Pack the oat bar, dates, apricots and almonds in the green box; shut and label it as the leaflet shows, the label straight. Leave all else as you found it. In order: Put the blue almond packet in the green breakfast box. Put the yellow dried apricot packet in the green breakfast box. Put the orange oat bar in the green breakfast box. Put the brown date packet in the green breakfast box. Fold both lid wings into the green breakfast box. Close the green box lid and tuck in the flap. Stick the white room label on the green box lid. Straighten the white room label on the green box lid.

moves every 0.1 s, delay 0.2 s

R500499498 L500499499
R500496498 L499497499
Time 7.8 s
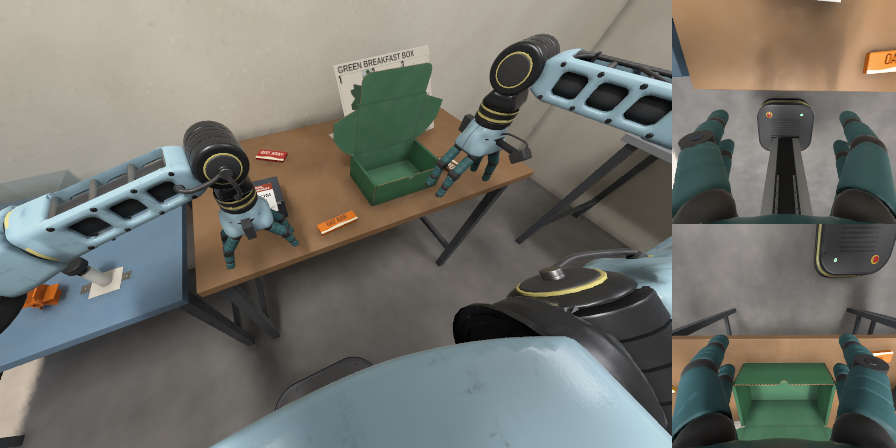C552 R569587350500600500408500460112t519434631i519566631m481566631r481434631e613535287 L460601314500600500592500540112t519566631i519434631m481434631r481566631e401556267

R500490498e500492501 L499490499e500491500
R500481499e500483501 L499481499e500482500
R499472499e500476502 L500472498e500474500
R499466498e500473502 L500467498e501470501
R499466498e500472502 L500466498e501469501
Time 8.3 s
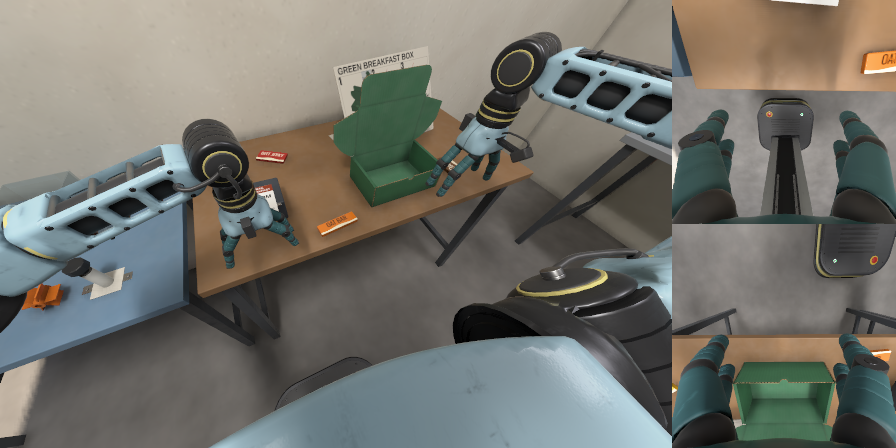C552 R569586350500600500408500460112t519434631i519566631m481566631r481434631e613535287 L460600314500600500592500540112t519566631i519434631m481434631r481566631e401556267

R500468498e500471501 L499468499e501469500
R500475499e500471501 L499475499e500472500
R500483499e500479501 L499484499e499481501
Re500490501
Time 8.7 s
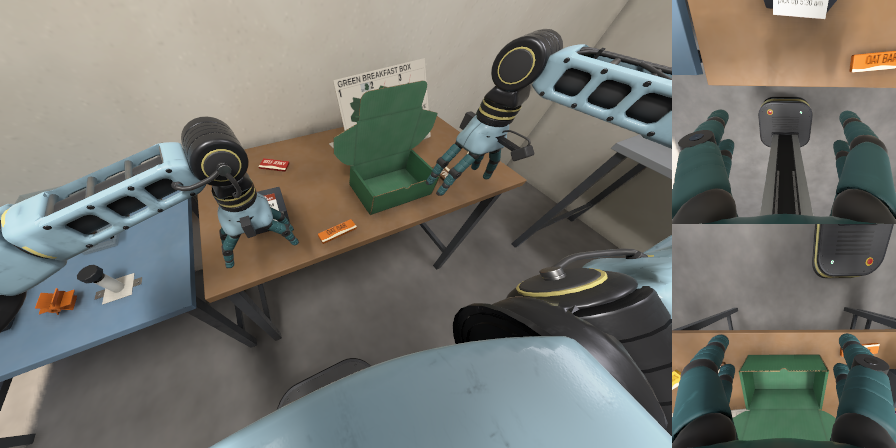C552 R569586350500600500408500460112t519434631i519566631m481566631r481434631e613535287 L460599314500600500592500540112t519566631i519434631m481434631r481566631e401555267

hold
hold
hold
R493506504500507500500t500509500i500495500m500495500r500505500 L489504490500488500500t500490500i500510500m500510500r500490500
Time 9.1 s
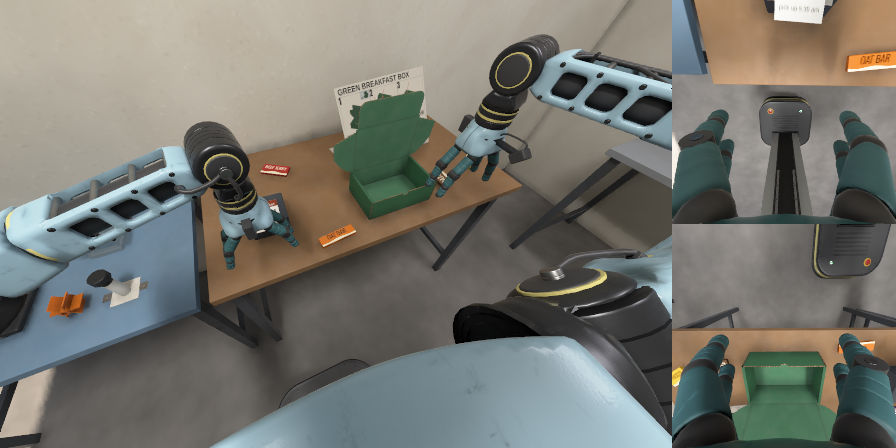C552 R569587350500600500408500460112t519434631i519566631m481566631r481434631e613535287 L460601314500600500592500540112t519566631i519434631m481434631r481566631e401556267

R487513510500513500500t500510500e495520520 L477510481500475500500t500488500i500512500m500512500r500488500
R482519514500519500500t500504500e492518524 L468514474500466500500t500489500i500511500m500511500r500489500
R481520516501521500500t500502500i500496500m500496500r500504500e488498521 L465516471500462500500t500489500i500511500m500511500r500489500
R481521516501522500500i500496500m500496500r500504500e484481519 L464516470500461500500t500497501i500504501m500504501r500496501
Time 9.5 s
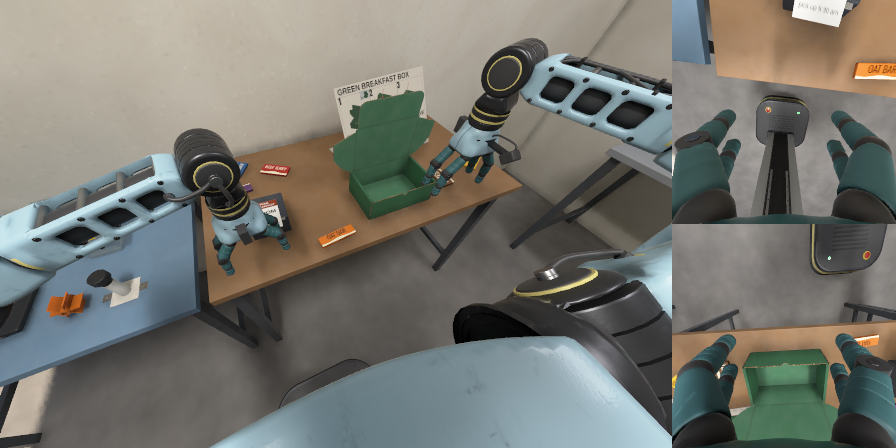C552 R567589353500600499405500468102t519443631i519561631m481561631r481439631e612538290 L456603311500600500584500554096t519556631i519443631m481443631r481557631e398557265

R480520517501521500500t500501500i500498500m500498500r500502500 L464516469500461500500t500486501i500521501m500521501r500478501
R479521517501521500500t500507501i500490502m500490502r500510502 L464516470500461500500t500497499i500503499m500503499r500497499
R478521517501521501500t500501500i500498500m500498500r500502500 L464516470499461500500i500500499m500500499r500500499
R478521518501521501500t500506500i500490501m500490501r500510501 L464517470499461500500t500503499i500495499m500495499r500505499
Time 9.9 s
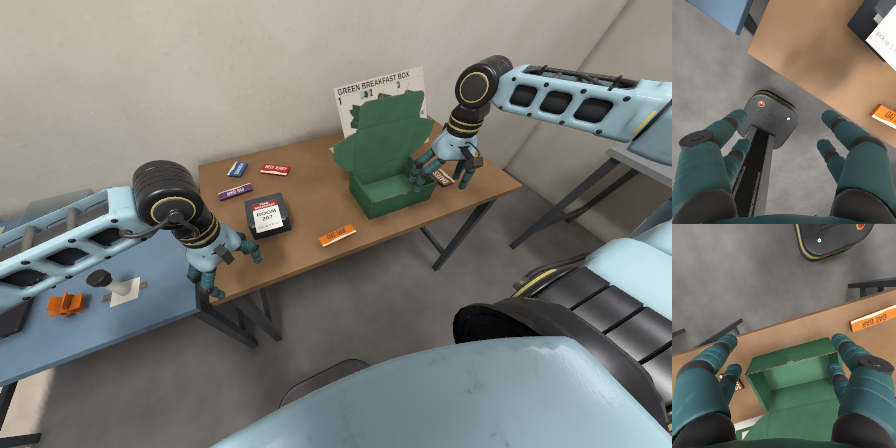C552 R561596358501600499400501491098t519443632i519558632m481558632r481442632e608535297 L445608302500600501554499584071t519544632i519457633m481457633r481543633e388560253

R479521518502521501500t500498499i500503499m500503499r500497499 L465517471499461500500
R479521517502521500500t500497499 L465516470499461500500
R479521517502521501500 L465516470499461500500
R479520517501521501500i500502499m500502499r500498499 L464516470500461500500
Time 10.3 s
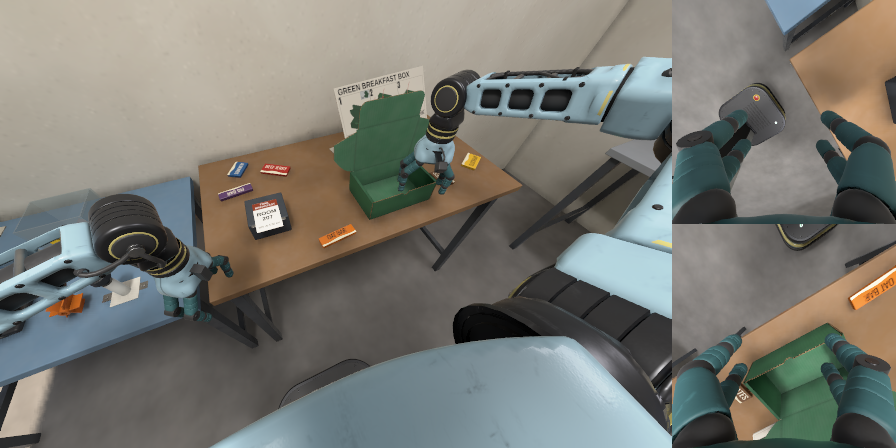C552 R555604364501600499401501515089t519447631i519553632m481553632r481447632e599528304 L434614292500600501512499599076t519546631i519454632m481454632r481546632e381562239

R480520517501521501500 L464516470500461500500
R480520517501521500500 L464516471500461500500
R481519517501520500500 L466515472499463500500
R486513512501514500500 L476511479499474500500
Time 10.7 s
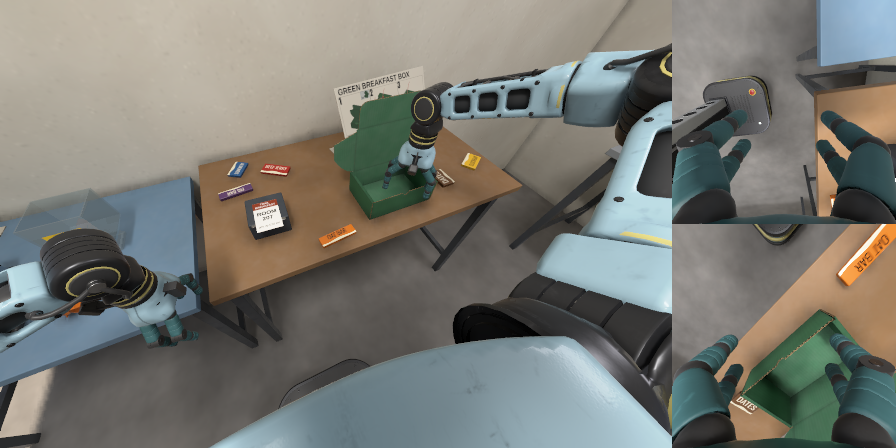C552 R547611371500600499409501541095t519444631i519556631m481556631r481444631e588526313 L421620282500600501463499593076t519546631i519454631m481454631r481546632e376561219

R492507506501508501500
L496502495500494501500
hold
hold
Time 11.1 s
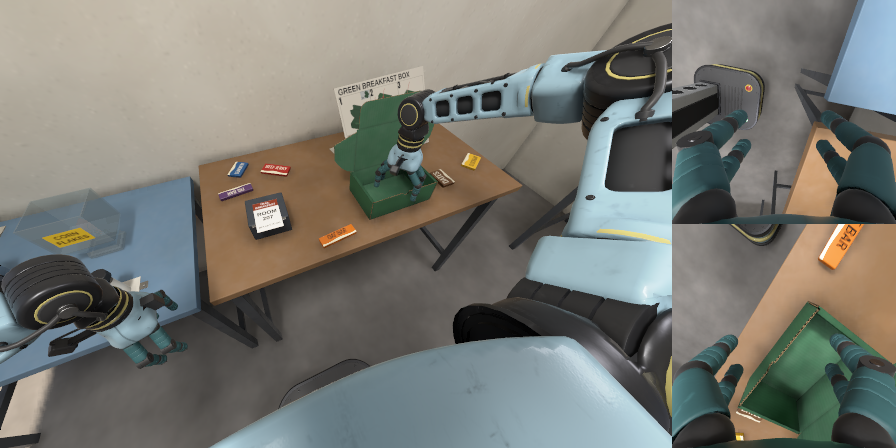C552 R544615374500600499415500552095t519444631i519556631m481556631r481444631e584527317 L415623277500600501443500582076t519546631i519454631m481454631r481546632e376560211

R501499499501500500500
hold
R500499499 L500499499
hold
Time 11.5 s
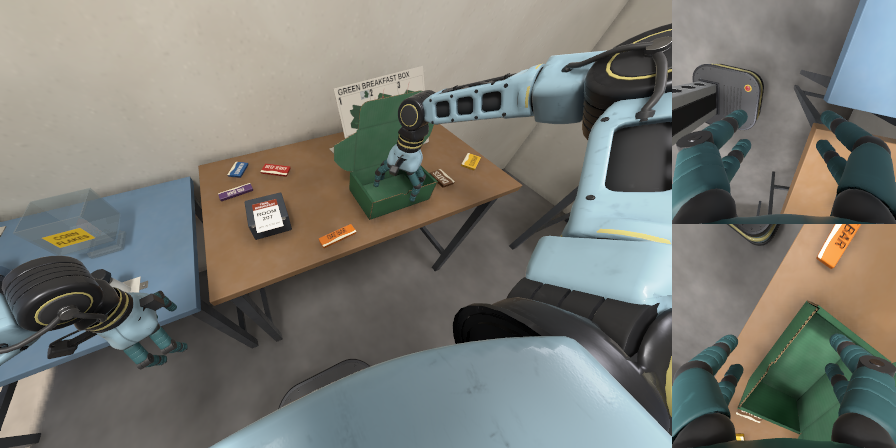C552 R544615374500600500415500552095t519444631i519556631m481556631r481444631e584527317 L415623277500600501442499581076t519546631i519454631m481454631r481546632e376560211

hold
hold
hold
R501498498
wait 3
R500500499 L500499499
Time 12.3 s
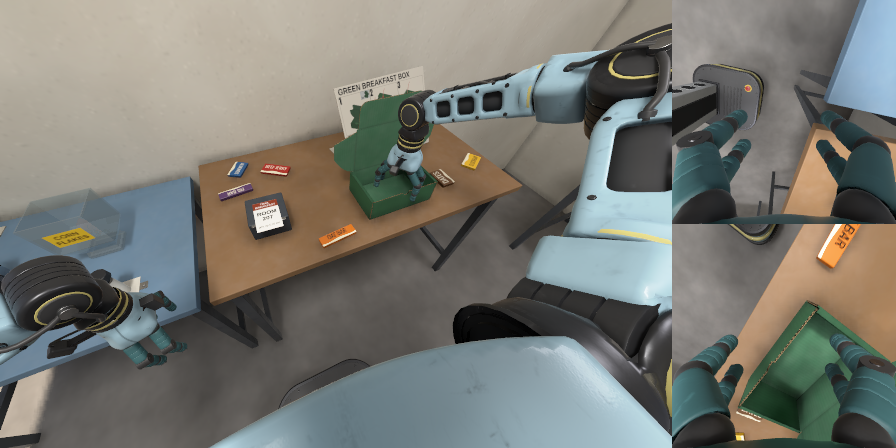C552 R544615374500600500415500552095t519444631i519556631m481556631r481444631e584527316 L415622277500600501442499581076t519546631i519454631m481454631r481546632e376560211

hold
L493498497500493500500t500510500i500491500m500491500r500510500
L479496493500481500500
L466494490500469500500t500507500
L458493489500462500500
L456492488500459500500
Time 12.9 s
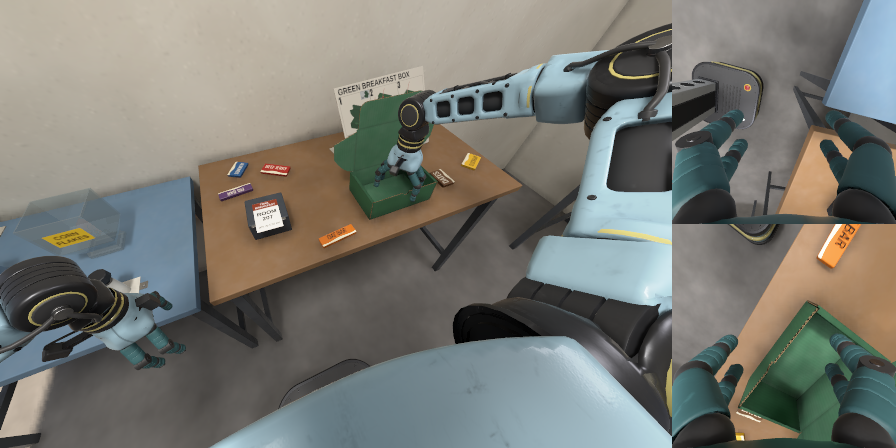C552 R544615374500600500415500552095t519444631i519556631m481556631r481444631e584527316 L412622276500600500436500577089t519554631i519448632m481448632r481552632e376560209

L455492488500459500500
L455492488500458500500
L455492488500458500500
L455492488499458500500
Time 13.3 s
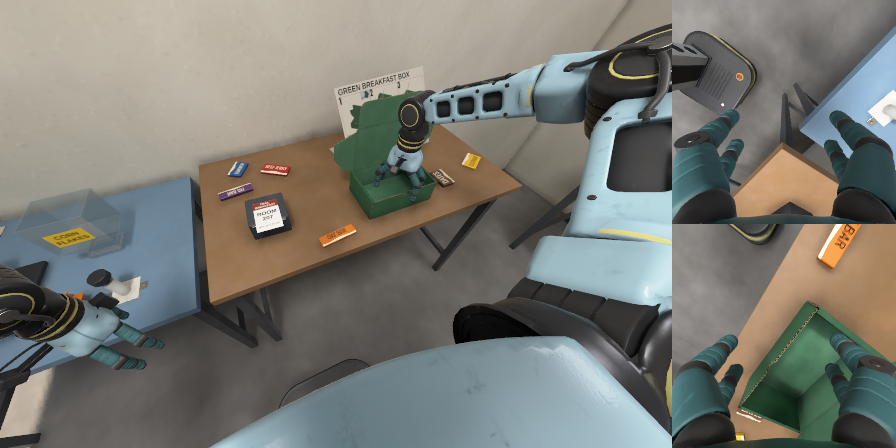C552 R544615374500600500415500552095t519444631i519556631m481556631r481444631e584527317 L399620273500600500409500543094t519556631i519445632m481445632r481555632e377556200

L455492488499459500500
L455492489500459500500
L455492488500459501500
L463494490500465501500
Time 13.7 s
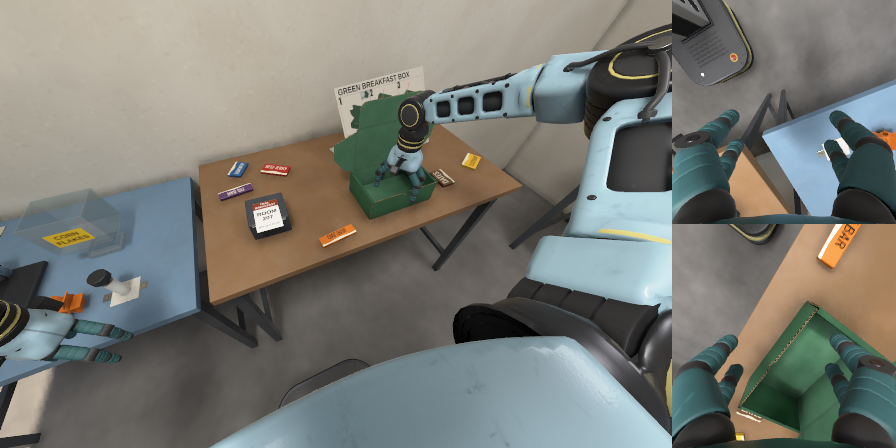C552 R544615374500600500415500552095t519444631i519556631m481556631r481444631e584527317 L384617269501600500400501496094t519556631i519445632m481445632r481555632e378553193

L477496493500478501500
hold
hold
hold
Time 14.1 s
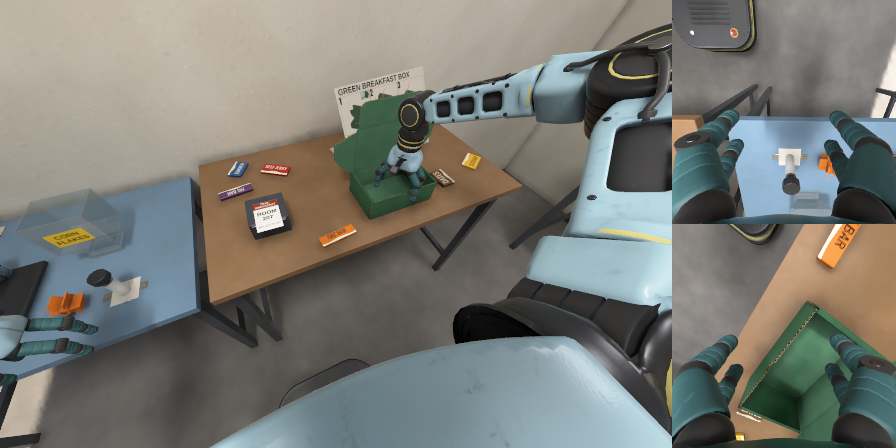C552 R544615374500600500415500552095t519444631i519556631m481556631r481444631e584527317 L371615266501600500409501458094t519556631i519445632m481445632r481555632e380552190

L500499499
L500499499500500500500
B504498495
B512494486
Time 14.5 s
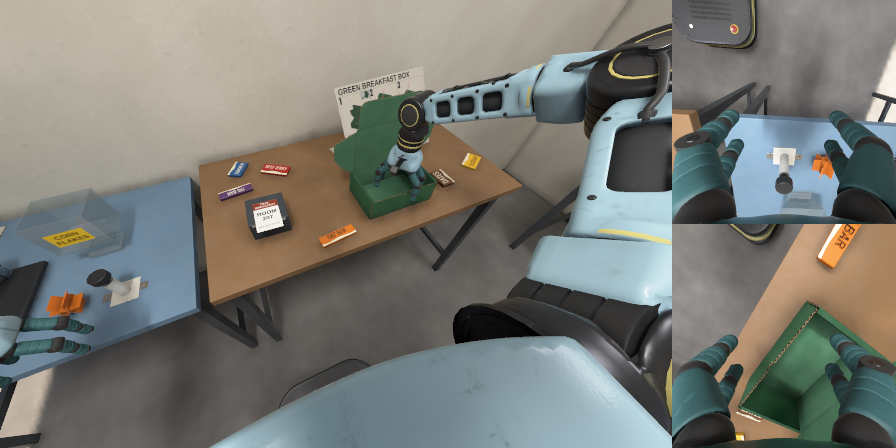C552 R544615374500600500415500552095t519444631i519556631m481556631r481444631e584527317 L370615266500600500411500455094t519556631i519445632m481445632r481555632e379552190

B521489477
B529485468
B536481460
B542478453
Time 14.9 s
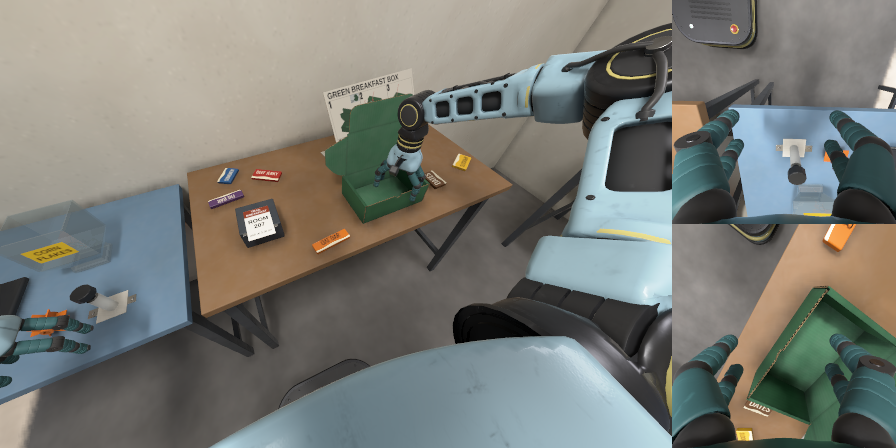C552 R544614375500600501415500552095t519444631i519556631m481556631r481444631e583527317 L370615267500600500411501455094t519556631i519445632m481445632r481555632e380552189

B546474447
B550472442
B553470439
R502500500 B555470437
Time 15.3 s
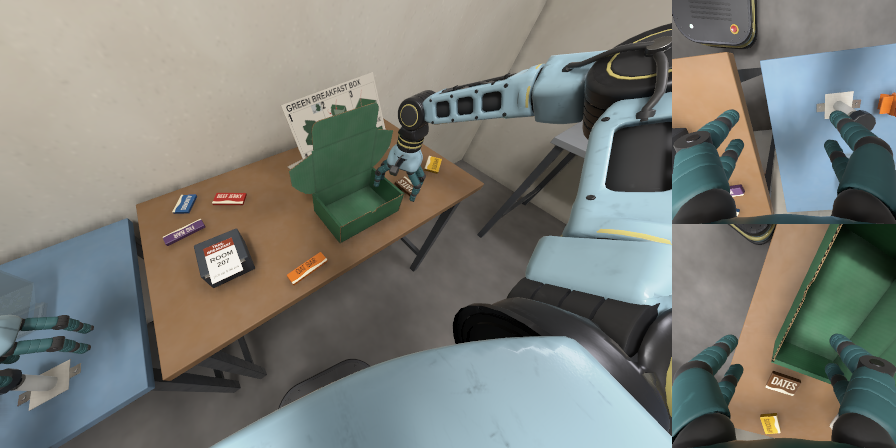C552 R544615374500600500415500552095t519444631i519556631m481556631r481444631e582527316 L371615266501600500411500455094t519556631i519445632m481445632r481555632e381552185

B555470437
B553470438
B550471441
B547474446
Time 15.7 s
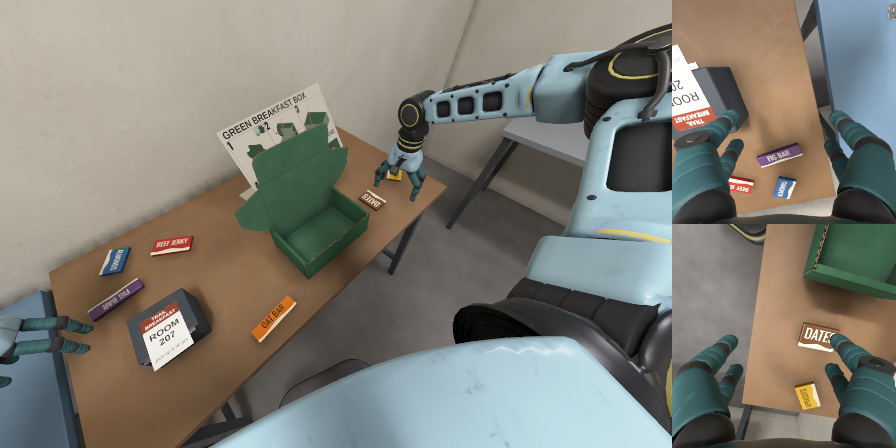C552 R544615374500600500415500552095t519444631i519556631m481556631r481444631e582527315 L371615266500600500411500455094t519556631i519445632m481445632r481555632e381552183

B542477452
B536481459
B529485467
B521489476
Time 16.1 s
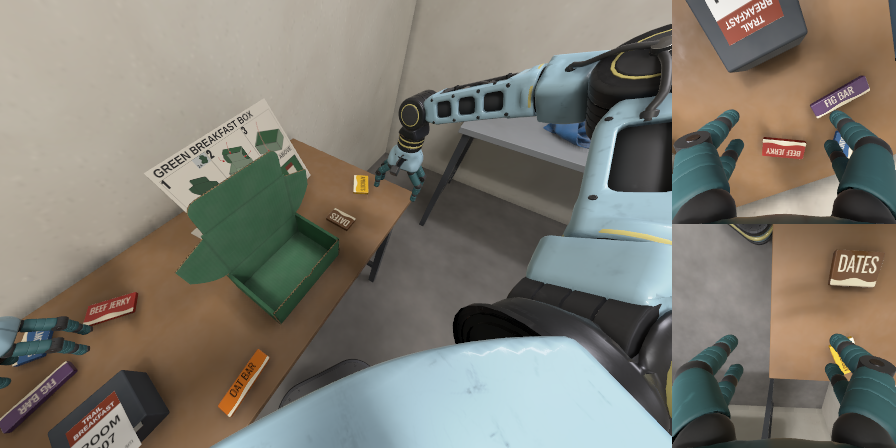C552 R544615373500600500415500552095t519444631i519556631m481556631r481444631e582527314 L371615265500600500411500455094t519556631i519445632m481445632r481555632e380551185

B513493486
B505498494
hold
hold
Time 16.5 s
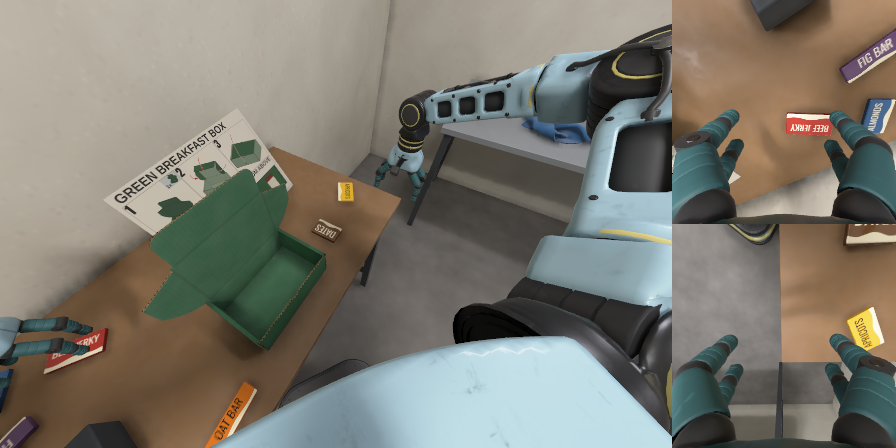C552 R544615373500600500415500552095t519444631i519556631m481556631r481444631e584527315 L371615265500600500411500455094t519556631i519445632m481445632r481555632e379551188

hold
hold
hold
hold
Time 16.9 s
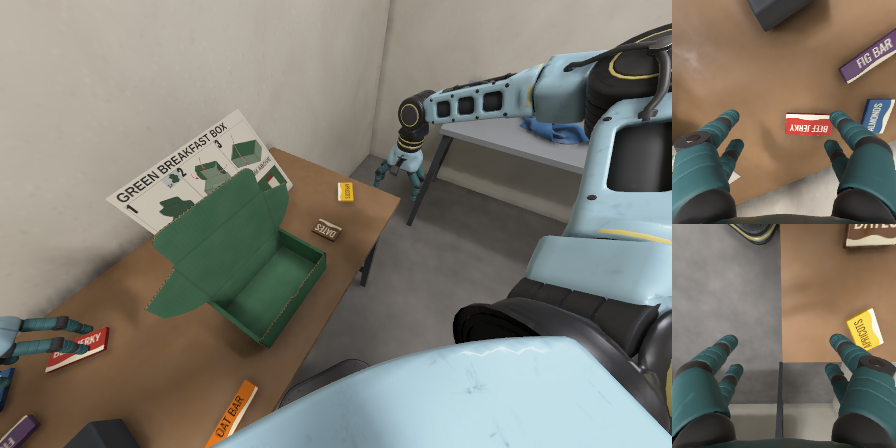C552 R544615374500600500415500552095t519444631i519556631m481556631r481444631e584527317 L370615266500600500411500455094t519556631i519445632m481445632r481555632e380552190

hold
hold
hold
hold
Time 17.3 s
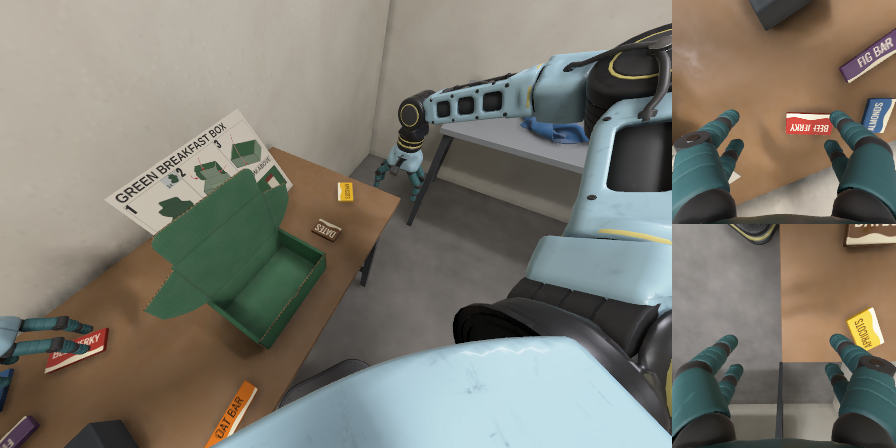C552 R544615374500600500415500552095t519444631i519556631m481556631r481444631e584527317 L370615266500600500411500455094t519556631i519445632m481445632r481555632e379552190

hold
R504498499500501500500
R510495500500503500500
R519492500500506500500
R529488500499509501500e513496490
R538484499499512501500e518496486
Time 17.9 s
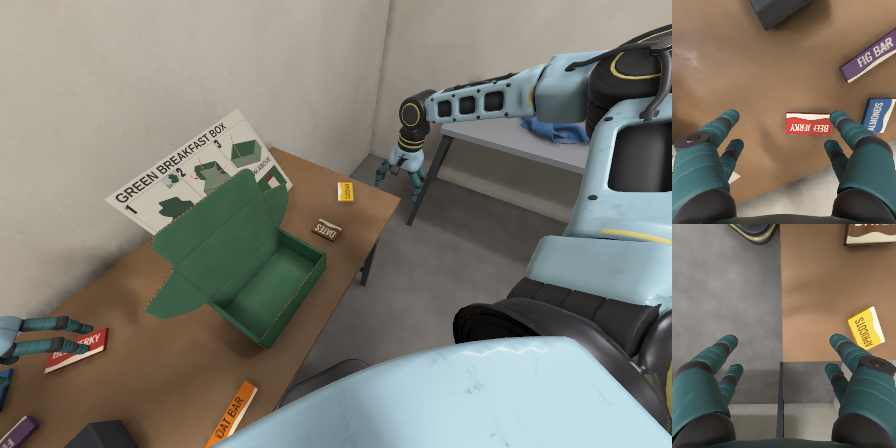C552 R546614374500600500416500554095t519444631i519556631m481556631r481444631e585527316 L370615266500600500411500455094t519556631i519445632m481445632r481555632e380552190

R546482496498515502500e523496481
R552482492497518504500e527499478
R554484486495521506500e531503474
R553488480493522509500e533508472
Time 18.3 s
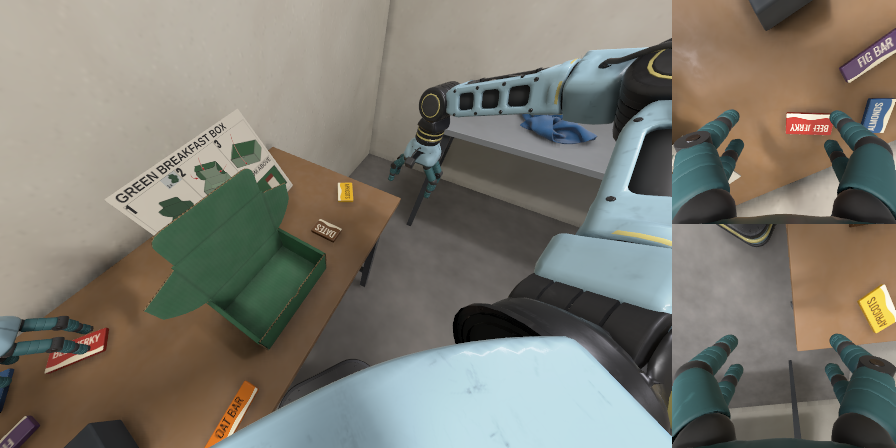C552 R556610374499600499422499563095t519444631i519556631m481556631r481444631e591526312 L370615266500600500411500455094t519556631i519445632m481445632r481555632e380552190

R548494474490522512500e533515471
R538501469488521516500e532523472
R525509465485519519500e530531473
R508514463483515522500e526540478
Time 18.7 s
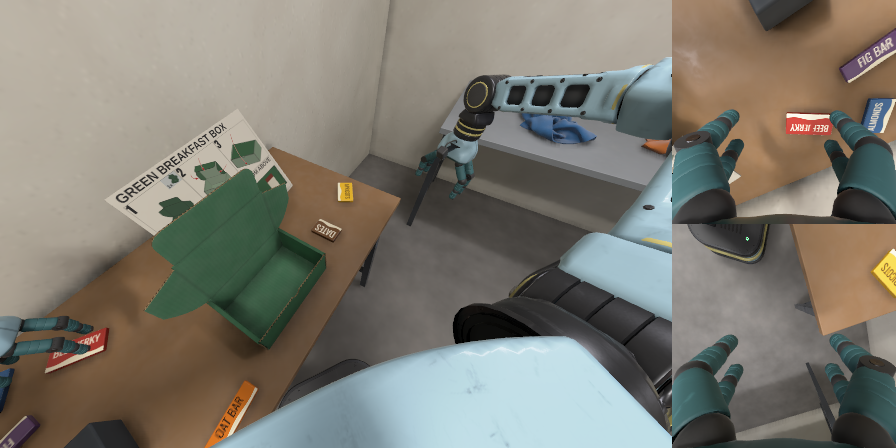C552 R573605369488599495439497580095t519444631i519556631m481556631r481444631e602528302 L370615266500600500411500455094t519556631i519445632m481445632r481555632e379552190

R490518462482510525500e520545485
R473520467482505526500e513551492
R461522477485501524500
R450523490488498521500e496558513
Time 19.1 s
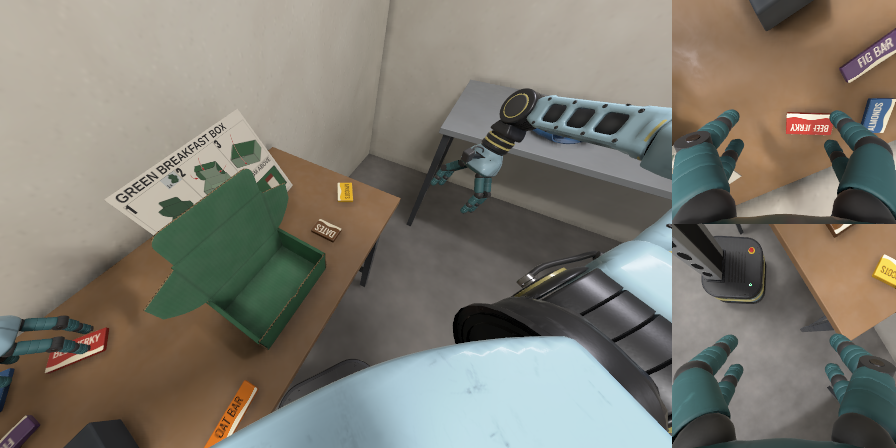C552 R577609358463592483456499590095t519444631i519556631m481556631r481444631e611539294 L370615266500600500411500455094t519556631i519445632m481445632r481555632e379552190

R440521500492494518500e485556522
R429514506495490514500e475547532
R421506508497486510500e467535538
R418497509499483506500e460523542
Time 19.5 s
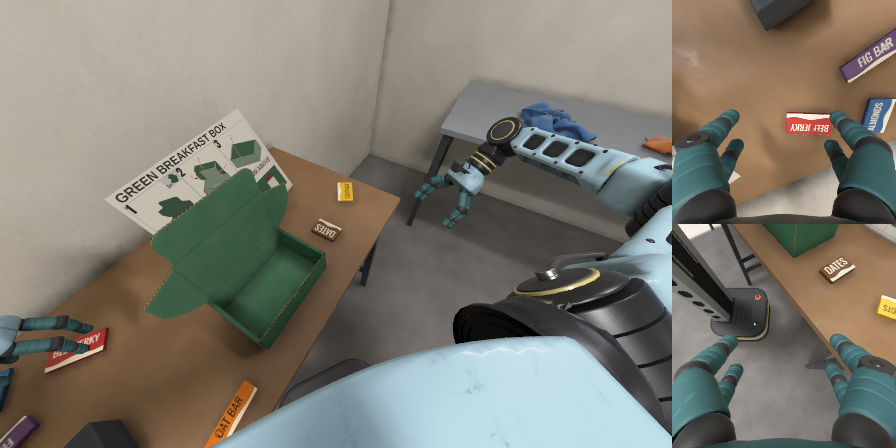C552 R563616353442576471456502590095t519444631i519556631m481556631r481444631e611557296 L370615266500600500411500455094t519556631i519445632m481445632r481555632e379552190

R419488509502481503500e455511545
R423480509505480500500e453500543
R430474508508481496500e453490540
R438471507510482493500e455480535
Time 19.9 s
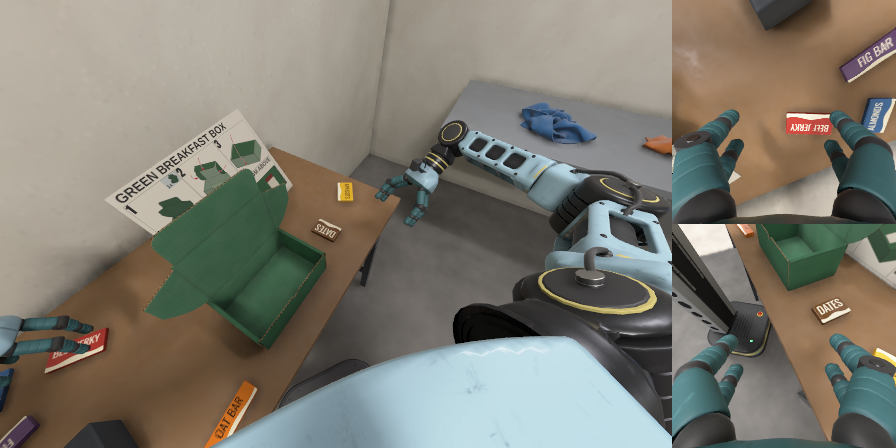C552 R534616355443570456438499579095t519444631i519556631m481556631r481444631e595567312 L370615266500600500411500455094t519556631i519445632m481445632r481555632e379552190

R447469506511483491500e456472531
R456468507512485490500e459471525
R465469507512488490500e465468519
R473471506512490490500e469470515
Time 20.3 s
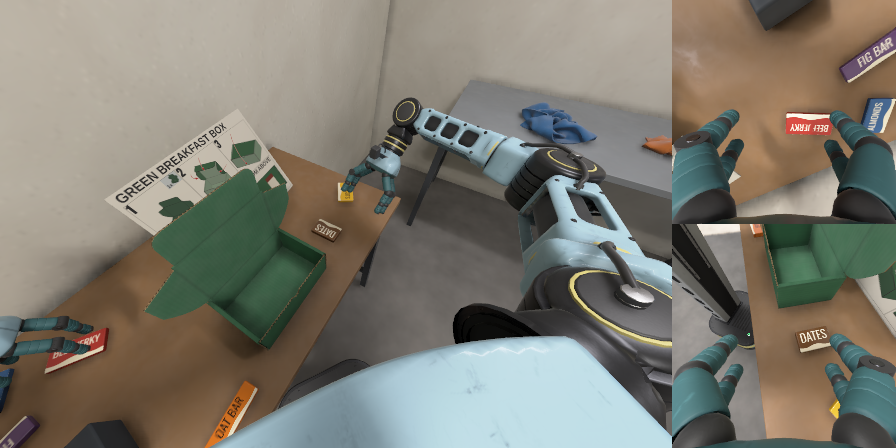C552 R516609357456577453425498566095t519444631i519556631m481556631r481444631e584562321 L370615266500600500411500455094t519556631i519445632m481445632r481555632e380552190

R480474506511492491500e474472510 Le500501502
R485477505509494492500e479476506
R490483504507496494500e484483504
R494488502505498496500e490488502
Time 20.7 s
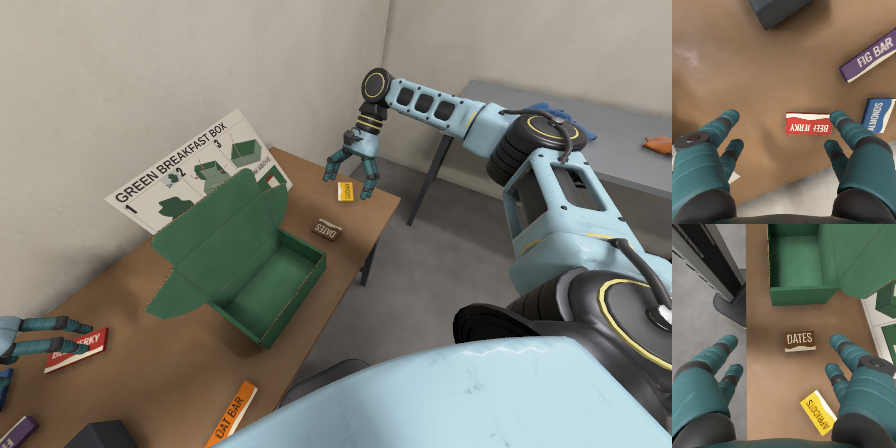C552 R506599360471586459417499555095t519444631i519556631m481556631r481444631e574552326 L371615266500600500411500455094t519556631i519445632m481445632r481555632e380552190

hold
hold
hold
hold
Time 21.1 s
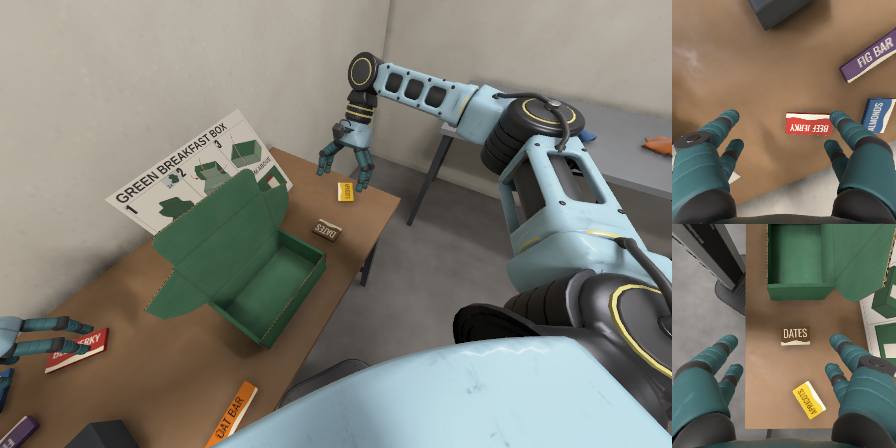C552 R503595361478590464415500552095t519444631i519556631m481556631r481444631e570547327 L371615266500600500411500455094t519556631i519445632m481445632r481555632e380552190

hold
hold
hold
R502500499
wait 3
R516513507505499497500 L481504493
R531527515511498494500 L460509486
R543538521515498491500 L445513481
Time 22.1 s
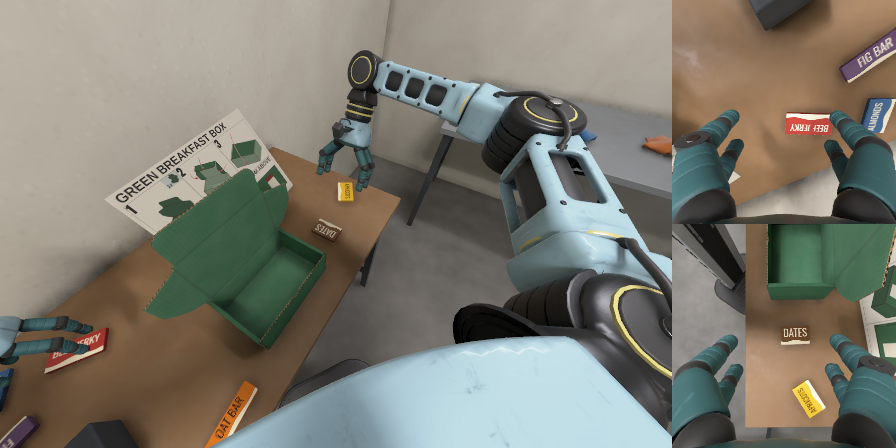C552 R504595361478591464415500552095t519444631i519556631m481556631r481444631e570547327 L370615266500600500411500455094t519556631i519445632m481445632r481555632e380552190

R548541523517498490500 L439514479
R549542524518498490500e522506492 L437514479500499501500
R549542524518498490500e522506491 L436514478
R547540523517499490500e519506492 L436514478
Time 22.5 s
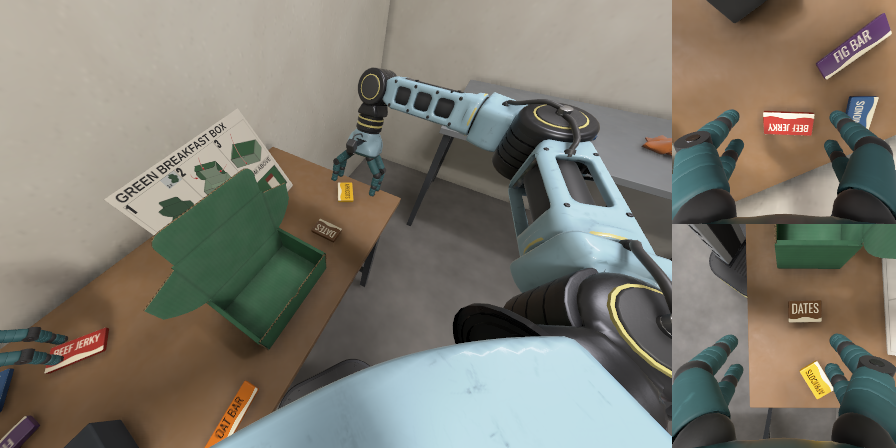C552 R515605368486596476414500551095t519444631i519556631m481556631r481444631e576549325 L356619261501600500411501455094t519556631i519445632m481445632r481555632e380552189

R544537521515499490500e516507493 L437515478
R531526515511499493500 L440514479
L446513481
L463508487
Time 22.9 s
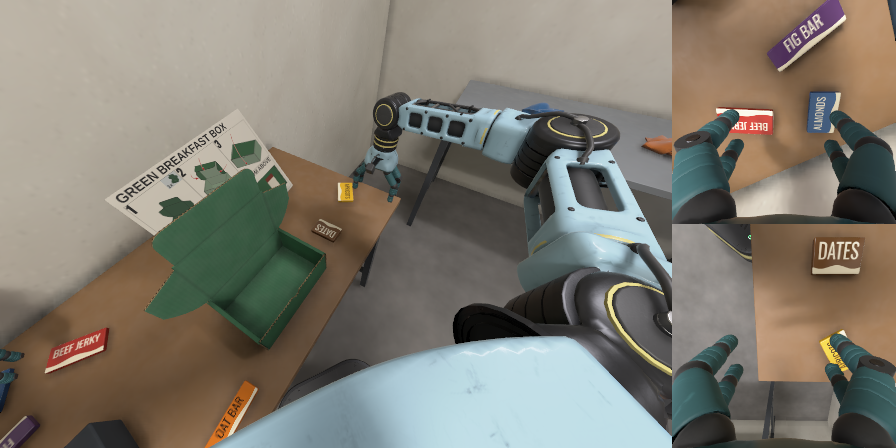C552 R530619376497600494413500549095t519444631i519556631m481556631r481444631e583552323 L335624254501600500411501455094t519556631i519445632m481445632r481555632e378554193

L480504492
hold
hold
hold
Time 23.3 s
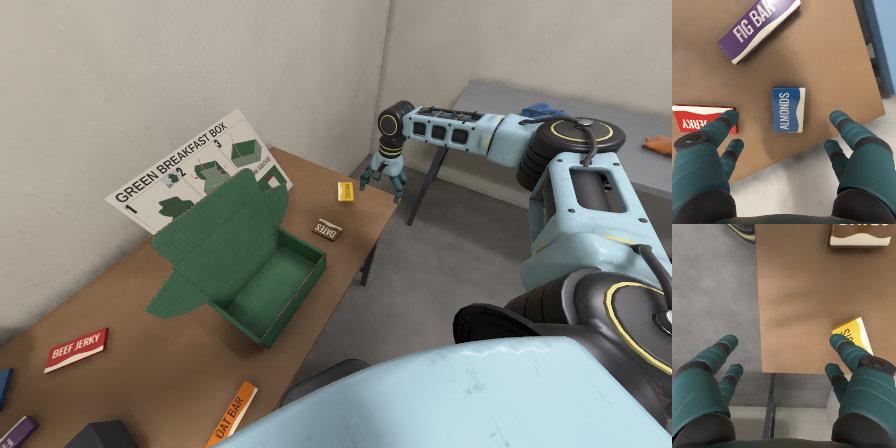C552 R534622378500600500413500548095t519444631i519556631m481556631r481444631e585552322 L321627249501600500411501455094t519556631i519445632m481445632r481555632e377557200

hold
L498518502t500490500i500509500m500509500r500490500
L496536504500499501500t500497501i500504501m500504501r500496501
L496544504t500497500i500502500m500502500r500498500
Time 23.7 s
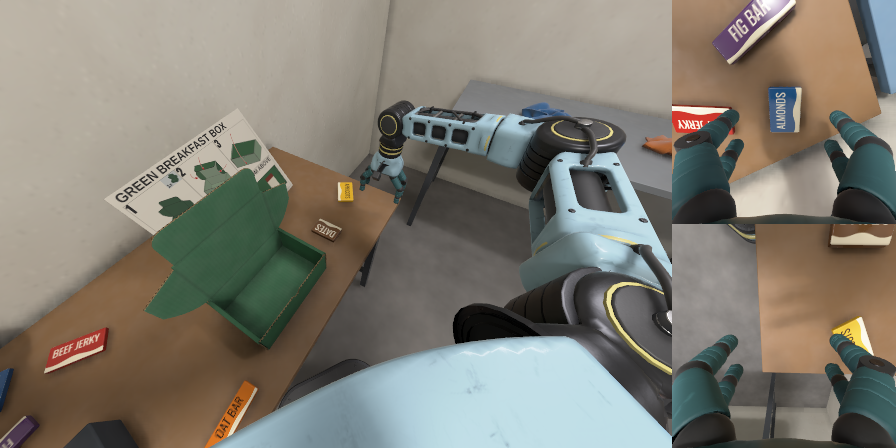C552 R534622378500600500413500548095t519444631i519556631m481556631r481444631e584552322 L320627249500600500411500455094t519556631i519445632m481445632r481555632e377557200

L498541502t500497499i500503499m500503499r500498499
L499535501t500497499i500502499m500502499r500498499
L501530500t500496499i500503499m500503499r500497499
L501520499t500499500i500501500m500501500r500499500
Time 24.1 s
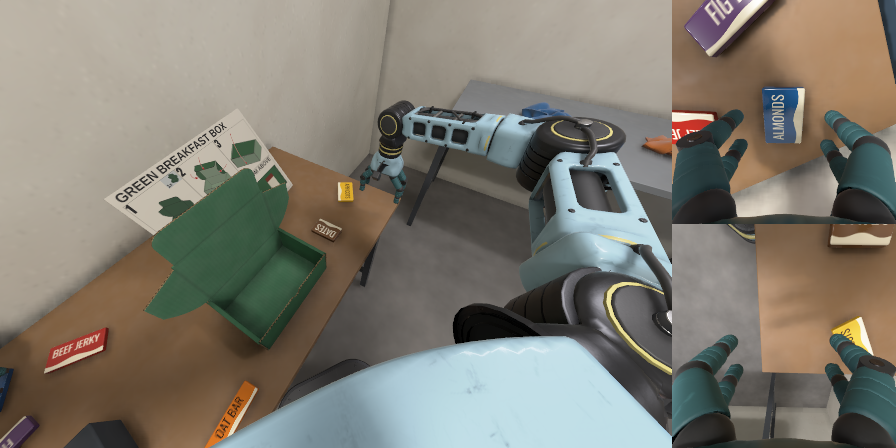C552 R534622378500600500413500548095t519444631i519556631m481556631r481444631e584552322 L319639250500600500411500454083t519549631i519450632m481450632r481550632e377561205

Lt500494500i500508500m500508500r500492500
Lt500499500i500502500m500502500r500498500
Lr500499500
hold
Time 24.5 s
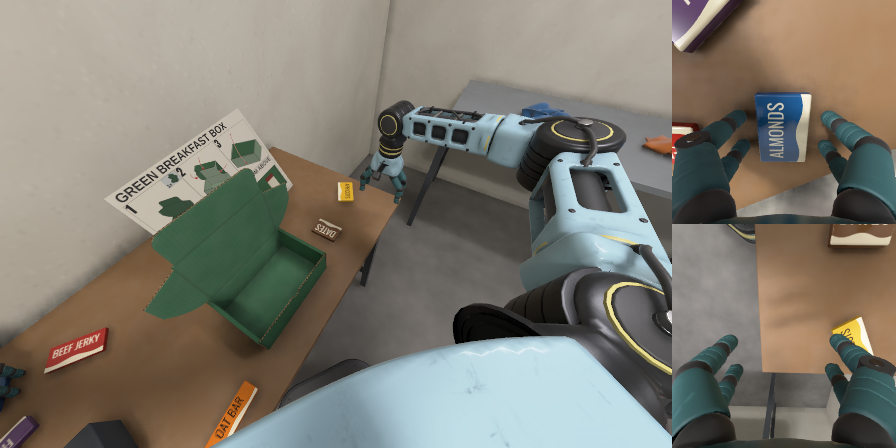C552 R534622378500600500413500548095t519444631i519556631m481556631r481444631e584552322 L319647251500600500411500454076t519545631i519453631m481453631r481547631e377565208

hold
L501501499500501500500t500487500i500512500m500512500r500488500
L501502498
Lt500489500i500512500m500512500r500488500
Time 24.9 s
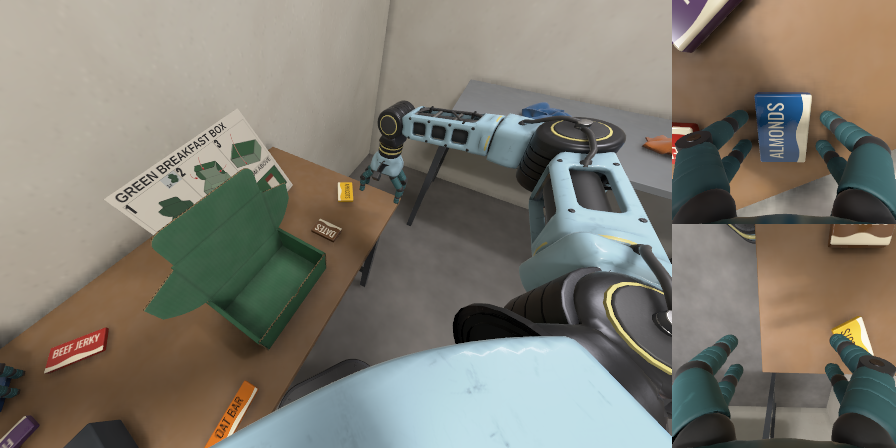C552 R534622378500600500413500548095t519444631i519556631m481556631r481444631e584552322 L318647251500600500411500454074t519545631i519455631m481455631r481545631e377565208

Li500505500m500505500r500495500
Lt500500501i500505500m500505500r500495500
Lt500499500i500501500m500501500r500499500
Lt500495499i500508499m500508499r500493499
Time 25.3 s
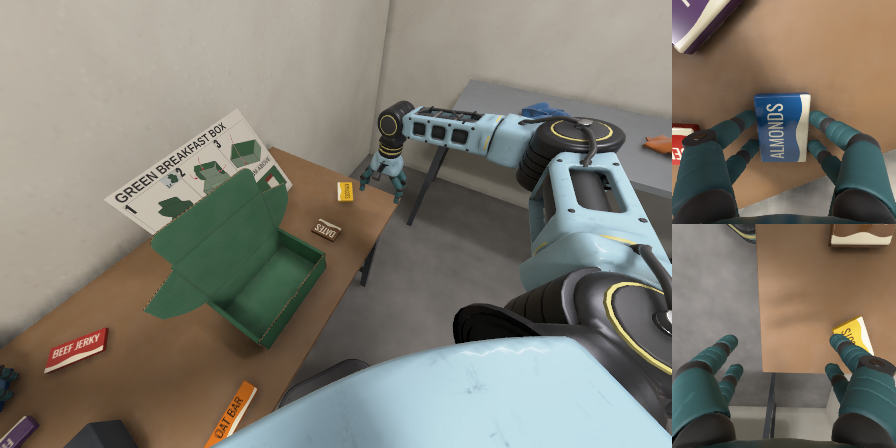C552 R534622378500600500413500548095t519444631i519556631m481556631r481444631e584552322 L318646250500600500411500454053t519533631i519464631m481465631r481535631e376565208

Lt500490498i500514498m500514498r500487498
Lt500488498i500518497m500518497r500483497
Li500518497r500485497
hold
L500500499
L501492499
L502480499
L505463501
L510451503
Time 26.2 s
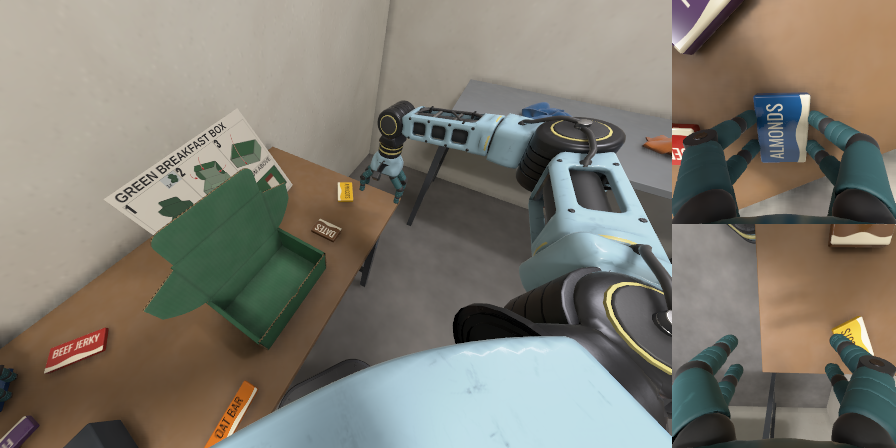C552 R534622378500600500413500548095t519444631i519556631m481556631r481444631e584552322 L319646250500600500411500454050t519531631i519465631m481466631r481532631e377564208

L513443504
L514444504
L510458503
R501500499
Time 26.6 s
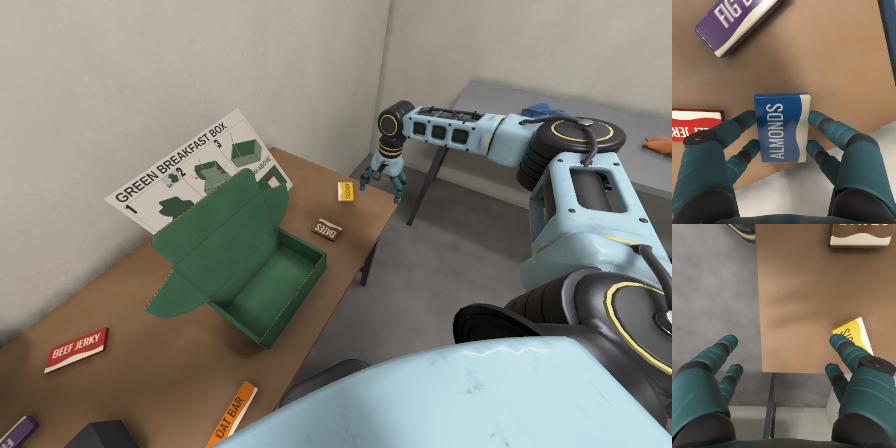C552 R534622378500600500413500548095t519444631i519556631m481556631r481444631e584552322 L321631251499600500411499454050t519531631i519465631m481466631r481532631e377557200

hold
hold
hold
hold
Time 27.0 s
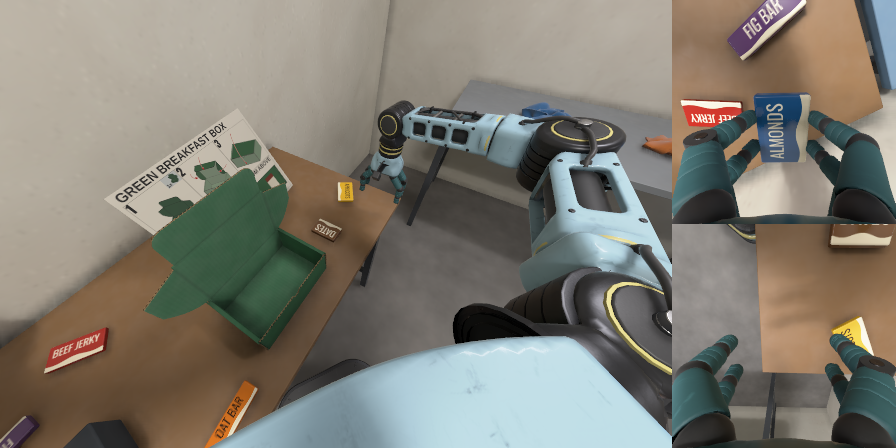C552 R534622378500600500413500548095t519444631i519556631m481556631r481444631e584552322 L323623252499600500411499454050t519531631i519465631m481466631r481532631e377556199

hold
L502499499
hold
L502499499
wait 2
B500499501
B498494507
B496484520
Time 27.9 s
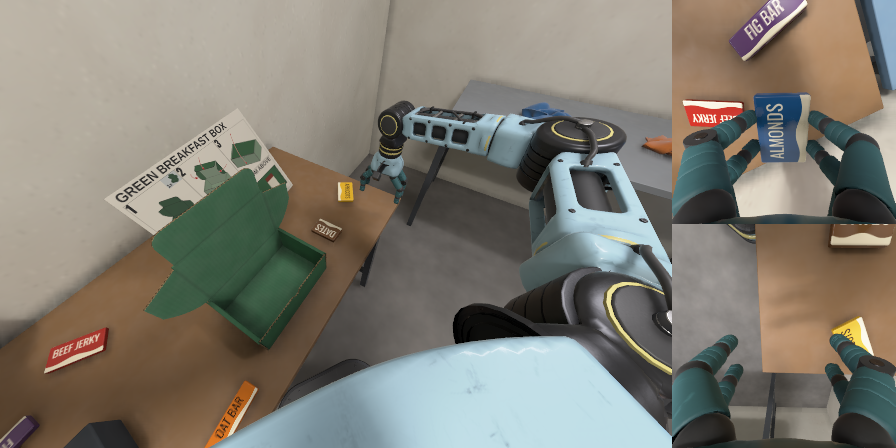C552 R534622378500600500413500548095t519444631i519556631m481556631r481444631e584552322 L323623252500600500411500454050t519531631i519465631m481466631r481532631e377556198

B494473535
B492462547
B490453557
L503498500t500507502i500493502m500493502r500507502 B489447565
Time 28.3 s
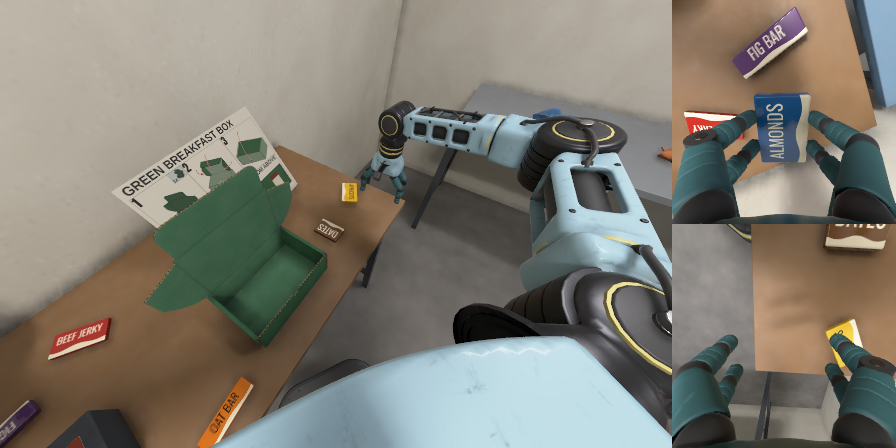C552 R535622378500600500413500548095t519444631i519556631m481556631r481444631e586552322 L324623252500600500411500454050t519531631i519465631m481466631r481532631e379556198

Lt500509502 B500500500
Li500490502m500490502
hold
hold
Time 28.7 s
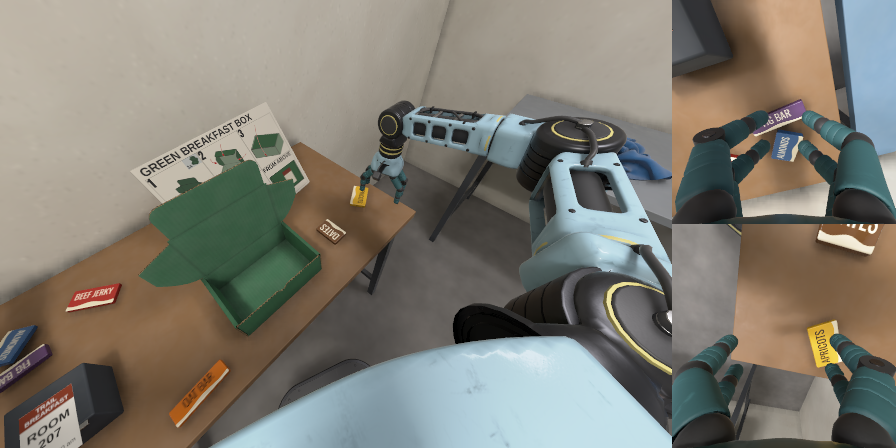C553 R531624377498600499413499549095t519444631i519556631m481556631r481444631e576552317 L320618251497600500411497454041t519529631i519472631m481472631r481528631e366556198

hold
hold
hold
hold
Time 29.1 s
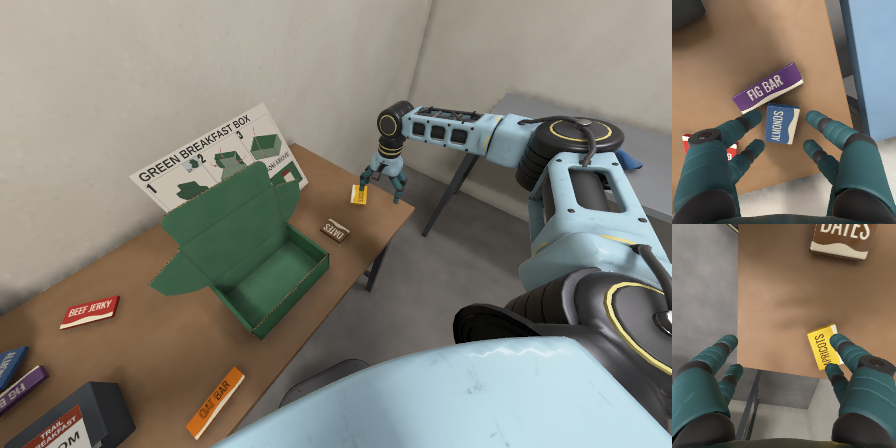C552 R536623378501600499413501548095t519444631i519556631m481556631r481444631e588552321 L325624252500600499411500455045t519530631i519469631m481470631r481530631e380555197

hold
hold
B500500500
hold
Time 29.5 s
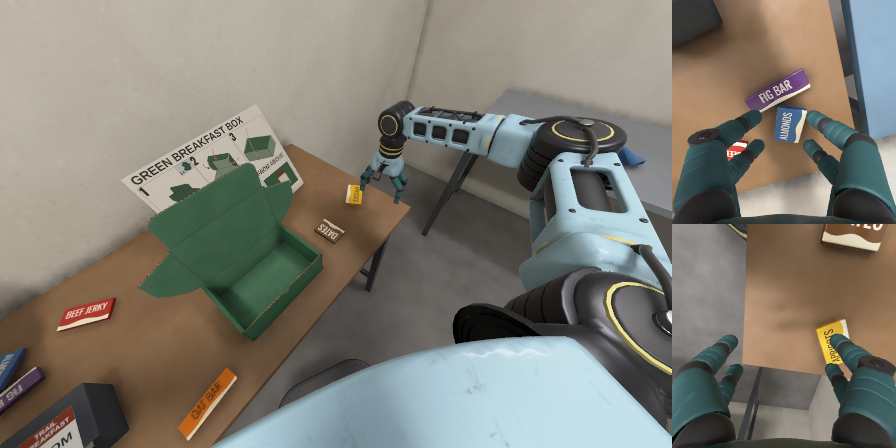C552 R534622378500600500413500548095t519444631i519556631m481556631r481444631e584552322 L323623252500600500411500454045t519530631i519469631m481470631r481530631e377556199

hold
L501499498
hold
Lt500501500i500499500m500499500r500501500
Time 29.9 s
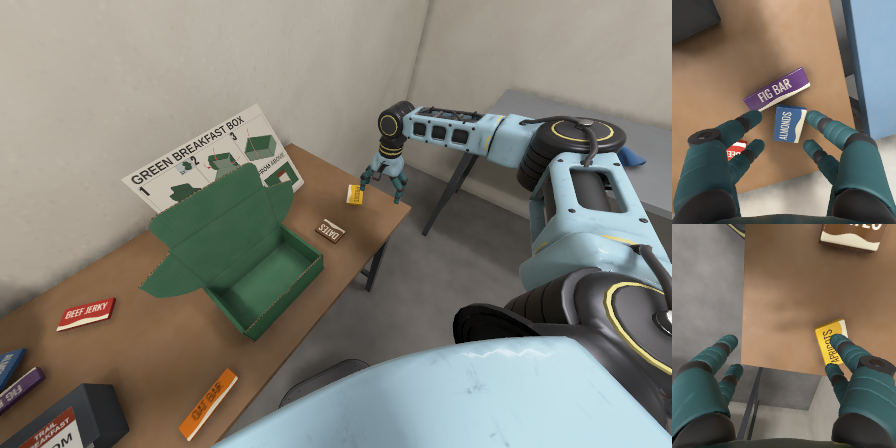C552 R534622378500600500413500548095t519444631i519556631m481556631r481444631e584552321 L323623252500600500411500454045t519530631i519469631m481470631r481530631e377556198

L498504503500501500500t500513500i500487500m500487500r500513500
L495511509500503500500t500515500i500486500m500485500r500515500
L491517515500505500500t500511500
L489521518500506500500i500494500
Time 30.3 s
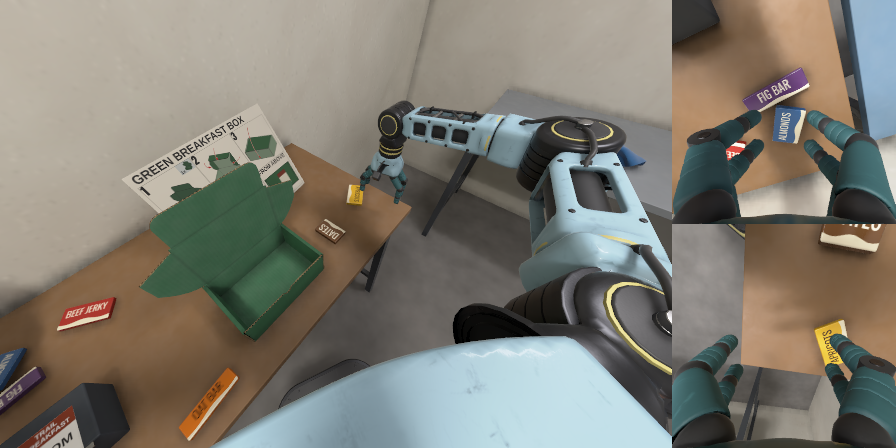C552 R534622378500600500413500548095t519444631i519556631m481556631r481444631e584552322 L323623252500600500411500455051t519534631i519467631m481467631r481533631e377556199

L489523519500506500500
L489523518500506501500
L490523516500505501500
L492524512500504501500
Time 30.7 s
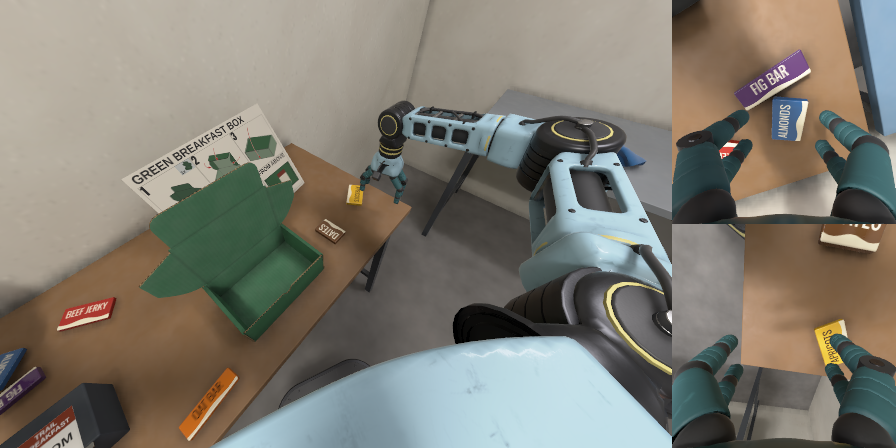C552 R534622378500600500413500548095t519444631i519556631m481556631r481444631e584552322 L320629257501600500408501460073t519545631i519455631m481455631r481545631e376560208

L495525508
L498525504
L500525502
L501524500
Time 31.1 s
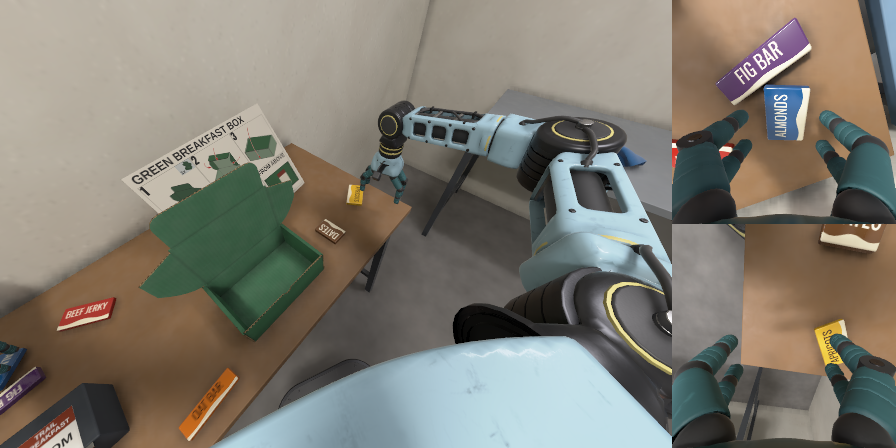C552 R535622378500600500413500548095t519444631i519556631m481556631r481444631e585552321 L317639262501600500406501465073t519545631i519455631m481455631r481545631e377566220

L501519499
L501512499
hold
hold
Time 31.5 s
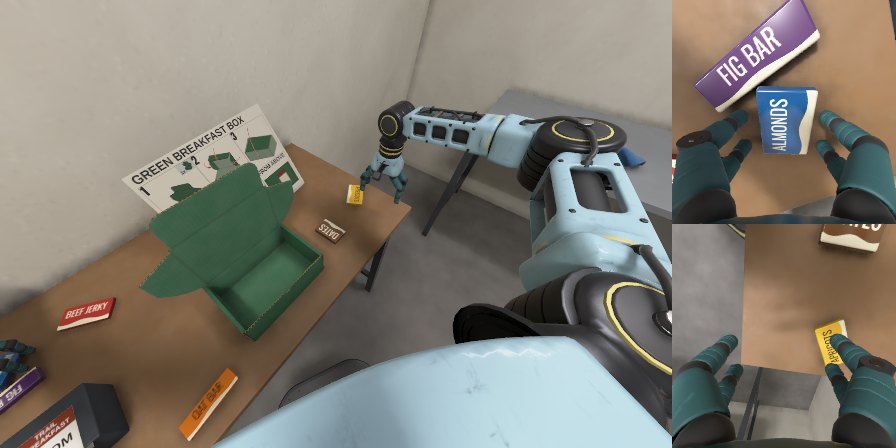C552 R535622378500600500413500548095t519444631i519556631m481556631r481444631e585552321 L316646262501600500406500465073t519545631i519455631m481455631r481545631e378569223

hold
Lt500499500i500501500m500501500r500499500
L501501500501501500500t500488500i500512500m500512500r500488500
L501502500
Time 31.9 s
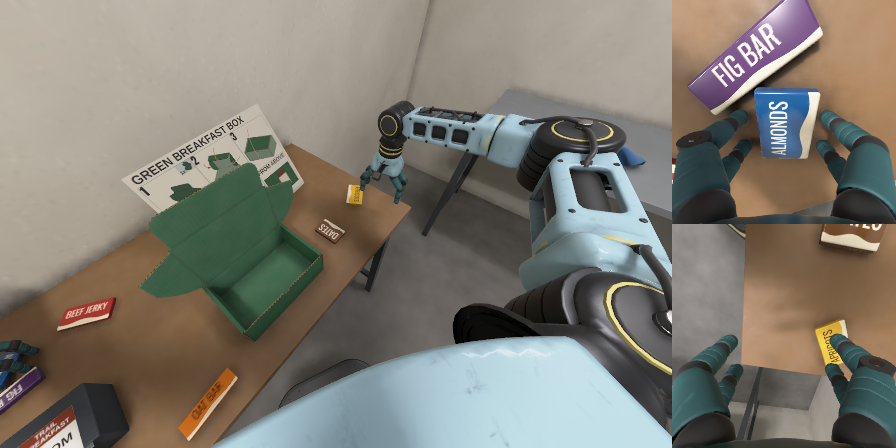C552 R534622378500600500413500548095t519444631i519556631m481556631r481444631e584552322 L316647263500600500406500465074t519545631i519455631m481455631r481545631e378570224

Lt500488500i500512500m500512500r500488500
Lt500497500i500505500m500504500r500496500
Lt500493499i500511499m500510499r500490499
Lt500489498i500517497m500516497r500484497
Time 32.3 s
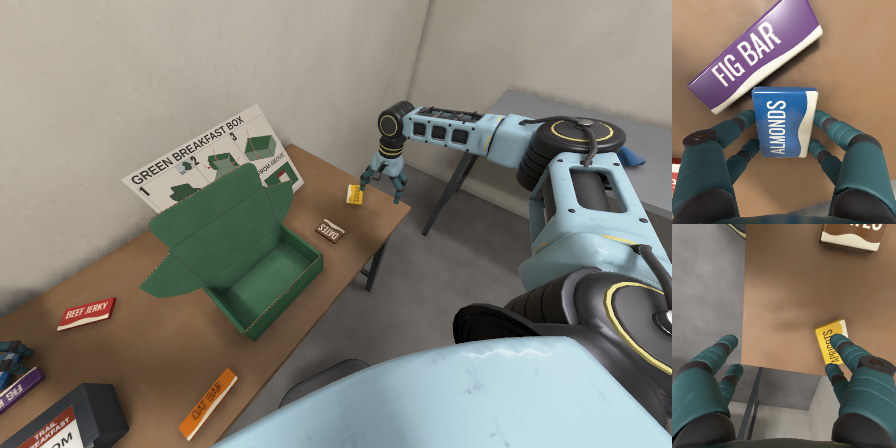C552 R534623378500600500413500548095t519444631i519556631m481556631r481444631e584552322 L316646263500600500406500465055t519535631i519464631m481466631r481535631e378570223

Lt500489498i500517497m500517497r500483497
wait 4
L500501499
L501492498
L502480499
L505463500
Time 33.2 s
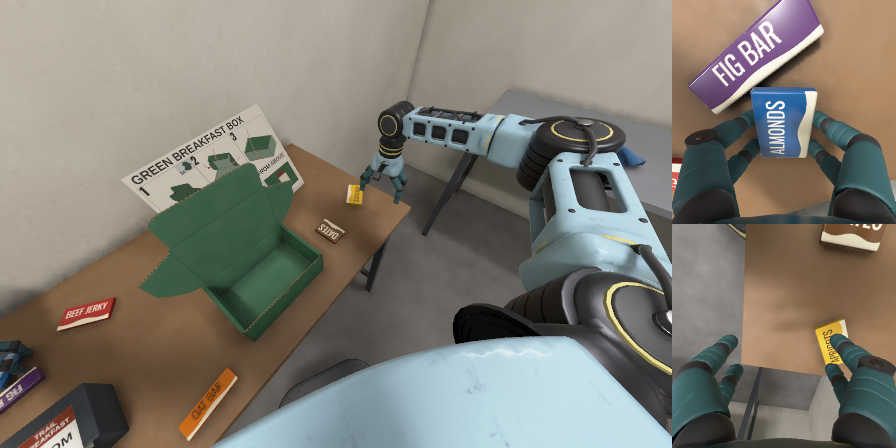C552 R534622378500600500413500548095t519444631i519556631m481556631r481444631e584552322 L316646263500600501406500465050t519533631i519467631m481467631r481533631e378570223

L510450501
L514443502
L515444503
L511459502
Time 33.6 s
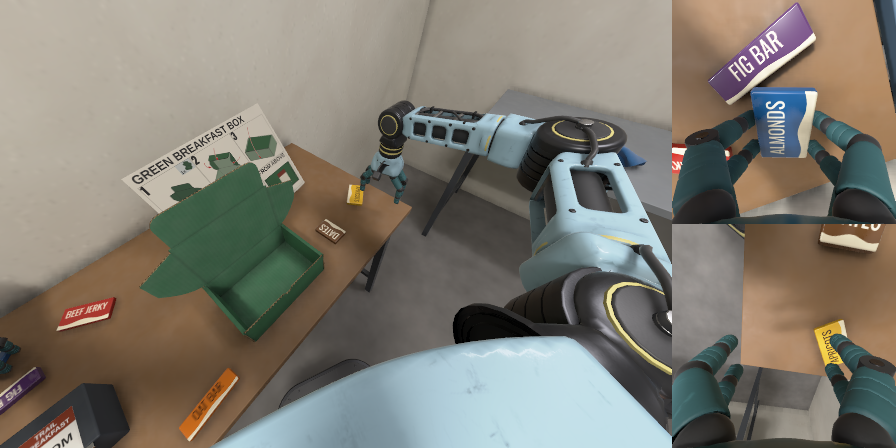C552 R535622378500600500413500549095t519444631i519556631m481556631r481444631e585552321 L318638263500600500406500465050t519533631i519467631m481467631r481533631e377565217

hold
L503490500
hold
hold
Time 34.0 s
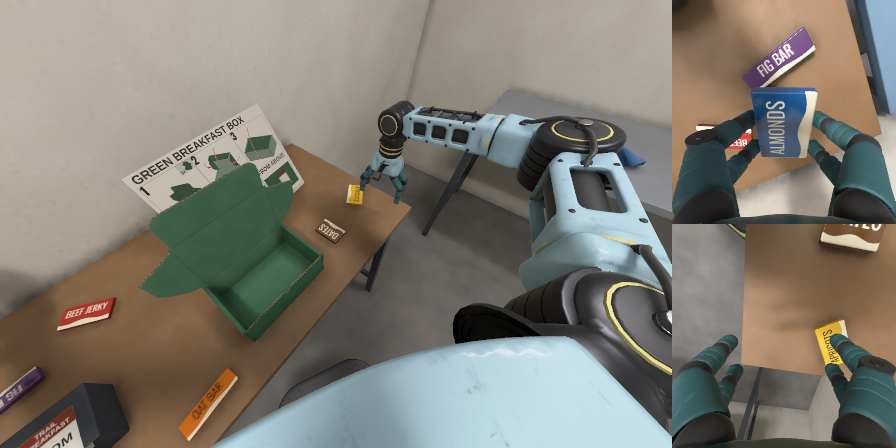C552 R534622378500600500413500548095t519444631i519556631m481556631r481444631e584552322 L321623264500600501406500465050t519533631i519467631m481467631r481533631e376560211

hold
B499497504
B497487516
B494472532
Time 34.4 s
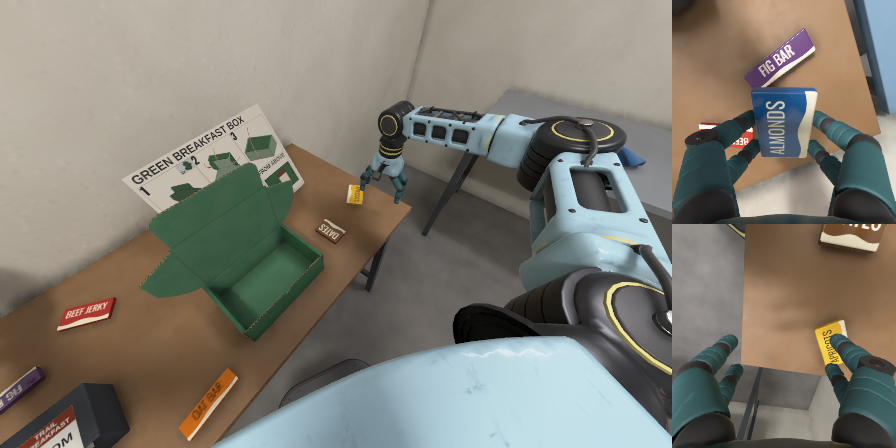C552 R535622378500600500413500548095t519444631i519556631m481556631r481444631e585552322 L321623264500600501406500465050t519533631i519467631m481467631r481533631e376560211

B491459547
B489450558
B488444565
B488442567
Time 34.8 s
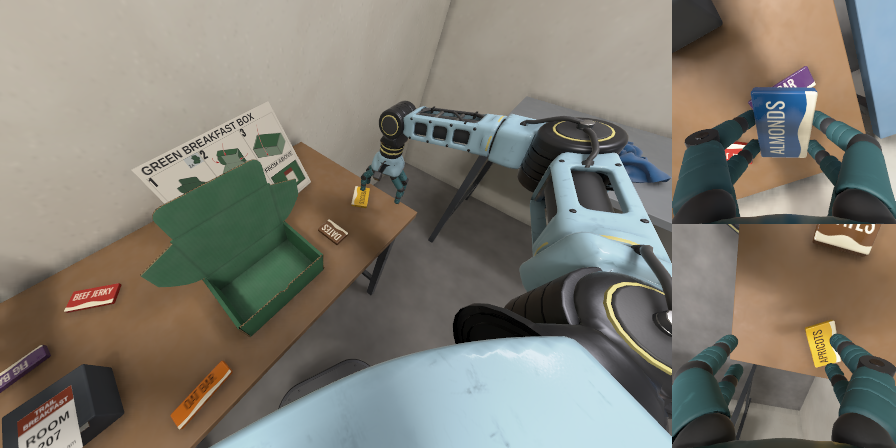C552 R536622378500600500413500548095t519444631i519556631m481556631r481444631e587552321 L322623264500600500406501465050t519533631i519467631m481467631r481533631e378560210

B489446563
B490453555
B492463544
B495476529
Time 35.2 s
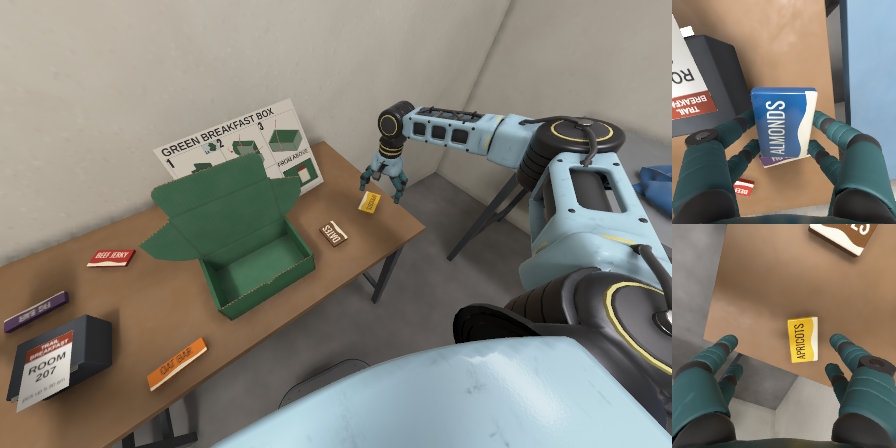C552 R534622378500600500413500548095t519444631i519556631m481556631r481444631e583552322 L321622265500600501406500466050t519533631i519467631m481467631r481533631e375560211

B498490512
hold
hold
hold
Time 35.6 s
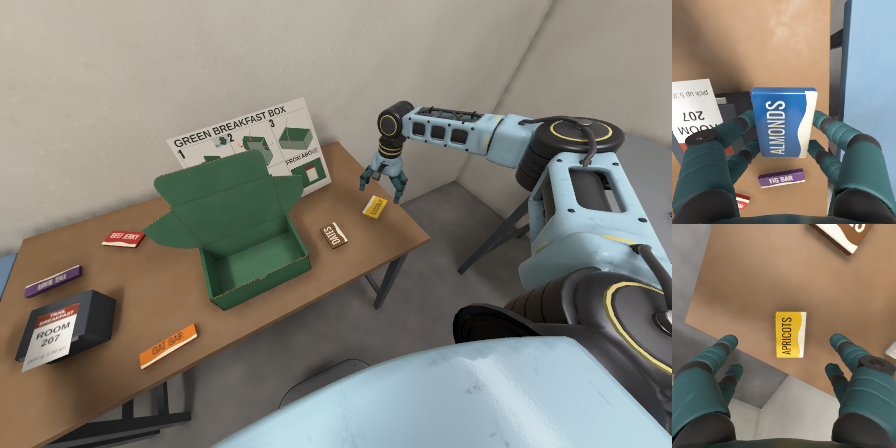C552 R534623378500600500413500548095t519444631i519556631m481556631r481444631e582552322 L320622264500600501406500465050t519533631i519467631m481467631r481533631e374560211

hold
hold
hold
hold
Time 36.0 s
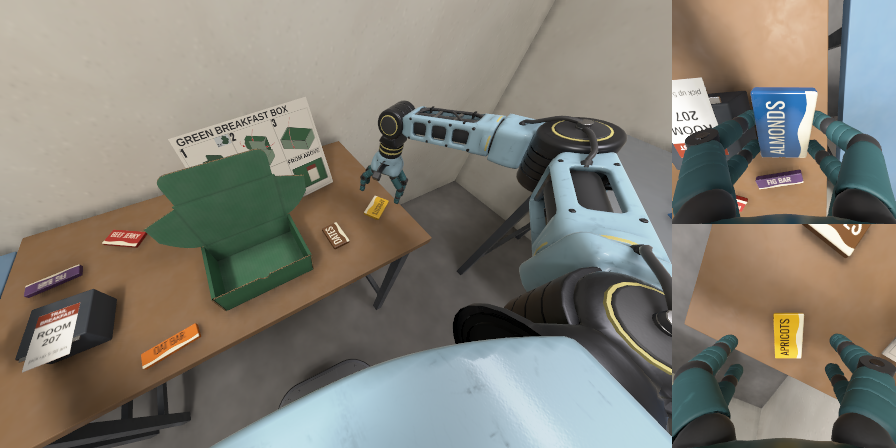C552 R535622378500600500413500549095t519444631i519556631m481556631r481444631e585552322 L321623264500600501406500465050t519533631i519467631m481467631r481533631e376560211

hold
hold
hold
hold
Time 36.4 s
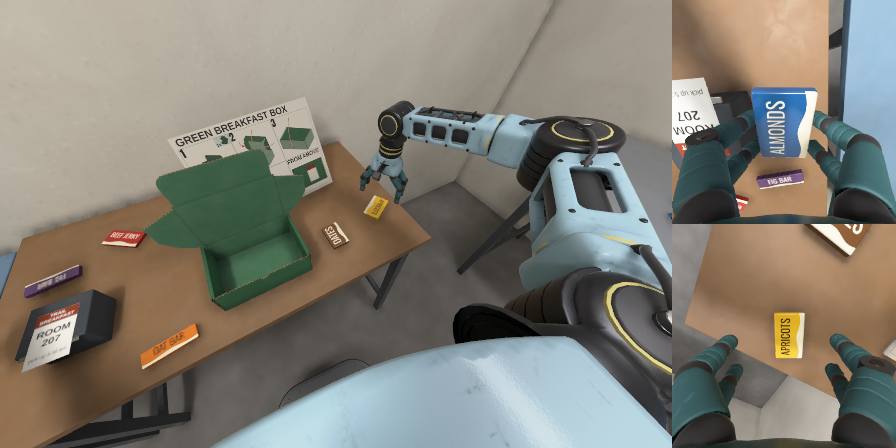C552 R535622378500600500413500548095t519444631i519556631m481556631r481444631e585552322 L321623264500600501406500465050t519533631i519467631m481467631r481533631e376560211

R501515506t500506500i500495500m500495500r500505500 L524498511500499500500
R501531512 L547498523
R502541514t500506500i500495500m500495500r500505500 L567497532500498500500
R502542512501501500500t500505500i500495500m500495500r500505500 L574496534
R502538508t500504500i500495500m500495500r500505500 L577495534500497499500
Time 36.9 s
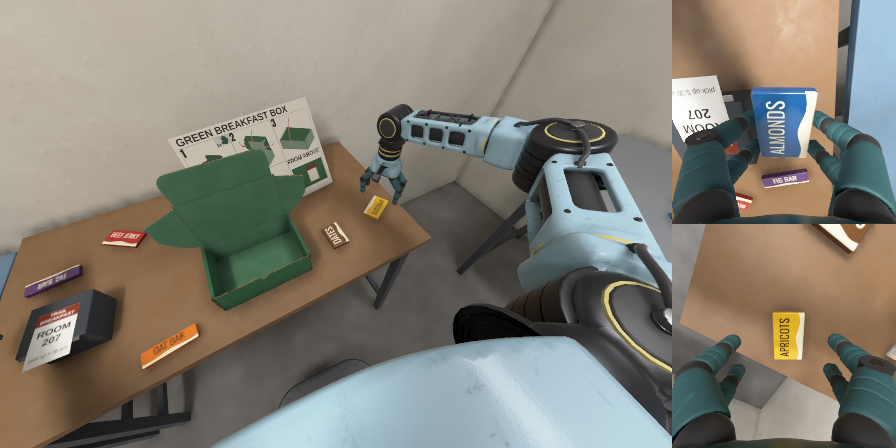C552 R535628380500600499413501548087t519449631i519552631m481552631r481448631e581555323 L329623269500600500406500465050t519533631i519467631m481467631r481533631e376559208

R501534504t500504501i500494501m500494501r500506501 L578494533
R501531501t500501500i500497500m500497500r500503500 L578493532500497499500
R501528500i500499500m500499500r500501500 L578493532
R501520499 L578492532500498499500
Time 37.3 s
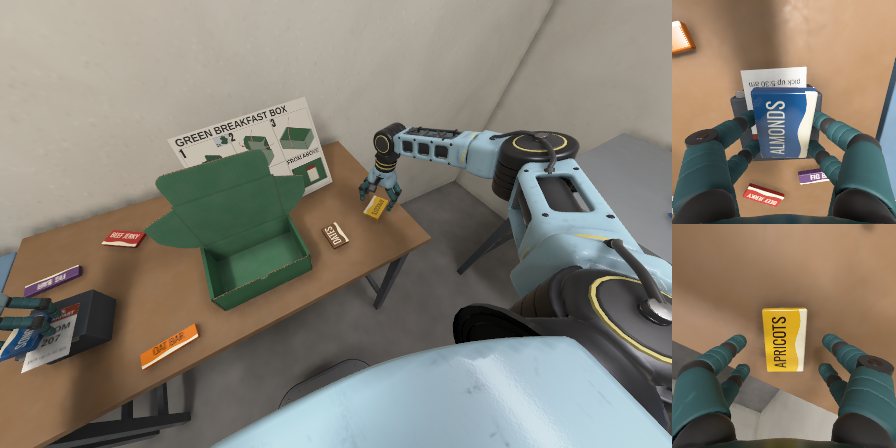C552 R535639383500600499413501549077t519454631i519547631m481547631r481453631e577559324 L350621279499600500407499462050t519533631i519467631m481467631r481533631e376559206

L578492532500498499500
L578491532500497499500e502508536
L578491532e504508542
Re497497501 L577491533500498499500
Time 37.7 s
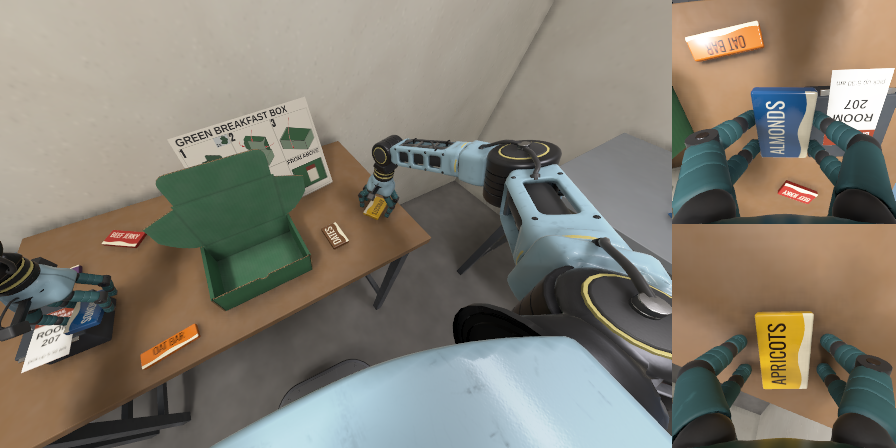C552 R535647383500600500413500549076t519454631i519546631m481546631r481454631e576563324 L375619289499600500408499460050t519533631i519467631m481467631r481533631e376561213

L577492533501498499500
L576492534500497499500
L576493535
L575494536500498500500
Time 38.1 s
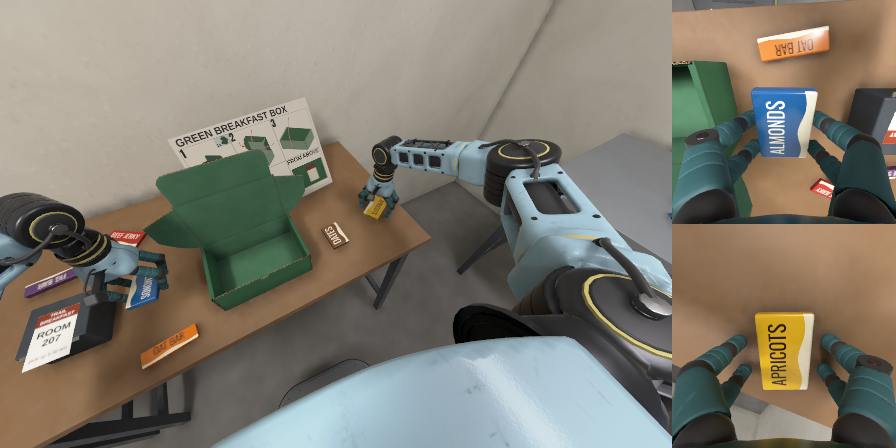C552 R535647383500600500413500549076t519454631i519546631m481546631r481454631e575562325 L400617300499600500410499457050t519533631i519467631m481467631r481533631e378564227

L575495537501498500500
L574498538501497500500
L571504538
L559517532501498499500
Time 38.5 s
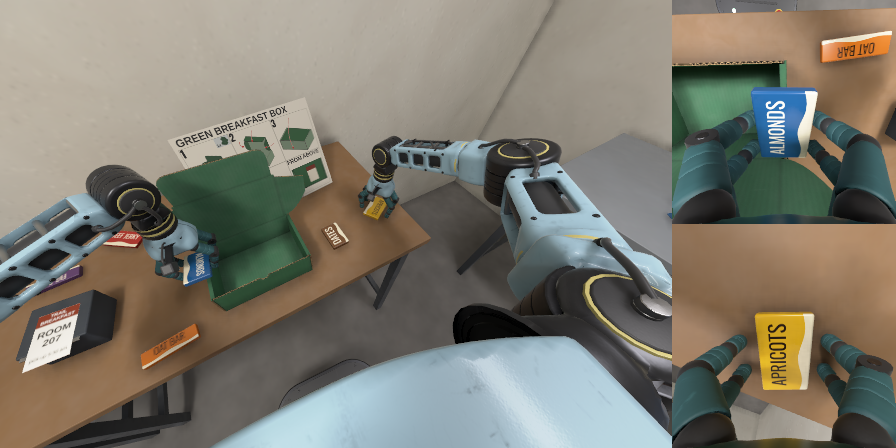C552 R535647383500600500413500549076t519454631i519546631m481546631r481454631e575562325 L424615313499600499411499455050t519533631i519467631m481467631r481533631e386567247

Rr500499500 L544532524
L525547513
L511556506
L503558501
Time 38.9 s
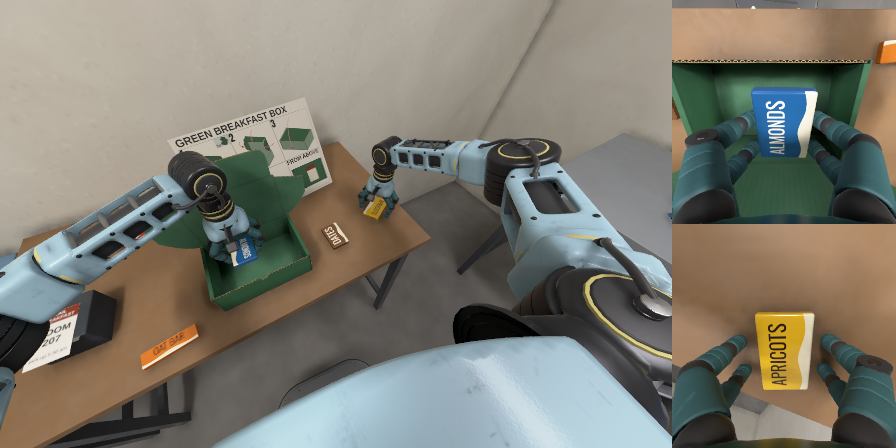C552 R534647383500600500413500549076t519454631i519546631m481546631r481454631e575562324 L444620324499600499412499452050t519533631i519467631m481467631r481533631e399570262

L500555499
Ri500499500 L499544498501500500500
L498531498
L498517499
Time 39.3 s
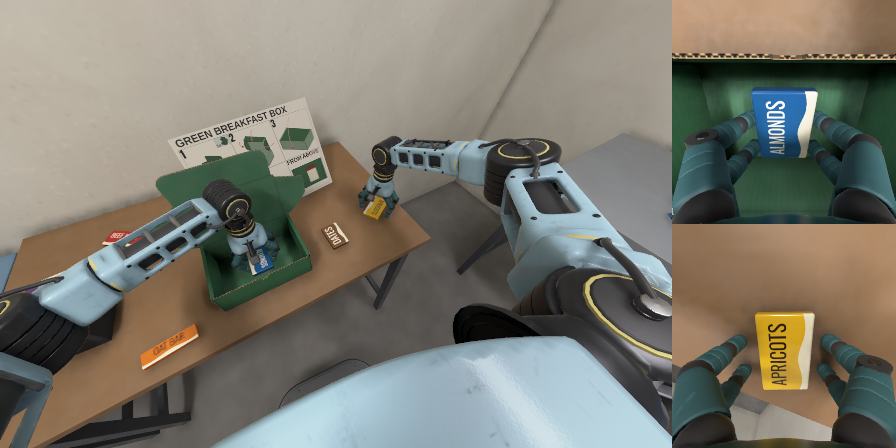C552 R535647383500600500413500549076t519454631i519546631m481546631r481454631e575562324 L447640325500600499412500452050t519533631i519467631m481467631r481533631e404579263

hold
hold
hold
hold
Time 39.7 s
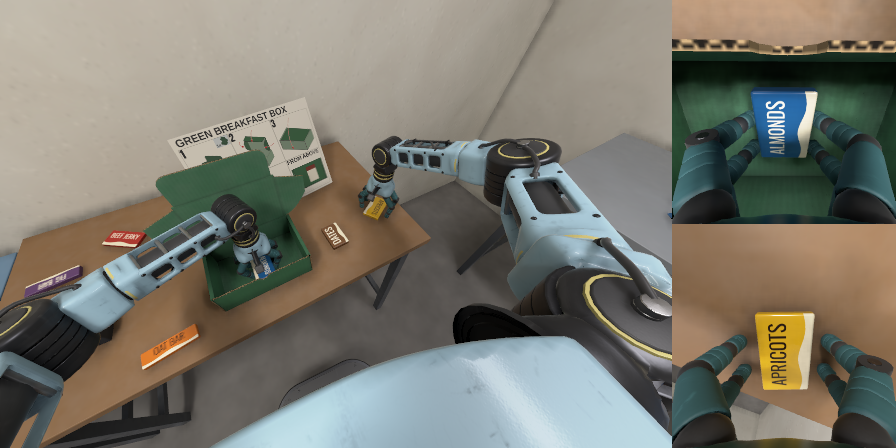C552 R535647383500600500413500549076t519454631i519546631m481546631r481454631e575562325 L447645325500600500412500452050t519533631i519467631m481467631r481533631e405580262

Rt500500501
hold
L499500499
hold
L499500499
L499500499
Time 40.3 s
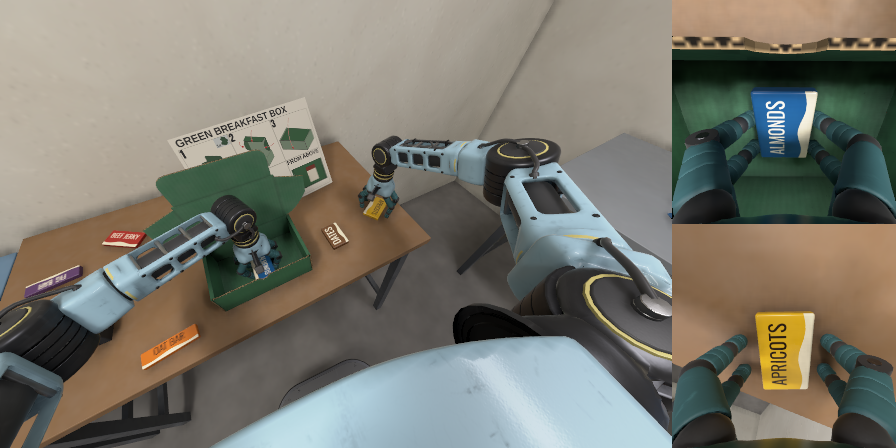C552 R535647383500600500413500549076t519454632i519546631m481546631r481454631e575562325 L447646325500600500412500452050t519533631i519467631m481467631r481533631e405580262

hold
Rt500500499
hold
Rt500504500i500494500m500494500r500506500 Lt500493499i500512498m500513497r500488498
R499501499500499501500t500512500i500488500m500488500r500512500 Lt500498500i500504500m500504500r500496500
R498502499t500512500i500488500m500488500 Lt500501500i500499500m500499500r500501500
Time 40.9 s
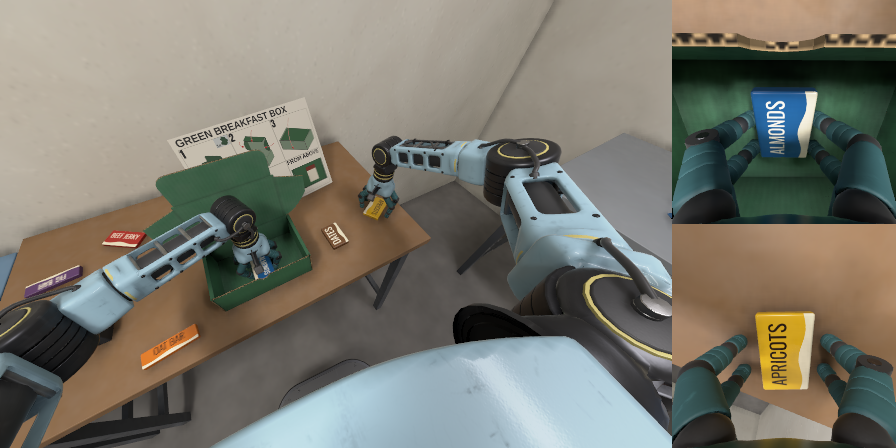C552 R535647383500600500413500549075t519454631i519546631m481546631r481454631e575562325 L446646325500600500412500452050t519533631i519467631m481467631r481533631e405581262

R498502499t500511500i500489500m500489500r500512500 Lt500503500i500497500m500497500r500503500
Rt500504500r500508500 L500498499t500505500i500495500m500495500r500505500
Rt500508499i500487498m500487498r500514498 L500490499t500513500i500487500m500487500r500513500
Rt500511498i500483497m500483497r500517497 L500478499t500510500i500490500m500490500r500510500
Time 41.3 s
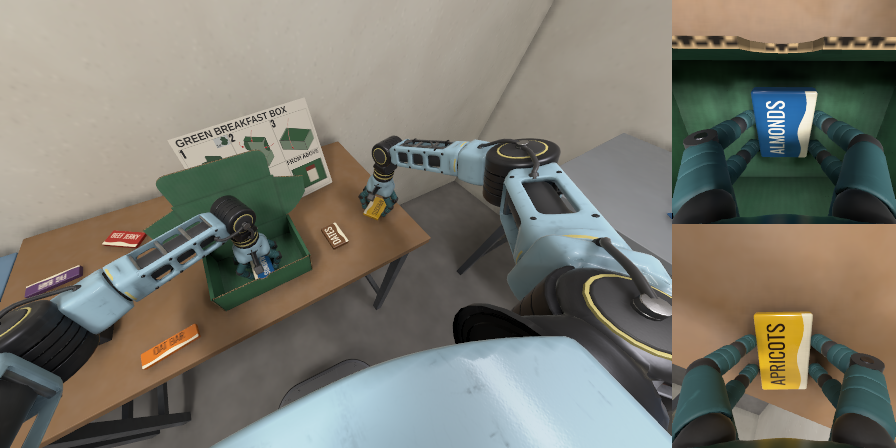C552 R534647383500600500413500548054t519465631i519535631m481535631r481463631e575562325 L446646326500600500412500452055t519535631i519464631m481465631r481535631e404581262

Rt500511498 L500460500t500506500
L499445499
Ri500484497 L497437496500504500500
L492437490500510500500
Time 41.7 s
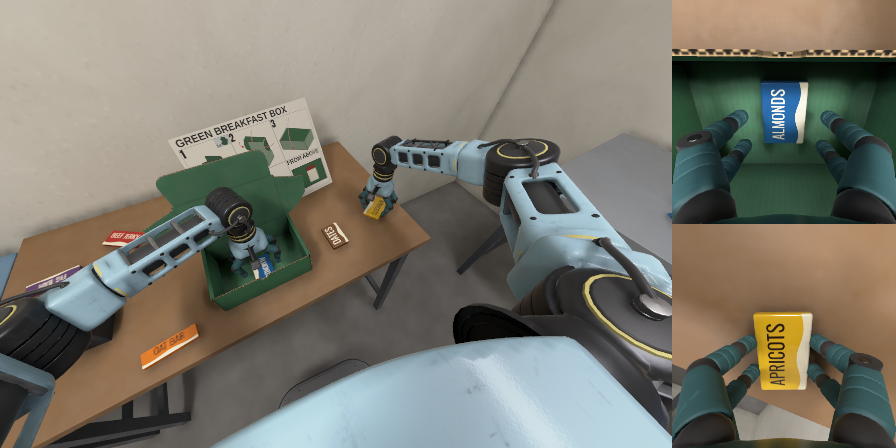C552 R534647383500600500413500548051t519466631i519533631m481533631r481466631e575562325 L446638325500600500412500452075t519546631i519455631m481455631r481545631e403578262

L481450478499521500500
R499500499 L468466466499531500500
R499492498 L459484456499538500500
R498480498 L455495451499541500500
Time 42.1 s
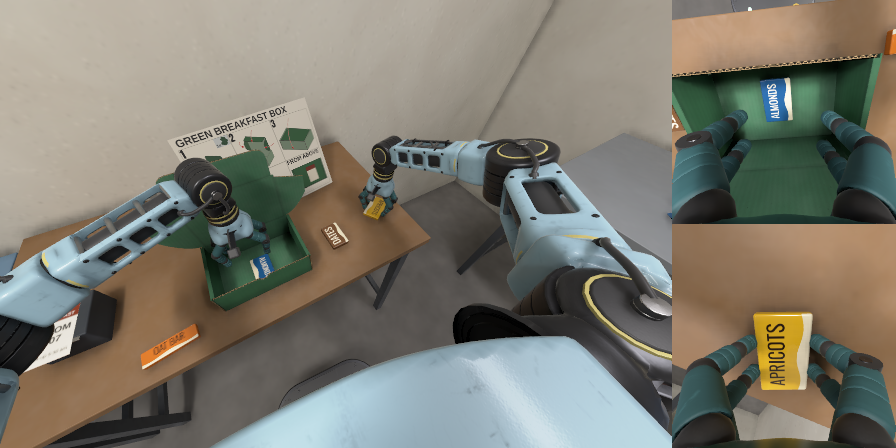C552 R534647383500600500413500548051t519466631i519533631m481533631r481466631e575562325 L443619321500600501406500465076t519546631i519454631m481454631r481546631e398571261

R495463496 L455504448499542501500
R493451493 L456508446499543501500
R490443491 L456512446499543501500
R489444492 L457515446499543500500
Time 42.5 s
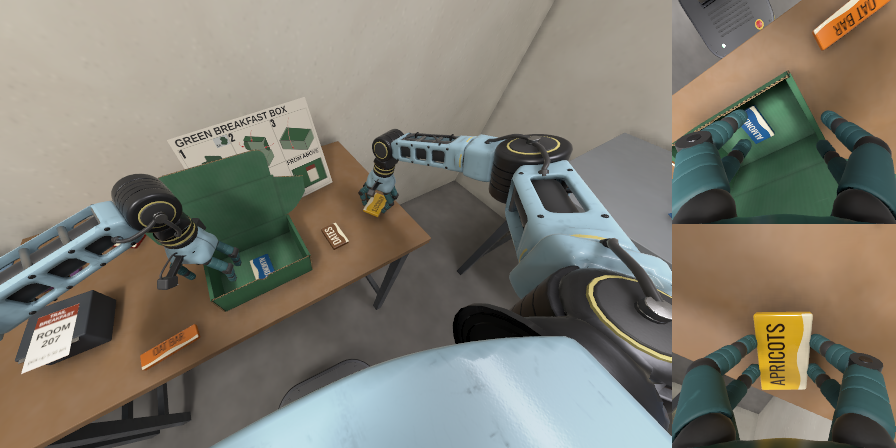C552 R533640382499600500413499548051t519466631i519533631m481533631r481466631e577560324 L429617306500600501400500509076t519546631i519454631m481454631r481546631e386568245

R492459494 L458518447498543500500
R496477496 L459519447499542500500
L460517448499541501500
L462514451499539501500
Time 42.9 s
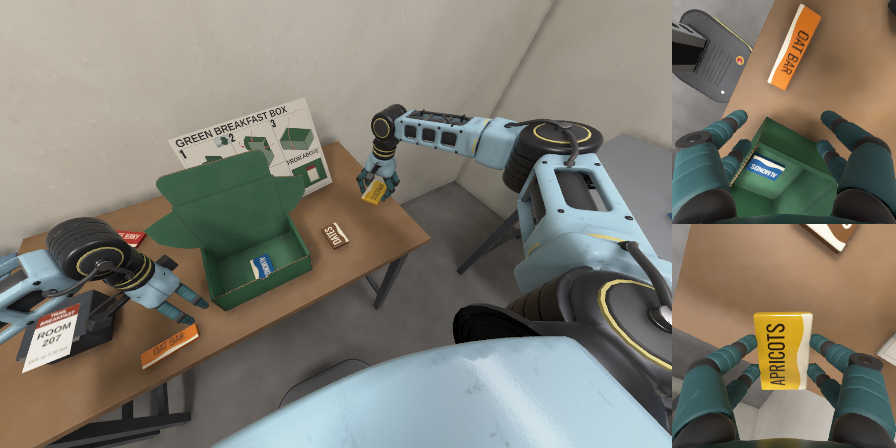C552 R530624380499600501413499548051t519466631i519533631m481533631r481466631e580554323 L415622290500600501416500555076t519546631i519454631m481454631r481546631e378566225

R500498499 L473509464499528501500
L485505479
hold
L498501497500502500500
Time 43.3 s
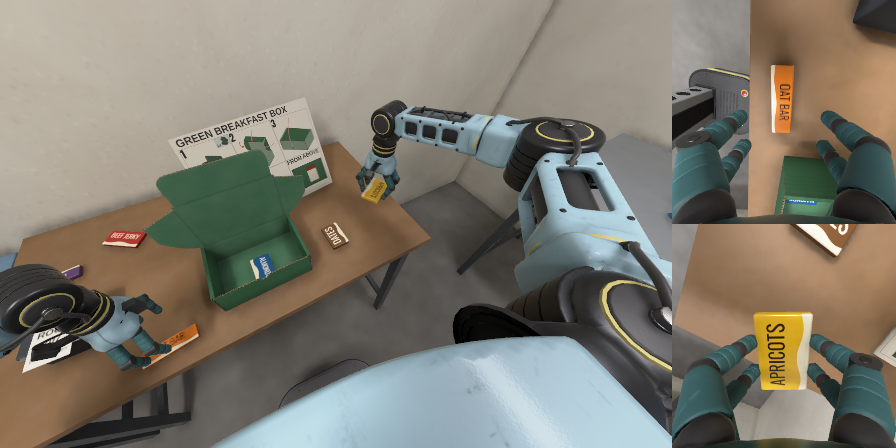C552 R530623380499600500413499548051t519466631i519533631m481533631r481466631e580554324 L404627276500600501443499582076t519546631i519454631m481454631r481546631e376560206

hold
hold
hold
hold
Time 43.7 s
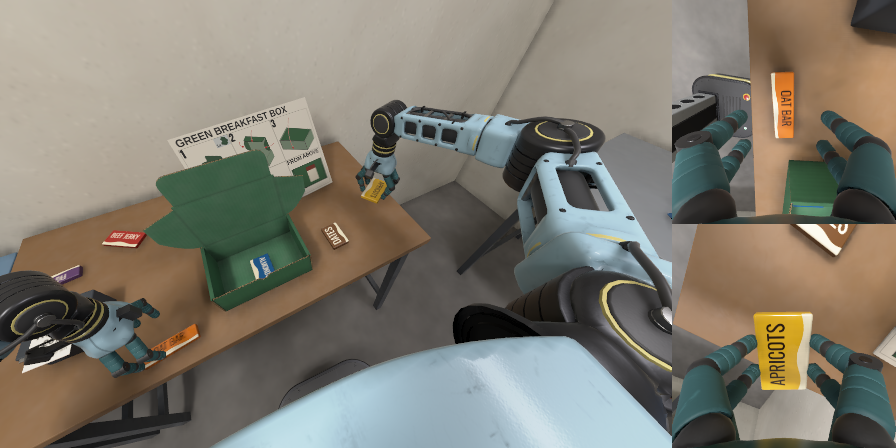C552 R530623380499600500413499548051t519466631i519533631m481533631r481466631e580553323 L403627274500600500446500584076t519546631i519454631m481454631r481546631e376559203

R480499483500493500500e496496503 L501518500499499500500t500494500i500505500m500506500r500495500
R459498467500486500500e492495504 L501536500499498500500m500510500
R443495454500480500500e486495506 L501545499t500494500i500505500m500505500r500495500
R438491449500478500500e482495507 L500543498500498500500t500495500i500505500m500505500r500495500
R437488447500477500500e475493509 L501536499t500496500i500505500m500503500r500495500
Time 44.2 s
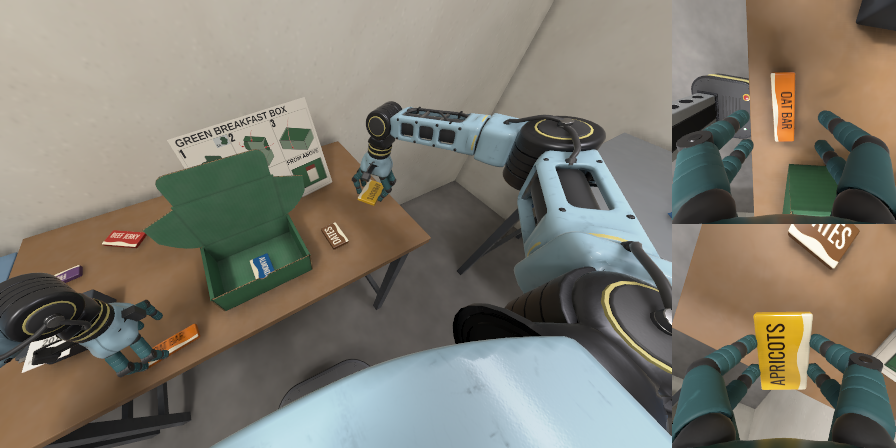C552 R525623376499600500410499543051t519466631i519533631m481533631r481466631e579552324 L403632274500600500445500584069t519542631i519457631m481459631r481543631e376561204

R436485447500476500500 L501529499t500499500i500502500m500502500r500498500
R436484448499476500500 L501518499t500495500i500507500m500507500r500493500
R435484450499476500500 Lt500499500i500501500m500501500r500499500
R433484452499477501500 L500503499t500495499i500507499m500507499r500493499
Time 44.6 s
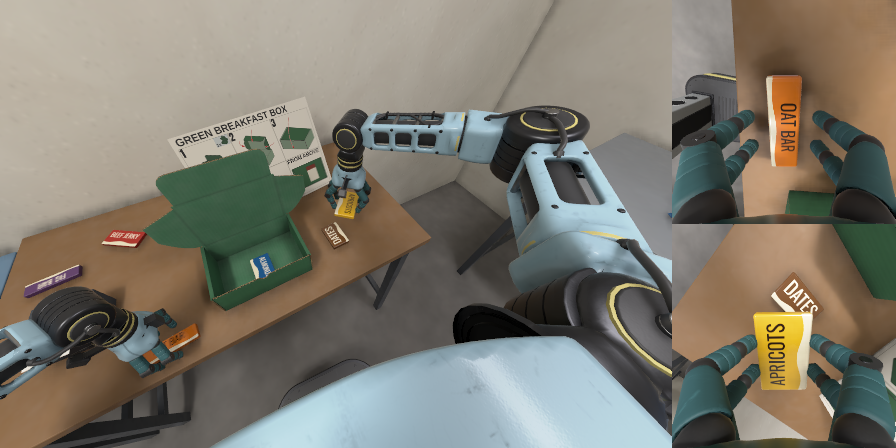C552 R505619360500600501402500519051t519466631i519533631m481533631r481466631e573550326 L403644274500600499444501583059t519537631i519462631m481463631r481538631e377565207

R432484454500477501500e444495506 Lt500501500i500499500m500498500r500501500
R431487456500477501500e440494502 Li500499500
R429490458500477500500e435495497 Lm500496500
R428497460500477500500 Lm500496500
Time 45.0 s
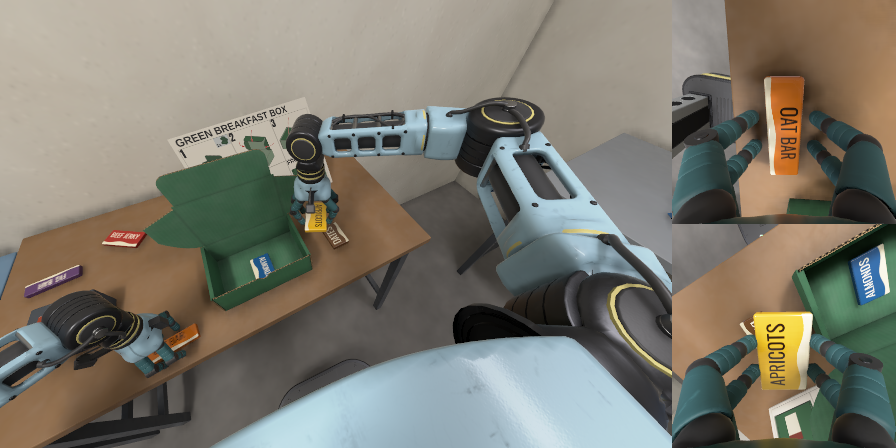C552 R483615345500600500400500493051t519466631i519533631m481533631r481466631e558549329 L403647274500600500444500583051t519534630i519466631m481467631r481535631e377566207

R429504462500477500500
R438517469500479501500 Lt500502500i500499500
R450531476500482501500 Lr500502500
R468545485500488502500 Lt500502501i500499500m500501500r500503501
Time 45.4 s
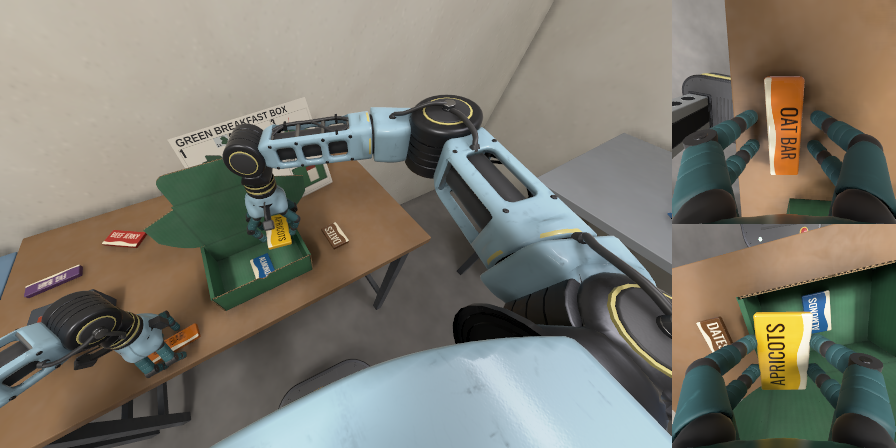C552 R460613332501600500405501467051t519466631i519533631m481533631r481466631e535548327 L404647274500600500444500583054t519535631i519465631m481464631r481535631e377566208

R484555492e478527489 Lm500501500
R495557498e487527492
R500554500e491526493
R502543501e494522495 L501501500500500500500
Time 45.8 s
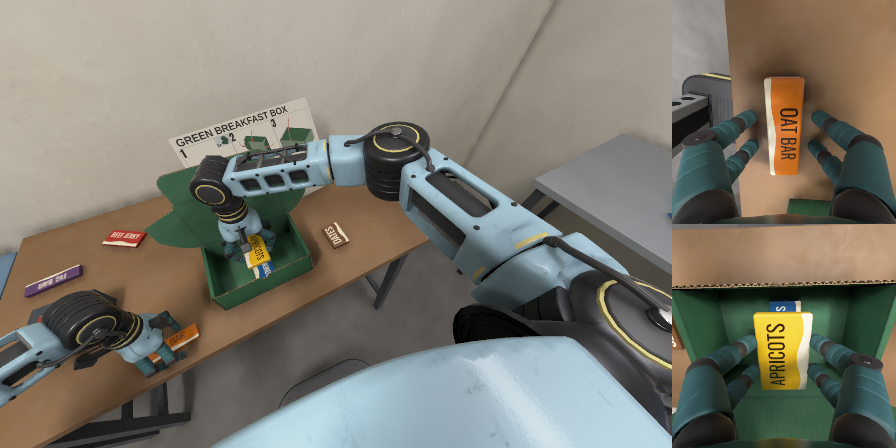C552 R447625326501600500412501453051t519466631i519533631m481533631r481466631e522556322 L404647274500600500444500583056t519536631i519464631m481463631r481536631e377566208

R502531501
R502517501
R502508500 Lr500501500
Lt500500499
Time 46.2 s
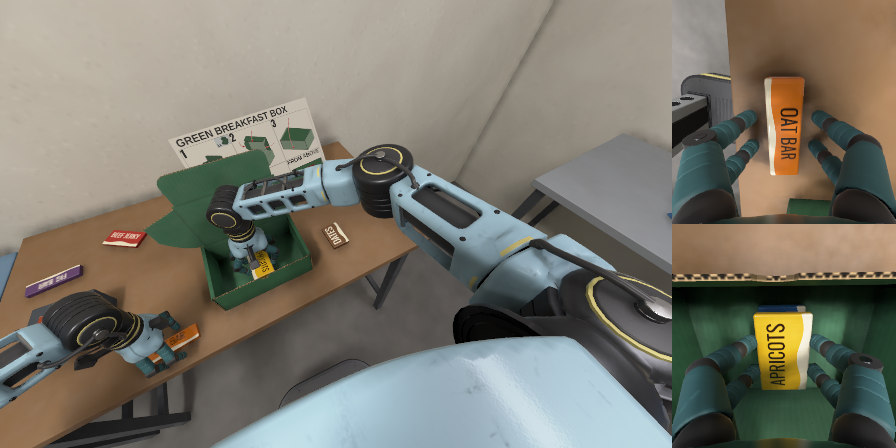C552 R446640326500600500412500452051t519466631i519533631m481533631r481466631e520563320 L404647274500600500444500583056t519536631i519464631m481464631r481536631e377566208

hold
hold
hold
Rt500505500i500492499m500492499r500507500 Lt500488500i500512500m500512500r500489500
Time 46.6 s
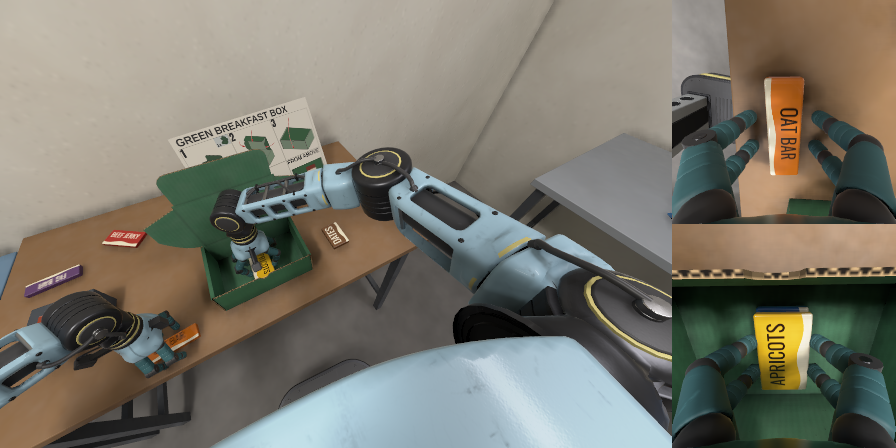C552 R447642326500600500412500452051t519466631i519533631m481533631r481466631e520564320 L404647274500600500444500583056t519536631i519464631m481464631r481536631e377566208

Rt500499500i500499500m500499500r500499500 L502502500r500488500
Rt500498500i500502500m500502500r500498500 Lt500488500i500512500m500512500r500488500
R501498500t500496500i500504500m500504500r500496500 Lt500496500i500505500m500505500r500493500
R501492500t500490500i500511500m500511500r500491500 Lt500496500i500505500m500505500r500494500
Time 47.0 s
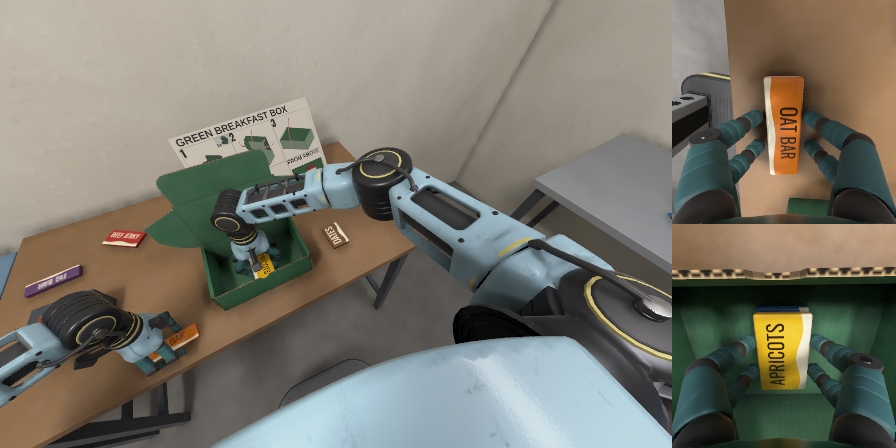C552 R447642326500600500412500452053t519464631i519534631m481534631r481464631e520564320 L404646275500600500444500583038t519526631i519472631m481472631r481530631e377566208

R500482500t500480500i500522500m500521500r500480500 Lt500501500i500501500m500505500r500494500
R501466500t500484500i500518500m500518500r500483500 Li500500499m500501500
R502452500r500489500 Lt500499500i500502500m500502500r500498500
R505443501 Lt500494499i500508498m500508498r500492498
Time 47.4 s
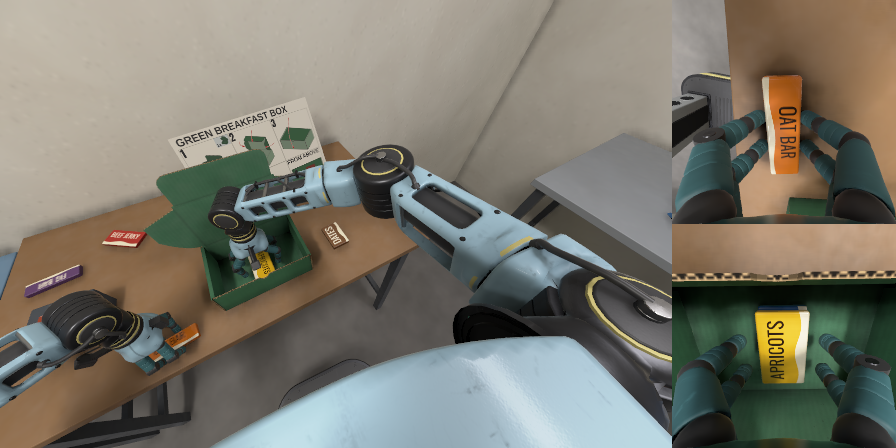C552 R447638326500600500412500452089t519447631i519552632m481551631r481448631e520562321 L404646275500600500444500583035t519525631i519474631m481475631r481526631e377566208

R512442505e515469509 Lt500490498i500515497m500515496r500486496e500501502
R529452513 Lt500488497i500518495m500518495r500482495
R546465521500499499500 L501501499r500484495
R559481528 L501492499i500516495m500516495
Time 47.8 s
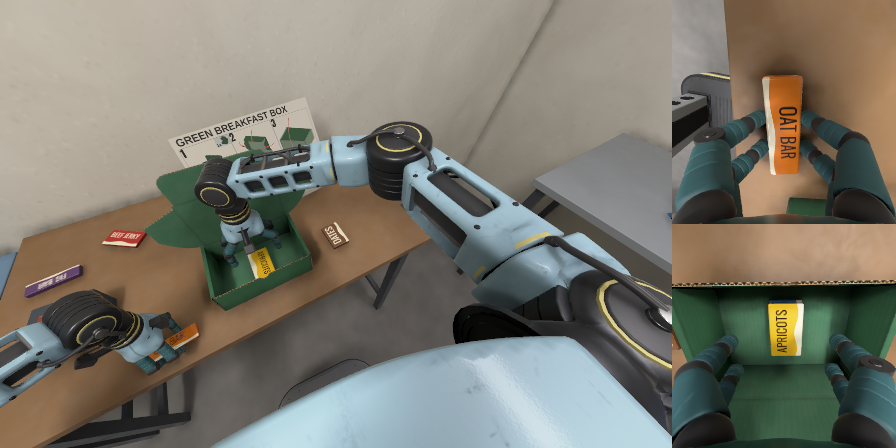C552 R449622327499600500412499452095t519444631i519555631m481555631r481444631e524555323 L404647275500600500444500583031t519523631i519475631m481476631r481524631e377566208

R564493532e558494513 L502480500
R566502534499499499500e558497508 L504463504e499491499
R567509534 L507451507e498488503
R567515533 L509445509
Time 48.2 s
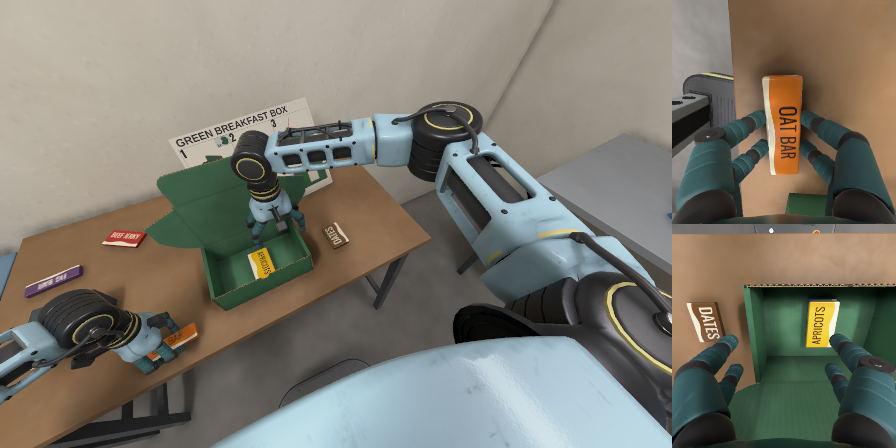C552 R466616336499600501413500451095t519444631i519556631m481556631r481444631e540551328 L404644275500600500444500583031t519522631i519476631m481477631r481524631e377565207

R565519533500499499500 L510445510
R561525529 L507459507499500500500
R555527524
R538521515
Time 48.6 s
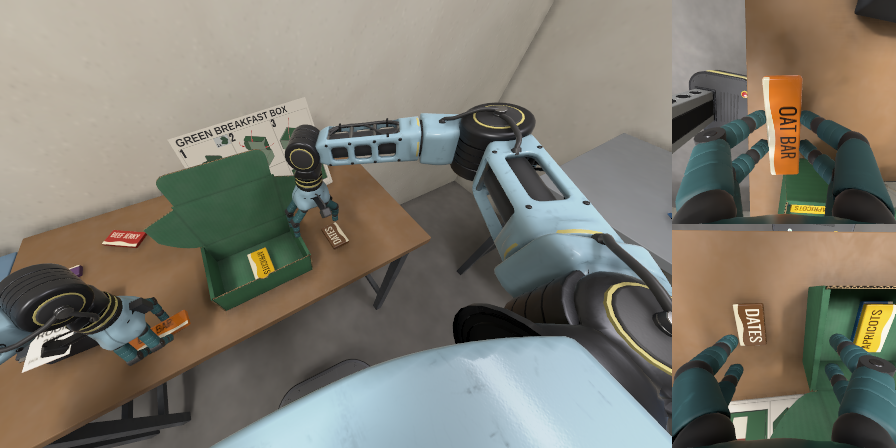C552 R487620347499600500413499450095t519444631i519555631m481556631r481444631e559551329 L406627278500600500444500583031t519522631i519476631m481477631r481524631e376561207

R521511508
hold
L501499499
R501500499
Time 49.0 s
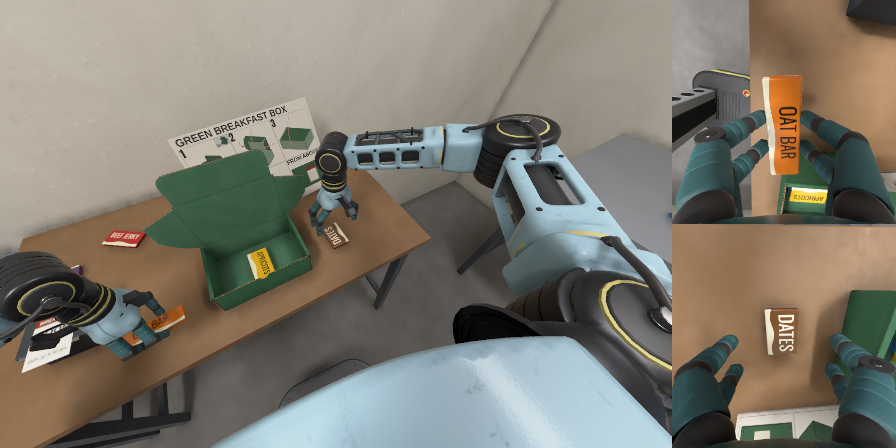C552 R498627352500600500413500450095t519444631i519555631m481556631r481444631e569554327 L407623278500600500444500583031t519522631i519476631m481477631r481524631e376560209

hold
R501510499500499500500t500505500i500490500m500490500r500510500e496502501 L508498507500494500500
R501528500e494509501 L519495520500482500500
R501542501500498500500t500505500i500495500m500495500r500504500e491516501 L530491532500471500500
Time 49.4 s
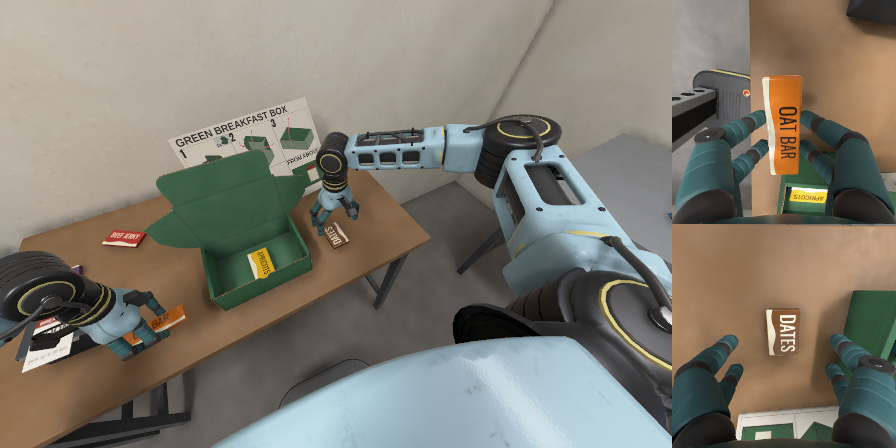C552 R499627352500600500413500450094t519445631i519555631m481555631r481444631e569554327 L407623278500600499444500583031t519522631i519476631m481477631r481524631e376560209

R501545501t500505500i500497500m500497500r500504500e490518501 L537488539500465500500
R501540501t500502500r500501500 L540486540500463500500
R501533499t500505500i500492500m500492500r500508500 L541486540501462500500
R501523499t500503500i500499500m500499500r500502500 L540486540501461500500
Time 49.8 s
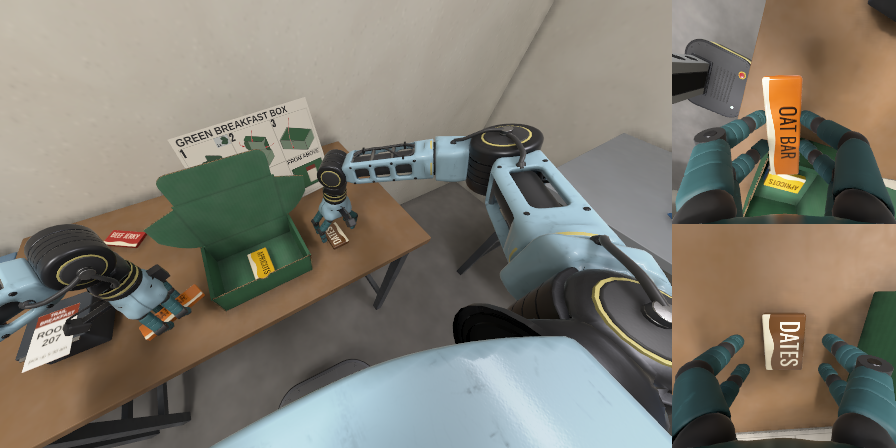C552 R499639352501600500414500449080t519451631i519547631m481547631r481453631e567558328 L416620288500600499421501562031t519522631i519476631m481477631r481524631e377563220

R501513499t500505500i500494500m500494500r500506500 L540488542501461500500
Rt500501500i500502500m500502500r500498500 L539490543501462500500
Rt500499500 L537492544501462500500e529501552
Ri500503500m500503500 L536495546501462500500
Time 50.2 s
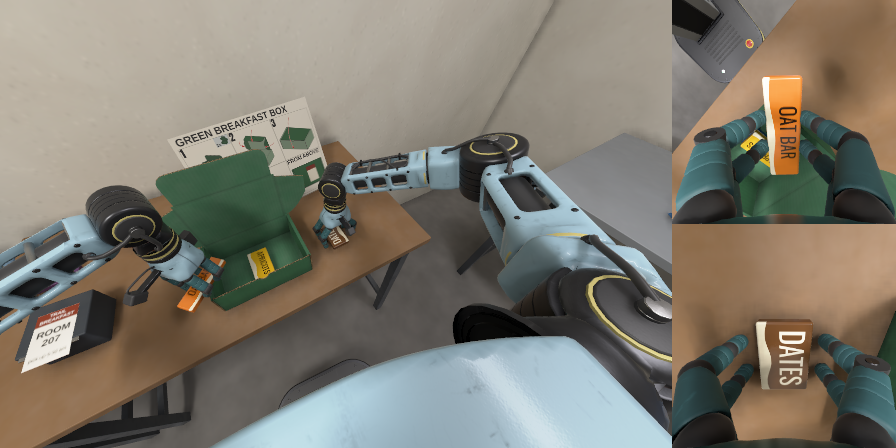C552 R499646353500600500414500448071t519456631i519543631m481543631r481457631e565562328 L428616302500600499403500523031t519522631i519476631m481477631r481524631e382566239

Rt500499500i500503500m500503500r500497500 L534499547501461500500
Ri500503500 L531506545501463500500
Ri500504500r500496500 L527517540501465500500
L519530530501473500500
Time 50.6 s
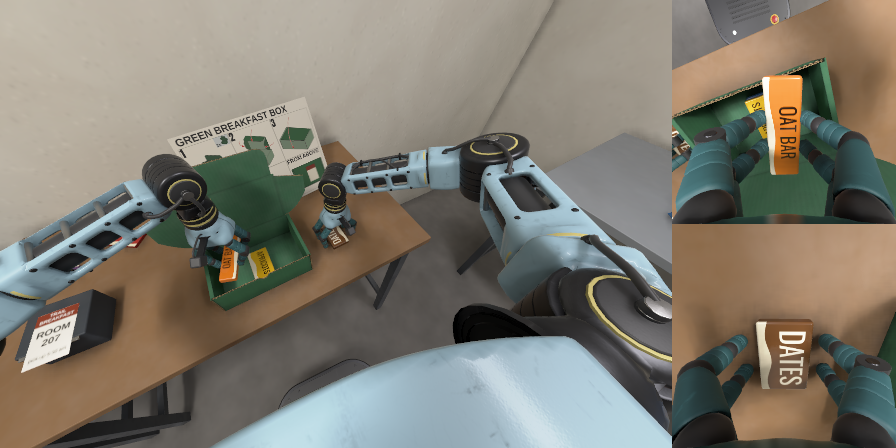C552 R499646353500600500414500448073t519454631i519544631m481545631r481456631e565562328 L440615317500600499402500480031t519522631i519476631m481477631r481524631e392567256

Rr500497499 L511543518501483500500
L504549508
L500549502
Rr500501500 L499542499
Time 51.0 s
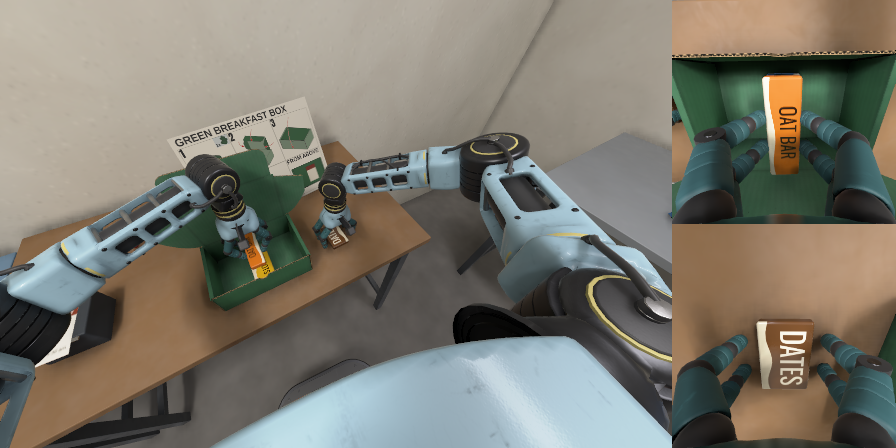C552 R499646353500600500414500448076t519454631i519546631m481546631r481453631e565562327 L446627327500600498412500452031t519522631i519476631m481477631r481524631e403572265

L499532498
L499520498
Ri500501500 L499510499
hold
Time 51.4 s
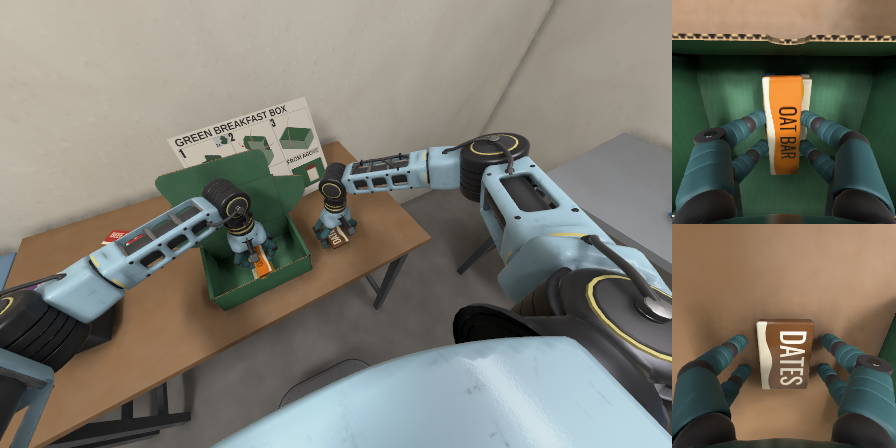C552 R499646353500600500414500448076t519454631i519547631m481546631r481454631e565562327 L446638327500600499412500452031t519522631i519476631m481477631r481524631e404576264

Ri500500499 L500501499501500500500
hold
hold
R499502498t500507501i500493501m500494500r500507501 Lt500492498i500513497m500512497r500489497
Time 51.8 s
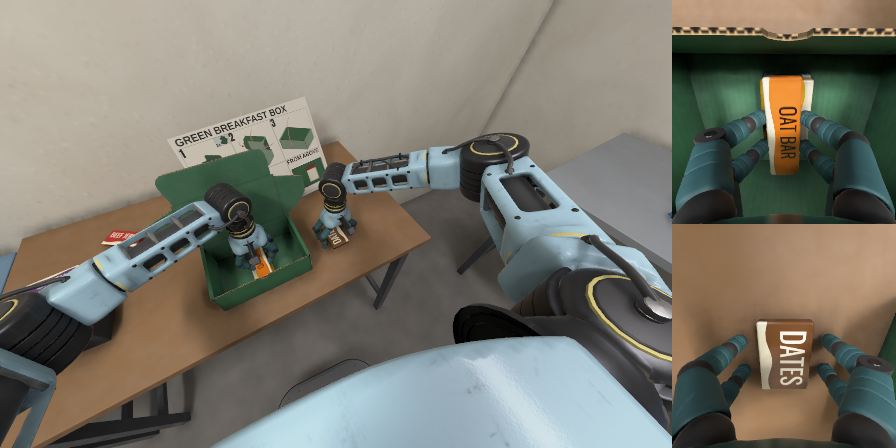C552 R499646353500600500414500448076t519454631i519547631m481546631r481454631e565562327 L446639327500600500412500452031t519522631i519476631m481477631r481524631e404577263

Rt500513501i500486501m500488500r500513501 Lt500497499i500504499m500504499r500496499
R499503498t500512500 Lt500501500i500499500m500499500r500501500
Rt500511500i500489500m500488500r500511500 L499498499t500503500i500497500m500497500r500503500
Rt500502499i500494499m500495499r500505499 L500491500t500505500i500495500m500495500r500505500
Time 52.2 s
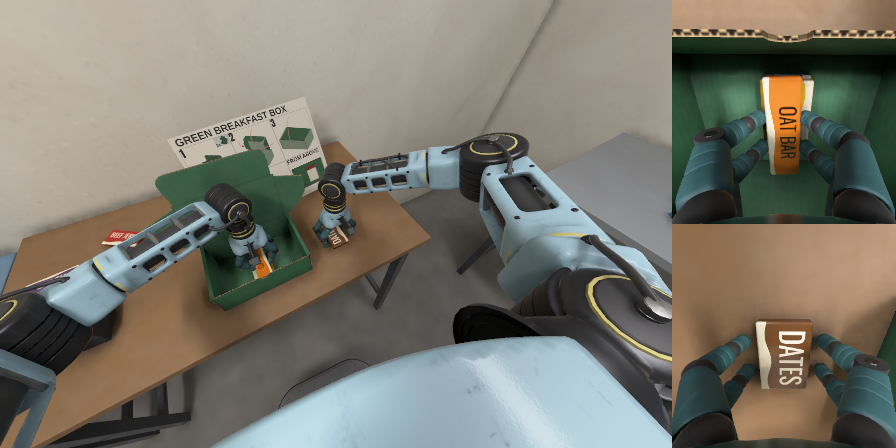C552 R498646353500600500414500448063t519460632i519540631m481540631r481461632e565562328 L446639327500600500412500452032t519523631i519475631m481476631r481524631e404577263

Rt500506499i500486498m500488498r500514498 L500481500t500509500i500492500m500492500r500508500
Rt500511498i500481497m500483497r500519497 L500464500t500507500i500495500m500494500r500506500
Rr500519497 L499450499501501500500t500504500i500498500m500497500r500503500
L497443497506508500500
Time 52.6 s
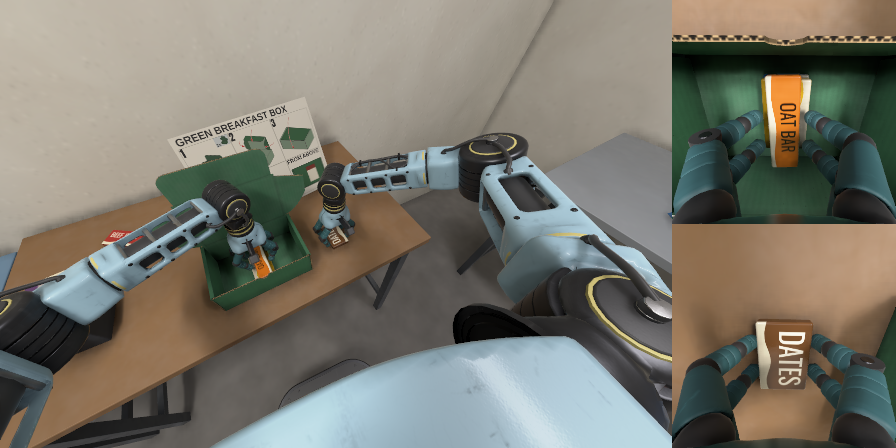C552 R498646353500600500414500448051t519466631i519534631m481533630r481465631e564562328 L446636327500600500412501452046t519530631i519469631m481470631r481530631e404576264

L493442494512516501500
L487447490517524501500
R501501499 L482452487520528501500
R500493499 L477457484522531500500
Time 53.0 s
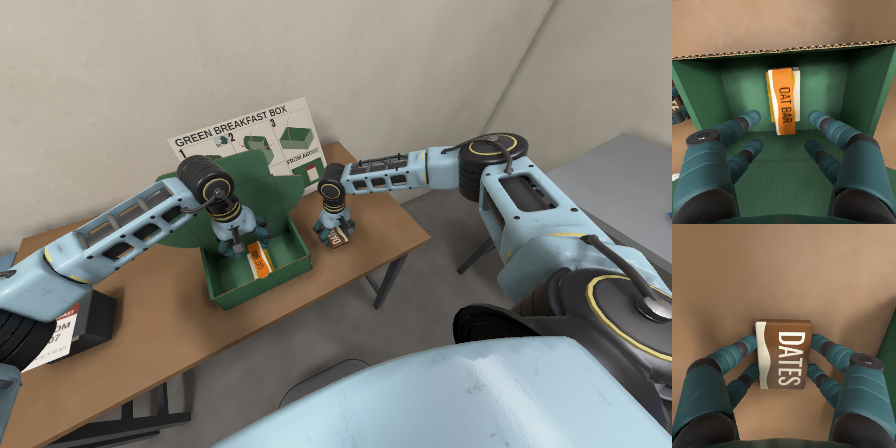C552 R498646353500600500414500448050t519467631i519533631m481532631r481466631e564562328 L445618327500600509408504462048t519532631i519468631m481468631r481532631e399570262

R499481498 L474461482523532500500
R495464497 L471464481523532500500
R492451494e501477502 L469466479524532501500
R489444493 L467468479524532501500
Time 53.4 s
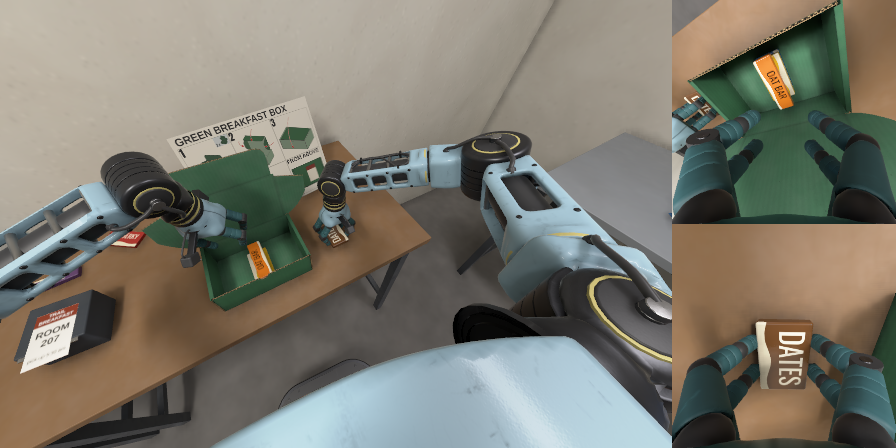C552 R498642352500600500414500448050t519467631i519533631m481532631r481466631e566560327 L436602321509593535400509501048t519532631i519468631m481468631r481532631e384565244

R488444493 L465469480524531501500
R491459494 L464471482523531500500
R495477496 L463471483523531500500
L463470485524532500500
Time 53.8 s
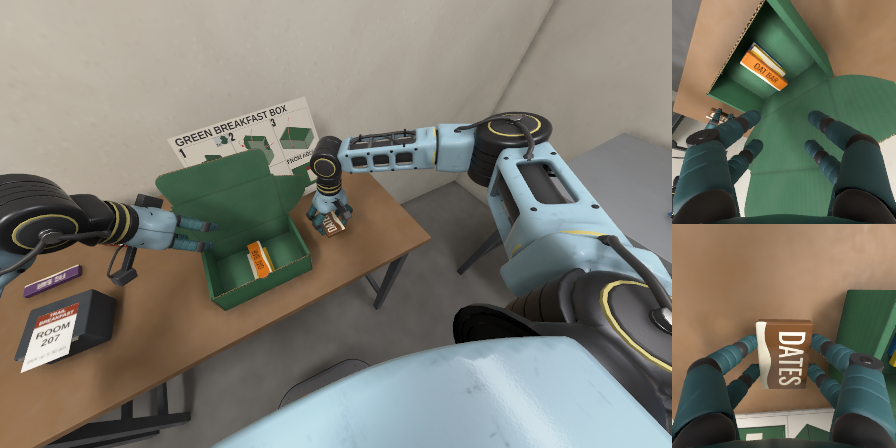C552 R495626351500600501414500448050t519467631i519533631m481532631r481466631e566554328 L427593317522583551406504533048t519533631i519468631m481468631r481532631e378562227

L463470486525532501500
L463469487525532501500
R501499500 L463468488525531501500
L463467489525531500500
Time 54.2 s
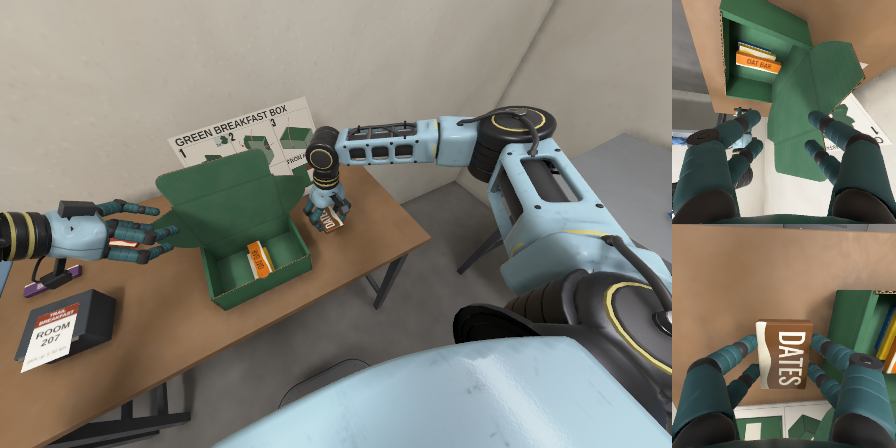C552 R494623350500600500414500448050t519467631i519533631m481532631r481466631e566552328 L416584312542569559424491564048t519533631i519468631m481468631r481532631e376558207

L466468489524530500500
L476477492518522499500
L488487495
hold
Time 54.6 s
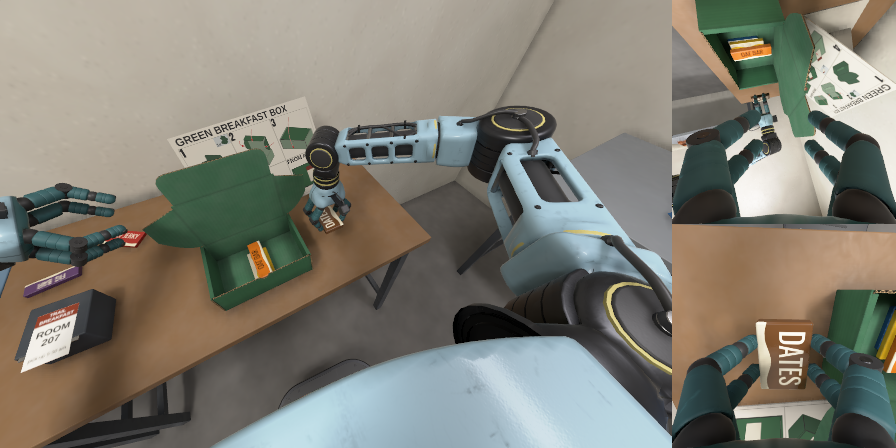C552 R494623350500600500414500448050t519467631i519533631m481532631r481466631e566552328 L404573308561554558449471581048t519533631i519468631m481468631r481532631e377556201

hold
hold
hold
R478497488 Lt500495500i500505500m500505500r500495500
R455494476500501500500
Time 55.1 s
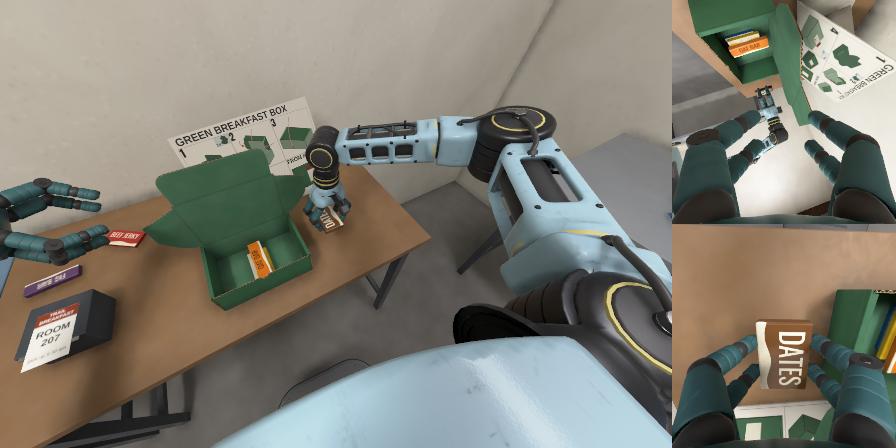C552 R494623350500600500414500448050t519467631i519533631m481532631r481466631e566551328 L402571307566550556454467583048t519533631i519468631m481468631r481532631e377556201

R438491466 Lt500495500i500505500m500505500r500495500
R433489462500502500500e440497501 Lt500495500i500505500m500505500r500495500
R432487460e437496497 Lt500495500i500505500m500505500r500495500
R433487461e435497492 Lt500495500i500505500m500505500r500495500
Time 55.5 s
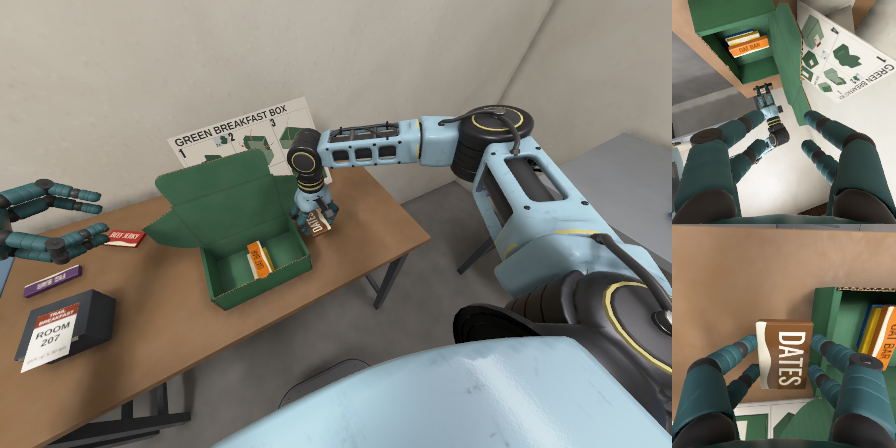C552 R480621343501600500414501449050t519467631i519533631m481532631r481466631e551552329 L402571307566550556454467583038t519527631i519473631m481473631r481527631e377556201

R433490462500502501500e435500487 Lt500495500i500505500m500505500r500495500
R434496465e436504482 Lt500495500i500505500m500505500r500495500
R449514473e449510482 Lt500495500i500505500m500505500r500495500
R467533482 Lt500495500i500505500m500505500r500495500e499500503
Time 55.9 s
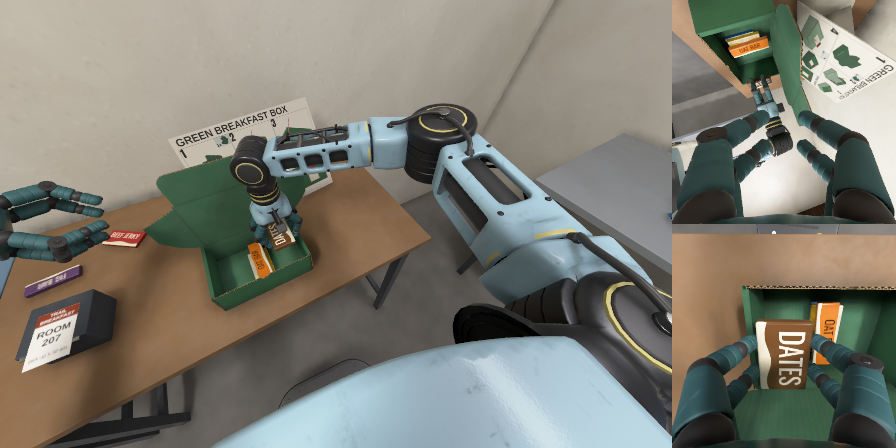C552 R461618332501600500413501451050t519467631i519533631m481532631r481466631e536551327 L402572307566550556454467583028t519522631i519478631m481478631r481522631e377556201

R485544491 Lt500495500i500505500m500505500r500495500
R495546497 Lt500495500i500505500m500505500r500495500
R501538500 Lt500495500i500505500m500505500r500495500
R502528500 Lt500495500i500505500m500505500r500495500
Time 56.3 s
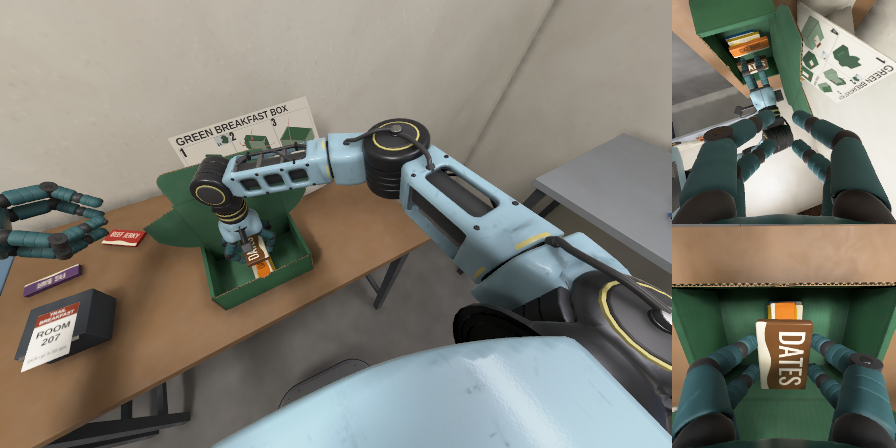C552 R447625325501600499413501452050t519467631i519533631m481532631r481467631e522555322 L403571308566550556454467583015t519515631i519484631m481484631r481516631e377556202

R502516500 Lt500495500i500505500m500505500r500495500
L501499499t500495500i500505500m500505500r500495500
Lt500495500i500505500m500505500r500495500
Li500505500m500505500r500495500
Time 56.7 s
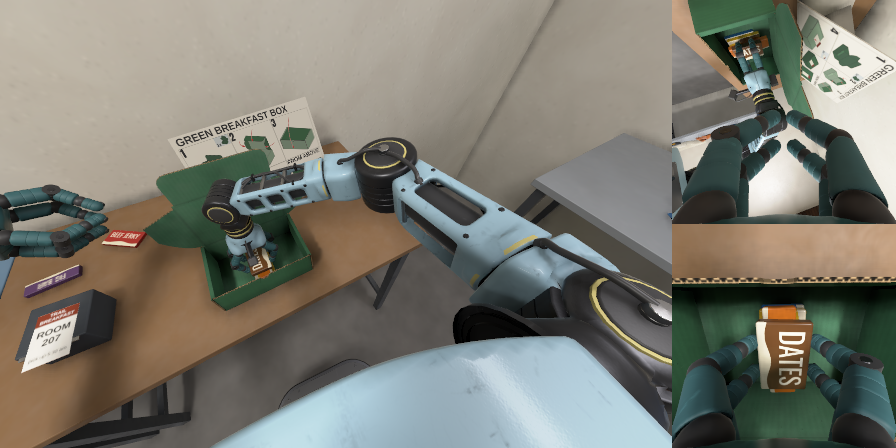C552 R447636325501600500413500451050t519467631i519533631m481532631r481467631e521561321 L403571308566550556454467583003t519509631i519489631m481490631r481511631e377556201

Lt500497498i500504498m500504498r500496498
Lt500496498i500506497m500506497r500494497
Lt500495498i500506497
Lt500496499i500506498r500495498
L503500500500501501500
hold
Lm500505498
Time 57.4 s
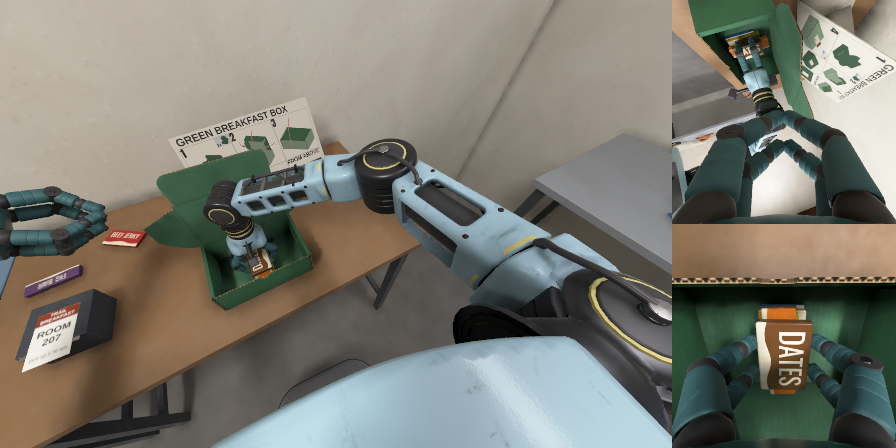C552 R447636325500600500413500451050t519467631i519533631m481532631r481467631e521561321 L402571308566550556454467583000t519505631i519493631m481494631r481506631e377556202

L502499500500500500500
Lt500497498
Li500505497
hold
R501501499t500505500i500491499m500492499r500509499 Lt500497499i500505498m500504498r500496498
R500502499t500499500i500499500m500499500r500499500
R500502498t500498500i500502500m500502500r500498500
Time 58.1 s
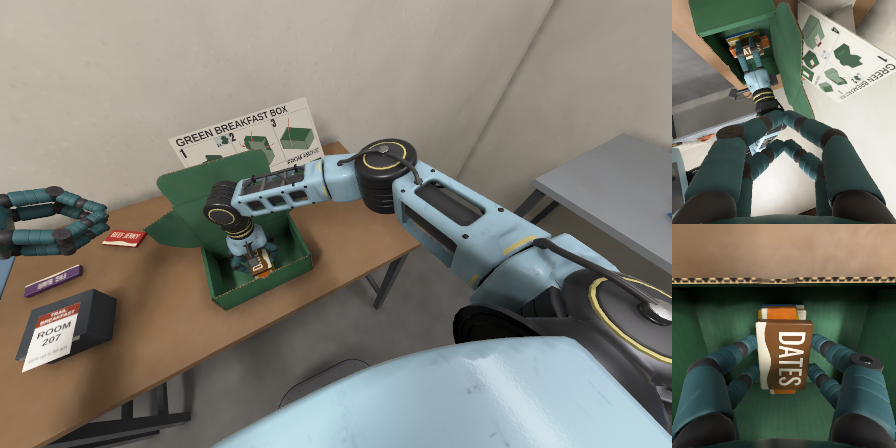C552 R447636325500600500413500451050t519467631i519533631m481532631r481467631e521561321 L403571308566550556455467583000t519505631i519493631m481494631r481506631e377556202

Rt500496500i500504500m500504500r500496500 Li500505498
R501496499t500493500i500508500m500509500r500494500 L508494508t500498499
R502486499r500494500 L521485524
R502472500i500504500m500505500r500496500 L533476539
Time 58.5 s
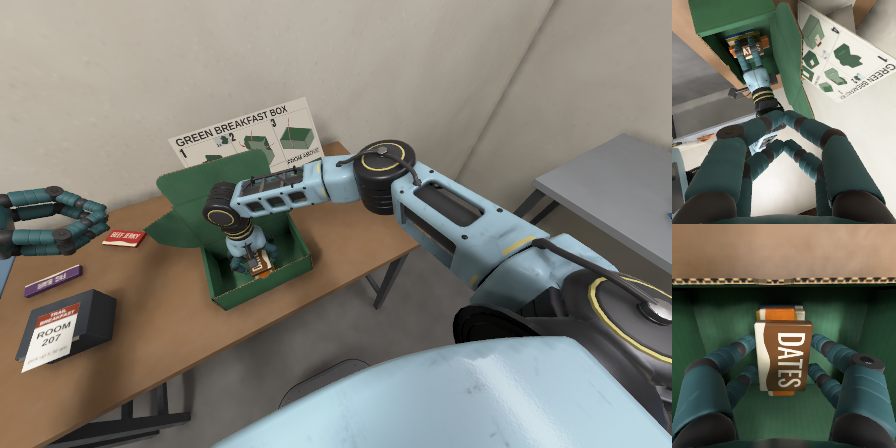C552 R446637325500600500413500451055t519464631i519535631m481534631r481463631e520561321 L403571308566550556455467583000t519505631i519493631m481494631r481506631e377556202

R503456501499501500500r500499500 L541471548i500504498
R510446502496507501500 L545472551
R521442505490516503500e529477514 L547476553
R533445509485525505500e545482518 L546482553
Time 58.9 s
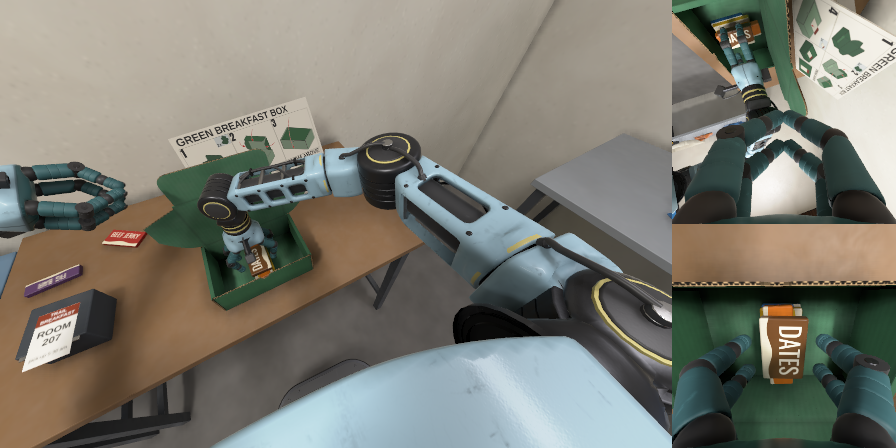C552 R447630325500600500412500452066t519458631i519541631m481541631r481458631e522558322 L411566318566550555455467583000t519506631i519493631m481494631r481506631e376559214

R543451514481530506500 L542488553
R550458517479532506500 L533494544r500497498
R554463521478533506500 L520497528
R556467523478533506500e568501505 Lm500503498
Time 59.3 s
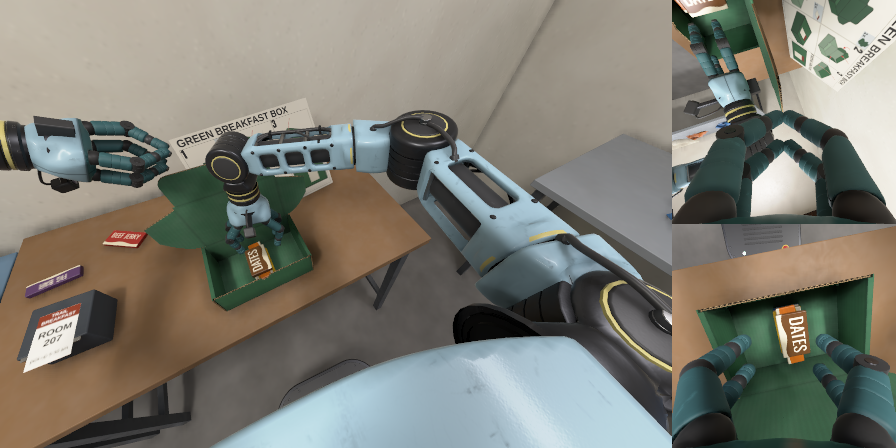C552 R455613327494599488404491473066t519458631i519541631m481541631r481459631e534552327 L425560335567550555456467583000t519506631i519493631m481494631r481506631e379559234

R556470525478533506500e567502499
R556472528478533506500e563503494
R556476531478533506500e558505490 L501500499500499500500
R551479538478533506500e549505488
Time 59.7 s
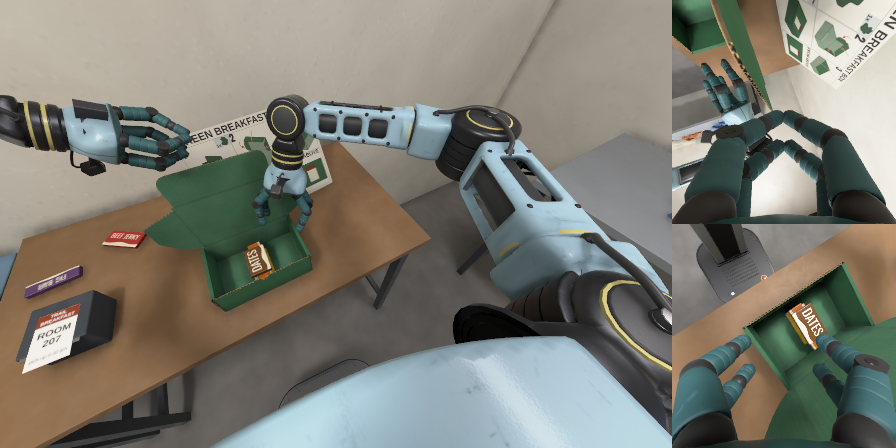C552 R471601334478593470403482513066t519458631i519541631m481541631r481459631e557552329 L429559342566550556455467583000t519506631i519493631m481494630r481507630e382559240

R544484544479533506500
R527490549479533506500
R504499551479533506500 Lt500498499
R483507548480532506500 Li500503498
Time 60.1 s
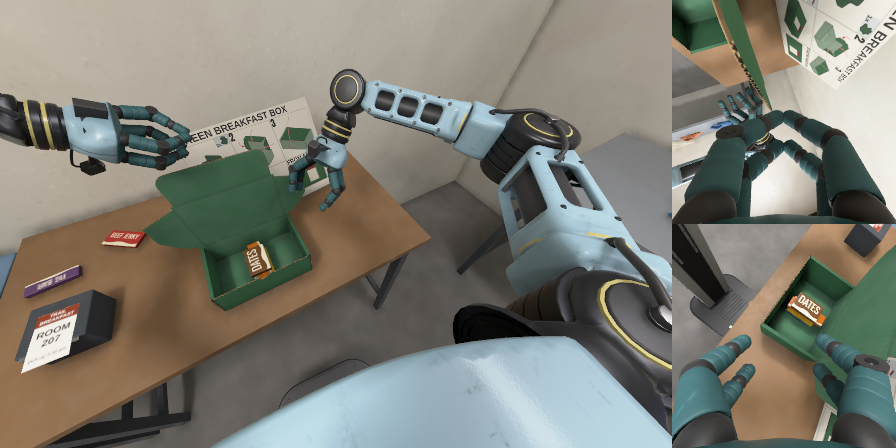C552 R487593346459582460416483552066t519458631i519541631m481541631r481459631e574553326 L429559342566550556455467583000t519506631i519493631m481494630r481507630e381559241

R468513541481531506500
R468513530486525505500
R478509516492516503500
hold
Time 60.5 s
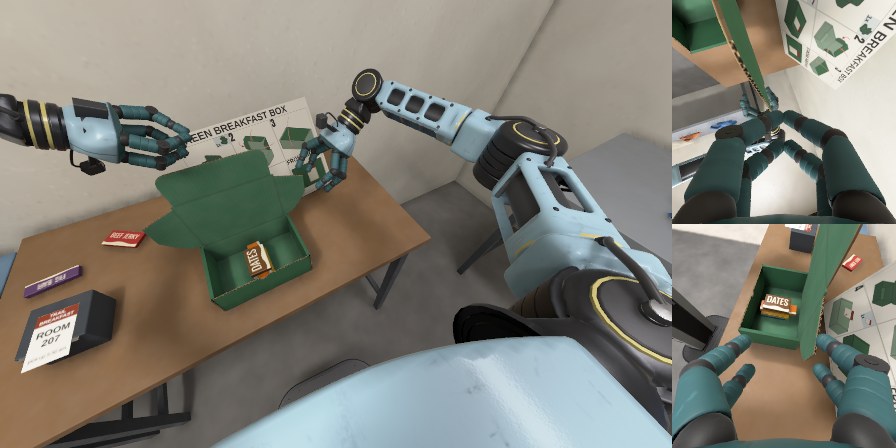C552 R484594362440569460441494580067t519458631i519541631m481541631r481459631e570557327 L429559342566550556454467583000t519505631i519492631m481494630r481507630e381559240

R496501501
hold
hold
hold
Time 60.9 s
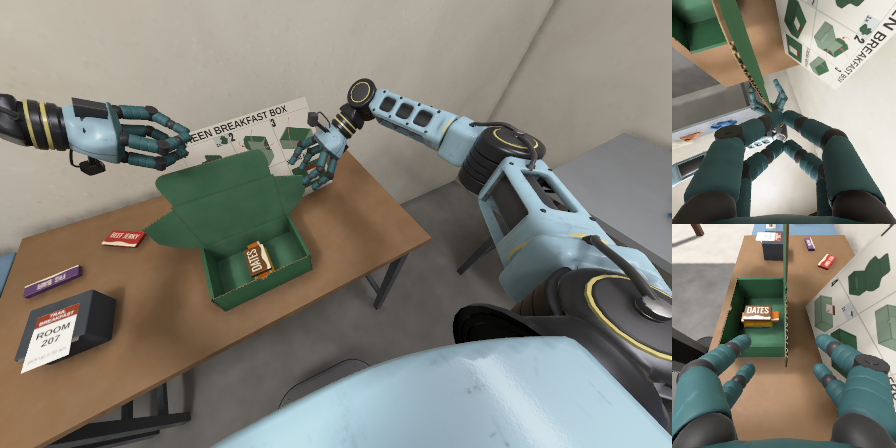C552 R479596366433565464452499588067t519458631i519541631m481541631r481459631e566559327 L429559342566550556454467583000t519505631i519492630m481494630r481507630e381559240

hold
R500499498 L500499498
hold
hold
hold
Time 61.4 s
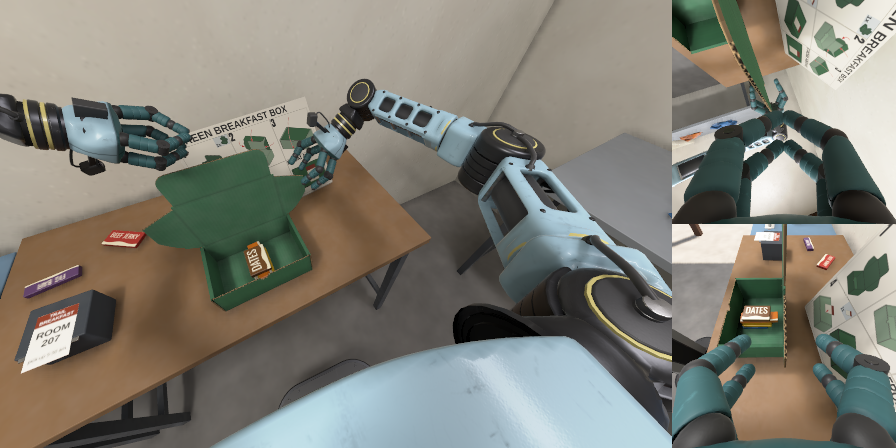C552 R479596366433565465453499588067t519458631i519541631m481541631r481459631e566559327 L429559342566550556454467583000t519505631i519492630m481494630r481507630e381559240

R499500498t500506500i500494500m500494500r500506500 L500505499
R498501498t500513500i500488500m500488500r500512500 L500510499
Rt500512500i500488500m500488500r500512500 L500513498
Rt500512500i500488500m500488500r500512500 L500513498
Rt500512500i500488500m500488500r500512500 L501512497501500500500
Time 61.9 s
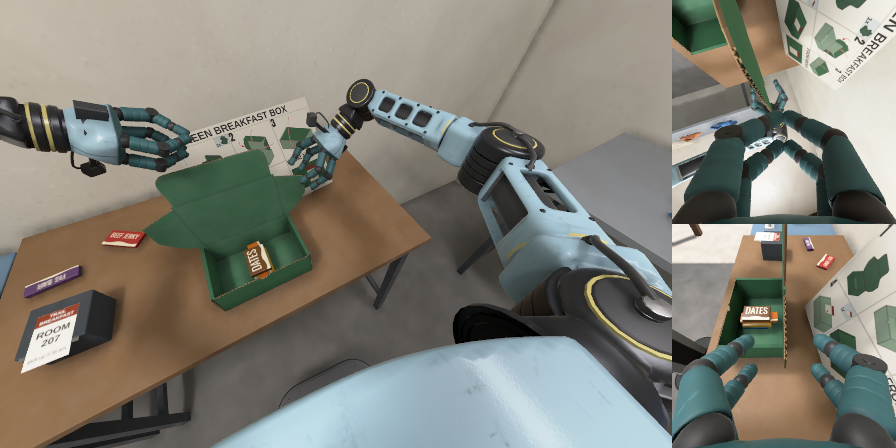C552 R478596366433565465453499588056t519464631i519536631m481537631r481463631e566559327 L429560342566550556454467583000t519505631i519492630m481494630r481507630e381559240

Rt500512500i500488500m500488500r500512500 L503510495502500501500
Rt500505500i500495500m500494500r500506500 L506507490504500502500
Rt500508497i500487496m500487496r500513496 L508505485506501503500
Rt500503500i500495500m500496500r500505500 L509505482507501504500
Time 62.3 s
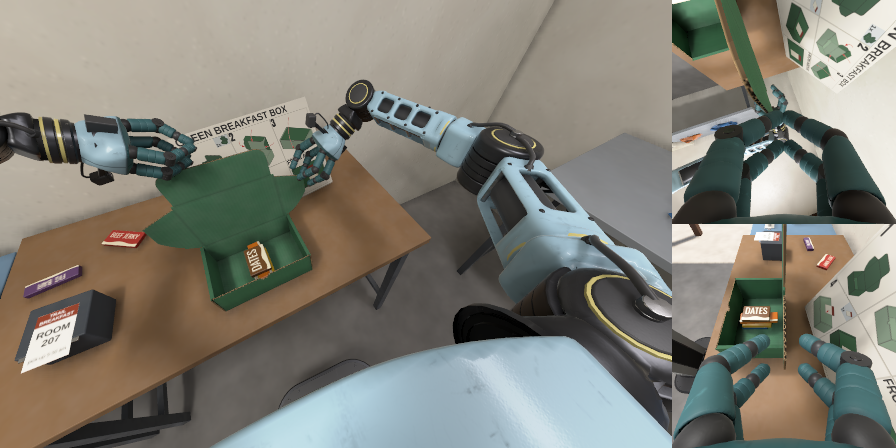C552 R478596366433565465453499588026t519480631i519522631m481522631r481478631e566559327 L429564342566550557454466582000t519505631i519492630m481494630r481507630e381561238

Rt500507498i500488496m500489496r500512496 L509507481508500505500t500498499
Rt500515494i500477489m500477489r500523489 L510509480509500505500
Rt500502499i500496499m500497499r500504499 L510512479510500505500
Rt500493503i500509504m500508504r500491504 L511515478510501505500t500497498i500499500
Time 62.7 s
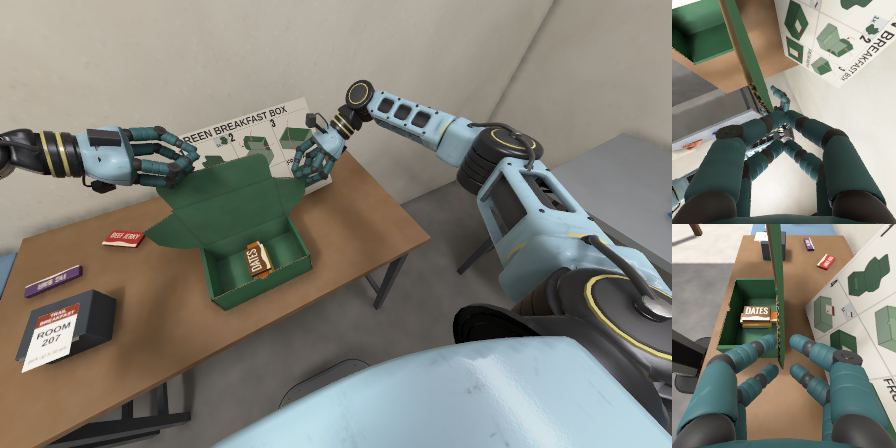C552 R478596366433565465453499588010t519486630i519513630m481513629r481487630e565559328 L431565337564548560456458580000t519507631i519495629m481494630r481507630e379562233

L510518479509501505500t500497498
Rt500496502m500506503 L508522481506501504500
L506526484i500496502
L505527487t500496499i500495502
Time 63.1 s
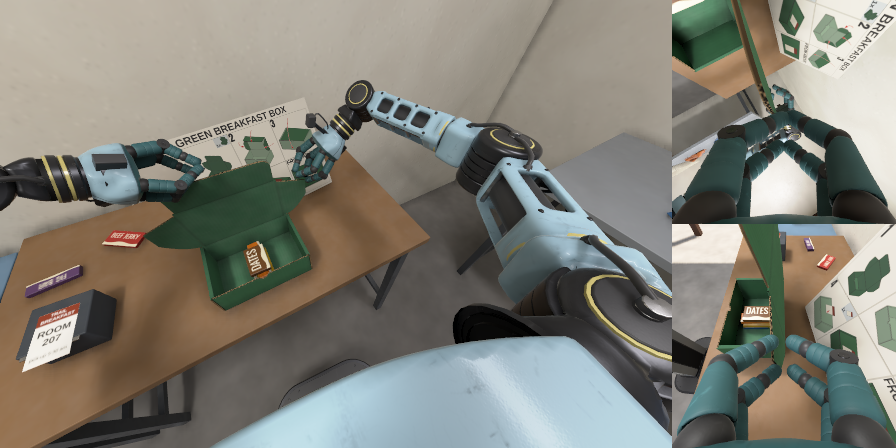C552 R477596366432565465453499588009t519486630i519511630m481512630r481488630e565559329 L435567331561544566459446574000t519509631i519498627m481494630r481507630e376563225

L504523488500500500500t500497499
L504515491
L502507494
L499494501
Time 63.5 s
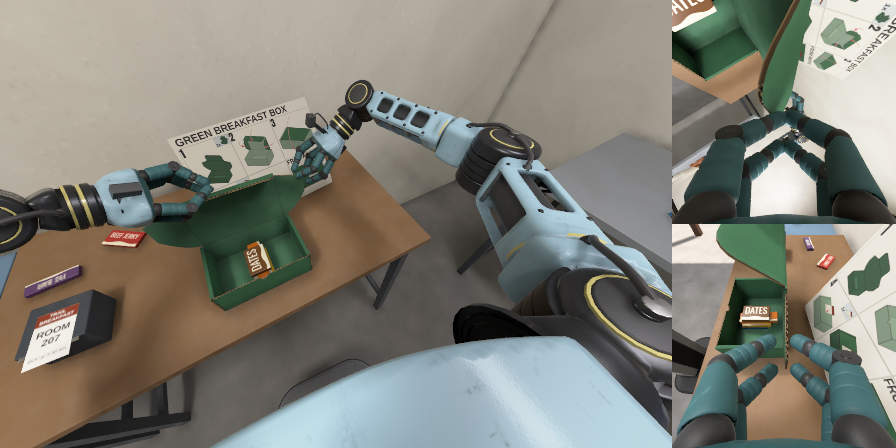C552 R478597366433565465453499588013t519485631i519514631m481515631r481485631e565559328 L438574326560543567460444573000t519508631i519495628m481494630r481507630e377564219

L495482508499500500500
L492472515497500499500t500498499
L488468517495500497500
L481467510494500496500
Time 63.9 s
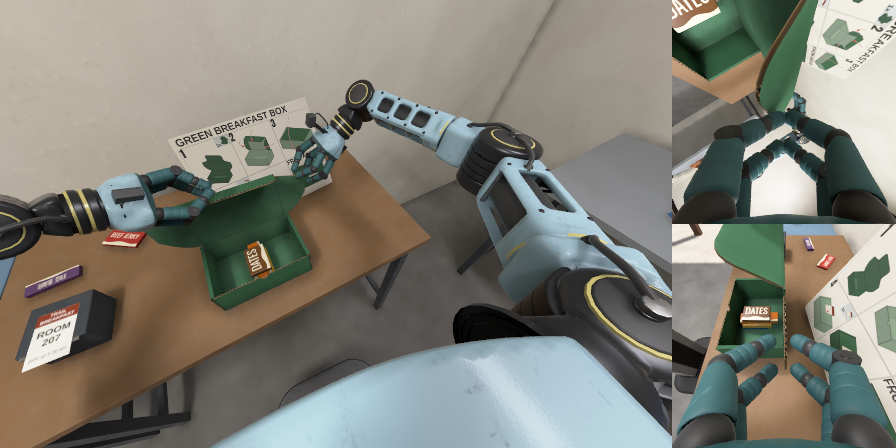C552 R478596366433565465453499588013t519485631i519514631m481515631r481485631e565559328 L438574326560544567460444573000t519508631i519494629m481494630r481507630e376564219

L472471498493500496500i500501500
L462483479490499496500t500493497i500508496m500510495r500490495
L454498465486499496500t500501501i500497502m500500501r500500501
L444509462484498496500
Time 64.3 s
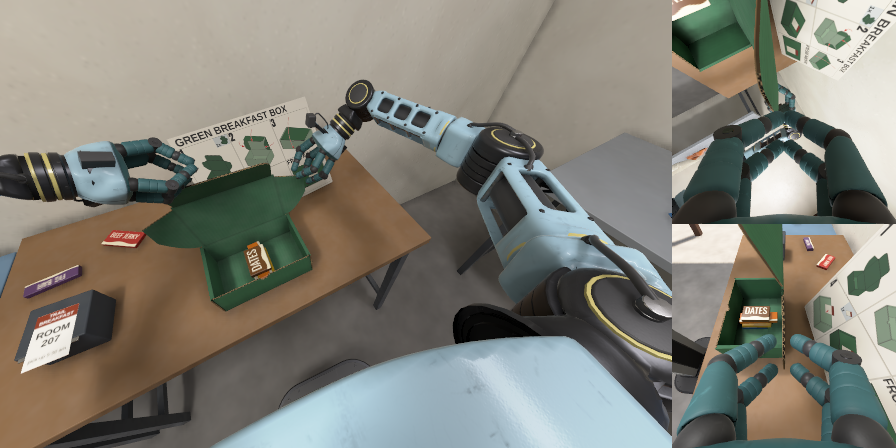C552 R478597366433565465453499588013t519485631i519514631m481515631r481485631e566559327 L432564329562546564458450576000t519507630i519493629m481494630r481507630e377561224

L437517467482498496500t500501501
L433526478482498496500t500499500i500499501
L435536488481499496500i500501500r500499500e500500505
Re498497501 L446549499481499496500t500500499i500501499m500502498r500498498e502507518
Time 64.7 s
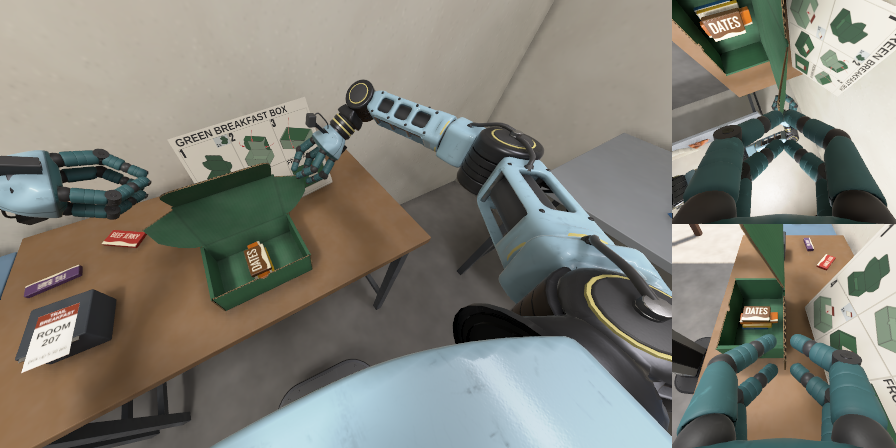C552 R478596366433565465453499588013t519485631i519514631m481515631r481485631e566559328 L415565319563553557455465582001t519508631i519491631m481493631r481508631e376559215

L460559507482498496500t500488493i500519489m500520488r500480488e503512527
L479563511483498497500t500478486i500532477m500533475r500467475
L493561512485498498500t500477484i500533473m500535471r500465471
L501544508489498499500t500484490i500525482m500527480r500473480
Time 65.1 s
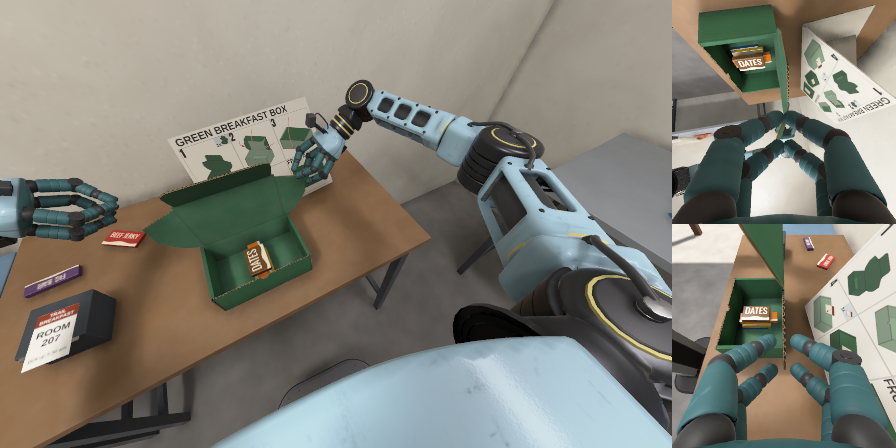C552 R478596366433565465453499588013t519485631i519514631m481515631r481485631e566559328 L396579317565560546452485587000t519506630i519494629m481494630r481506630e376560218

Lt500490495i500517490m500519488r500481488
Lt500497498i500508495m500510494r500490494
Lt500503501i500498500m500500499r500500499
Lt500503501i500497501m500499500r500501500
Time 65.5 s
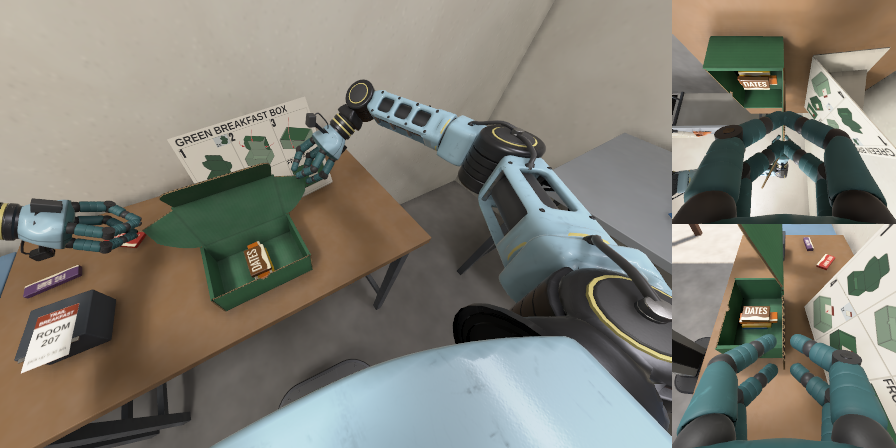C552 R478596366433565465453499588013t519485631i519514631m481515631r481485631e566558327 L395595320566564539450498587000t519505629i519495628m481495629r481505629e378565224

L501500500i500497501r500501500
L501500500t500497498i500505497m500507496r500493496
Lt500485491i500522485m500523484r500477484
R502500499 Lt500476484i500534473m500534471r500466471
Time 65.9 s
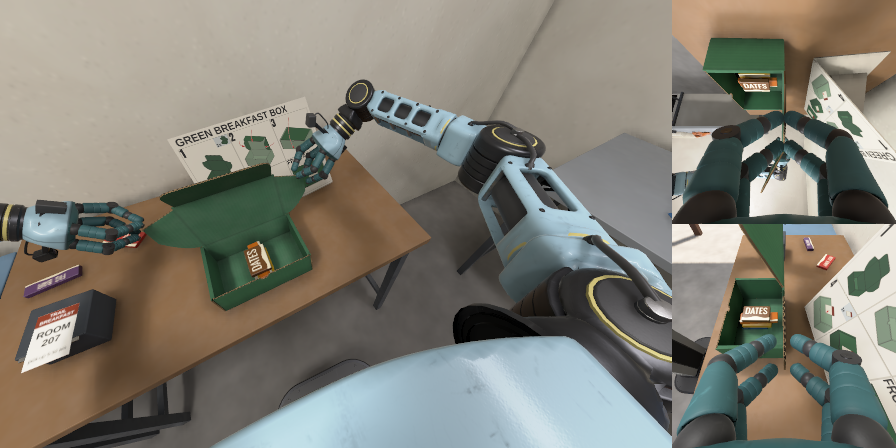C552 R478596366433565465453499588013t519485631i519514631m481515631r481485631e566558328 L395595320566564539450499587000t519508630i519492629m481493630r481507629e378565224

Lt500479486i500530477m500531474r500469474
Lt500486492i500522485m500523483r500477483
Lt500492496i500513492m500515490r500485490
Lt500498499i500504497m500506496r500494496
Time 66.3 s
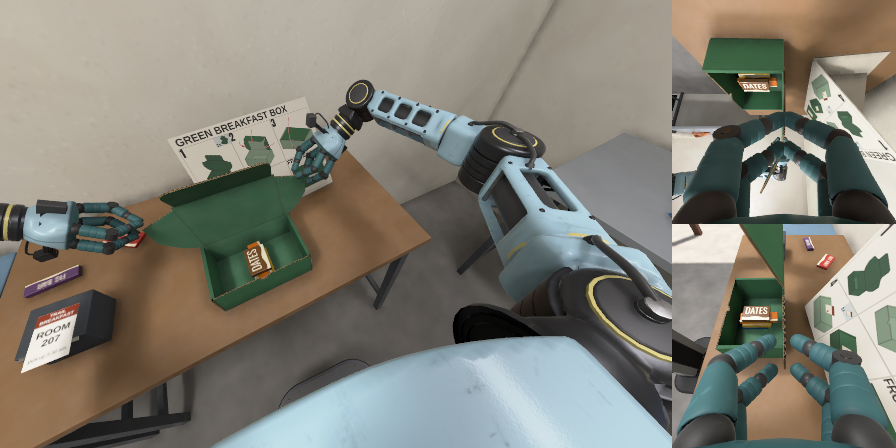C552 R478597366433565465453499588013t519485631i519514631m481515631r481485631e566558328 L395595320566564539450499587000t519505627i519495627m481495628r481505627e378565224

Lt500505502i500495502m500496501r500504501
Lt500505502i500494502m500496502r500504502
hold
Lt500489495i500515492m500516491r500484491
Lt500478486i500531478m500531477r500469477
Lt500476483i500533473m500534471r500466471
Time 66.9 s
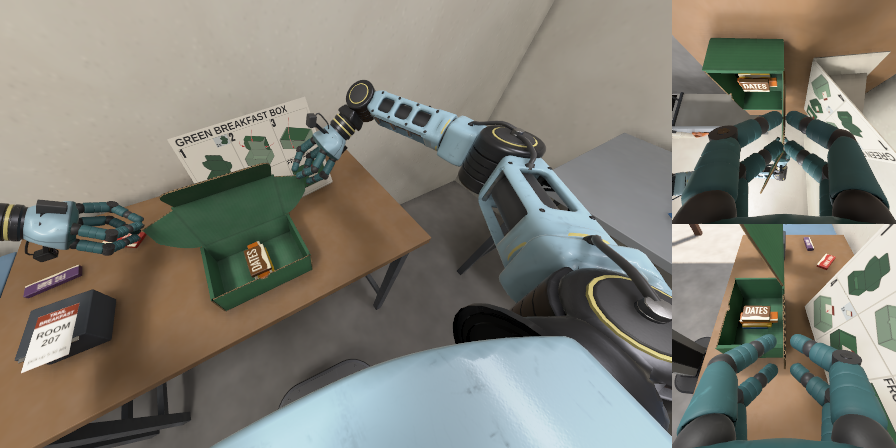C552 R478597366433565465453499588013t519485631i519514631m481515631r481485631e566559328 L395595320566564539450499587004t519510630i519490628m481491629r481509629e378565224

Lt500482488i500526480m500528478r500472478
Lt500489493i500518488m500520486r500480486
Lt500495497i500510495m500512493r500489493
Lt500501501i500501500m500503499r500498499
Lt500505503i500493503m500495502r500505502
Lt500505502i500493503r500504502
Lt500503501
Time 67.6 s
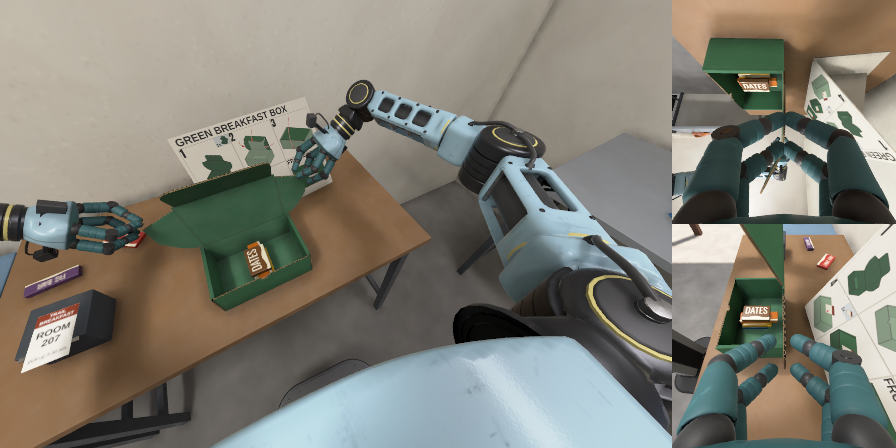C552 R478597366433565465453499588013t519485631i519514631m481515631r481485631e566559328 L395595320566564539450499587000t519507628i519494626m481494627r481507627e378565224

Lt500490495i500514493m500515492r500485492
Lt500478487i500530480m500531479r500469479
Lt500475483i500535472m500534471r500466471
Lt500483490i500525482m500527480r500473480
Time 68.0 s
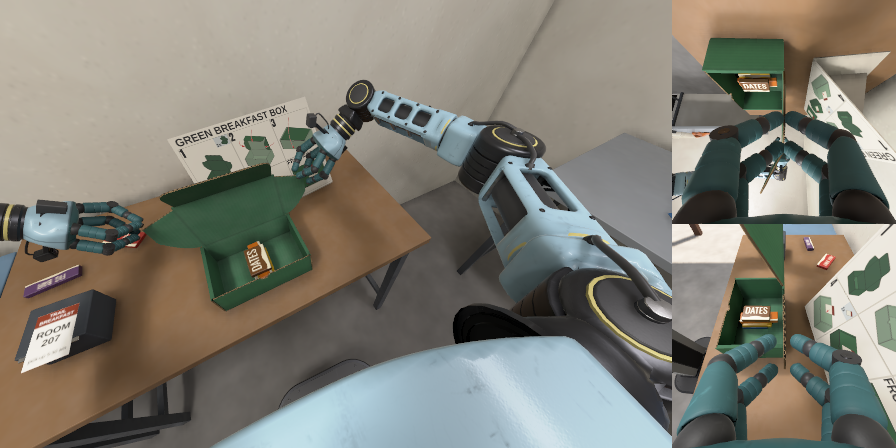C552 R478597366433565465453499588013t519485631i519514631m481515631r481485631e566559328 L395595320566564539450499587000t519506627i519495626m481495627r481506627e378565224

Lt500489495i500517490m500519488r500481488
Lt500495498i500508495m500510494r500490494
Lt500501501i500499501m500501500r500499500
Lt500505502i500493503m500496502r500505502
Lm500496502r500504502
Lt500497499i500504499m500504498r500496498
Lt500484492i500522487m500522486r500478486
Lt500474484i500535473m500535472r500465472
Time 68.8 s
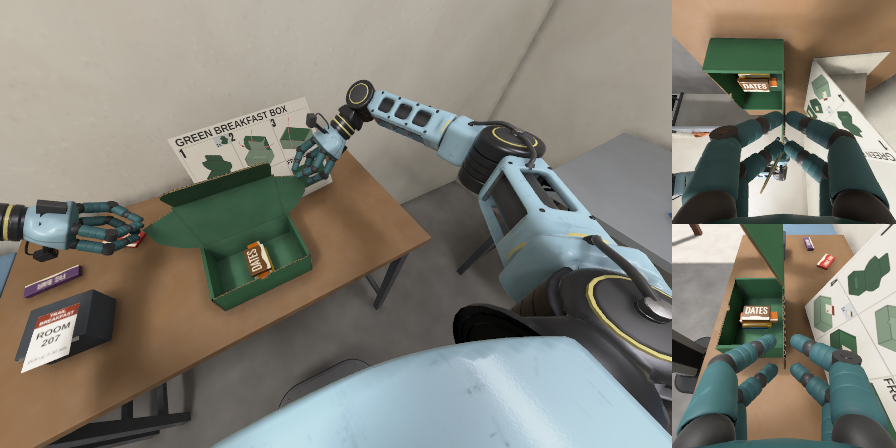C552 R478597366433565465453499588013t519485631i519514631m481515631r481485631e566559328 L395595320566564539450499587003t519510629i519491628m481492628r481509628e378565224

Lt500479487i500529477m500530476r500470476
Lt500486491i500521485m500523484r500477484
Lt500491494i500515490m500517489r500483489
R501499498500499500500 L503500499500501500500t500495497i500510494m500511493r500489493
R500500498501498501500 L506502499t500506501i500497500m500497500r500503500
R498503497501497501500 L509505501t500514504i500485504m500485504r500515504
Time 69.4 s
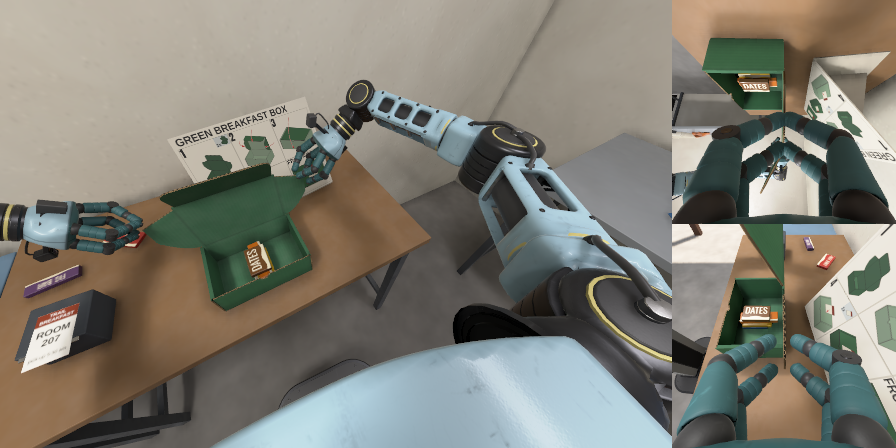C552 R478597366433565465453499588013t519485631i519514631m481515631r481485631e566559328 L395595320566564539450499587000t519506627i519495626m481495627r481505626e378565224

R494506495 L510507503t500515504i500483505m500483505r500517505
R491509494500501500500 L512509504501499500500t500509503i500488504m500488504r500512504
R490510492500504500500 L513510505501496500500t500502501i500496502m500496502r500504502
R491510492500510500500 L512510504500490500500t500498500r500499500
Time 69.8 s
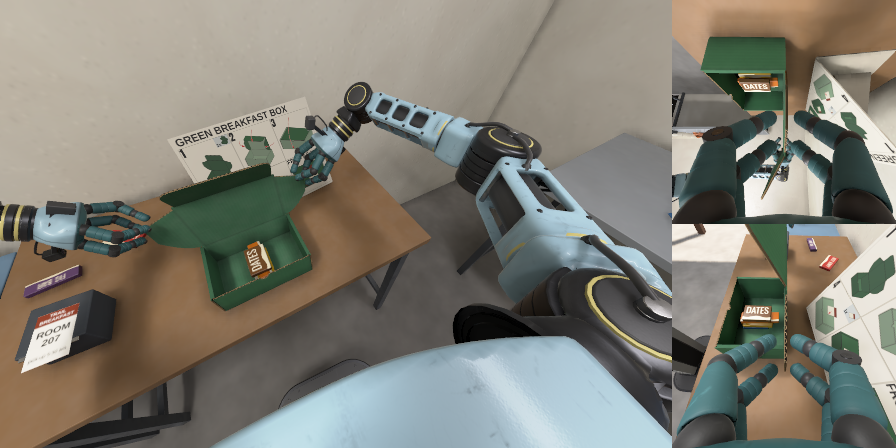C552 R477598365433565463450498587013t519485631i519514631m481515631r481485631e565559328 L397597321566564539451499587021t519520631i519482630m481482631r481518630e378565225

R492509492500516501500 L511509503500484500500i500502500m500502500r500498500
R495506493500522501500 L509506501500478500500t500498500i500502500r500498500
R498503493500526501500 L507503499501475500500t500498500i500502500m500503499r500498500
R501501493500532501500e535489489 L506501496501470500500t500498500i500502500r500498500
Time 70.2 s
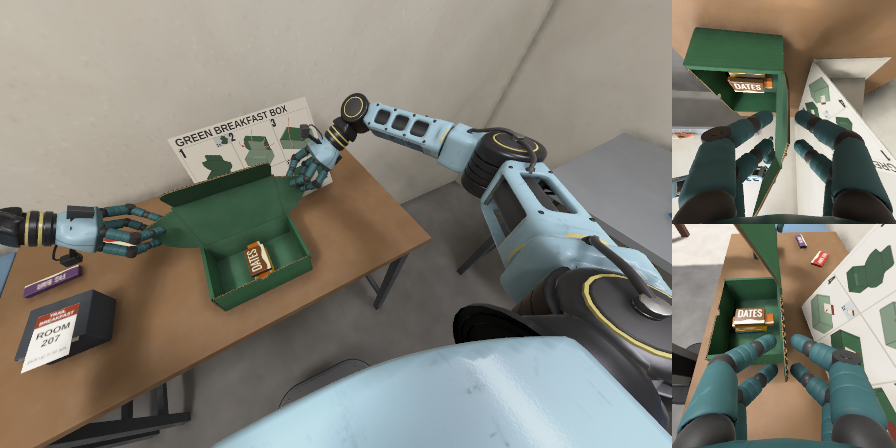C552 R474601363429565472461498592013t519485631i519514631m481515631r481485631e568561327 L401601323561564546441499581022t519519631i519481631m481480632r481519631e378566222

R504500490500538501500 L506500494500465499500r500498500
R504499488500540502500 L507500491500463499500t500499500
R504498485500539502500 L509499490501463499500t500499500i500501500m500501500
R503497484499535503500 L511498490502466499500t500498500m500501500r500499500
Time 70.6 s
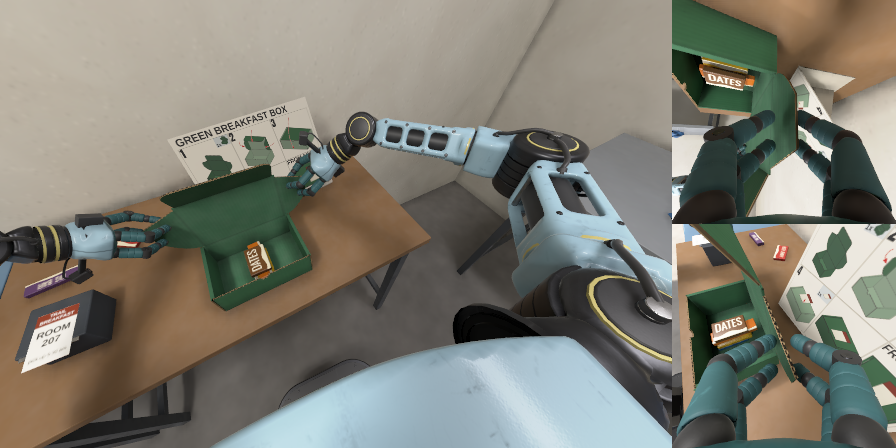C552 R473603362424566500497498600014t519485631i519515631m481515631r481485631e579558324 L401602323541565564417498555018t519517631i519483631m481483631r481517631e376563212

R501497485499531503500 L512497492502469499500t500497499i500503499m500503499r500497499
R500497487499526503500m500497499 L510497494502474499500t500493497i500509497m500509497r500491497
R499497490500522502500m500495498 L508497496501478499500t500489496i500514495m500514495r500486495
R500498494500515502500t500501500m500494498 L505498497501485499500
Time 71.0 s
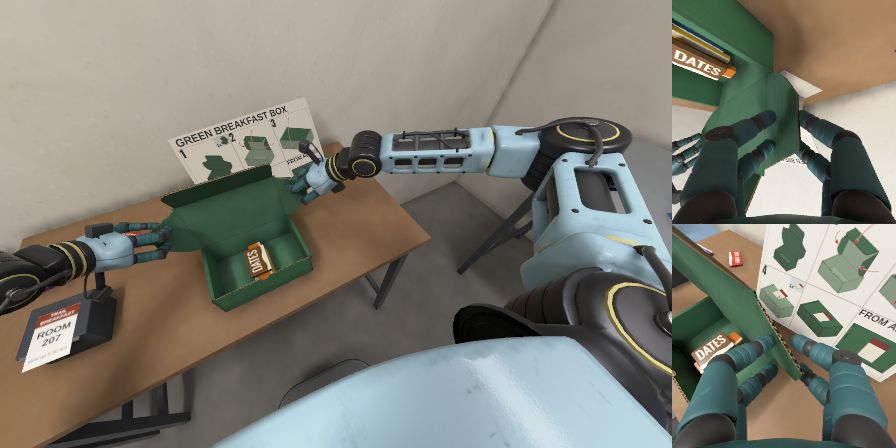C552 R474603358429564528535498594014t518484631i519515631m481519632r481485631e585552321 L404602320515564575402498521016t519517632i519485631m481483631r481515631e376560205

R500499497500509501500t500502500m500494498 Li500506498r500494498
Rm500493498 L501499499t500496499i500499501m500507498r500501501
R501499500500501500500 Lt500498500i500495502m500505499r500503502
R501500502500491499500t501504499m500493498 L498499500500510500500t500499500i500494502m500503499r500504501
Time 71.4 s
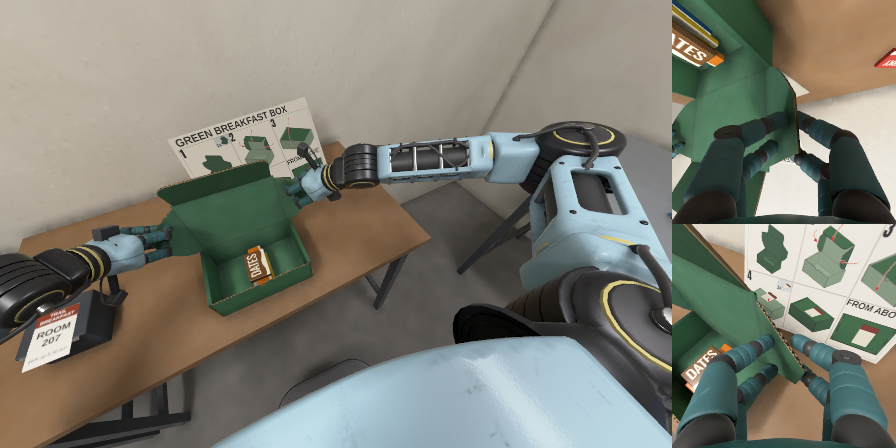C552 R474602357433563539550499587015t518483632i519515631m481518632r481485631e585553321 L405602319503563577400499505001t519513630i519496627m481486630r481506628e376561205

R502500505500478499500m500493498 L495499502499522500500t500499500i500494502m500502499r500504501
R502499509500469499500m500493498 L492499503499532500500m500501500r500504501
R502497512500465500500m500493498 L491498505500536500500t500499499i500496501m500499500r500504501
R501496514500463501500t500503499 L490496506501538500500t500499500i500497501
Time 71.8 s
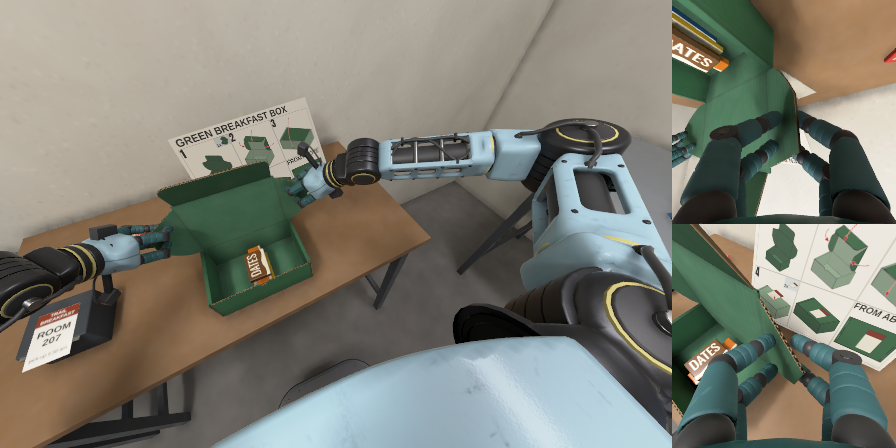C552 R474603357429564529537498593014t519484631i519515631m481516631r481485631e585552321 L404602320514564575402498519008t519514631i519490629m481487630r481510629e376560205

R502494513500461501500 L491494506502539500500
R505490512500459502500t499503499 L489490502502540499500t500501500
R510486511500459502500m500498499e466511514 L486486498501541499500t500502500i500498501m500499501r500503501
R514489511500464502500m500502500 L483489494501536499500
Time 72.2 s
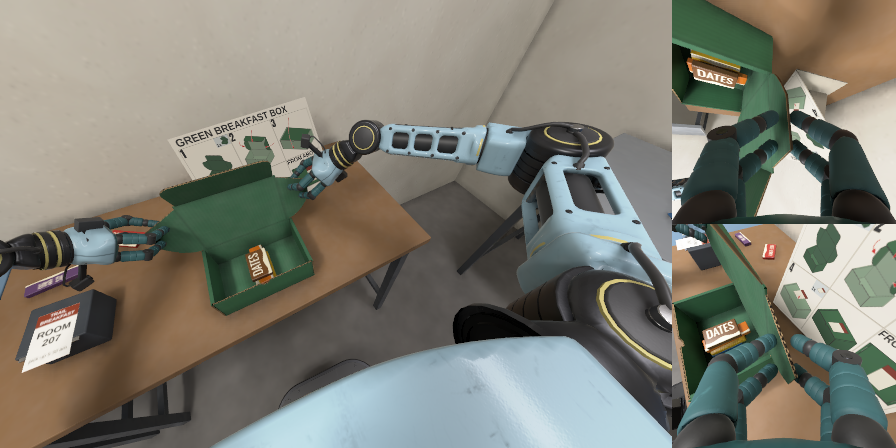C552 R475602361425566499497498600013t519486631i519515631m481511630r481485631e583554322 L401602321543565563418498557010t518513631i519487630m481486630r481513630e376562209

R518496511500471502500m500504501 L481496491501529500500r500502501
R519505510500481501500t500499500m500504501 L481506489501519500500
R519513509499489500500m500503501 L482513489501511500500
R519518508499494500500t500499500 L483518489500506500500
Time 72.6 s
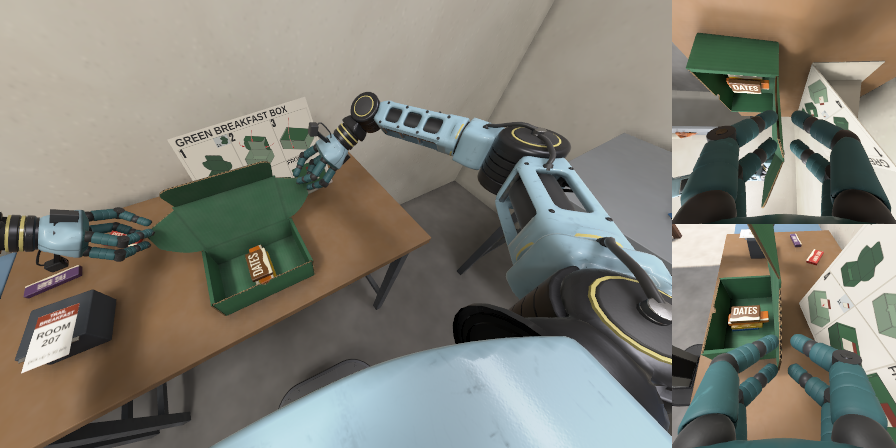C552 R480600365430565469458497591011t518487631i519515631m481513630r481485631e572558326 L395600318565564542447498585014t518515631i519485631m481485631r481515631e377565220

R518520508500496500500t500499500 L484520491500504501500
R514516507 L488517493
hold
L497504497
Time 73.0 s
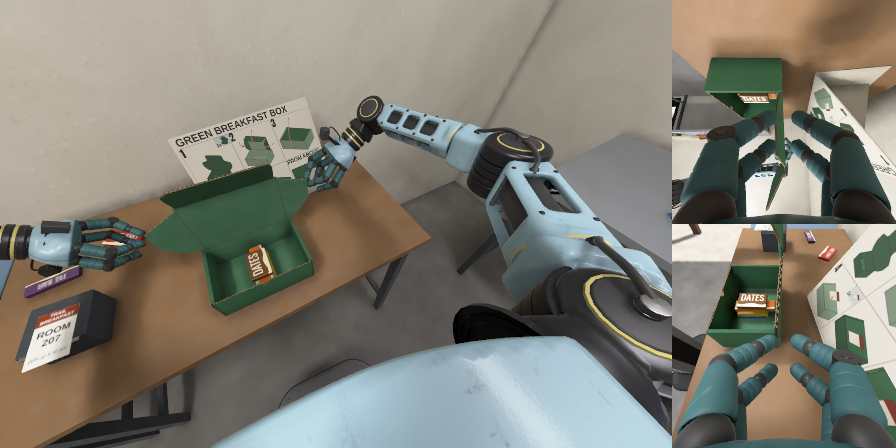C552 R485605367432564465453498588013t518486631i519515631m481515631r481485631e570560327 L390605316567564538452498588014t518515631i519485631m481485631r481515631e378567222

hold
hold
hold
R500500498499500499500t500504500i500496500m500496500r500505500 L502499499499500499500t500496500i500505500m500505500r500495500
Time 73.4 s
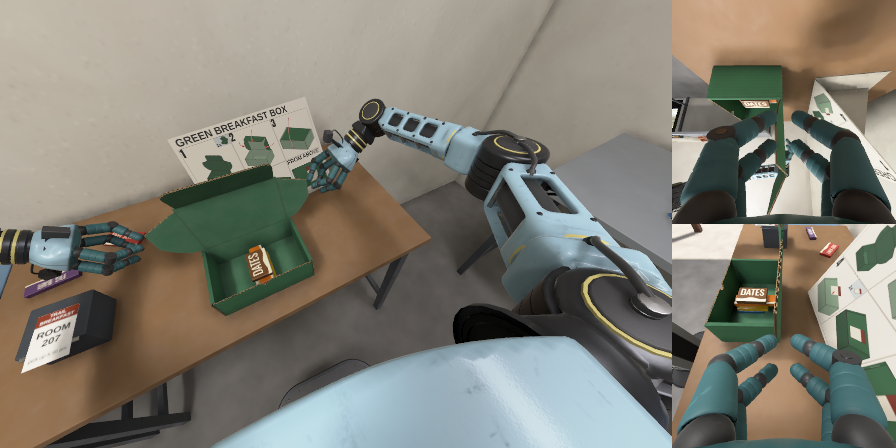C552 R486607368432564465452498588013t518485631i519515631m481515631r481485631e570561326 L389607315567564538453498588014t518515631i519485631m481485631r481515631e378567222

R499500496 L503499499498500499500
R499500495498500499500t500504500i500496500m500496500r500505500 L504499498498500499500t500496500i500505500m500505500r500495500
R500499495497500499500t500504500i500496500m500496500r500505500 L504499498498500499500t500496500i500505500m500505500r500495500
R501499495497501499500t500504500i500496500m500496500r500505500 L505499498498501499500t500496500i500505500m500505500r500495500
R501499495497501498500t500504500i500496500m500496500r500505500 L504499499498501499500t500496500i500505500m500505500r500495500
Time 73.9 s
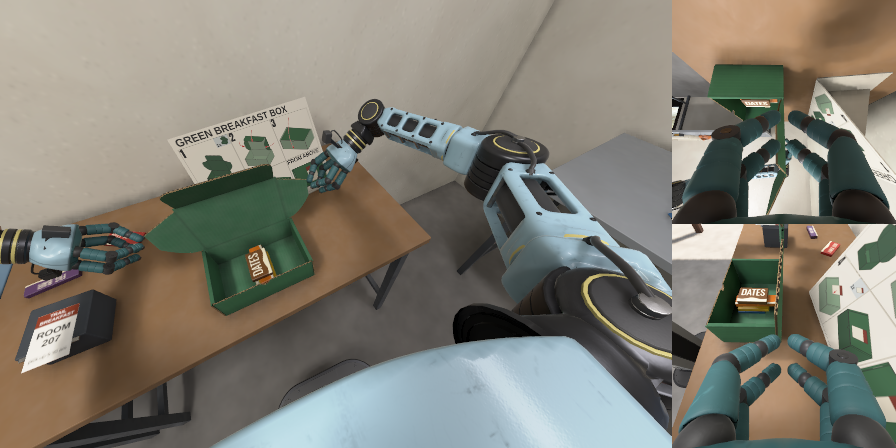C552 R486607368433565464452499588006t518489631i519511631m481511631r481489631e569561326 L389607315567564537453500588006t518511631i519490631m481489631r481511631e378567222

R500499493t500504500i500496500m500496500 L504499499498500499500t500495500m500504500r500496500
R498499491t500502499i500496498m500496498r500505498 L505500498498500499500t500496498i500506497m500507497r500493497
R498499489t500512494i500481490m500481490r500519489 L508499498t500493497i500511495m500512495r500489495
R498499486t500507497i500488495m500488495r500512494 L511499497t500496498i500507497m500507497r500493497
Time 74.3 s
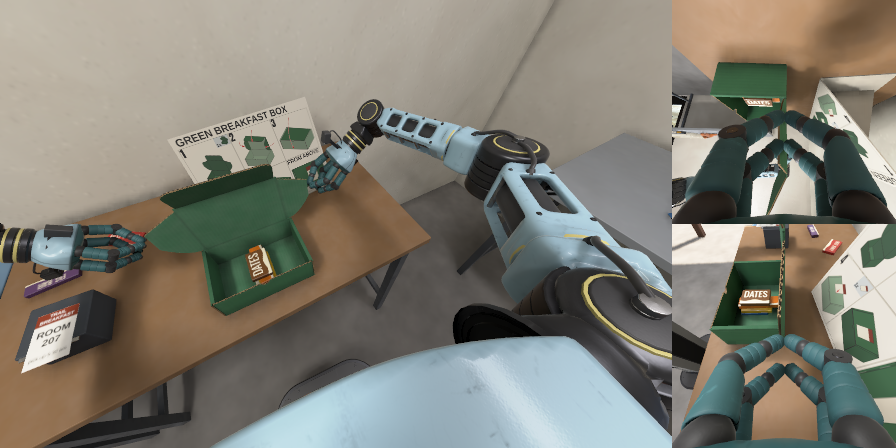C552 R486607366434565462453503588000t518494631i519508631m481508631r481494631e569561326 L390607315568564535453502588000t518507631i519494632m481493632r481507632e378567223

R499499484500499500500t500502499i500496498m500495498r500505498 L514499495
R500499482m500496498r500504498 L515499493500501500500
R501498482499498500500t500502499i500496498m500496498 L515499491500502500500t500497499r500494498e498495493
R500498480499497501500t500503498i500495498m500492496r500508496e507498498 L517498490i500506498m500505498
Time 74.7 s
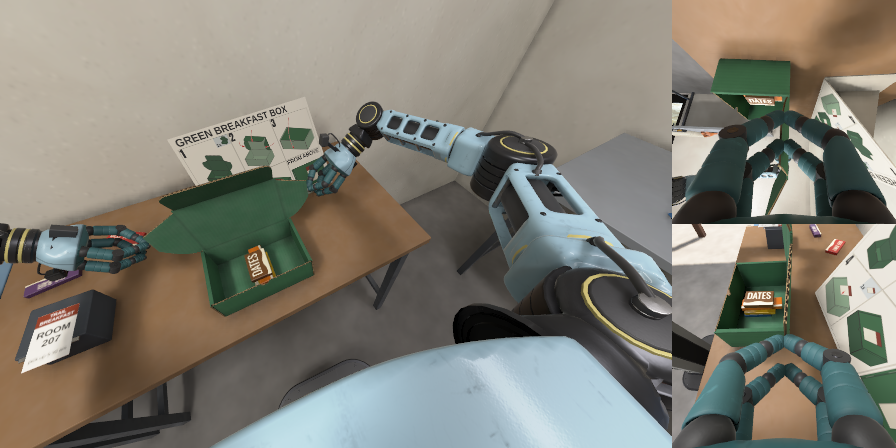C552 R485607362434565462453503588000t518494630i519506631m481507631r481495631e572561326 L393607314569564534453504588000t518506631i519494631m481494631r481506631e378567222

R499499477500496501500e506497499 L519498488500503500500
R497499475500496501500t500504499r500509497 L522499487500504500500t500497499r500494497
R494499473500495500500m500492497 L526499488500505499500i500505497m500503498r500496497
R491498472500494500500 L529499490500506499500
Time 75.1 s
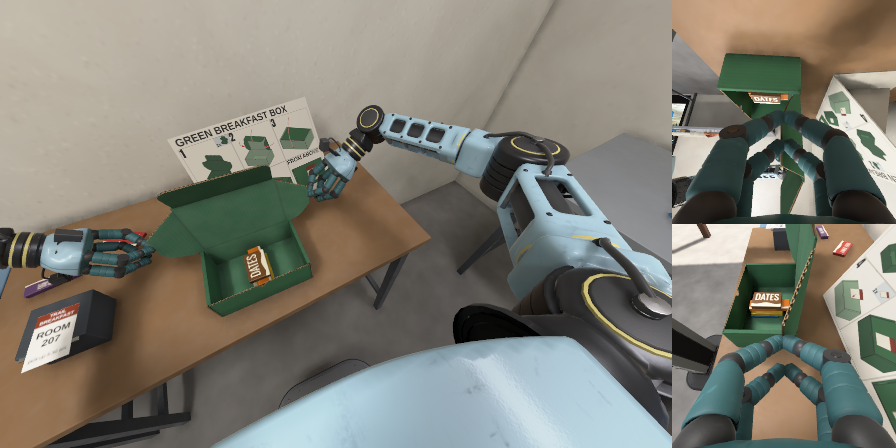C552 R485607356435564460450503587000t518494630i519504629m481507630r481495631e576560324 L399606311569564532455504589000t518507631i519494631m481496631r481505631e377565217

R486498473500493500500i500495499 L531499495500507499500t500497498m500501498r500498498
R483499475500493500500i500495498r500508496 L531499499500507500500i500505498
R480499478499494500500 L530499504500507500500t500498499r500499499
R478500481499494500500t500505498i500493497m500490496r500509496 L529499507500506500500t500498499m500502499
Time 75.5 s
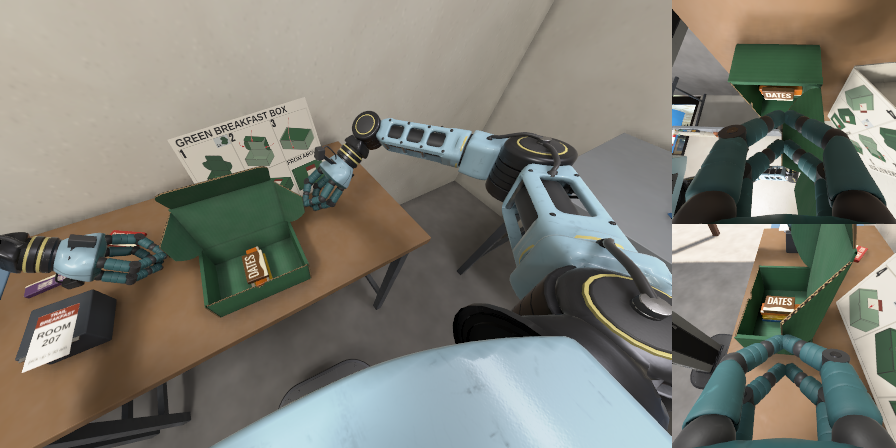C552 R483607348437564457446503584000t518495630i519504630m481507631r481495631e577560324 L406606308571564528460504592000t518507631i519494631m481495630r481505630e377565216

R478500484500495500500t500507497i500492496m500489495r500510495 L526499510500505500500m500502499
R479500487500496501500i500491495m500488494r500512494 L523499511500504500500
R485499492t501509496i500489495m500486494r500513493 L516499508500503500500i500504498
Rt501510495i500488494m500485493r500514492 Lt500498499
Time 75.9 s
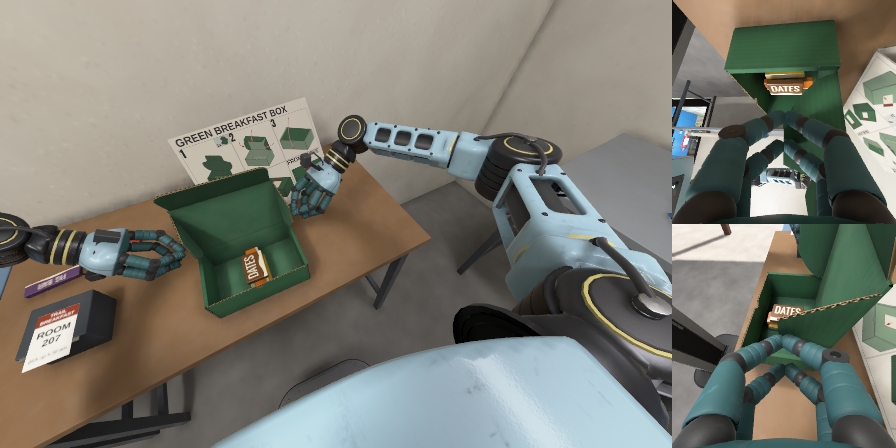C552 R475607341440564452440504580000t518494631i519505630m481507631r481495631e571561326 L417606310573564523467504594000t518507631i519494631m481493630r481507630e378567222

Ri500487493m500484492r500515492
Rt500511494i500485492m500483491r500516491
Rt500512494i500484492m500482490r500518490
Rt500505498i500493497m500491496r500509496
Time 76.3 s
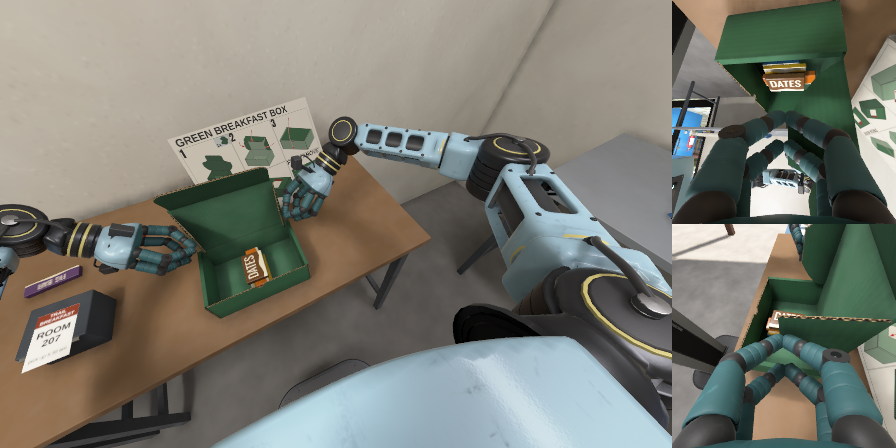C552 R473607340441564451439504579000t519494631i519505630m481506631r481496631e570562326 L419606312574564521469504595000t518507631i519494631m481493630r481506630e378568224

R506500500500501500500t500502499i500496498m500494497r500506497 L496500497t500500499i500501498m500500499r500500499
R515500502500504500500t500493500i500507500m500505499r500494499e513496497 L487500492t500509501i500491500m500490501r500510501
R524500505500506499500t500482500i500519501m500517500r500481500 L477500487t500518501i500481501m500480501r500521502
R529500509500506500500t500480500i500522501m500520500r500478500 L472500485501499500500t500519501i500479501m500479501r500522502
R527497513500505500500t500486500i500521501 L469500484m500486500r500519500
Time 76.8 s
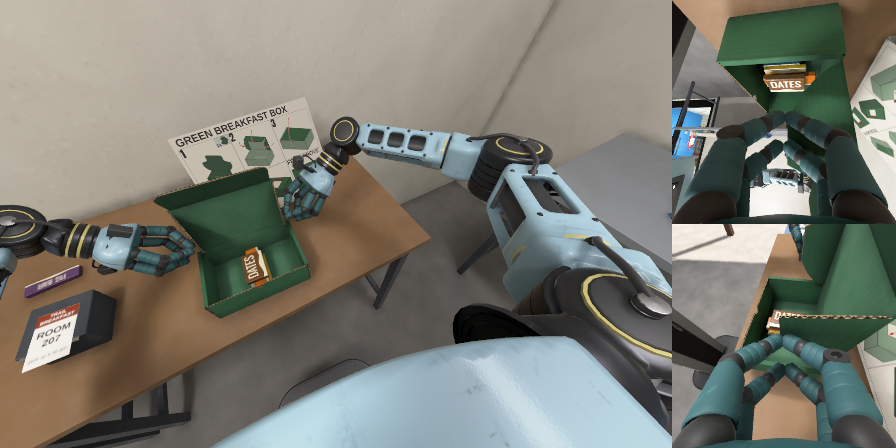C552 R474607341440564452440504580000t519492631i519506630m481508631r481494631e572561326 L418606311574564521469504595001t518510630i519493630m481491630r481508629e378568223

R522495517499503502500i500515500m500508500 L469500486501498500500t500504500i500493500m500494500r500512500
R513490519498501504500t500499500i500508500r500497500 L469497490500498499500m500499500
R502486519497499506500i500499500 L472493497501498497500r500499500
R493483517497498508500 L478488505502500495500r500496500
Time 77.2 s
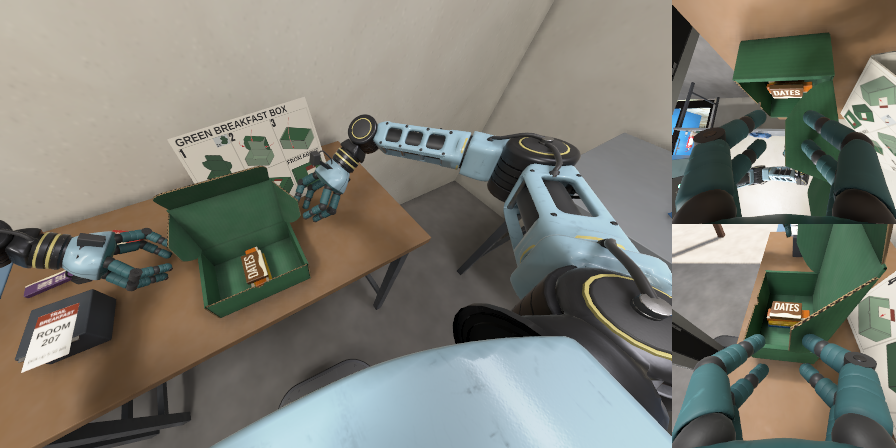C552 R483606346436563455445503583042t519472631i519530631m481527631r481473631e578560324 L407606306574564523468503595039t518528632i519473631m481472631r481531631e377566218

R486481515497497508500t500501500i500495500m500499500r500501500 L487484514504501493500m500501500
R482482512497497508500 L494481520505503492500r500497500
R478484507497497507500 L499480523505504492500
R475488501498498506500 L505481523505503493500t500499500i500501500m500501500r500498500
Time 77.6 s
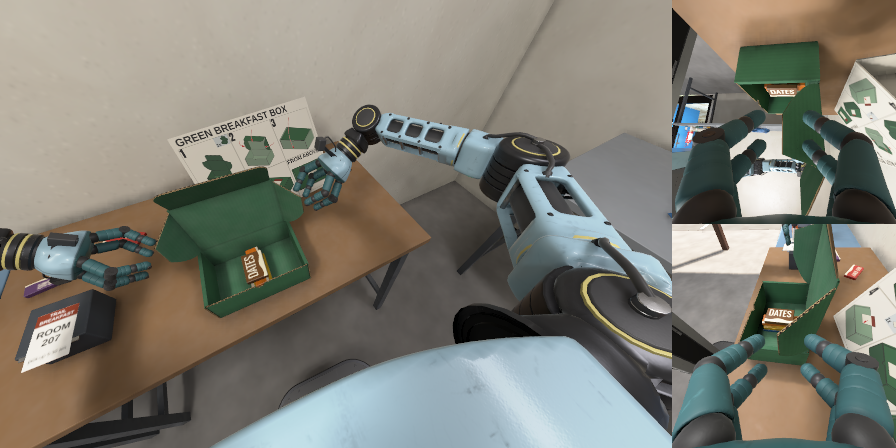C552 R481601351433557452443502582039t519473631i519528631m481527631r481473631e575561325 L400603308577560525467503595038t518527632i519473631m481472631r481529631e377566220

R473492494e478499506 L513485522504502494500
R472495490 L521489520
R472497487500500501500 L527494517501501498500
R475500486501500501500 L529497515
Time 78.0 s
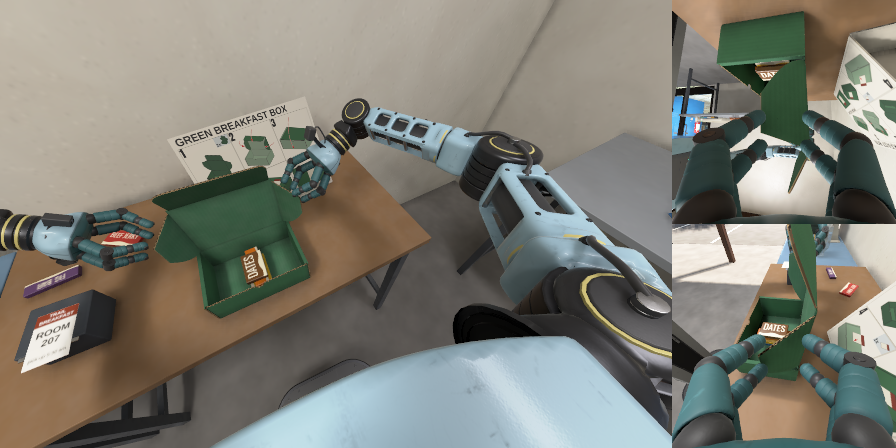C552 R474597352431551449441501580037t519473631i519527631m481526631r481473631e567562327 L401597315582552525471500596037t518527632i519473631m481473631r481527631e379568228

R479501486502500502500 L530498514
R484503483504499503500i500506503 L531500511502501500500r500508503
R493506483508500504500i500508503 L525503506503500502500r500508502
R502507481513500506500i500503501m500503501 L519505497508500504500r500507502
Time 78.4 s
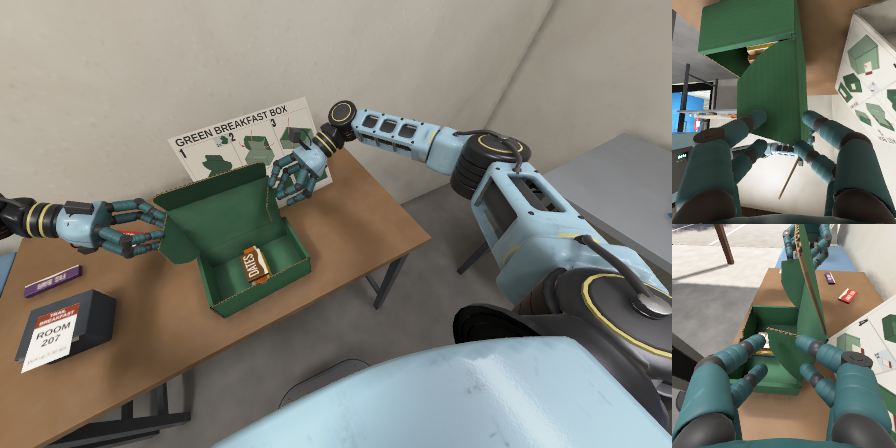C552 R465596348430551449441499580033t519473631i519523630m481525630r481473631e563562328 L410596321583550524472500596037t518526632i519474631m481473631r481522630e381569233

R508507477518500509500 L516507487514500507500
R512508475521500511500m500504501 L515508478519500509500
R513509474522500511500e537503487 L515509474522500511500r500502500
R513510474523499511500e535501486 L514510473524500512500
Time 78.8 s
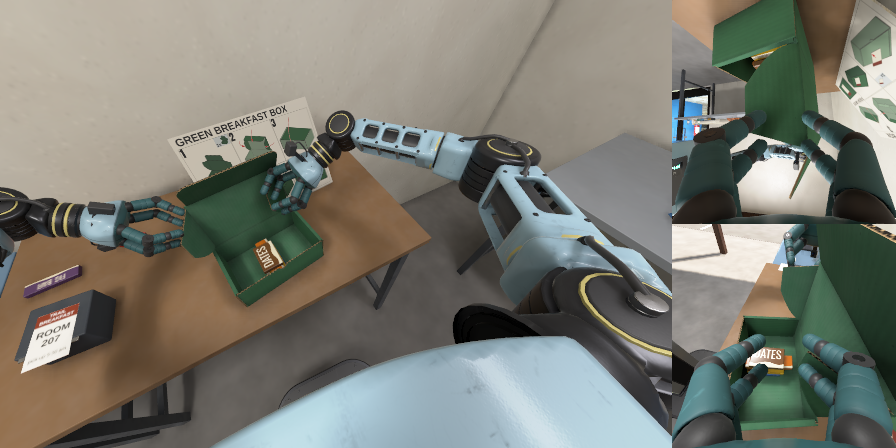C552 R464599343427552456441486580037t519473631i519527631m481525631r481473631e569563326 L416597321581551528472492596037t518526632i519474631m481473631r481528632e380570229

R513512475523499511500m500503501e532503485 L513512473524500512500r500498499
R512515476523499512500e530505484 L512515473524501512500r500496499
R511517477523499512500 L512517475524501512500r500494499
R511519478523499512500m500502500 L511520476524500512500r500493499
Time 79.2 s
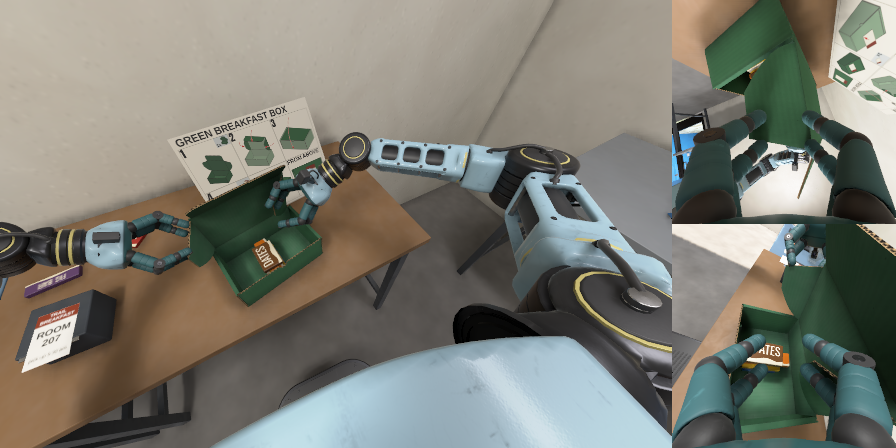C552 R468602335421553469445459572037t519473631i519527631m481526631r481473631e581564322 L420600314575552542474464590037t518526632i519474631m481474631r481532632e377568214

R510521479523499512500 L511523477525500512500r500490499
R510522480523500511500 L512526478525501513500m500497501r500482498
R509523482523500511500 L511528479525501513500i500499500m500498501r500474498
R508522484522500511500 L509528481524501513500r500471497
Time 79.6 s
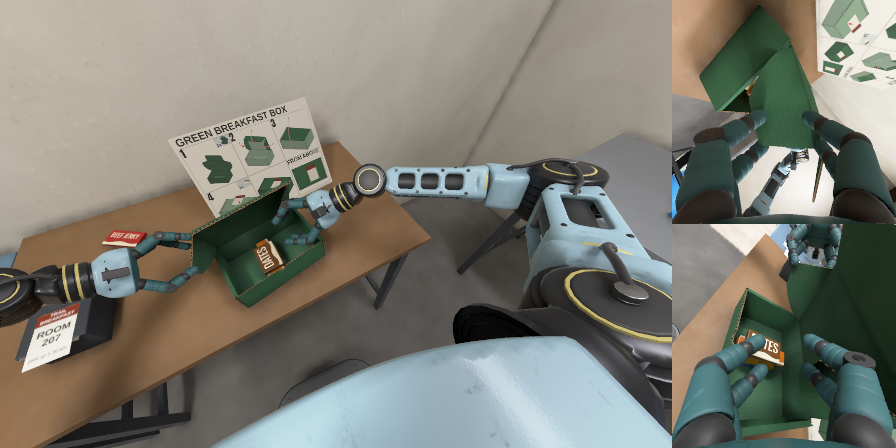C552 R471608329414548482452434558037t519473631i519527631m481527631r481474631e590566317 L423605307568547556480439576036t518526632i519474631m481474631r481545632e377564201

R507522486520500510500 L507529482524501513500m500504500r500467496
R505517490515500507500 L506527485519501511500m500506499r500464494
R504509495 L503517491512500508500m500506499r500472493
R505500501501500500500m500500499 L499506496503500503500m500503499
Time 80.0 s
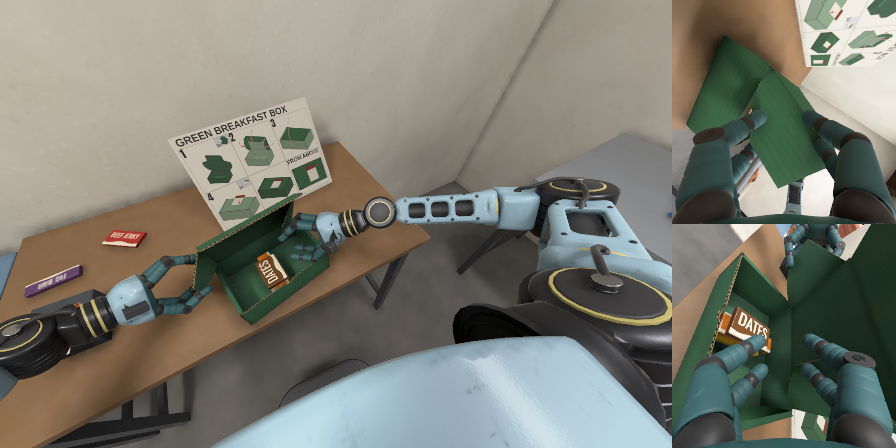C552 R473615324408539493461417539037t519473631i519527631m481527631r481474631e595571311 L426613301562539568489418556036t518526632i519474631m481469632r481534632e378561195

R507493505495500498500m500499500 L493495498496500499500r500507502
R509487509490500496500 L488488498491500496500m500499500r500516505
R512484512488500494500m500499500 L483483498488500494500m500499500r500516505
R516483516487500493500 L478482497486500494500r500510502
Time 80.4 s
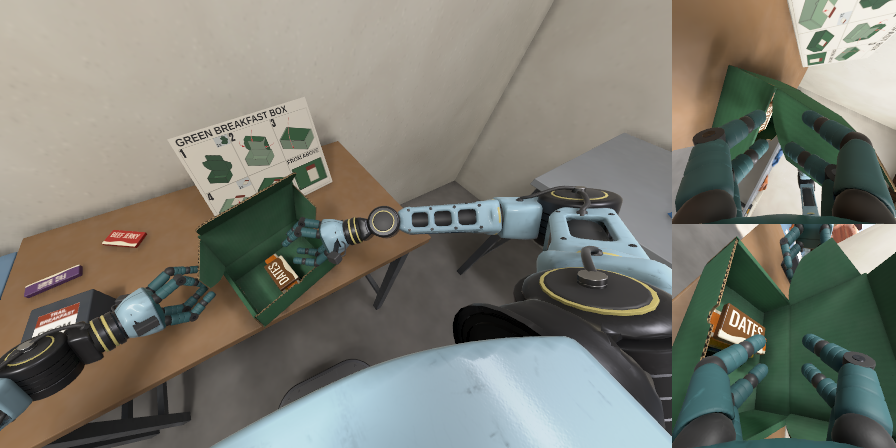C552 R475617323408538495463414535037t519473631i519527631m481528631r481474631e597572309 L426617299560537571494413550037t518526632i519474631m481474631r481510626e379561194

R521483518487500493500 L472482495486500494500
R526484520488500494500 L467484491487500494500
R531485521489500495500 L463485488489500494500
R528488518492500497500 L468488488491500495500r500501500
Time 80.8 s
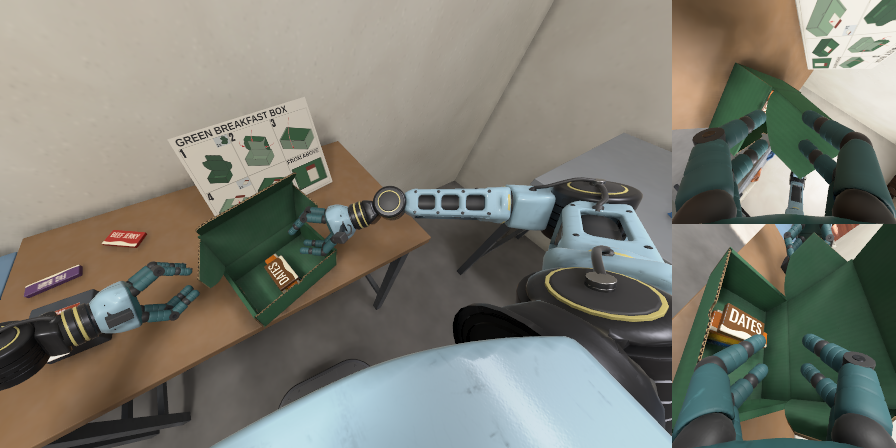C552 R480612328410543489457423547037t519473631i519527631m481527631r481474631e599568309 L420612298563542565489422561037t518526632i519474631m481474631r481525631e379557193

R518492511495500498500e505491497 L479492492
hold
hold
hold
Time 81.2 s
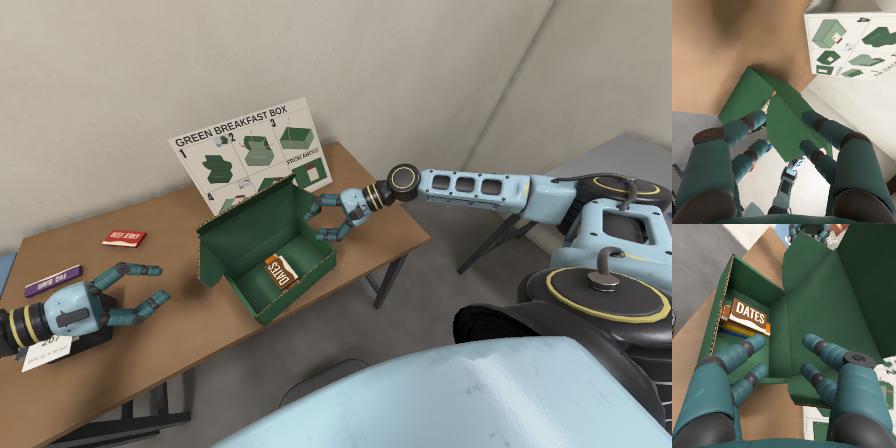C552 R488608334413546485454430554037t519473631i519527631m481527631r481474631e602565307 L409608295565545561484430569037t518526632i519474631m481474631r481526631e379553191

hold
R500501489499502488500t500505500i500494500m500495500r500505500 L498497503496500499500
R498502479498504477500 L495494508492500497500
R496502472498507468500t500504500m500495500 L493492512489500495500
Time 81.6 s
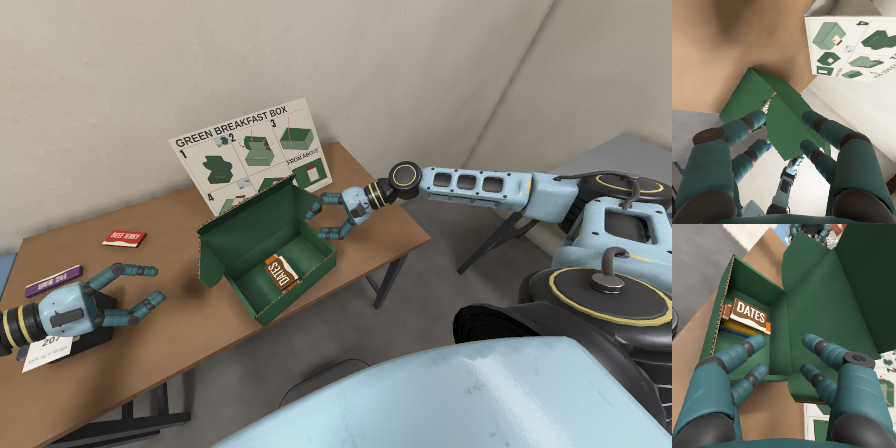C552 R489608335413547484453431555037t519474631i519527631m481527631r481474631e602564307 L408608295566545560484430570037t518526632i519474631m481474631r481526631e379553192

R495503471498508464500t500506499i500491498m500491498r500509498 L492491513488499494500
R495505473498509463500t500501500i500498500m500499500r500501500 L492491514487499494500
R496508476498510462500i500501500 L492490514487499494500
R496512478499510462500 L492491514487499494500
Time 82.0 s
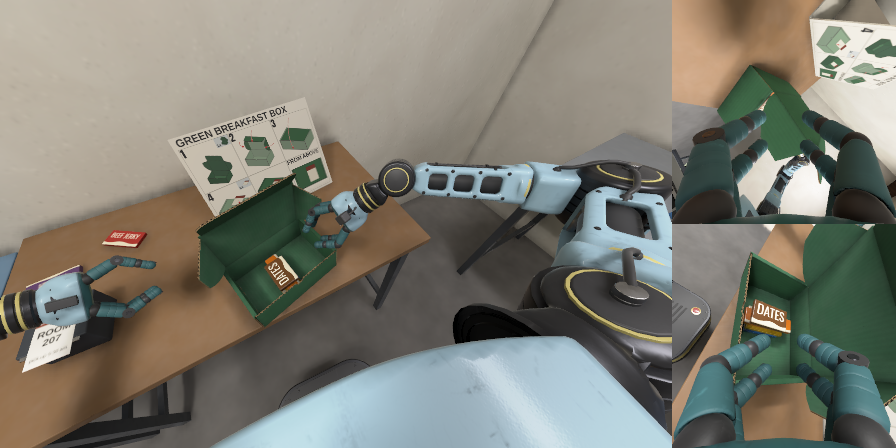C552 R488610327429569486438448559024t519479631i519520631m481520631r481479631e599561311 L406606298568548555481439577037t518526632i519474631m481474631r481526631e378558195

R497516481499510463500e440492535 L493491514488499494500
R497521484499509465500e439495530 L493491514488499494500e498513525
R499525487498507469500e442499523 L493490514488499494500
R500526491499505478500e457504514 L493490514487499494500
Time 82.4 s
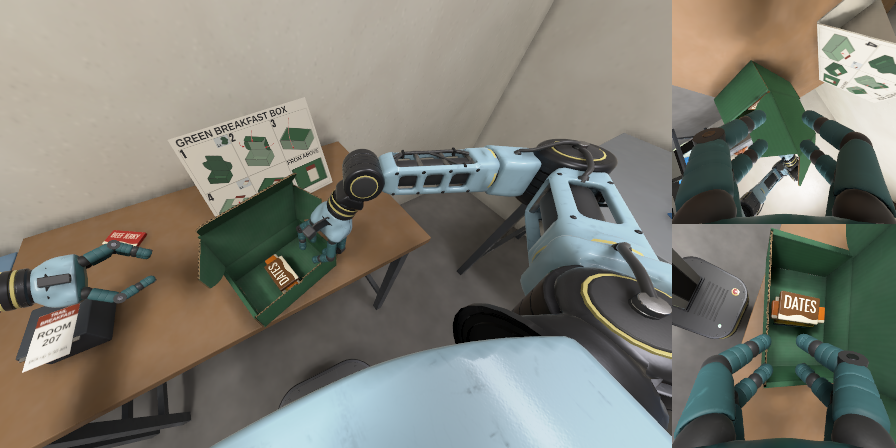C552 R487614319462592490429478566025t519479631i519521631m481521631r481479631e584559321 L404603303571551549476452584037t518526632i519474631m481474631r481526631e378564201

R501525494e475506507 L494491514487499494500
R501523497500501495500 L494490514487499494500
R502522499 L494491514487499494500
R501522499 L493490514488499494500
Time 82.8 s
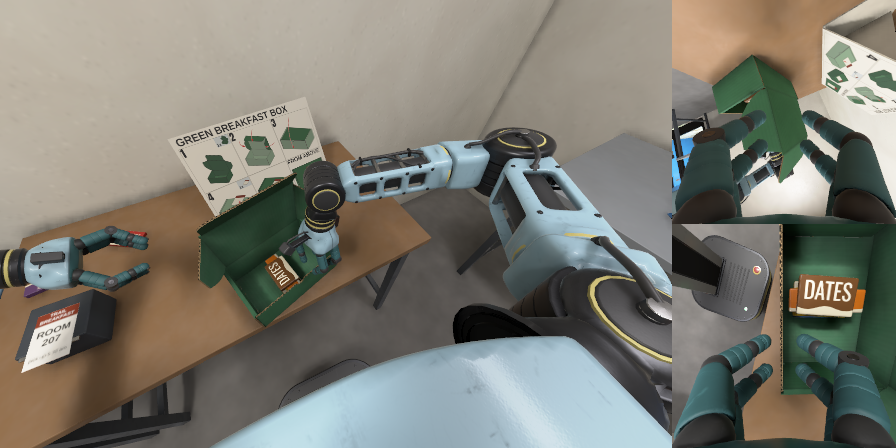C552 R488623316490599491430499571025t519479631i519521631m481521631r481479631e569559327 L401600308575552541472468591037t518526632i519474631m481474631r481526631e378568211

R501521499 L494491514488499494500
R501515499 L496493510
hold
hold
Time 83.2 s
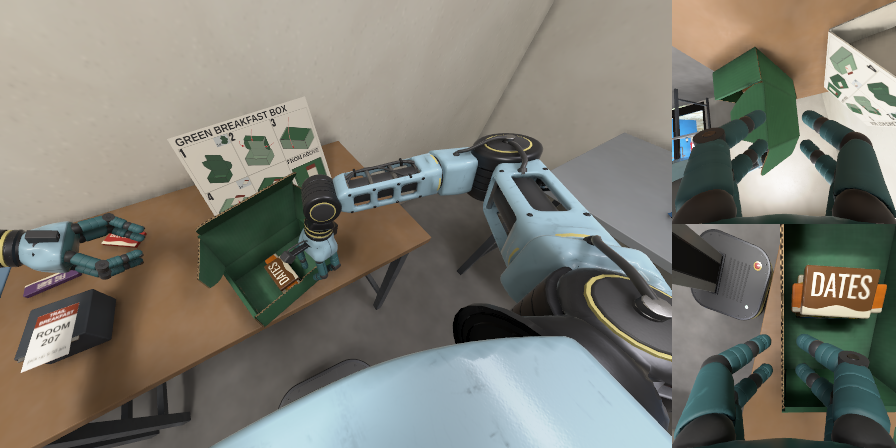C552 R487629316491599490430500571025t519479631i519521631m481521631r481479631e568562327 L398597312578552535470482594037t518526632i519474631m481474631r481526631e378569219

R501500499
hold
hold
hold
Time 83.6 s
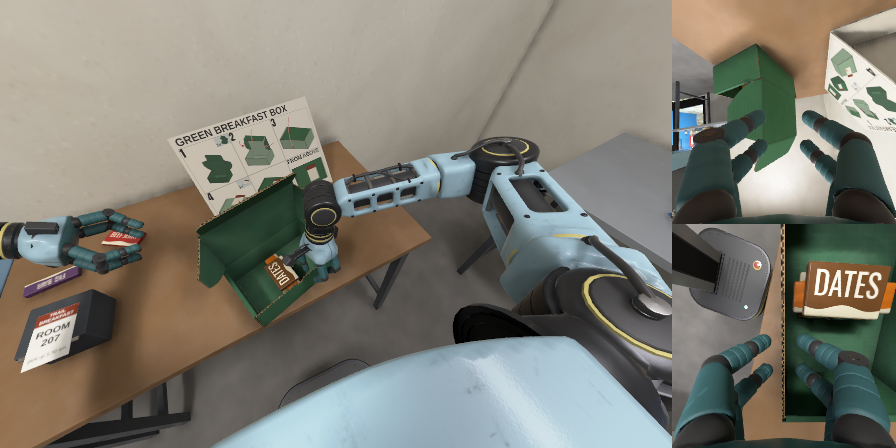C552 R488631316490599491430500571025t519479631i519521631m481521631r481479631e568563327 L398596313579552534469486594037t518526632i519474631m481474631r481526631e378569221

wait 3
Rt500505500i500495500m500496500r500505500
hold
Rt500505500i500495500m500495500
Rt500505500i500495500m500496500r500505500
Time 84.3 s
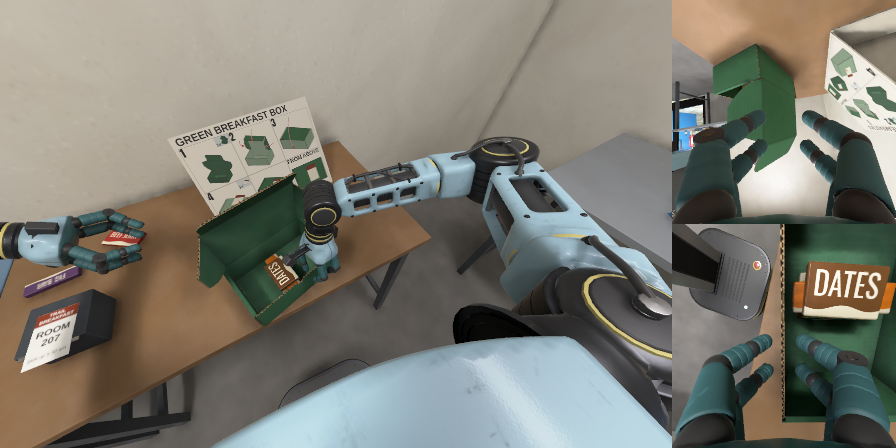C552 R488631316490599491430500571021t519482631i519519631m481519631r481481631e568563327 L398596313579552534469486594037t518526632i519474631m481474631r481526631e378569221

Rt500505500i500495500m500496500r500505500
Rt500505500i500495500m500496500r500505500
Rt500505500i500495500m500496500r500505500
Rt500505500i500495500m500496500r500505500
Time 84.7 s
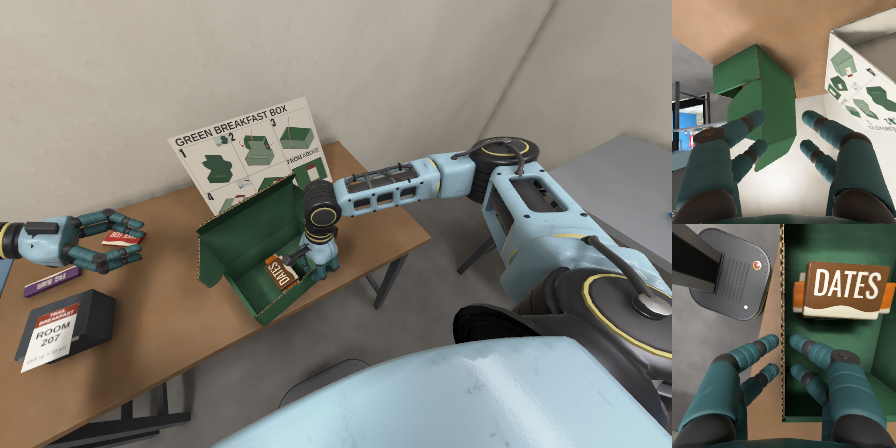C552 R488631316490599491430500571007t519489631i519512631m481514631r481487631e568563327 L398596313579552534469486594037t518526632i519474631m481474631r481526631e378569221

Rt500505500i500495500m500496500r500505500
Rt500499500i500495500m500496500r500505500
Ri500500499m500496500r500501500
Rt500499499i500500499m500495500 L501500500
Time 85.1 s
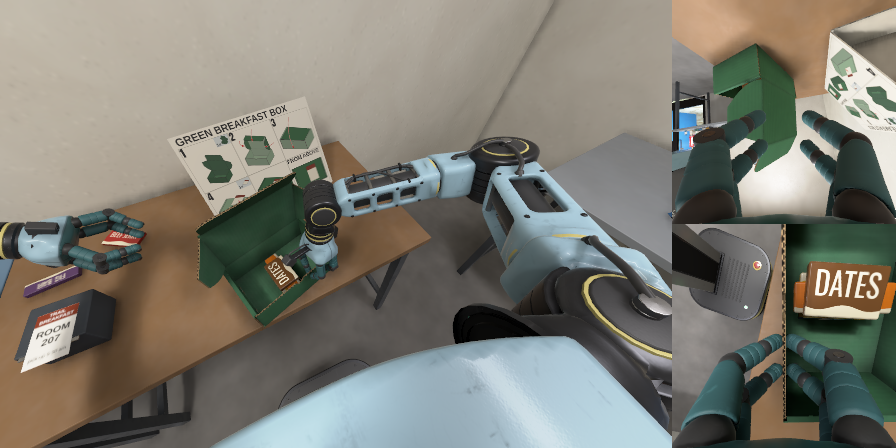C552 R488631316490599491430500571000t519492632i519509632m481510631r481492631e568563327 L398596313579552534469486594037t518526632i519474631m481474631r481526631e378569221

Rt500502499i500497499m500499500r500503499
Rt500508497i500487495m500491495r500512495
Rt500514494i500479490m500482490r500521489 L502499499
Rt500516492i500475486m500477486r500525485
Rm500478487r500524486
hold
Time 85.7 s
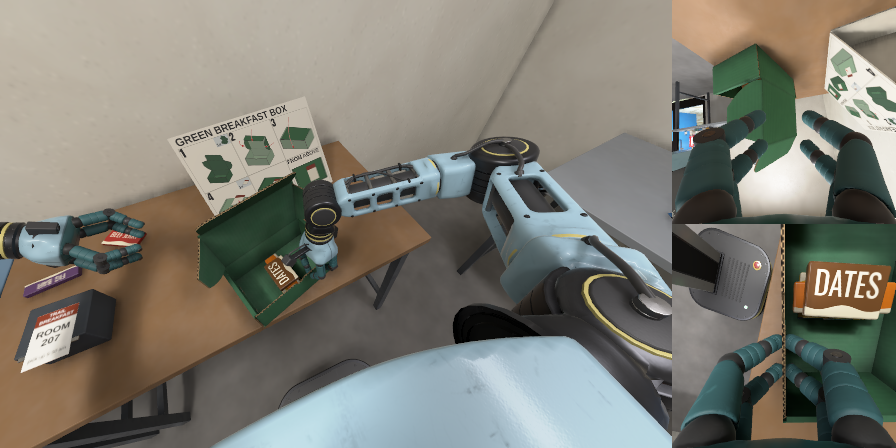C552 R488631316490599491430500572000t519493630i519507631m481507630r481493631e568563327 L398596313579552534469486594037t518526632i519474631m481474631r481526631e378569221

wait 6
R499499500500501500500
R495499500500502500500
R489499499500505500500
R483499499500507500500
R479499499500508500500
R477499500500509500500
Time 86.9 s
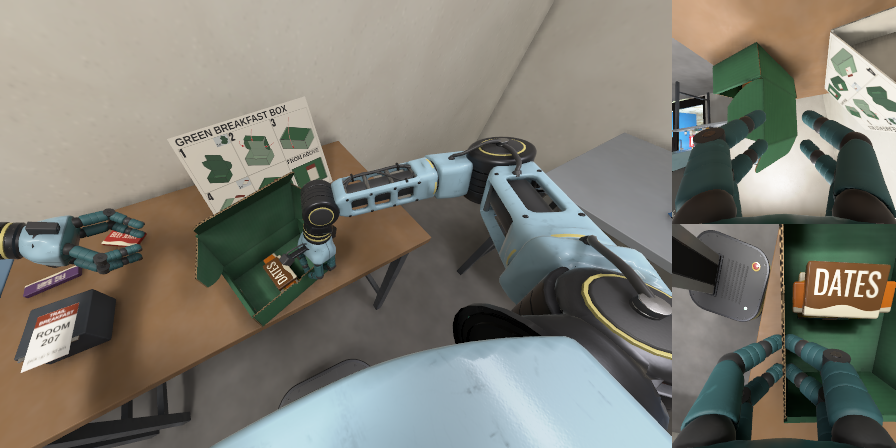C552 R486631316490599491432500573000t519493630i519506631m481507630r481493631e566563327 L398596313579552534469486594037t518526632i519474631m481474631r481526631e378569221

R477499500500509500500
R477499500500510501500
R477499499501510501500
R476499499501510501500
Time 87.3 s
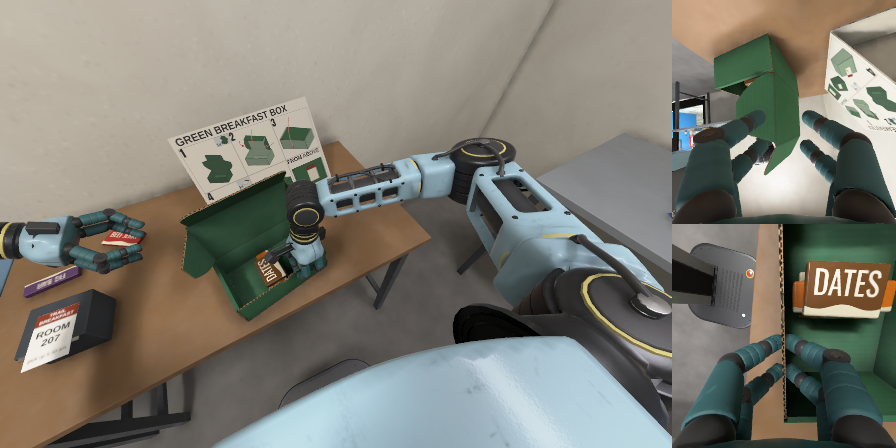C552 R479631316490599491439501579000t519493630i519506631m481507630r481494631e560564328 L398596313579552534469486594037t518526632i519474631m481474631r481526631e378569221

R478499499501509500500
R482499500500507500500i500476485m500479488
R488499500500505500500
R494499500
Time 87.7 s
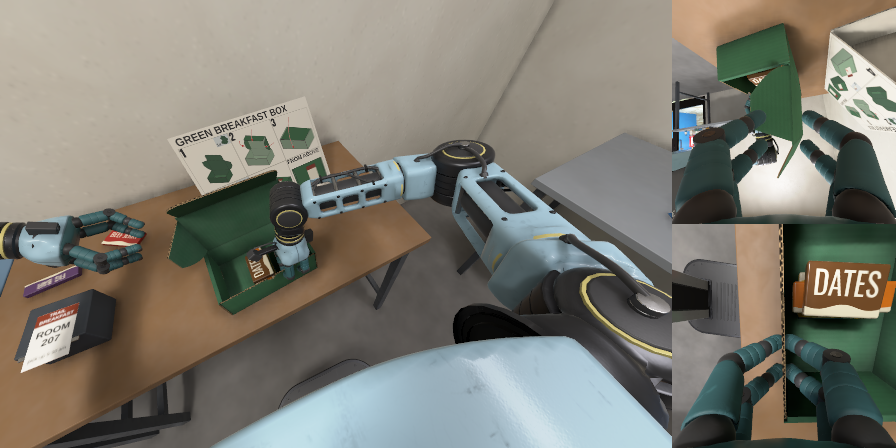C552 R470632316489599493449500586000t519493630i519506631m481507630r481494631e551565328 L398596313579552534469486594037t518526632i519474631m481474631r481526631e378569221

hold
hold
hold
hold
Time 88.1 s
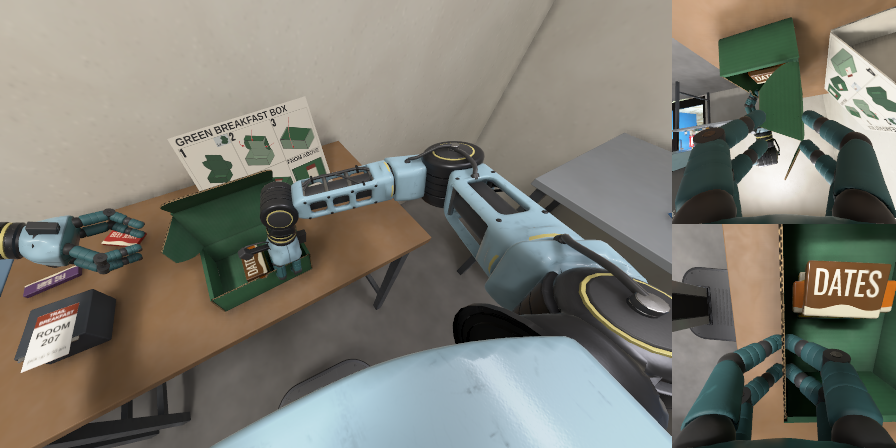C552 R467631316489599493452501588000t519493630i519506631m481507630r481494631e549565328 L398596313579552534469486594037t518526632i519474631m481474631r481526631e378569221

hold
R501499500
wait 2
R501500499t500508497i500487494m500489495r500512494
R500501499t500501500i500501500m500499500r500499500
R500502499t500498500i500502500m500502500r500498500
Rt500496500i500504500m500504500r500496500
Rt500490500i500511500m500510500r500489500
R501499499t500481500i500519500m500519500r500481500
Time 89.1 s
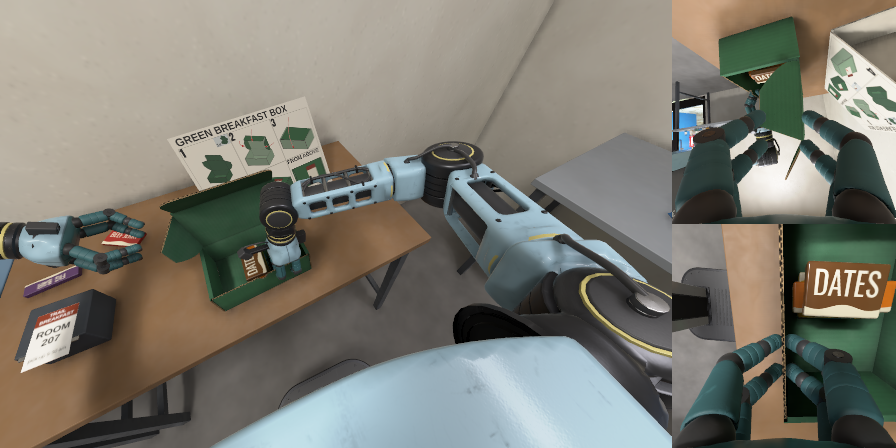C552 R467632316488599493452500588001t519491631i519509631m481509631r481491631e549566328 L398596313579552534469486594037t518526632i519474631m481474631r481526631e378569221

R501490499t500486500i500515500m500515500r500485500
R502480499m500509500e501488502
R504469501499499502500
R509461503498499504500
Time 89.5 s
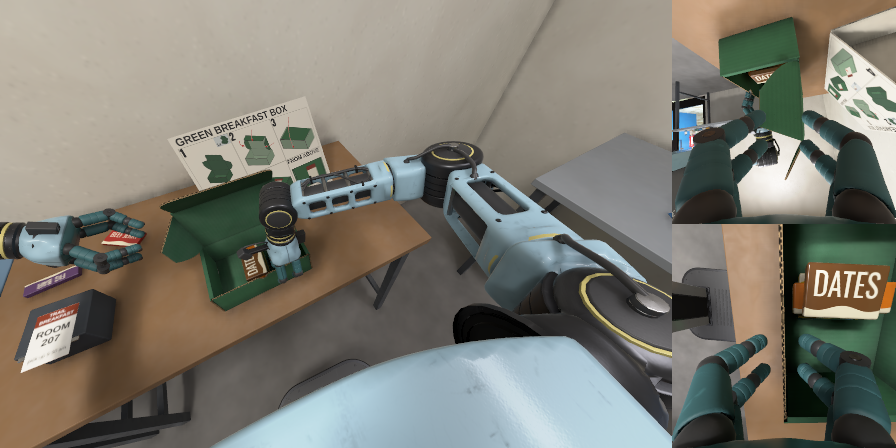C552 R467631316489599493452500588034t519474631i519525631m481525631r481475631e549565328 L398596313579552534469486594037t518526632i519474631m481474631r481526631e378569221

R520453508495497510500
R532448512491495516500
R545449516489494521500
R553453519488493523500
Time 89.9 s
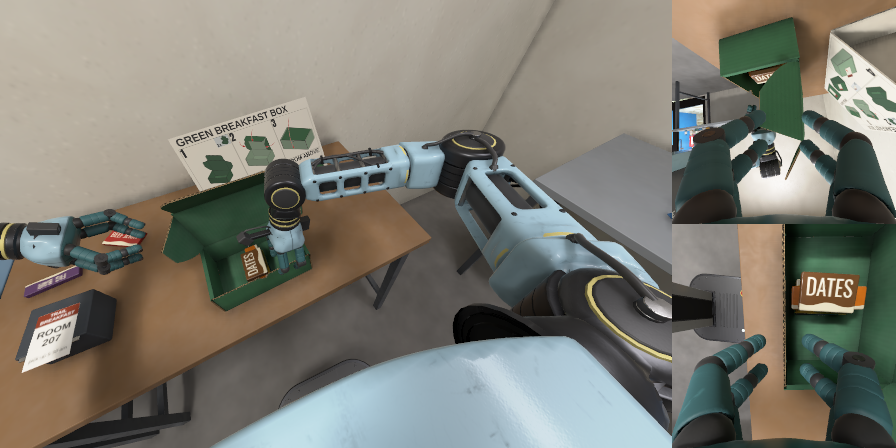C552 R470618317482598490450500587037t519474631i519527631m481526631r481473631e555561329 L398597313579552534469486594037t518526632i519474631m481474631r481526631e379570221

R554461528488493523500
R549468538488493523500
R536475552488493523500
R520481562488494524500e509507494
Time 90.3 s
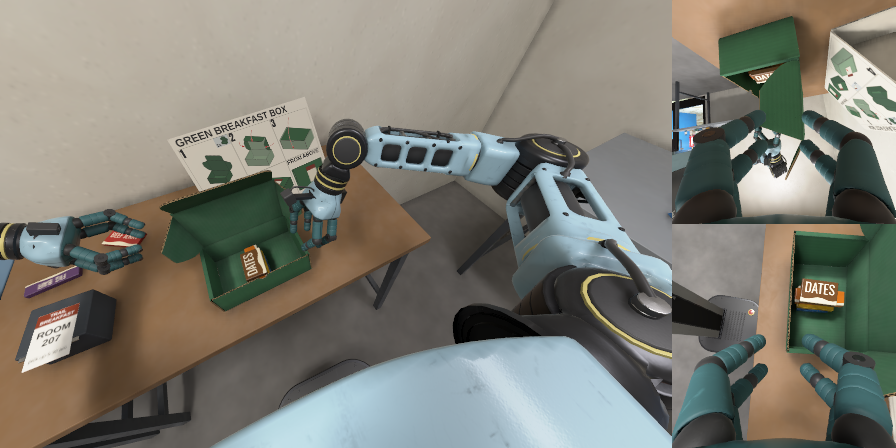C552 R485603324460588475444498583037t519474631i519527631m481526631r481473631e579560323 L398596313579552534469486594037t518526632i519474631m481474631r481526631e378570221

R502488567488494524500e483510508
R487494567488494524500
R475499561489494523500
R470502552491495520500
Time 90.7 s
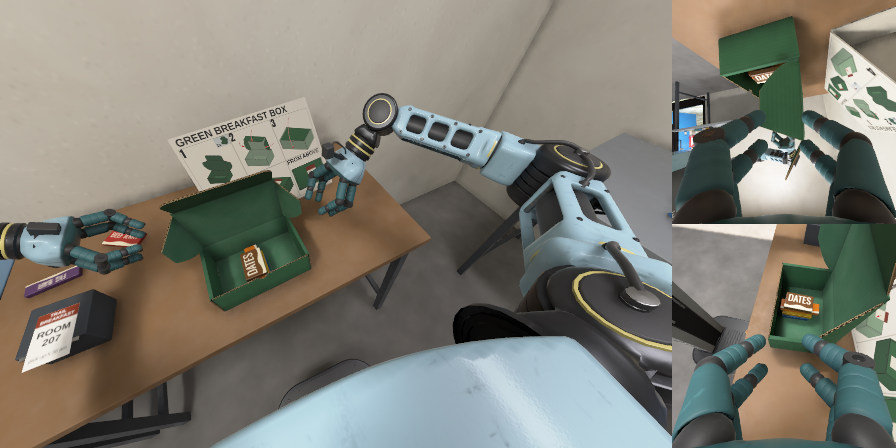C552 R490597343442571460439494579037t519474631i519527631m481526631r481473631e586561320 L398597313578552534469486594037t518526632i519474631m481474631r481526631e378570221

R476503534494497514500
R486502517497499508500
R494501505
hold
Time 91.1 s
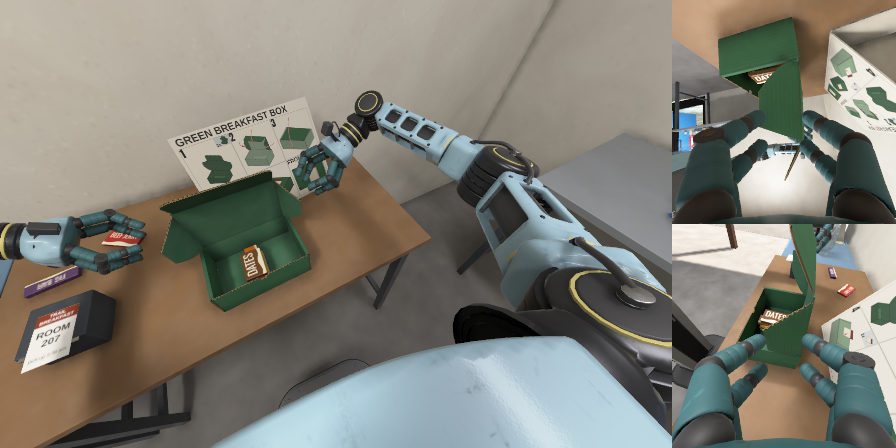C552 R482597359432553450436490576037t519474631i519527631m481526631r481473631e569566325 L398597313579552534469486594037t518526632i519474631m481474631r481526631e378569221

hold
hold
R491500495t500495500i500505500m500505500r500495500 L509499506499499499500t500505500i500495500m500495500r500505500
R481499491501500501500 L519499511498498499500
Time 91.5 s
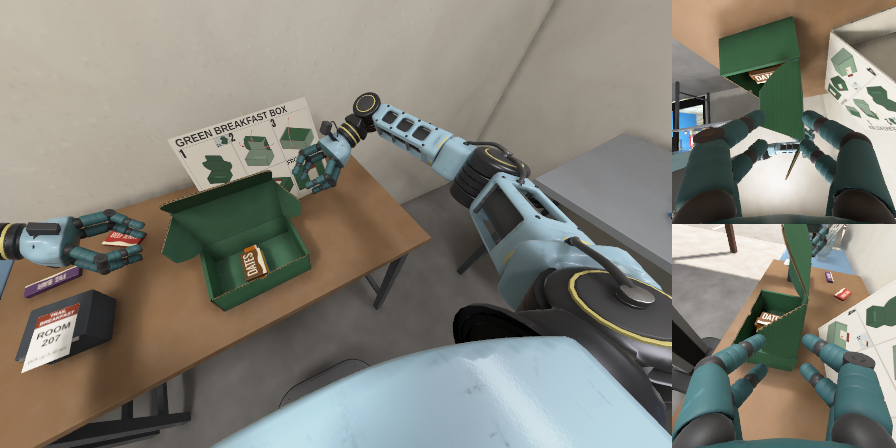C552 R481597360431552450436489576037t519474631i519527631m481526631r481473631e566567326 L398597313579552534469486594037t518526632i519474631m481474631r481526631e378569221

R474499487 L526499515498498499500
R473499486 L528499515
R473499485 L528499515
R474499484e489499502 L528499514
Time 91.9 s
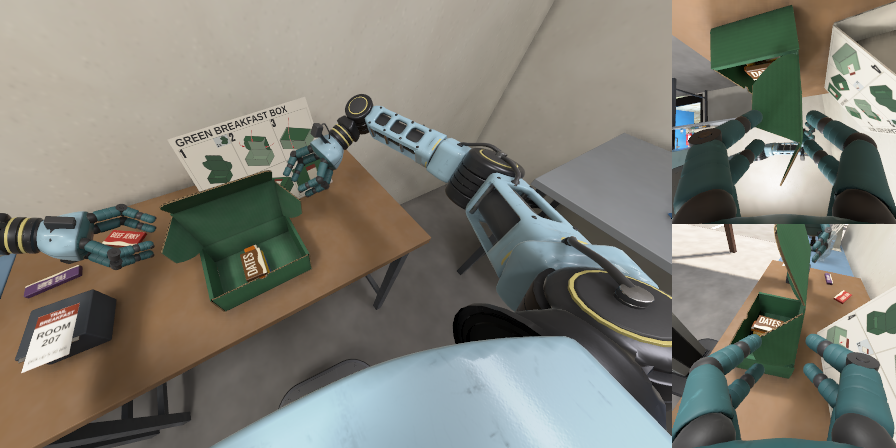C552 R475597357430552450436488576046t519469631i519531631m481530631r481469631e564568326 L403597317579552534467488594045t518531631i519469631m481469631r481531631e379570223

R476499485 L526499513
R478499486 L525499512
R484502486502501502500 L521501507502500501500
R491504486505501503500 L518504502505500503500
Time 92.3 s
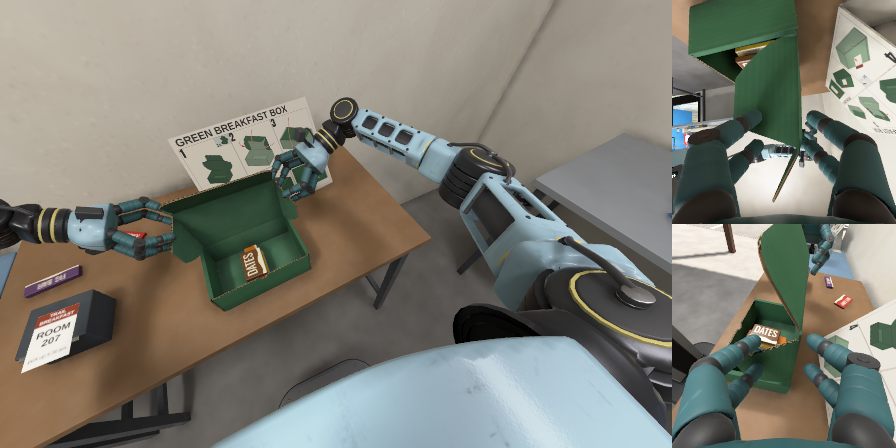C552 R466597353430552450436487576046t519469631i519531631m481531631r481468631e561568327 L412596322579552534467488594046t518531631i519469631m481469631r481531631e380572226

R500507484510500506500 L514507493510499505500
R506507482514500508500 L513508486514499507500
R511508480517500510500 L513508481517500509500
R512508479518500510500r500501500 L513508479518500510500
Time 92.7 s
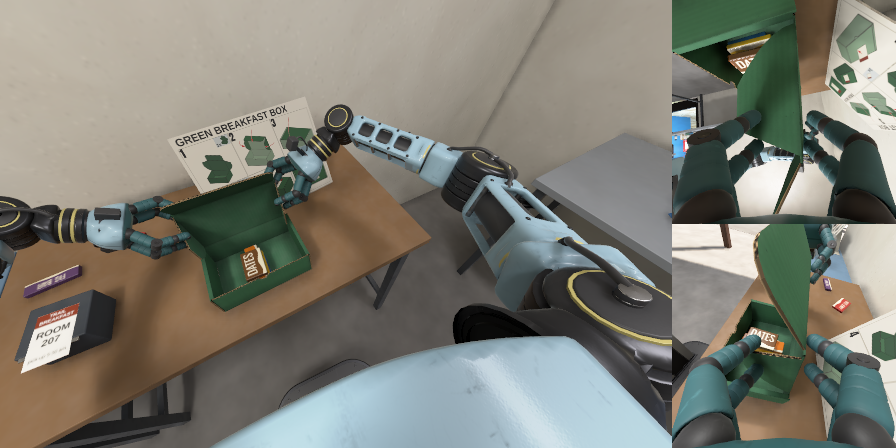C552 R463598348428552454437480575046t519469631i519531631m481531631r481468631e563569326 L417598322577552538468481593047t518531631i519468631m481469631r481531631e380572226

R510506485513500508500 L510505484514500508500
hold
R502501496
hold
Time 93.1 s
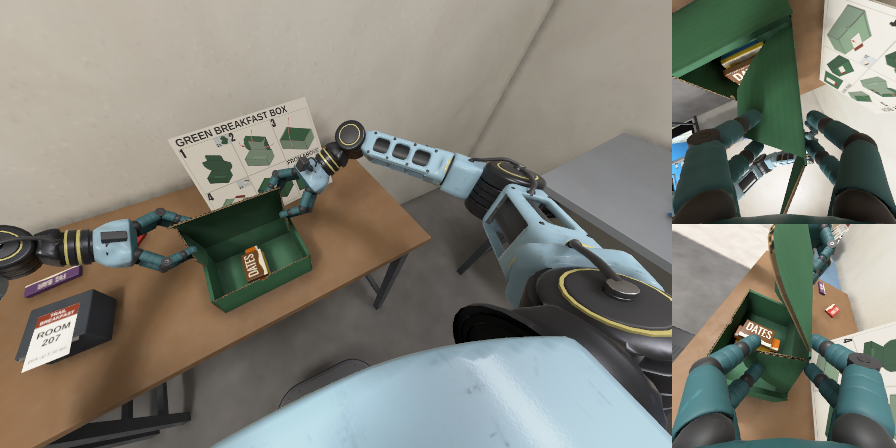C552 R466601343423552464440461570047t519469631i519532631m481531631r481468631e573572323 L420600317571552547470462587047t518531631i519468631m481469631r481533631e378571215

Ri500498500 Lr500498500
hold
R504501494502499501500t500505499i500491498m500492498r500508498 L503502495502500501500t500495500i500505500m500505500r500499500
R509504487506499503500t500518495i500473492m500473492r500527492 L508505487506500503500r500500501
R514508480511498506500t500528490i500457481m500459481r500542481 L513509479511500506500i500505500m500504500r500500501
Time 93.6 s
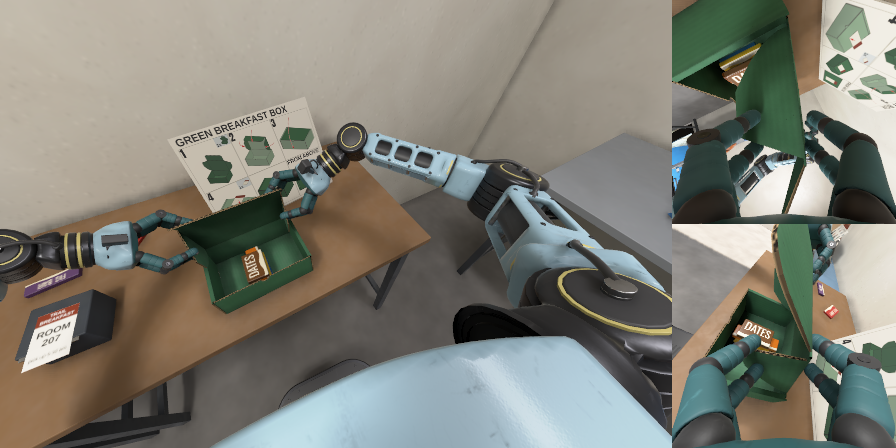C552 R467601343422552464441460570047t519469631i519532631m481531631r481469631e575572322 L421601316571552548470460587047t518531631i519468631m481469631r481532631e378571213

R516513477517499509500t500524490i500460481m500465482r500536482 L515513475516499509500t500494498i500509498m500508498r500489498
R516517477520499511500t499508498i500481492m500484493r500518492e531504482 L516516475520500511500t500489496i500517495m500517495r500480495
R515519478523499513500t499493504i500501502m500501502r500506499e531504480 L514519477522500512500t500501500i500500501m500500501r500496500
R513522480523499514500t499488505i500510504m500509504r500498501 L512522479523500513500i500495501
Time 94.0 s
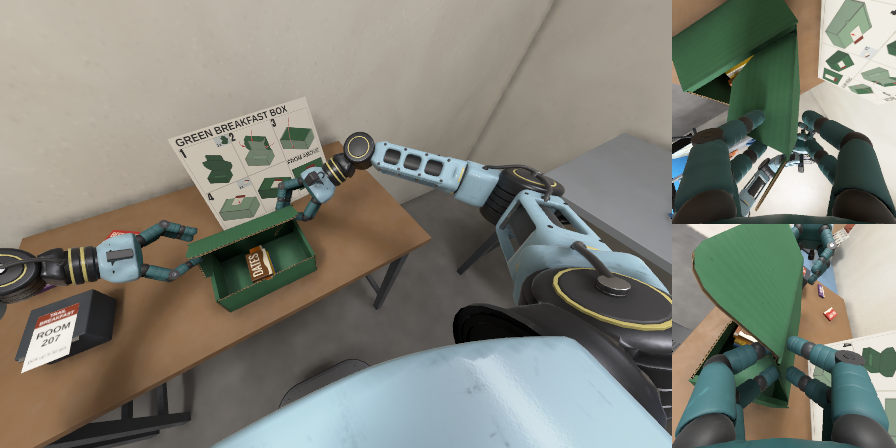C552 R470603338420551468442450565000t519492624i519507624m481506623r481488626e582573319 L424603312568551553473450582036t518525631i519473631m481474631r481530631e378568206

R512524481524499514500t499487504i500512504m500512504r500495502 L511524481524500513500i500492502m500491502r500507502
R510526482523499513500t500489503i500512503m500511503r500493502 L511525482524500513500
R509526484523499513500t500492502i500509502m500509503r500492502 L510526484523500513500m500498500
R507522488519500511500t500494501i500507502m500508502r500492502 L506523487518499512500
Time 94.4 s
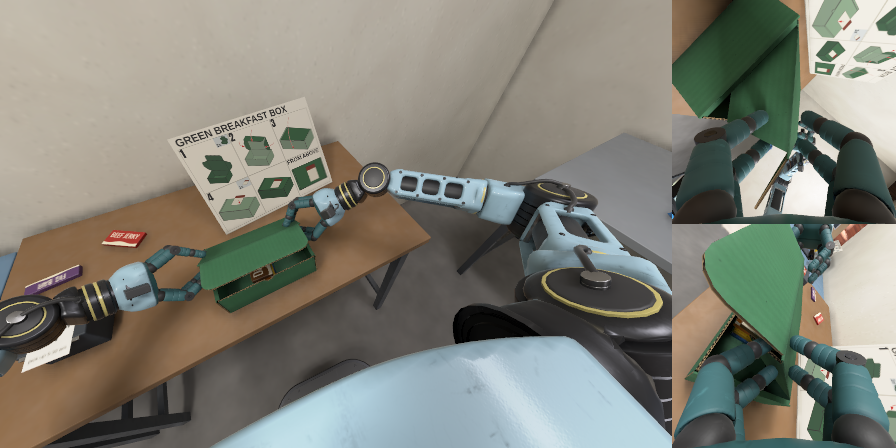C552 R474610332413545480451428549017t519482629i519515628m481514627r481485628e591575313 L427610305561544566481428566034t518526631i519475631m481475631r481525631e378564197

R505514492t500497501i500505502m500508502r500492502 L503516492511499508500i500498501
R504504498504500502500i500503502r500493502 L499505495504500503500
R505495504497500498500i500502501m500502501 L494495497497500499500
R508488509491500495500i500500501r500497501 L488488497491500495500
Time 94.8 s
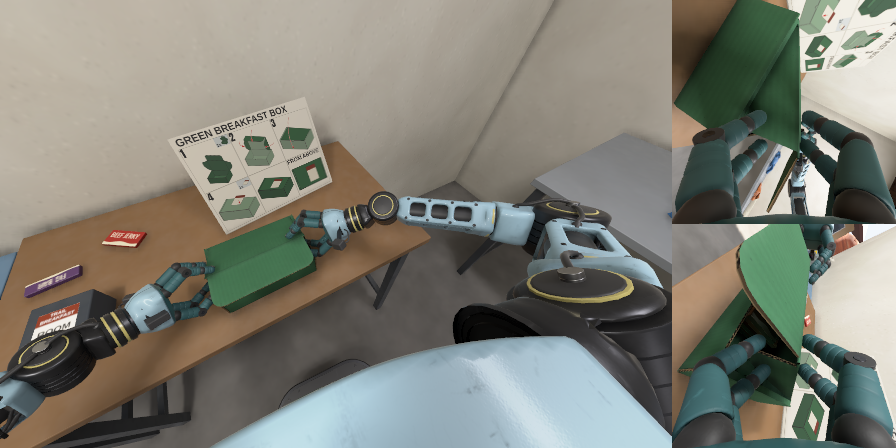C552 R476617328408537489461413531037t519473631i519526631m481524630r481475630e596579307 L430617302555537575491413549036t518526631i519474631m481473631r481527631e380565193

R510484513488500493500i500499499 L483484497488501493500
R514482517486500492500r500501500 L478482495487500492500i500501500
R519482520486500492500r500502499 L472482493487500492500r500498500
R525482523487500493500i500499500r500503499 L467483489487500493500
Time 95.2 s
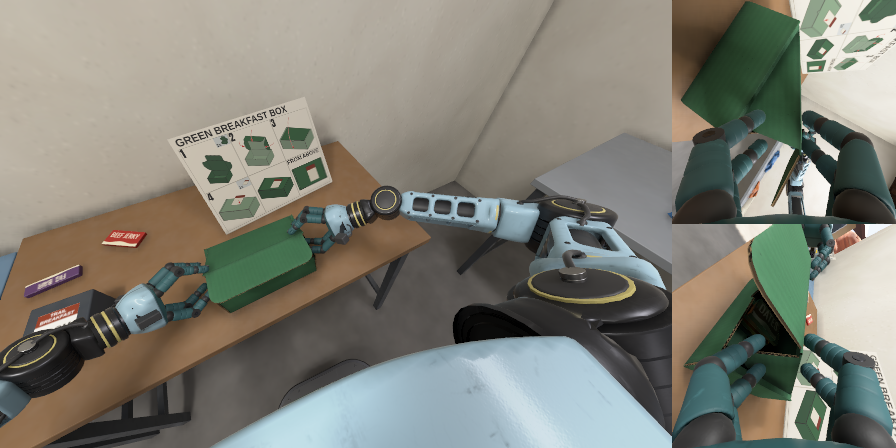C552 R478615330409540486458417537039t519473631i519528632m481527631r481471632e596577307 L427614301557539572488417555037t518526631i519473632m481473631r481528631e379561193

R531484524489500494500 L464484486489500494500
R528487520492500495500r500501500 L469487486492500496500
R519492513 L480492490
R509496506
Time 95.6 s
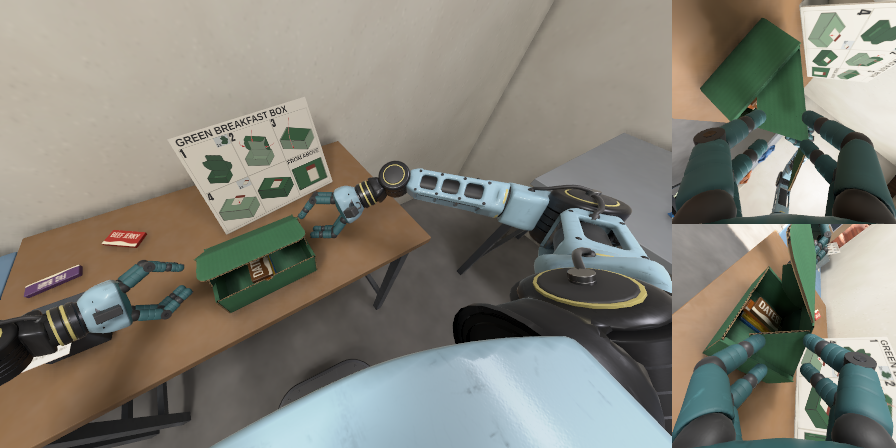C552 R485609338413545480451427548038t519473631i519527631m481526631r481473631e598573308 L417609298560545566481427566037t518526631i519473632m481473631r481526631e379553192

L497499498499501499500r500501500
hold
hold
hold
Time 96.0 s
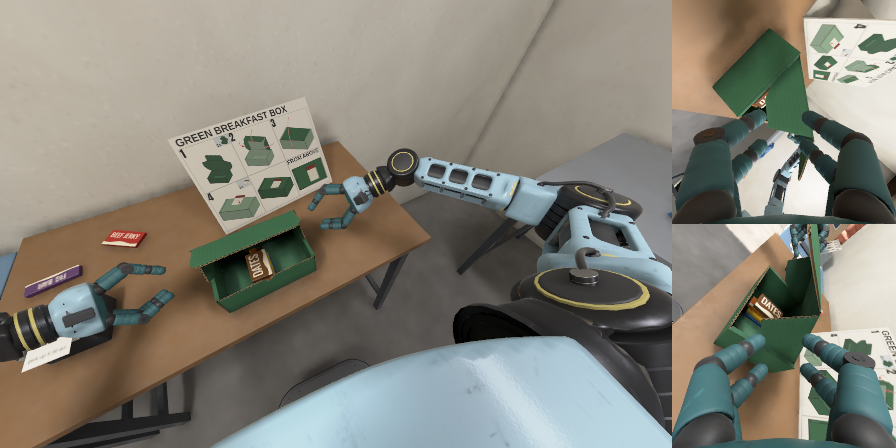C552 R490607341414547478449431551037t519473631i519527631m481526631r481473631e598571308 L412607295561546564480430569037t518526631i519473632m481473631r481526631e379549191

hold
hold
hold
R500500498
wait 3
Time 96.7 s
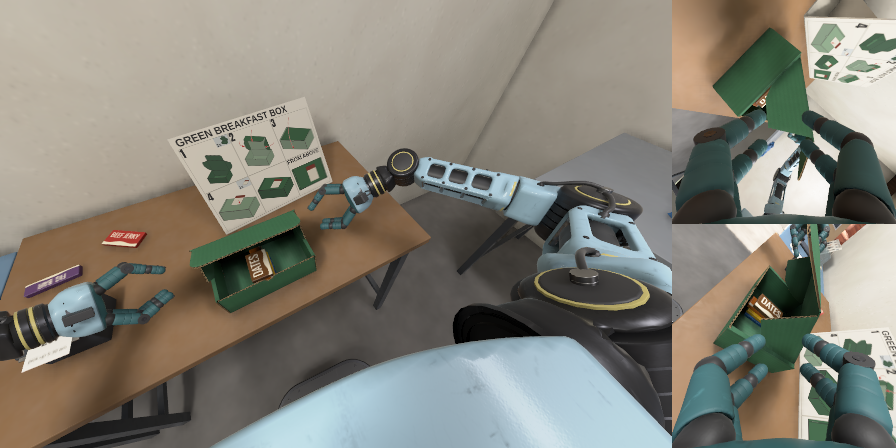C552 R490607341414547478449431551037t519473631i519527631m481526631r481473631e598571308 L412607295562546564480431569037t518526631i519473632m481473631r481527631e379550191

R496480495499501500500t500505500i500495500m500495500r500505500e501492502 L496495512490495495500t500506500i500494500m500495500r500505500
R492461490499503500500e504483502 L492490526479489489500t500518500i500483500m500483500r500517500
R487447485499504501500t500505500i500495500m500495500r500505500 L489487539471485485500t500522500i500478500m500479500r500521500e496550528
R484443480498505501500t500505500i500495500m500495500r500505500 L490488544468482484500
R480446474498505501500t500505500i500495500m500495500r500505500 L494490547467482484500i500491499
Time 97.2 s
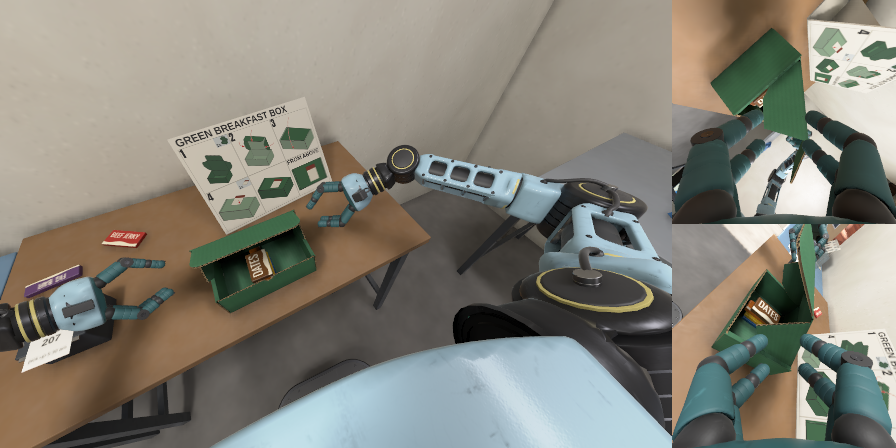C552 R488603340414547479450431552030t519477631i519523631m481523631r481476631e599569308 L411606299562548562474438574050t518533631i519468632m481468631r481532632e379554192

R476451469498505501500t500505500i500495500m500495500r500505500 L498492548466482484500t500502500
R471459463498504501500t500505500i500495500m500495500r500505500 L503495548466482483500
R467467459498504501500t500505500i500495500m500495500r500505500 L507498548466482483500
R463476456497505501500t500505500i500495500m500495500r500505500 L511502546466482483500
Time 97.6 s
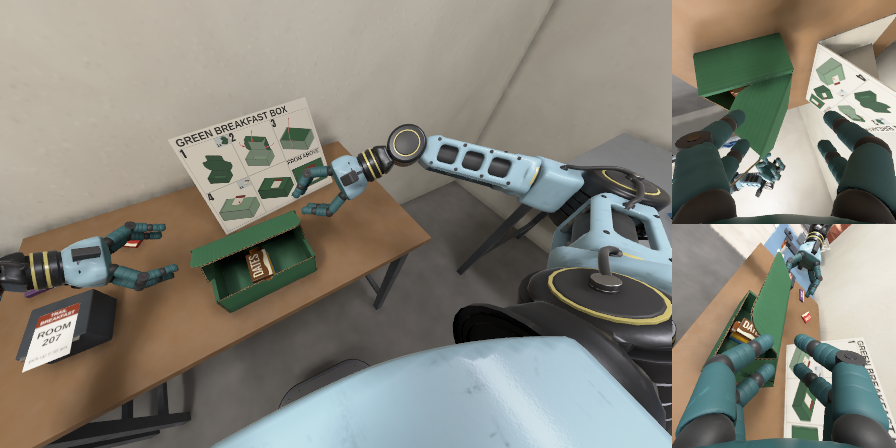C552 R482585333413546484453432556019t519483631i519518631m481518631r481482631e600564309 L408604313562558554451474583081t518549631i519452631m481452631r481548631e378570207

R460484453497505501500t500505500i500495500m500495500r500505500 L515506544466483484500
R458492452497505501500t500505500i500495500m500495500r500505500 L520512540466483484500
R458498451498505501500t500505500i500495500m500495500r500505500 L524517535467483483500
R460505452498505501500t500505500i500495500m500495500r500505500 L529521528467482483500
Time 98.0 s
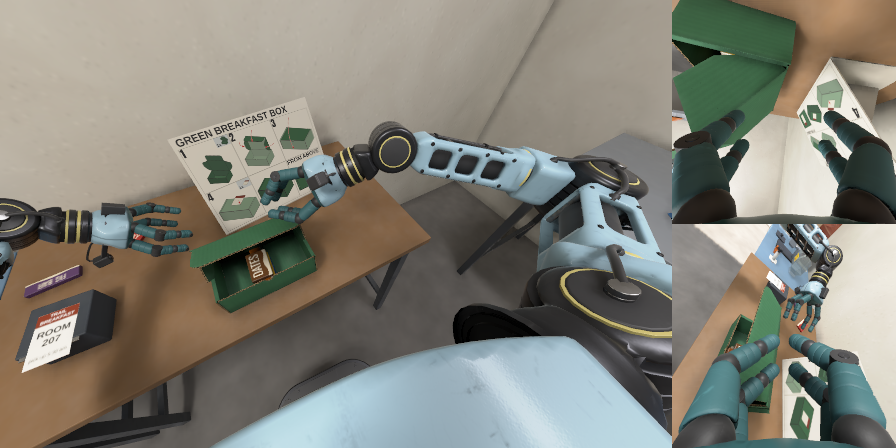C552 R471577319412546487456433560007t519489631i519512631m481512631r481488631e594563314 L410604328564564542435517574082t518549631i519451631m481452631r481548631e381576229

R462509453498505501500t500504500i500495500m500495500r500505500 L532524521467482483500
R466514455498505501500t500503499i500494498m500495498r500505498 L536526514467483483500
R472515459498504501500t500507497i500489495m500490495r500509496 L536525509469484484500
R481512472t500505498i500493497m500494497r500506497e469517505 L527518504478488489500
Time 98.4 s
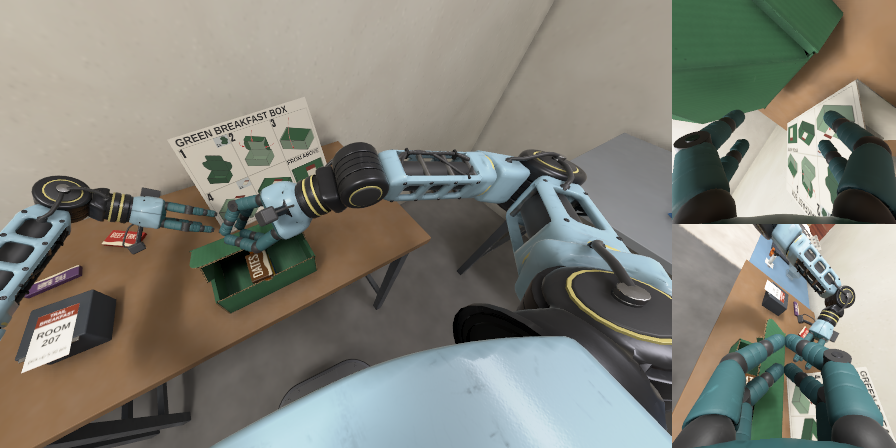C552 R457578304411545491460435564000t519494631i519508632m481507631r481493631e580566322 L419610338570564531430554547082t518549631i519451631m481452631r481548631e389577245

Rr500505498 L516509501487493494500
R497503493500501500500 L506503499495497498500
hold
Rt500503498i500494497m500495498
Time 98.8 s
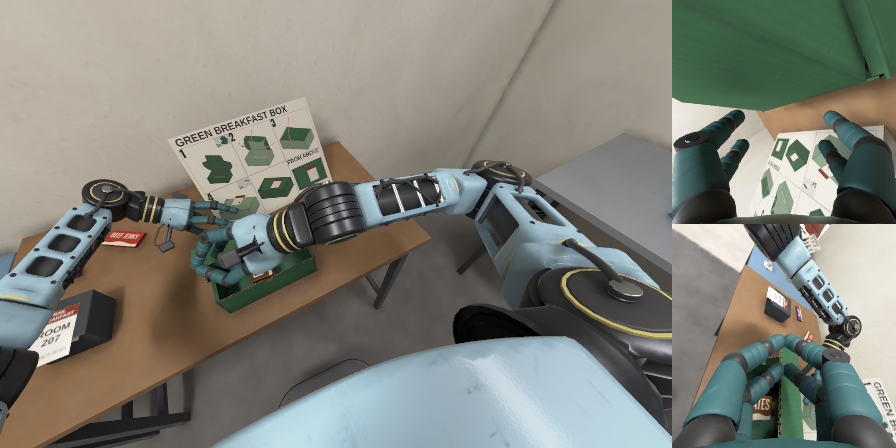C552 R450581294411545493463435567000t519495631i519507631m481506631r481494631e569572324 L428617341576561524435573519082t518549631i519451631m481452631r481548631e394579251

hold
Ri500495497r500504498
hold
Rt500503499i500495498
hold
Ri500495498m500496498
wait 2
R499503501t500502499 L502501498498501499500
R497507503501501500500 L504503498496502497500
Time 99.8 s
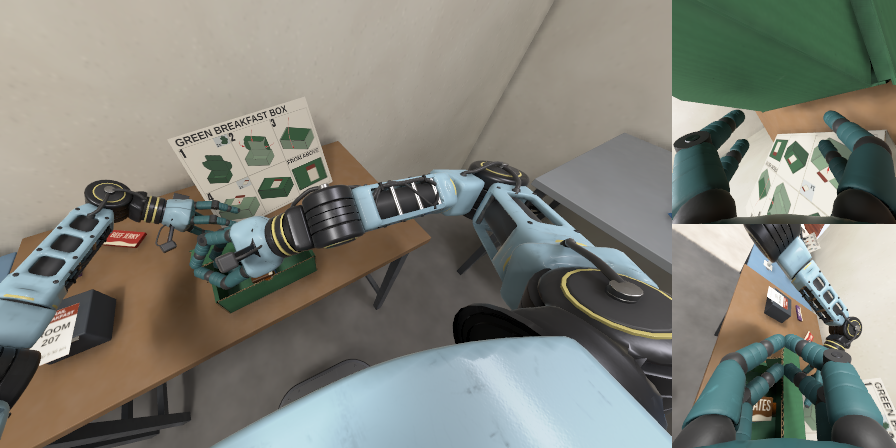C552 R449582294411545494463435567000t519494631i519507631m481506631r481493631e568572324 L428617341576561523435574517082t518549631i519451631m481452631r481548631e394579251

R496509504i500496498r500504498 L504504497495502497500
R497510504 L504504497495501497500
R499511502502500501500 L503503497496500498500
R501513499503500502500 L502502497
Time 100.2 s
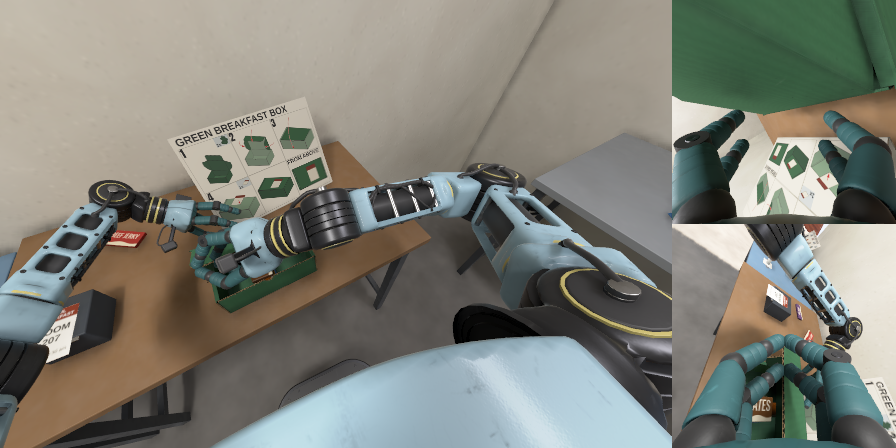C552 R448584295411545495463435567000t519494631i519507631m481506631r481493631e568574324 L429618340578560519437577515082t518549631i519451631m481452631r481548631e396579253

R503516496505500503500 L501501497
R504518494506500503500 L501501497501500501500
R504519493506500503500m500496498r500503498 L502501497502500501500
R503519494506500503500m500498499r500502499 L502501497503500501500
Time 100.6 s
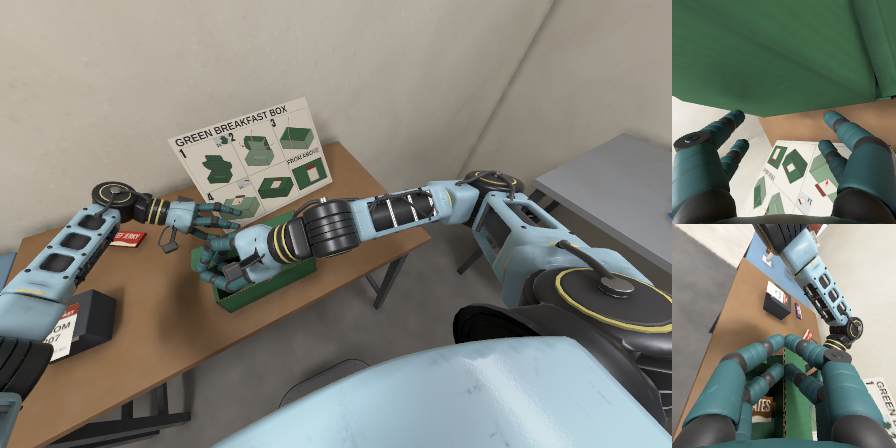C552 R448588295410543496465432564000t519494631i519507631m481506631r481493631e569576323 L429619340578559518438578513082t518549631i519451631m481452631r481548631e396580254

R502521496505500503500r500501499 L502500497504500502500
R502522497504500503500m500499499r500500499 L502500497504500502500
R502522498504501502500m500500499 L502500496506500503500
R502522497504501502500r500499500 L502501496507501503500
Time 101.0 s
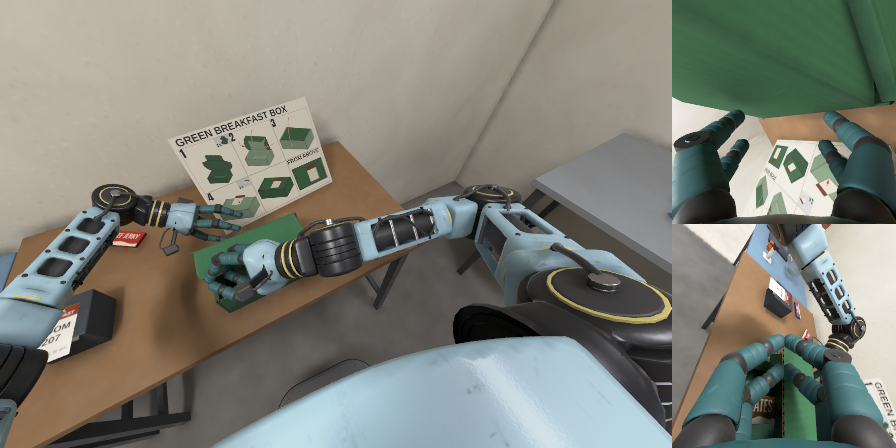C552 R449595293408540499467426559000t519494631i519507631m481505630r481495629e571583319 L430620339577560521437576516082t518549631i519451631m481452631r481548631e394580252

R501523498505500502500t500502499m500501499r500499500 L502501496507501503500
R501523499505500502500 L502501496505501502500
R500523501505500502500m500501500 L502500497504500501500
R499523502504500502500e504510491 L502500498504500501500
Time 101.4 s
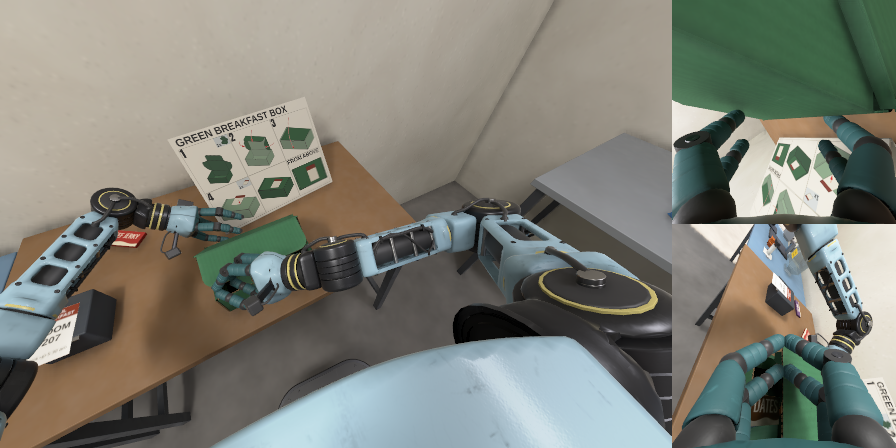C552 R450602293407538501469423556000t519494631i519507631m481506629r481493629e573587317 L430620338575561524434572522082t518549631i519451631m481452631r481548631e393581249

R498523504504500502500e503509492 L502500498504500501500
R498522505504500502500e502509493 L501500498504501501500
R497520506504500502500m500499500e501509493 L501500497503501501500t501499500
R497519507504500502500e500509493 L501500497503501501500
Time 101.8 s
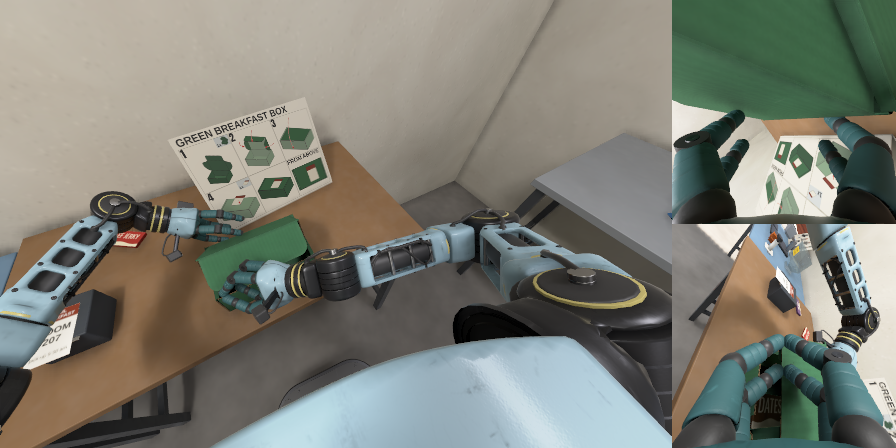C552 R449609293406535502471420552000t519494631i519507631m481506629r481492630e574591313 L431620338574561527433570525082t518550631i519451631m481452631r481548631e392582247

R496517507503500502500r500502499e499507494 L502500498503500501500
R496516507503500502500i500497498e499507495 L502501498504500501500
R496514508503500502500t500501499e498506496 L502501497504500501500t500499500
R496513508m500499500e497506497 L502501497504500501500
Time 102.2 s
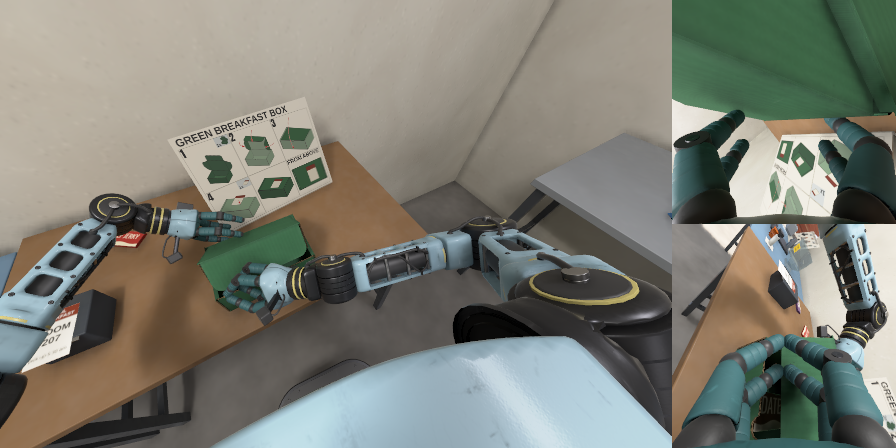C552 R448616296406533504473417548000t519494631i519507631m481506629r481492629e574594310 L431620337574561529433568529082t519549631i519451631m481452631r481548631e391582245

R496510508502501501500e496504499 L501501497504501501500
R496507507t500502499m500498500r500502499e496501500 L502501497504501501500t500498500
R497506505e497501500 L502501497505501502500
R499505503500500500500r500503499e498501499 L502501496507501502500
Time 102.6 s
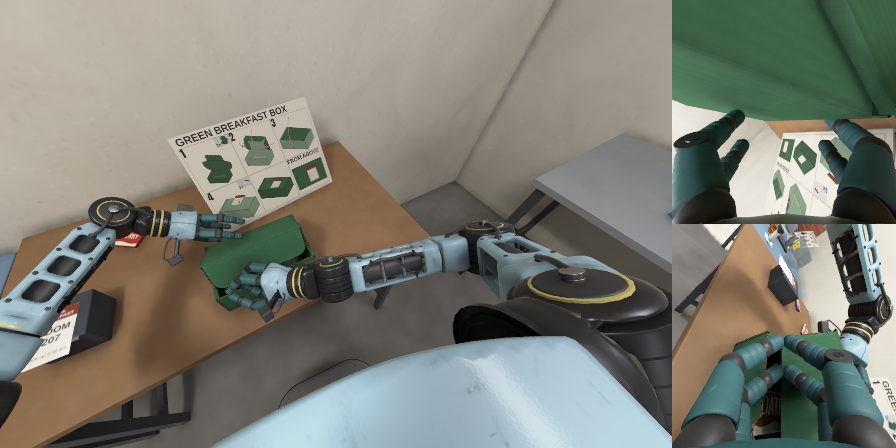C552 R446619298405531505475415547000t519494630i519507630m481506629r481492629e574595310 L431620337573561531432566532082t518549631i519451631m481452631r481548631e390583243

R500505501 L503502495508501502500t501499500
R501503499 L503503495508502502500
R502502498r500503499 L503504495508503502500
R502501496 L503504495508503502500
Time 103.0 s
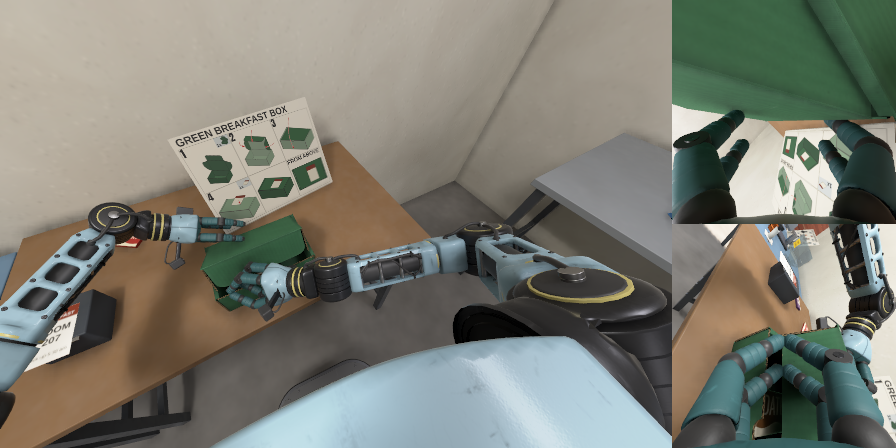C552 R446621299405531505475415547000t519494630i519507630m481505629r481492630e573596309 L431621336572560535431561538082t519549631i519451631m481452631r481548631e390584241

R503501495 L502505495507503502500
R503500493 L502505495507503501500
Ri500496499
R502499496 L502503497503502501500
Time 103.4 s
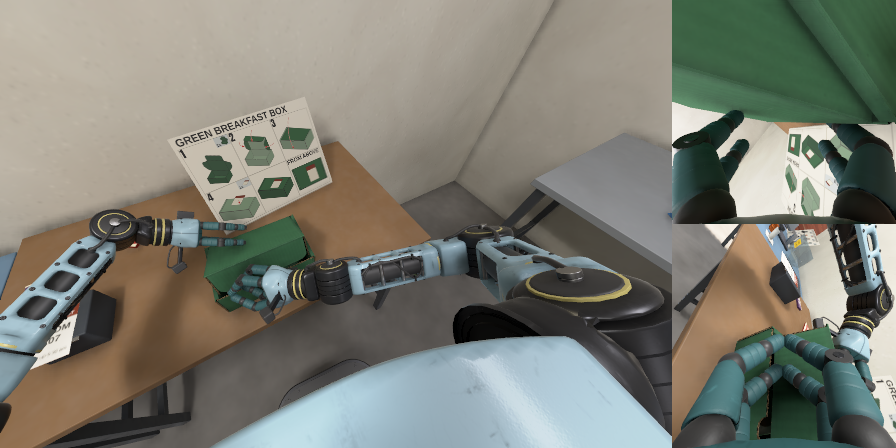C552 R447622298405531505475415547000t519494630i519507630m481504629r481492630e574597308 L432622335572558538431557544082t519548631i519450631m481452631r481548631e389585238

L501502498t499500501
Rr500503499 Li500502501
hold
hold
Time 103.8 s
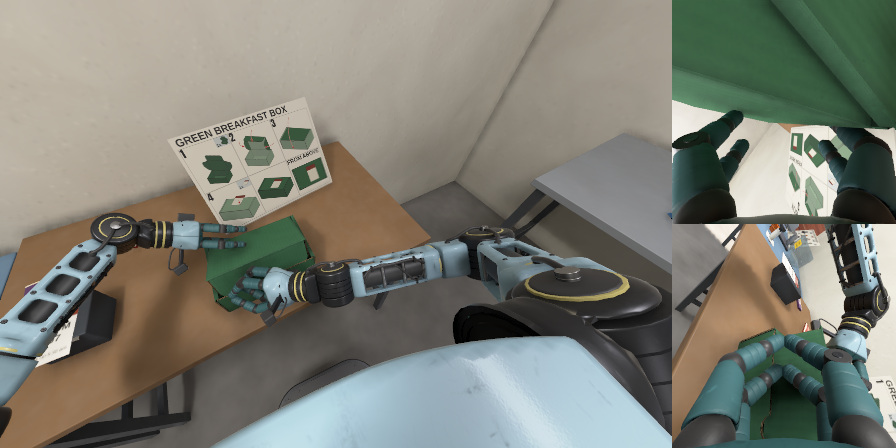C552 R447622297405531505475415547000t519494630i519507631m481505629r481492630e574597307 L432623335572557538431555547083t519549631i519450631m481452631r481548631e389586237

R503493492500501500500t500501499i500498498m500501500r500502499 L502504498505505501500i500503501
R507486487499502499500t500496500i500503499m500506501r500497500 L503507498510509501500i500505500m500504500r500496500
R517473494495504493500t500490501i500509501m500511502r500491501 L503511497513511501500t500495500i500511501m500510501r500490501
R528462508491506487500t500489501i500510501m500511501r500490501 L502512497513511500500t500492500i500516500m500515500r500485500
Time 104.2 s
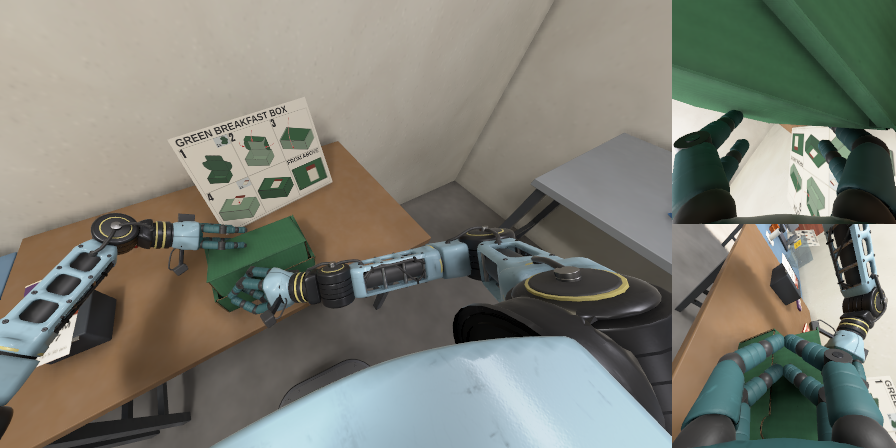C552 R448621296405531505475415547000t519493630i519507630m481506630r481492630e575597307 L432623335573557538432554550083t518548632i519449631m481452631r481548631e389586237

R535458526486507481500t500493501r500494501 L501512497511509500500t500502500i500501500m500496500r500504500
R540460539483507478500t500498500i500503500m500503500 L501512499508507500500t500505499m500491499r500509499
R546467546482507476500 L500511499506505501500t500506499i500496499
R553473546481507476500t500501500m500499500r500501500 L500509499505504501500t500502499i500497499
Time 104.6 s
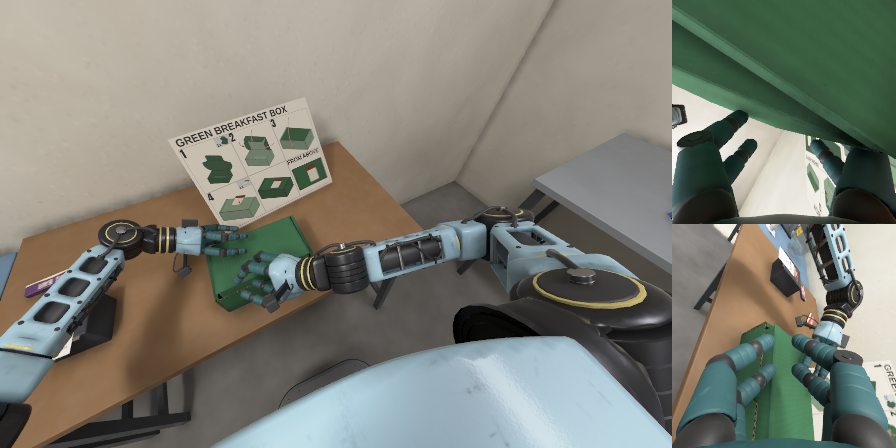C552 R458609302413548507465428560018t519483631i519517631m481517631r481483631e580583315 L433627334578551536440546565079t518547632i519453631m481456632r481544632e392589238

R560480543481507476500 L501506498
R564486539481507476500t500501500i500499500
R566491537480506476500
R566494534480506477500 L500500499i500501501
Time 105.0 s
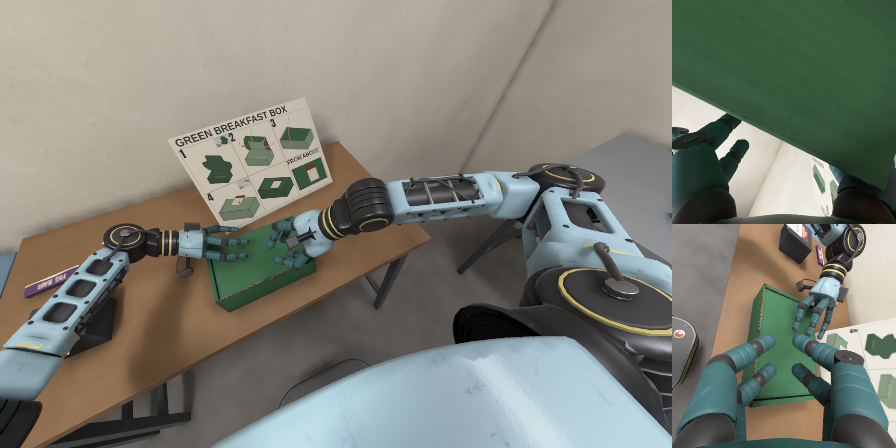C552 R474603315427568503455449574017t519484631i519516631m481516631r481484631e589568317 L433629334579550535442544568084t518549631i519449630m481451631r481549631e393590239

R564496533481506478500t500501500i500499500m500499500r500501500 L499489501i500502501
R560498531483506479500 L496477502501500501500t501499501
R556500530484505480500 L489465500501503506500
R551500527486505482500e502493499 L480459493502506512500
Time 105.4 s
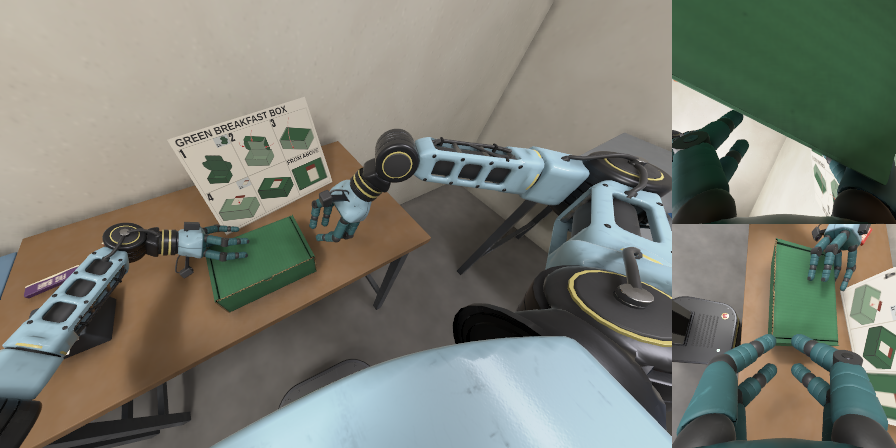C552 R495602327446584492452478585015t519485631i519515631m481516631r481484631e598559311 L433628334579550535442543569083t518549631i519450631m481451631r481549631e393590239

R536500519e499494501 L470459478502511521500
R520499510495502493500 L462463462503514528500
L455468450503517533500t499500499
L452472445503518535500
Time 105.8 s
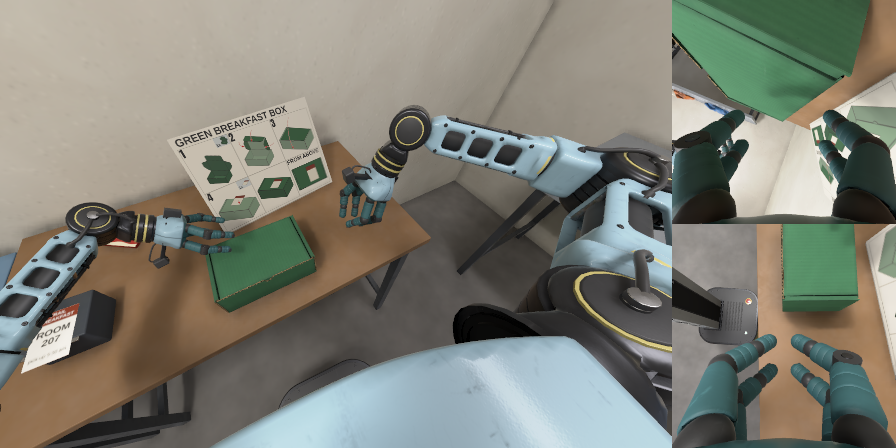C552 R511602335461590481454499589014t519485631i519515631m481515631r481485631e600556309 L424614329571564530441530575081t519549632i519451631m481451631r481549631e385580235

L454476444503518535500
L460480447502516532500
L473486461501512523500
hold
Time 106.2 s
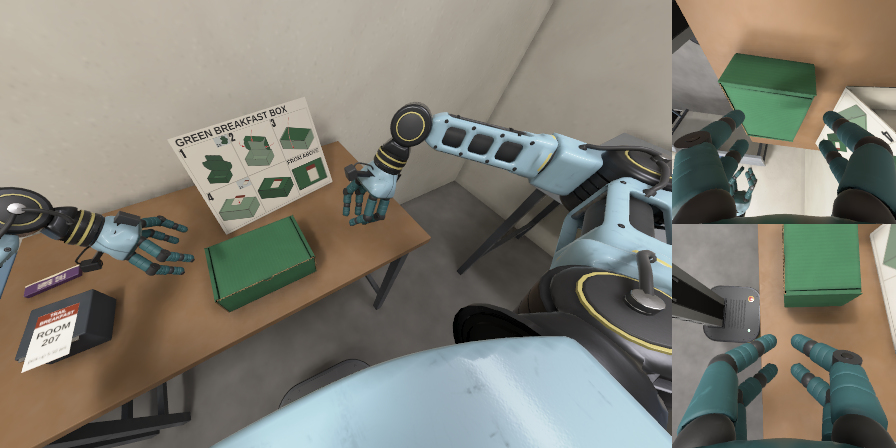C552 R511602335462591481454500589014t519485631i519515631m481515631r481485631e600556310 L411607314549584523448508585081t518548631i519451631m481451631r481549631e380572227

hold
hold
hold
hold
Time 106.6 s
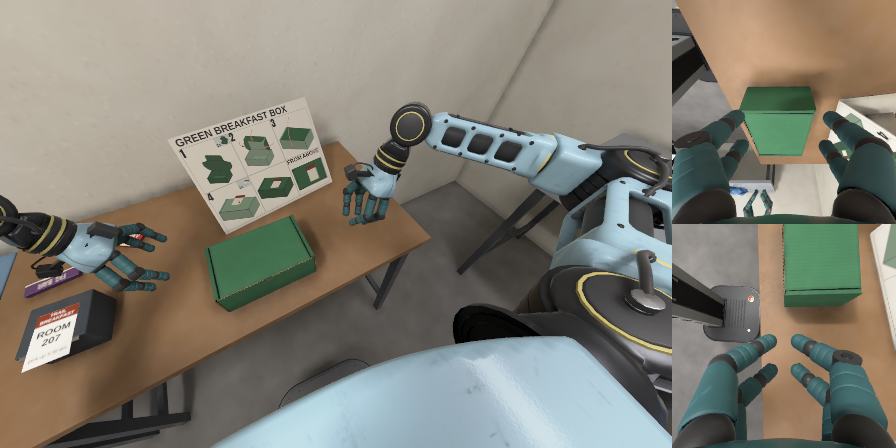C552 R511602335462591481454500589014t519485631i519515631m481515631r481485631e600556310 L406605306538591520454500589081t518548631i519451631m481451631r481549631e377567220

L485505480510497509500t500487500i500512500m500513500r500488500
L471511462519495517500
L460515447526493524500t500487500i500511500m500512500r500488500
L457516441529493526500t500495500i500511500m500510500r500489500
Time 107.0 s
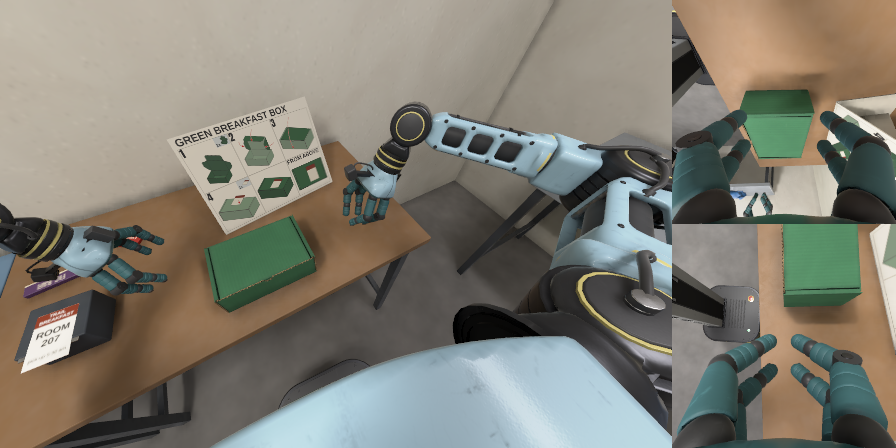C552 R511602335462591481454500589014t519485631i519515631m481515631r481485631e600556309 L403606304533591525453493588069t518542631i519456631m481457631r481544631e377566217

L456517441530493527500t500495500i500505500m500505500r500495500
L457516442529493527500t500496500i500505500m500505500r500495500e541432428
L460514444528494526500i500505499m500505499r500495499e543461439
L464513447526495523500t500490498i500516497m500515497r500484497e544498439
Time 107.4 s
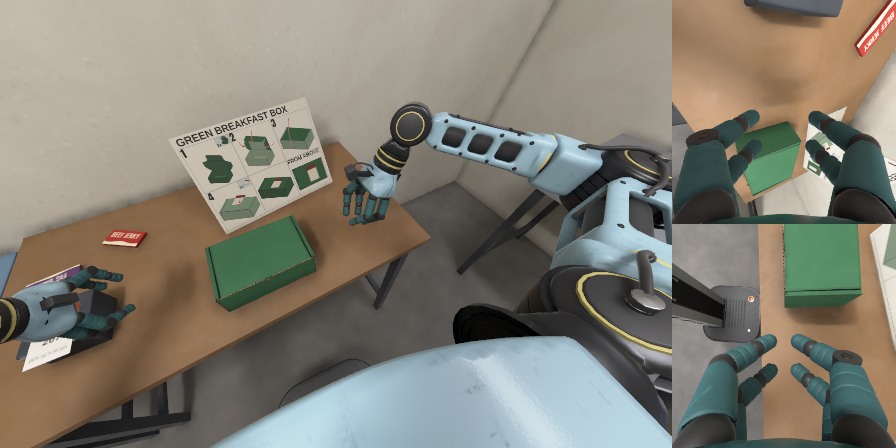C552 R511602336462591481454500589014t519485631i519515631m481515631r481485631e600556311 L387612287502584555454452575049t518532631i519467631m481467631r481533631e381547187

L467513449525496521500t500496499i500506499m500505499r500494499e550536437
Re500500499 L469515451524496521500t500502501i500497501m500497501r500503501e562566436
L470519453524496521500i500493501
L470521456525495521500
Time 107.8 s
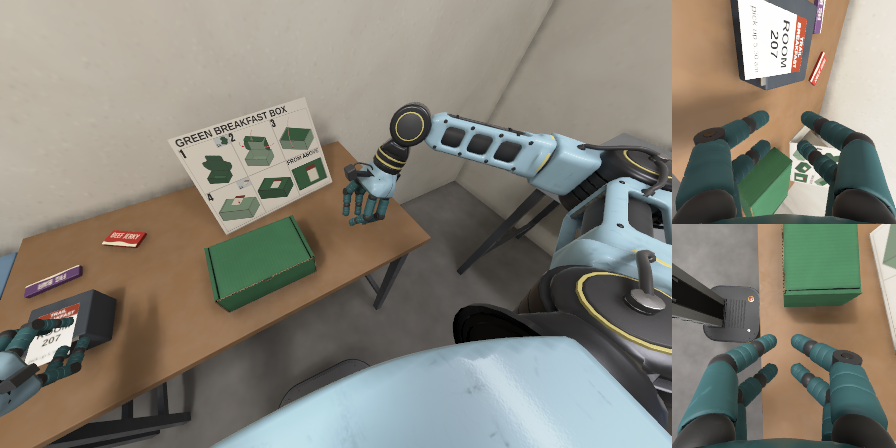C552 R511602336462591481454500589014t519485631i519515631m481515631r481485631e600556310 L373615270477561576467422553033t518525630i519476630m481476630r481523630e396541166

L471521459525495520500
L480516471518496515500
L490509483
hold
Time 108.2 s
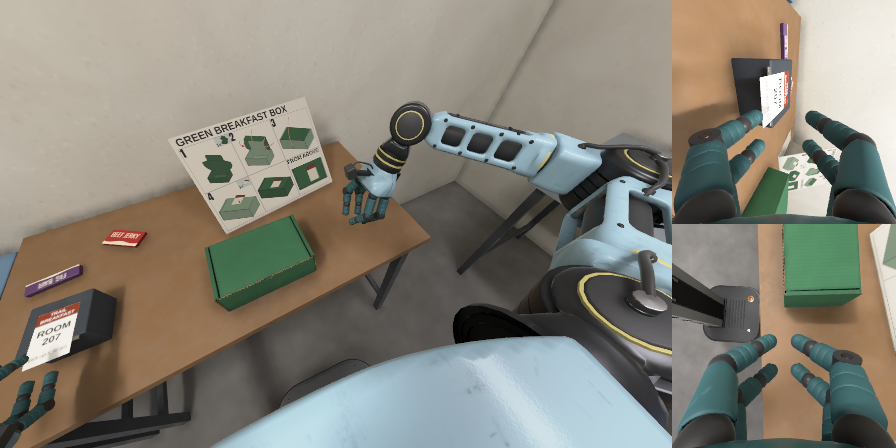C552 R511602336462591481454500589014t519485631i519515631m481515631r481485631e599556311 L362620256462531587486405528044t518530631i519470631m481470631r481530631e418566152

hold
hold
R501500499 L500500499
Le496495500
L500500499501500500500e492491500
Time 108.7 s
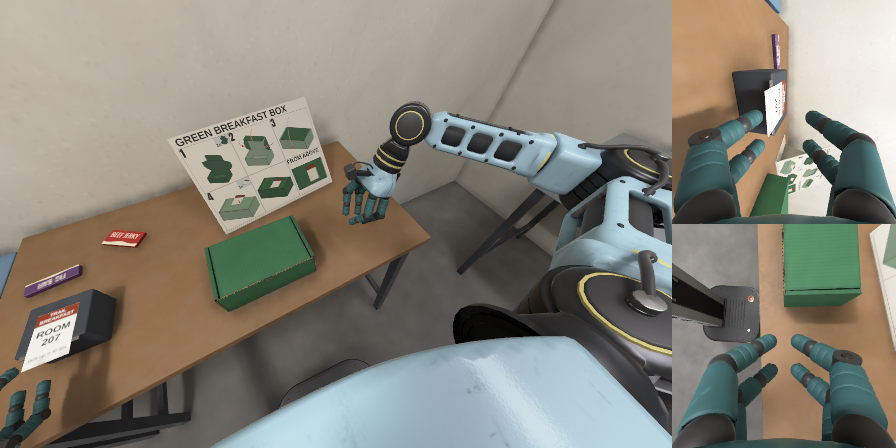C552 R511602336462591481454500589014t519485631i519515631m481515631r481485631e600556311 L360621253459525588490403523044t518530631i519470631m481470631r481530631e424573151

Le489488500
Le487485500
Le485485502
Le483483503
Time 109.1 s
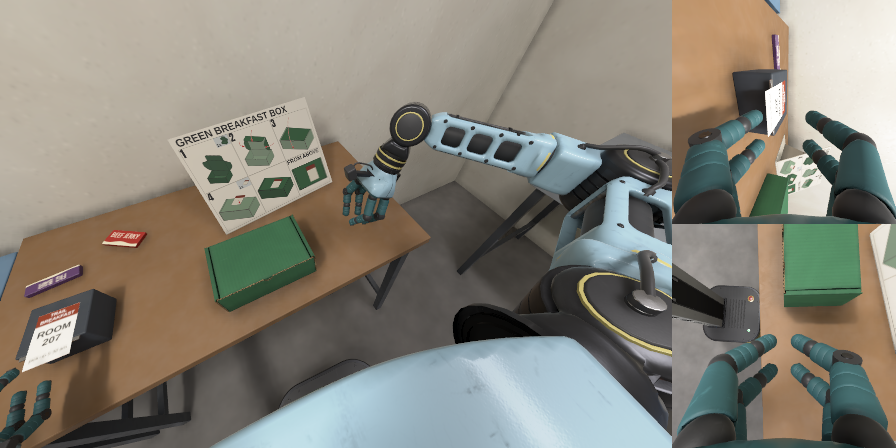C552 R511602336462591481454500589014t519485631i519515631m481515631r481485631e600556311 L360622253460524588490403522044t518530631i519470631m481470631r481530631e422571152

Le480479504
Le477476506
Le475473508
Le473472511
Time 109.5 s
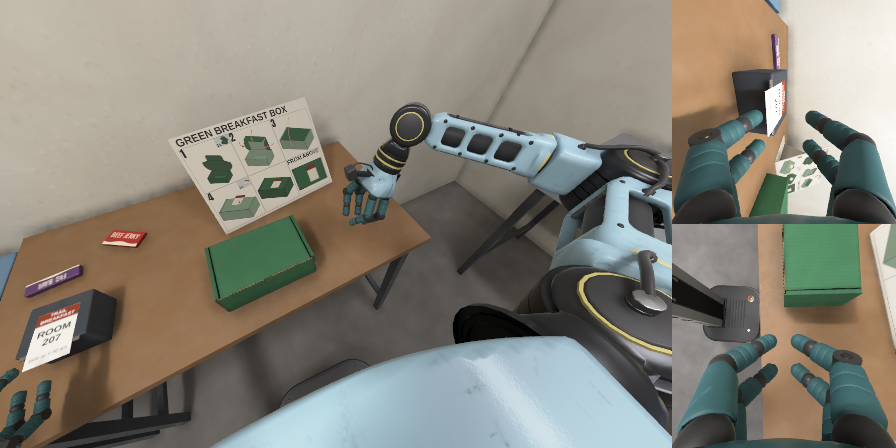C552 R511602336462591481454500589014t519485631i519515631m481515631r481485631e600556311 L360622253460524588490403522044t518530631i519470631m481470631r481530631e417565152

Le470470515
Re500501500 L501500500e469469519
Le469469522
Le470472525
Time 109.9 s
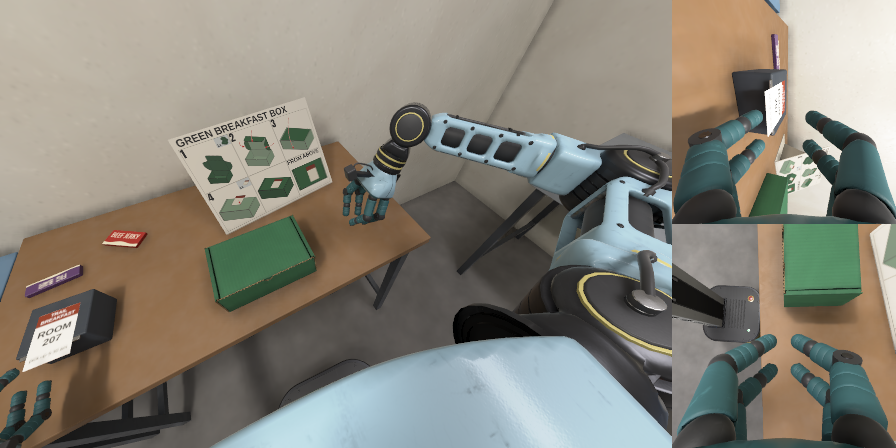C552 R511602336462591481454500589014t519485631i519515631m481515631r481485631e600556311 L360622253460524588490403522044t518530631i519470631m481470631r481530631e408556155

Le472474526
Le473477529
Le476479528
Le479482527
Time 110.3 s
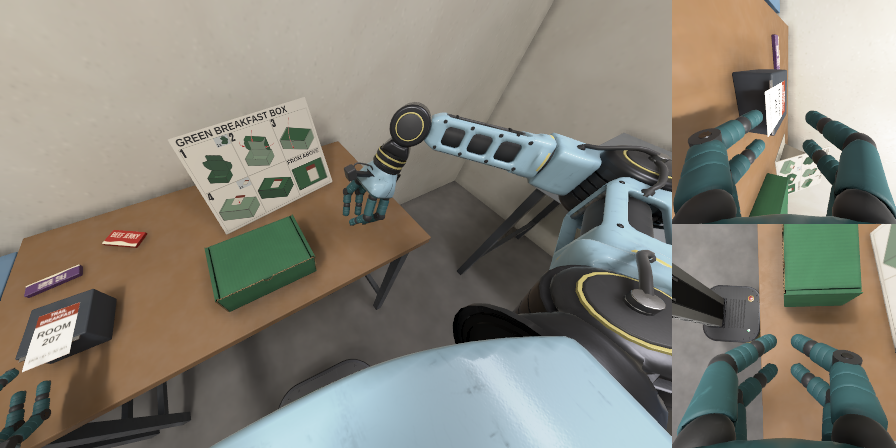C552 R511602336462591481454500589014t519485631i519515631m481515631r481485631e600556311 L360622253460524588490403522044t518530631i519470631m481470631r481530631e396544165

L501500500t500497500i500502500m500502500r500497500e481485527
L498509505t500494500i500510500m500505500r500495500e480496527
L494520512i500506500m500505500r500495500e479514527
L491525519t500494500i500505500m500505500r500495500
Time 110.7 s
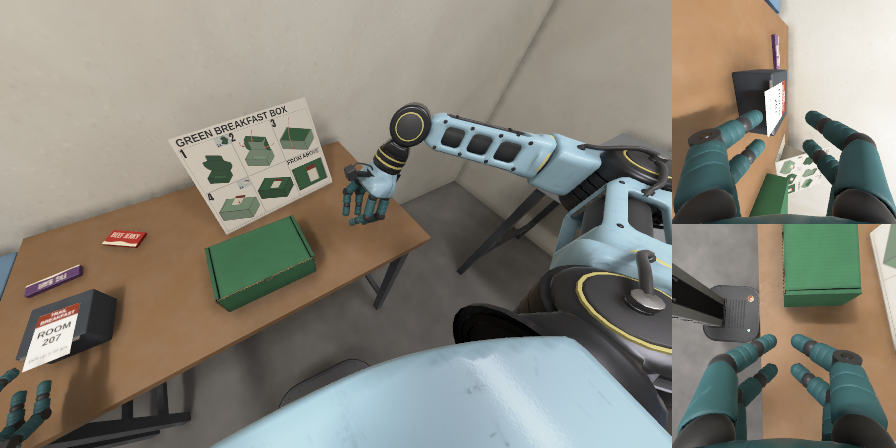C552 R511602336462591481454500589014t519485631i519515631m481515631r481485631e600556311 L360622253459524588490403522043t518529631i519470631m481471631r481529631e391540172

L490522522501499500500t500495500i500504500m500505500r500495500
L490515521t500498500i500502500m500502500r500498500
L491508520t500492498i500511497m500511497r500488497
L494503515t500498500i500501500m500502500r500498500
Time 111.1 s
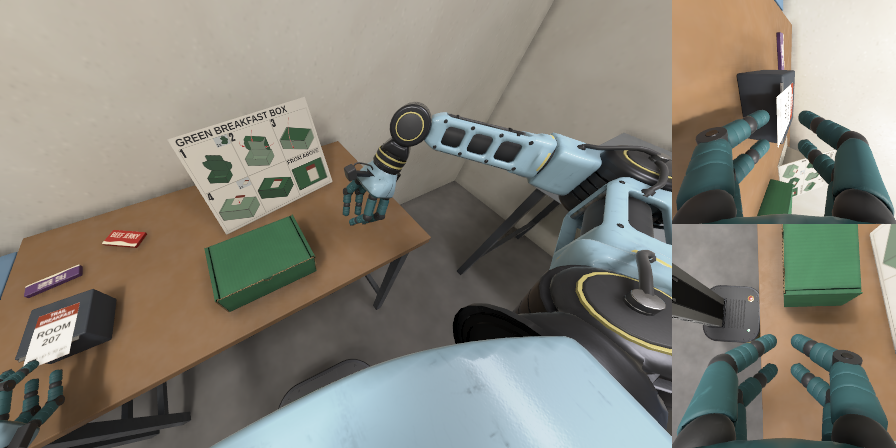C552 R511602336462591481454500589014t519485631i519515631m481515631r481485631e600556310 L357628258460524588490403521028t518522631i519478631m481476631r481523631e385545180

Lt500501500
L499499503m500498501
hold
L500499500
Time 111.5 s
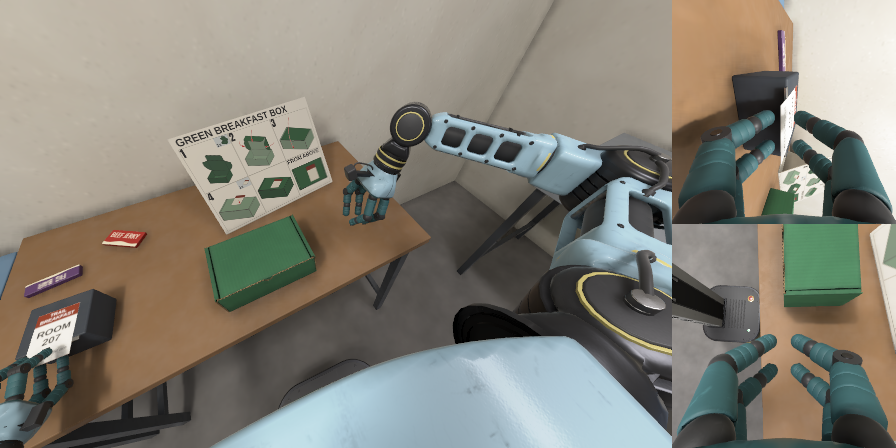C552 R511602336462591481454500589014t519485631i519515631m481515631r481485631e600556310 L355631264459523588490403521021t518518631i519482630m481481631r481519631e383549182

hold
Lt500495500i500504500m500505500r500495500
hold
Lt500495500i500504500r500495500
Lt500495500i500504500m500505500r500495500
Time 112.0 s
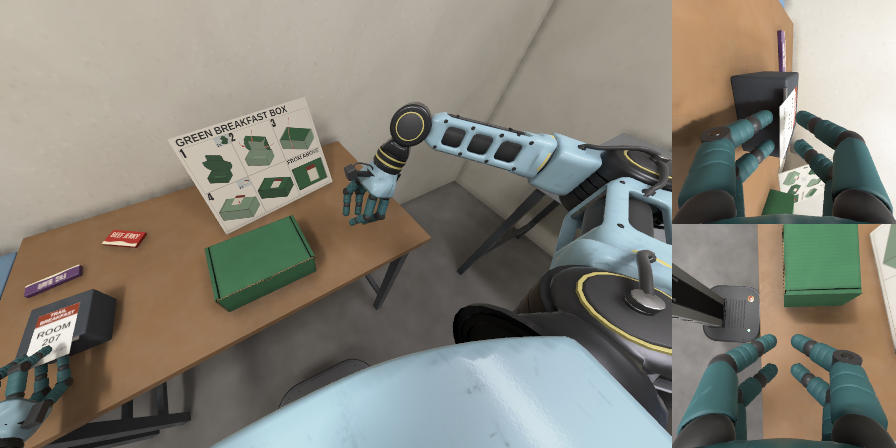C552 R511602336462591481454500589014t519485631i519515631m481515631r481485631e600556310 L354630264459523588490403521020t518518631i519482631m481482631r481518631e383549182

Lt500495500i500504500r500495500
Lt500495500i500504500m500505500r500495500
Lt500495500i500504500m500505500r500495500
Lt500495500i500504500m500505500r500495500
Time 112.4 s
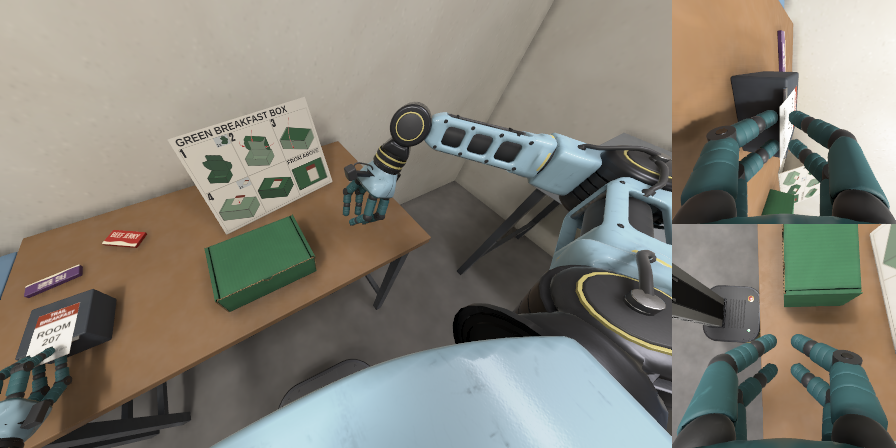C552 R511602336462591481454500589014t519485631i519515631m481515631r481485631e600556310 L354630264459523588490403521009t518512631i519486631m481488631r481512631e383549182

Lt500495500i500504500m500505500r500495500
Li500504500m500505500r500496500
Lt501500500i500504500m500500499r500497500
Lt500499499i500501500m500502499r500498499
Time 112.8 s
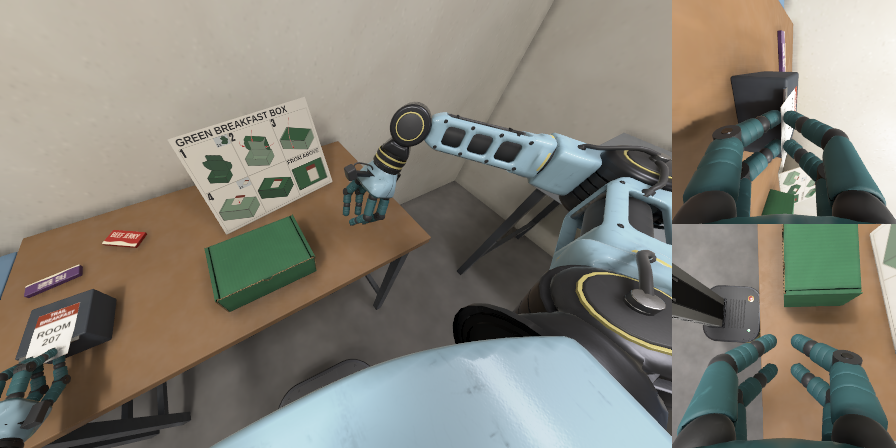C552 R511602336462591481454500589014t519485631i519515631m481515631r481485631e600556311 L354630264459523588490403521000t518506631i519491631m481492631r481507631e383549182

Lt500495498i500504498m500507497r500494497
Lt500492497i500509496m500512495r500489495
Lt500490496i500512494m500515493r500486493
Lt500491496
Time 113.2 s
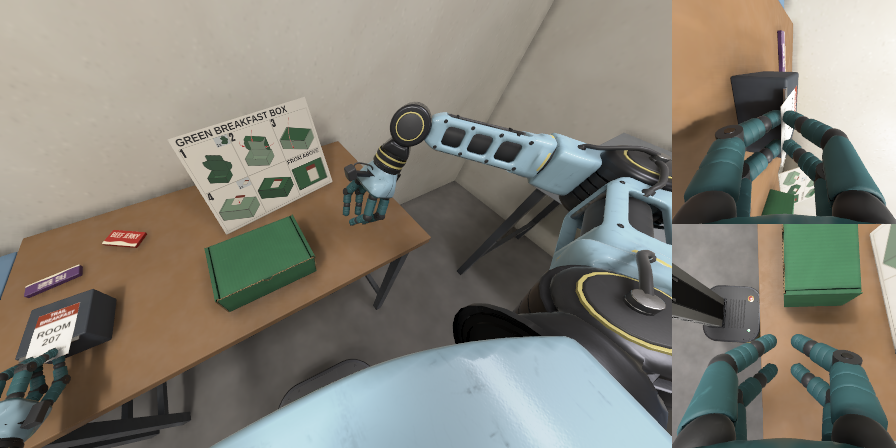C552 R511602336462591481454500589014t519485631i519515631m481515631r481485631e600556310 L354630264459523588490403521000t518506631i519492631m481493631r481506631e383549182

hold
Lr500488494
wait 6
L501498498
L502495496499500500500
L504491494
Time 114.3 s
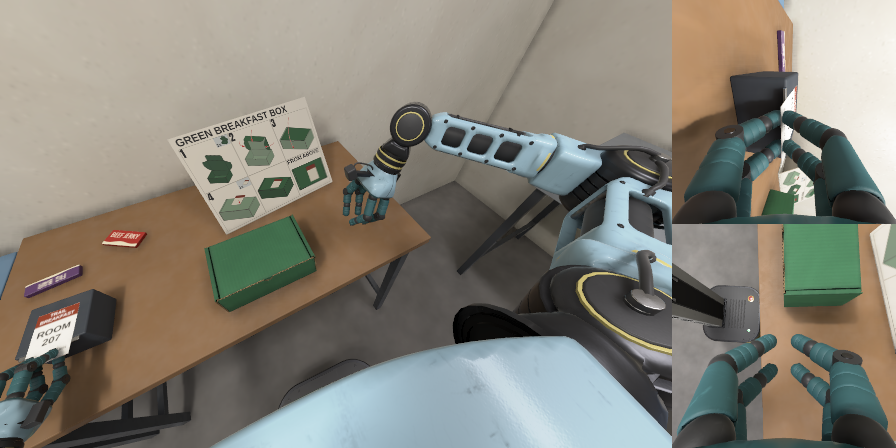C552 R511602336462591481454500589014t519485631i519515631m481515631r481485631e600556310 L354630264459523588490403521000t518505631i519493631m481493631r481505631e383549182

L505485492
L505479491
L503472495500501500500
L502468498
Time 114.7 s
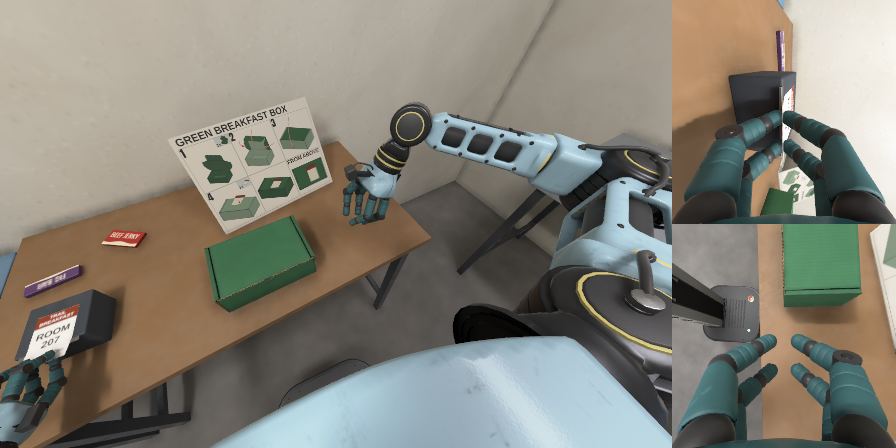C552 R511602336462591481454500589014t519485631i519515631m481515631r481485631e600556310 L355628263459524588490403522000t518505631i519493630m481493631r481505631e384547180

L501463500
L500464501
L500474500
hold
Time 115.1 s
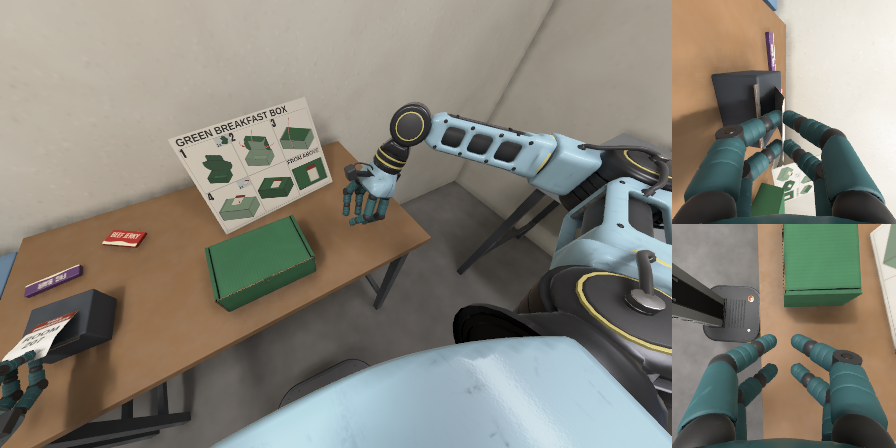C552 R511602336462591481454500589014t519485631i519515631m481515631r481485631e600556311 L356619262459525588490403523000t518505631i519493630m481494631r481505631e388539176

hold
hold
L501499500
hold
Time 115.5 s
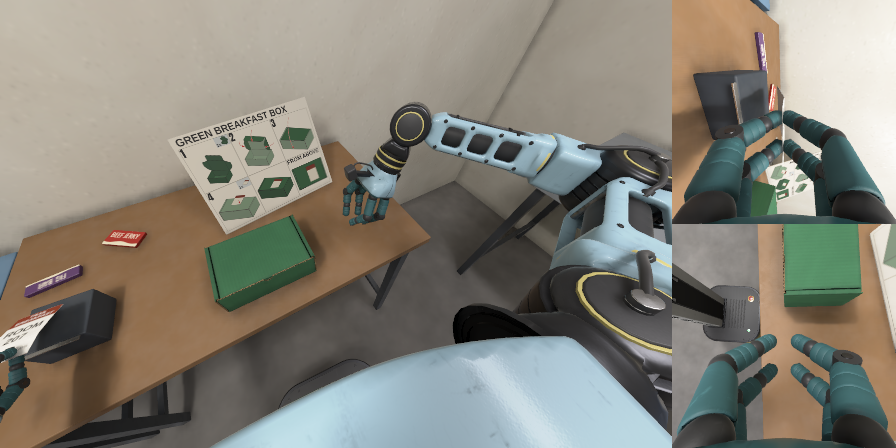C552 R511602336462591481454500589014t519485631i519515631m481515631r481485631e600556311 L356612262459525588490403522000t518505631i519493630m481494631r481505631e391535174

L511500510
L525501525
L538502538
L544503544
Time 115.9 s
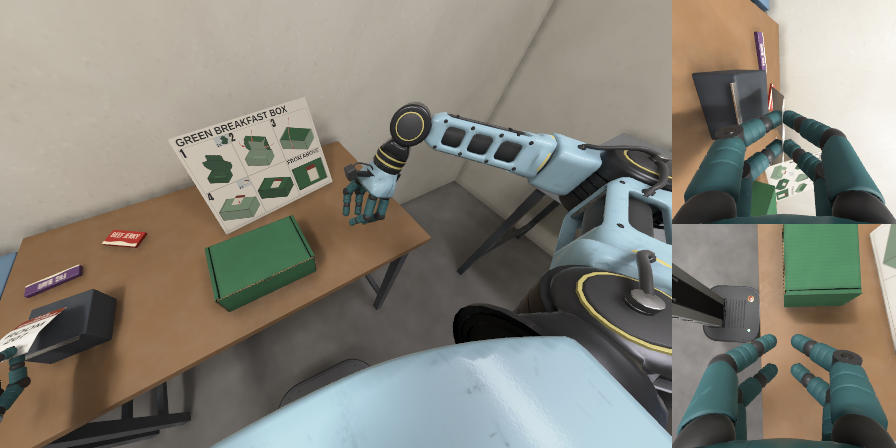C552 R511602336462591481454500589014t519485631i519515631m481515631r481485631e600556311 L356612263459524588490403522000t518505631i519493630m481494631r481505631e391535174

L547503545500499500500
L548502545
L550501544m500513494
L551500543
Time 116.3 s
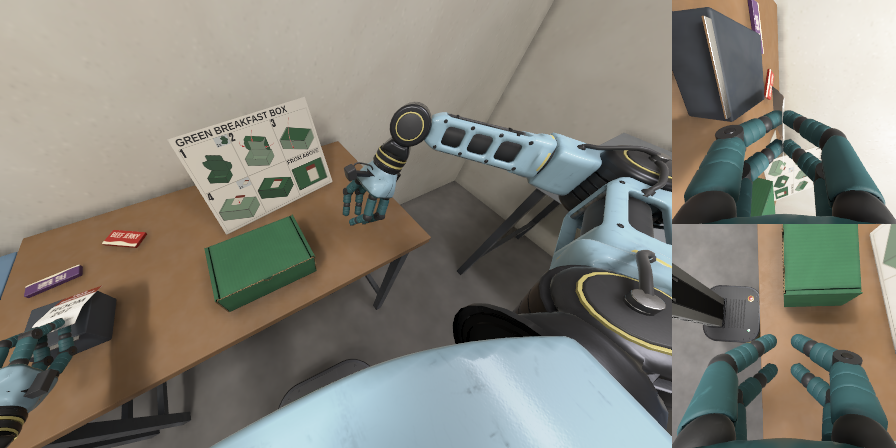C552 R511602336462591481454500589014t519485631i519515631m481515631r481485631e600556310 L369613276459524588490403522000t518505631i519493630m481494631r481505631e386542178

L552498541499499499500
L553497540
L554495538
L556494535e496544550
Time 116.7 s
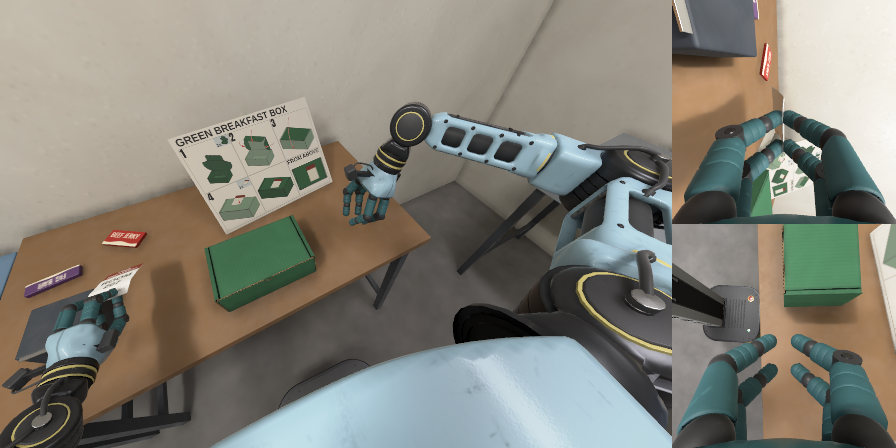C552 R511602336462591481454500589014t519485631i519515631m481515631r481485631e600556310 L385614291458524587489403522000t518505631i519493630m481494631r481505631e380554188

L557493532500499500500e500543555
L559493530
L560494527
R500500499 L562494525
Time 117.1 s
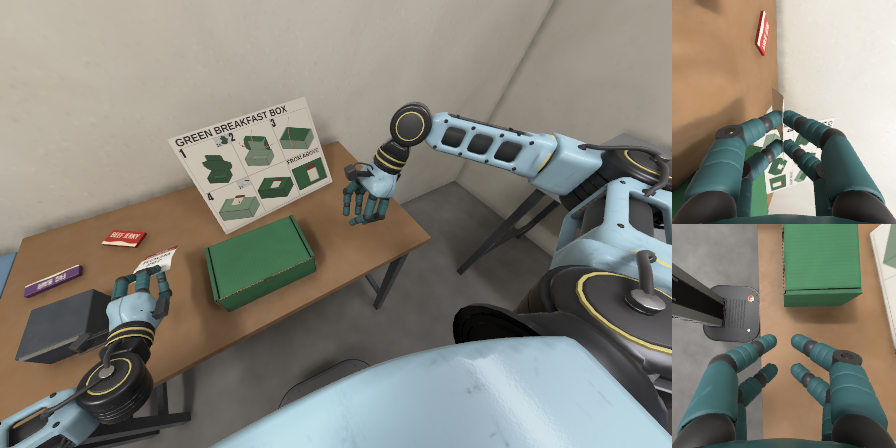C552 R511602336462591481454500589014t519485631i519515631m481515631r481485631e600556310 L402612303457525587489403522000t518505631i519493630m481494631r481505631e378569203

R488502499499509498500 L563495522500499500500
R471506499498521494500 L564496519
R456510499497531491500 L563498515
R448511498497536490500 L561499513e542530550
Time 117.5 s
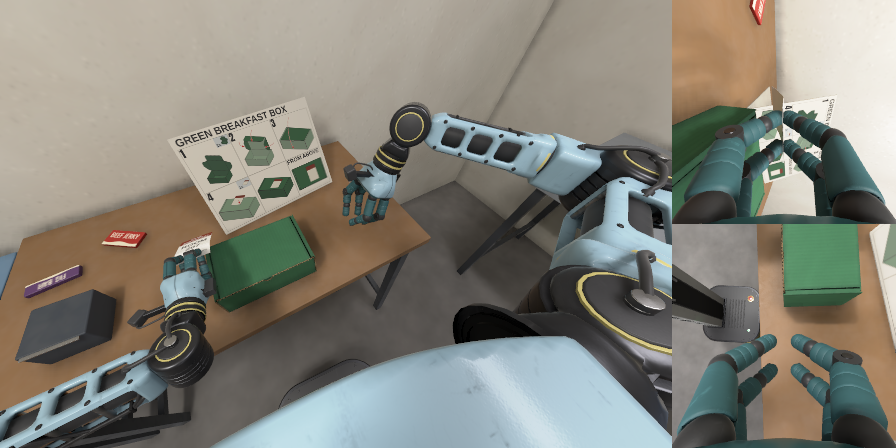C552 R509603336463591482459501591014t519485631i519515631m481515631r481485631e597557312 L424610313456525586489403522000t518505631i519493630m481494631r481505631e386587227

R444511498497538490500 L558500510500500499500
R444511498498539490500 L554500507
R444511498498539490500 L549503505500499499500
R444512498498539490500e433499523 L543507504499499499500
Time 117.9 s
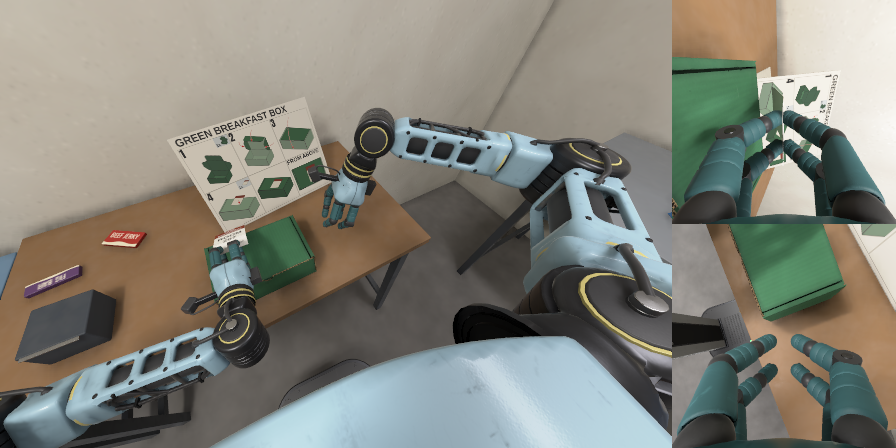C552 R496606336468594490491507599014t519485631i519515631m481515631r481485631e587559320 L442610317455525586488403523000t518505631i519493630m481494631r481505631e396594239

R443512498498539490500 L531513502497500499500
R443512498498539489500 L518517500496500498500
R443512498498540489500 L508519498491501495500
R443511498498540490500 L503518497487501492500
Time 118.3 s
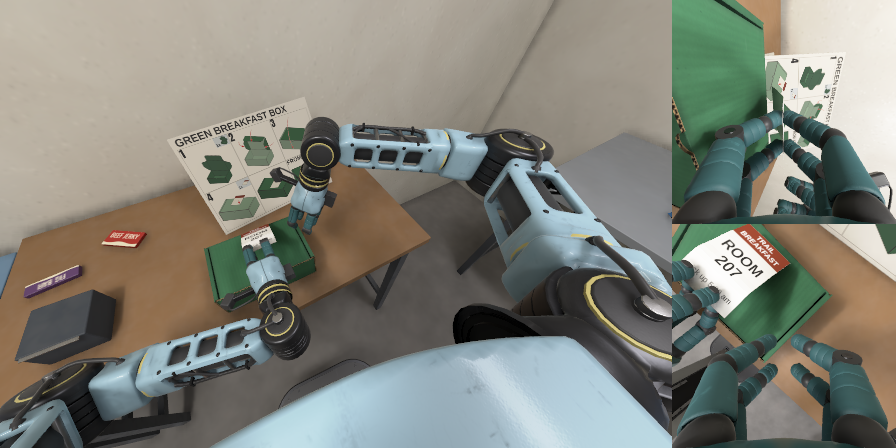C552 R476611336479598500540509591014t519485631i519515631m481515631r481485631e560559328 L457613319454527585487404524000t518505631i519493630m481494631r481505631e410601248

R444512498498539490500 L501515497481501490500
R445511498498539490500 L501513497478500488500
R457509498499530492500 L501508498481500490500i501512494m501512494r501487493
R474505497500519495500 L501504498488500493500
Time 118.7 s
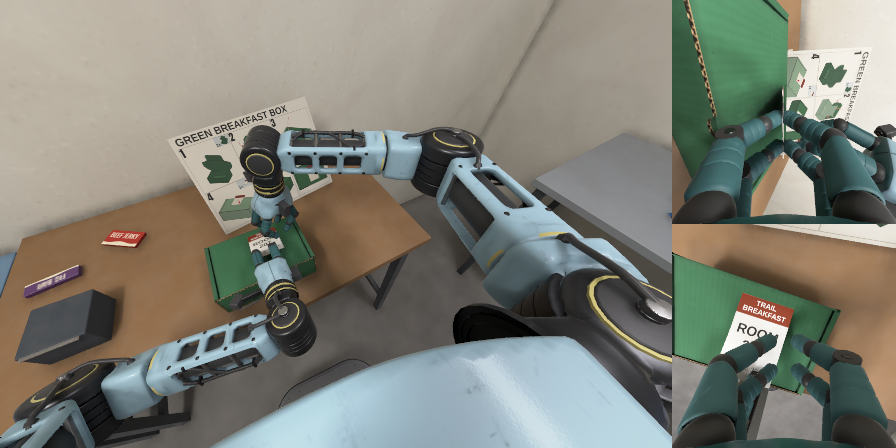C552 R460614336491600502572505569014t519485631i519515631m481515631r481485631e541560328 L458619319457540581481409536000t518505631i519493630m481494631r481505631e411602247

hold
hold
hold
hold
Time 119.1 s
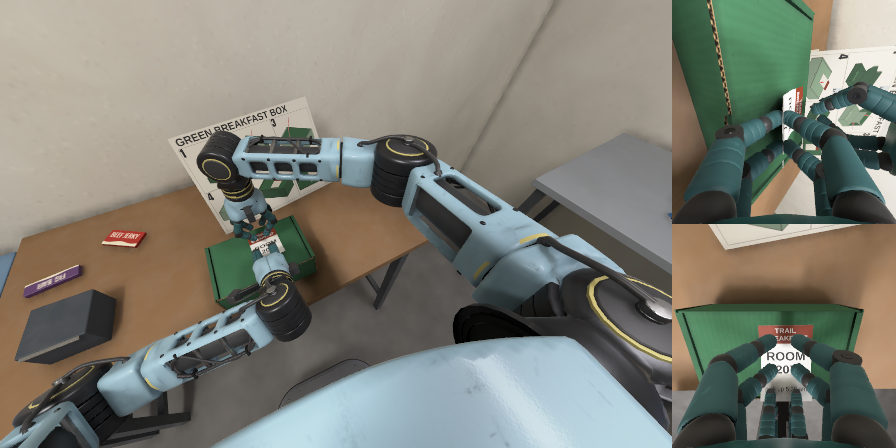C552 R449617335499600502588500547014t519485631i519515631m481515631r481485631e526560323 L459621318462557573473418550000t518505631i519493630m481494631r481505631e412602247

hold
R502507498500500501500
R503513497
R503518496
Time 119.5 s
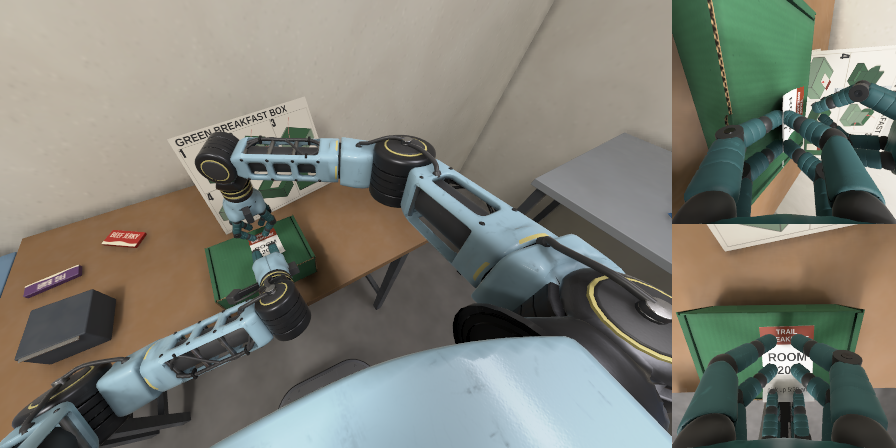C552 R449617335499600503588500547014t519485631i519515631m481515631r481485631e526560323 L459621318462557572473418550000t518505631i519493630m481494631r481505631e412603247

R502518495
R502515496e501506499 L500500500
R502512497e500502500
R501509498 L500500501
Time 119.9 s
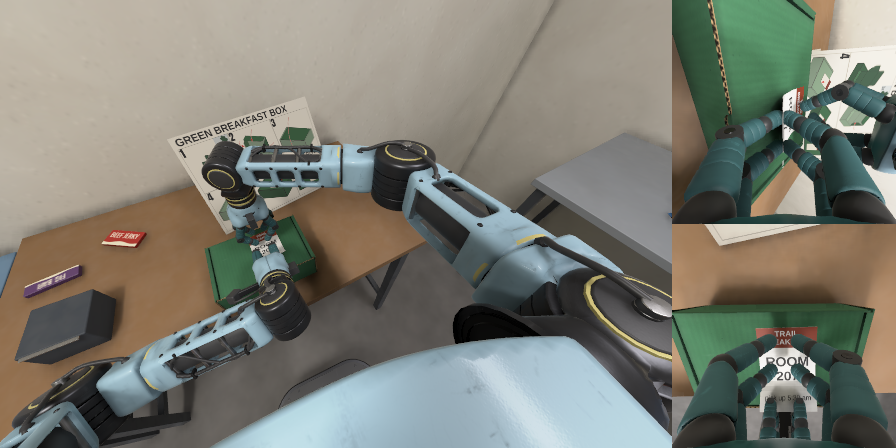C552 R450622334498600503588500547014t519485631i519515631m481515631r481485631e527563323 L459621318462557572473418550000t518505631i519493630m481494631r481505631e412602247

R501508499 L500500501
R500509499
R500510499m500501501
R501510499
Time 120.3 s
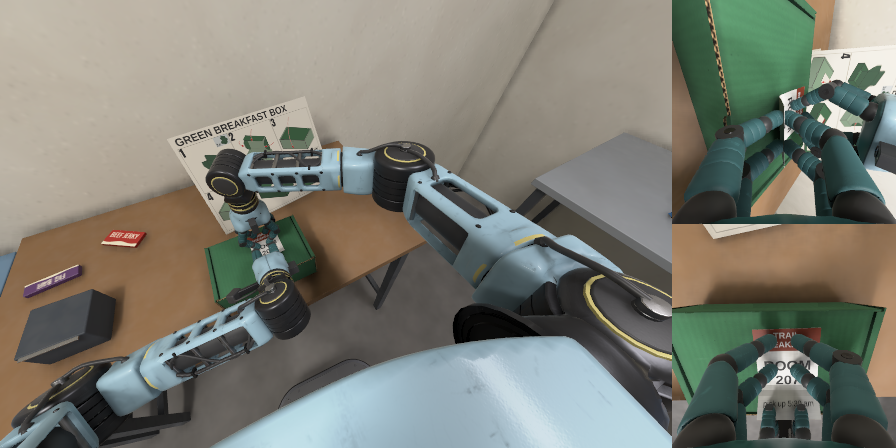C552 R450624334498600503588500547014t519485631i519515631m481515630r481485631e527563324 L458622318462557572473418551000t518505631i519493630m481493631r481505631e411602247

Rm500500502r500499501
hold
hold
L500497499497500499500t500496498i501506497m501506497r501494497
L500497499494500497500t500499500i500499500m500499500r500499500
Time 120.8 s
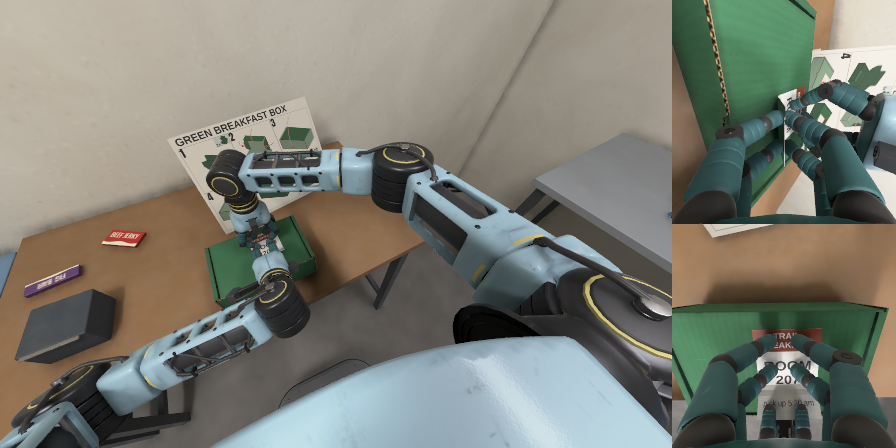C552 R450625335499600502588500547014t519485631i519515631m481515630r481485630e526563324 L458622319462557572473418551000t518505631i519493630m481493631r481505631e411602247

Rm500501502r500499501 L500496500490500495500t500502500i500498500m500498500r500502500
Rm500501503r500499502 L500496500488500493500t500505500i500496500m500497500r500504500
L500496500486500493500t500512500i500490500m500491500r500512500
L500496500486500492500t500512500i500487499m500489500r500512500
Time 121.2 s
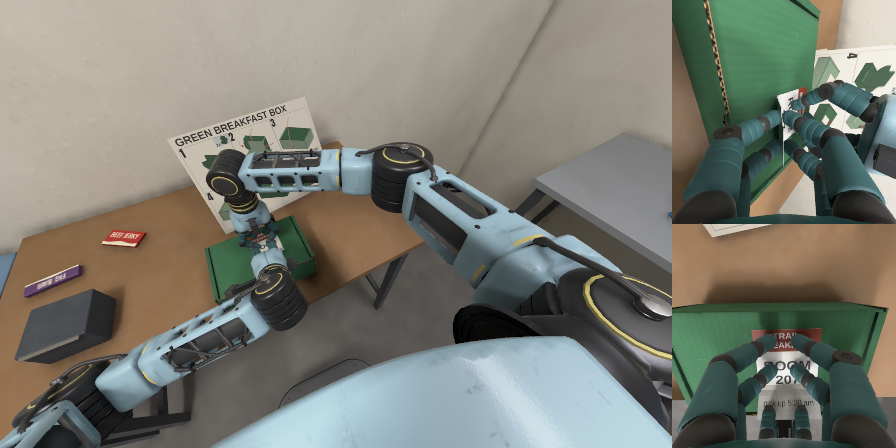C552 R450625335499600502588500547014t519485631i519515631m481514630r481485630e526563324 L458621319464564568470423556000t518506631i519490631m481490631r481506631e411602248

Rm500502502 L501496498486500493500i500488499m500490499
L502496497487500493500i500491499m500494499
L503496495488500494500i500494499m500497499
Rm500503502r500499501 L503497494490500495500
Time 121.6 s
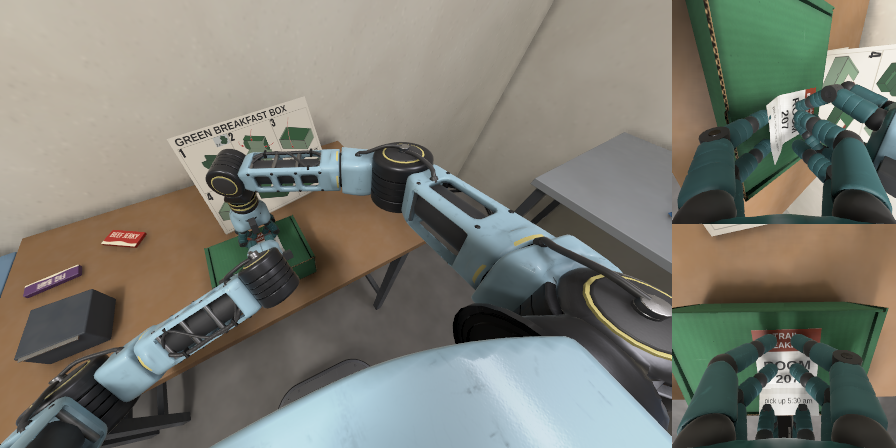C552 R450625334499600502588500547014t519485631i519515631m481514631r481485631e526563323 L458621319470576557464435567024t518518631i519478631m481478631r481518631e412602249

R500509500501500501500 L504498493493500496500i500497499m500501500
Rm500504502 L505499491i500498499m500503500
Rt500499500r500498501 L506499489i500500499m500504500
L504501491i500506500
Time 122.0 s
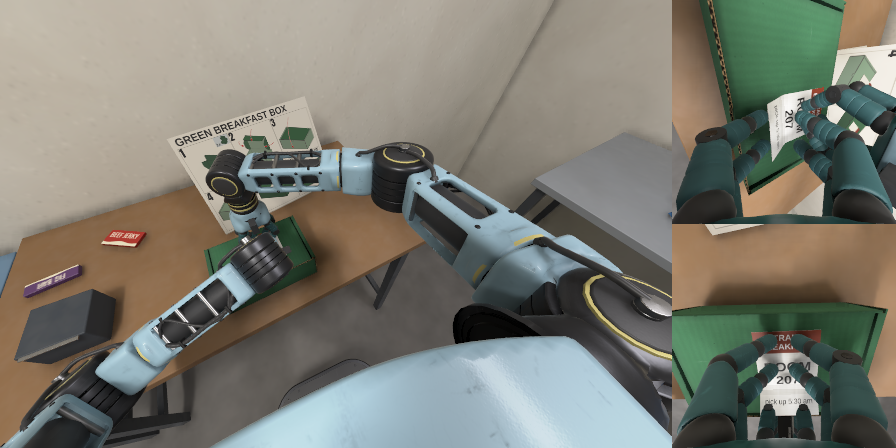C552 R450625334499600502588500547013t519485631i519515631m481514631r481486631e526563324 L459621318474583550461444573028t518519631i519475631m481477631r481519631e414602250

Rm500505502 L504501491
L505500490i500505501
Rr500497501 L506498488
Ri500501501 L506497487
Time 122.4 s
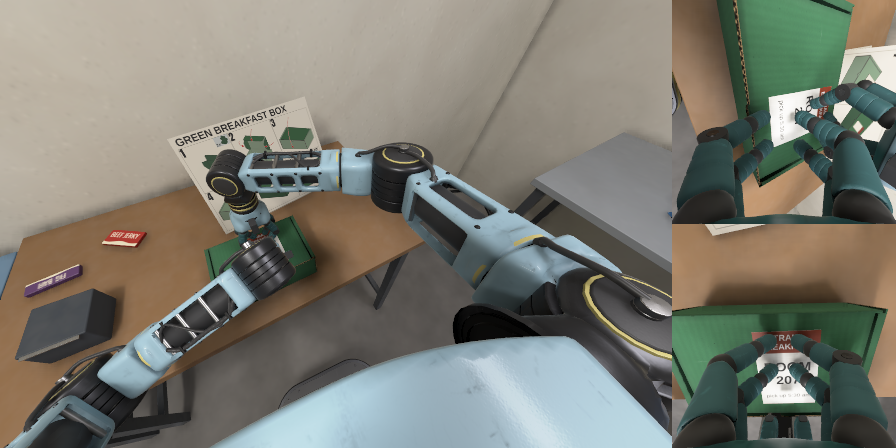C552 R449625335498600502588500547014t519485631i519515631m481514631r481486631e526563324 L460621315475584549461445574023t518519631i519479631m481480631r481519631e414603250

Rm500506503 L505497490
Rt500500501
hold
hold
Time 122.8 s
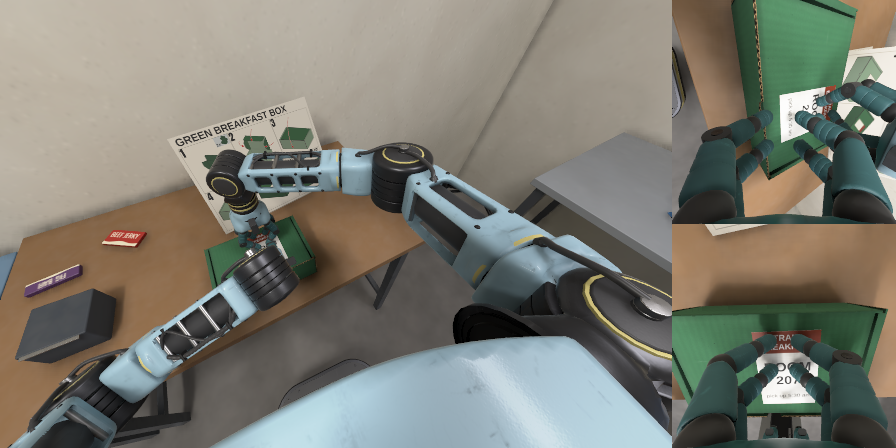C552 R449625335498600502588500547014t519485631i519515631m481514631r481486631e526563324 L462620311475584549461445574022t518519631i519481631m481481631r481519631e415603250

Rm500507503r500496502
hold
Rt500499500
Rm500507502r500496501
L500501502
Rm500508502
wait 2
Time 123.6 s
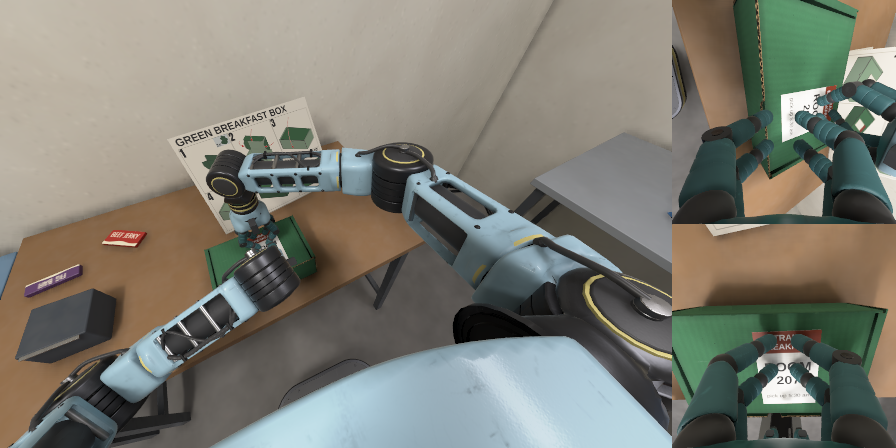C552 R449625335498600502588500547014t519485631i519515631m481514631r481486631e526563324 L462620311475584549461445574022t518519631i519481631m481481631r481519631e415603250

R502507501500498500500m500508503r500495502 L485493493493500497500t500506500i500494500m500494500r500506500e488493497
R503504502500497500500 L470486485486500493500t500514500i500486500m500486500r500514500e469481496
L456480478482500490500t500513500e455471492
R503504501m500509503r500496501 L449478474480500489500e449466486
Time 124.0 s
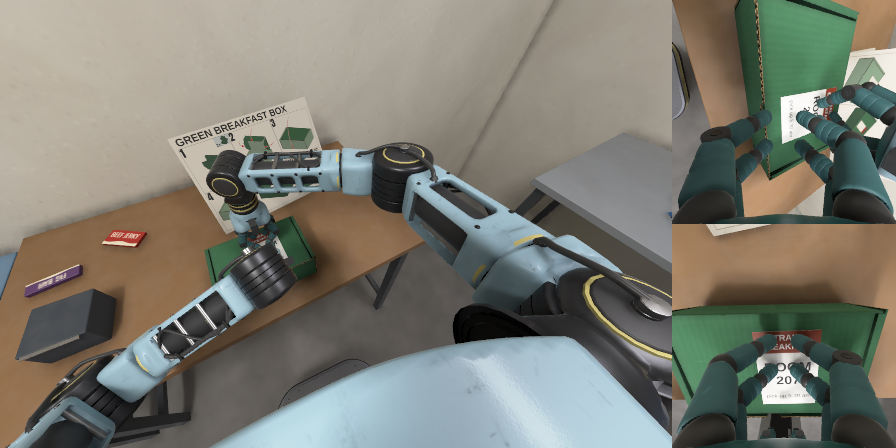C552 R449625335498600502588501548014t519485631i519515631m481514631r481485631e526563324 L460619310476586545460449576028t518522631i519478631m481478631r481522631e414603250

L444478471479500489500e445461478
R502504500 L440479468479500489500e442454468
R499504497i500502501 L437480466479500489500e443448458
R496504493t500501500 L439481467480499489500e451446455
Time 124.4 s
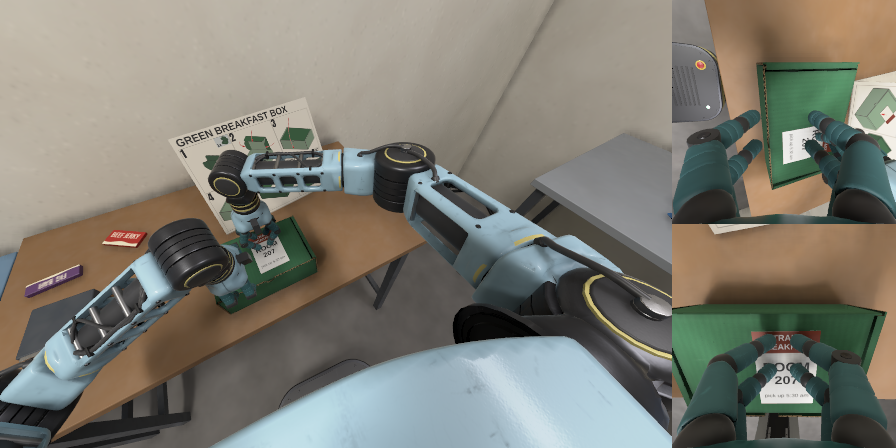C552 R450625334498600502587501549014t519484631i519514631m481514631r481484631e527563324 L445613301487596526455471584049t518533631i519467631m481467631r481532631e399594245

R498504488501500501500r500498501 L456485475486499492500e468459465
R501504483 L475490486
R506505480501500501500m500504501r500501500
R510505479501500501500i500499500m500502501 L498498498
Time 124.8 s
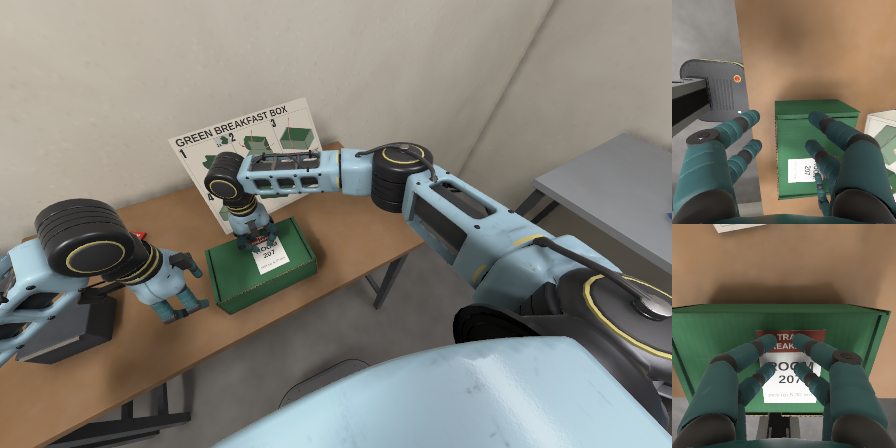C552 R449625332498600503587500549015t519485631i519516632m481520632r481482632e527563323 L427608291498600508453492588050t518533631i519467631m481467631r481533631e383578232

R512505479i500499499m500501501r500502499 L500500499499500500500
R513506479i500499499m500500501
R513506479501500501500m500499500r500502499
R514506481m500499501
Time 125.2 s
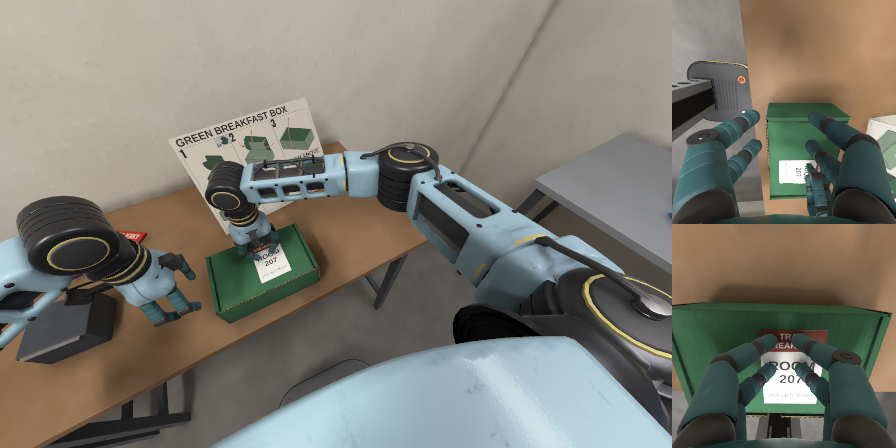C552 R452625326498600504587500549014t519485631i519516632m481520632r481483632e529564324 L426608290499600506453494588050t518533631i519467631m481467631r481533631e382575230

R515506486m500499501
R517505493m500499501r500501500
R518505501
R517505508499500500500
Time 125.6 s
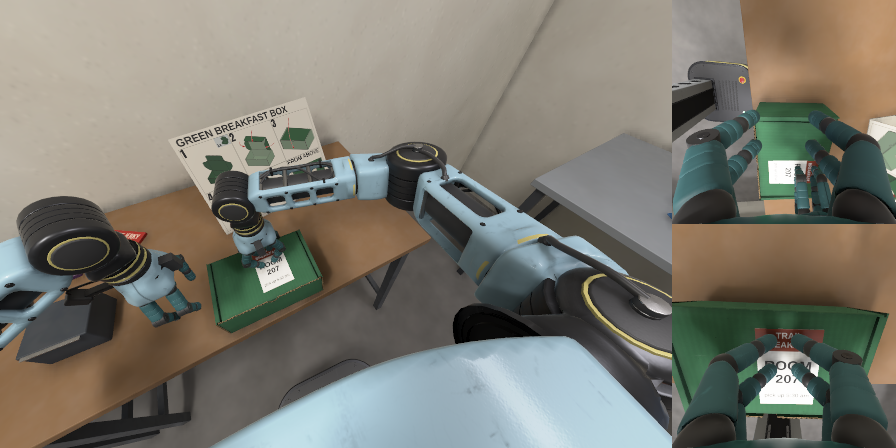C552 R456625321497600505587500549014t519485631i519515631m481515631r481484631e533564326 L426608290499600505453495588050t518533631i519467631m481467631r481533631e382575230

R511505514 L502499500
R504504518499500499500m500507503
R497504520m500508503r500502501
R493504521499500499500t500499500m500508503
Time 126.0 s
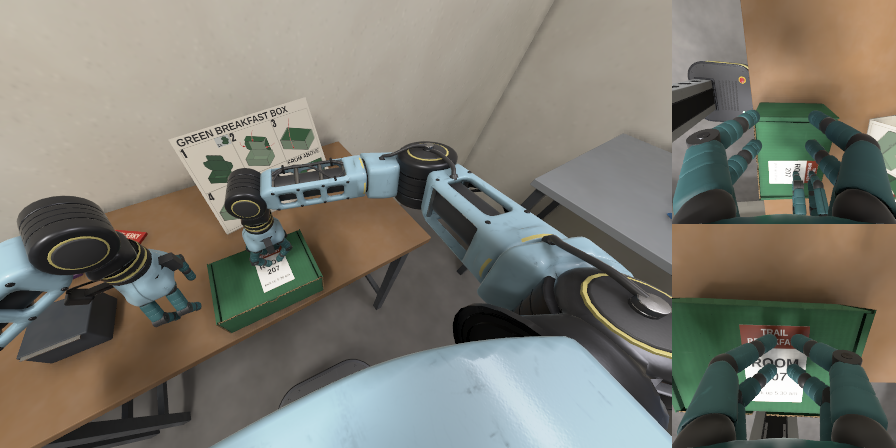C552 R459625324497600504587501549013t519485631i519515631m481511630r481484631e537565327 L426608290499600506453495588050t518533631i519467631m481467631r481533631e382575230

R490504521t500499500m500509503
R490504522m500509502
R490504522500500500500r500498501
R491502521500500500500m500508502
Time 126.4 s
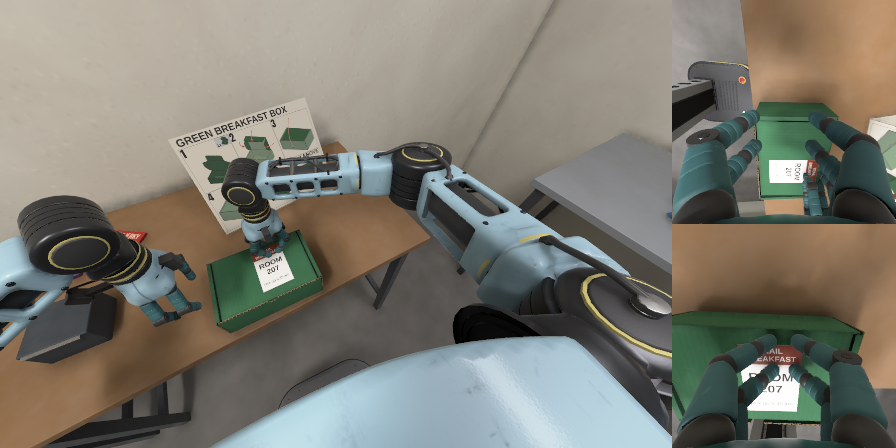C552 R457625330498600502587500549014t518485631i519515631m481513631r481487631e534565327 L425608290499600506453495588050t518533631i519467631m481467631r481533631e381575230

R494496515r500497501
R497487509501500501500r500497501e497490501
R499479503r500497500
R502473501502500501500m500498499r500499499
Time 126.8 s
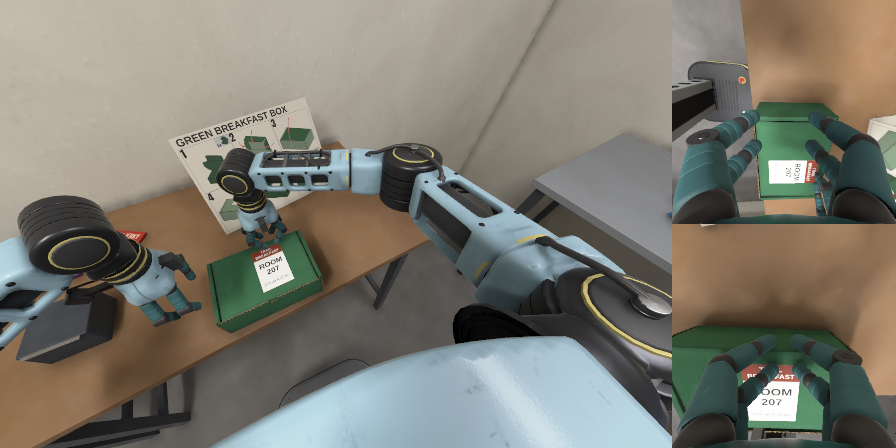C552 R454625335499600501587500549014t518485631i519515631m481518632r481486632e531564325 L426608290499600505453495588050t518533631i519467631m481467631r481533631e382575230

R511467502m500495498
R522464506
R535465512
R546468516m500498500
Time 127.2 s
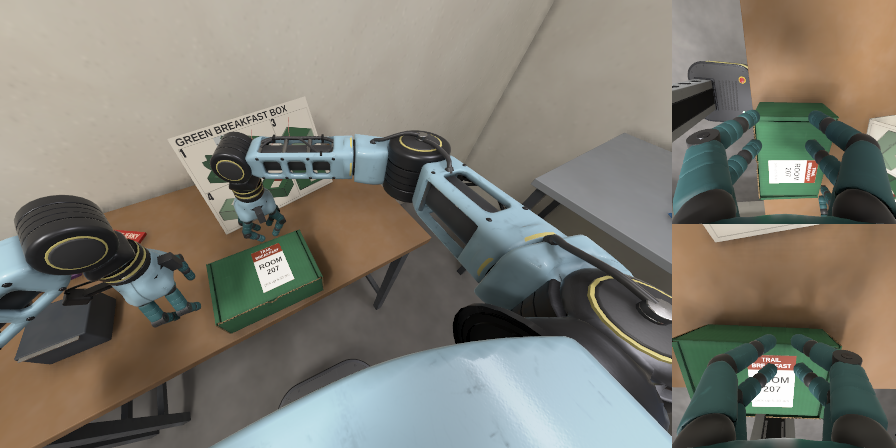C552 R456614336498600503587500549014t518485631i519515631m481517631r481484631e534558327 L426607290499600506453495588050t518533631i519467631m481467631r481533631e382575230

R556475520
R563481522e558493504
R567486523e558492501
R568487524
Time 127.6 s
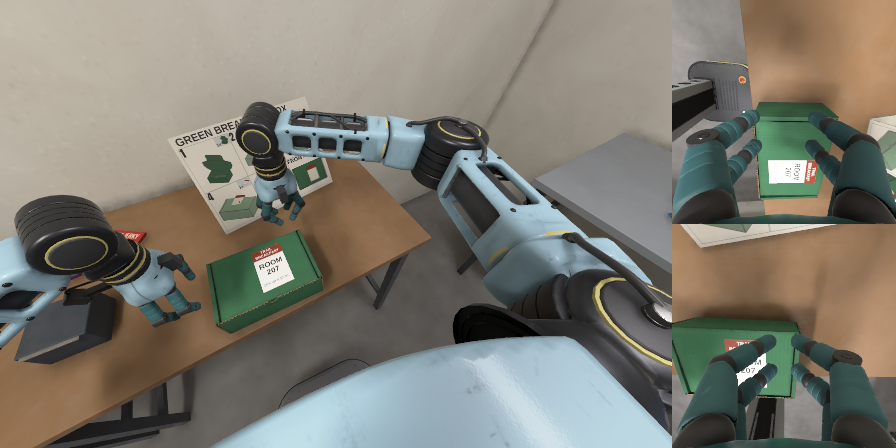C552 R470606341498600503587501549014t518484631i519515631m481515631r481484631e545556329 L426607290499600505453495588050t518533631i519467631m481467631r481533631e382575229

R568488524
R564488523
R547492516
R527496508
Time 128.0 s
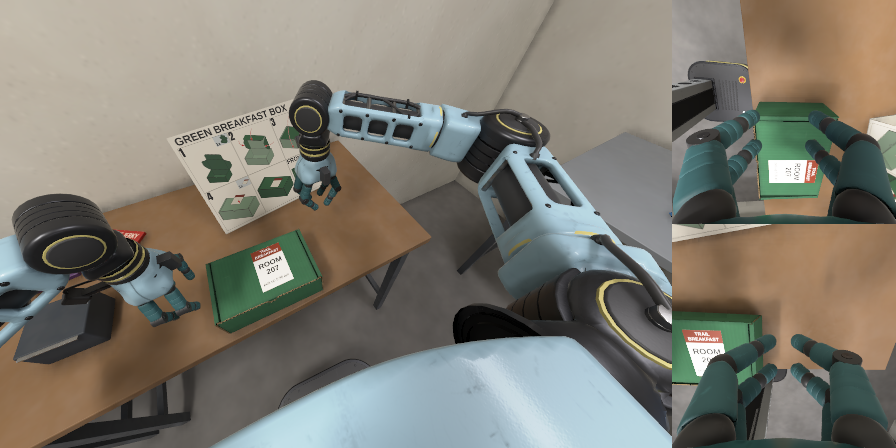C552 R491601349497600503587501549014t518484631i519515631m481515631r481484631e564553328 L426607290499600505453495588050t518533631i519467631m481467631r481533631e381575230

hold
hold
R501499499500500500500
R501499499
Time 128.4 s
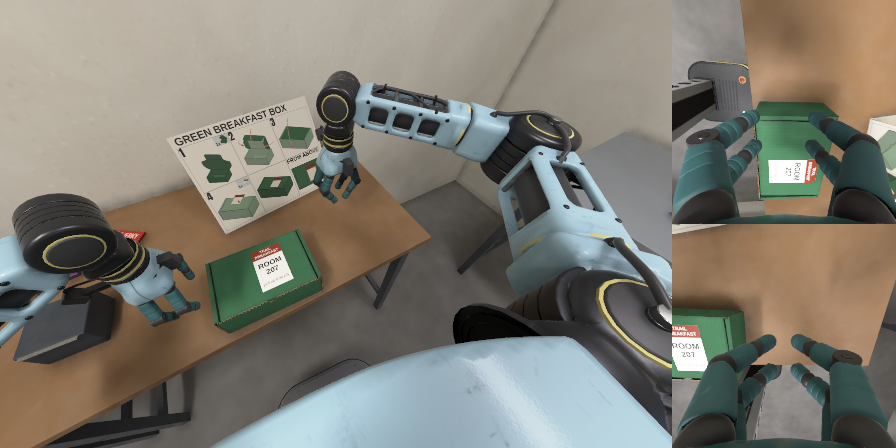C552 R500599353498600503587501549014t518484631i519515631m481515631r481484631e573553326 L426607290499600505453495588050t518533631i519467631m481467631r481533631e381575230

hold
hold
hold
L500500498
hold
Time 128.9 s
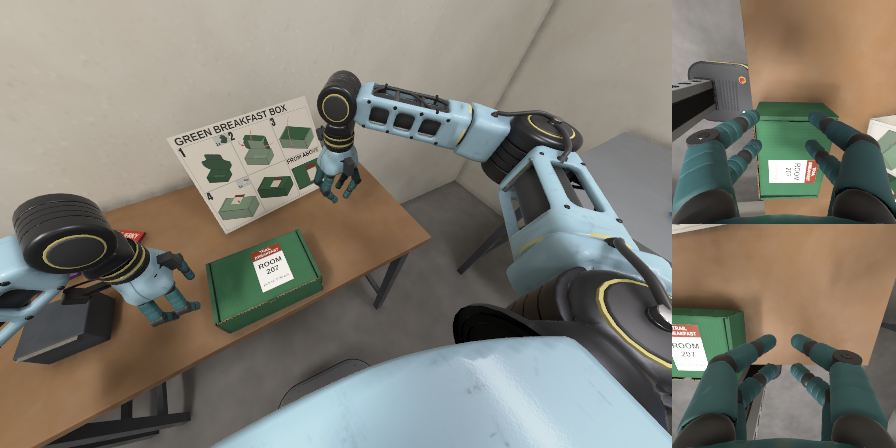C552 R500599353498600503587501549014t518484631i519515631m481515631r481484631e573553326 L426607290499600505453495588050t518533631i519467631m481467631r481533631e381575230

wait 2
L515505500502488499500e501495506
L530511501504477498500e505501512
L542515500506468497500e509507517
L547516499507465496500e511509521
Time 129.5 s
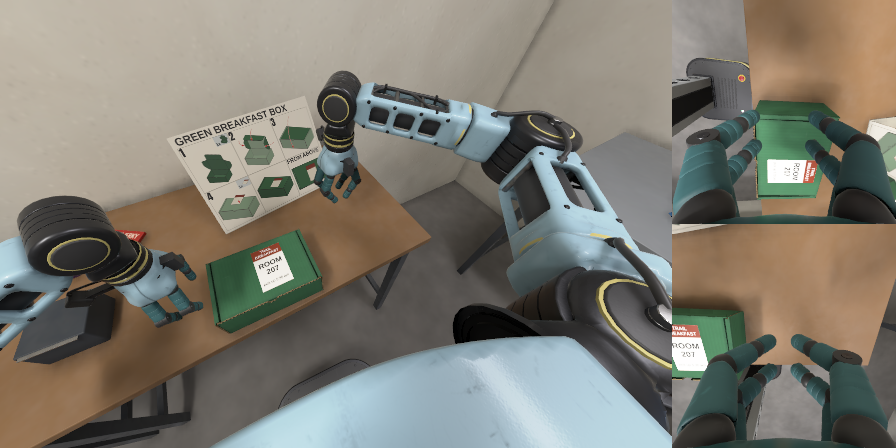C552 R500600353498600503587501549014t518484631i519515631m481515631r481484631e573553326 L428608290499600506447494585050t518533631i519467631m481467631r481533631e381575230

L549516497508464496500e514512523
L549515495508463495500e518515525
L549515493508463495500e519514527
L549515490508463495500e520510530
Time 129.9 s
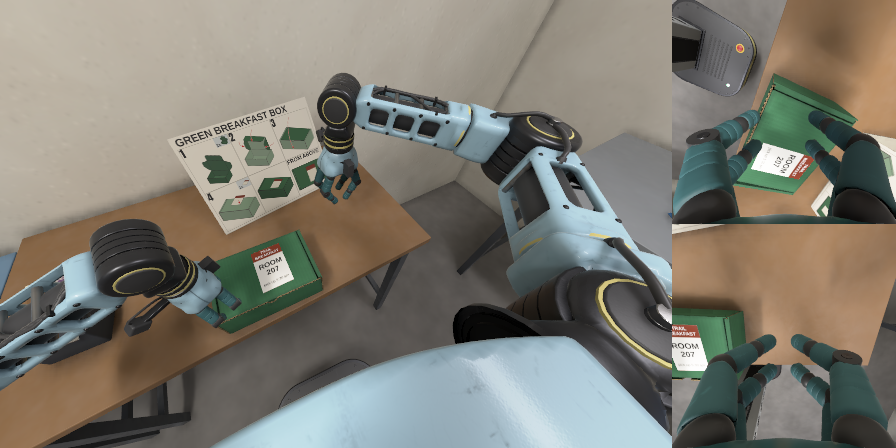C552 R500600353498600503587501549014t518484631i519515631m481515631r481484631e573553326 L442614290498599514419490558050t518533631i519467631m481467631r481533631e385578236

L547516488507463495500e521503533
L546517486507463495500e523497536
L542522484507463495500e525502532
R497501497 L536528485507463496500e527506527
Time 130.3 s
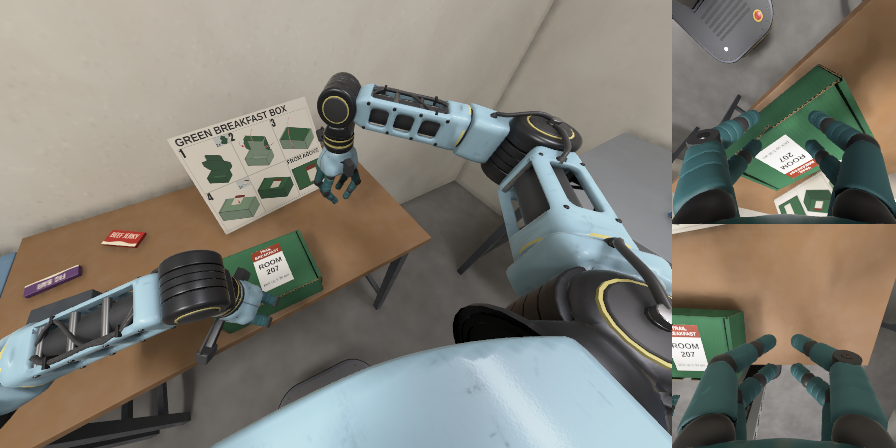C552 R500600353498600503587501549014t518484631i519515631m481515631r481484631e573553326 L458619287495598521402491519050t518533631i519467631m481467631r481533631e391581246

R480507489 L525535491508463496500e523511517
R459514479500501500500 L514539499507465496500e517516506
R443519472 L502533508506472496500
R436522468 L495523514504481497500
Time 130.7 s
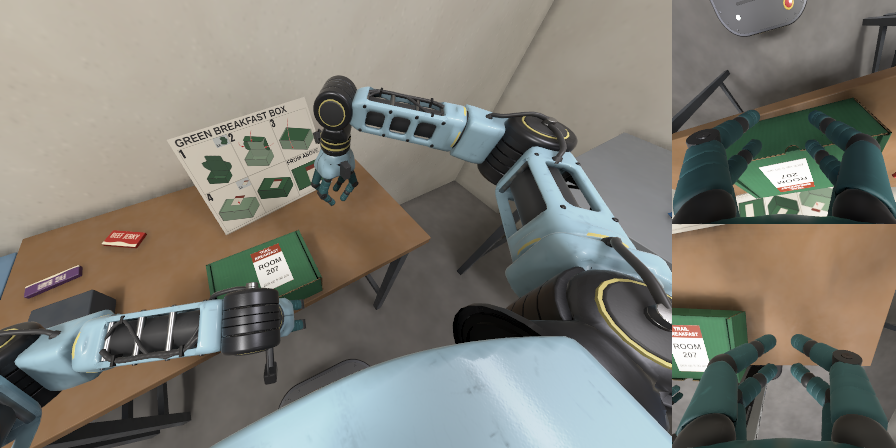C552 R496602351498600502587501549014t518484631i519515631m481515631r481484631e571553326 L469629284489596526403495477050t518533631i519467631m481467631r481533631e399583256

R434523467 L491513517502489498500
R434523466501501500500 L491505518
R435522466e438508496 L491502518501497499500
R435522466 L490500519
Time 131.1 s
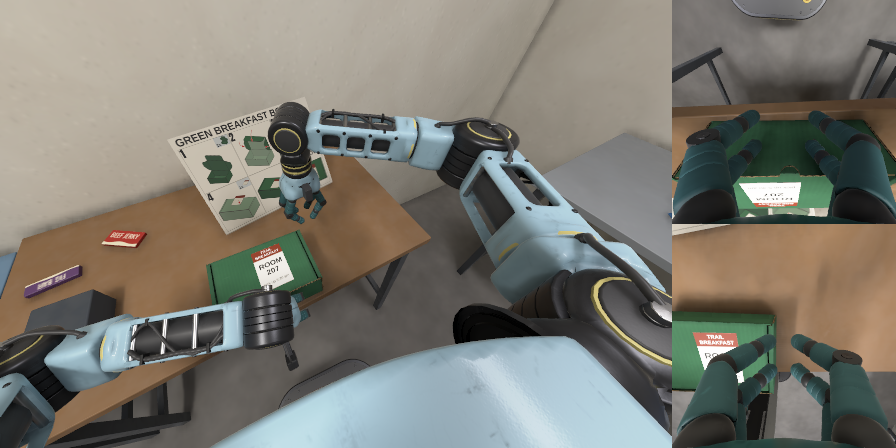C552 R474610340499600502588500548014t518484631i519515631m481515631r481484631e551557329 L468636289486595527410499456050t518533631i519467631m481467631r481533631e402587255

R438521468 L490499520501498500500
R444519471 L490499520
R461513479 L491499520500498500500
R479507488 L491499518
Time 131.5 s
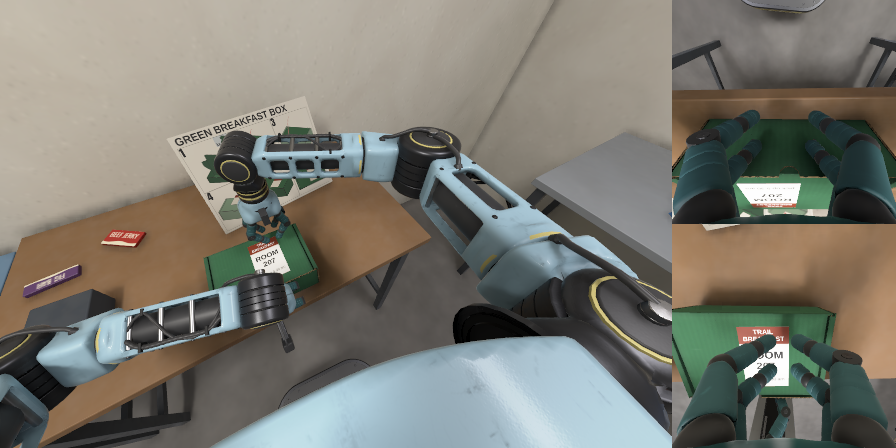C552 R456615331500600503588499548014t518484631i519515631m481515631r481484631e535559327 L465636295485595527411499454050t518533631i519467631m481467631r481533631e401585255

L494499513r500501500
R499501498500500501500
hold
hold
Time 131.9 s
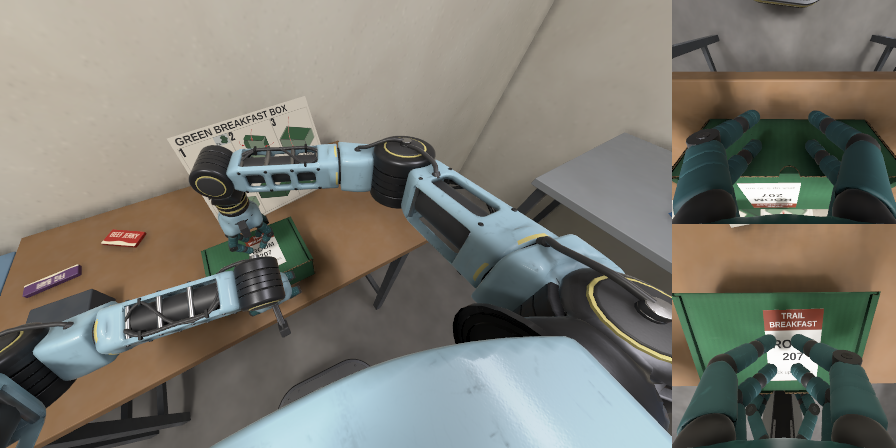C552 R449618327499600503588499548014t518484631i519515631m481515631r481484631e526560323 L462636301485595526412499453050t518533631i519467631m481467631r481533631e401584256

hold
R501507500 L501501499506500503500
R501515500 L501502499511500506500
R501518500 L502503499515500508500
R501516499 L502503499515500508500e505500503
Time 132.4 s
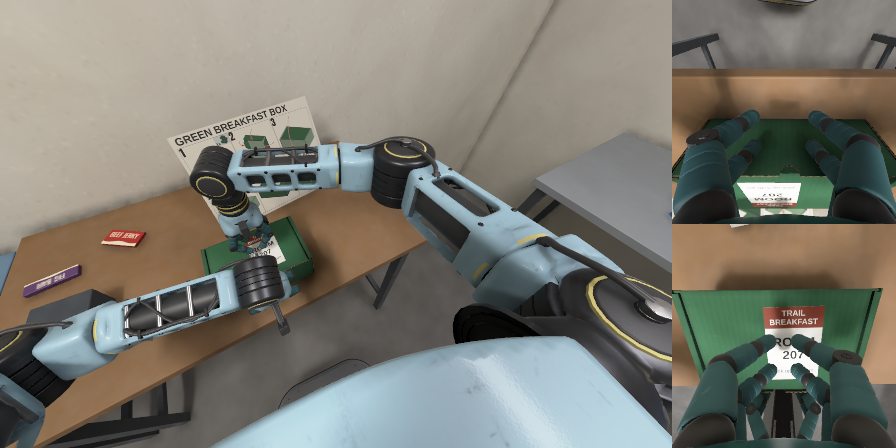C552 R449619327499600503588500548014t518484631i519515631m481515631r481484631e526561323 L462636301484595528412500452050t518533631i519467631m481467631r481533631e401584256

R503512496 L502502499511500505500
R504508492 L501500499506500503500r500499500
R507505489501501501500
R508503486
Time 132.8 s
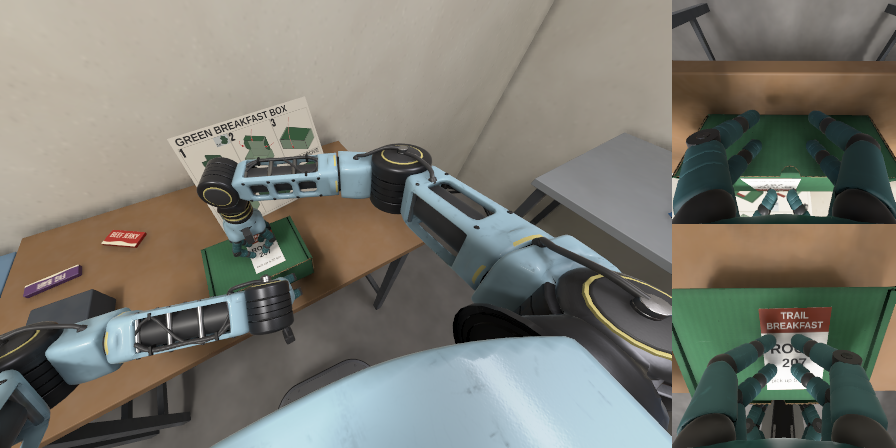C552 R449625327499600503588500548014t518484631i519515631m481515631r481484631e526564323 L462637301477588542412500452050t518533631i519467631m481467631r481534631e402585256

R509503483
R510502482501500500500
R511502483m500502501r500500501 L500500499
R513502485
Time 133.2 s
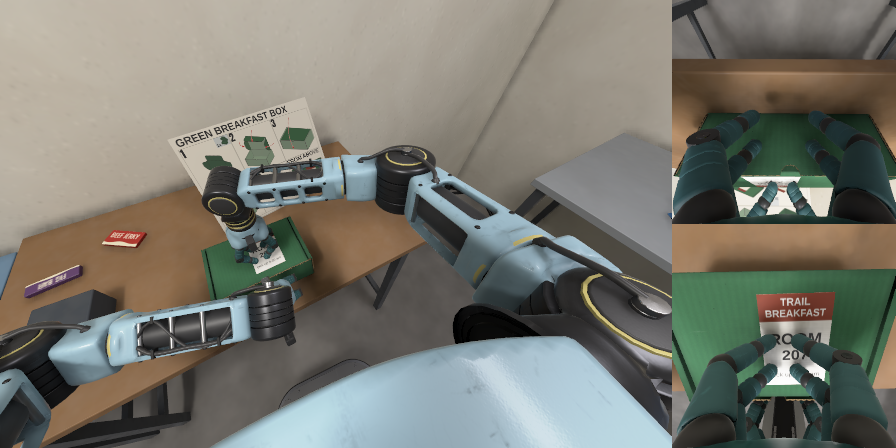C552 R451626324498600504588500547014t519485631i519515631m481514630r481485631e528565324 L462637301476587544412500452050t518533631i519467631m481467631r481533631e402585257

R514502492
R515502499m500503501e513499504
R515502506e512498504
R513502510e512497504 L501499498
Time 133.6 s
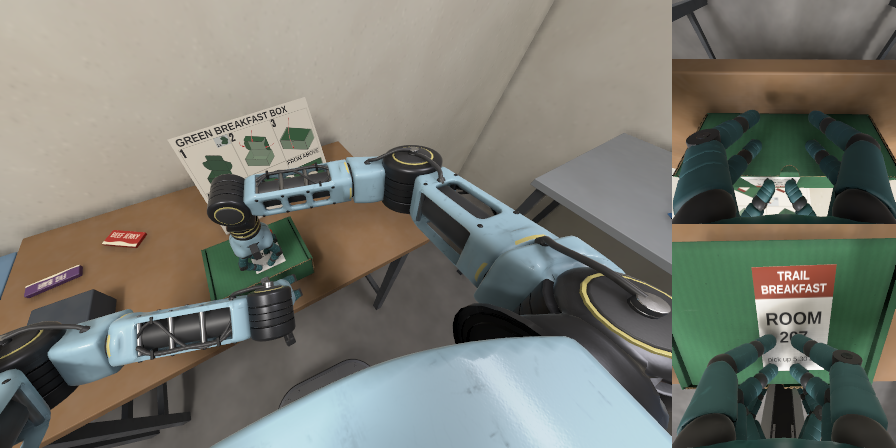C552 R454626319497600505588500547014t519485631i519515631m481514631r481485631e531565325 L462637301476587544412500452050t518533631i519467631m481467631r481533631e402585257

R507502514499500499500 L500496491498500499500
R500502517m500499500 L497492483496501498500
R494502518499500499500 L486486477492503497500
R491502519499500499500r500501500 L474481474488507495500
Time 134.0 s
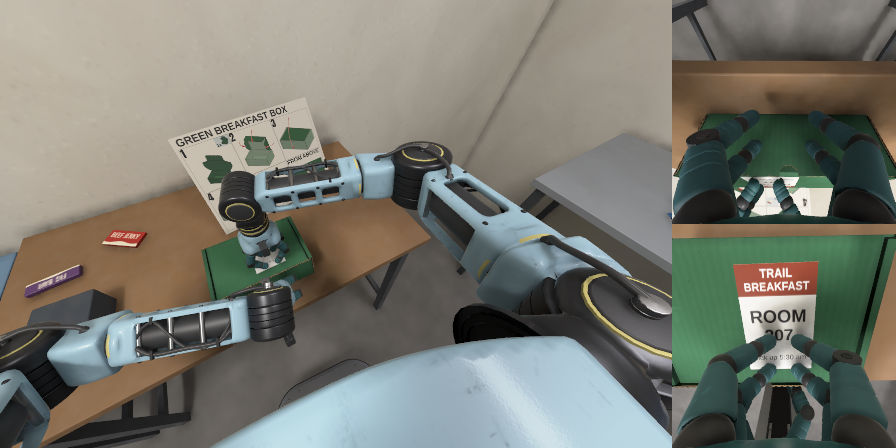C552 R458625322497600504588500547014t519485631i519515631m481515631r481484631e535564326 L462637301476587543412500452050t518533631i519467631m481467631r481533631e402585257

R491501519499500499500m500501500 L464476474485509494500
R491500518 L459474475483511493500
R494493512 L455473477483512493500
R497485507 L452473481484513494500
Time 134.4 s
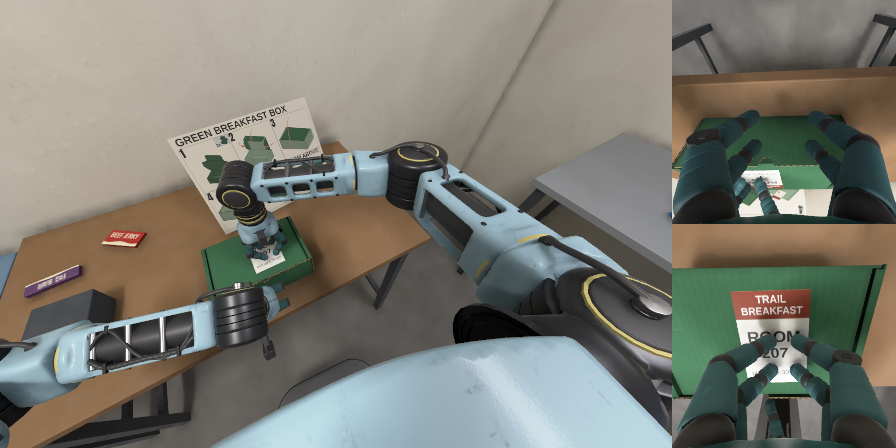C552 R455625328499600501588500547013t518485631i519515631m481515631r481485631e531564325 L454631292484593533409499459050t518533631i519467631m481467631r481533631e389578246

R499477502501500500500 L449472486487513496500
R502472500502500501500 L447472490489513497500
R511468503 L445472494491513498500
R521464508e519483507 L444473496491513499500
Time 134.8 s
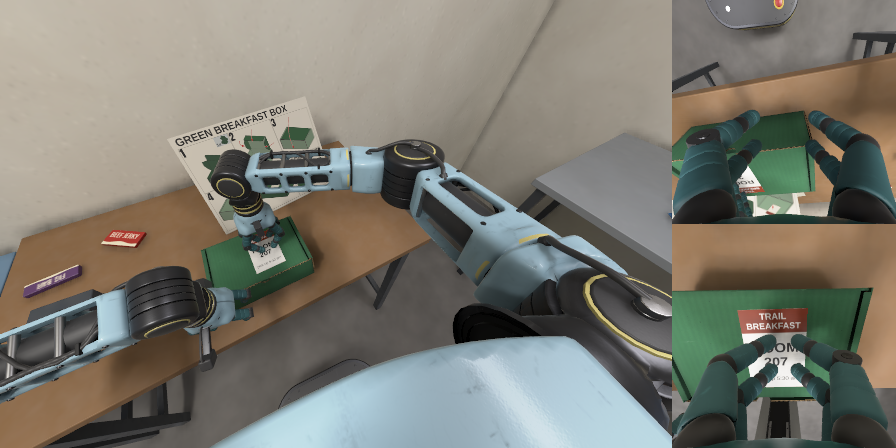C552 R454622331499600501588500547014t518485631i519515631m481515631r481485631e531562325 L440623285493598519404499471050t518533631i519467631m481467631r481533631e381570232

R534464514e531483509 L444473498492514499500
R545468519e541485509 L447474498492513499500
R554475523e548488508 L462481498
R561481526 L480488498497505500500
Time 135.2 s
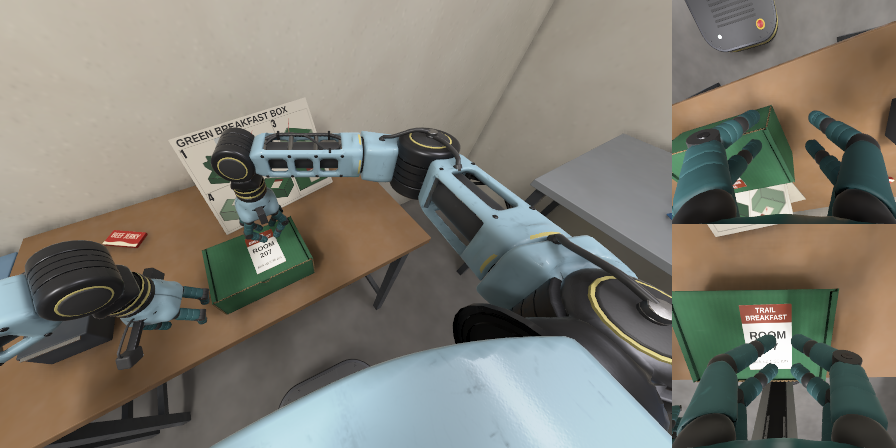C552 R461611334498600503588500547014t518485631i519515631m481515631r481485631e540557328 L420615284498600509401500488050t518533631i519467631m481467631r481533631e376560216

R564485527 L493495499
R566486528
R567487528
R563488526
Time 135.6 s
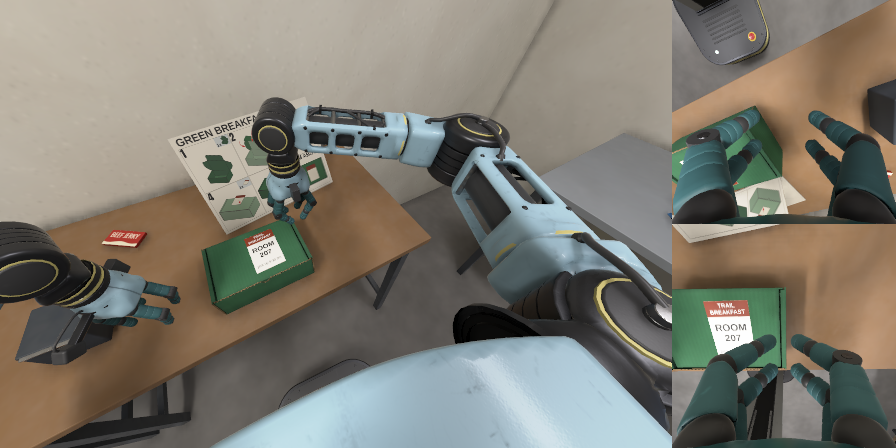C552 R477604341498600503588500547014t518485631i519515631m481515631r481485631e554554329 L413610283500600505400500494050t518533631i519467631m481467631r481533631e376558213

R546491518
R526495510
L500500499
hold
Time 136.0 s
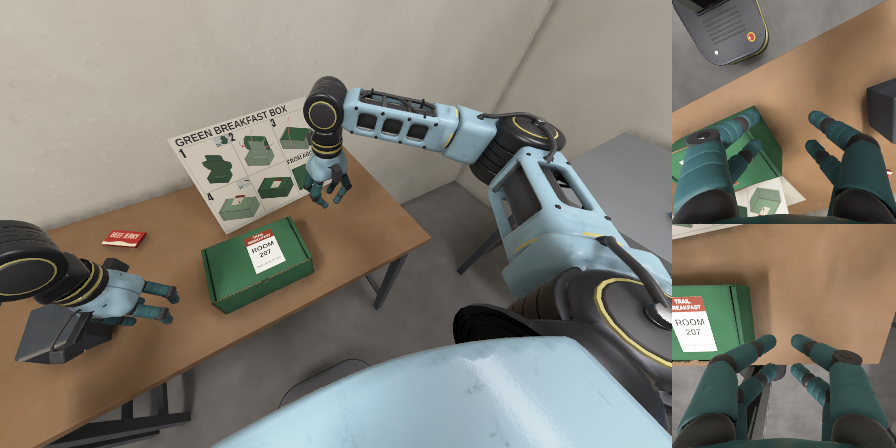C552 R496600350498600503588501547014t518485631i519515631m481515631r481485631e570554327 L412610283499600505400500494050t518533631i519467631m481467631r481533631e376558213

hold
hold
Rt500488500i500512500m500512500r500487500
Rt500482500i500518500m500518500r500482500
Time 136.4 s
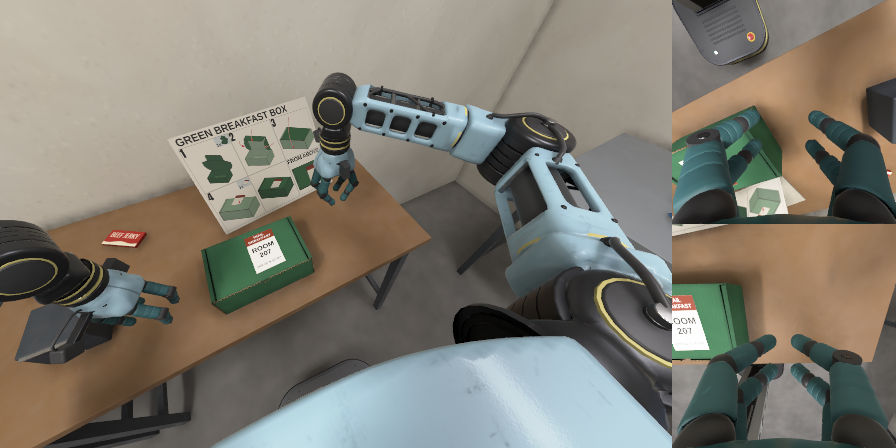C552 R498599351498600503588500547014t518485631i519515631m481515631r481485631e572554327 L412610283499600505400500494050t518533631i519467631m481467631r481533631e376558214

hold
hold
Rt500498500
hold
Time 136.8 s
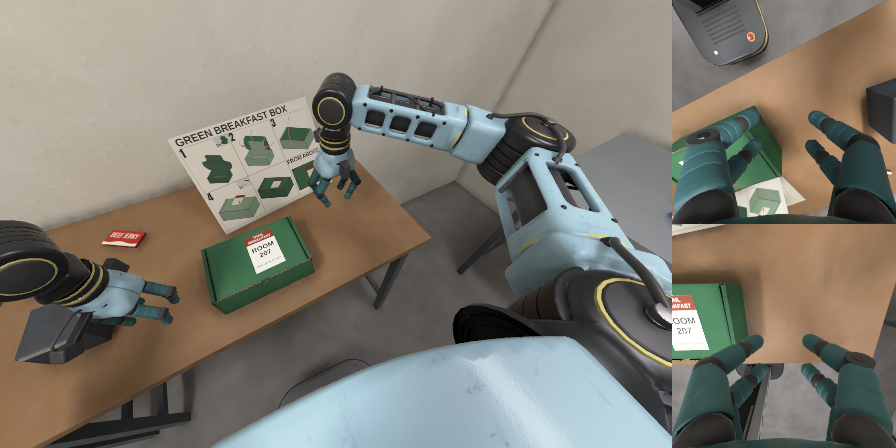C552 R498599351498600503588500547044t518469631i519529631m481530631r481471631e572554327 L412610283499600505400500494050t518533631i519467631m481467631r481533631e376558214

hold
hold
hold
hold
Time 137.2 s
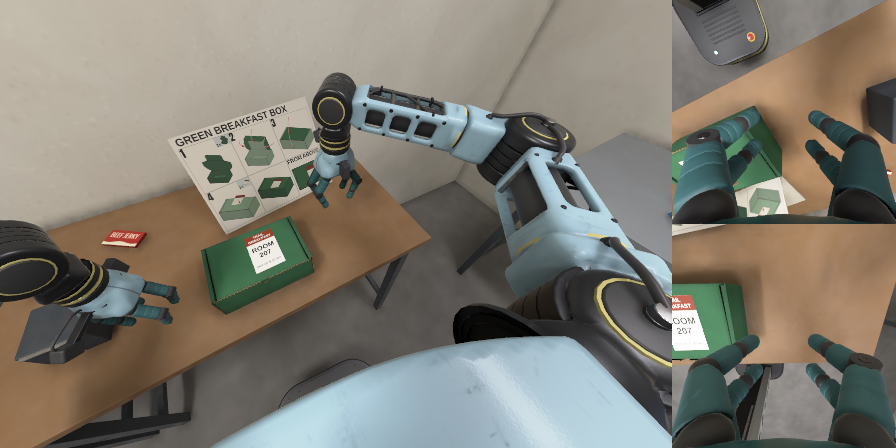C552 R498599351498600503588500547050t518467631i519533631m481533631r481467631e572554327 L412610283499600505400500494050t518533631i519467631m481467631r481533631e376558214

hold
hold
hold
hold
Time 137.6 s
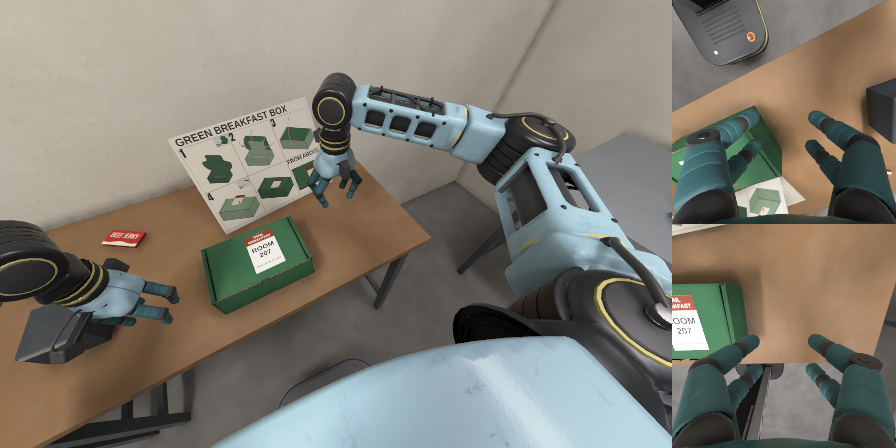C552 R498599351498600503588500547050t518467631i519533631m481533631r481467631e572554327 L412610283499600505400500494050t518533631i519467631m481467631r481533631e376558214

done
